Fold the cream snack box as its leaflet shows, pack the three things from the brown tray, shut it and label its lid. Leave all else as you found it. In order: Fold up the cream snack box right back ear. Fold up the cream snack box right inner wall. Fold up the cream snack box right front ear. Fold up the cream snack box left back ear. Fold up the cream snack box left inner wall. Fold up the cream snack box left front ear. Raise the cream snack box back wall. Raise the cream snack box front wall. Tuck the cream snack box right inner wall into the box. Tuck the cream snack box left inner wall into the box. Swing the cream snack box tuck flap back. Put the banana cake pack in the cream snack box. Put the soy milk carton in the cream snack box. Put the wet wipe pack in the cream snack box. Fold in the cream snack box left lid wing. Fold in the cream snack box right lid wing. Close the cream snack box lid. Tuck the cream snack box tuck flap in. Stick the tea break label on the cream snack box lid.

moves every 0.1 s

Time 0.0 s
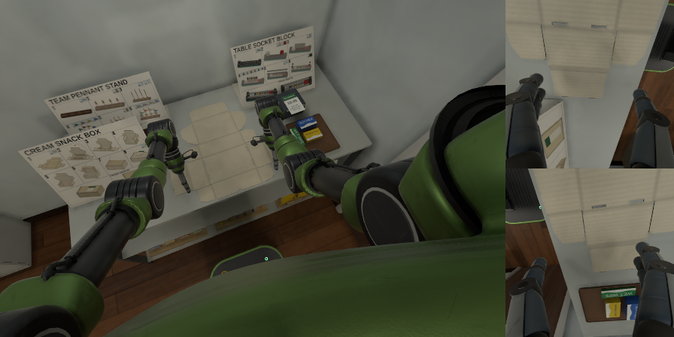C565 R521727374500600500465500594126t500425646i512574647m488574647e537640313 L430727348500600500535500406126t500575645i512426647m488426647e437629290 E480565

R500499499 L500499498
hold
hold
hold
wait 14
R499499498501499501500t500501500i500499500m500499500 L501499497501500500500
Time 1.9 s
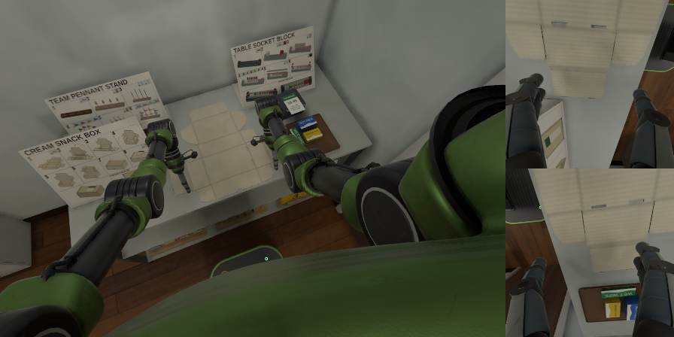C565 R521727374500600500465500594126t500425646i512574647m488574647e537639313 L430727348500600500535500406126t500575645i512426647m488426647e437629290 E480565

R496500496502496503500t500509500i500491500m500491500 L504503491505500502500
R492501494504491506500t500512500i500488500m500488500 L509508484510500504500
R490501493505488509500t500511500i500489500m500489500 L512511477513500506500
R488500491506486510500t500510499i500490499m500490499 L512503470515499506500
R488499490507485510500t500511500i500489500m500489500 L512493463515497505500
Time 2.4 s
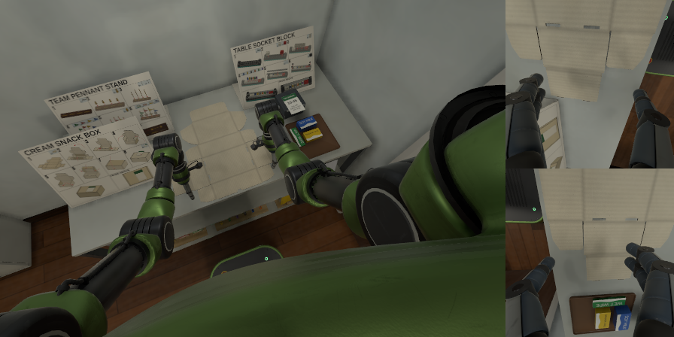C565 R517728372489599505452490587101t500440646i512558647m488558647e539643306 L434729341493599516535517408126t500575645i512426647m488426647e442643270 E480565

R487498488507484510500t500511500i500489500m500489500 L510485458516495504500
R486496486508482511500t500512500i500488500m500488500 L506479459515487503500
R485494483508479512500t500511498i500489497m500489497 L501476462514479501500
R486491480509477512500t500511494i500489493m500489493 L497475469512472498500
R487488477510475512500t500512488i500488487m500488487 L494478474510470496500
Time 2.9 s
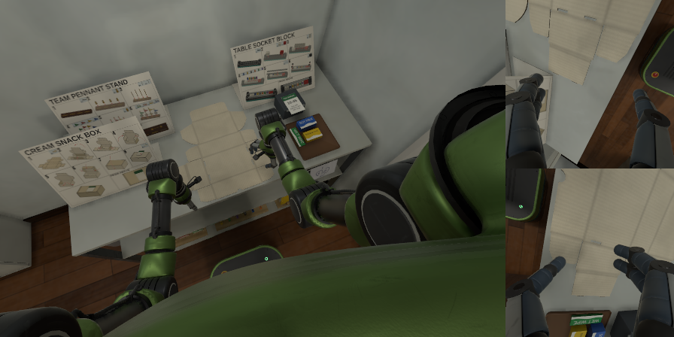C565 R510725366469595511432471567066t500457642i512540643m488540643e542649293 L436720326484593533556536426126t500575645i512426647m488426647e446653237 E480565

R489485475510475511500t500512485i500488486m500488486 L493480480509469495500
R490482473510474510500t500511489i500489490m500489490 L493482482508469495500
R492479471510474509500t500511494i500489495m500489495 L494482482507469494500
R494478469511474508500t500510498i500490499m500490499 L495482481505470492500
R496476468511474507500t500506500i500495500m500495500 L498480480504470490500
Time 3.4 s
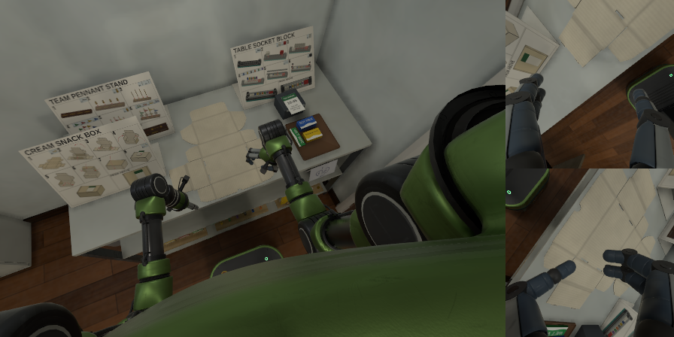C565 R506717354452587509418452530032t500474630i512524631m488524631e547653275 L433712317477592533587535464126t500575645i512426647m488426647e448653222 E480565

R498474467511474506500t500505500i500496500m500496500 L500479480504470489500
R500471466511474505500t500503499i500498499m500498499 L503478479503471488500
R502470465511474504500t500502500i500498500m500498500 L504477479503471487500
R503468464512473503500 L507475479502472486500
R505467464512473502500 L509474479502472486500
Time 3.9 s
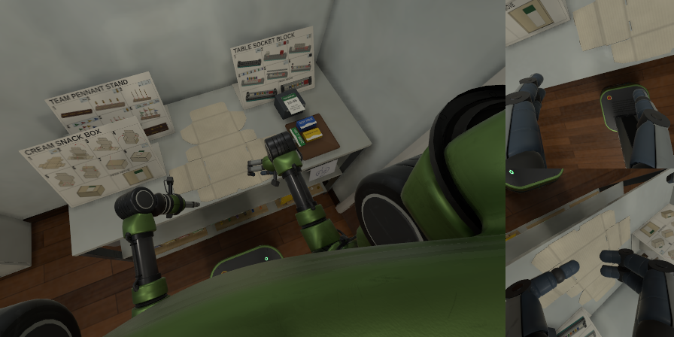C565 R506704339444583503417445487026t500478630i512521631m488521631e554653257 L434702309482595527598517507126t500575645i512426647m488426647e452651211 E480565

R507467465512475501500 L511473480501473485500
R508469469511478500500 L511473481501475485500
R506478478507485500500 L509480486501483488500
R503488489503492500500
L501497498500497498500
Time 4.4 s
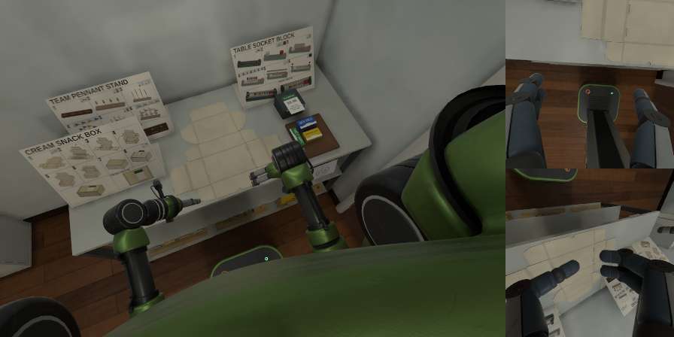C565 R508693329444583498424448460026t500478630i512521631m488521631e560650245 L438693303491596525594500534126t500575645i512426647m488426647e456649203 E480565

hold
R500500501500500500500
R500500500
L501500499 B506495501
B516485502
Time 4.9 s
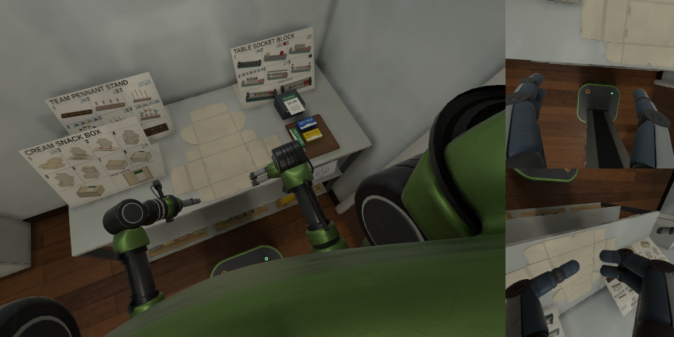C565 R509693330444583498424449460026t500478630i512521631m488521631e560650246 L438693304491597525594500535126t500575645i512426647m488426647e457649204 E480565

B527474504
B535466505
B539462505
R502502505 B539462505
B534467504
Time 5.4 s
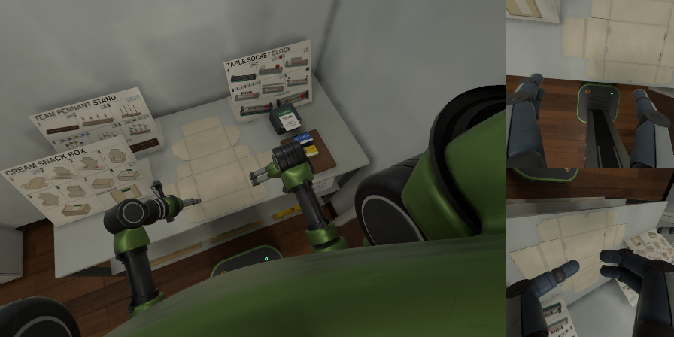C565 R508694328444583498424448461026t500478630i512521631m488521631e558650240 L438693302491597524594500535126t500575645i512426647m488426647e454649198 E480565

B525476503
B513488502
hold
hold
hold
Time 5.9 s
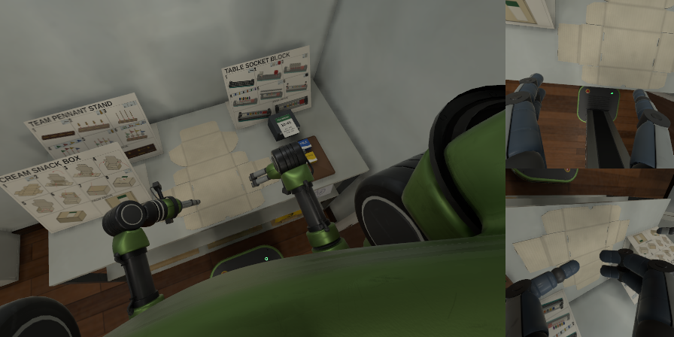C565 R509693329444583498424448460026t500478630i512521631m488521631e561650245 L438693303491597525594500535126t500575645i512426647m488426647e457649203 E480565

hold
hold
hold
hold
hold
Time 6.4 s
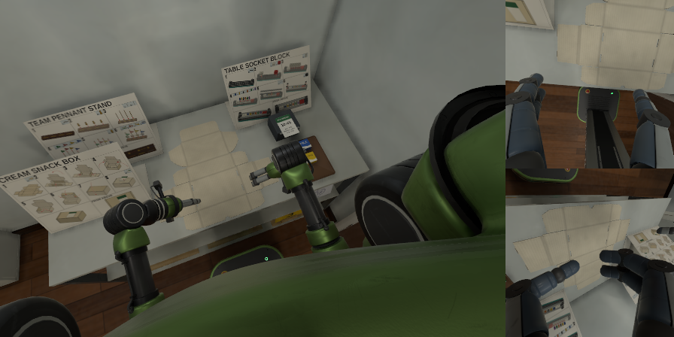C565 R508694329444583498424448460026t500478630i512521631m488521631e559650244 L438693303491597524594500535126t500575645i512426647m488426647e456649202 E480565

hold
hold
hold
hold
R501503500 L501503500
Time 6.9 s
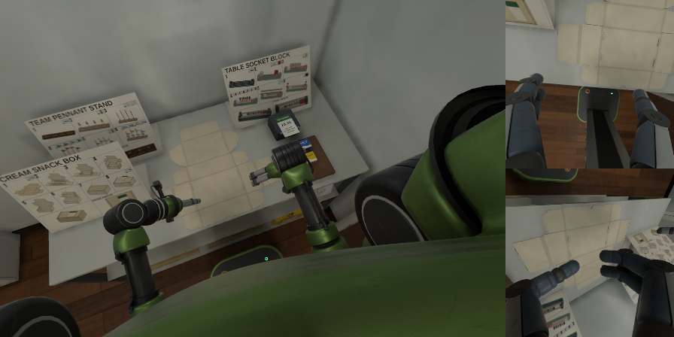C565 R509694329444583498424448460026t500478630i512521631m488521631e560650245 L438693303491597524594500535126t500575645i512426647m488426647e457649203 E480565

R501510500e500509500 L501509500e500509500
R500518499e500518500 L500518499e500518500
R500525499e500525500 L500525499e500525500
R500525499e500526500 L500526499e500526500
R500522500e500526501 L500522500e500526500
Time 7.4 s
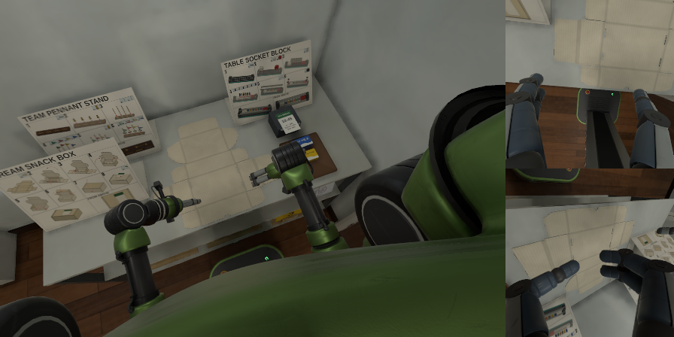C565 R509694329444583498424448460026t500478630i512521631m488521631e560649245 L438694303491597524594500535126t500575645i512426647m488426647e457648203 E480565

R500514500e500518501 L500514499e500518500
hold
hold
hold
E504499
E523494
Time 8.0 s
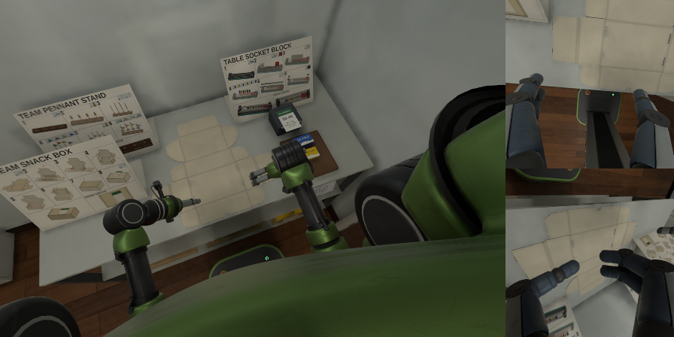C565 R509693329444583498424448460026t500478630i512521631m488521631e560650245 L438693303491597524594500535126t500575645i512426647m488426647e456649203 E480565

L500500500 E551487
E573481
E575480
E554486
hold
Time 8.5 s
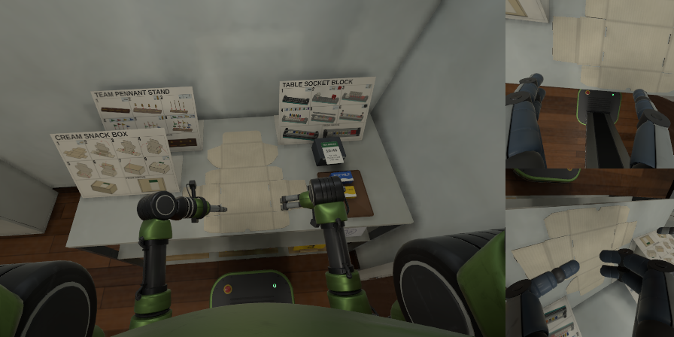C560 R537695322446583515416448485026t500478630i512521631m488521631e560651226 L461695318499597526600500505126t500575645i512426647m488426647e449650217 E498561

hold
hold
hold
hold
hold
R502510512500502492500 L505508505t500499500i500501500m500501500
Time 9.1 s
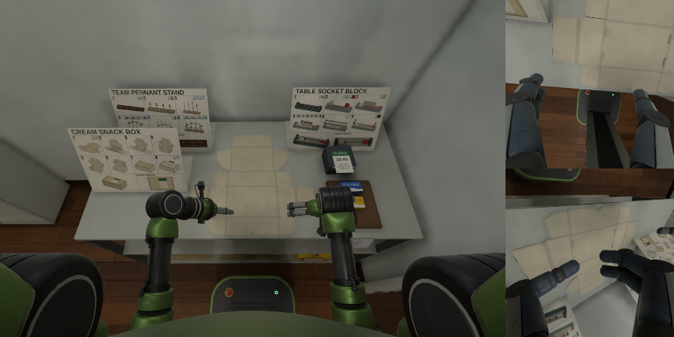C560 R540695320447583517415448489026t500478630i512521631m488521631e559651223 L465695320500597526600500501126t500575645i512426647m488426647e448650219 E500560

R505522526501504484500 L510517512
R507533540502505476500 L516527520500500501500
R509539549502506473500 L519533525
R509543556502506475500 L521536527
R508545559502505480500 L521537528
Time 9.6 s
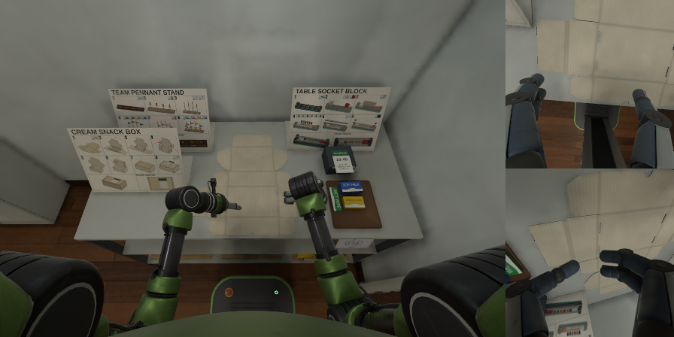C560 R544711340480595522402480495026t500478630i512521631m488521631e560654240 L472708329499597525600501501126t500574645i512427647m488427647e446652227 E500560

R506545559501502493500 L522537527500500501500
R504543558500499505500 L522537527
R503541556499496518500 L523537526
R502538554499494525500 L522536526501500500500
R501534549500494527500 L519532523
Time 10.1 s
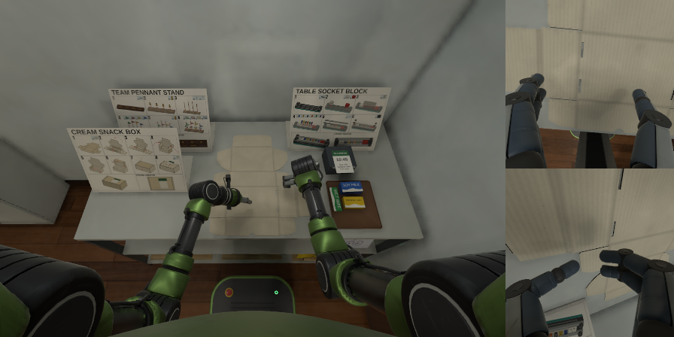C560 R545730365464591519407465492026t500478630i512521631m488521631e556652266 L482724341497597525600503501126t500574645i512427647m488427647e447654242 E500560

R501528543500495525500 L516526519501500501500
R501517527500497517500 L509516511
R501507513
hold
hold
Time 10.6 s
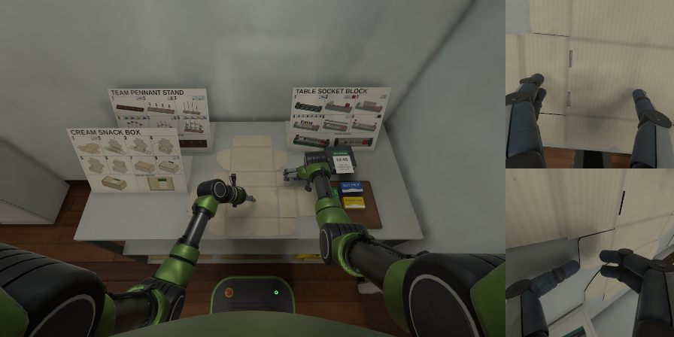C560 R544736374447583517415448489026t500478630i512521631m488521631e558647282 L485730345496597526600504501126t500574645i512427647m488427647e448654249 E500560

R500498498
L500499500
hold
hold
L501499500
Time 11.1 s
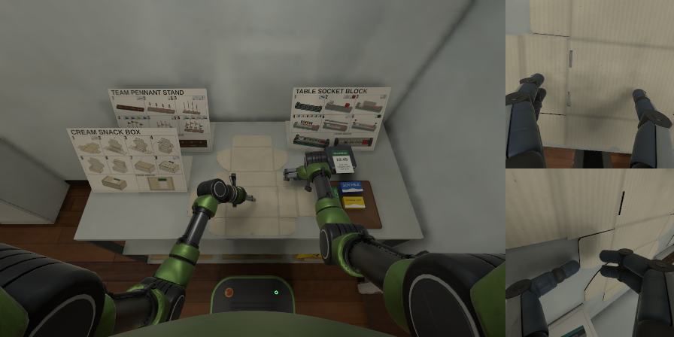C560 R544736374447583517415448489026t500478630i512521631m488521631e558647282 L485730345496597526600503501126t500574645i512427647m488427647e448654249 E500560

hold
hold
hold
hold
L500512499
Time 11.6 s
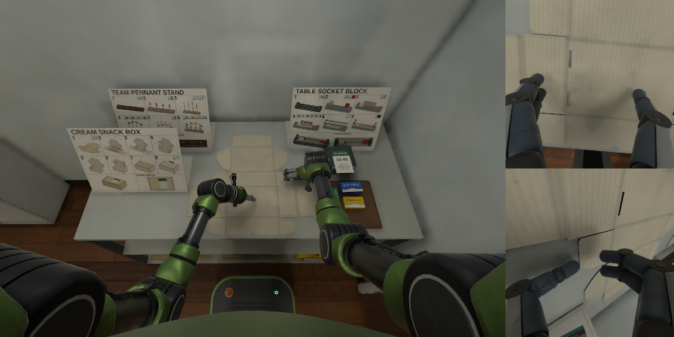C560 R544736374447583517415448489026t500478630i512521631m488521631e558647282 L485730346496597526600503501126t500574645i512427647m488427647e448654249 E500560

L500522499
L500526499
L500521499
L499512499
L499508498
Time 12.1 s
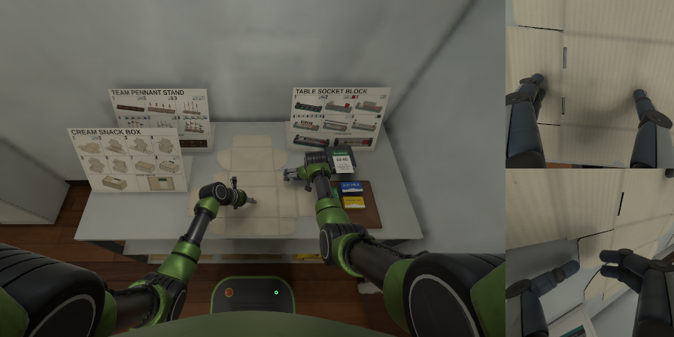C560 R544736374447583517415448489026t500478630i512521631m488521631e558647283 L485737346497596526600503501126t500575645i512427647m488426646e449654252 E500560

hold
hold
Lt500499501
R499501500
R498506500 L498511498m500502501
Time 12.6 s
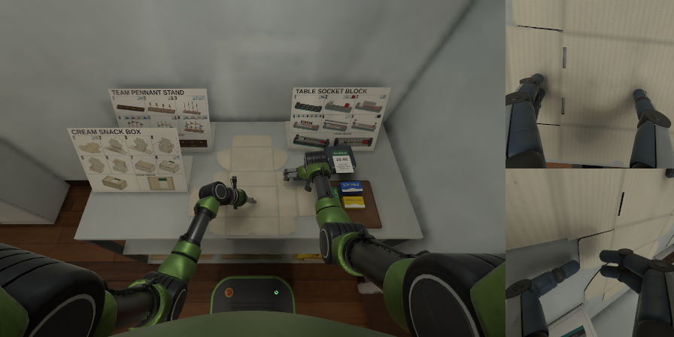C560 R544736374447583517415448489026t500478630i512521631m488521631e558647283 L485737347498596526600502501126t500575646i512427647m488426646e449654253 E500560

R496510500 L498514498
R494509500 L498515498t500498500
R493505500
R491502501
R491501501 Lm500503502
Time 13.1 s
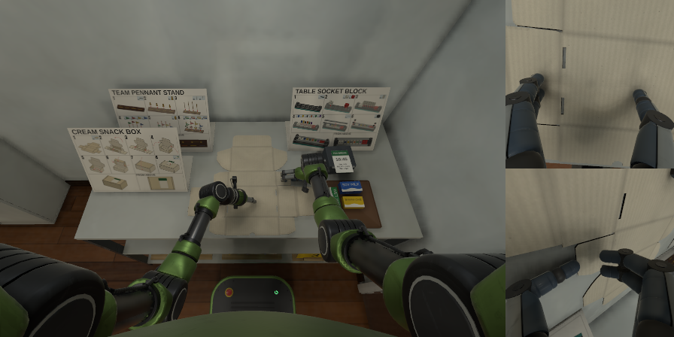C560 R542739375447583517415448488025t500478629i512521631m488521631e557647286 L485737347498596526600502501126t500574645i512427647m488425646e449654254 E500560

R493498501 Lt500498501m500504502
R495494500
R495489501 Lm500505502
R494484501
R491479501t500504499 Lt500499502m500506503
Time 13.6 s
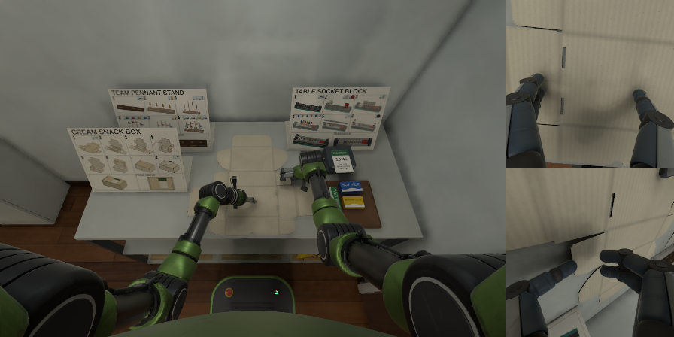C560 R540734375447583517415449489029t500474631i512521631m488521631e557647284 L485737347498596526600502501126t500574645i512427647m488425646e449654254 E500560

R486475501t500505498
R480474501t500506498
R474476501500500501500t500506498 Lm500507502
R469482501t500505499
R466486501 Lt500498500
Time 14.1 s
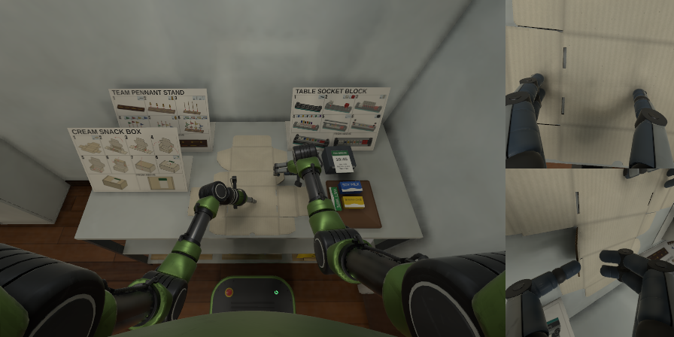C560 R531724375447583518415449489024t500480628i512521631m488521631e555649280 L485737347498596526600502501126t500575646i512427647m488426646e449654254 E500560

R465494501
R465501501
R466512501t500500501 Lm500507503
R467521501t500499501 Lt500496501
R471531501
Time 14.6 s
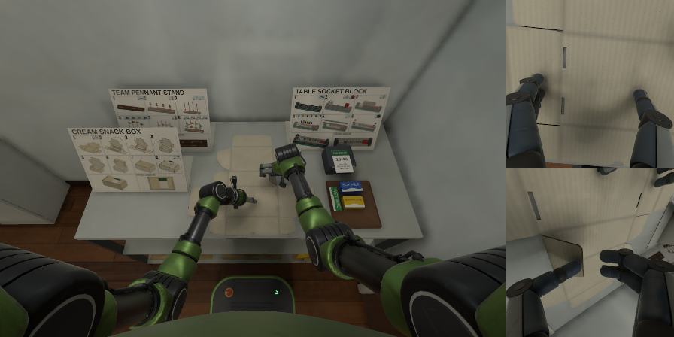C560 R516727375447583518415448489023t500480629i512521631m488521631e550648282 L485737347497596526600503501126t500575645i512427647m488426646e449654254 E500560

R478534501t500498501 Lm500508503
R487526501 Lt500496502
R496511501t500497501
R507493501 Lm500509503
R518479500 Lt500495502
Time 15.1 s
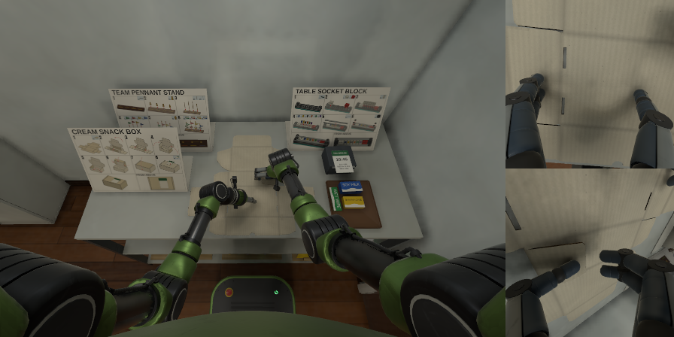C560 R514733375447583517415448489025t500478630i512521631m488521631e548646286 L486737347497596526600503501126t500575645i512427647m488426646e449654254 E500560

R529468493t500498500 Lm500509504
R537464486
R546473475 Lt500494503
R554485468t500501500 Lm500510504
R559498463
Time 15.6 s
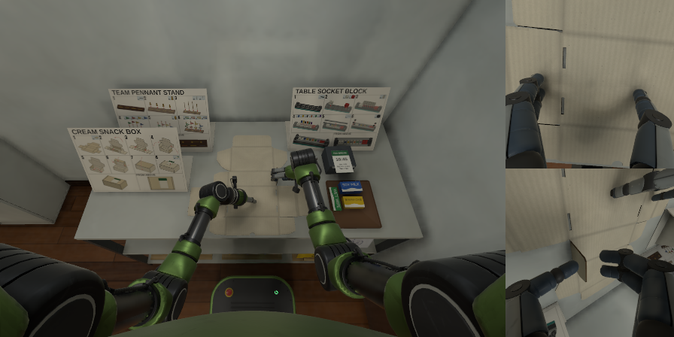C560 R532722366447583518415448489027t500477630i512521631m488521631e555651272 L485737347497596526600502501126t500575645i512427647m488426647e449654254 E500560

R562506462
R562512461500501499500 Lm500511503
R561516461499503497500
R555521461499508494500
R547526463499514490500
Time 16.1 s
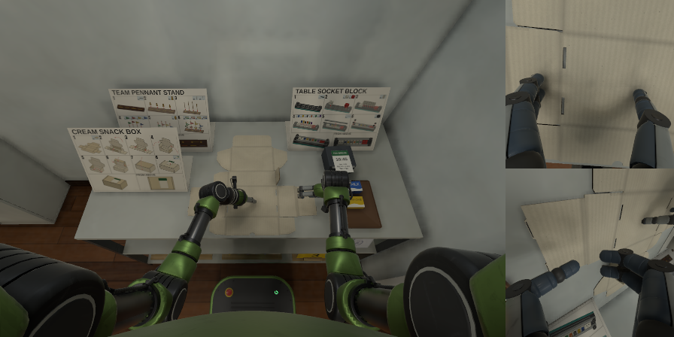C560 R557727350450584519414450492026t500478630i512521631m488521631e559654255 L485737347498596526600502501126t500575645i512427647m488426646e449654254 E500560

R537528467499517488500 Lt500494502m500512504
R528526473498517487500
R516518483499512491500 Lt500493502
Lt500493503
Lm500513505
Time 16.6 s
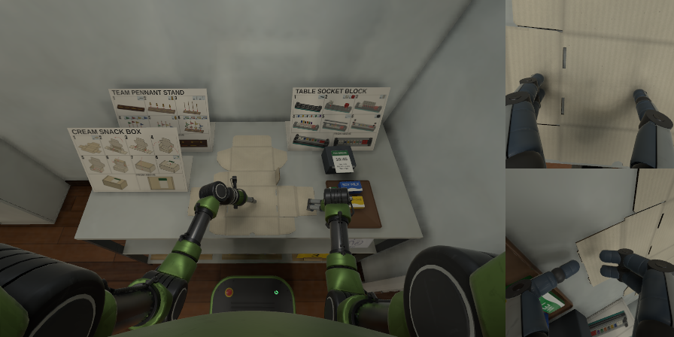C560 R569736339467590527408463511026t500478630i512521631m488521631e557654245 L485737348497596526600502501126t500575645i512427647m488426646e449654254 E500560

R500501501
hold
R500502501 Lm500514505
R498508502 Lt500492503m500514504
R496513502
R494512502
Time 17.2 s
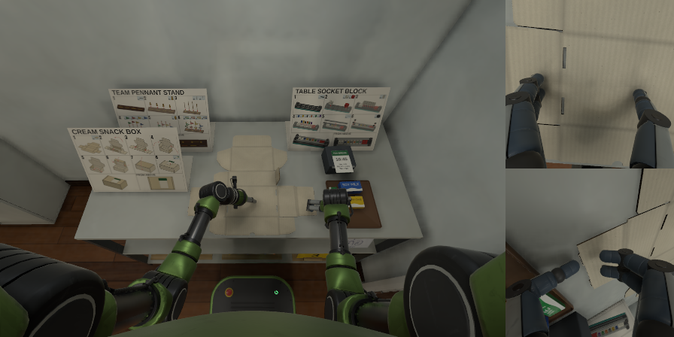C560 R568738339467591527408463511026t500478630i512521631m488521631e557654246 L485737348497596526600502501126t500575645i512427647m488426646e449654254 E500560

R493507501 Lm500515505
R491502501 Lm500515505
R490501500
R492498501 Lm500516505
R494496501
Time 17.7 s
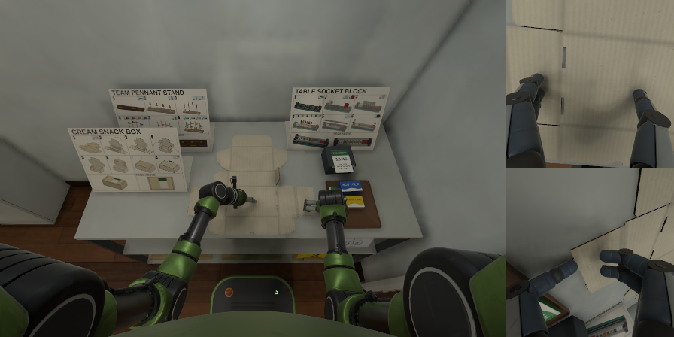C560 R566739340468591527407464511028t500475630i512521631m488521631e557654246 L485737348498596527600502501126t500574646i512427647m488425646e449654255 E500560

R495493500t500504499 Lm500517505
R495489500t500506498
R493484501t500507497
R490480501t500509497 Lt500492502m500518505
R485477501t500510497
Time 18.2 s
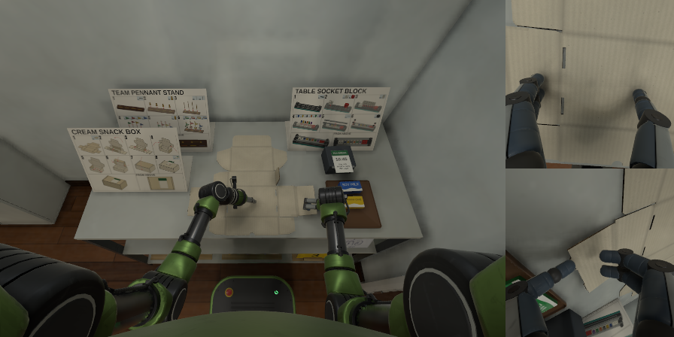C560 R564733339468591527407464511032t500472631i512521631m488521631e557654244 L485737347498596526600502501126t500574645i512427647m488425646e449654254 E500560

R480476501t500511496
R474477501t500512496 Lm500519506
R473482501t500513496 Lt500492503m500520506
R490493501t500512497 Lt500492504
R514504501 Lm500521506
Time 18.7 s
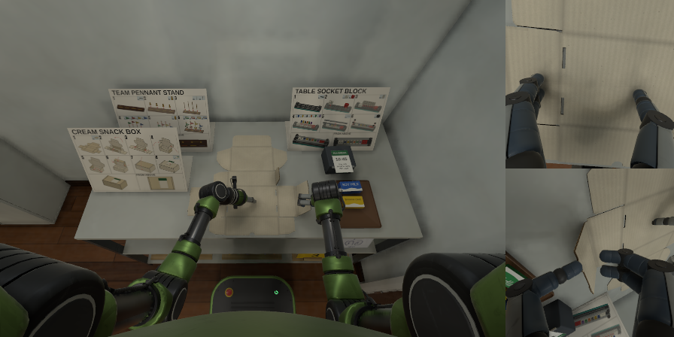C560 R557723339468591527407464511021t500483627i512521631m488521631e558654242 L485737348497596527600502501126t500575645i512427647m488425646e449654255 E500560

R530520501t500503500 Lt500491504
R532531502t500500501
R523538502t500498501 Lt500490504
R512538501t500496502 Lt500489504
R494526501t500494502
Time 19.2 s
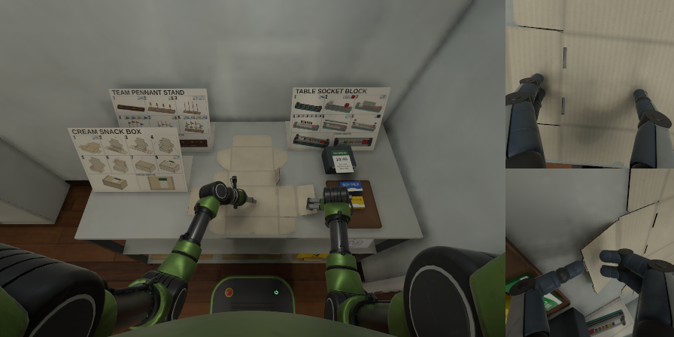C560 R568736339467590527408463511020t500484628i512521631m488521631e557654245 L485737347497596526600503501126t500575645i512427647m488426646e449654254 E500560

R479511501t500494502 Lm500520506
R471491503503497500500t500496501 Lt500489504
R470476504506494502500 Lm500521506
R472463504510491503500 Lt500489504
R472455503514489504500
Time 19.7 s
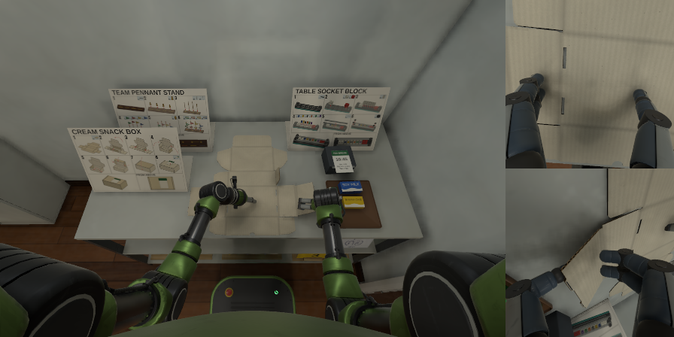C560 R557732340464588530408461503026t500478630i512521631m488521631e558654241 L485737347497596526600503501126t500575645i512427647m488426646e449654254 E500560

R469452503516488505500 Lt500488504
R464454503517488507500 Lm500522506
R458459504515488507500
R453466504512489507500
R447475503509492505500 Lm500523506
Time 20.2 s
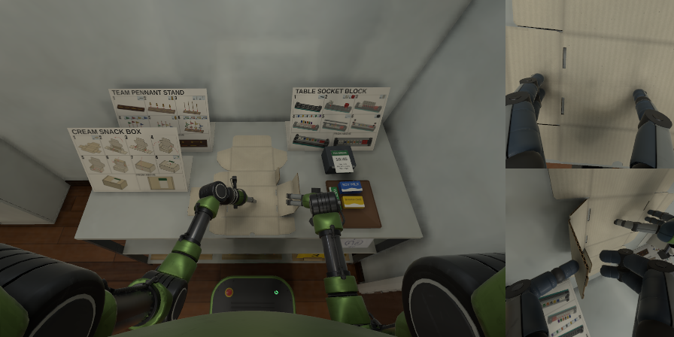C560 R541712341451576542413456478026t500477630i512521631m488521631e559653229 L485737348497596527600502501126t500575645i512427647m488426646e449654255 E500560

R445483502506496503500t500501499 Lt500488504
R446492501504498502500
R455498501
R481500502 Lm500524506
R511499502 Lt500487505
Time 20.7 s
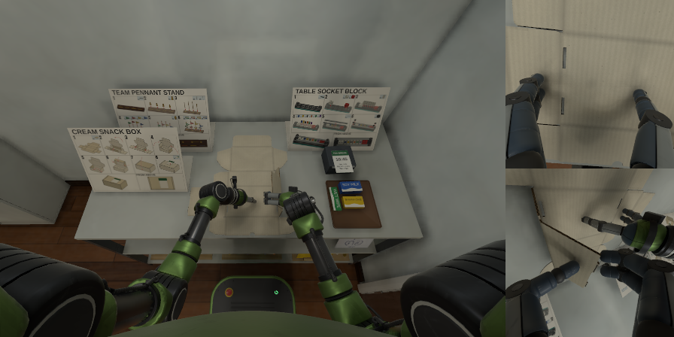C560 R521707341447572545415455472026t500478629i512521631m488521631e564653231 L485737348497596526600502501126t500575645i512427647m488426646e449654254 E500560

R538499502
R553500501
R559500501 Lm500524506
R559500499t500500501 Lm500525506
R546501485495501499500 Lt500486504
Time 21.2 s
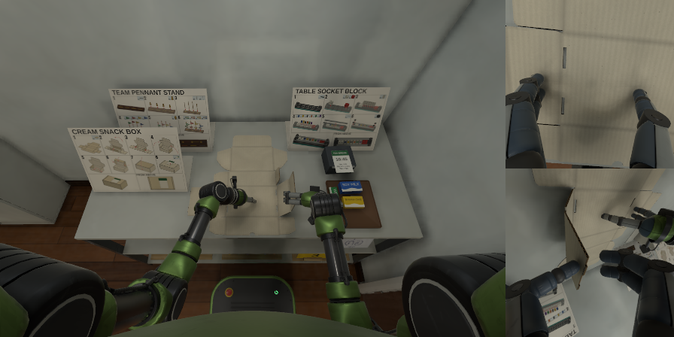C560 R542706341446572544416454471025t500478629i512521631m488521631e558652226 L485737348497596527600502501126t500575645i512427647m488426646e449654255 E500560

R531505467490501499500
R513516453484500499500
R501530450480500500500
R492547465481500500500 Lm500526506
R488559484484500500500
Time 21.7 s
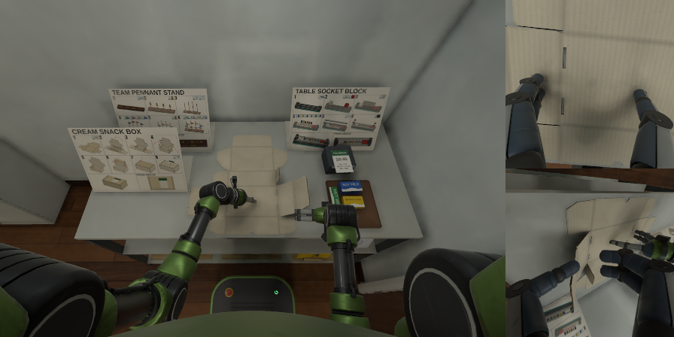C560 R549715324447580528415450482026t500478630i512521631m488521631e555650221 L485737348497596527600503501126t500575645i512427647m488426646e449654255 E500560

R487561499488500499500 Lt500485505
R489554504491500499500 Lm500526506
R492535504 Lm500527506
R496517502497500500500
R499504501499500500500
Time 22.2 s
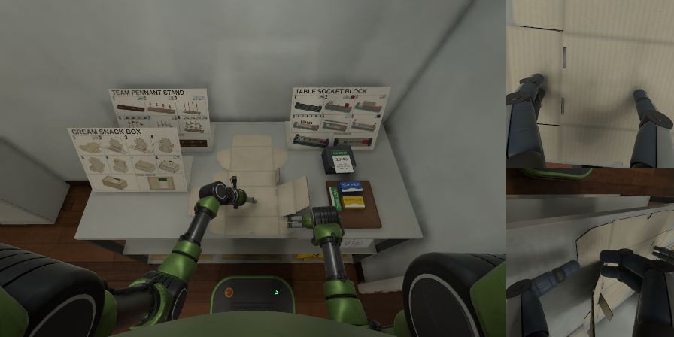C560 R544735322447583518415448488026t500478630i512521631m488521631e558653229 L485737347497596526600503501126t500575645i512427647m488426646e449654254 E500560

hold
Lt500484506
Lm500528506
hold
R499501502
R499502503
hold
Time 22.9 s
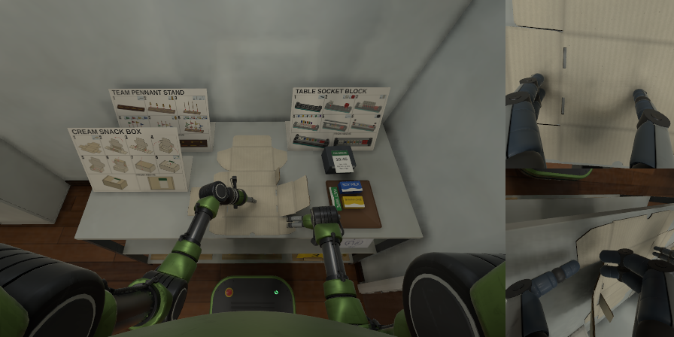C560 R544735323447583518415448489026t500478630i512521631m488521631e558653230 L485737348497596527600502501126t500575646i512427647m488426646e449654255 E500560

Lt500483505
Lm500529506
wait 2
R499507502
R497513502 Lt500483505m500530506
R495513502
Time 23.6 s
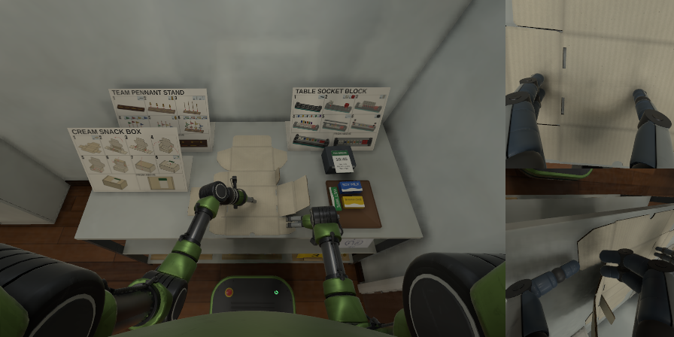C560 R544737323447583518415448489026t500478630i512521631m488521631e558653231 L485737348498596527600502501126t500575645i512427647m488426646e449654255 E500560

R493507501
R491502501
R490501500t500499500 Lm500531507
R492498501
R494495501t500499500 Lt500482506
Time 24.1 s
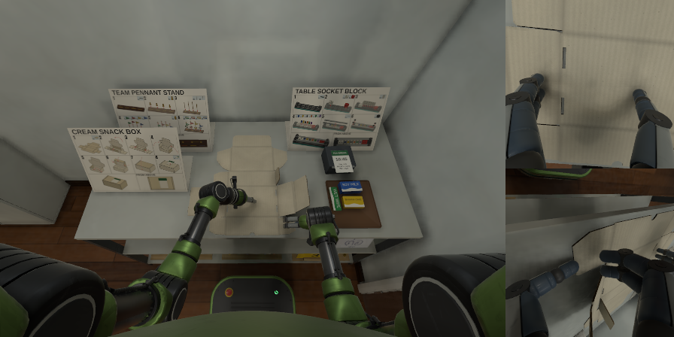C560 R541738323447583518415449489027t500476629i512521631m488521631e558653231 L485737348498596527600502501126t500574645i512427647m488426646e449654255 E500560

R495490501t500501500 Lm500532507
R494485501t500503500
R491479501t500505499 Lt500483505
R487476501t500506499
R480474502t500508498 Lm500533507
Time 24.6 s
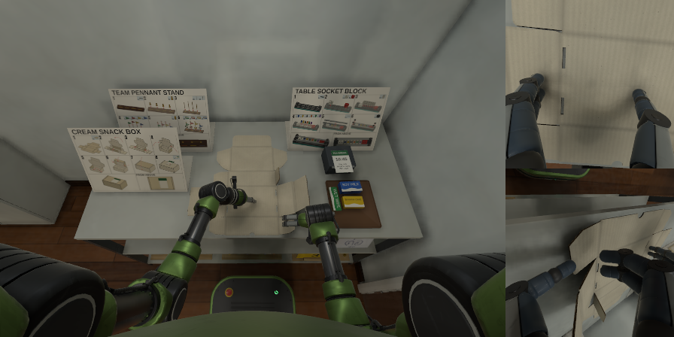C560 R539731323448583518415449489030t500473631i512521631m488521631e559652229 L485737348498596527600502501126t500574646i512427647m488426646e449654255 E500560

R474476502t500508498
R468481501t500508498
R465487501 Lm500533507
R464494501t500502500 Lm500533507
R464501501
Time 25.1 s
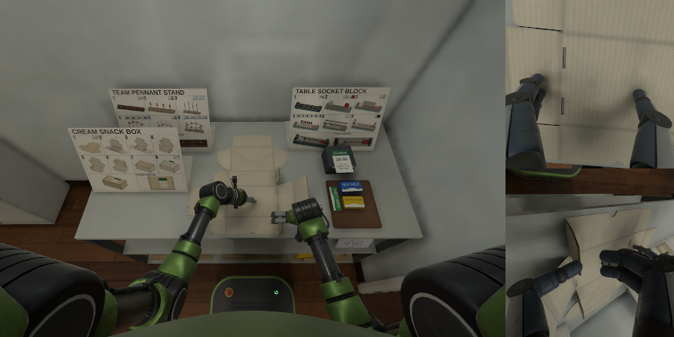C560 R527723323448583518415449489022t500482628i512521631m488521631e563652230 L486737348497596526600503501126t500574645i512427647m488427647e449654255 E500560

R466512501t500499501
R467522502t500498501
R472531502t500497501
R478534501t500497501
R487526501t500497501
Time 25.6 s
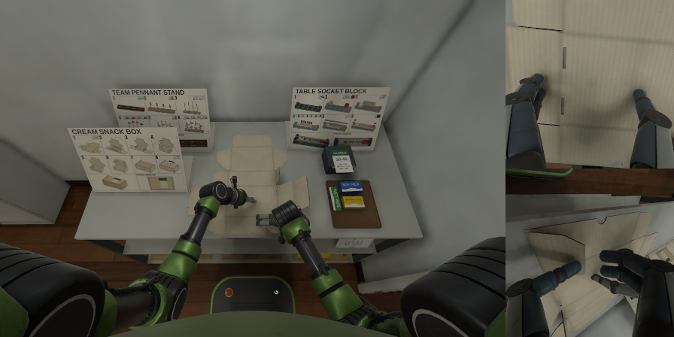C560 R514732323447583518415448489024t500480629i512521631m488521631e563654237 L485737348497596526600503501126t500575645i512427647m488427647e449654255 E500560

Rt500497501
hold
Rt500498500 Lt500482506
hold
R502499501t500494500i500504500m500504500 L497513498t500486503i500504500m500521504
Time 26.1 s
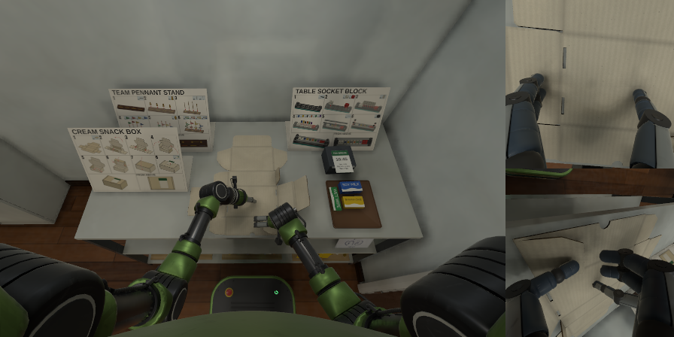C560 R512736323447583518415448489026t500477629i512521631m488521631e563654238 L485737348497596527600503501126t500575645i512427647m488427647e449654255 E500560

R509488502t500485502i500512502m500512502 L498501498t500485501i500512500m500517501
R518475503500500498500t500473513i500520513m500520513 L497486498t500487500i500512500m500513500
R524462502501502489500t500467515i500525515m500525515 L495470498t500487500i500511500m500512500
R526454500501505479500t500461510i500527512m500527512 L489456500t500490499i500511499m500509499
R524451498502508471500t500472504i500527505m500527505 L475450499500500499500t500489500i500511500m500510500
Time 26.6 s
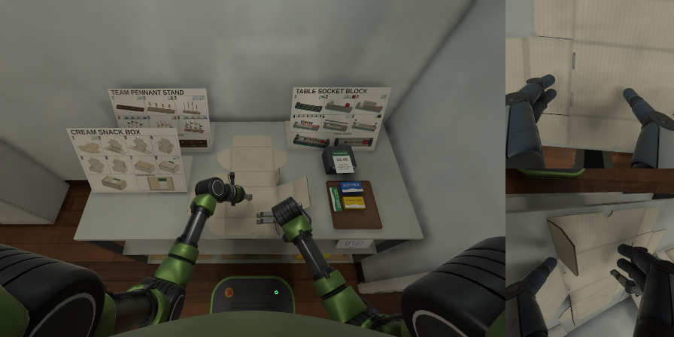C560 R521722322461590520408462491098t500436644i512551646m488551646e565653233 L483727346497597526600503501096t500557645i512444647m488444647e448654249 E500560

R521451500504512470500t500485502i500521502m500521502 L461450500501501499500t500488500i500511500m500511500
R512459508507518478500t500494501 L450454507503504501500t500488498i500512497m500512498
R502470516510524491500t500499501i500510500m500510500 L447462514507508504500t500488493i500512493m500511493
R492484521511527505500 L453475523511514509500t500488488i500513488m500512489
R488494521512527514500 L462488530514518513500t500487486i500512487m500512486
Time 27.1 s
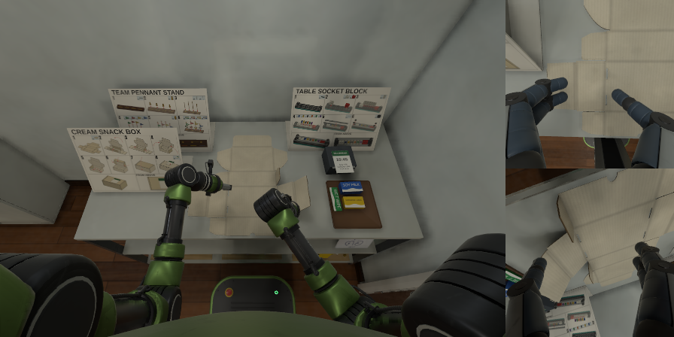C560 R525708328487592538404478519126t500426645i512573647m488573647e564654239 L463710352496593535599508490058t500538638i512464638m488463639e448654247 E500560

R487499520512526519500 L474498533516521515500t500489489i500511490m500511489
R488499519511526520500 L483504532517522516500t500489494i500510495m500511494
R491498518510527521500 L489505530517523516500t500490498i500510498m500510498
R493498517508528521500 L492506529516523516500t500496499i500503499m500503499
R495498515507528520500 L494505528515524516500t500489495i500508497m500508497
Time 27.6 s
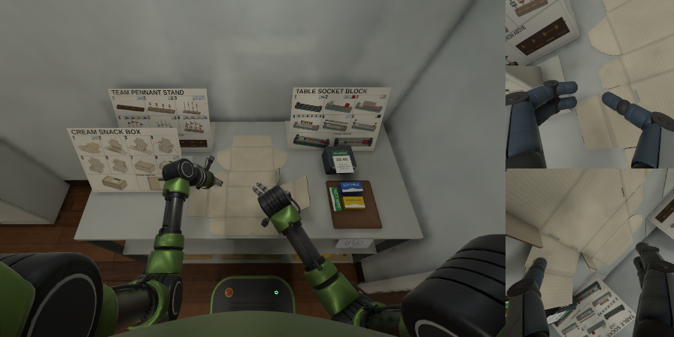C560 R520707337481579558430447548126t500426645i512573647m488573647e563654239 L455711367491580559585537463031t500525629i512476630m488476630e447654253 E500560

R496498514506529520500 L496505526514524516500t500498499i500502499m500502499
R498499513505529519500 L498504523513525516500t500493497i500506498m500506498
R500499511504529519500 L500504521512525515500t500502503i500500502m500500502
R502499510503529519500 L502504519511526515500t500498500i500502500m500502500
R503499508501530519500 L503504518510526515500t500503503i500499502m500499502
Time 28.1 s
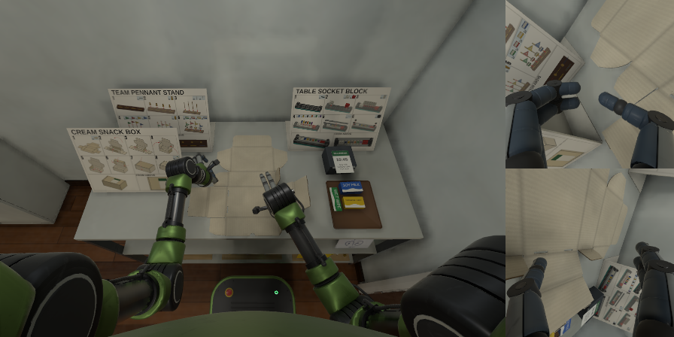C560 R519707343487571569470430565126t500426645i512573647m488573647e562654239 L455713376499567574559560446023t500520628i512480630m488480630e447654259 E500560

R503500506500530519500 L504505516509526516500
R504501505499530519500 L505506514509526515500i500499501m500499501
R504502503498530519500 L507506512508527515500
R505502502497530518500 L507507509507527515500
R504503500495530518500 L508507507507528515500
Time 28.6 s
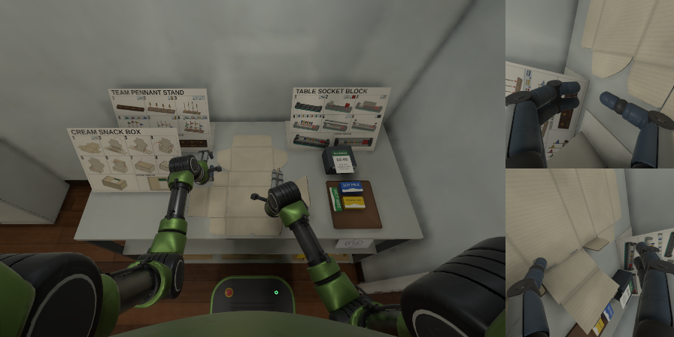C560 R522707345502571571527432568126t500426645i512573647m488573647e562654239 L458716384518558579514578439025t500522630i512480631m488479631e447653265 E500560

R503503499495529518500 L507509505506528515500
R503504497493529518500 L507510503505528515500
R502504495493529518500 L507510502504528514500
R501505494491529518500 L507511498503528514500
R499505493491529518500 L507512497503528514500
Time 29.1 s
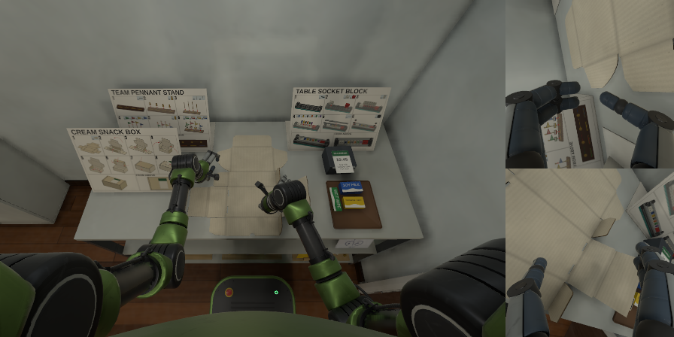C560 R523710344511580559571453552126t500426645i512573647m488573647e561654239 L462720384539559571471580448025t500522630i512479631m488479631e447651270 E500560

R498504492490528518500 L505513495502528514500
R496504491489528518500 L505513494502528514500
R495503490488527518500 L503513493501529514500
R492503490487527518500 L502514491501529514500
R489506492486526518500 L500515489500529514500
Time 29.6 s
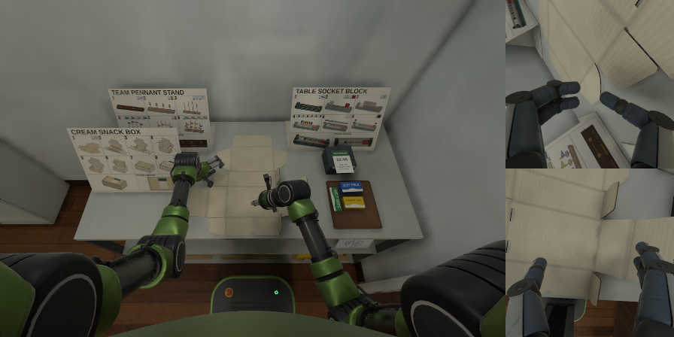C560 R520712339508592539596483521126t500426645i512573647m488573647e561654240 L463727381552568552437572471025t500522630i512479631m488479631e447650275 E500560

R485513495486525518500 L498514489499529513500
R480529504490519513500 L496514487498529513500
R477545513494511507500 L495514487498528513500
R477551518497505501500 L493514486498528513500
R481546518 L492512487497526512500
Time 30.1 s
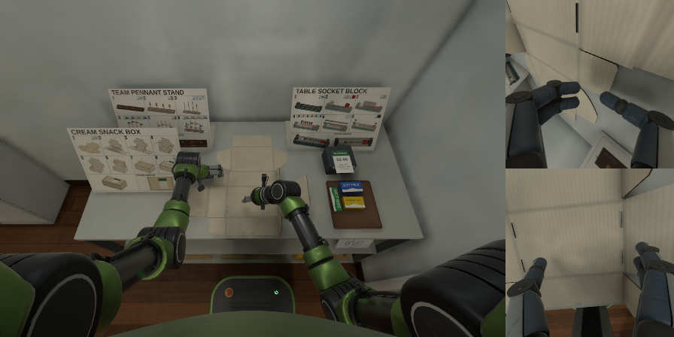C560 R511728343503597525600497500126t500426645i512573647m488573647e557654248 L462734375555580525418557502025t500522630i512479631m488479631e447648280 E500560

R487530511 L494508491498518509500
hold
hold
L501499497500500500500
hold
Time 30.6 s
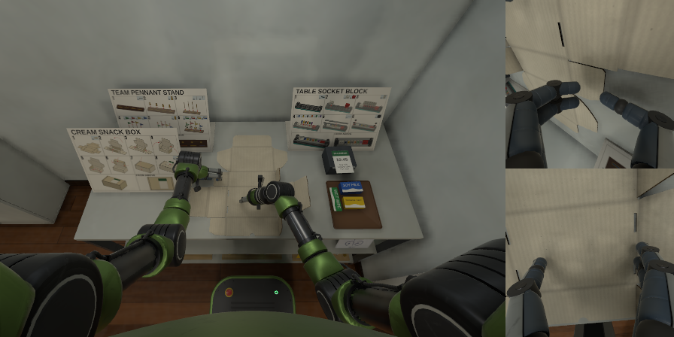C560 R509733345503597525600497500126t500426645i512573647m488573647e555654254 L460736373553583518415552511025t500522630i512479631m488479631e447648281 E500560

L500499499
hold
hold
R500499498 L500499498
hold
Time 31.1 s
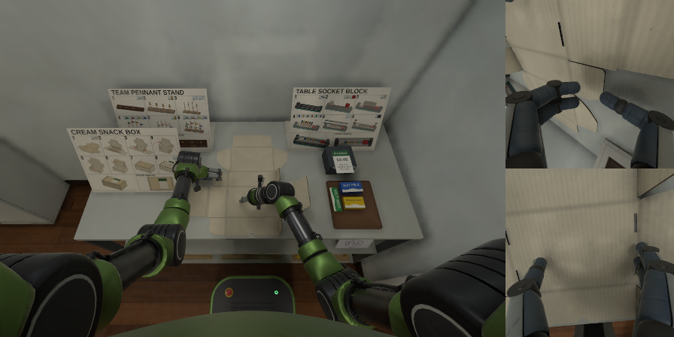C560 R509733345503597525600497500126t500426645i512573647m488573647e555654253 L460736373553583518415552510025t500522630i512479631m488479631e447648281 E500560

R501499498
hold
hold
L500499500
R500503499 L501503500
R500511499 L502509500
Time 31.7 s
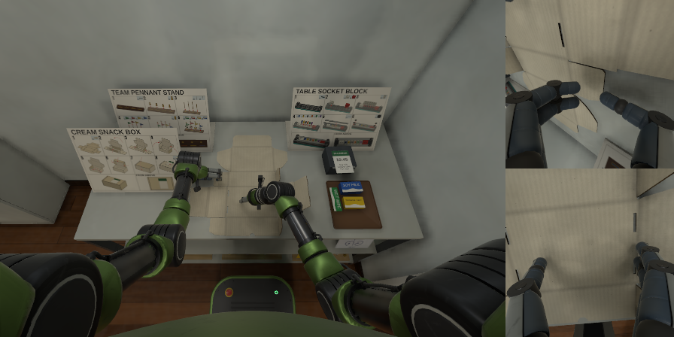C560 R509733345503597525600497500126t500426645i512573647m488573647e555654253 L460736373553583518415552510025t500522630i512479631m488479631e447648281 E500560

R499518499 L504512499
R499521499 L506508499
R499517499 L508503499
R501514498 L509501499
Rm500497501 L509499500
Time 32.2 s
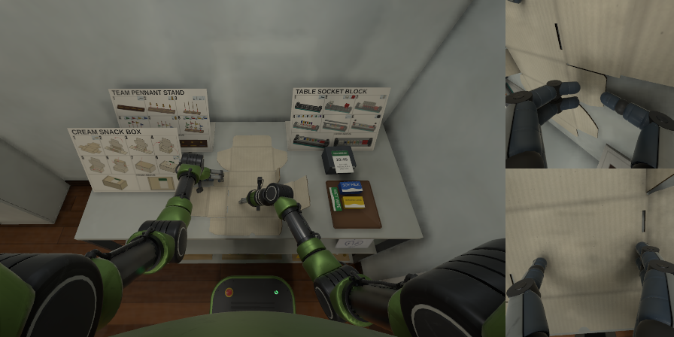C560 R508738347502596526600498500126t500426645i512573647m488576646e555654257 L462738375553583518415552511027t500524630i512479631m488479631e448647285 E500560

Rm500495502 L507497500
Rm500494502 L507493500
L507488500t500495499
R503514497500500498500t500500501m500492503 L509482500t500493498
Rm500491503 L512476500t500491497
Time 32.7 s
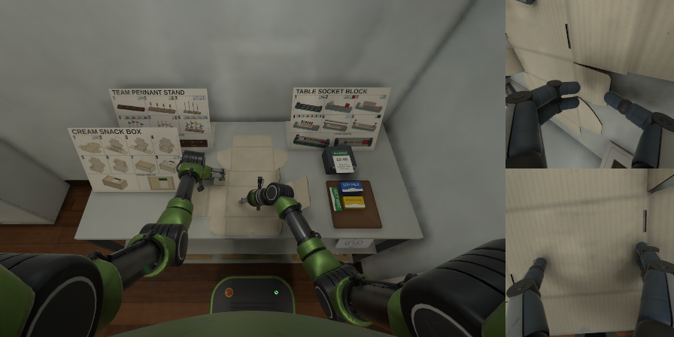C560 R508738347501597526600499500126t500426645i512573647m488577645e555654257 L464734374552583518415551510031t500528631i512479631m488479631e449648282 E500560

L518474500t500490497
Rm500490504 L525475500t500489497
Rm500489504 L531480500
Rt500501500 L533484500t500495499
Rm500489504 L534491500
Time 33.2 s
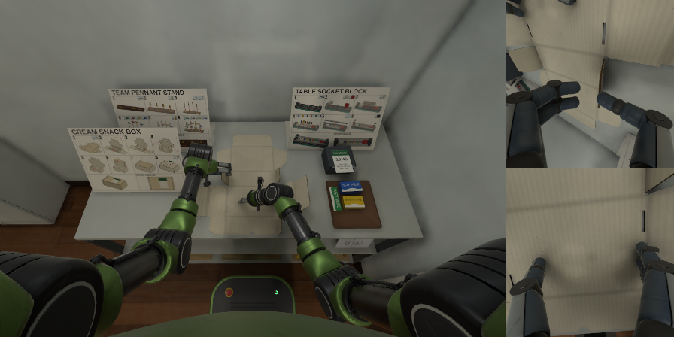C560 R508738347502596526600498500126t500424645i512573647m488576645e554654257 L473724375552583518415551511021t500517628i512479631m488479631e451649279 E500560

Rm500488505 L535496500t500500501
Rt500503501 L535505500t500501501
Rm500487505 L534516500t500502501
L530527501t500503501
Rt500503502m500486505 L525534501t500503501
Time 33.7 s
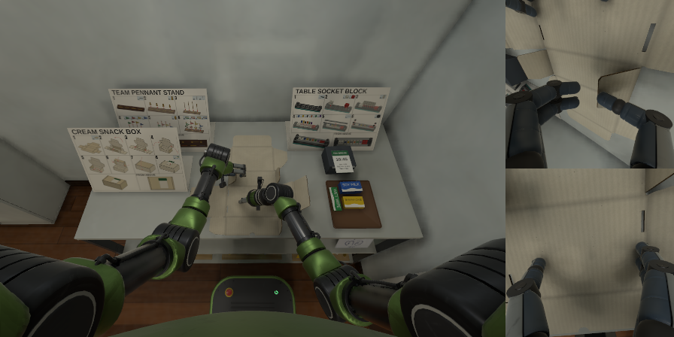C560 R508738347502596526600498499126t500424645i512573647m488576646e554654257 L488727374553583518415552510022t500518629i512479631m488479631e455647282 E500560

Rt500504502 L517531500t500503501
Rm500485505 L509519500t500503501
Rt500505502 L498502501t500503501
L487485502
Rm500484506 L476473498t500502500
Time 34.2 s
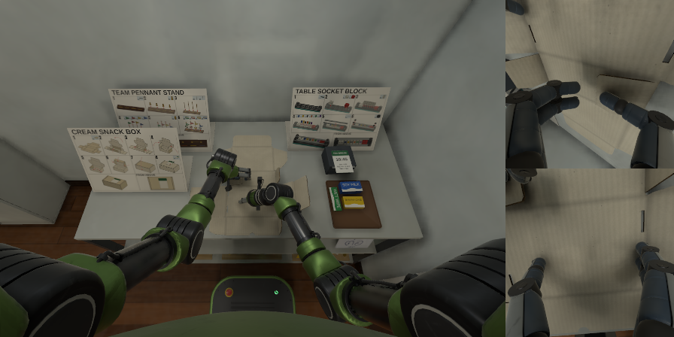C560 R508738347502596526600498499126t500424645i512573647m488575646e554654257 L491733374553583518415552511025t500522630i512479631m488479631e457646285 E500560

Rt500506502 L468464491
Rm500483506 L459468480
L451477472
Rt500506502m500482505 L444491466t500499500
Rm500481505 L440502463
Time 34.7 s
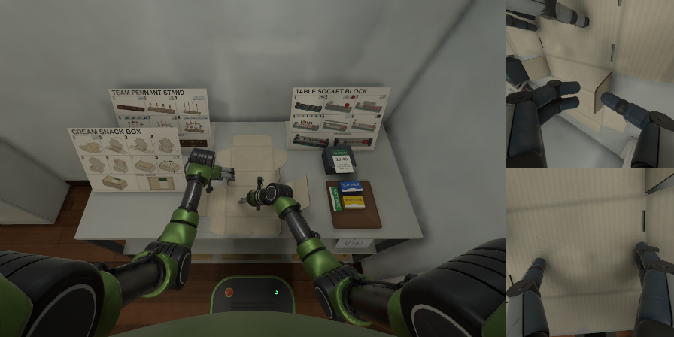C560 R508737347502596526600498499126t500425645i512573647m488576646e554654257 L473722366553583518415552511027t500523630i512479631m488479631e450652270 E500560

L439509462
Rt500507503m500480506 L439513461
L441517462
Rm500479506 L445522463
Rt500508504 L453526468
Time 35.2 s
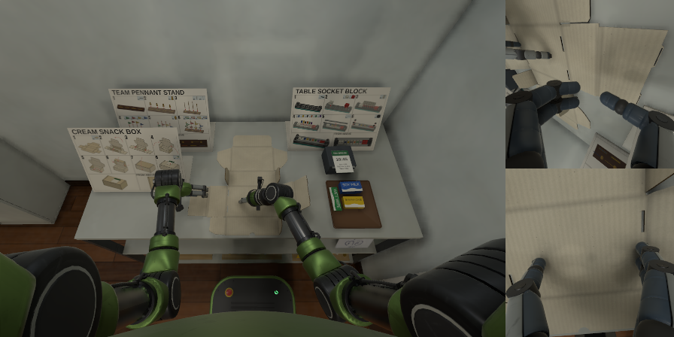C560 R508738347502596526600498499126t500424645i512573647m488576646e554654257 L446727349553583518415552511026t500522629i512479631m488479631e446654254 E500560

Rm500478506 L462527473
L474522481
Rt500509503m500477506 L486513490
hold
Rm500476506
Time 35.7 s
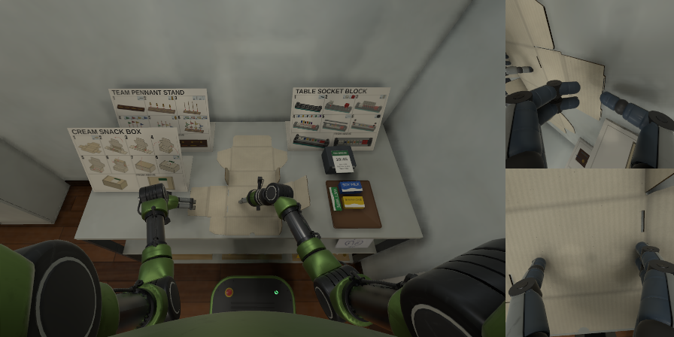C560 R508738347502596526600498500126t500424645i512573647m488575646e555654257 L435735341553583518415552511026t500522629i512479631m488479631e447654251 E500560

hold
Rt500510504m500475507
hold
Rt500511504m500474507 L500501501
L500502502
Rm500473507
Rt500511504m500472507
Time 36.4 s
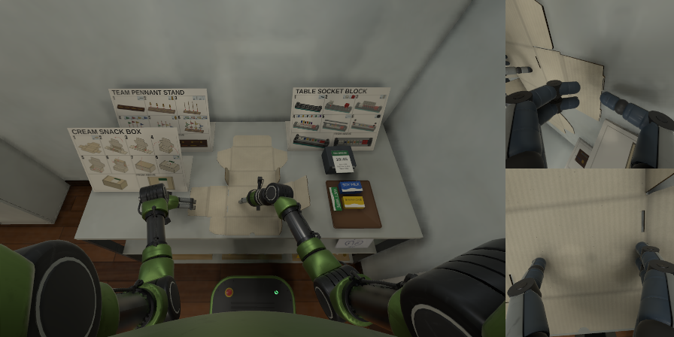C560 R508738347502596526600498500126t500425645i512573647m488576646e555654257 L435735341553583518415552511026t500522629i512479631m488479631e446654251 E500560

hold
Rt500512504m500471507
hold
Rm500470507 L501502501
L502508501
Rt500513504m500469507 L504513501
Rt500513505 L505512501
Rm500468507 L507506501
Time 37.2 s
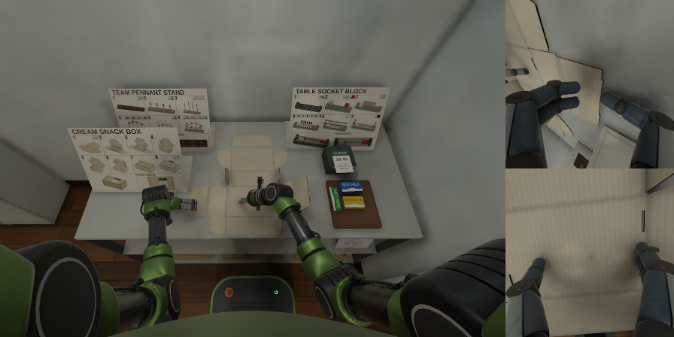C560 R508738347502596526600498499126t500425645i512573647m488575646e555654257 L436739341553583518415552511025t500522629i512479631m488479631e446654252 E500560

Rt500514505 L509502501
Rm500467508 L510501501
L509499501
Rm500466508 L508496501
Rm500466507 L507493501
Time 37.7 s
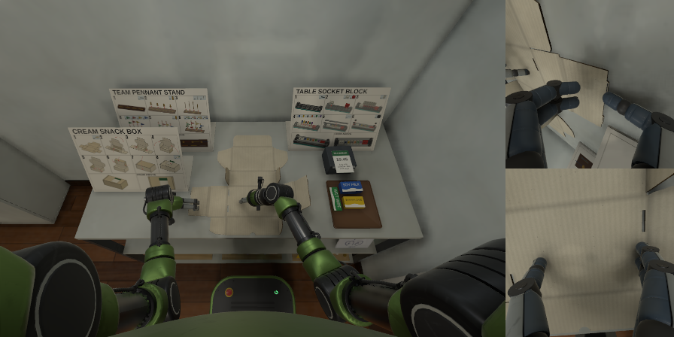C560 R509737347502596527600498499126t500426645i512573647m488575646e555654257 L439738341552583518415551510030t500526630i512479631m488479631e447654251 E500560

Rm500465507 L507489501t500494500
L509484501t500492499
L512480502500501499500t500490498
Rm500464507 L517477502t500488497
L522476502t500487496
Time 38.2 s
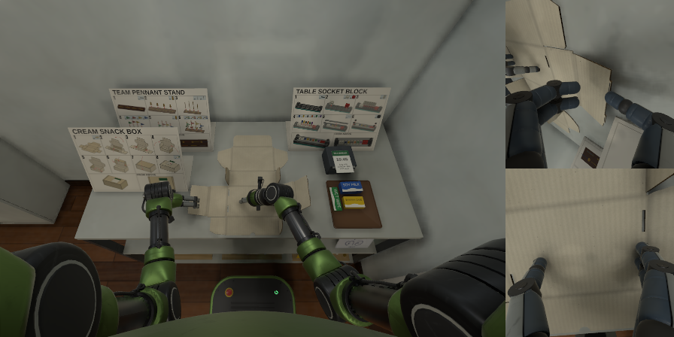C560 R509737347502596527600498499126t500426645i512573647m488575646e555654257 L441730341552584518414550511032t500529632i512479631m488479631e448654249 E500560

L528478501t500486496
Rm500464506 L534482501t500487496
L536487500t500492498
Rm500464506 L536492500t500497501
Rt500514505 L535496500t500501502
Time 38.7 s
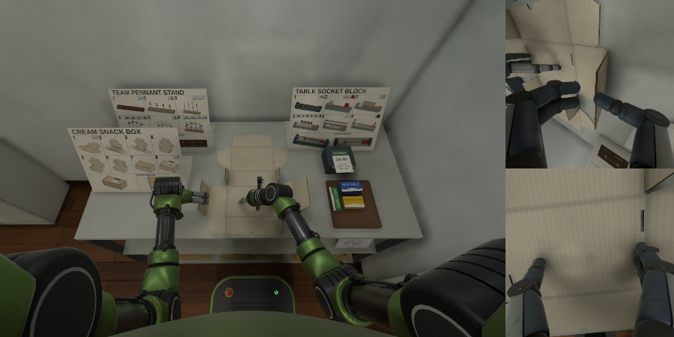C560 R508737347503596526600497499126t500425645i512573647m488573647e554654257 L452721341552583518415551511017t500513626i512479631m488479631e448654245 E500560

Rt500515505 L530499501t500504503
L509498501t500505503
L484496501t500506502
Rt500516506m500466506 L463498501t500505502
L455502500t500505501
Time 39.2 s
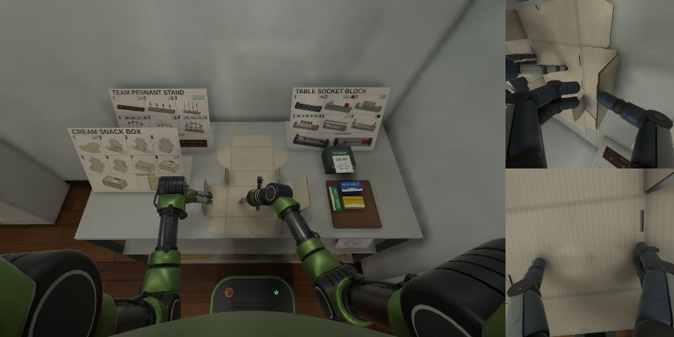C560 R508737347503596526600497499126t500424645i512573647m488572647e554654257 L453720341553583518415552511023t500520630i512479631m488479631e448654245 E500560

Rt500517506 L466503491
Rt500517505 L485502478501500500500
L510501463
L527503455502500501500t500499499
L535516459
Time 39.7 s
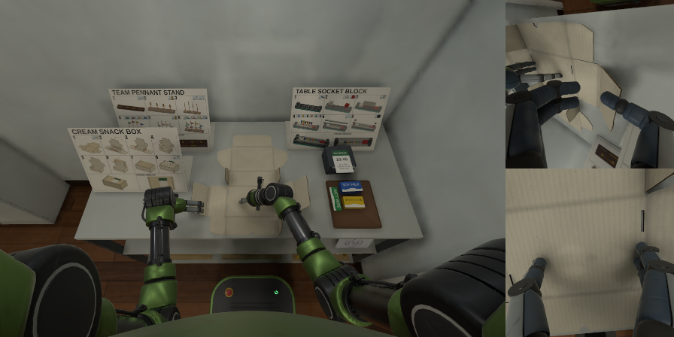C560 R508737347503596526600497499126t500425645i512573647m488573647e555654257 L449721330553583519415552512026t500523630i512479631m488479631e450653234 E500560

Rt500517505 L535530470500500500500
L528540485498500499500
L520539496
L511527502
L504514502499500500500
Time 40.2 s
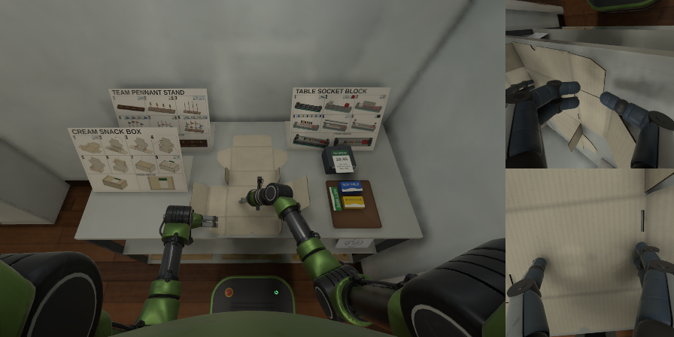C560 R508737347503596526600497499126t500425645i512573647m488573647e555654257 L460735322553583518415552511026t500522629i512479631m488479631e448653229 E500560

L501504502
hold
Rt500517506
L500501501
Rt500518506 L501507502
L503513502
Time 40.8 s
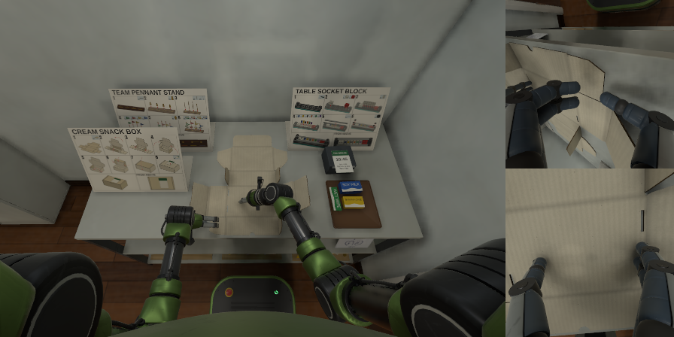C560 R508737347503596526600498499126t500425646i512573647m488573647e554654257 L460736322553583518415552511026t500522629i512479631m488479631e448653230 E500560

L505512502
L507507501
Rt500518505 L509503501
L510501500
L508498500t500500501
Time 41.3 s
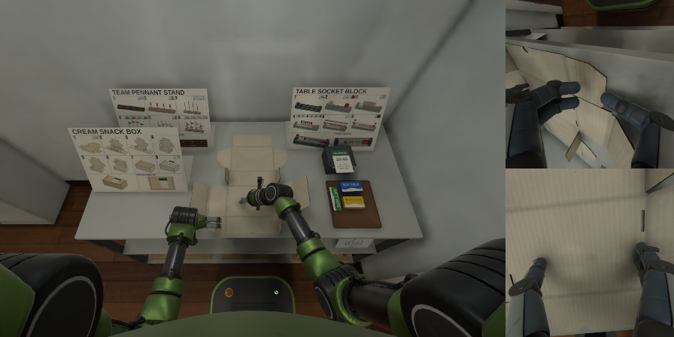C560 R508737347502596527600498499126t500426646i512573647m488573646e555654257 L463739323553583518415551511027t500524629i512479631m488479631e448653231 E500560

L507496501
L506491501
L507486501t500494500
L510479501t500492499
L515476502t500491498
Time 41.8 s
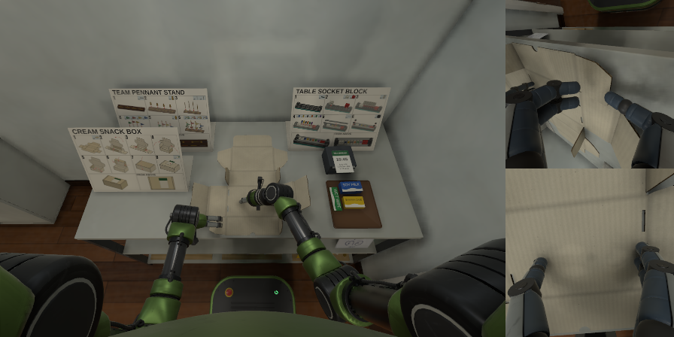C560 R509737347502596527600498499126t500427646i512573647m488574646e555654257 L465733322552583518415551511032t500529632i512479631m488479631e447653229 E500560

Rm500464507 L521475502t500489497
Rt500516505 L528477502t500488496
L534482501t500488497
Rm500463507 L536487501t500494498
L536494501
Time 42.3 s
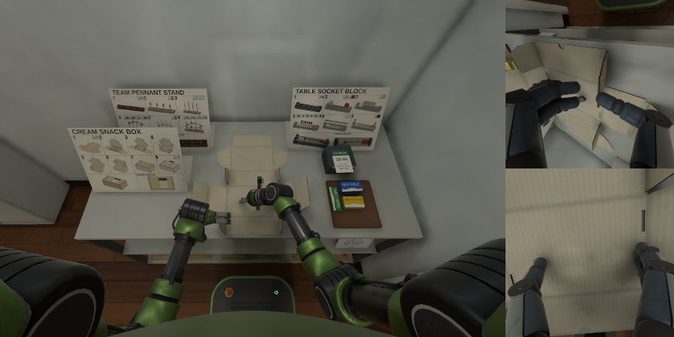C560 R508737347502596526600498499126t500426646i512573647m488573647e554654257 L475724322552583518415551511020t500516628i512479631m488479631e444652228 E500560

L535501501t500501500
L534512501t500502501
L532522501t500503501
L528531502t500503502
L522534501t500504502
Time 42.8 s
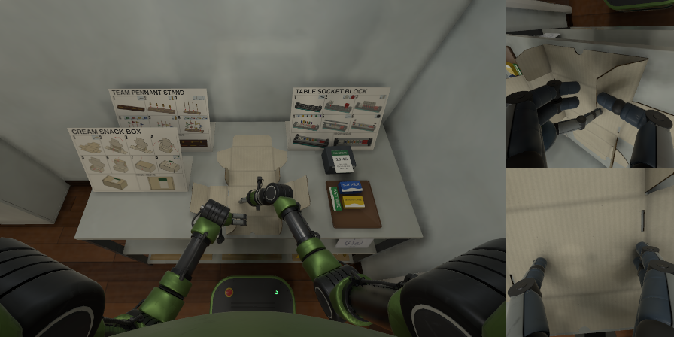C560 R508737347502596527600498499126t500426645i512573647m488573647e554654257 L489729323553583518415552511022t500518628i512479631m488479631e442653234 E500560

L513525501t500504502
Lt500504501
Rm500464506 L501504501t500503501
Lt500503501
Lt500502500
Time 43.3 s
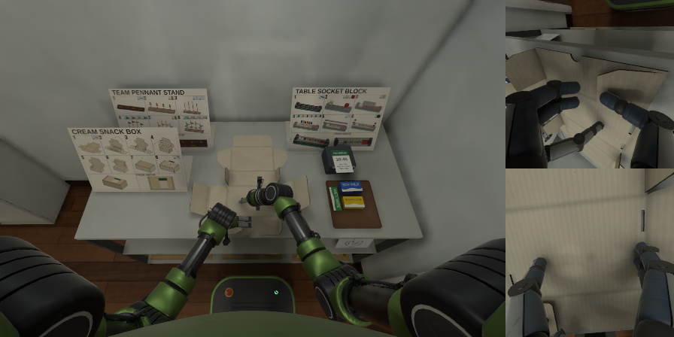C560 R508737347502596527600498499126t500426645i512573647m488573647e554654257 L493735323553583518415552511025t500522630i512479631m488479631e443654237 E500560

Lt500502500
hold
Rm500463506 L498498501t500499500i500501500m500501500
L491490499t500496499i500503499m500503499
L483482497500500501500t500493497i500505498m500505498
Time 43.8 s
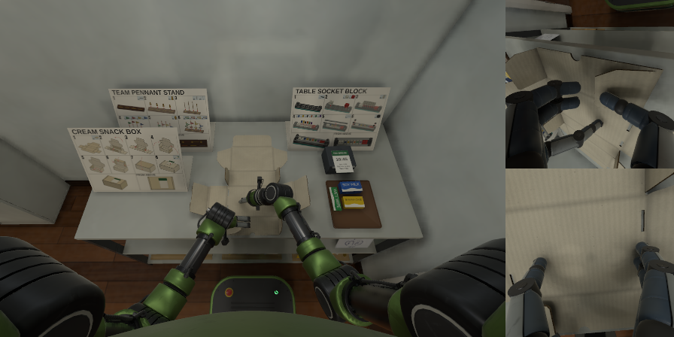C560 R508737347502596526600498499126t500426645i512573647m488573647e554654257 L491733322553583518415552511023t500521629i512481630m488481630e442654236 E500560

L474479495501499502500t500490495i500507497m500507497
L468481494502499503500t500500501i500500501m500500501
L466486494503498503500i500498501
L470492495504498505500m500497502
L480500496506497509500
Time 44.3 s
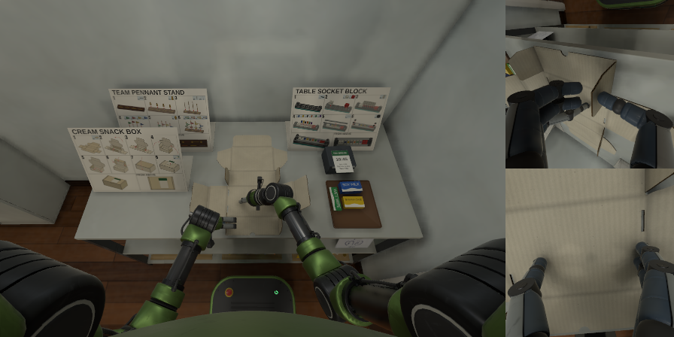C560 R508737347502596527600498499126t500426645i512573647m488573647e554654257 L478727319548585522412547511020t500519629i512482630m488482631e441652226 E500560

L491506499508496513500
L497510501510495515500
L499511501511495515500
L499512501511495515500
L499511501510495514500
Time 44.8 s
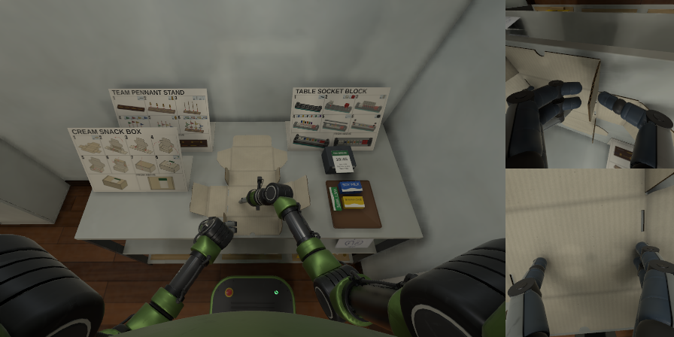C560 R508737347502596527600498499126t500426645i512573647m488573647e554654257 L475731319527588538404525510021t500520629i512482630m488482631e435651226 E500560

L499507502507497509500
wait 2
L500500501500500500500
hold
Lt500495500i500505500m500505500
hold
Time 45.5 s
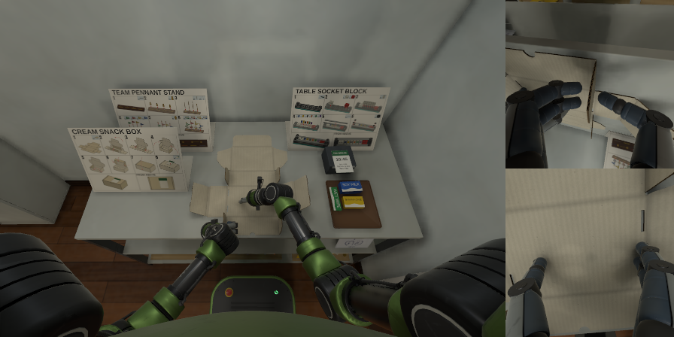C560 R508737347502596527600498499126t500426645i512573647m488573647e554654257 L475732319521588543402519509020t500519629i512482630m488482631e433651228 E500560

Lt500495500m500505500
Lt500495500i500505500m500505500
Lt500495500i500505500m500505500
Lt500495500m500505500
Lt500495500i500505500m500505500
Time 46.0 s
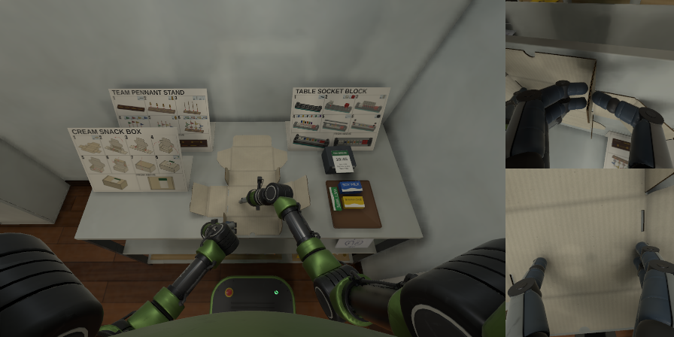C560 R508737347502596527600498499126t500426645i512573647m488573647e554654257 L475732319521588543402519509004t500511630i512490630m488490631e433651228 E500560

Lt500495500i500505500m500505500
L501499504499500500500t500500499i500505500m500505500
L502493512497500500500t500498498i500501499m500502498
L503488521494500500500t500494495i500503497m500504496
L503486528493500500500t500489493i500505496m500505495
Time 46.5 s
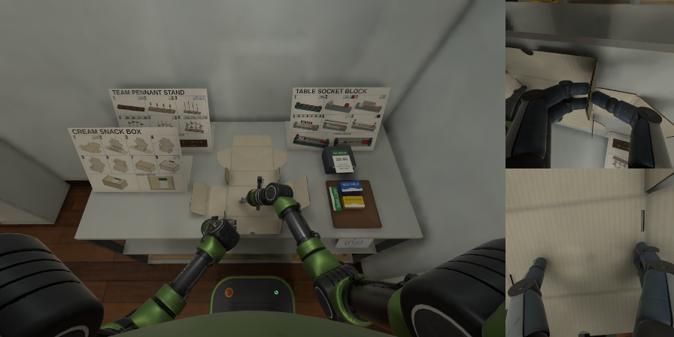C560 R508737347502596527600498499126t500426645i512573647m488573647e554654258 L475730321521589541402519509000t500510629i512493631m488493631e436652230 E500560

L502488532492500500500t500490494m500506496
L501491535492500500500t500492495m500507496
L501495536492500500500t500493496
L501501536492500500500m500508495
L501506536492499500500t500494497
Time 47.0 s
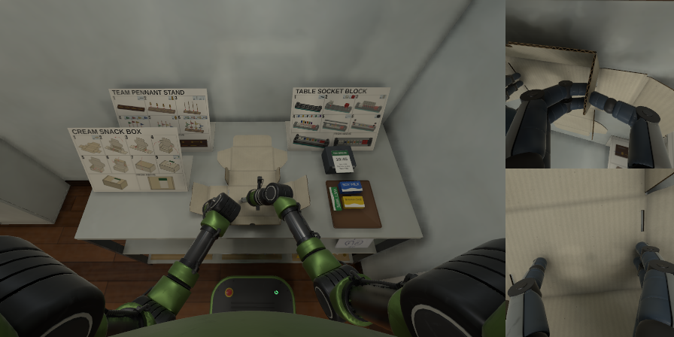C560 R508737347503596527600498499126t500426645i512573647m488573647e554654258 L476727334521593529402520506000t500507627i512492630m488492632e445654242 E500560

L501511534492499500500
Rm500463505 L501513529493500500500m500509493
L500510520
Rt500516506 L500505511498500500500
hold
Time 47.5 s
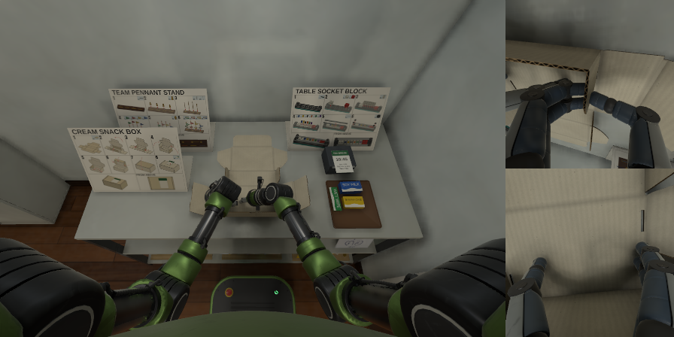C560 R508737347503596527600498499126t500426645i512573647m488573646e554654257 L476731343521596520402520505000t500507627i512493629m488492632e450654254 E500560

hold
Rm500464506
Rt500517505 Lt500496499i500504499m500506496
Lt500499500i500501500m500502499
L501500504t500501500i500499500m500499500
Rt500517505 L501500504t500502500i500498500m500498500
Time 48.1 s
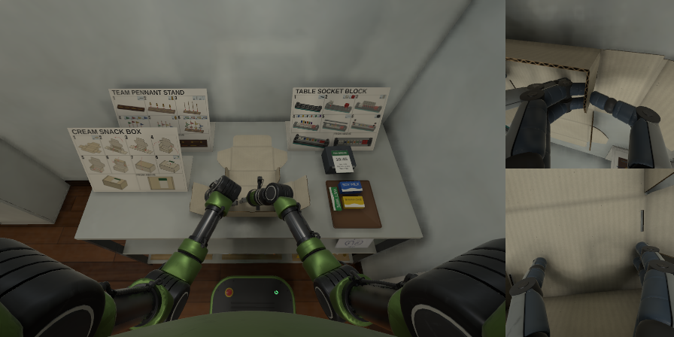C560 R508737347503596527600498499126t500425646i512573647m488573646e554654257 L476731344521596520402520504000t500508628i512492630m488491632e450654254 E500560

L501496506t500503499i500496499m500496499
L500485510t500506500i500494500m500493499
L498472513500500501500t500511501i500489500m500490499
Rt500518505m500464507 L495460515500499504500i500491501
L492454514501497507500
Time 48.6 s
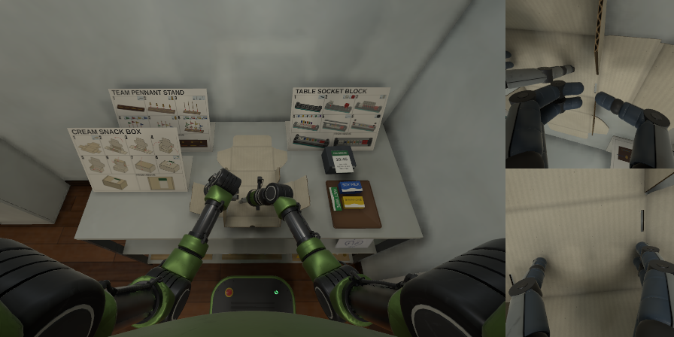C560 R508737347503596526600498499126t500426646i512573647m488573646e554654257 L475722348519596521402519504018t500517628i512482630m488482631e451654256 E500560

L490447515503494509500t500503501
Rm500464507 L492451516506490506500t500502501
L503470520509485494500
L514493522511481483500
L521508522511478475500
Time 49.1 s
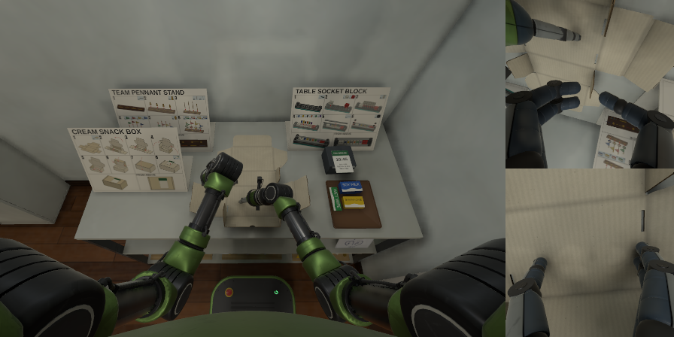C560 R508737347503596526600498499126t500426646i512573647m488573647e554654257 L474705355516593533403521489024t500521630i512480630m488480631e452654259 E500560

Rt500517505 L522512520510477472500
L520512519509476471500
Rm500464506 L517510517507475472500
L514508516505474472500
L511505516504474473500
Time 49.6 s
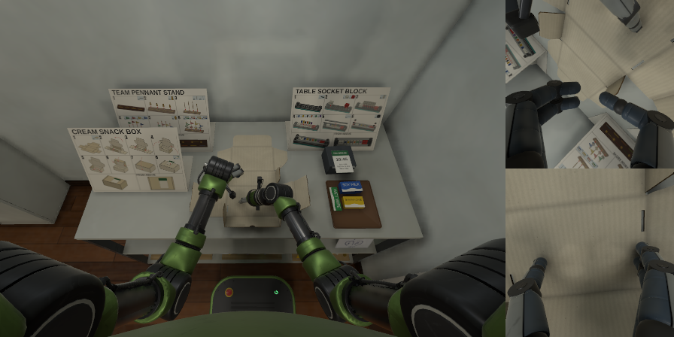C560 R508737347502596526600498499126t500426646i512573647m488573647e554654257 L483710364535576555430560462024t500521630i512480630m488480631e451654258 E500560

L508504515503473474500
L505504514501473474500
L503503513500472474500
L500503512498472475500
R502515497m500464506 L497503511497472475500
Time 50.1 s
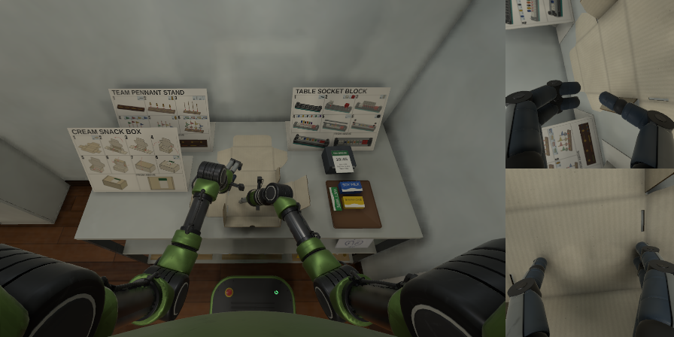C560 R508737347503596526600498499126t500426645i512573647m488573647e554654257 L486710370535560572479580443024t500521630i512480630m488480631e450654257 E500560

Rt500516505 L495504510496472476500
L494505509495472476500
L493505508494472476500
L491506507493472476500
L490507505492472476500
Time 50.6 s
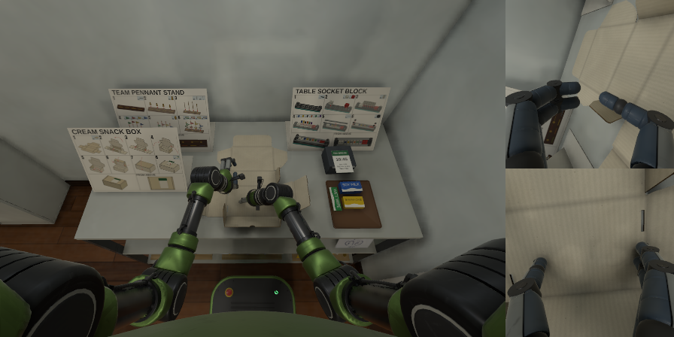C560 R508737347503596526600498499126t500426645i512573647m488573647e554654257 L483712374523555580534573440024t500521630i512480630m488480631e449654256 E500560

L490507504492472476500
L489508503491472476500
L489509502490472477500
L489509501489473477500
Rm500464505 L489510500489473476500
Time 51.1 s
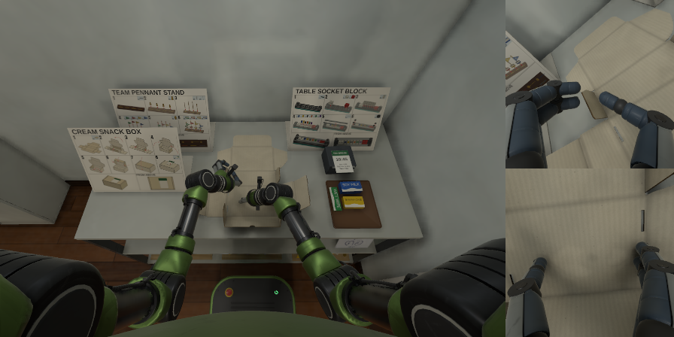C560 R508737347503596526600498499126t500426645i512573647m488573647e554654257 L478715375509561579578544457024t500521630i512480630m488480631e449654255 E500560

L490511499488474476500
L491511497488474476500
L491511497487475476500
Rm500464506 L492511496487475477500
L494509496489479479500
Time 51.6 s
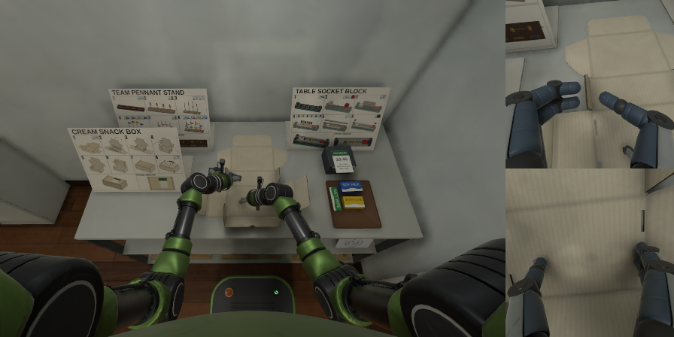C560 R508737347502596526600498499126t500426645i512573647m488573646e554654257 L473720373504573568599505488024t500521630i512480630m488480631e448654255 E500560

L496506497493486487500
hold
hold
L500501501500500500500
hold
L501504504t500499500m500501500
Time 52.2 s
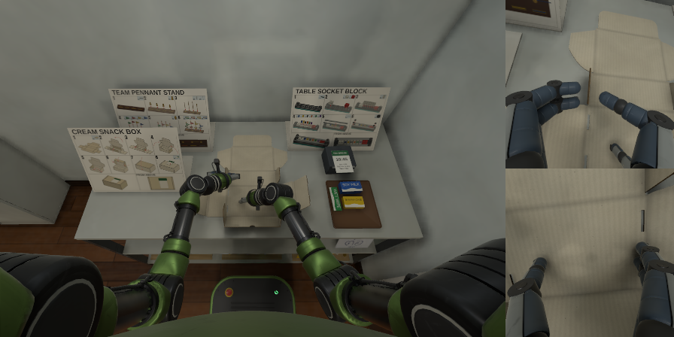C560 R508737347502596526600498499126t500426645i512573647m488573646e554654257 L472722372505576564600493501024t500521630i512480630m488480631e448654254 E500560

Rm500464507 L502512511t500497499i500502500m500502499
L503521519t500499500i500500501m500501500
L503526524t500497498i500502499m500502499
L503525522t500500501i500501500m500501500
Rm500463507 L502517515
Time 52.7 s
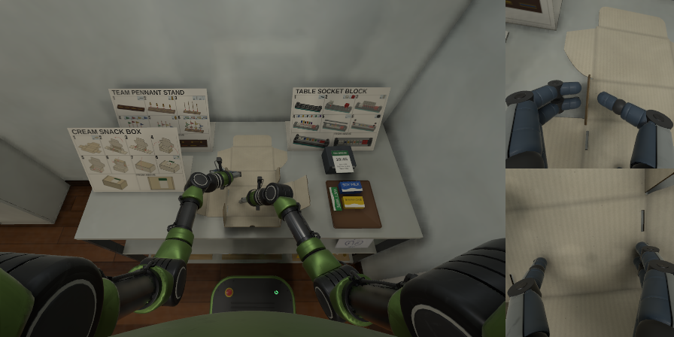C560 R508737347502596526600498499126t500426645i512573647m488573647e554654257 L473729378505576565600493500020t500519629i512481630m488481630e449653265 E500560

Lt500501501
hold
hold
Lt500498500i500501500m500501500
Lt500495500i500505500m500505500
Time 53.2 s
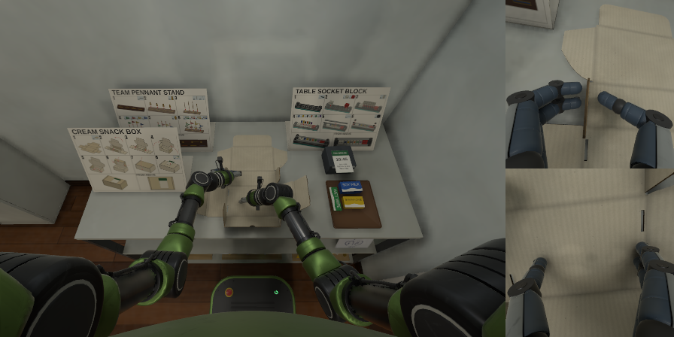C560 R508737347503596526600498499126t500426645i512573647m488573647e554654257 L474731380505576565600493500019t500519630i512482630m488482630e449652267 E500560

Rt500516506 Lt500495500
Rm500464506 Lt500495500i500505500m500505500
Lt500495500i500505500m500505500
Rt500516505m500464506 Lt500495500i500505500m500505500
Lt500495500i500505500m500505500
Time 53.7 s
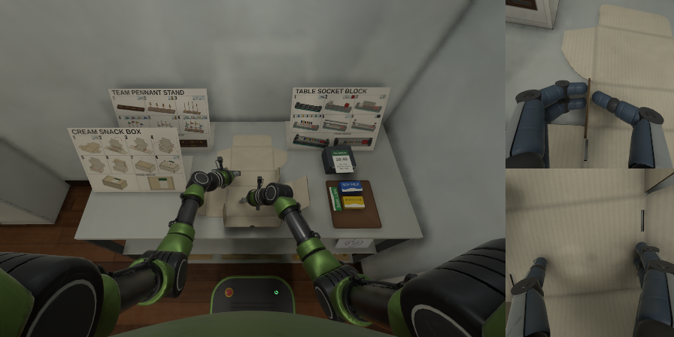C560 R508737347502596526600498499126t500426646i512573647m488573647e554654257 L474731380505576564600493500004t500511630i512489631m488490630e449652267 E500560

Lt500495500i500505500m500505500
Lt500495500i500505500m500505500
L502497494497500500500t500499499i500501500m500501500
L504491485493501500500t500496497i500503498m500503498
Rt500515504 L506488475489501500500t500492494i500505496m500505496
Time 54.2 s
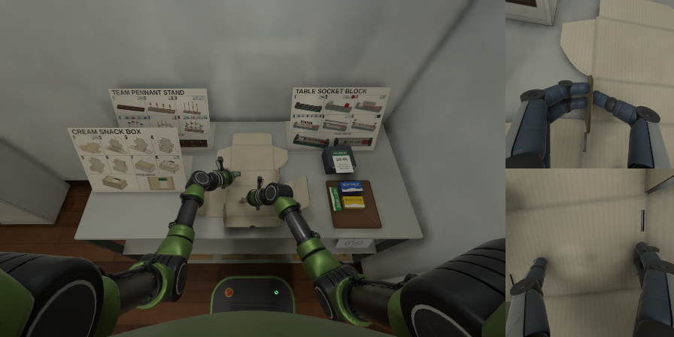C560 R508737347502596526600498499126t500426646i512573647m488573647e554654257 L475730377505579561600493500000t500509630i512492631m488491631e449653265 E500560

L507489469488501500500t500490493i500506496m500507495
L508495466487501500500t500491493i500506496
Rm500464505 L509501464487501500500i500507496m500509494
L509508465487501500500
L509514467487501500500t500491494
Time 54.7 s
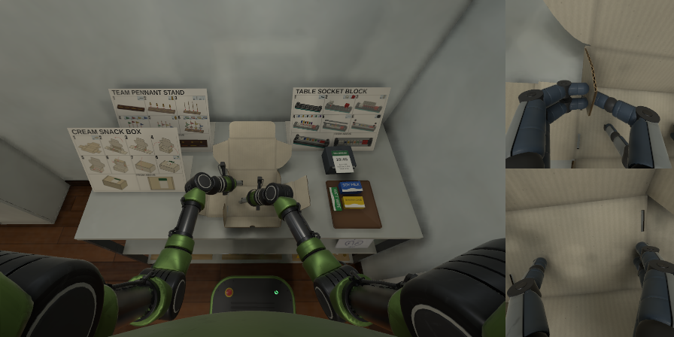C560 R508737347502596526600498499126t500426645i512573647m488573646e555654257 L478728363505589546600494501000t500508630i512490630m488492631e449654257 E500560

L507520475489501499500
L505525484492501499500
Rm500464506 L503528494i500510497m500507497
L501531500
L500531504
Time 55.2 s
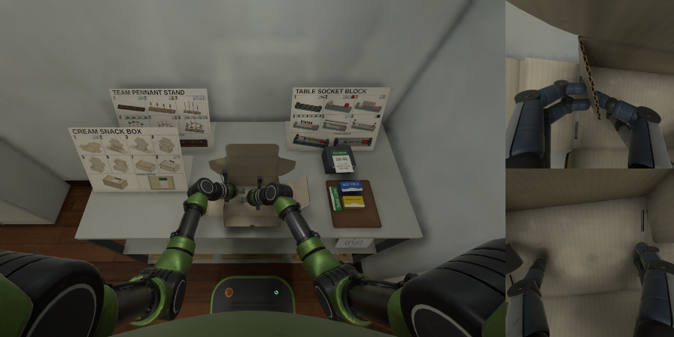C560 R508737348503596527600498499126t500426645i512573647m488573646e554654259 L479737358506592538600493501001t500509630i512487630m488494628e449654258 E500560

L500529506499501500500
L501523507
hold
hold
hold
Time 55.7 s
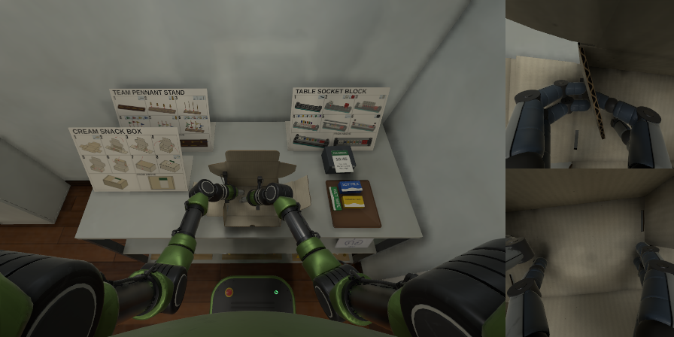C560 R508737348503596527600498499126t500426645i512573647m488573646e554654259 L479741359506592538600493502001t500509629i512487631m488494627e449654261 E500560

R501501498t500514504i500499500m500472506
R500486497500500500500t500514501i500491500m500492503
R499469490t500513500i500489500m500498501
R499456480t500507498i500489499m500508497
R500455464503501500500t500507498i500490499m500509497
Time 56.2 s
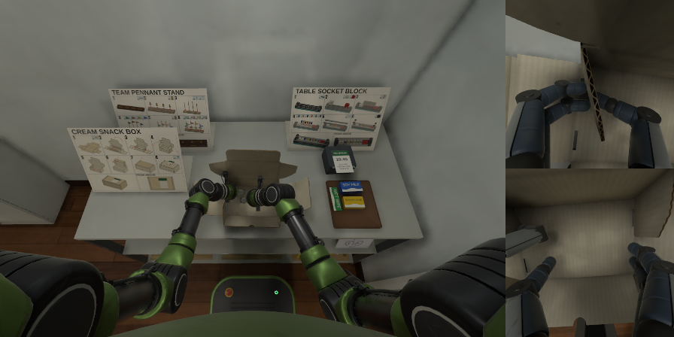C560 R508726342502596528600498499107t500441646i512561647m488569648e557654251 L479741359506592538600493501001t500509628i512488631m488494626e449654260 E500560

R502463451506502501500t500510499i500489499
R503483440511503502500t500511500i500488500
R504502436515504504500t500512497i500487500
R505516434518504504500t500512492i500487495
R506522438518505504500t500513488i500488491
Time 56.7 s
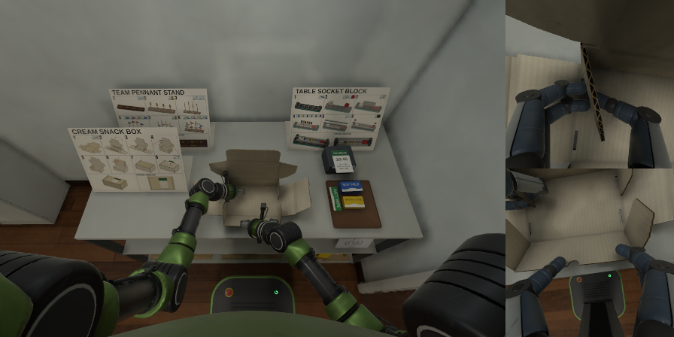C560 R509723316501589546600502493082t500458641i512542644m488572647e574650226 L479741359506592538600493501001t500509628i512488631m488494626e449654261 E500560

R502531458515505504500t500511487i500487485
R497537483510506504500t500508500i500494500m500490502
R492532512506507503500t500500499i500499497m500497500
R490519529502508501500t500501496i500498495m500490499
R492501535500508500500i500498494m500492499
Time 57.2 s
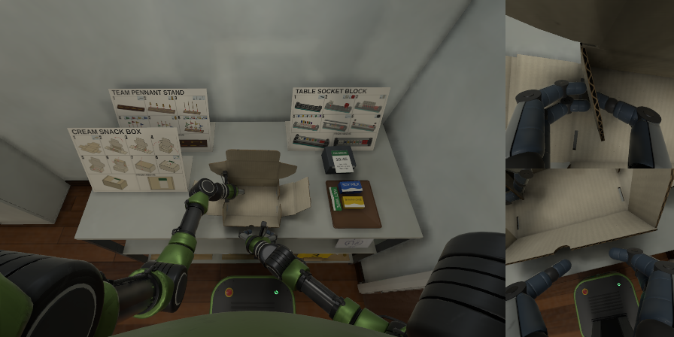C560 R508734314503583556598507484065t500466632i512533634m488564647e580649228 L479741359506592538600494501001t500509628i512488631m488494626e449654261 E500560

R495489533500508500500i500498494m500491499
R498485529i500499498m500489500
R499486528m500489500
R500491526m500488500
R500494525m500489497
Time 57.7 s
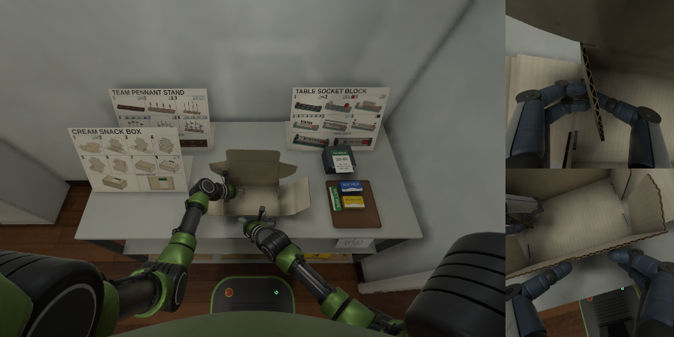C560 R507729326506582556597507478054t500468629i512531631m488548647e573652231 L479741359506592538600494501001t500509628i512488631m488494626e449654261 E500560

R500497518t500499501m500489492
Rm500488487
Rt500503499i500497499m500493497
Rt500509497i500492498m500493503
Rt500498500i500501500m500500499
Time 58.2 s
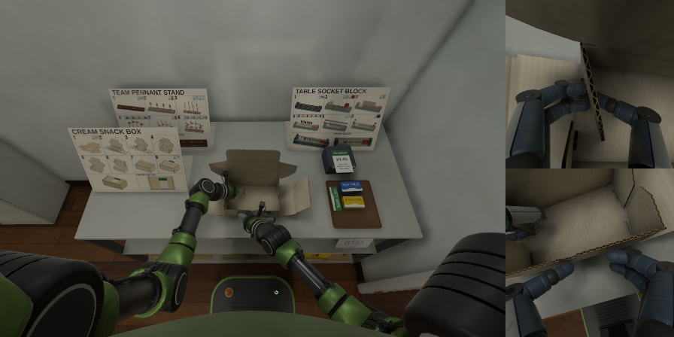C560 R507728329506582556597507478041t500473627i512527630m488534641e571652232 L479741359506592538600494501001t500509628i512488631m488494626e449654261 E500560

Rt500496502m500496491
Rt500492503
Rt500493503
Rt500493502 L500513498505501499500
L500513497511500499500
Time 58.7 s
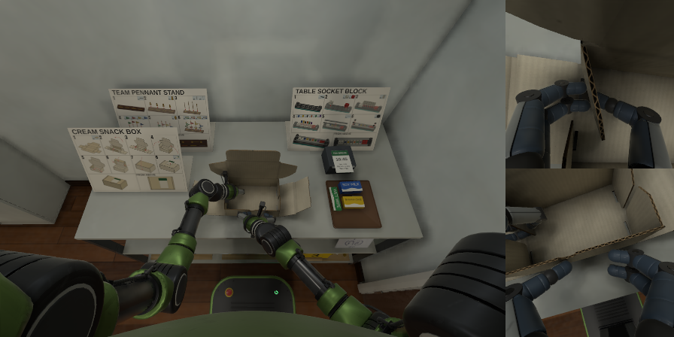C560 R507728329506582556597507478047t500467629i512532630m488531631e571652232 L479741359506591541600493501001t500509629i512488632m488494626e449654260 E500560

L500513497516500500500
L500514496517500500500
L500514496518500500500
L499515495518500499500
Rt500498501 L500515495518500499500
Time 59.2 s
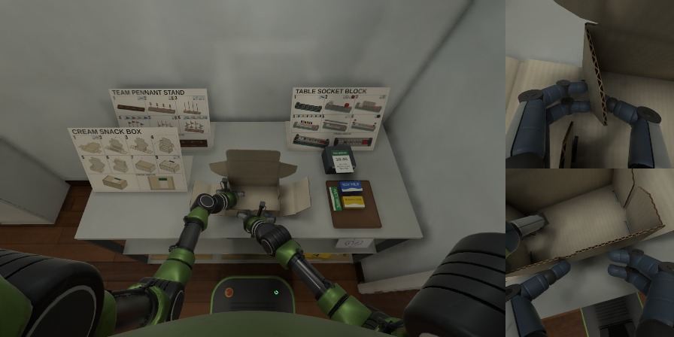C560 R507728329506582556597507478048t500466630i512532630m488531631e571652232 L478740360504578563600494501000t500510630i512489633m488495624e448654252 E500560

L500514496517500499500
L500511497514500498500
Rt500499501 L500508499512500498500
L500508500
Rt500499501
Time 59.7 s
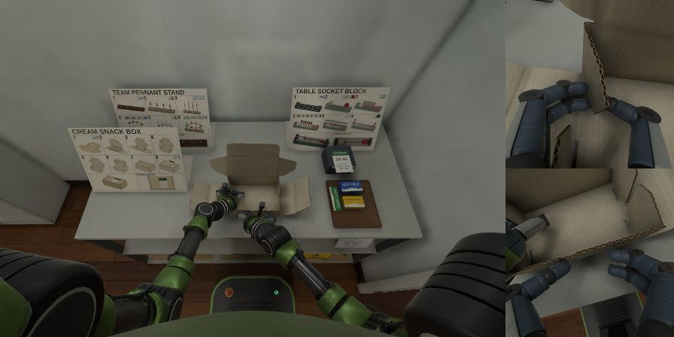C560 R507728329506582556597507479048t500466630i512532630m488531631e571652232 L478739360503567574600497500001t500510630i512489632m488494627e448654249 E500560

Rt500499501
hold
L500511496
Rt500500501
hold
Rt500500501
Rt500500499
Rt500500499
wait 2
R503499501491498502500t500501501
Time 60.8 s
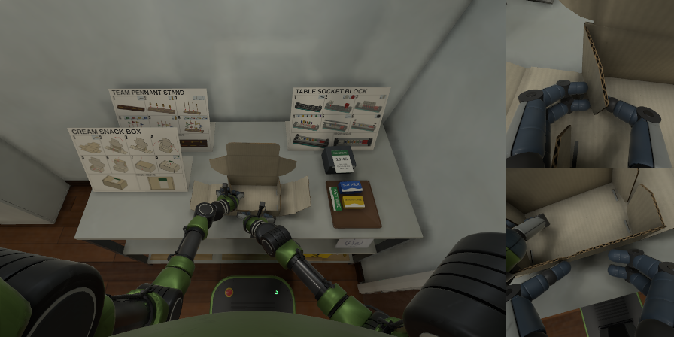C560 R507728329506582556597507479048t500467629i512532630m488531631e571652232 L478739360502567574600497500001t500510630i512489632m488494627e448654248 E500560

R504498499482494505500
R506496497475490508500
R507496494472487510500
R524494493473487510500
R545494493474489510500
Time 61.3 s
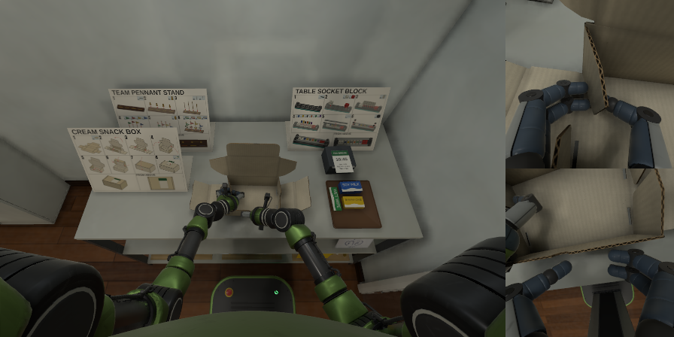C560 R510727326491596526599512489047t500468630i512532630m488531631e564653233 L478739360503567574600497500001t500510630i512489632m488494627e448654248 E500560

R565495492474491509500
R576496492474491509500 L500510496
R581497492480494507500
R583497494488498506500
R582498496499504504500
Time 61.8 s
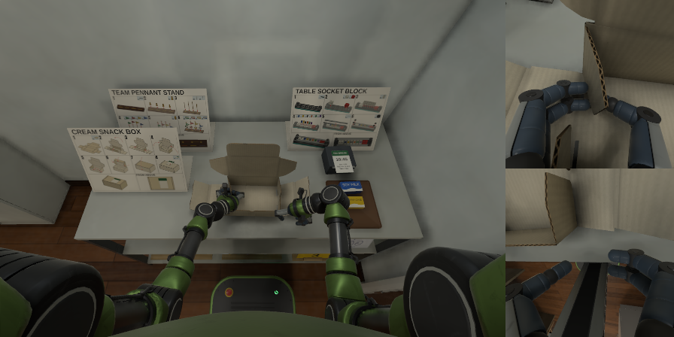C560 R542725322476597494597524495047t500468630i512532630m488531631e557654242 L478739360502567574600497500001t500510630i512490632m488494627e447654247 E500560

R582498498509510503500
R579499501517514502500 L500509496
R575500505521515503500
R555503518522510508500
R530506535523504514500
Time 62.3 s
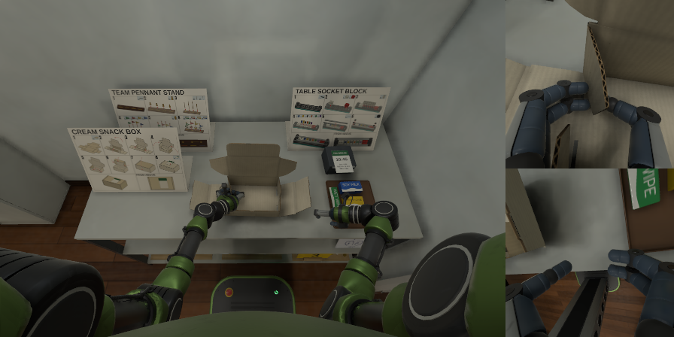C560 R574724325468592522593535486047t500468630i512532630m488531631e556654246 L478739360503567574600494501001t500510630i512490632m488494627e448654248 E500560

R505508545521498518500
R491509546518496519500
R479507536512497517500 L500508496
R469504525508500515500
R462497515504502512500
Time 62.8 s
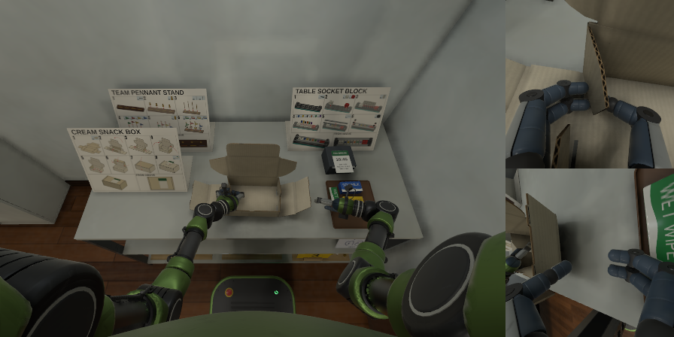C560 R570726342445573541580561500047t500468630i512532630m488531631e568653261 L478739359503567574600494501001t500510630i512490632m488494627e447654247 E500560

R460489510503502509500
R460482508502502505500
R460478507503502502500t500500499
R459479508
R458482509503502500500
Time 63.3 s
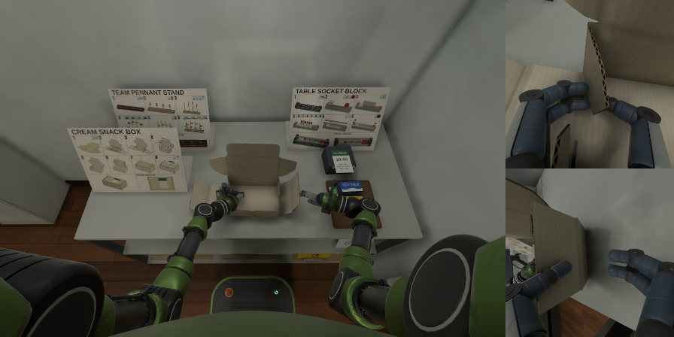C560 R552719346441567546575566500046t500468629i512532630m488531631e561654254 L478739359503567574600494501001t500510630i512490632m488494628e447654247 E500560

R456487509503502499500
R454492508503503498500t500499500
R454499508503503497500
R455507508504503496500
R462517508504502493500
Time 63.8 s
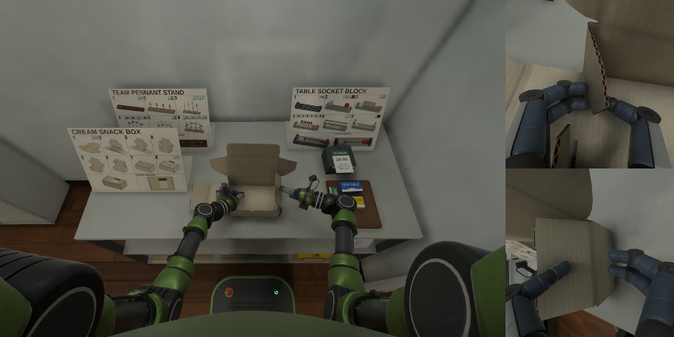C560 R533717350445567550577563500047t500467629i512532630m488531631e558654247 L478739360503567574600494501001t500510630i512490632m488494628e448654247 E500560

R471525507503502491500t500499501
R483522505501501492500
R492514503
R497505501500500498500
hold
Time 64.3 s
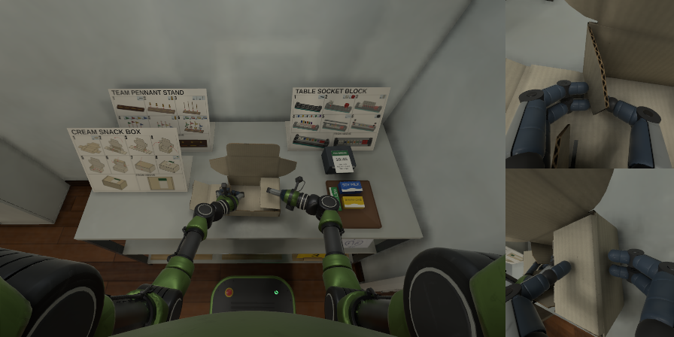C560 R526724352453570553583556500049t500467630i512532630m488533631e558654247 L478739360503567574600494501001t500509630i512490632m488494628e447654247 E500560

hold
R497507501500501494500i500498500
R497512502501502487500i500495500m500499500
R498515503501503482500
R499514503502503481500i500495500
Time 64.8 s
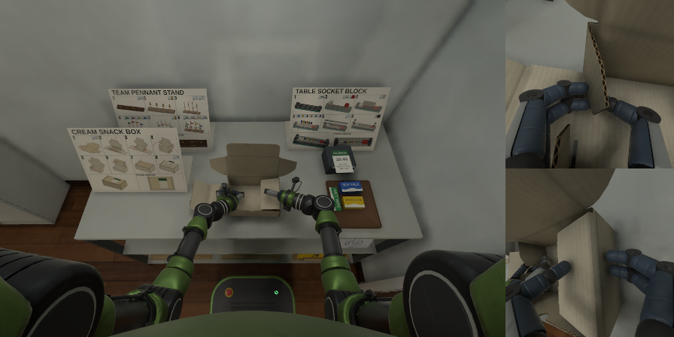C560 R525727353463575554589545499047t500466630i512528630m488533631e558654245 L478739360503567574600494501001t500510630i512490632m488494628e447654247 E500560

R501513502502503480500i500495500
R503512501503502480500i500495500
R504512501503501480500i500495500
R505511501504501481500i500495500
R507512501504501481500i500495500
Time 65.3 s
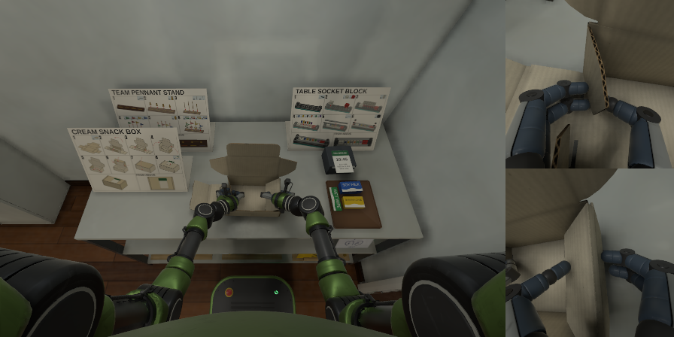C560 R527732353488580559598517498044t500466630i512522630m488532631e558654243 L478739360503567574600494501001t500510630i512490632m488494628e448654247 E500560

R509512500504501482500t500504498i500499499m500497499
R507508500503500487500t500512495i500495497m500492497
R503504500501500493500t500518492i500491495m500487496
Rt500517492i500490495m500488496
Rt500515494i500490497m500489497
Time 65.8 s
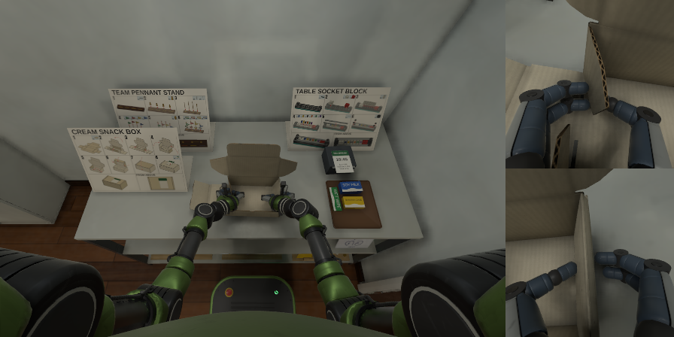C560 R530735353502579562600500497022t500478625i512513626m488522627e559654242 L478739359503567574600494501000t500510630i512490632m488494627e448654247 E500560

Rt500512495i500492498m500491498
Rt500511496i500491498m500493499 L499507497504501499500
Rt500511496i500490497m500495500
Rt500512495i500489497m500496500
Ri500488496m500496500 L500508497
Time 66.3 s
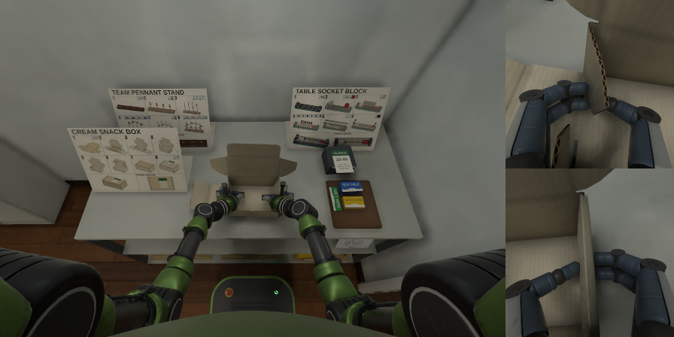C560 R530735353502579562600499497013t500482626i512511627m488513626e559654242 L478739359503567574600494501000t500510630i512490632m488494627e448654247 E500560

Rt500512494i500488496
Rt500512494i500487495m500496499
Ri500487495m500496499
Rt500511494m500496499
Rt500512494i500486494m500496499
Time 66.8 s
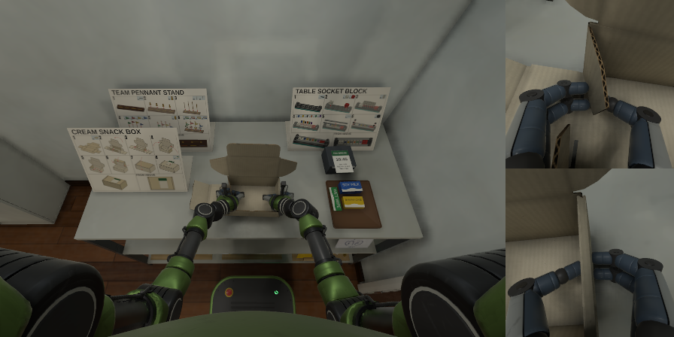C560 R530735354502579562600500497008t500485626i512510628m488510626e559654242 L478739360503567574600494501000t500510630i512490632m488494627e447654248 E500560

hold
Ri500486494m500495499
hold
hold
R499501501
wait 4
R499507501t500510495i500488495m500497499
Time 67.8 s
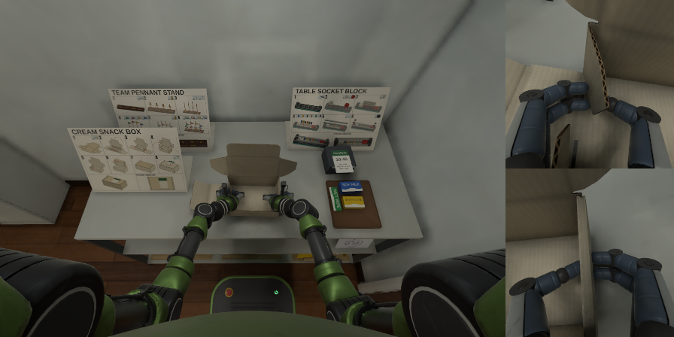C560 R530735354502579562600500497007t500485627i512509629m488510627e559654242 L478739360503567574600494501000t500510630i512490632m488494627e447654248 E500560

R499513501t500508496i500489496m500499500
R499518501t500506497i500490496
R499521500t500504499i500491497m500500501
R499520500t500502500i500493498m500501501 L500508497
Rt500501500
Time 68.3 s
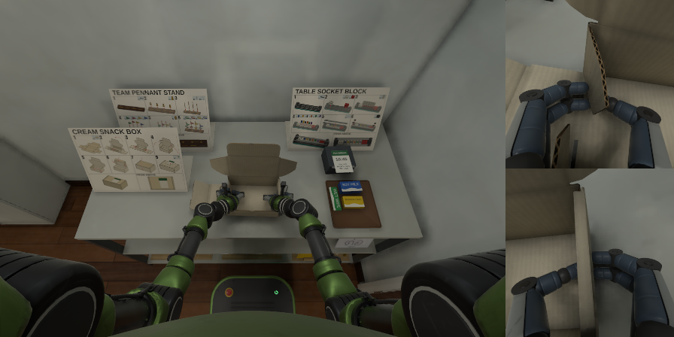C560 R530737355502580560600500496005t500488626i512510630m488511628e559654245 L478739361503567574600494501001t500510630i512490632m488494628e448655249 E500560

Rm500501500 L500509497
Ri500493498 L500510497
Rt500501500
Rt500502500i500492498m500499500
hold
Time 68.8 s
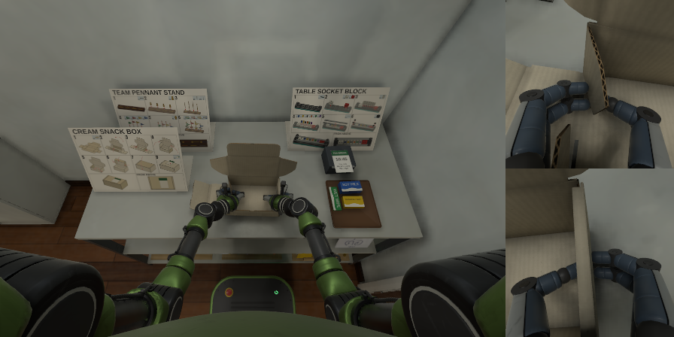C560 R530738355502581558600500496006t500487626i512509630m488512628e558654246 L478739361503567574600496500001t500510630i512490632m488494628e448655250 E500560

hold
hold
L500508498502500496500t500492495i500507496m500504499
L500506499501499497500t500498499i500502499m500501500
R499514501 L500503499t500501500i500499500m500499500
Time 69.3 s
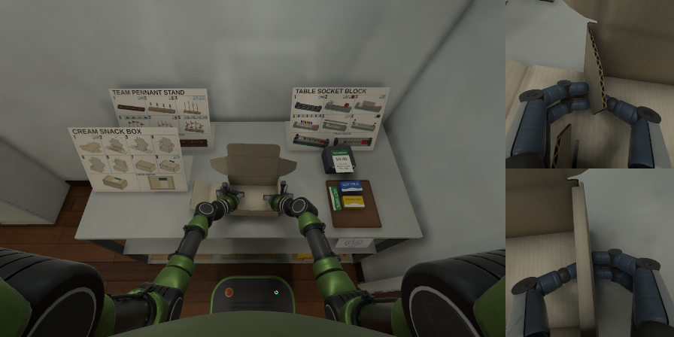C560 R530738355503581558600500496006t500487627i512509630m488511628e559654246 L478739361502568573600495502001t500510630i512490632m488494628e448655249 E500560

L501500500501500498500t500503500i500497500m500498500
L501495501500502499500t500504500i500496500m500497500
L501488501496503499500t500505500i500495500m500495501
L500473500488504499500t500512499i500488499m500486501
L497461497479504499500t500515499i500486499m500482502
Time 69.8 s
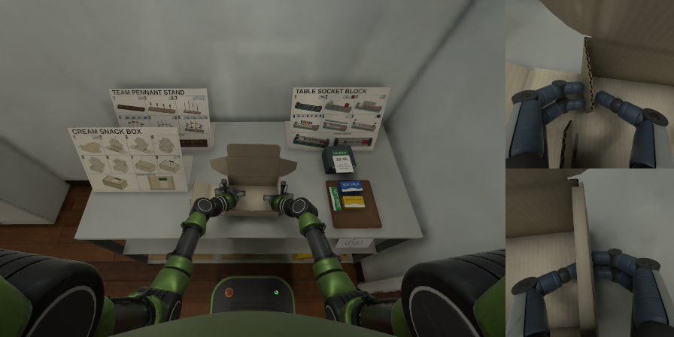C560 R531738354503581558600500496006t500487627i512509631m488511628e559654245 L479732359506574567600494498018t500519630i512482632m488485629e448654247 E500560

L484455487474504498500t500512499
L469457477474503496500
L452466471476503493500
L441477472480503490500
L434494481485502485500
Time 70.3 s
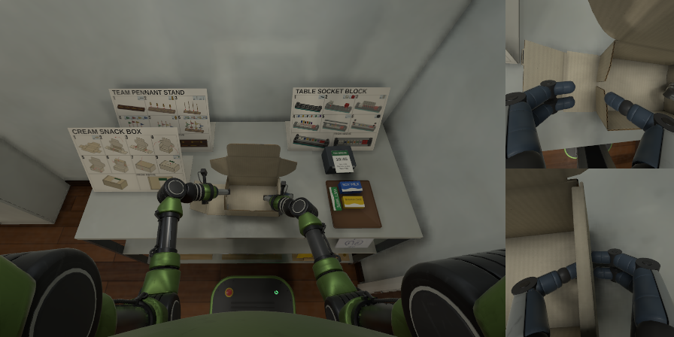C560 R530738354503581558600500496006t500487627i512509631m488511628e559654245 L462717348518591538598482496038t500528629i512473631m488473630e448654244 E500560

L433510492490502482500
L435522501493501480500
L442527506495501481500
L465530509497500487500
L491531511498500493500
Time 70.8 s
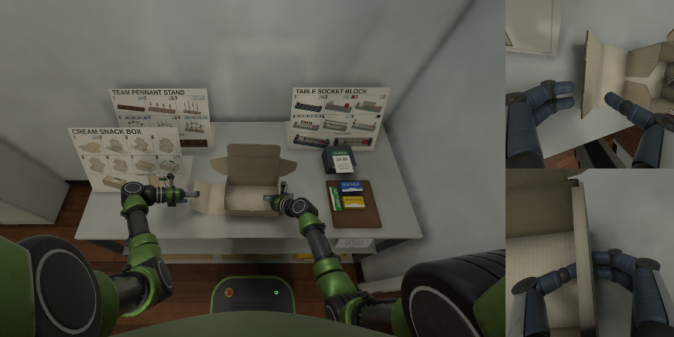C560 R531738354503581558600500496006t500487627i512509631m488511628e559654245 L440726347542586530590457497038t500528629i512473631m488473630e441653261 E500560

L511529511499500498500
L518523510
L514515507
hold
hold
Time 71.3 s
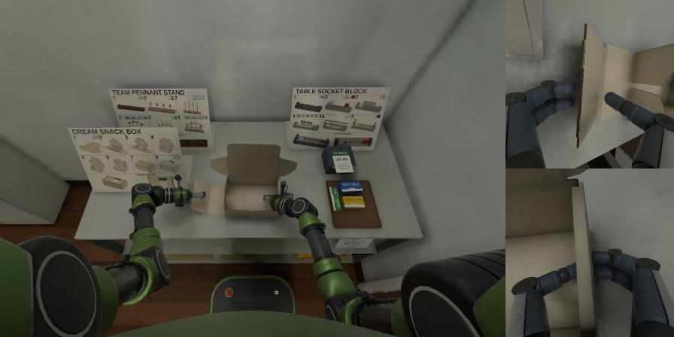C560 R531738354503581558600500496006t500487627i512509631m488511628e559654245 L444734350543585530590456497038t500528629i512473631m488473630e438652268 E500560

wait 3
L501501502
hold
L501501503
hold
L501501502
hold
hold
Lt500495500i500505499m500505500
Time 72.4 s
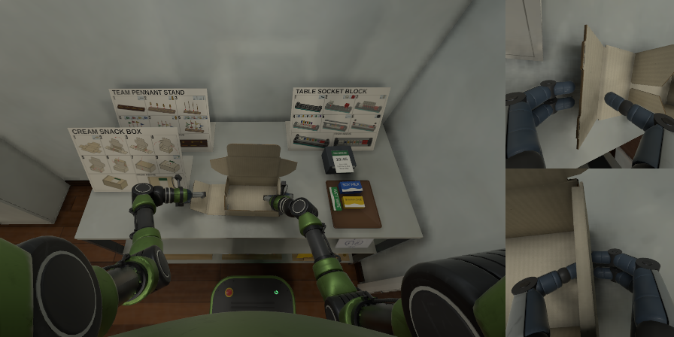C560 R531738354503581558600500496006t500487627i512509631m488511628e559654245 L444734350543585530590456497038t500528629i512473631m488473630e438652268 E500560

hold
Lt500495500i500505500
Lt500495500i500505500m500505500
Lt500495500i500505500m500504500
Lt500495500i500505500m500504500
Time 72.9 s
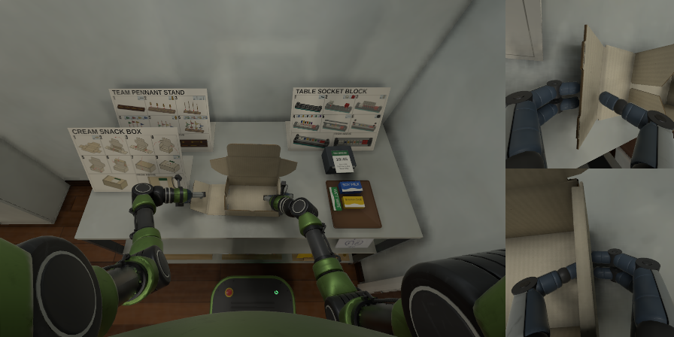C560 R531738354503581558600500496006t500487627i512509631m488511628e559654245 L444734350543585530590456497023t500520629i512481630m488480630e438652268 E500560

Lt500495500i500505500m500504500
Lt500495500i500505500m500504500
Lt500495500i500505500m500504500
Lt500495500i500505500m500504500
Lt500495500i500505500m500504500
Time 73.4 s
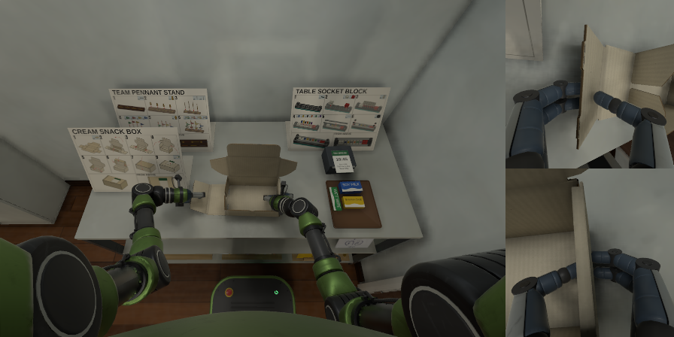C560 R531738354503581558600500496006t500487627i512509631m488511628e559654245 L444734350543585530590456497009t500513629i512487631m488485630e438652268 E500560

Lt500495500i500505500m500504500
Lt500495500i500505500m500504500
Lt500495500i500502500m500504500
Lt500501500i500500499m500504501
Li500500499m500504500
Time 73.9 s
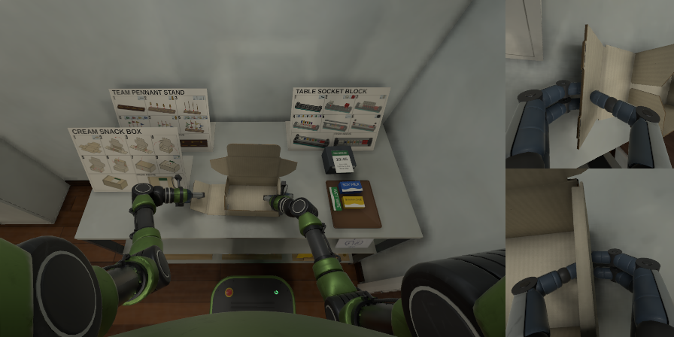C560 R531738354503581558600500496006t500487627i512509631m488511628e559654245 L444734350543585530590456497002t500509630i512489631m488491631e438652268 E500560

Lt500501499m500505500
Lt500497498i500502499m500501499
Lt500493497i500505498m500502498
Lt500490494i500507496m500504496
L504495502500500501500t500490494i500507496m500506496
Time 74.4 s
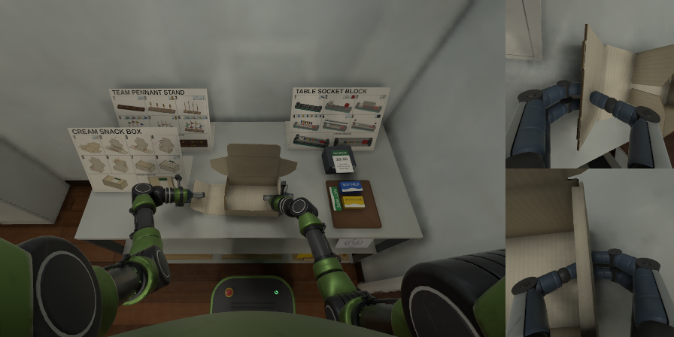C560 R531738354503581558600500496006t500487627i512509631m488511628e559654245 L445734350543585530590456497000t500508629i512490630m488493630e438652268 E500560

L510483501500500503500i500507496
L516472501500500506500t500492495
L520466501500500509500
L524466501500500514500
L527467501501500519500
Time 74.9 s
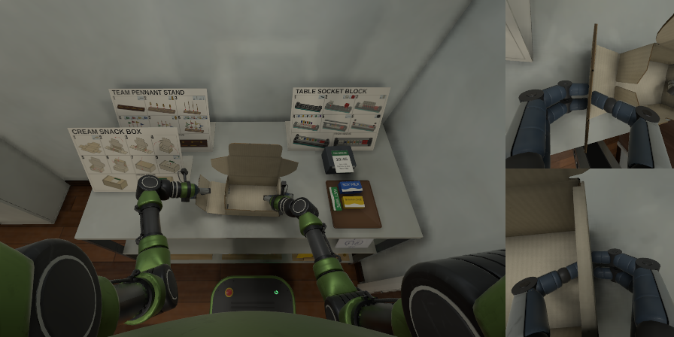C560 R531738354502581558600500497006t500487627i512509631m488511628e559654245 L452722350531591530595469497000t500507629i512492629m488492630e444654258 E500560

L530471500501500523500
L532476500501500525500
L534481500501500526500
L534484500501500526500
L536487501501500523500
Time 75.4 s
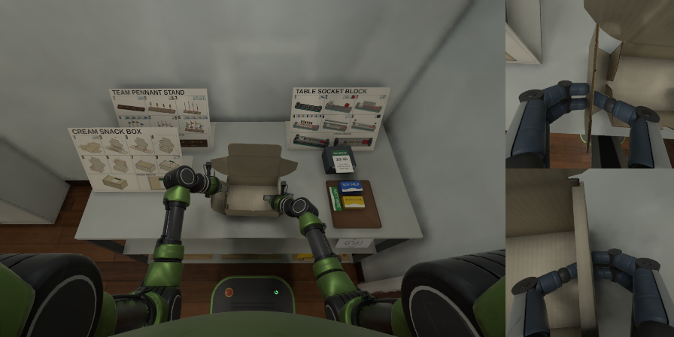C560 R531738354502581558600500497006t500487627i512509631m488511628e559654245 L465712350493595531600508497000t500507629i512492629m488492630e448654248 E500560

L538492501501500518500
L540496501501500512500
L540499500501500508500
L533501501
L520501501
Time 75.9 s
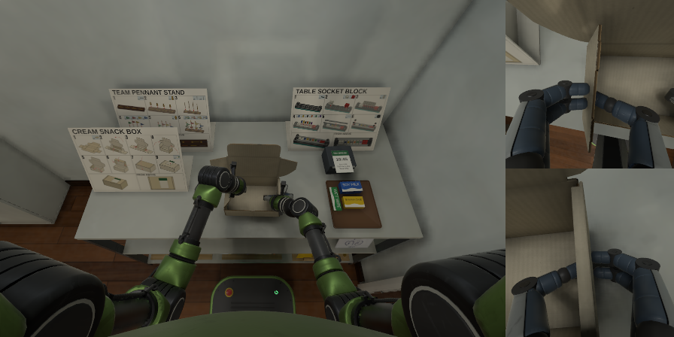C560 R531738354502581558600500496006t500487627i512509631m488511628e559654245 L480710349478592532597525497000t500508629i512492629m488490630e449654250 E500560

hold
hold
hold
L491502502t500493495i500504498m500507497
L481501502t500498498i500501499m500503499
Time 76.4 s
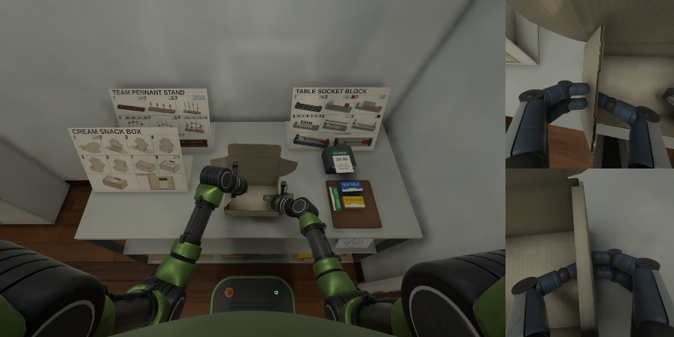C560 R530738354502581558600500497006t500487627i512509631m488511628e559654245 L479710349478592532597524497000t500508630i512492630m488491630e449654251 E500560

L473501503t500501500i500499500m500499500
L471501503t500503500i500498500m500497500
L469505503499500495500t500504500i500496500m500495500
L469506502499500489500t500505500i500495500m500495500
L473498499499500487500t500513500i500488501m500488501
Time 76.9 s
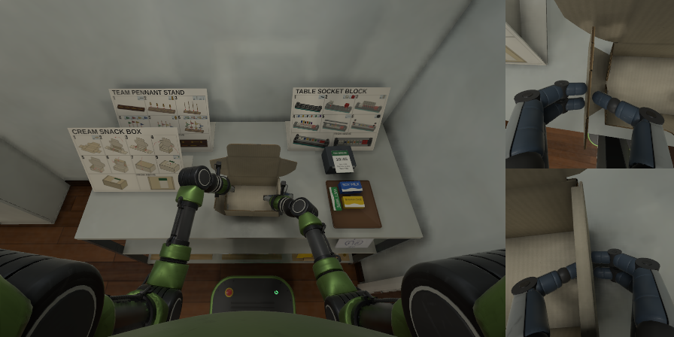C560 R530738354502581558600500496006t500487627i512509631m488511628e559654245 L466711349486594531599516497009t500513630i512487630m488486630e448654248 E500560

L478487496500500488500t500519500i500482501m500481502
L479477495501500488500t500518500i500482502m500484501
L475476494502499484500i500487501
L466486498502499478500i500495500
L459499503503499472500
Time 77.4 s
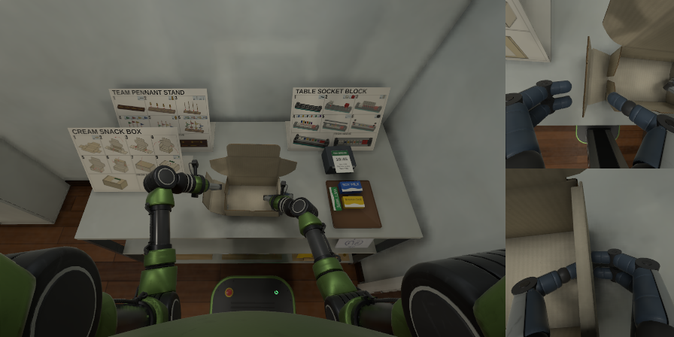C560 R530738354502581558600500496006t500487627i512509631m488511628e559654245 L455703347510594534599490497047t500532630i512469631m488469631e448654244 E500560

L454510507504499469500i500500499
L456516508505498468500
L467529507504498470500
L482543505504498474500
L496550503503498479500
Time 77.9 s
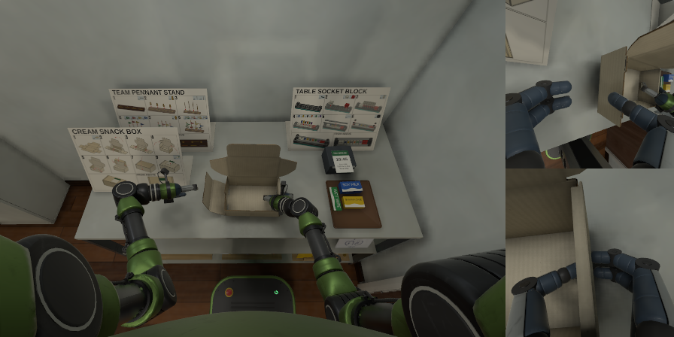C560 R531738354503581558600500496006t500487627i512509631m488511628e559654245 L441714349550577541585447497047t500533630i512469631m488469631e443654256 E500560

L506547502502498484500
L517532502501498489500
L528516503500498492500
L536503504500499494500
L539497505500499494500
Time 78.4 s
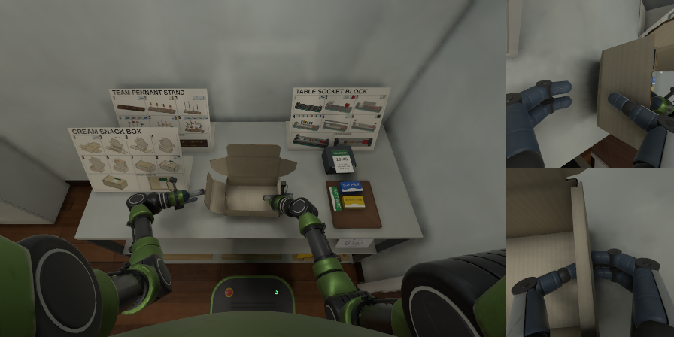C560 R531738354503581558600500496006t500487627i512509631m488511628e559654245 L451723350560567543575434497047t500533630i512469631m488469631e440653263 E500560

L539491506501499494500
L539490506501498494500
L539494506502498495500
L539501506503497497500
L539508507504496500500
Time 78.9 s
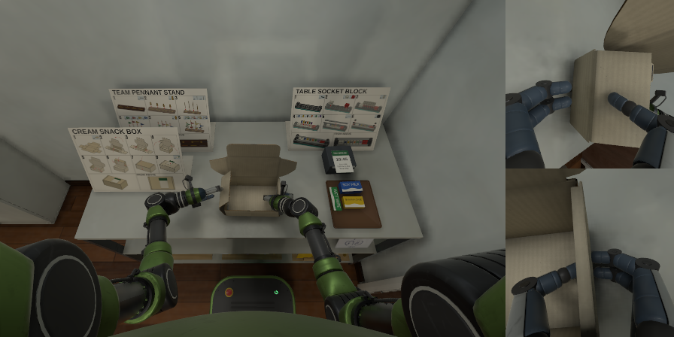C560 R531738354503581558600500496006t500487627i512509631m488511628e559654245 L468721352563561547570429498047t500532630i512469631m488469631e444654258 E500560

L538512508504496504500
L535510509503497512500
L529507508502499518500
L518503506502499516500
L509501503
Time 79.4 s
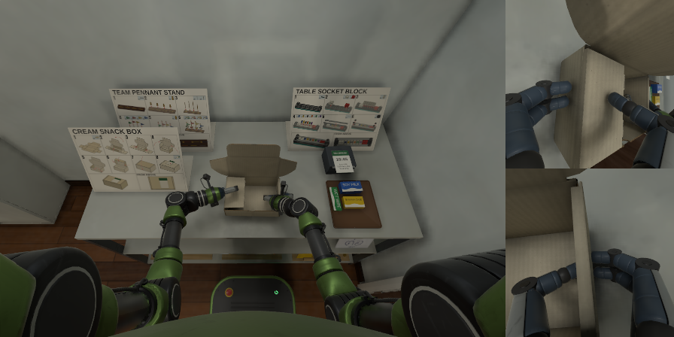C560 R531738354503581558600500496006t500487627i512509631m488511628e559654245 L480724355550570552582443497049t500533630i512469631m488465631e447654252 E500560

Lm500504500
hold
Lm500507500
L502503502499500501500i500504500m500505500
L503508502500500506500i500505500
L504512502501499512500m500504500
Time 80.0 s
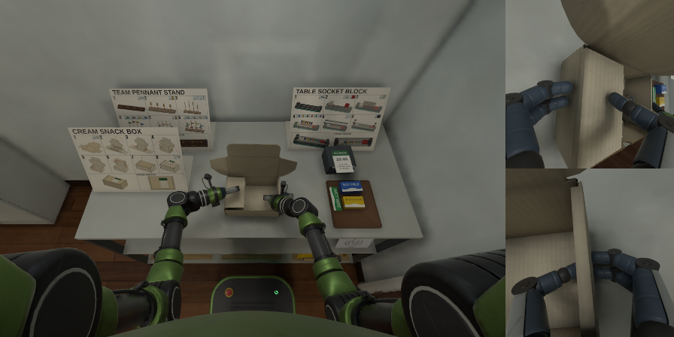C560 R531738354503581558600500496006t500487627i512509631m488511628e559654245 L480724355547571552584446497048t500533630i512471631m488465631e448654251 E500560

L504516501502499517500i500505500
L503516501502498519500t500496498i500503499m500506499
L502516501503499519500m500505499
L500515501503499519500t500496499
L498514502504499519500
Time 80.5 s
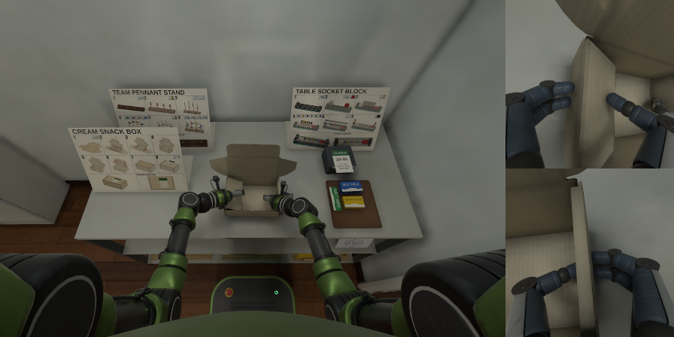C560 R531738354503581558600500496006t500487627i512509631m488511628e559654245 L480730355525579556596471497042t500530628i512473630m488469630e448654247 E500560

L495513502504499519500t500497500i500504499m500503500
L493513503505499519500i500503500m500503500
L491513502504499518500t500497500i500503500m500503500
L494510502503499513500t500497500i500503500m500503500
Lt500496500m500503500
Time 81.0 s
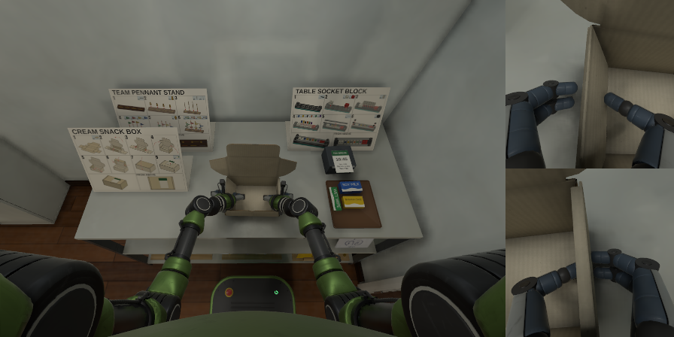C560 R530738354502581558600500496006t500487627i512509631m488511628e559654245 L476735355503579561600498498035t500527628i512477629m488473630e447654245 E500560

L499503502t500496499i500503499m500503499
Lt500495499i500503499m500504499
Lt500495498i500504499m500504499
R500501502500500500500 L500501502t500494499
Lt500493498i500503500m500503500
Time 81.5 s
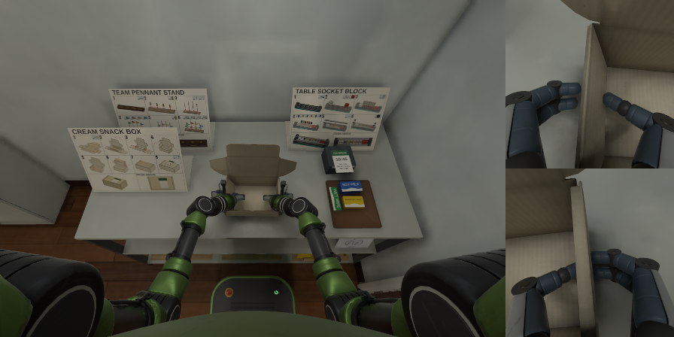C560 R530738354503582557600500496006t500486627i512508631m488511628e559654245 L476735355501579562600500498028t500524628i512481629m488478629e447654244 E500560

Lt500493498i500503500m500503500
Rt500505498m500499500 Lt500493498i500504500m500504500
Lt500493498i500505499m500504499
Lt500492498i500506499m500504499
Lt500491497i500507498m500504499
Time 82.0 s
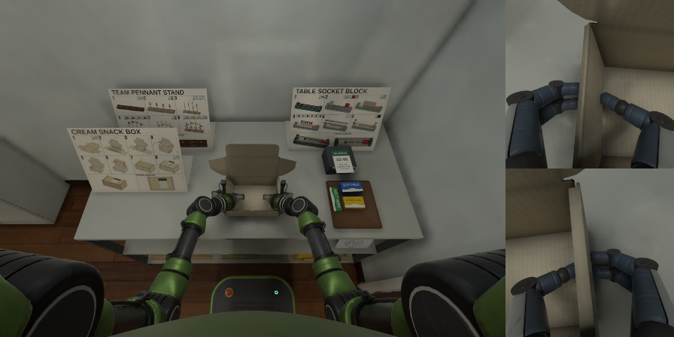C560 R530737354502582557600500496006t500486627i512508631m488510628e559654244 L476735354501579561600500498022t500521628i512482629m488482629e447654243 E500560

Lt500491496i500508497m500505498
Lt500490496i500509497
Lt500490495m500505498
Li500509497m500505498
L499500500t500490495
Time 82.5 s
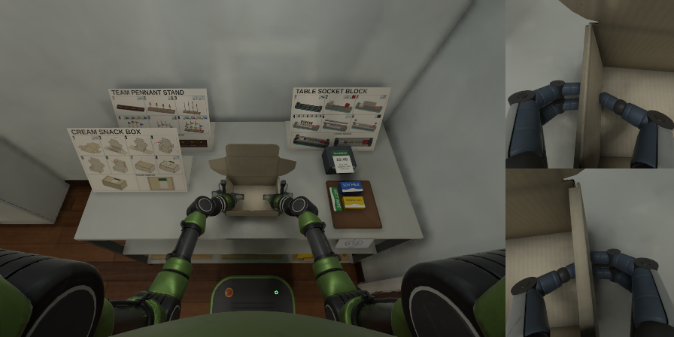C560 R530738354502582557600500496006t500486627i512508631m488510628e559654244 L476735354501579561600500498019t500519628i512484629m488483629e447654243 E500560

Li500510496m500505498
hold
L499500499t500488494i500510496m500506498
Lt500490495i500509497m500505499
Lt500489495
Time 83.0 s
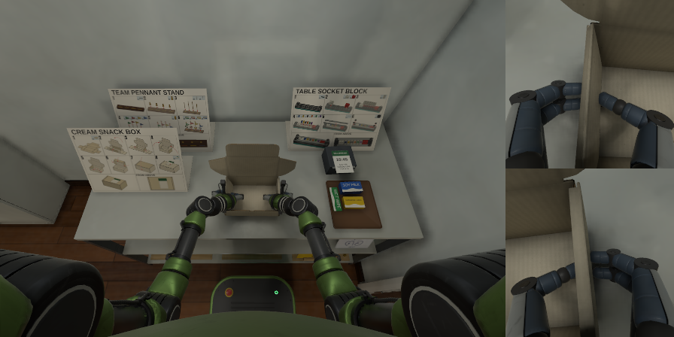C560 R530738354502582557600500496006t500486627i512508631m488510628e559654244 L476735355501579562600500498017t500518628i512485629m488484629e447654243 E500560

hold
Lt500488494i500510496m500505498
Lt500487492i500511495m500507497
Lt500485491i500512494m500508496
Lt500488493i500510495m500506498
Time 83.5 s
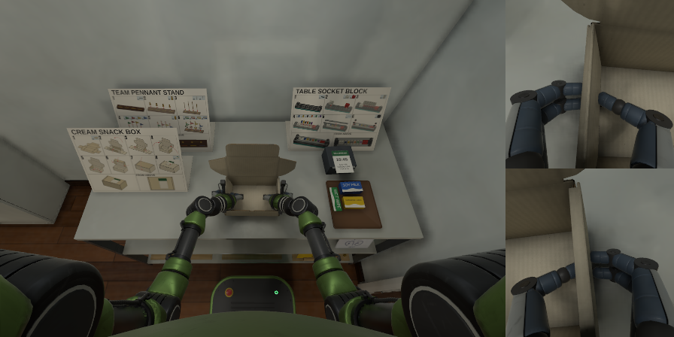C560 R530738354502582557600500496006t500486627i512508631m488510628e559654244 L476735355501579561600500499015t500517628i512485629m488485629e447654243 E500560

Lt500491495i500509496m500503499
hold
L500499498
L500499497
L500499497
Lt500490494i500510495m500505498
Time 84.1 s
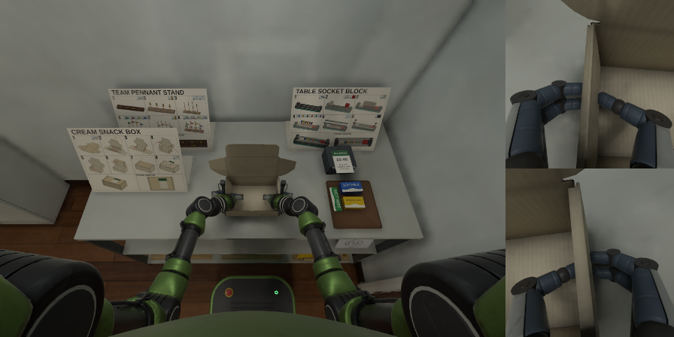C560 R530738353502582557600500496005t500486627i512508631m488510628e559654244 L476735354501579561600500499015t500517628i512485629m488485629e447654243 E500560

Lt500488493i500511495m500506498
Lt500487492i500512494m500507497
hold
Lt500486491i500514493m500509496
Lt500486491
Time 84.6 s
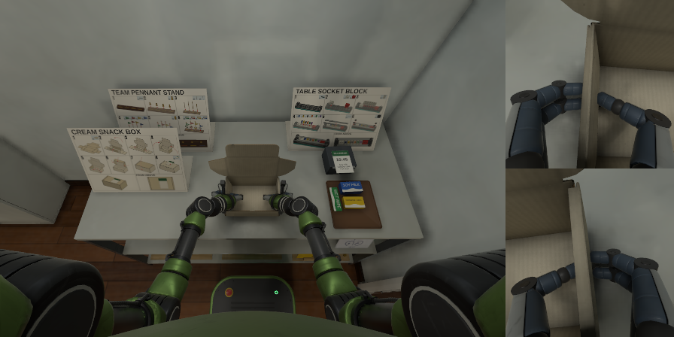C560 R530738353502582557600500496005t500486627i512508631m488510628e559654244 L476735354501579561600500499014t500516628i512485629m488485629e447654242 E500560

hold
hold
hold
hold
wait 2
L500505498t500487493i500512495m500507498
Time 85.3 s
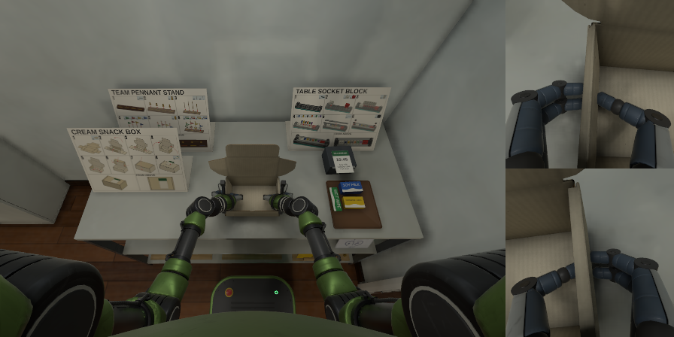C560 R530738353502582557600500496005t500486627i512508631m488510628e559654244 L476735354501579561600500499013t500516628i512486629m488486629e447654242 E500560

L500510498t500490494i500510495m500505498
L500516498t500492495i500509496m500504499
L500520498t500494497i500508498m500503500
L500520498i500506499m500503499
Lt500497498m500502499
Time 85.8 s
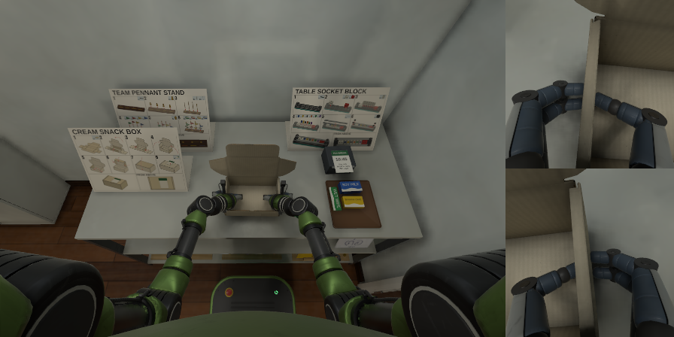C560 R530738354502582558600500496006t500486628i512508631m488510628e558654246 L475737356499581559600501500007t500511625i512487629m488486629e447654246 E500560

Lt500499500i500505499
hold
Lt500501501
Li500504499
hold
Lm500501500
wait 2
Lt500498500i500506499m500503499
hold
Lt500498499m500504499
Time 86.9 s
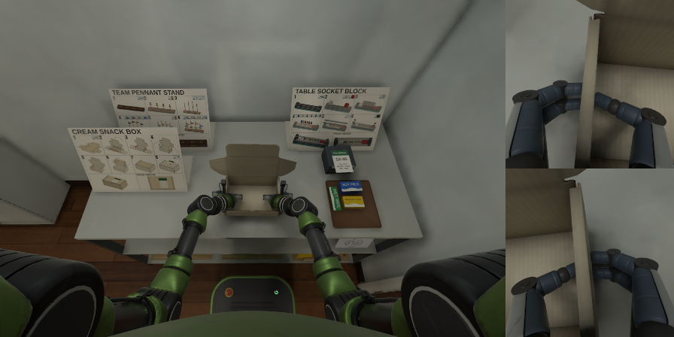C560 R530738354503582558600500496006t500486628i512508631m488510628e558654246 L475737356498581559600502499007t500511626i512487629m488486629e447654247 E500560

L501512499t500495497i500509497m500506498
L501509499
L501505499t500494496i500510496m500507497
L501501499t500495497m500507497
L501501499
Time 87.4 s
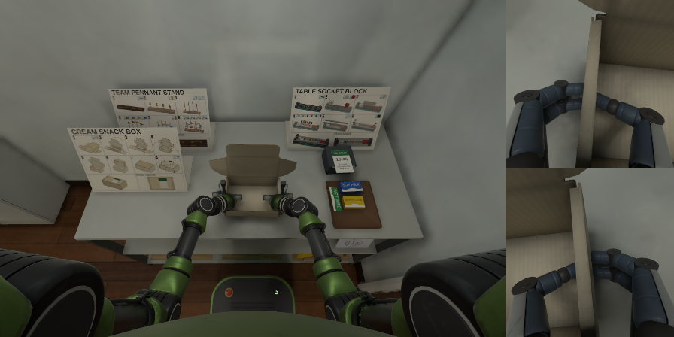C560 R530737353502582557600500496005t500487627i512508631m488510628e559654244 L475737354499581559600501500005t500509625i512487630m488487629e447654245 E500560

Li500510496
hold
hold
R500506501
R500509501
R500513501
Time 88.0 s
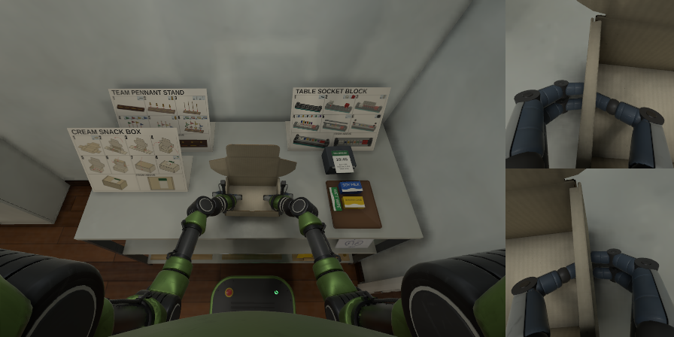C560 R530738354502582557600500496005t500487627i512508631m488510628e559654244 L475737354499580560600501500005t500509625i512487630m488487629e447654244 E500560

R500515501
R501516501
hold
R501515501
Lm500507496
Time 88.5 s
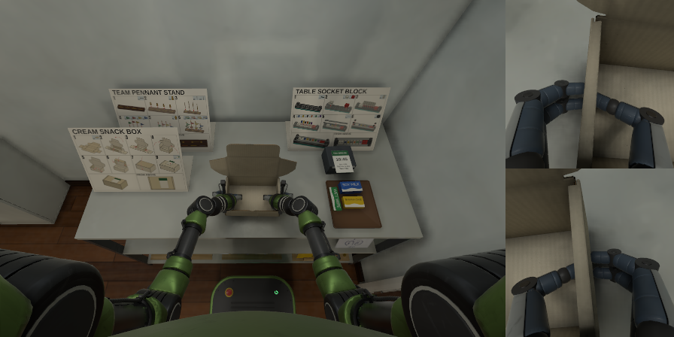C560 R530738354502583556600500496005t500487627i512508630m488510628e559654247 L476737355500580560600501500005t500509626i512488630m488487630e448654246 E500560

hold
Lt500496498m500507497
L501507499t500497498m500506497
L501511499t500498499i500508496m500505498
L501515499
L501518499i500507497m500504498
L501519499t500498499
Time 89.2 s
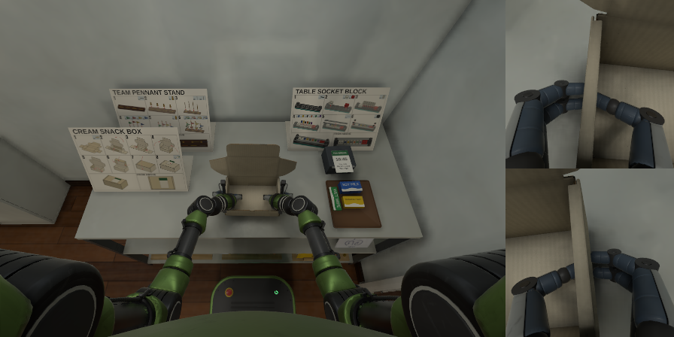C560 R530738355502583556600500496005t500487627i512508631m488510628e558655248 L475737356499580560600501500005t500509626i512488630m488487629e448655248 E500560

hold
Lt500499500i500506498m500503499
hold
hold
R500509500502500500500t500502500i500496499 L501512499
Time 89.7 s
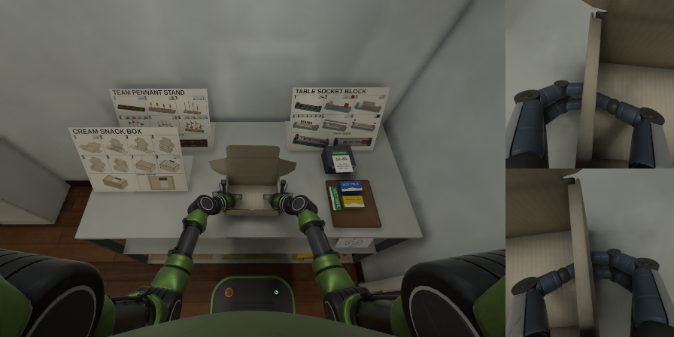C559 R530738355502583556600500496005t500487627i512508631m488510628e558655248 L475738356499581559600502500005t500510626i512488630m488487629e448655248 E500560

R500505500t500501500i500499500 L501509499
R500500500501500500500t500499500i500501500m500502500
R500493500t500497499i500503499m500503500
R500479499t500496499i500504499m500505500
R500463497501500500500t500491500i500513499m500509501
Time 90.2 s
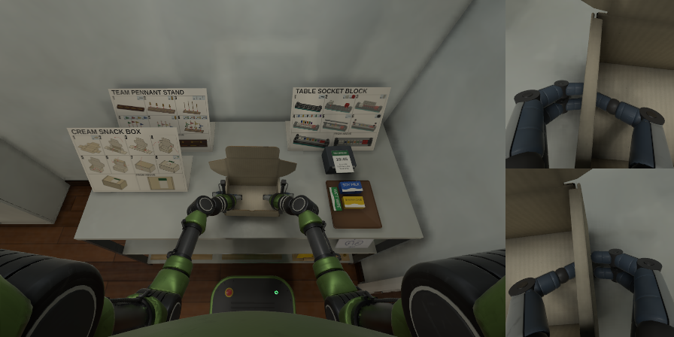C560 R530736353502583555600500495011t500484627i512511630m488513628e559654244 L475737354499581559600501500005t500510626i512488630m488487629e447654245 E500560

R503450494499500502500t500487501i500515500m500511501
R507444488495500504500t500492502m500509501 L501509499
R518442478488500510500m500506501
R527442468481501515500i500502500
R531445466477504520500m500502501
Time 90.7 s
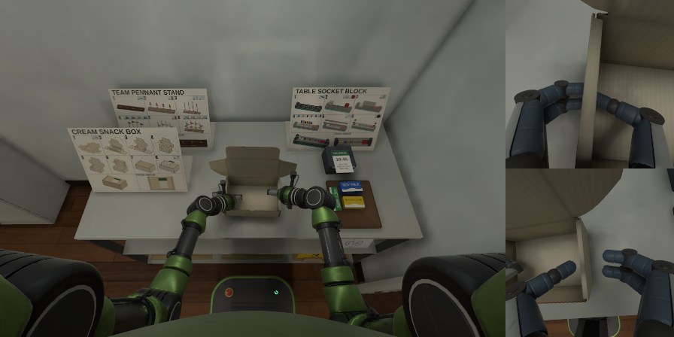C560 R535712346494589545599510495034t500474629i512525630m488524630e558653234 L475738355500581559600500499005t500510626i512488630m488487629e447654246 E500560

R529450472476508522500
R520461488477514523500
R510470505478520522500
R500477519479525521500
R494480527480527521500
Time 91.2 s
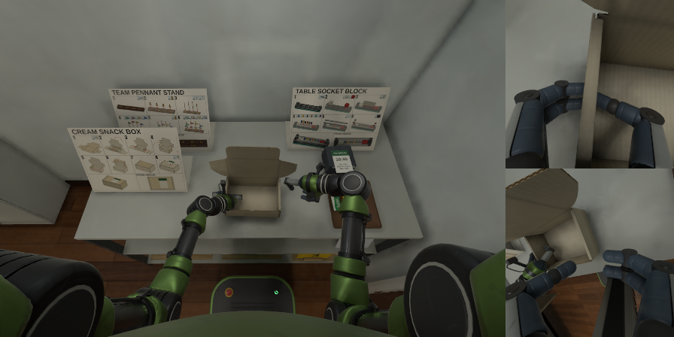C560 R542695341469593519587536465034t500474629i512525630m488525630e556654240 L475738355500581559600500499005t500510626i512488630m488487629e447654246 E500560

R490479531482527522500
R488477533483526524500
R487473533483525525500
R487470534483524527500
R488466535484522528500
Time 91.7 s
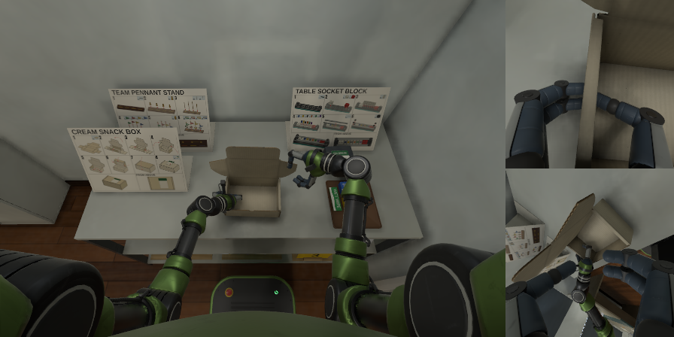C560 R537683354443581512550546426034t500474629i512525630m488525630e559654251 L475738355500581559600500499005t500510626i512488630m488487629e447654245 E500560

R488465536485521528500
R486467535486518527500
R483475531488515524500
R478490523492510516500
R474505515496506508500
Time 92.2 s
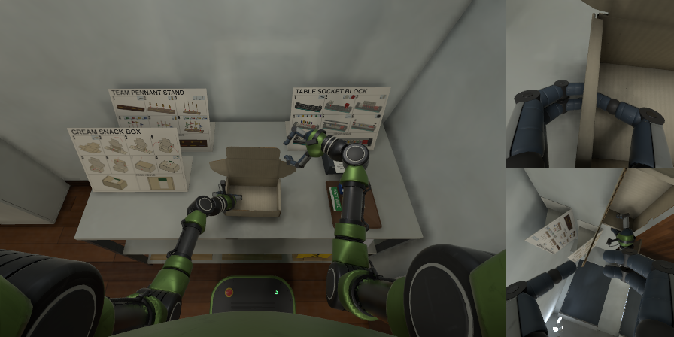C560 R529670368419557515512540409034t500474629i512525630m488525630e560654260 L475738355500581559600500499005t500510626i512488630m488487629e447654245 E500560

R471515509
R472518506500501501500
R480513504
R490507502
hold
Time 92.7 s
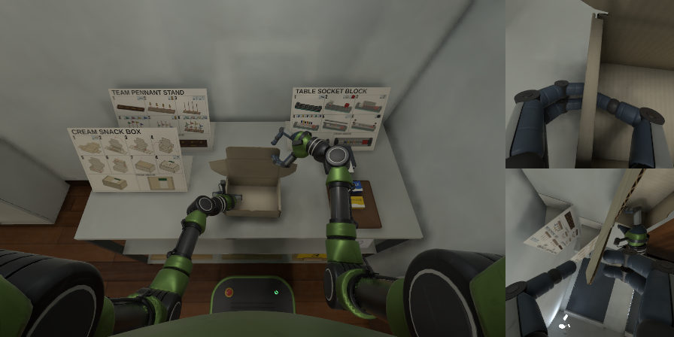C560 R520676371418555516509539408034t500474629i512525630m488525630e559654261 L475738355500581559600500499005t500510626i512488630m488487629e447654245 E500560

hold
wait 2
Rt500504500i500495500m500495500
hold
Rt500504500m500495500
Rt500504500i500495500m500495500
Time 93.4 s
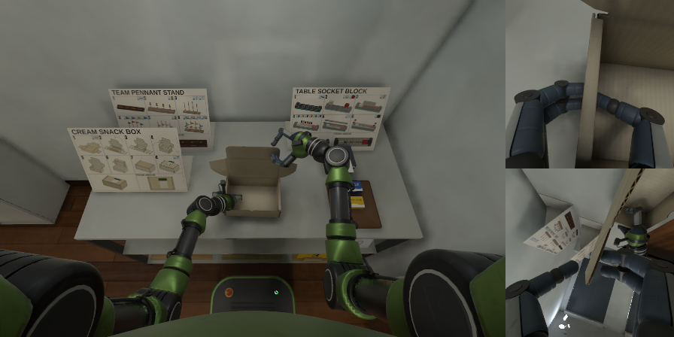C560 R519676371418555516509539408026t500477629i512521631m488521630e559654260 L475738355500581559600500499005t500510626i512488630m488487629e447654245 E500560

Rt500504501i500495500m500495500
Rt500504501i500495500m500495500
Rt500504500i500495500m500495500
Rt500505500i500501500m500495500
Rt500505500i500501500m500495500
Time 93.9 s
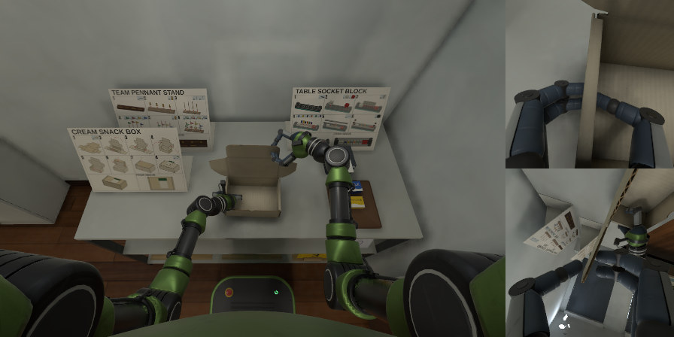C560 R519676371418555516509539408015t500483629i512516631m488514631e559654260 L475738355500581559600500499005t500510626i512488630m488487629e447654245 E500560

Rt500505500m500495500
Rt500505500i500501500m500495500
Rt500505500m500495500
Rt500505500m500495500
Rt500505500m500496500
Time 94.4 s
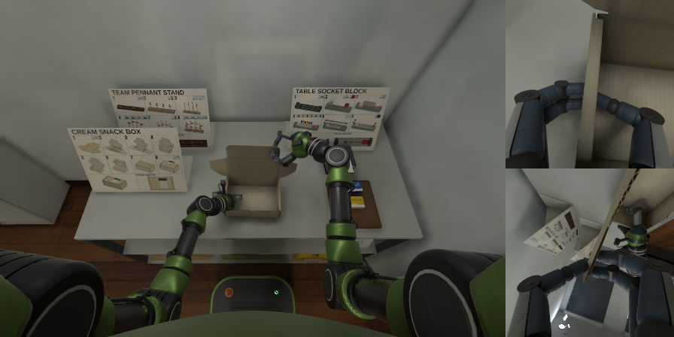C560 R519676371418555516509539408005t500490630i512518631m488507631e559654260 L475738355500581559600500499005t500510626i512488630m488487629e447654245 E500560

Rt500501499i500498499m500499499
Rt500503497i500496498m500497498
Rt500506495i500494497m500495496
Rt500507494i500493497m500494496
R500500497505500500500t500507495
R500500490514500500500t500507496
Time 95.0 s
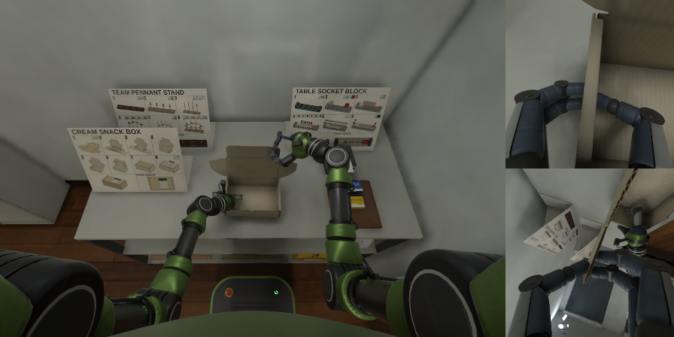C560 R519676370418555517509542410003t500492628i512517630m488506630e559654260 L475738355500581559600500499005t500510626i512488630m488487629e447654245 E500560

R500502483522500500500
R499504479526500500500m500494497
R499506479527500500500
R498509480528500499500
R498512482528500499500
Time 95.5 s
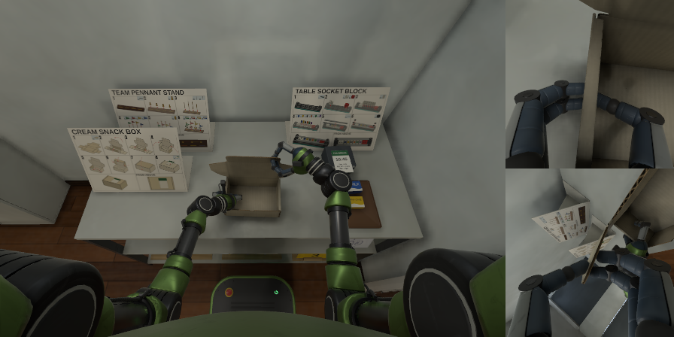C560 R519677362419545537510573432003t500491629i512517630m488506630e558654246 L475738355500581559600501500005t500510626i512488630m488487629e447654246 E500560

R498516484528500500500
R498519487528500500500
R499521490528501500500
R499522493528501500500i500499500m500496498
R499522496528500500500i500499499
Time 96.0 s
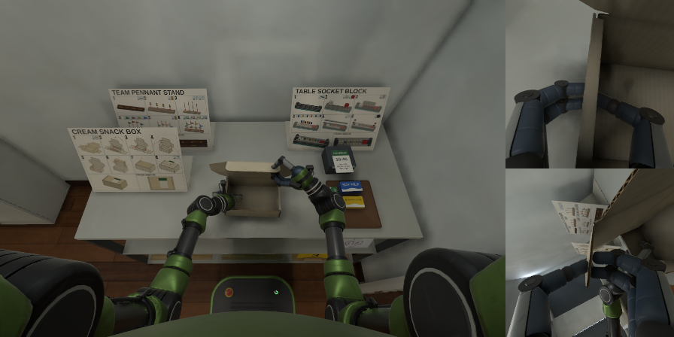C560 R519683357419526553510594468000t500491629i512512628m488505629e557654242 L475738355500581559600501500005t500510626i512488630m488487629e447654246 E500560

R499521498528500500500i500499500
R499521500527500500500
R499521502527500500500
R500520505526499499500
R500516505521499499500
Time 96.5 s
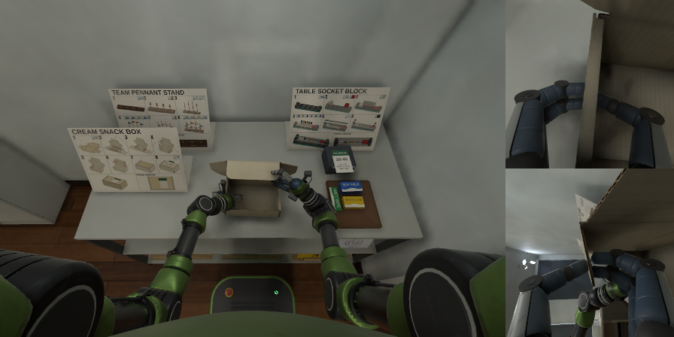C560 R519690357419503559510599509001t500491629i512511628m488507631e559654256 L475738355500581559600501499005t500510626i512488630m488487629e447654246 E500560

R499510504513499500500
Rm500493496
hold
hold
R499502500
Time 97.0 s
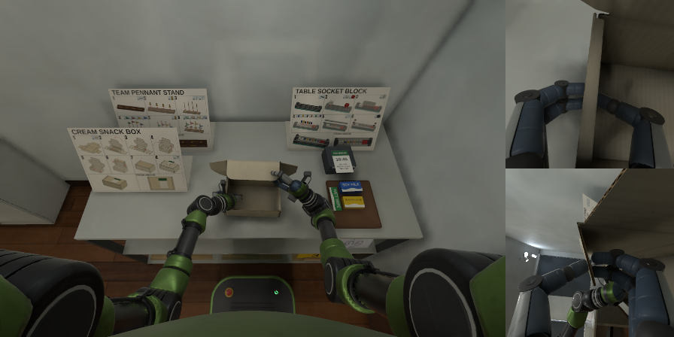C560 R519691357419498559510598518001t500491629i512511628m488507631e559653264 L475738355500581559600501499005t500510626i512488630m488487629e447654246 E500560

R499499499493500500500t500504498m500496498 L500508498t500499499i500503499m500502499
R499492498483500500500t500499500m500499500 L500506498t500499500i500501500m500501500
R498485497474500500500t500498500i500502500m500501500 L500504498503501500500t500502500i500499500m500498500
R498479498469500501500t500497500i500503500m500503500 L500502498502501500500t500503500i500497500m500497500
R505476496469500502500t500497500i500505500m500505500 L500500498t500504500i500496500m500496500
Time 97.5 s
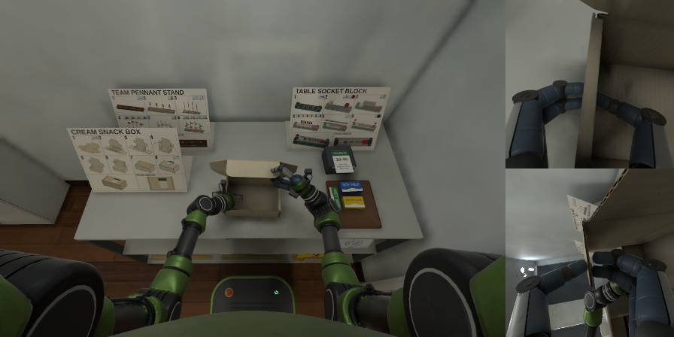C560 R519687356419516556511599487005t500488629i512513628m488509631e558654249 L475737354500581559600501499010t500512626i512486630m488485630e447654245 E500560

R517475491472500502500t500491500i500509501m500511500 L500498499501500499500t500509501i500491500m500492500
R530475485477501499500t500483500i500517502m500517500 L500493499t500517502i500485500m500485501
R539476480481500496500t500474504i500524513m500523504 L500485498501499500500t500516502m500488501
R540484482487499489500t500473515i500528517m500527515 L500473497t500511502
R535497489494496480500t500475515i500530515m500529515 L500461496t500505501i500496500
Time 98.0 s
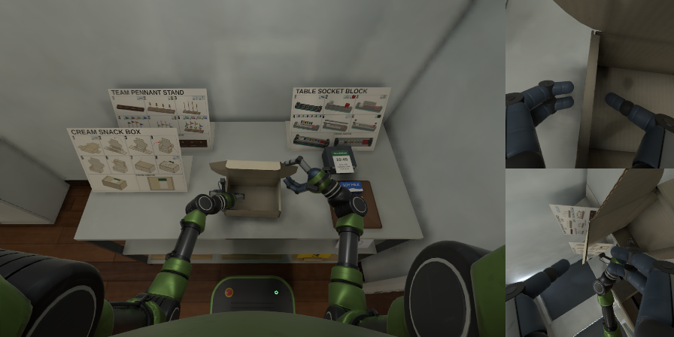C560 R533678350421538548517589458062t500460638i512541642m488537640e555654235 L476731354500581559600501500041t500529629i512471630m488471631e447654242 E500560

R530509496499495473500t500479511i500524507m500527510 L497451495500502501500m500498500
R529515501501494469500i500515502 L492447492499506503500m500499500
R533518501501494468500t500490501i500506500 L484446488498510506500t500501500
R538518501499494467500i500501500m500504500 L475446484496515510500
R545517498497495467500 L470447480495519512500
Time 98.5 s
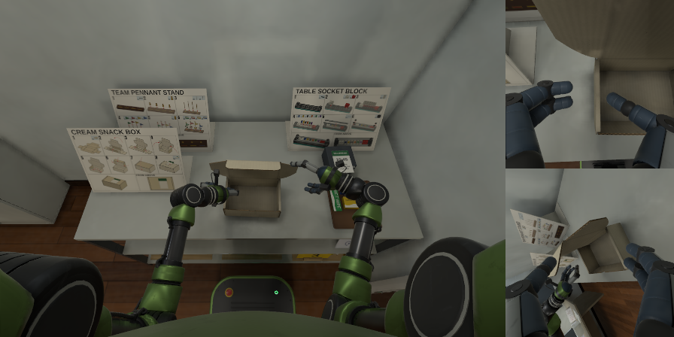C560 R548686350443570542559571462102t500441645i512560647m488559647e555654240 L470708349501582557599508486044t500531629i512470630m488470631e447654234 E500560

R550515496496496467500 L467447479495521513500
R557515495495497467500t500499500 L468450480495520513500
R563515494494497467500 L470454482495518513500
R566518494495496469500 L477465486496514510500
R565523495498494473500 L486480492497508506500
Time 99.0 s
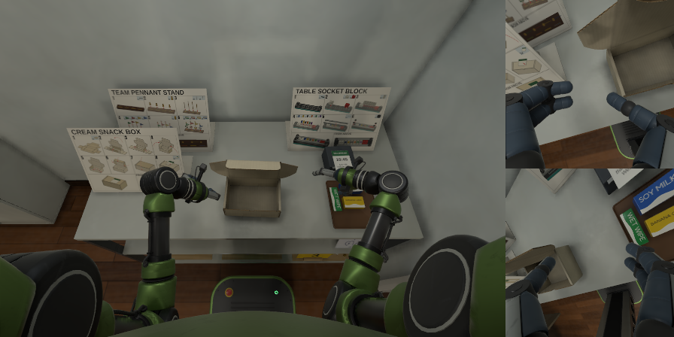C560 R576694348481592535587532463103t500439645i512560647m488560647e558654247 L457688341501586551588523459044t500531629i512470630m488470631e449654235 E500560

R561529497501491477500
R556535499503488480500
R554538498504485482500
R552541496506482484500
R548539492506480487500
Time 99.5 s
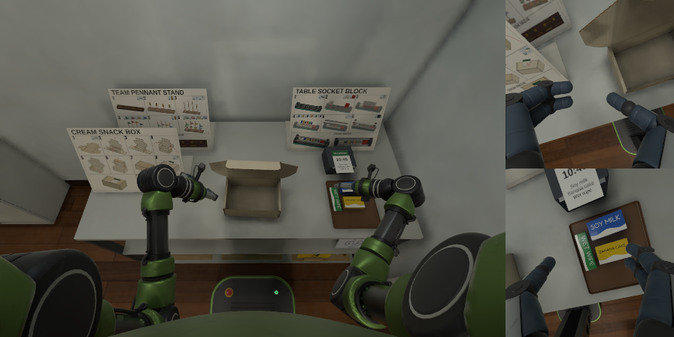C560 R601710347499592539598508484103t500439645i512560647m488560647e564654255 L457688341501587550588524458044t500531629i512470630m488470631e448654236 E500560

R541536490507480490500
R530525491505484493500
R516514493
hold
hold
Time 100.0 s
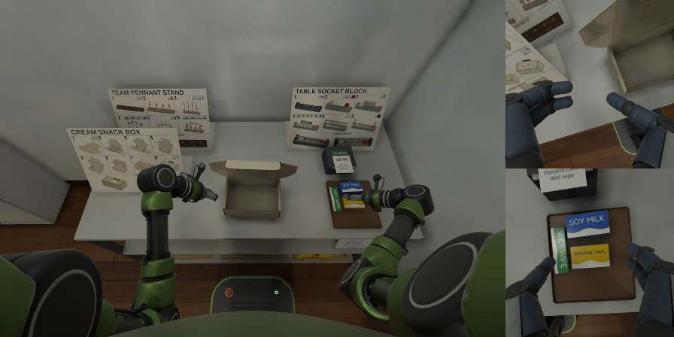C560 R611719344499590544600501501103t500439645i512560647m488560647e570653259 L456688341501587550588524458044t500531629i512470630m488470631e448654236 E500560

hold
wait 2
L500499499
hold
hold
R500513499t500502500i500499500m500499500
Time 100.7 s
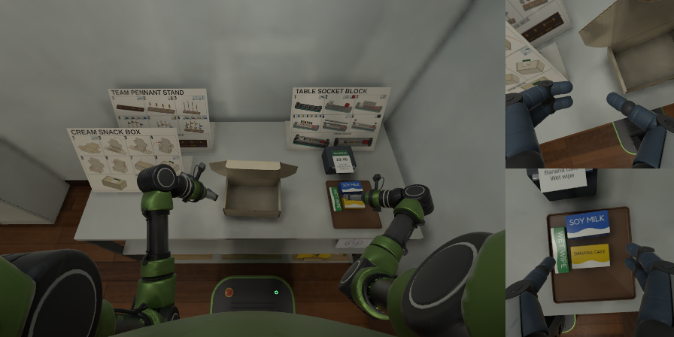C560 R611719345499590544600500501103t500439645i512560647m488560647e570653259 L457687341501587550588524458044t500531629i512470630m488470631e448654236 E500560

R502527499t500507501i500495501m500495501
R502537499t500502500i500499500m500499500
R502537498t500507501i500495501m500494501
R500531498t500499500i500499500m500499500
R500524498t500504500i500497500m500497500
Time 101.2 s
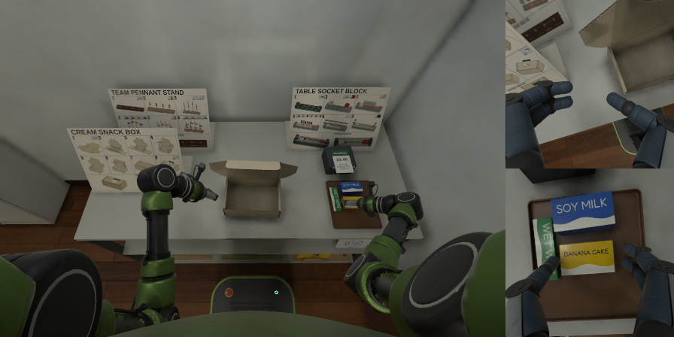C560 R611733344499590544600501501094t500445646i512556647m488555647e573652262 L456687341501587550588524458044t500531629i512470630m488470631e448654236 E500560

R499514499t500498499i500500499m500501499
hold
R499504499500501499500t500499500
Ri500501500
hold
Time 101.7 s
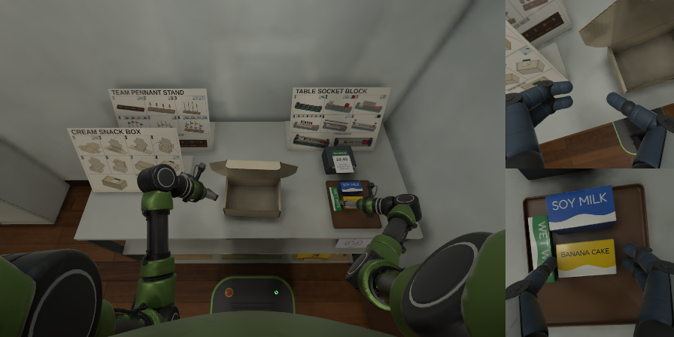C560 R612735345498590544600502501096t500443645i512556646m488556646e575651264 L457688341501587550588524458044t500531629i512470630m488470631e448654237 E500560

Rt500506501i500495500m500495500
R496503499t500514499i500488500m500487500
R494503498i500488499m500487499
Rt500505501i500499500m500498500
Rt500508501i500497500m500496500
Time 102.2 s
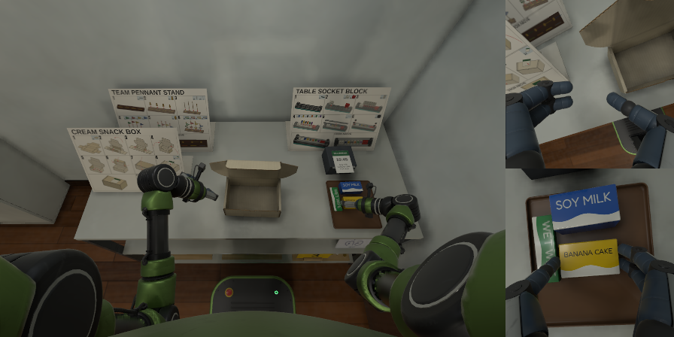C560 R611735345498590544600502500083t500449644i512549646m488549646e574652263 L457688341501587550588523458044t500531629i512470630m488470631e449654237 E500560

Rt500512502i500492501m500491501
R499503499t500515500i500488500m500488500
hold
Rt500517500i500489500m500488500
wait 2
R500488499
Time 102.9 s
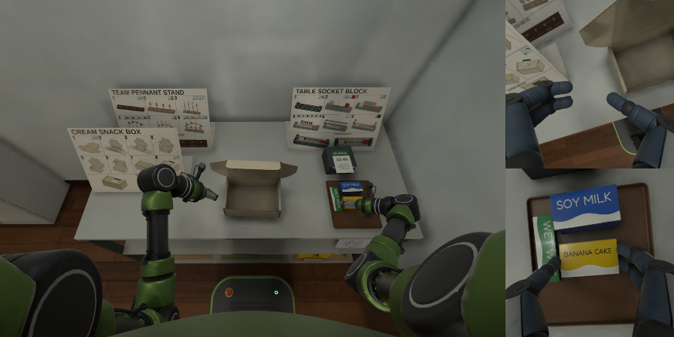C560 R611735345498590544600502500079t500450645i512546647m488547647e574652263 L457688341501587550588524458044t500531629i512470630m488470631e449654237 E500560

R499473499500500499500
R496457500
R488452498
R470457497500500500500
R450467496
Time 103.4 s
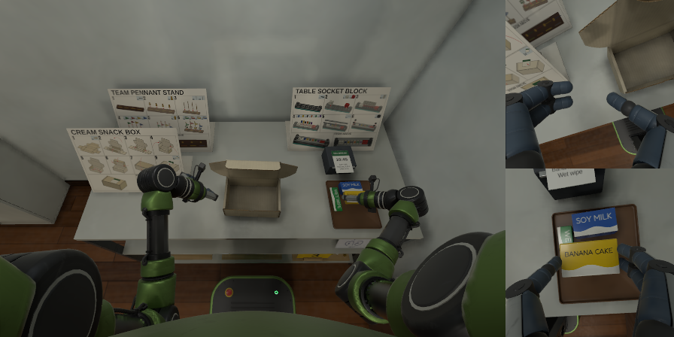C560 R605718344499590544600501500079t500451645i512547647m488547647e567653257 L456687341501587550588524458044t500531629i512470630m488470631e448654236 E500560

R433477495500501500500
R425483494
R422486493
R422487493
R422489494501501501500
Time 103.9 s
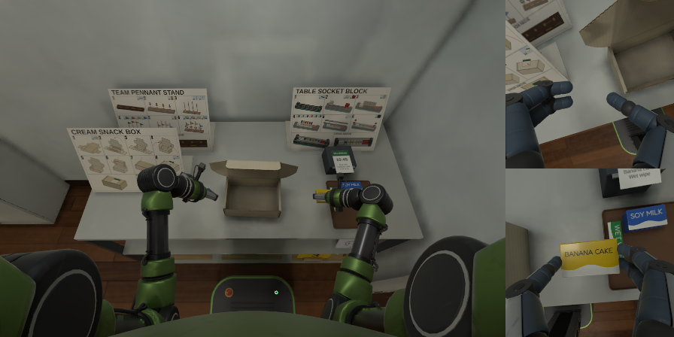C560 R572711342500590543600500499079t500451645i512547647m488547647e555654241 L457688341501587550588524458044t500531629i512470630m488470631e449654236 E500560

R422491494
R423495495
R425498495500500500500
R426501495
R426502495
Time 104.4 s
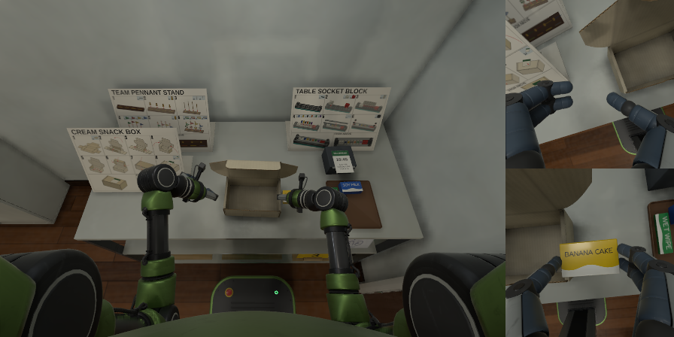C560 R539709340502590543600499497079t500451645i512547647m488547647e558653230 L457688341501587550588524458044t500531629i512470630m488470631e449654237 E500560

R426504495501500501500
R426505496
R429507498
R434511502
R452521511
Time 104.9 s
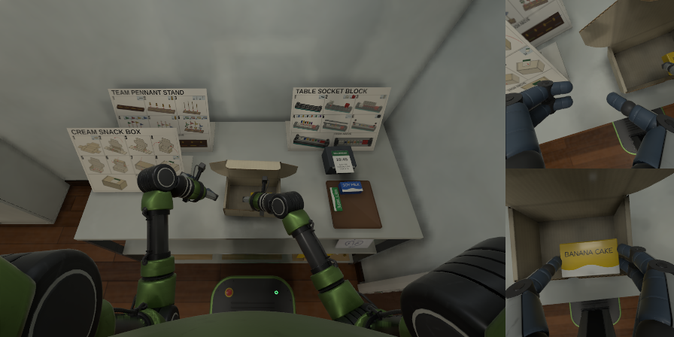C560 R511712339502590544600499497079t500451645i512547647m488547647e563654236 L457688341501587550588524458044t500531629i512470630m488470631e449654237 E500560

R470531520
R487537529
R495537534
R500532534
R501528528
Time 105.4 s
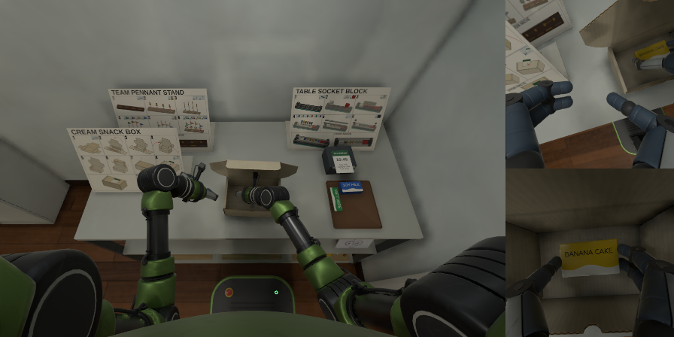C560 R503728352501590544600500497079t500451645i512547647m488547647e556654251 L457688341501587550588524458044t500531629i512470630m488470631e449654236 E500560

R501523518
R500519508
R500511501
R501505499
hold
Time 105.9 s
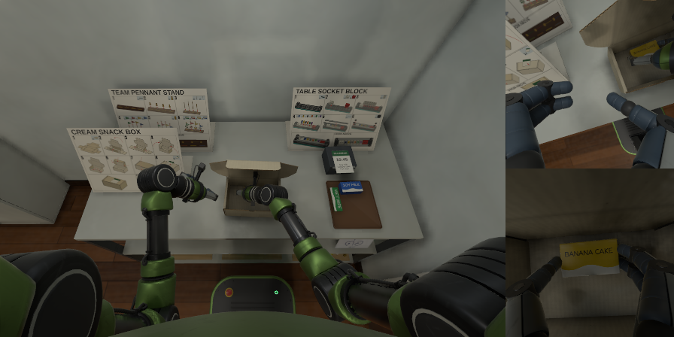C560 R503735356501590544600500497079t500451645i512547647m488547647e554654257 L457688341501587550588524458044t500531629i512470630m488470631e449654236 E500560

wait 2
Rt500508500i500494500m500494500
R500498499t500501500i500500501m500500501
Rt500498500i500502500m500502500
R500495498t500497500i500502500m500502500
R500486492t500496500i500503500m500503500
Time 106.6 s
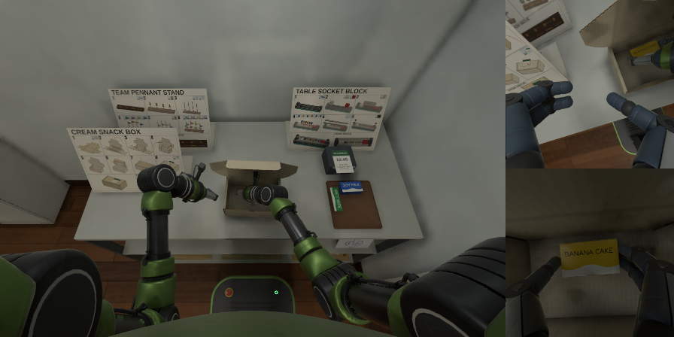C560 R503734355501590544600500497084t500449645i512549647m488550647e554654257 L457688341501587550588523458044t500531629i512470630m488470631e449654236 E500560

R500475483t500492500i500507500m500507500
R499467468t500489500i500511499m500511499
R501464456t500492500i500509499m500509499
R513459458
R529455470499500500500
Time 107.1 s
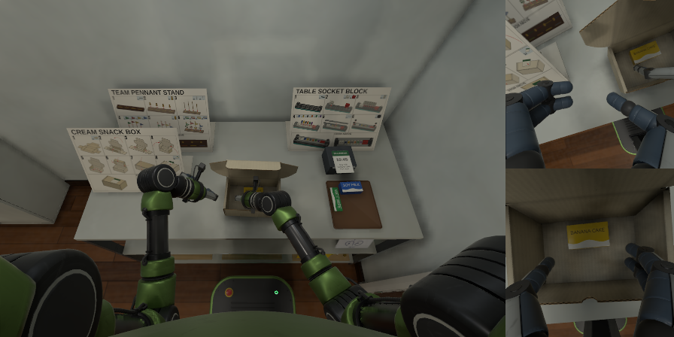C560 R504721343501590544600500498104t500438645i512560647m488560646e561654242 L457688341501587550588523458044t500531629i512470630m488470631e449654236 E500560

R551464488496500500500m500501500
R568479502493500500500i500501500
R578491510492499500500
R582495512492499499500
R583497513492499499500
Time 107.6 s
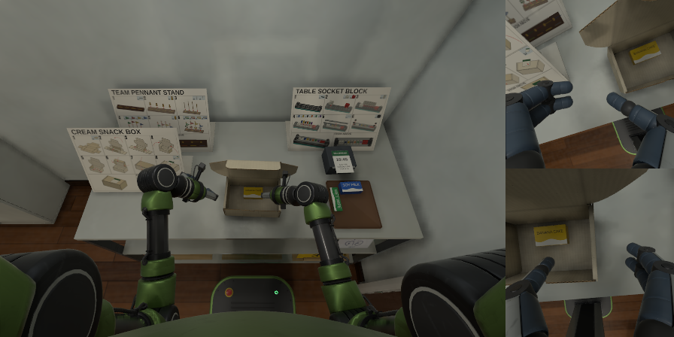C560 R532711342500593536600501499105t500438645i512561647m488561646e559654236 L457688341501587550588523458044t500531629i512470630m488470631e449654237 E500560

R583498513492499499500
R581500514493499499500
R578502515493499499500
R574504517493499499500
R572506520494498499500
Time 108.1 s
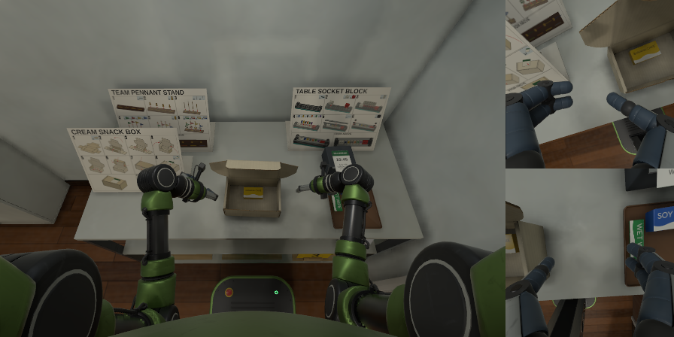C560 R566711348499597526600501501106t500438645i512561647m488561646e559654251 L457688341501587550588523458044t500531629i512470630m488470631e449654236 E500560

R570508521494498499500
R570509521494498499500
R569509520494499499500
R568508519495499499500
R561507517496499499500
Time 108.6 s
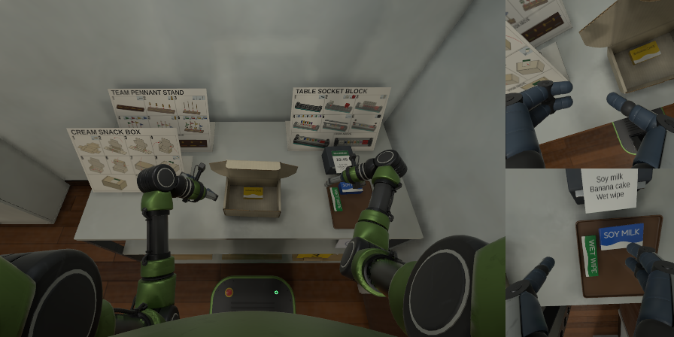C560 R596716357499598517600500503106t500438645i512561647m488561646e573649273 L457688341501587550588524458044t500531629i512470630m488470631e448654236 E500560

R551505515496498499500
R533503509
hold
hold
hold
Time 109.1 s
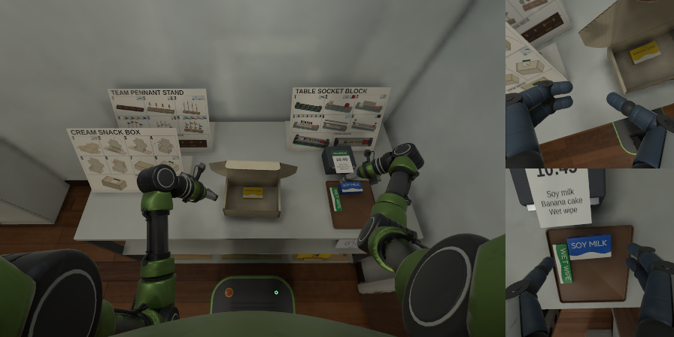C560 R610717361499599514600500505106t500438645i512561647m488561646e582643284 L456687340501587550588524458044t500531629i512470630m488470631e448654236 E500560

hold
hold
hold
R500514500t500499500i500501500m500501500
R499527499
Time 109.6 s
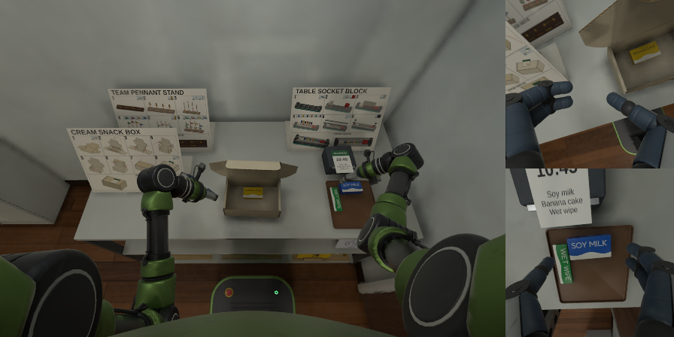C560 R610717362500599514600500505106t500438645i512561647m488561646e582643284 L457688341501587550588524458044t500531629i512470630m488470631e448654236 E500560

R499536498
R499536498
R499530499
R499523499
R499513499
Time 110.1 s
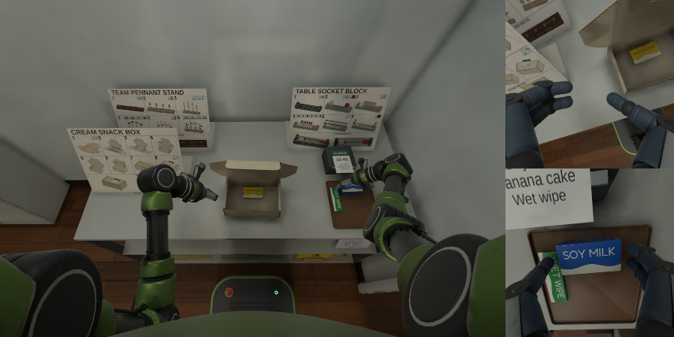C560 R610733362499599514600500505107t500437645i512562647m488562646e586639290 L457687341501587550588524458044t500531629i512470630m488470631e448654236 E500560

hold
hold
hold
Rt500505500i500496500m500495500
Rt500513500i500488500m500487500
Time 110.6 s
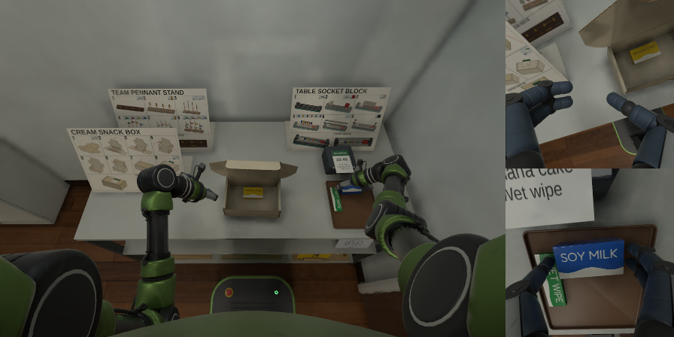C560 R610735362500599514600500505104t500439645i512560647m488560646e586638291 L457687341501587550588524458044t500531629i512470630m488470631e448654236 E500560

Rt500513500i500488500
Rt500513500i500488500m500488500
R500500499t500503500i500499500m500499500
Rt500506501i500496501m500495501
Rt500512501i500492501m500491501
Rt500514501i500490501m500489501
Rt500516500i500489500m500488500
Ri500489500m500488500
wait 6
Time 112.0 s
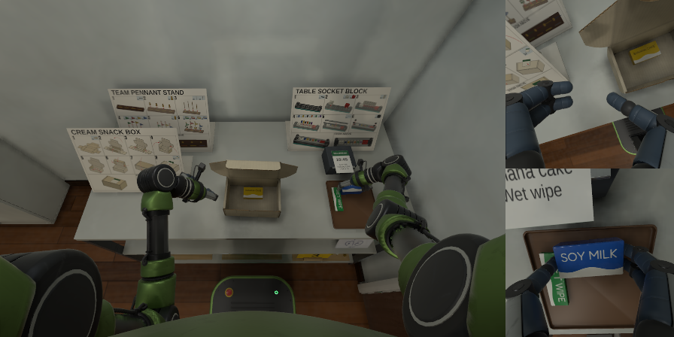C560 R610735362499599514600500505085t500449645i512551647m488551647e587638291 L457687341501587550588524458044t500531629i512470630m488470631e448654236 E500560

R500485499
R499468499500500500500
R494454498
R485451495501500500500
R465459488503501500500
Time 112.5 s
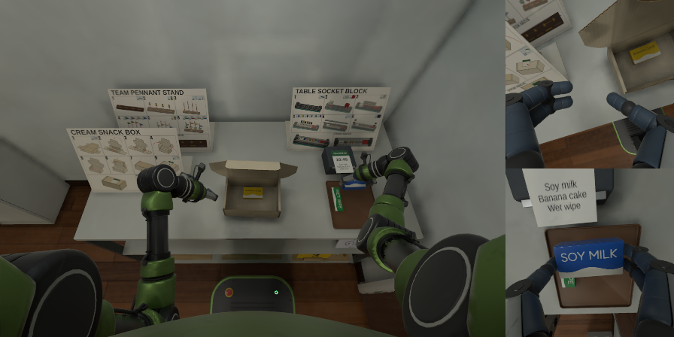C560 R607720361499599515600500505085t500449645i512551647m488551647e581643284 L456687340501587550588524458044t500531629i512470630m488470631e448654236 E500560

R445470482504502500500
R429480477505502500500 L499500499
R422484475506502500500
R421486475506502501500
R421487475506502501500
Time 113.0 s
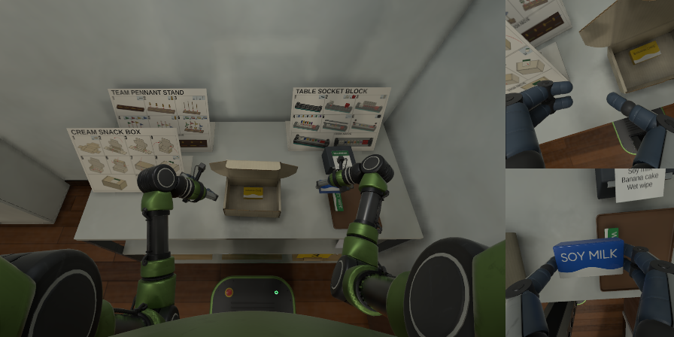C560 R577711352501597522600499501085t500449645i512551647m488551647e564653261 L457688341501587550588524458044t500531629i512470630m488470631e449654236 E500560

R422489477506502501500
R422492479505502501500
R423496482504502501500
R424499485504501501500
R424502487504501501500
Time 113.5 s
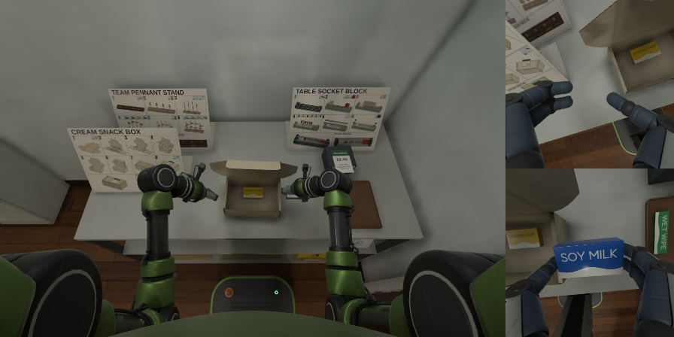C560 R543709344501596529600499498085t500449645i512551647m488551647e558654242 L457688341501587550588524458044t500531629i512470630m488470631e449654236 E500560

R424504488504501501500
R424504488504501501500
R425505489
R431511492500501501500
R440518498497501501500
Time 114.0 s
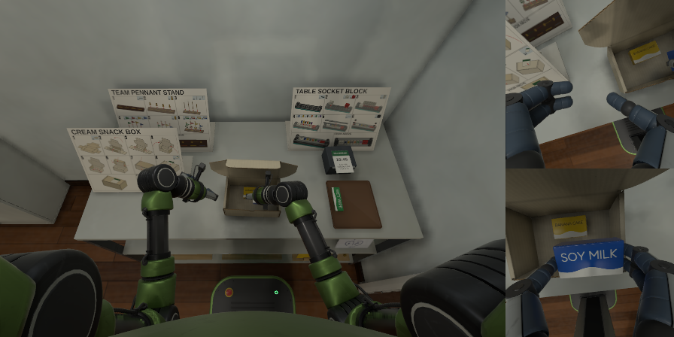C560 R511712339502595531600499496085t500449645i512551647m488551647e561654240 L457688341501587550588524458044t500531629i512470630m488470631e449654237 E500560

R459530506492500501500
R476540511487500502500
R490545510486500502500
R497541506489500501500
R500533501
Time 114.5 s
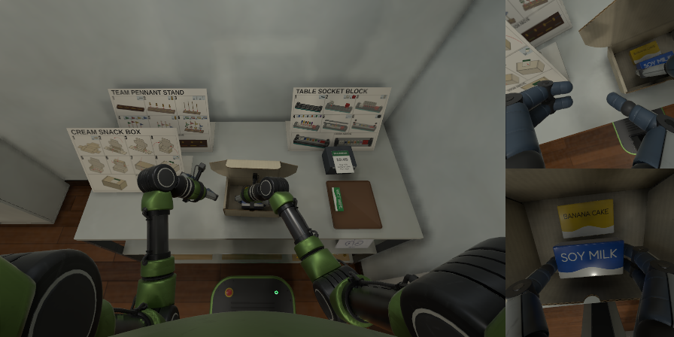C560 R503729342501599515600500496085t500449645i512551647m488551647e554654255 L457688341501587550588523458044t500531629i512470630m488470631e449654236 E500560

R501523499497500500500
R501513498
hold
hold
R500499500
hold
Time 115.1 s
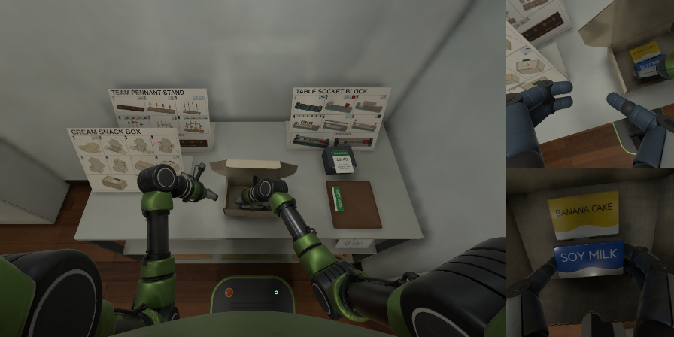C560 R503734342501599513600500496085t500449645i512551647m488551647e553654258 L457688341501587550588523458044t500531629i512470630m488470631e449654236 E500560

Rt500511500i500492500m500491500
Rt500504500i500497500m500497500
R500498499t500499500i500501500m500501500
Rt500498500i500502500m500502500
R500495499t500497500i500503500m500503500
R500485498501500500500t500496500i500504500m500504500
R501472496503500500500t500487500i500512500m500512500
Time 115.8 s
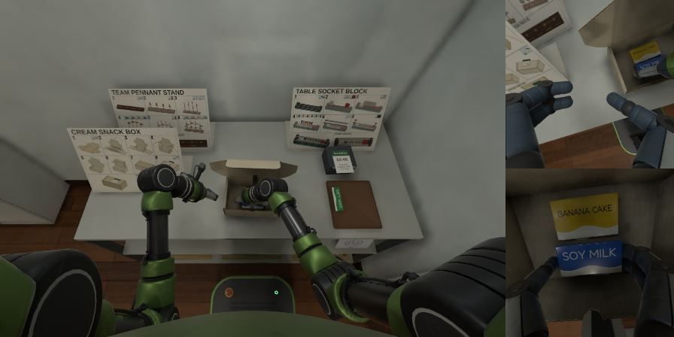C560 R502732342501599514600500496091t500445645i512554647m488554647e553654258 L457688341501587550588523458044t500531629i512470630m488470631e449654236 E500560

R504458491509500500500t500483500i500514500m500514500
R511450488516501500500t500485500i500514500m500514500
R528454489516505500500
R547463493511510501500
R565477499504516502500
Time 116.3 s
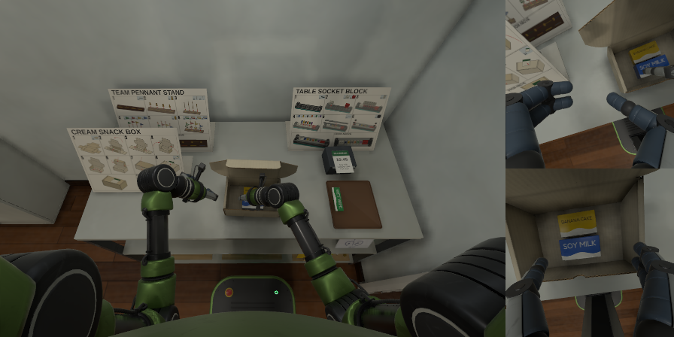C560 R511714339502595531600501491126t500428645i512571647m488571647e561654241 L457688341501587550588523458044t500531629i512470630m488470631e449654237 E500560

R574488503499520503500
R578495505497523503500
R578497505496524503500
R577498506496526503500
R575500506495528504500
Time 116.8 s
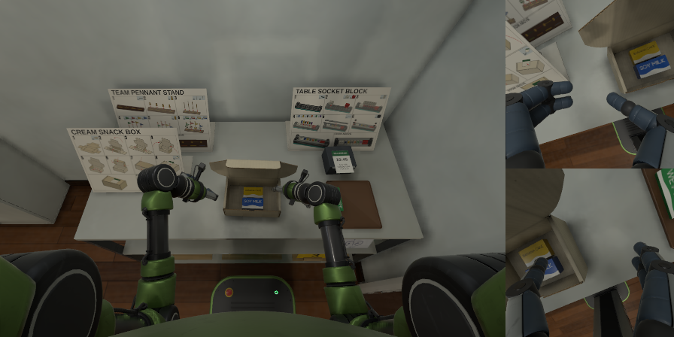C560 R543710341505596526591506459126t500427645i512571647m488571647e558653233 L457688341501587550588523458044t500531629i512470630m488470631e449654236 E500560

R569504507495531505500
R562507508494532505500
R555509508494533505500
R549510508494533504500
R545510509495533504500
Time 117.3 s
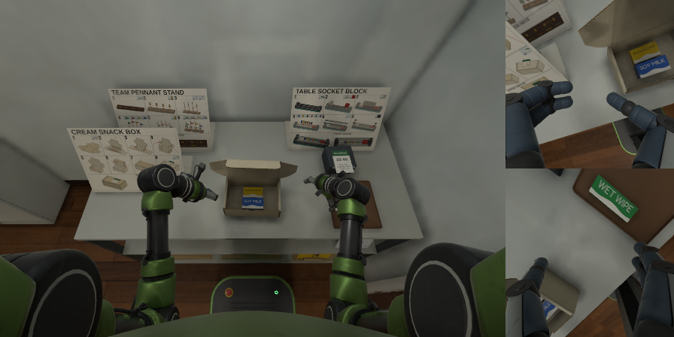C560 R570713345506599514562507422126t500428645i512571647m488571647e556654239 L457688341501587550588524458044t500531629i512470630m488470631e448654236 E500560

R542511509495532505500
R542511509495532505500
R541511508494532505500
R540510508494531505500
R537509508495529504500
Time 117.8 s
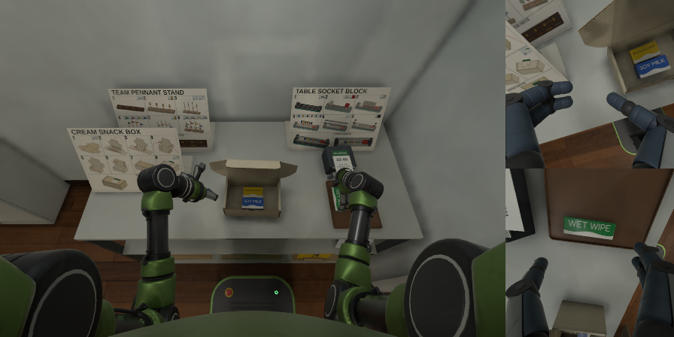C560 R588718349502600503517503401126t500428645i512571647m488571647e559654250 L457688341501587550588524458044t500531629i512470630m488470631e448654236 E500560

R525506505497520503500
hold
hold
hold
hold
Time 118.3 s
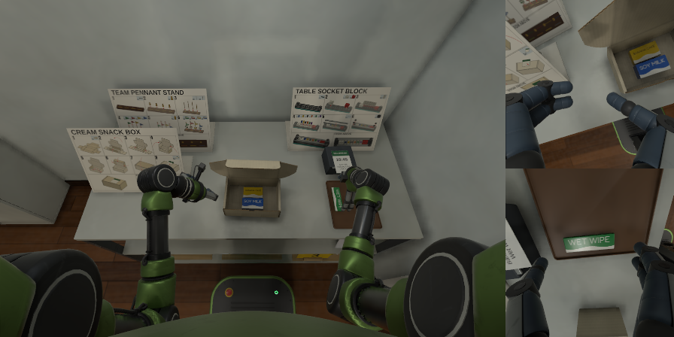C560 R595720350500600500499500400126t500428645i512571647m488571647e561654253 L457688341501587550588524458044t500531629i512470630m488470631e448654236 E500560

hold
hold
R500514499
R499528498
R499537498
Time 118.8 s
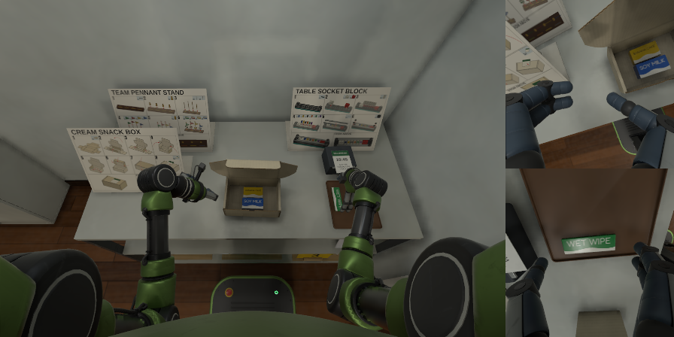C560 R594724350500600500500500400126t500427645i512571647m488571647e561654254 L457688341501587550588524458044t500531629i512470630m488470631e448654236 E500560

R500536499
R500530499
R500524499
R499514499
hold
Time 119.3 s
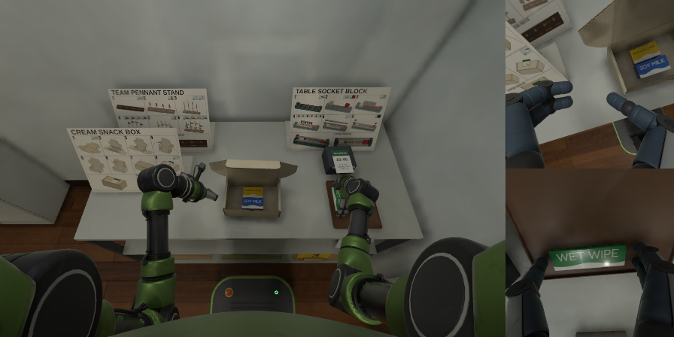C560 R594737350500600500500500400126t500428645i512571647m488571647e562654257 L457688341501587550588524458044t500531629i512470630m488470631e448654236 E500560

hold
hold
R500501499
Rt500505500i500496500m500496500
Rt500512500i500488500m500488500
Rt500512500
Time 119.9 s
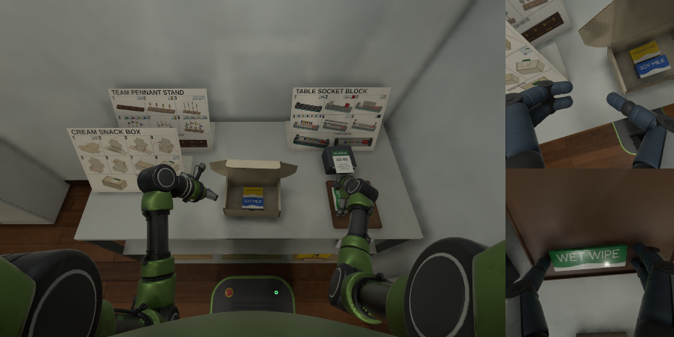C560 R595737350500600500500500400116t500434645i512567646m488567646e562654257 L457688341501587550588524458044t500531629i512470630m488470631e449654236 E500560

R499501500t500513500i500487500m500487500
Rt500503501i500497501m500497501
Rt500508502i500493502m500493502
Rt500513502i500489502m500489502
Rt500515501i500487502m500486502
Rt500514501i500486502
Rt500514501m500486502
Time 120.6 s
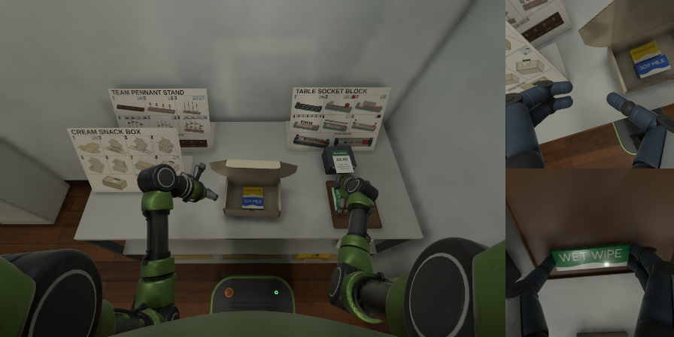C560 R595737351500600500500500400105t500441646i512563646m488563646e563654258 L457688341501587550588524458044t500531629i512470630m488470631e449654237 E500560

R500502498
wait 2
R500486498
R499471498
R496455499501497499500
R489452497501492498500
R478459495503483497500
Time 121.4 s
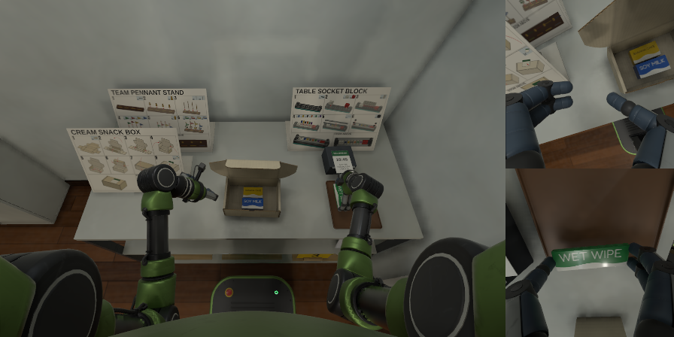C560 R593725350501600501503501400105t500440645i512562646m488562646e560654253 L457688341501587550588524458044t500531629i512470630m488470631e448654236 E500560

R467470492504475496500
R460480490505469495500
R458486490506467494500
R457488490506467494500
R457490489506467495500
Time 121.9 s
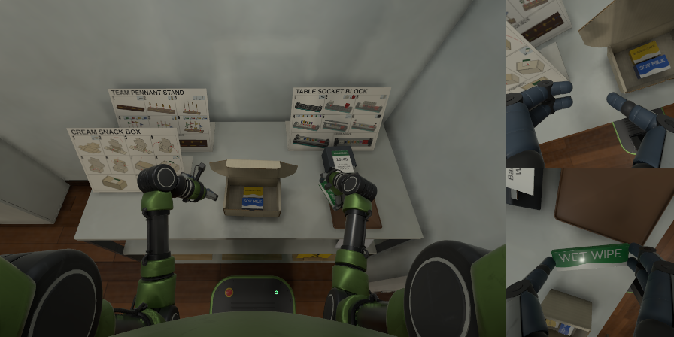C560 R577715347507599510546506411105t500440645i512562646m488562646e557654243 L457688341501587550588524458044t500531629i512470630m488470631e449654236 E500560

R454490489506467495500
R451492489506467495500
R444493490506467495500
R438495490505468495500
R431498490505470495500
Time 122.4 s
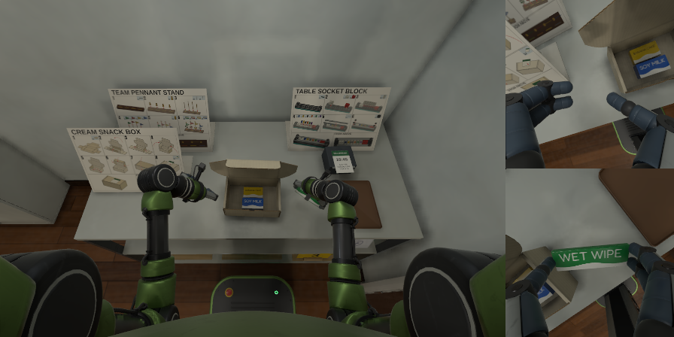C560 R554712343508597523583506445105t500440645i512562646m488562646e557654235 L457688341501587550588524458044t500531629i512470630m488470631e449654237 E500560

R428500491504473496500
R426503492504476497500
R425504493504478497500
R425504493504479497500
R427505495503480497500
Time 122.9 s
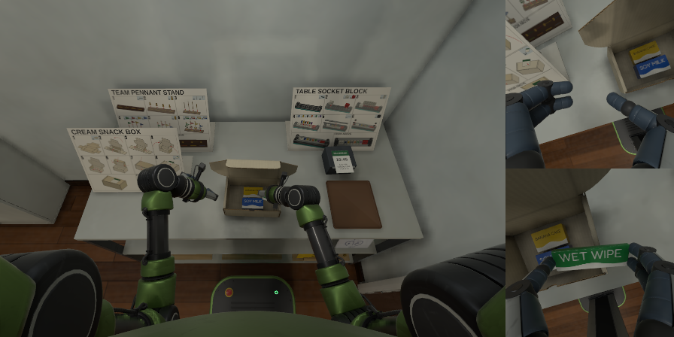C560 R522713340505595531598502480105t500440645i512562646m488562646e561654236 L457688341501587550588524458044t500531629i512470630m488470631e449654237 E500560

R438514501497483499500
R453523509491488500500
R471531512485494501500
R485533510484498501500
R495530506488500502500
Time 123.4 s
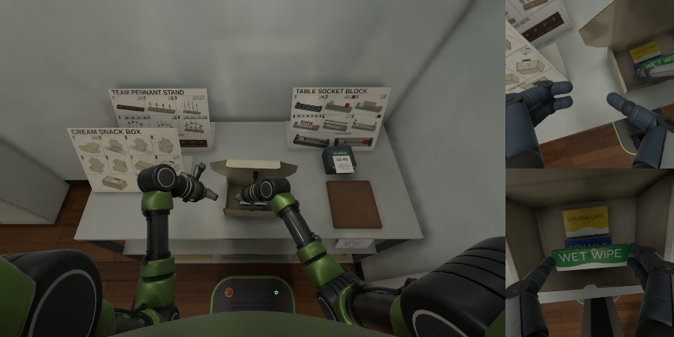C560 R503723342502598519600499497105t500440645i512562646m488562646e555654253 L457688341501587550588524458044t500531629i512470630m488470631e449654236 E500560

R499523501494500501500
R501513499
hold
hold
hold
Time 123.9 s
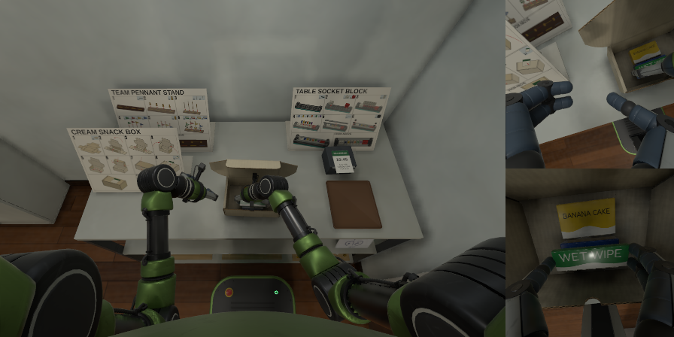C560 R502729343501599514600500497105t500440645i512562646m488562646e554654257 L457688341501587550588524458044t500531629i512470630m488470631e449654236 E500560

hold
Rt500507501i500493501m500493501
R500499499t500499500i500500501m500500501
R500498499t500499500i500502500m500502500
R500496498t500498500i500503500m500503500
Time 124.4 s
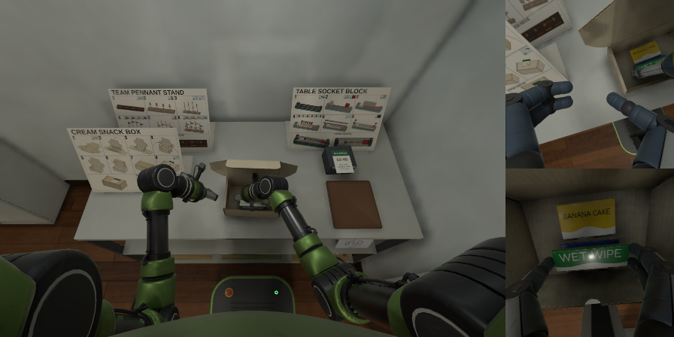C560 R502729342501599514600500497108t500439645i512564647m488564647e554654257 L457688341501587550588523458044t500531629i512470630m488470631e449654236 E500560

R500490496502500500500t500497500i500503500m500503500
R500483494505500500500t500492500i500506500m500506500
R500478492509500500500i500504500m500503500
R501478492510500500500i500501500
R501484494508500500500t500499500
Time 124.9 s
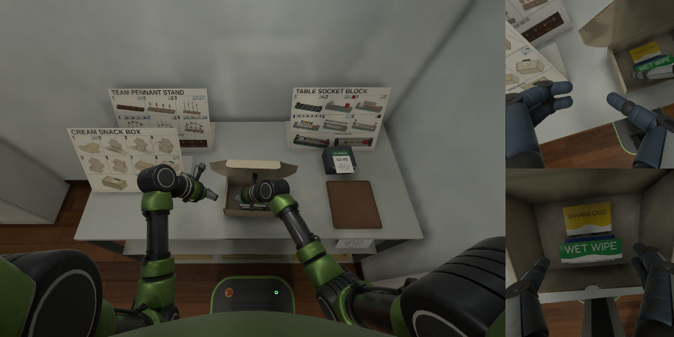C560 R502722340501597522600500497121t500431645i512569646m488569646e556654250 L457688341501587550588523458044t500531629i512470630m488470631e449654236 E500560

hold
hold
R500499500
hold
R502497498501500500500t500505500i500496500m500495500 L500500500501501499500t500501500i500499500m500499500
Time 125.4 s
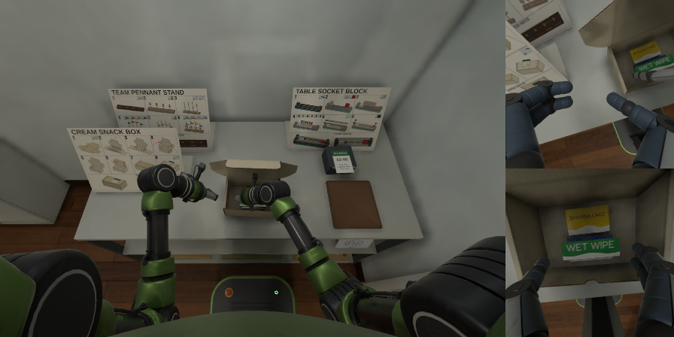C560 R502720340501597526600500497120t500431645i512568647m488568646e557654248 L457688341501587550588523458044t500531629i512470630m488470631e449654236 E500560

R510486495504500500500t500513500i500488500m500488500 L499501504502503496500
R522474492508499500500i500488500m500488500 L498504510504507493500
R542466492511497501500t500512500i500489500m500488500 L498506515505509490500m500499500
R560466495513494502500t500512500i500488500m500488500 L498507517507510489500
R572469498513492503500t500512499i500488500m500488500 L497507518507510488500
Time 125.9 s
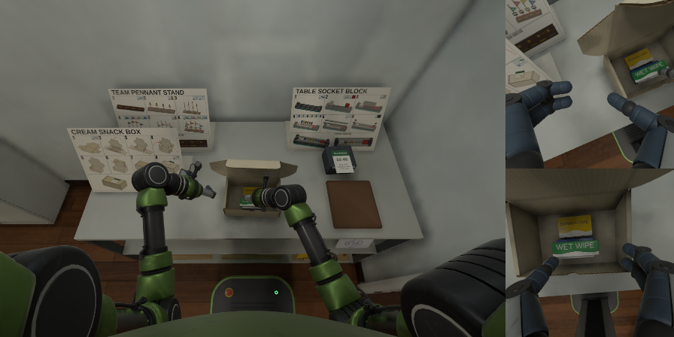C560 R512711339499594535600501499092t500445645i512555647m488554647e562654237 L456689345513584553586518452045t500532629i512469630m488469631e449654241 E500560

R576473502514490503500t500512495i500488497m500488496 L497507519507511488500
R569477508515486504500t500512489i500488491m500488490 L497507519506511488500
R559481515517481505500t500513485i500487485m500487484 L496507519506511488500
R543486522518477506500t500507494i500494495m500495496 L496508518507511488500
R531490526518476506500t500504499i500498499m500498500 L496508519507510488500
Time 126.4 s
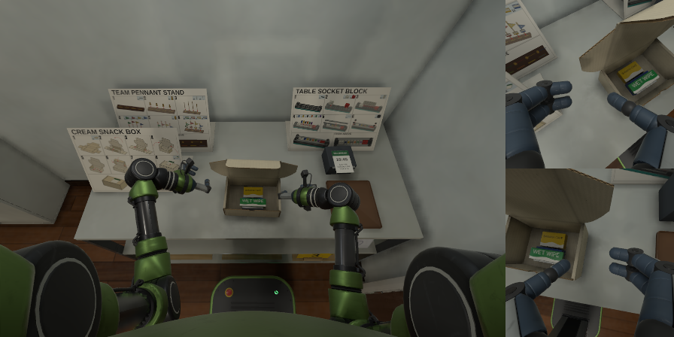C560 R542700343480581555597507524050t500466633i512534635m488533634e556653232 L455693355539572557578507438046t500532629i512469630m488469631e446654252 E500560

R523493529518475505500t500502497i500497496m500497497 L497508519507510488500
R519494529518475505500t500503498i500497498m500497497 L498507519506510488500
R516495530518474505500t500506496i500495497m500495496 L500506521506510489500
R514495531517475506500t500498500i500502500m500502500 L502505523505508491500
R507495535513481505500t500501499i500499499m500500499 L505503523503505494500
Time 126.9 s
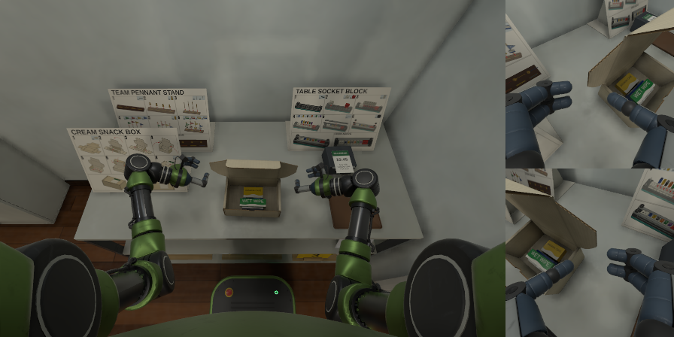C560 R550697357451562561579503561043t500470631i512531634m488531633e560654253 L455696364559558556569501427046t500532629i512469630m488469631e440652265 E500560

R500496536508487503500t500498498i500500496m500500497 L507501520
R496497526504494501500t500499498 L506499513
Rt500499499i500500498 L503499505
hold
hold
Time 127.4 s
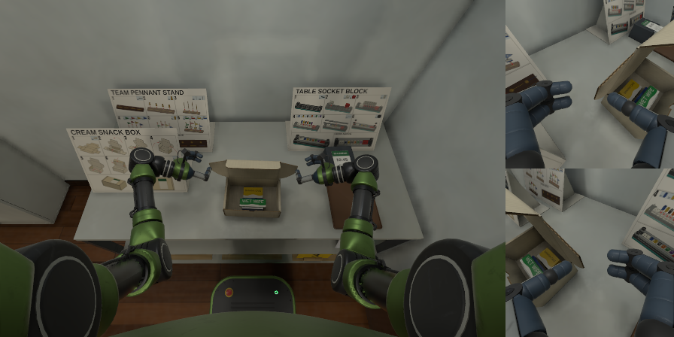C560 R549696366442556560572500570045t500468629i512531631m488531630e565652264 L457696369562556555567499426046t500532629i512469630m488469631e439651270 E500560

hold
R490504498 L510503497
R480508496t500503499i500498499m500498500 L521507496t500498500i500502500m500502500
R472510494t500502500i500498500 L529510493500501500500
R472509493t500503499i500498499 L529509493t500497500
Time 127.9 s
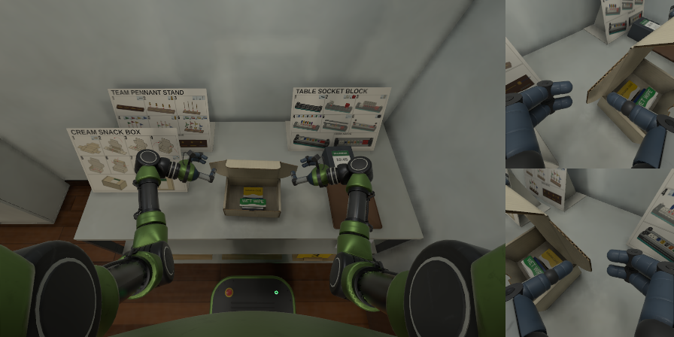C560 R544698365443556560572500569043t500470629i512530630m488530630e563653262 L463698368562556555567500426043t500531629i512470630m488470631e441651269 E500560

R480506494t500500501i500500501m500500501 L520506494t500500501i500500501m500501500
Ri500499500
hold
Rm500499500 Li500501500
Lt500500499
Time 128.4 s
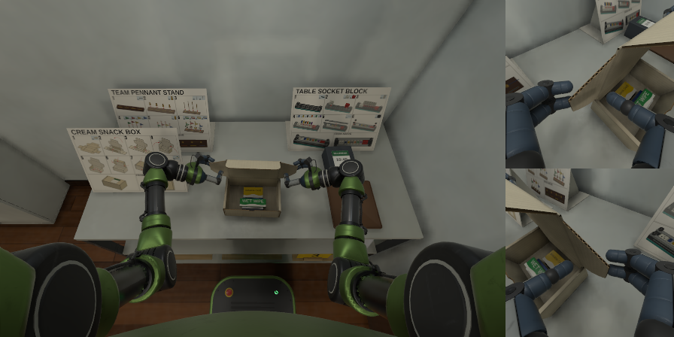C560 R539700364443556560572500569042t500470630i512529631m488530631e562653261 L468700367562556555567500425043t500531630i512470631m488471631e442652267 E500560

Rt500505499i500496500m500495499 Lt500495499i500505499m500504500
Ri500495500m500494499 L500499498t500494499i500505499m500505500
Rt500505500i500495500 Lt500495500i500505500m500505500
Rt500505500i500495500m500495500 Lt500495500i500505500m500505500
R500499499t500505500i500495500m500495500 Lt500495500i500505500m500505500
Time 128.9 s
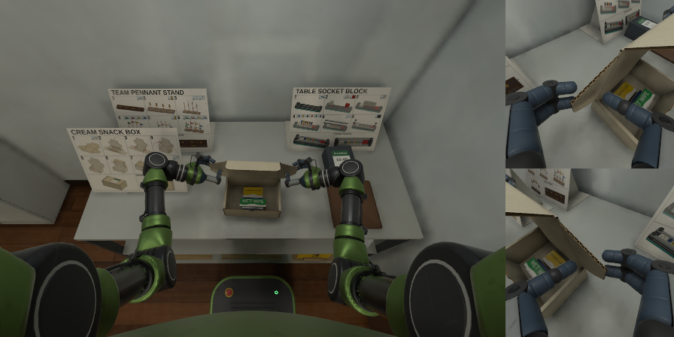C560 R539700364443556560572500569032t500475630i512524631m488524631e562653261 L468700367562556555567500425032t500525629i512476631m488476631e442652267 E500560

Rt500505500i500495500m500495500 Lt500495500i500505500m500505500
Rt500505500i500495500m500495500 Lt500495500i500505500m500505500
Rt500505500i500495500m500501500 Lt500495500i500505500m500505500
Rt500505500i500495500 Lt500495500i500505500m500500499
Rt500505500i500495500m500502500 Lt500495500i500505500m500499500
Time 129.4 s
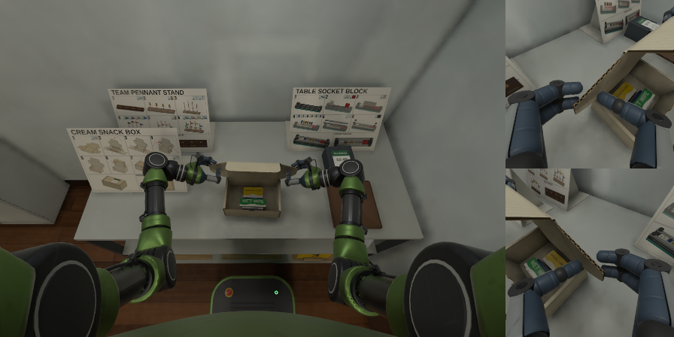C560 R539700364443556560572500569019t500483629i512516631m488521631e562653261 L468700367562556555567500425018t500517629i512483630m488481631e442652267 E500560

Rt500505500i500495500 Lt500495500i500505500
Rt500505500i500495500 Lt500495500i500505500
Rt500505500i500495500 Lt500495500i500505500
Rt500505500i500495500 Lt500495500i500505500
Rt500505500i500495500 Lt500495500i500505500
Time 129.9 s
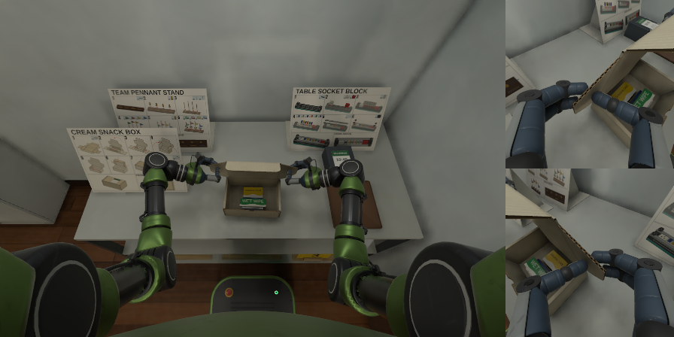C560 R539700364443556560572500569009t500490629i512510631m488522631e562653261 L468700367562556555567500425009t500511629i512490631m488479631e442652267 E500560

Rt500505500i500495500 Lt500501500i500505500
Rt500503497i500497498m500496498 Lt500498499i500502499m500503499
Rt500507494i500494495m500492497 Lt500494495i500504496m500507497
Rt500511491i500491493m500489495 Lt500489492i500507494m500509495
Lt500488492i500508495m500509496
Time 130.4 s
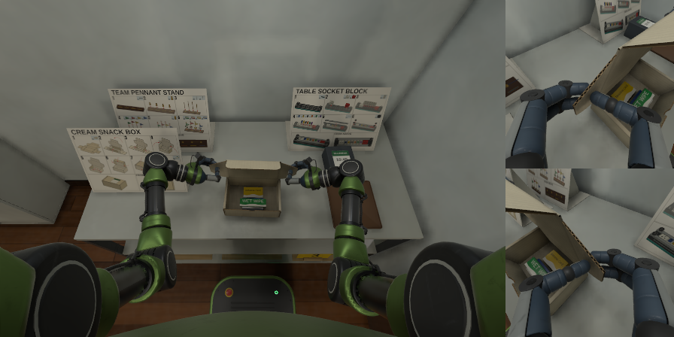C560 R539700364442556560572500569003t500493628i512508631m488518630e562653261 L468700367562556555566499425004t500508628i512492630m488482630e442652267 E500560

R500499498500502500500t500510494i500490494m500493497 L501499498501499500500
R496499490500508500500m500494498 L503499490501492500500t500491495i500509495m500506498
R492499482500516500500 L507499482500485500500
R487499478501521500500 L511499477500479500500i500510494
R484499479501523500500i500489494 L515499478500477500500
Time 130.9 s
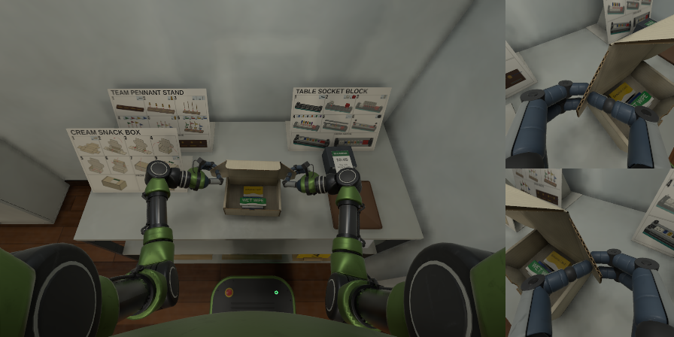C560 R537700360452556567581500558000t500495627i512508630m488515629e559654249 L470700363554556563576500435000t500505626i512492630m488485629e445654255 E500560

R481499484501523500500 L518499482501477500500
R478499489500523500500t500507496i500488493m500497499 L521499487501477500500t500493497i500512494
R477500493500522500500 L523500491500478500500
R477499496501521500500t500507496i500485492m500499500 L523500494500479500500t500493496i500515492m500501500
R483499497501514500500t500507496i500486493m500498499 L517499495501486500500i500514493m500500501
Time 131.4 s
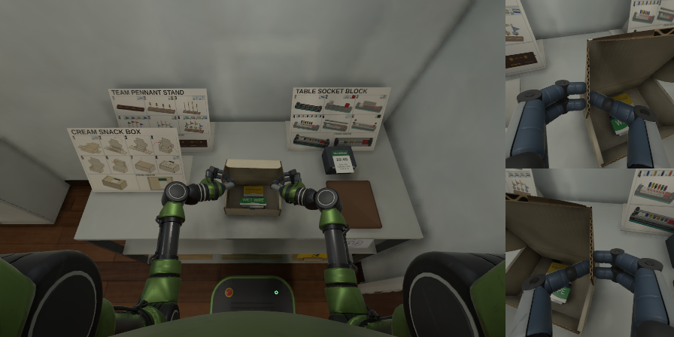C560 R529700357478557579596500527000t500495628i512512631m488512628e558653232 L477700359529557577594500465000t500505628i512488632m488488628e448654237 E500560

L510499496501493500500i500515492m500502499
hold
hold
Lt500493495i500517491m500502499
R497500497501499500500i500483491m500499500 L503501498501502500500
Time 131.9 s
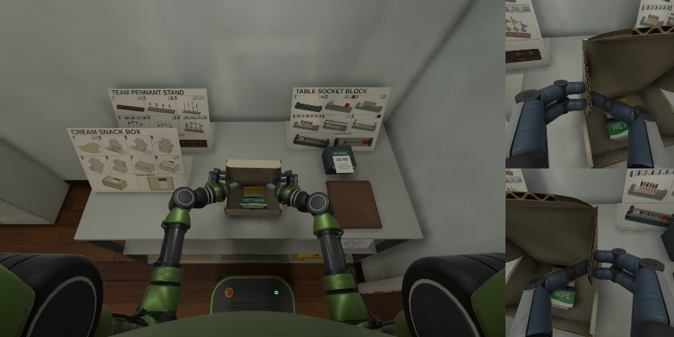C560 R527700356483556581598500520000t500495629i512514632m488511627e559653230 L478700358523556580596500473000t500505628i512487632m488489627e447653233 E500560

R496506490506499499500 L503506490505502500500
R496512481511498499500 L502512481510502500500
R496518475515498499500 L502519475514501500500
R497523475516498498500 L502523474516502500500
R498526477516497498500 L501527477516503500500
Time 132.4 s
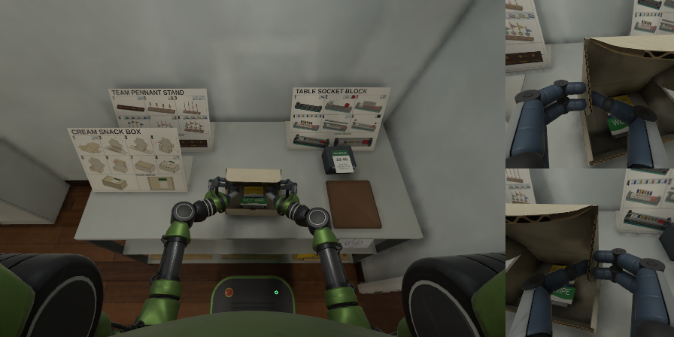C560 R527704350484543589598497520000t500494629i512514631m488510627e560651224 L478704352524543587596503472000t500505629i512487631m488489627e447652227 E500560

R499528480515496498500 L499529480516504501500
R500530484516496498500 L498531484516504501500
R500529487515496497500 L498530487515504501500i500517491
R500521492511497497500i500482491m500499499 L499522491511503501500
R499510496505498498500
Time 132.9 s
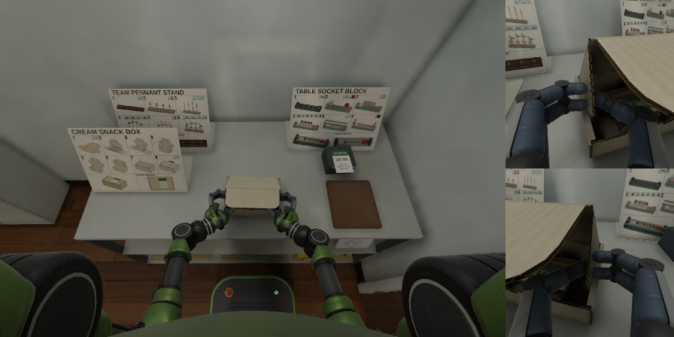C560 R527715344481522596597490522000t500494630i512512631m488510627e559651224 L477715346527522594595510470000t500507630i512488630m488490627e448652228 E500560

L500505498
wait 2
R499501500 Lt500491494i500515493
L500502498t500496497i500507497
L500502497t500501500i500500501
Lt500502500i500498500m500498500
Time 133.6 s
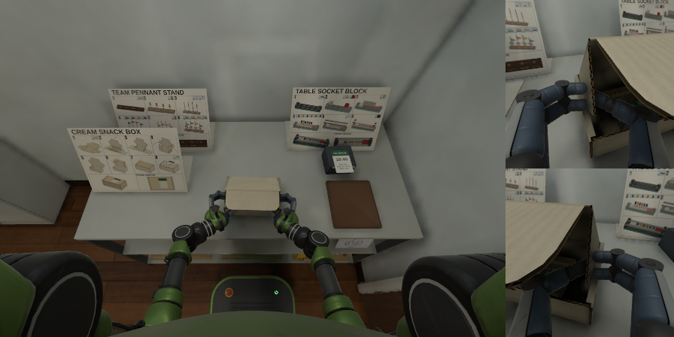C560 R527716343480521596597489522000t500493630i512512630m488510626e559652224 L477716345528521594595511470002t500508630i512488631m488491627e448652228 E500560

L499502497t500503499i500497499m500496500
R499501499 L499500495499499500500t500504499i500496499m500495500
L497496484493495497500t500509500i500495500m500493502
L494494472486491496500t500508500i500497501m500495503
L487496470479489500500m500498503
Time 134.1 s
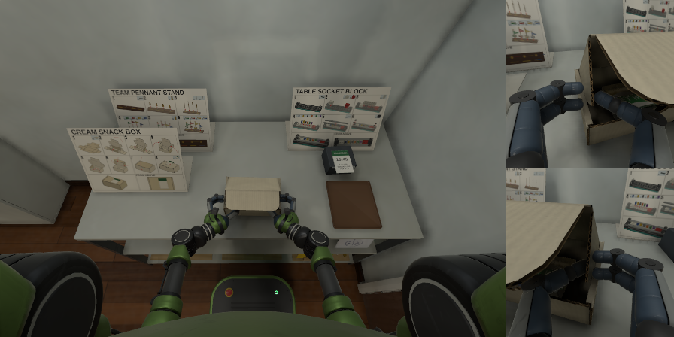C560 R527716343480521596597489522000t500493630i512512630m488510626e559652224 L476716340524528593596506473016t500516630i512483630m488484628e448651221 E500560

L478500477476489507500t500502500
L471504487474490514500m500500501
L467507495474491518500
L466509499473491519500
L466508501473492519500
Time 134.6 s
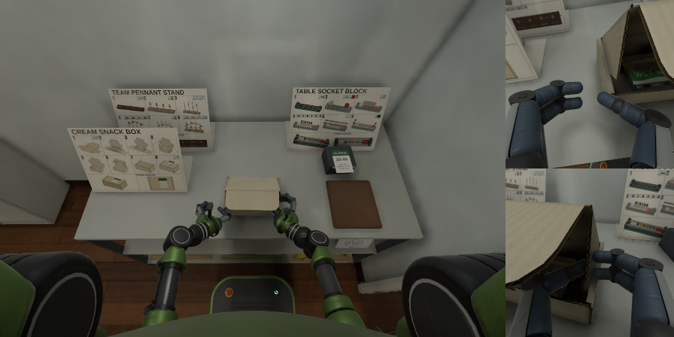C560 R527716343480521596597489522000t500493630i512512631m488510626e559652225 L464718334503563578597517483018t500518630i512483631m488484630e449648213 E500560

L467501507471493516500
L471491515470494511500
L481474528470495501500
L492459538471497491500
L506449547473497483500
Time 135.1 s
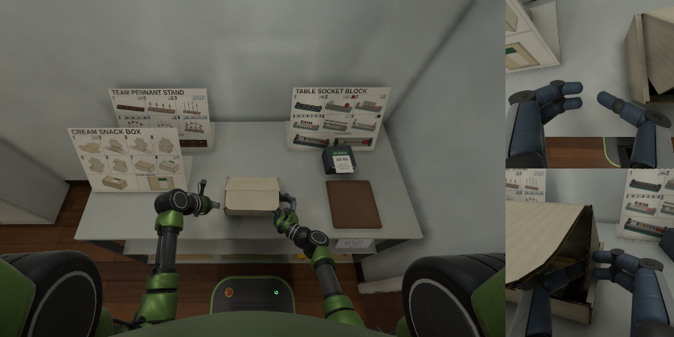C560 R527716343480521596597489522000t500493630i512512631m488510626e559652224 L454713341490589544597519483018t500518630i512483631m488484630e449653233 E500560

L518449549475498480500
L536464543480497483500
L551482533486496488500
L562500522491496493500
L566510515495495496500
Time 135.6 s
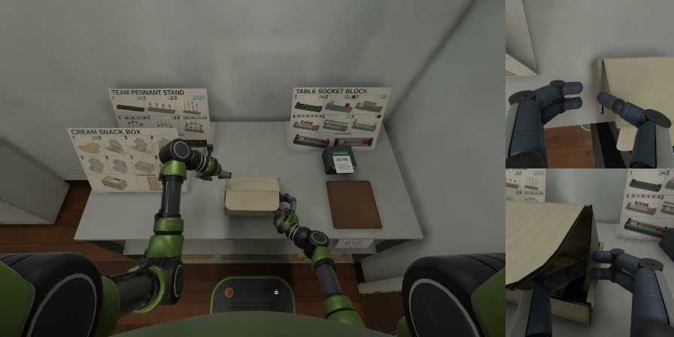C560 R528716343480521596597489522000t500493630i512512631m488510626e559651224 L470700357509598518599493486018t500518630i512483631m488483630e448653263 E500560

L567515511497495497500
L567517510498495498500
L564516510498495498500
Rt500510492i500484492 L559517508499496499500
L543518501499497499500
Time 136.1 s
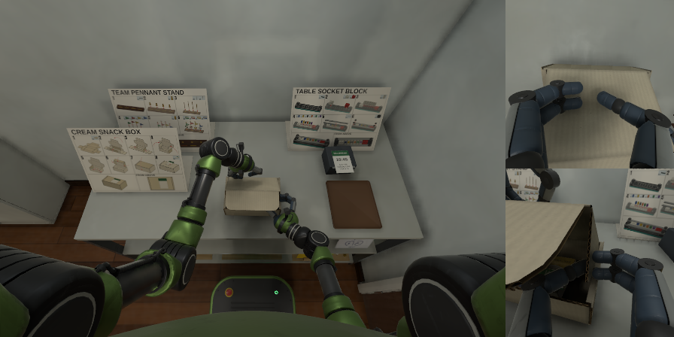C560 R527716343480521596597489522000t500493630i512511631m488510626e559652224 L498707362510599513599491494018t500518630i512483631m488483630e454651272 E500560

L526518494
L511514492
hold
L500502497
Lm500500501
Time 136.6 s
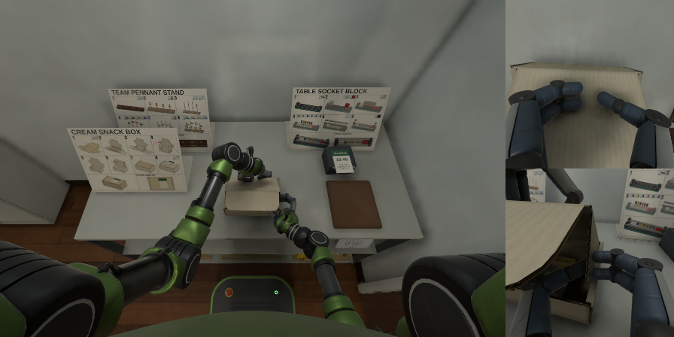C560 R527716343480521596597489522001t500493630i512511631m488510626e559652224 L505712361510599513599490496018t500518630i512483631m488483630e456650272 E500560

hold
Rt500508494i500488494
Rt500503498i500496498 Lm500500502
R499500498t500499500i500501500m500501500
Rt500498500i500502500m500502500
R500499497t500497500i500503500m500504500 Lm500499502
R500499497t500496499i500504500m500505500
R500499495499500500500t500491500i500505500m500507502
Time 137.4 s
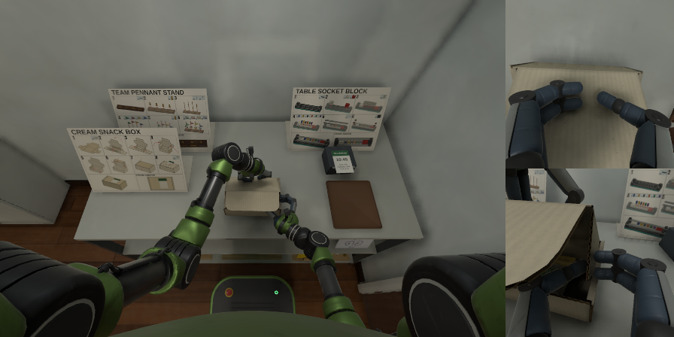C560 R527716342480521596597489523005t500490630i512513631m488512626e559651223 L505712361510599513599490496018t500518630i512483631m488484630e456650272 E500560

R500496483494504503500i500503500m500504503
R500493467490508506500m500502503
R499493448494507504500t500498500
R494493438500503499500m500500502
R481480443498496497500m500500501 Lm500498502
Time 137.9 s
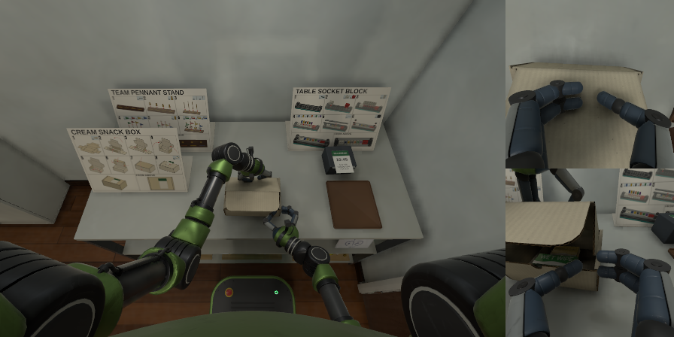C560 R527714327486528595598494517018t500482630i512517631m488517630e565646209 L505712361510599513599490496018t500518630i512483631m488484631e456650272 E500560

R467463458490491499500
R461453477484490502500
R462454490481491503500
R464459498480492503500
R460472509480492500500
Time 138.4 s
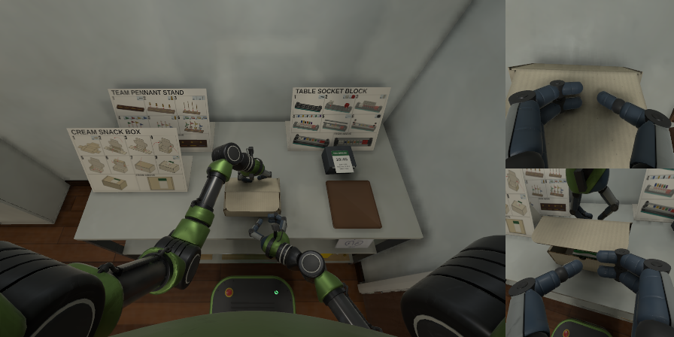C560 R511698316473547584595501530018t500482630i512517631m488517631e582640204 L505712361510599513599490496018t500518630i512483631m488483631e455650272 E500560

R454487520482492496500
R458505527491494495500 Lm500498501
R467518526500496497500
R481525520510497502500
R491525515517498506500 Lm500498501
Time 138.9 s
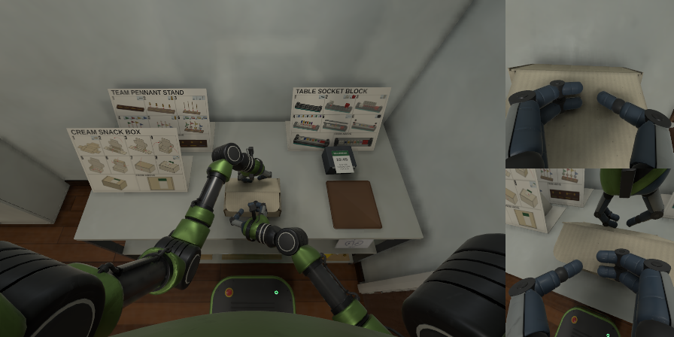C560 R495699325468556576592500538018t500482630i512517631m488517630e576648219 L505712361510599513599490496018t500518630i512483631m488483631e456650272 E500560

R499524512521499508500
R502520514523500509500
R503516517524500510500
R503510519523501509500m500501501 Lm500499500
R503506517520501508500 L499501498
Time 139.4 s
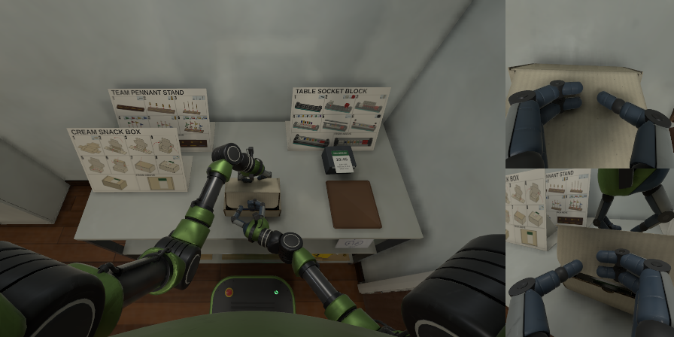C560 R495707332462524589592500539017t500482630i512517631m488515630e571651226 L505712361510599513599490496018t500518630i512483631m488483631e456650272 E500560

R502506511516501507500 L499502496
R501509504513500506500m500503502 L500503494
R501511498510500504500m500504502 L500505491
R500512494 L500507490499500500500
R499510491m500504502 L499509489
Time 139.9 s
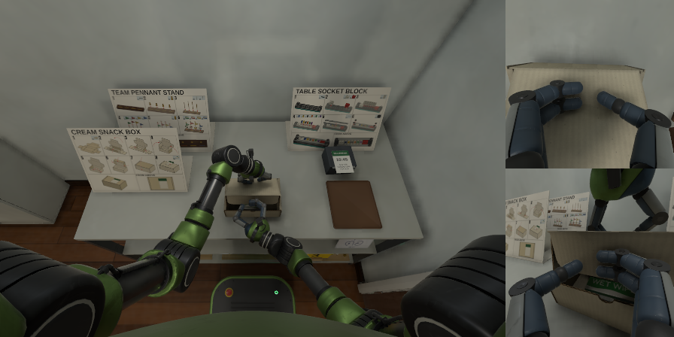C560 R496711334462504592592500538017t500482630i512517631m488516630e566653232 L505713359510599513599490495018t500518630i512483631m488483630e455651270 E500560

R499507488m500504502 L499510490m500498502
R502502481498499499500 L499511490499500499500
R508497472495499498500m500503501 L500512490498500499500
R518491465491500494500m500502500 L500512491
R527486464487501489500m500500499 L500511492499499500500m500497504
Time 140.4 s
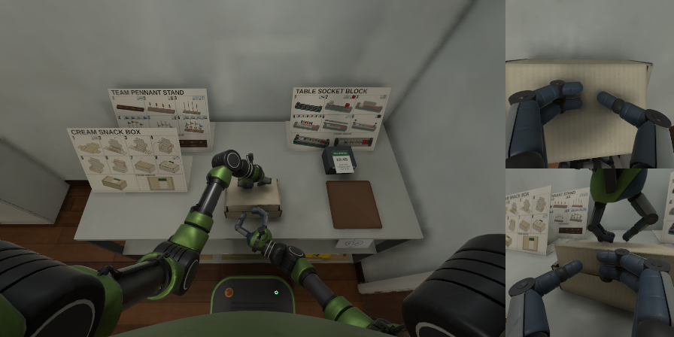C560 R498713327462508592592500538019t500482630i512517631m488519632e572651225 L505717356511599511599490495018t500518630i512483631m488484629e455651269 E500560

R532482471485503484500m500498499 L499511493
R532480482485504482500m500498499 L499510494
R530480492487505481500 L499509496500500500500
R529481496487506481500 L499508498
R529481497487506481500 L499508498
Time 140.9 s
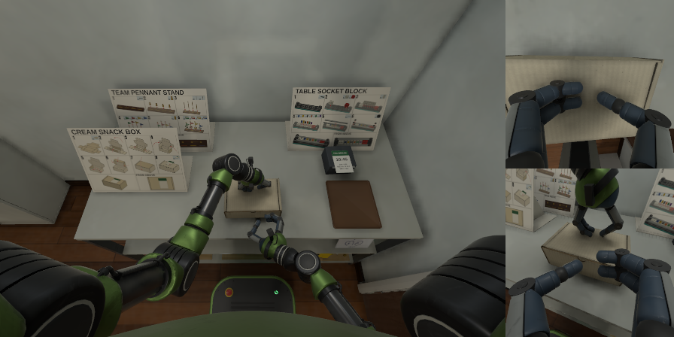C560 R512705318473538588592483535018t500482630i512517631m488518631e579642207 L505721355510599510599490496018t500518630i512483631m488483631e455651269 E500560

R526484498489506484500 L499507498
R517491499493504489500 Lm500497502
R508497499
hold
Lm500496503
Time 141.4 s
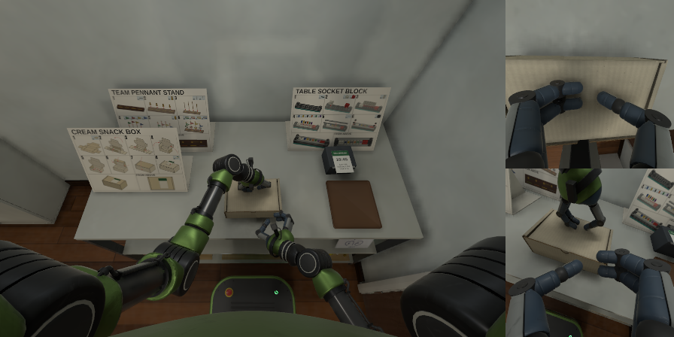C560 R519702317484550585590473533018t500482630i512517631m488517631e580640202 L505722355510599510599490496018t500518630i512483631m488484630e455651269 E500560

hold
Lm500496504
R499500502500499499500t500498500i500502500m500502500 L499501498t500495500i500505500m500501503
R496501515501494494500 L499490499m500503502
R494501532502488487500 L498477499t500494500i500506500m500504501
R497501548503484480500 L490466499t500494499i500506499m500506499
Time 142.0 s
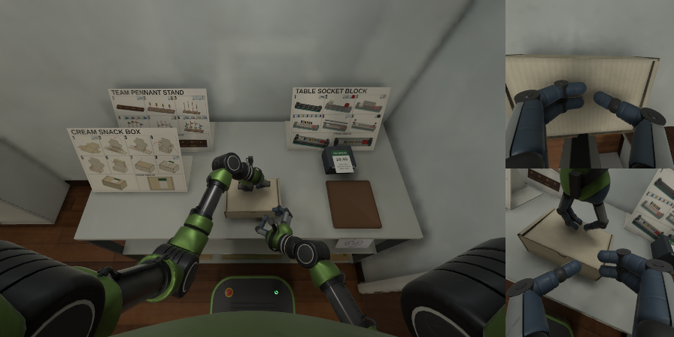C560 R518702324481550584584464540021t500480630i512519631m488519631e575643205 L504717354510599510599490496009t500513630i512488631m488486631e454652268 E500560

R506501557501482475500 L478464496501500498500t500494500i500506500m500506499
R520501561498483472500 L462472492501500498500t500495500i500505500m500506500
R535499561495484471500 L450481489502500497500t500495500i500505500m500505500
R549495556492488471500 L443487487502499498500i500504500m500505500
R559492550490491472500 L441489487502499498500t500498499i500502499m500502499
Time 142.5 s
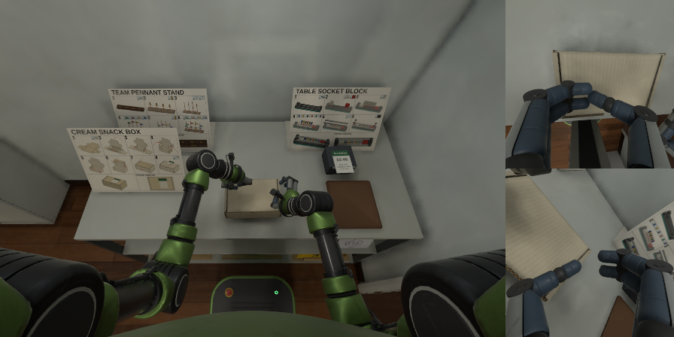C560 R531702349484561577551438560022t500480630i512519631m488519631e561653228 L486707350514598513599486496000t500506630i512495631m488494631e450653259 E500560

R567489540490494475500 L441490487502500498500t500494496i500505497m500504497
R572489532490496478500 L441491487503500497500t500491494i500507496m500507496
R576493527494497481500 L446492487t500489492i500509495m500508495
R578499525498496484500 L453493489502499498500t500494496i500505497m500505498
R580508523504493486500 L470495493t500499500i500501500m500501500
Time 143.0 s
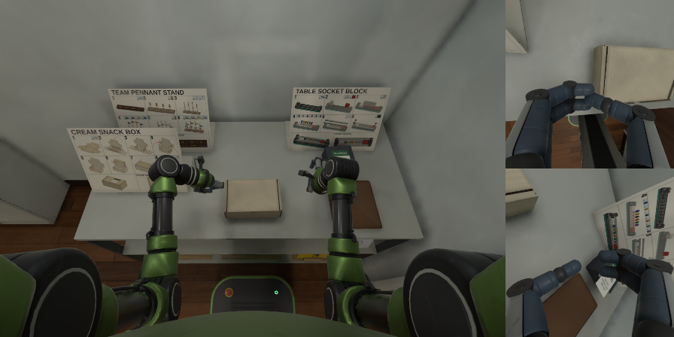C560 R563700364498571571526432569022t500480630i512519631m488519631e558654249 L462703345518597517598482496000t500502627i512497629m488496629e447654251 E500560

R581515520509491488500 Lt500501502i500500501m500499501
R581521511511490488500 Lt500502501i500499501m500499501
R579524501512489488500 L500499499
R568522493510490488500
R554518489508492489500
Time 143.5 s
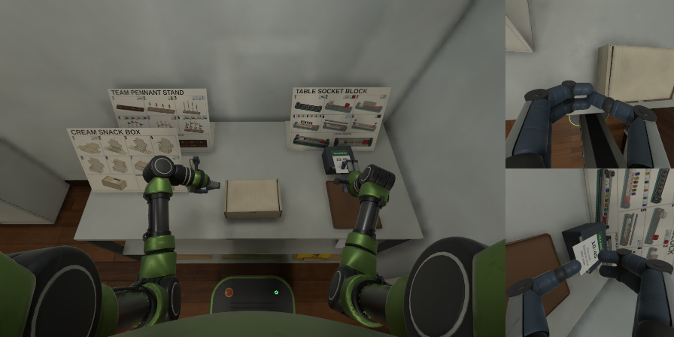C560 R597709367496560580503420560022t500480630i512519631m488519631e562654255 L460703345518597517598482496000t500505629i512496631m488495630e447654251 E500560

R532511491 Lt500499499i500501499
R514506495 Lt500498500i500502499m500501500
R503501498501500498500
Lt500499500
Li500501500
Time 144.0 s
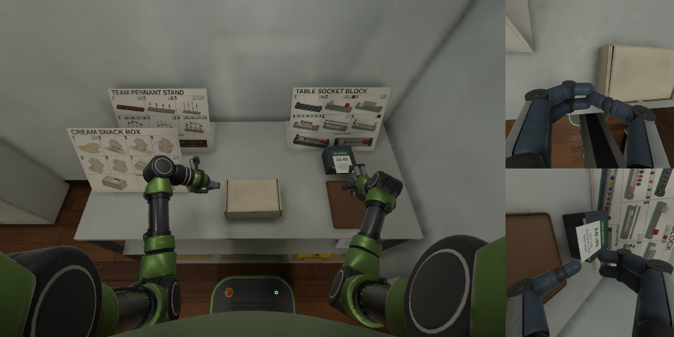C560 R603711366497558582498418558022t500480630i512519631m488519631e563654255 L460703345518597517598482496000t500504629i512496631m488495631e447654251 E500560

hold
hold
hold
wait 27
R499514507506500501500
R499528514512500501500
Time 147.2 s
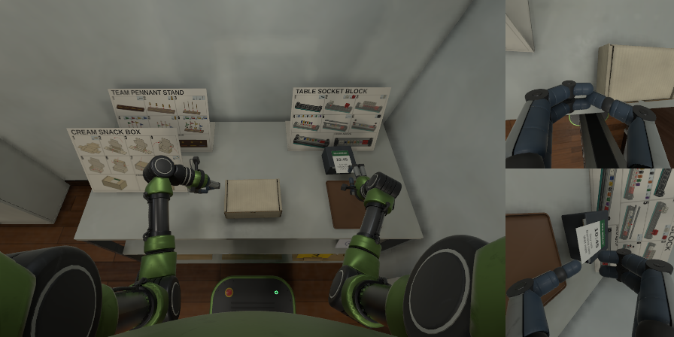C560 R603713367497555584498416555022t500480630i512519631m488519631e563654255 L460703345518597517598482496000t500504629i512496631m488495631e447654251 E500560

R499536519516500501500
R500533521516500500500 L500500499
R500522523512501500500
R500512522508501500500
R499503516
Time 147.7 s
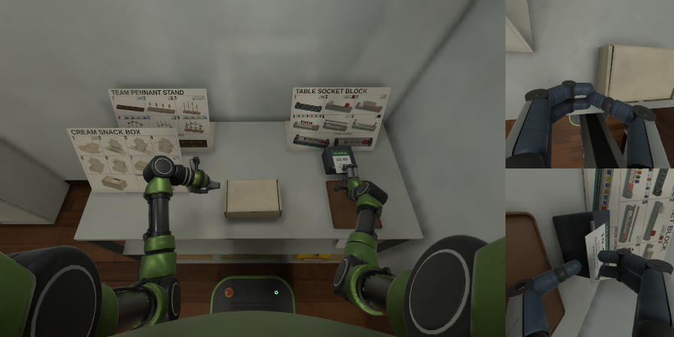C560 R602724377497538592499408538022t500480630i512519631m488519631e566653261 L460703345518597517598483496000t500504629i512496631m488495631e447654251 E500560

hold
hold
R500499499
hold
hold
Rt500505500i500496500m500496500
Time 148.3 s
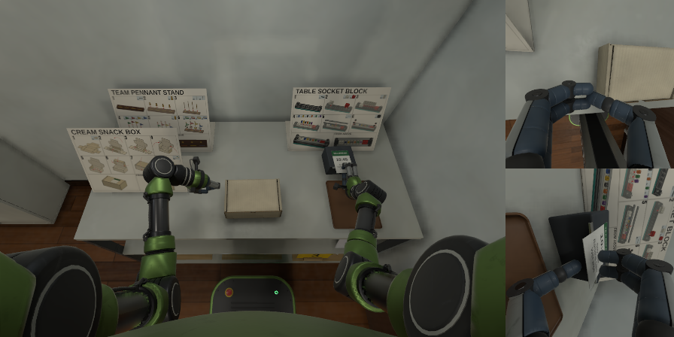C560 R602724378497538593499407538022t500480630i512519631m488519631e567653263 L460703345518597517598482496000t500504629i512496631m488495631e447654251 E500560

Rt500506500i500495500m500495500
Ri500495500m500495500
Rt500506500i500495500m500495500
Rt500506500i500495500m500495500
Rt500506500i500495500m500495500
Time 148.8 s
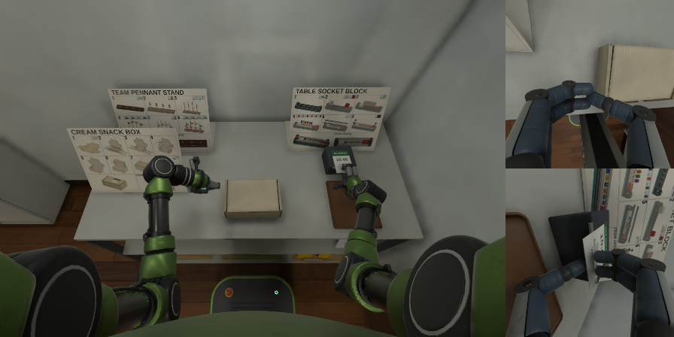C560 R602724378497538593499407538007t500488630i512512631m488513631e567653263 L460703345518597517598482496000t500504629i512496631m488495631e447654251 E500560

Rt500506500i500495500m500495500
Ri500495500m500495500
Ri500499500m500497500
Rt500503497i500498498m500498498
Rt500505496i500497497m500497497
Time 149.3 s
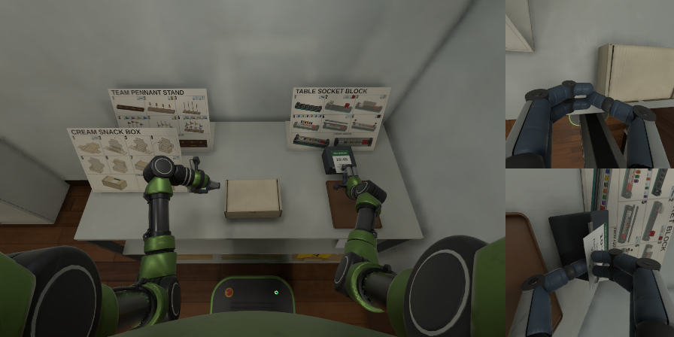C560 R602724378497538593499407538001t500492631i512510631m488510632e567653263 L460703345518597517598482496000t500504629i512496631m488495631e447654251 E500560

hold
Rt500504497
hold
hold
hold
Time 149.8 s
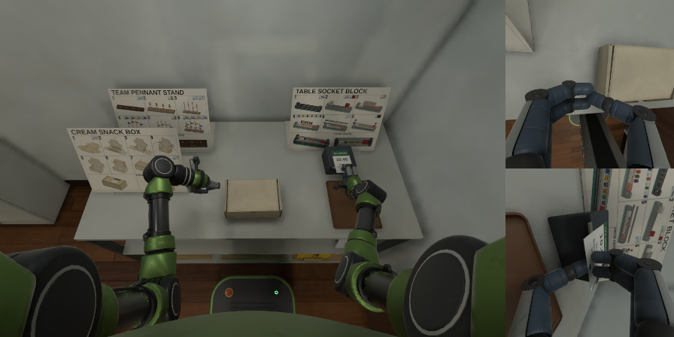C560 R602724379497538593499407538000t500493629i512510630m488510630e567653263 L460703345518597517598482496000t500504629i512496631m488495631e447654251 E500560

hold
Rt500503498
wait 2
R500494489
R500485481499500500500
R500469477495500500500i500497499m500497499
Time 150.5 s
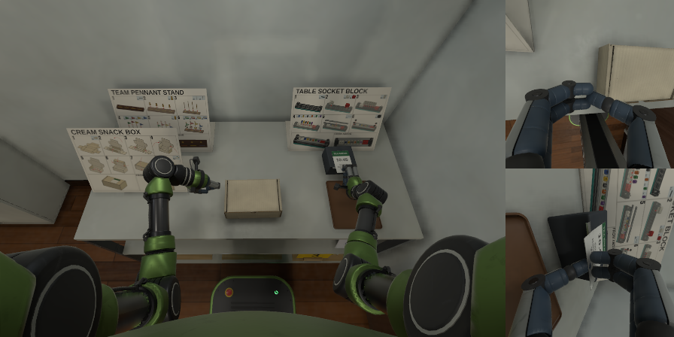C560 R602722376497538592499408538000t500493629i512508630m488509630e565653260 L460703345518597516598482496000t500504629i512496631m488495631e447654250 E500560

R497453481491500500500t500503498
R483447490487502500500
R465451495484506500500
R443463498482508500500
R429473496482508500500
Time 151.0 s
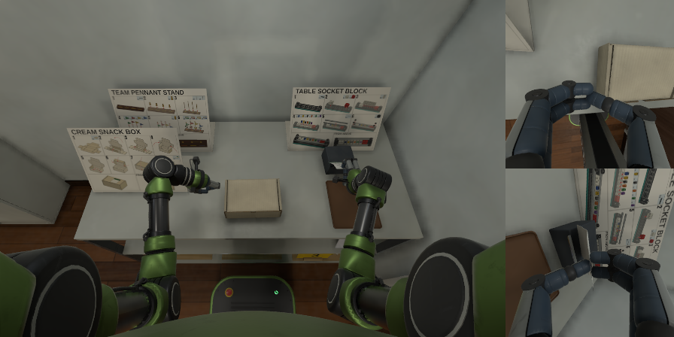C560 R592704371502556583502417556000t500494629i512508630m488508630e561654254 L460703345518597517598483496000t500504629i512496631m488495631e447654251 E500560

R425481485483502500500
R428484472485496500500
R431489465491493500500
R432494466498493500500
R431499470505495501500
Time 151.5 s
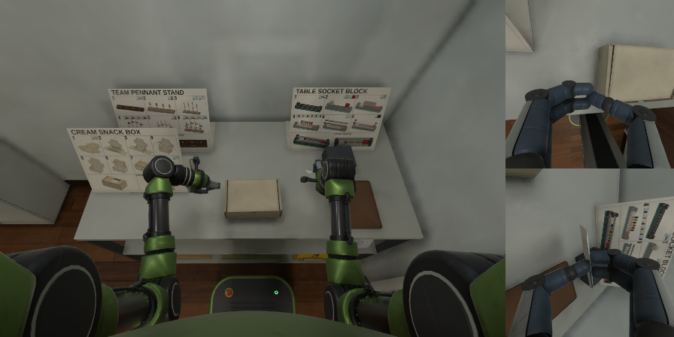C560 R561698360501570571500429570000t500494629i512508630m488508630e558654246 L460703345518597517598482496000t500504629i512496631m488495631e447654251 E500560

R431502474509497501500 L502500500
R430503475511498501500 L514501504499500502500
R429503476512499501500 L530504509497499504500
R429504476512499501500 L549506514495498506500
R430505476512499501500 L561508517494497506500
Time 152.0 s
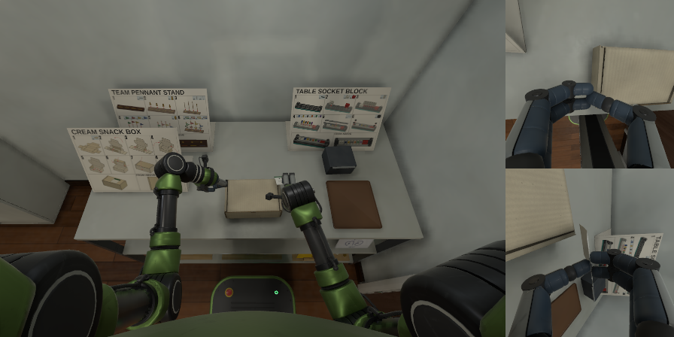C560 R531699349500559581498419559000t500494629i512508630m488508630e563653234 L469704348514598513599486498000t500504629i512496631m488495631e448654254 E500560

R434507478511499502500 L566509516494497506500
R441511480509499502500 L563510514494497506500
R457519485506499501500 L557512510495498505500
R474526491 L552514507496499504500
R488532495500499501500 L549516505497500503500
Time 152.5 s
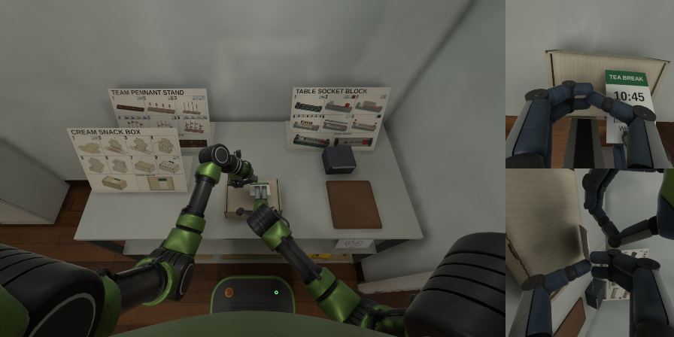C560 R509706342499549587499413549000t500494629i512508630m488508630e566654238 L495710354504600505600496502000t500504629i512496631m488495631e453652267 E500560

R495531498498499501500 L547516505497500503500
R499522498 L544515504497500502500
R500511499 L539513503497500502500
L527509502
hold
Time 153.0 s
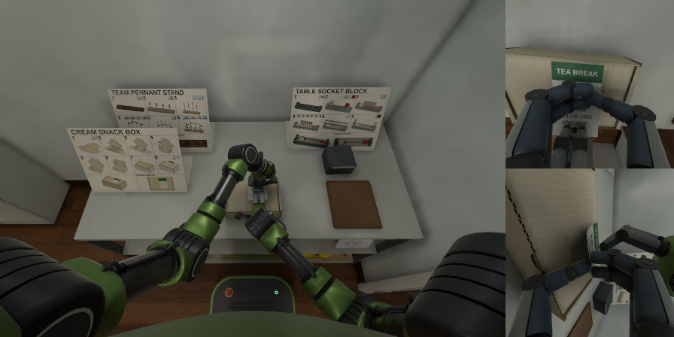C560 R508714341498550587499413550000t500494629i512508630m488508630e565654239 L513716356500600500600500502000t500504629i512496631m488495631e461648277 E500560

hold
hold
hold
hold
hold
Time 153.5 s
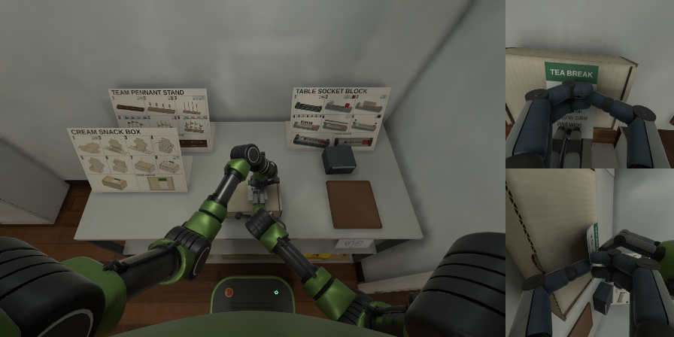C560 R508714342498550586499413550000t500494629i512508630m488508630e565654239 L514716356500600500600500502000t500504629i512496631m488495631e462648277 E500560

hold
hold
L499499499
hold
hold
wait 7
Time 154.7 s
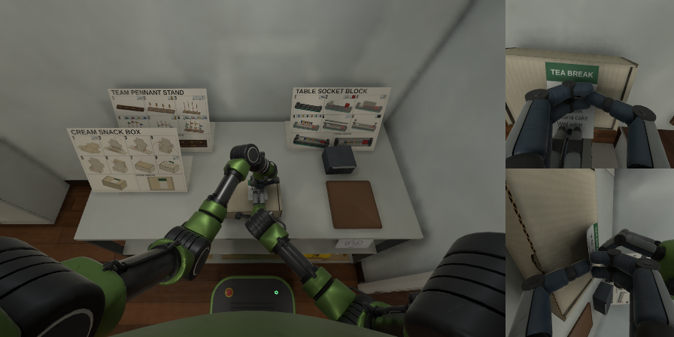C560 R508714342498550586499413550000t500494629i512508630m488508630e565654239 L514716356500600500600500502000t500504629i512496631m488495631e461648277 E500560

hold
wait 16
L500510499
L499521499
L498525499
L497520499
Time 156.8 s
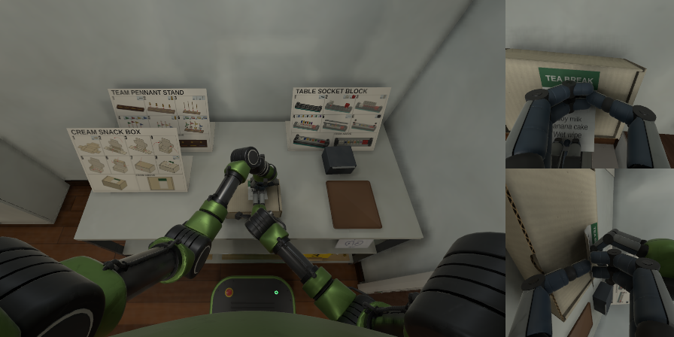C560 R508714342498550586499414550000t500494629i512508630m488508630e565654239 L514722356500600500600500502000t500504629i512496631m488496629e462648278 E500560

L497513498
R499499499 Lt500496498i500504498m500502500
L497512497t500491495i500507496m500505498
Lt500490494i500508496m500507498
hold
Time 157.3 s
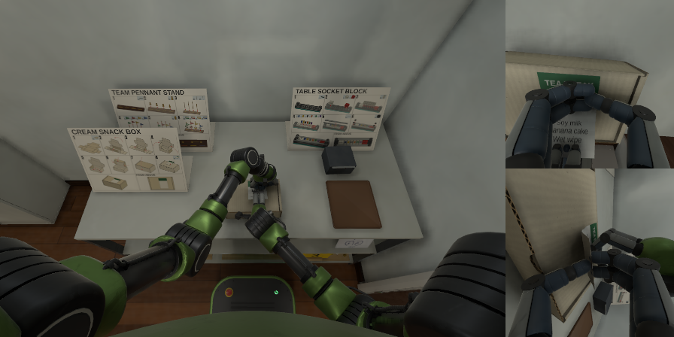C560 R508714342498550587499413550000t500493629i512508630m488508630e565654240 L514722357501600500600499502000t500502626i512498628m488497626e462647280 E500560

Ri500498500 Lm500506499
Rt500501500i500499500m500499500
Rt500499500i500501500m500501500
Rt500498500i500503500m500502500
Rt500496499i500504499m500504499
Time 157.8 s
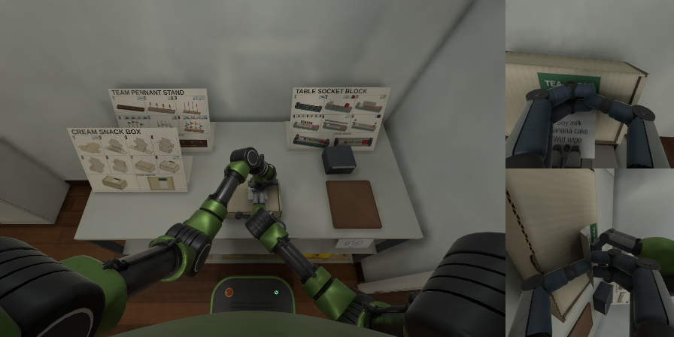C560 R508714342498550587499413550000t500492630i512509630m488509630e565654240 L514723357501600501600499502000t500501625i512498627m488498626e462647280 E500560

Rt500496499i500505500m500505500
Rt500491499i500506500m500506500
Rt500491499
Rt500492499
hold
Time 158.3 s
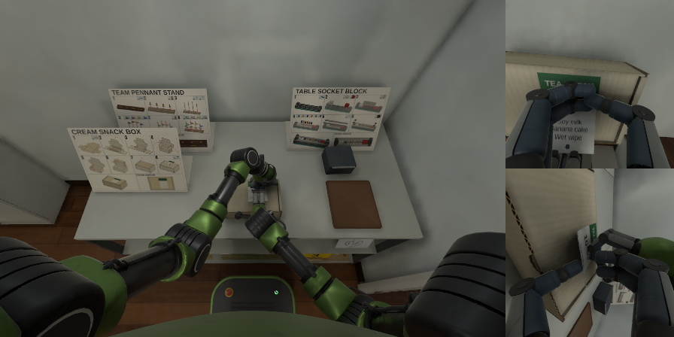C560 R508714342498550586499414550016t500482629i512516630m488515630e565654240 L514723357501600501600499502000t500501625i512498627m488498627e462647280 E500560

hold
R500502496
R500502493
R500502491t500499500
R501503490t500500501
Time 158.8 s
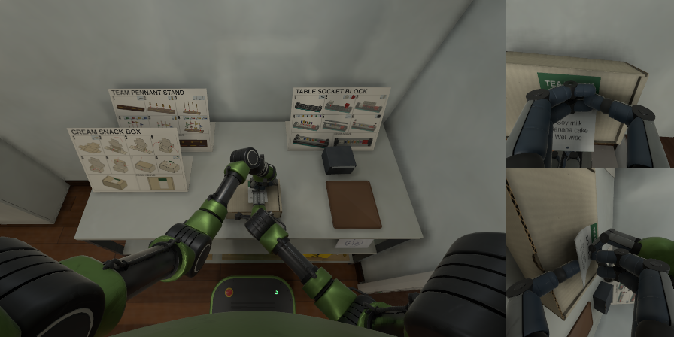C560 R507714341498550586499414550019t500480630i512516630m488516630e565654239 L514723357501600501600499502000t500501625i512498627m488498626e462647279 E500560

R501503488t500501500
R501503485t500502499
R501502476
R501501468t500502497
R501499473 Lt500494497
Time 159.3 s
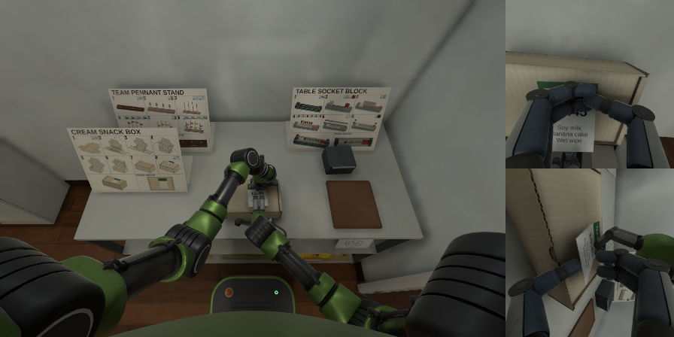C560 R508715334498550586499414550018t500481630i512516630m488516630e569653236 L514723357500600501600500502000t500501625i512499627m488498627e462648279 E500560

R501499484t500502498
Rt500501500
Rt500500501
R499500501
hold
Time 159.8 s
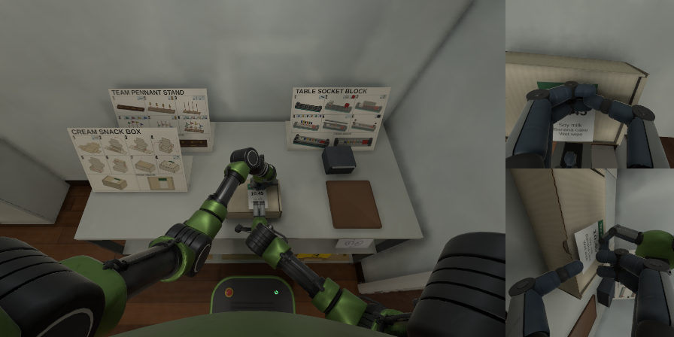C560 R508715331498550587499413550016t500483629i512516630m488516630e572653235 L514723357501600501600499502000t500501625i512499627m488498627e462647280 E500560

hold
hold
hold
hold
R503498486499500500500t500492500i500509500m500509500 L498509490
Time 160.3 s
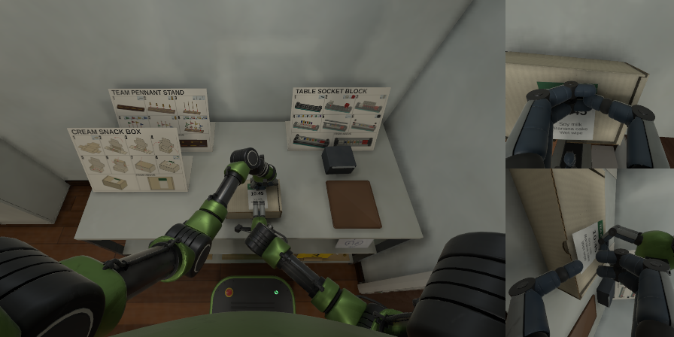C560 R508715331498550587499413550016t500483629i512516630m488516630e571653236 L514723357501600501600499502000t500501625i512499627m488498627e462647280 E500560

R509494473497500500500t500486500i500514500m500514500 L498509483
R521486466495499502500 L498509477
R533477470493498503500 L499509473
R545469482492497505500 L499508472
R552464494491496507500 L499508473
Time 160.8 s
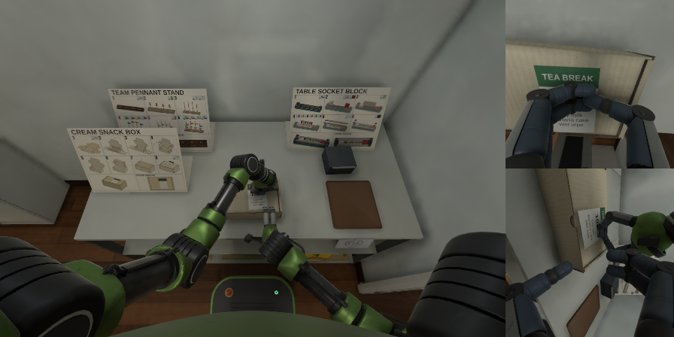C560 R518708319494557582500418557043t500469630i512530630m488529630e582648224 L514723350500600501600499502000t500501625i512499627m488498626e460650273 E500560

R552465501491496508500 L498509475
R546468503492496507500 L498508476
R531477502 L498508475
R516488501498499502500 L498507474
L499498479
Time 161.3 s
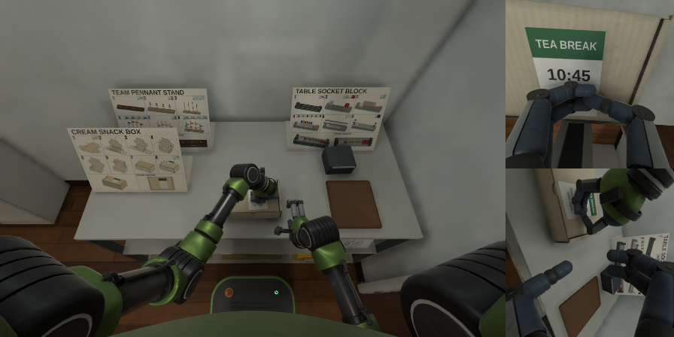C560 R535696320485564575504424565044t500469630i512530630m488530630e571645208 L514723342501600501600499502000t500501625i512499627m488498627e457652265 E500560

L501486486
L502481494t500494497i500505498m500504498
Lt500496499i500503499m500502500
Lt500497499
Lt500498499i500502499m500501500
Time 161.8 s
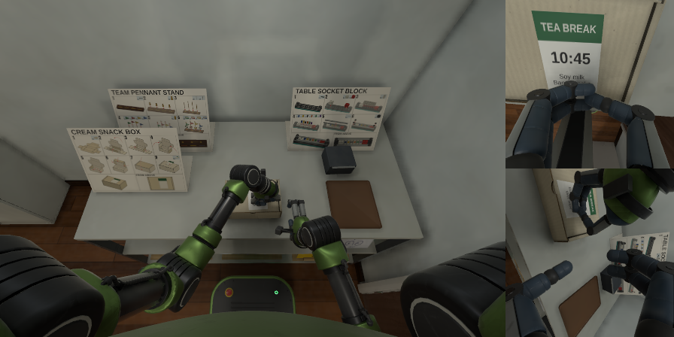C560 R536696320485564575505425565044t500469630i512530630m488530630e570645207 L514718338500600500600500502000t500502628i512498630m488497629e456653262 E500560

Lt500499500i500501500m500501500
Lt500499500
Li500501499
Lt500501501i500499500m500499501
R500499498 Lt500502501i500498500m500498501
Lt500503501
Lt500502500
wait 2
Lt500499500i500501500m500500499
hold
L500499499m500501500
R499500499 L498490499t500503500i500497500m500498500
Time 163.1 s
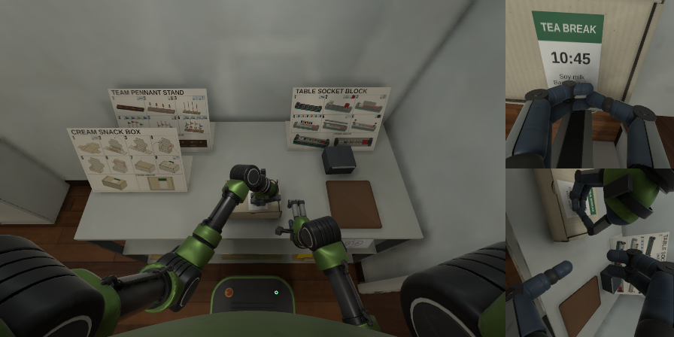C560 R536696320485564575505425565044t500469630i512530630m488530630e570645207 L514718338500600500600500502000t500504629i512496631m488495630e456653262 E500560

L495476499501500500500t500513501i500488500m500489501
L478469498503500499500t500516500i500482500m500485500
L458469496505500497500t500519501i500483500m500481501
L439474494506499496500t500513500i500486500m500486500
L430477493507499495500i500492500
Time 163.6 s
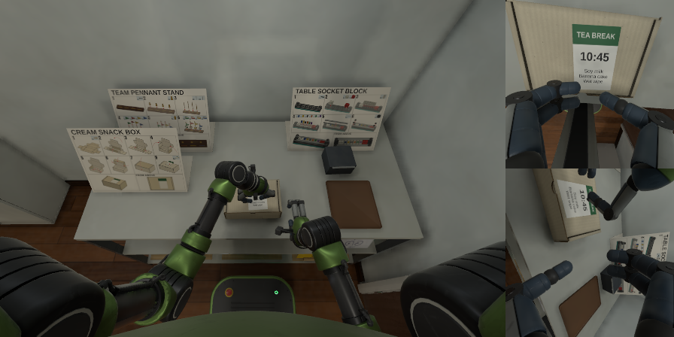C560 R535696320485564575505425565044t500469630i512530630m488530630e570645207 L502707337503600505600497502028t500524630i512478631m488478631e450654254 E500560

L427479493507499496500
L427480494507500496500
L428480494507500496500t500501500
L429480495507500496500
L435482495507499497500
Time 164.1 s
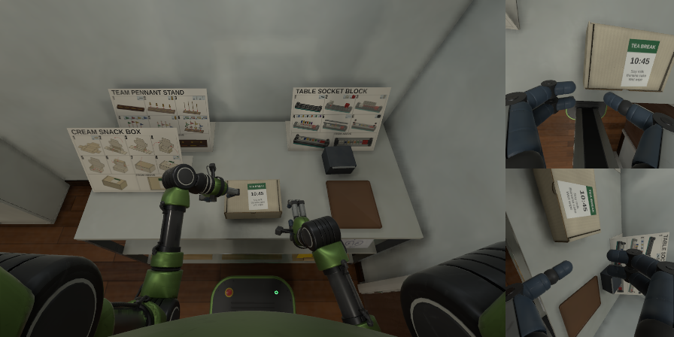C560 R536696320485564575505425565044t500469630i512530630m488530630e571645207 L471698335511598516599488502036t500527629i512474631m488474631e448654240 E500560

L445485496506499498500
L463491496
L481495498
L494499499500500500500
hold
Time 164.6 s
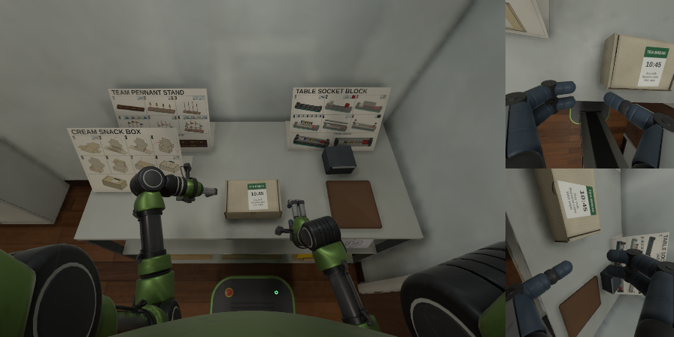C560 R536696320485564575505425565044t500469630i512530630m488530630e571645207 L456694334513597521599486502036t500527629i512474631m488474631e449654239 E500560

hold
hold
hold
hold
hold
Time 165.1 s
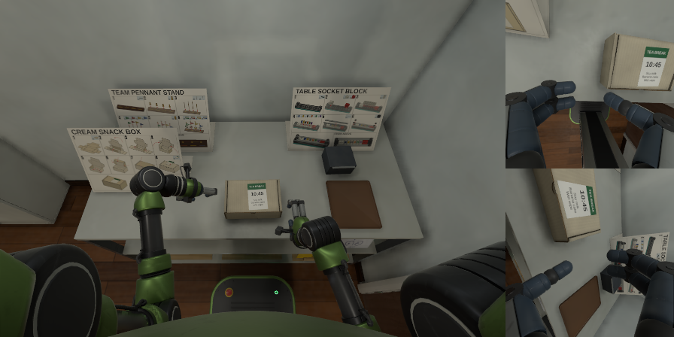C560 R536696320485564575505425565044t500469630i512530630m488530630e571645207 L456694334513597521599486502036t500527629i512474631m488474631e449654239 E500560

hold
hold
hold
hold
hold
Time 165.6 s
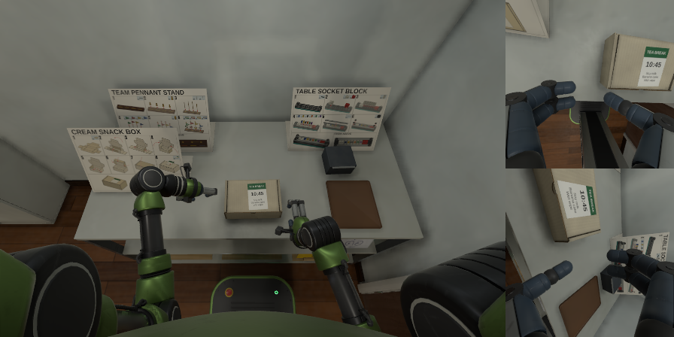C560 R536696320485564575505425565044t500469630i512530630m488530630e571645207 L456694334513597521599486502036t500527629i512474631m488474631e449654239 E500560

done
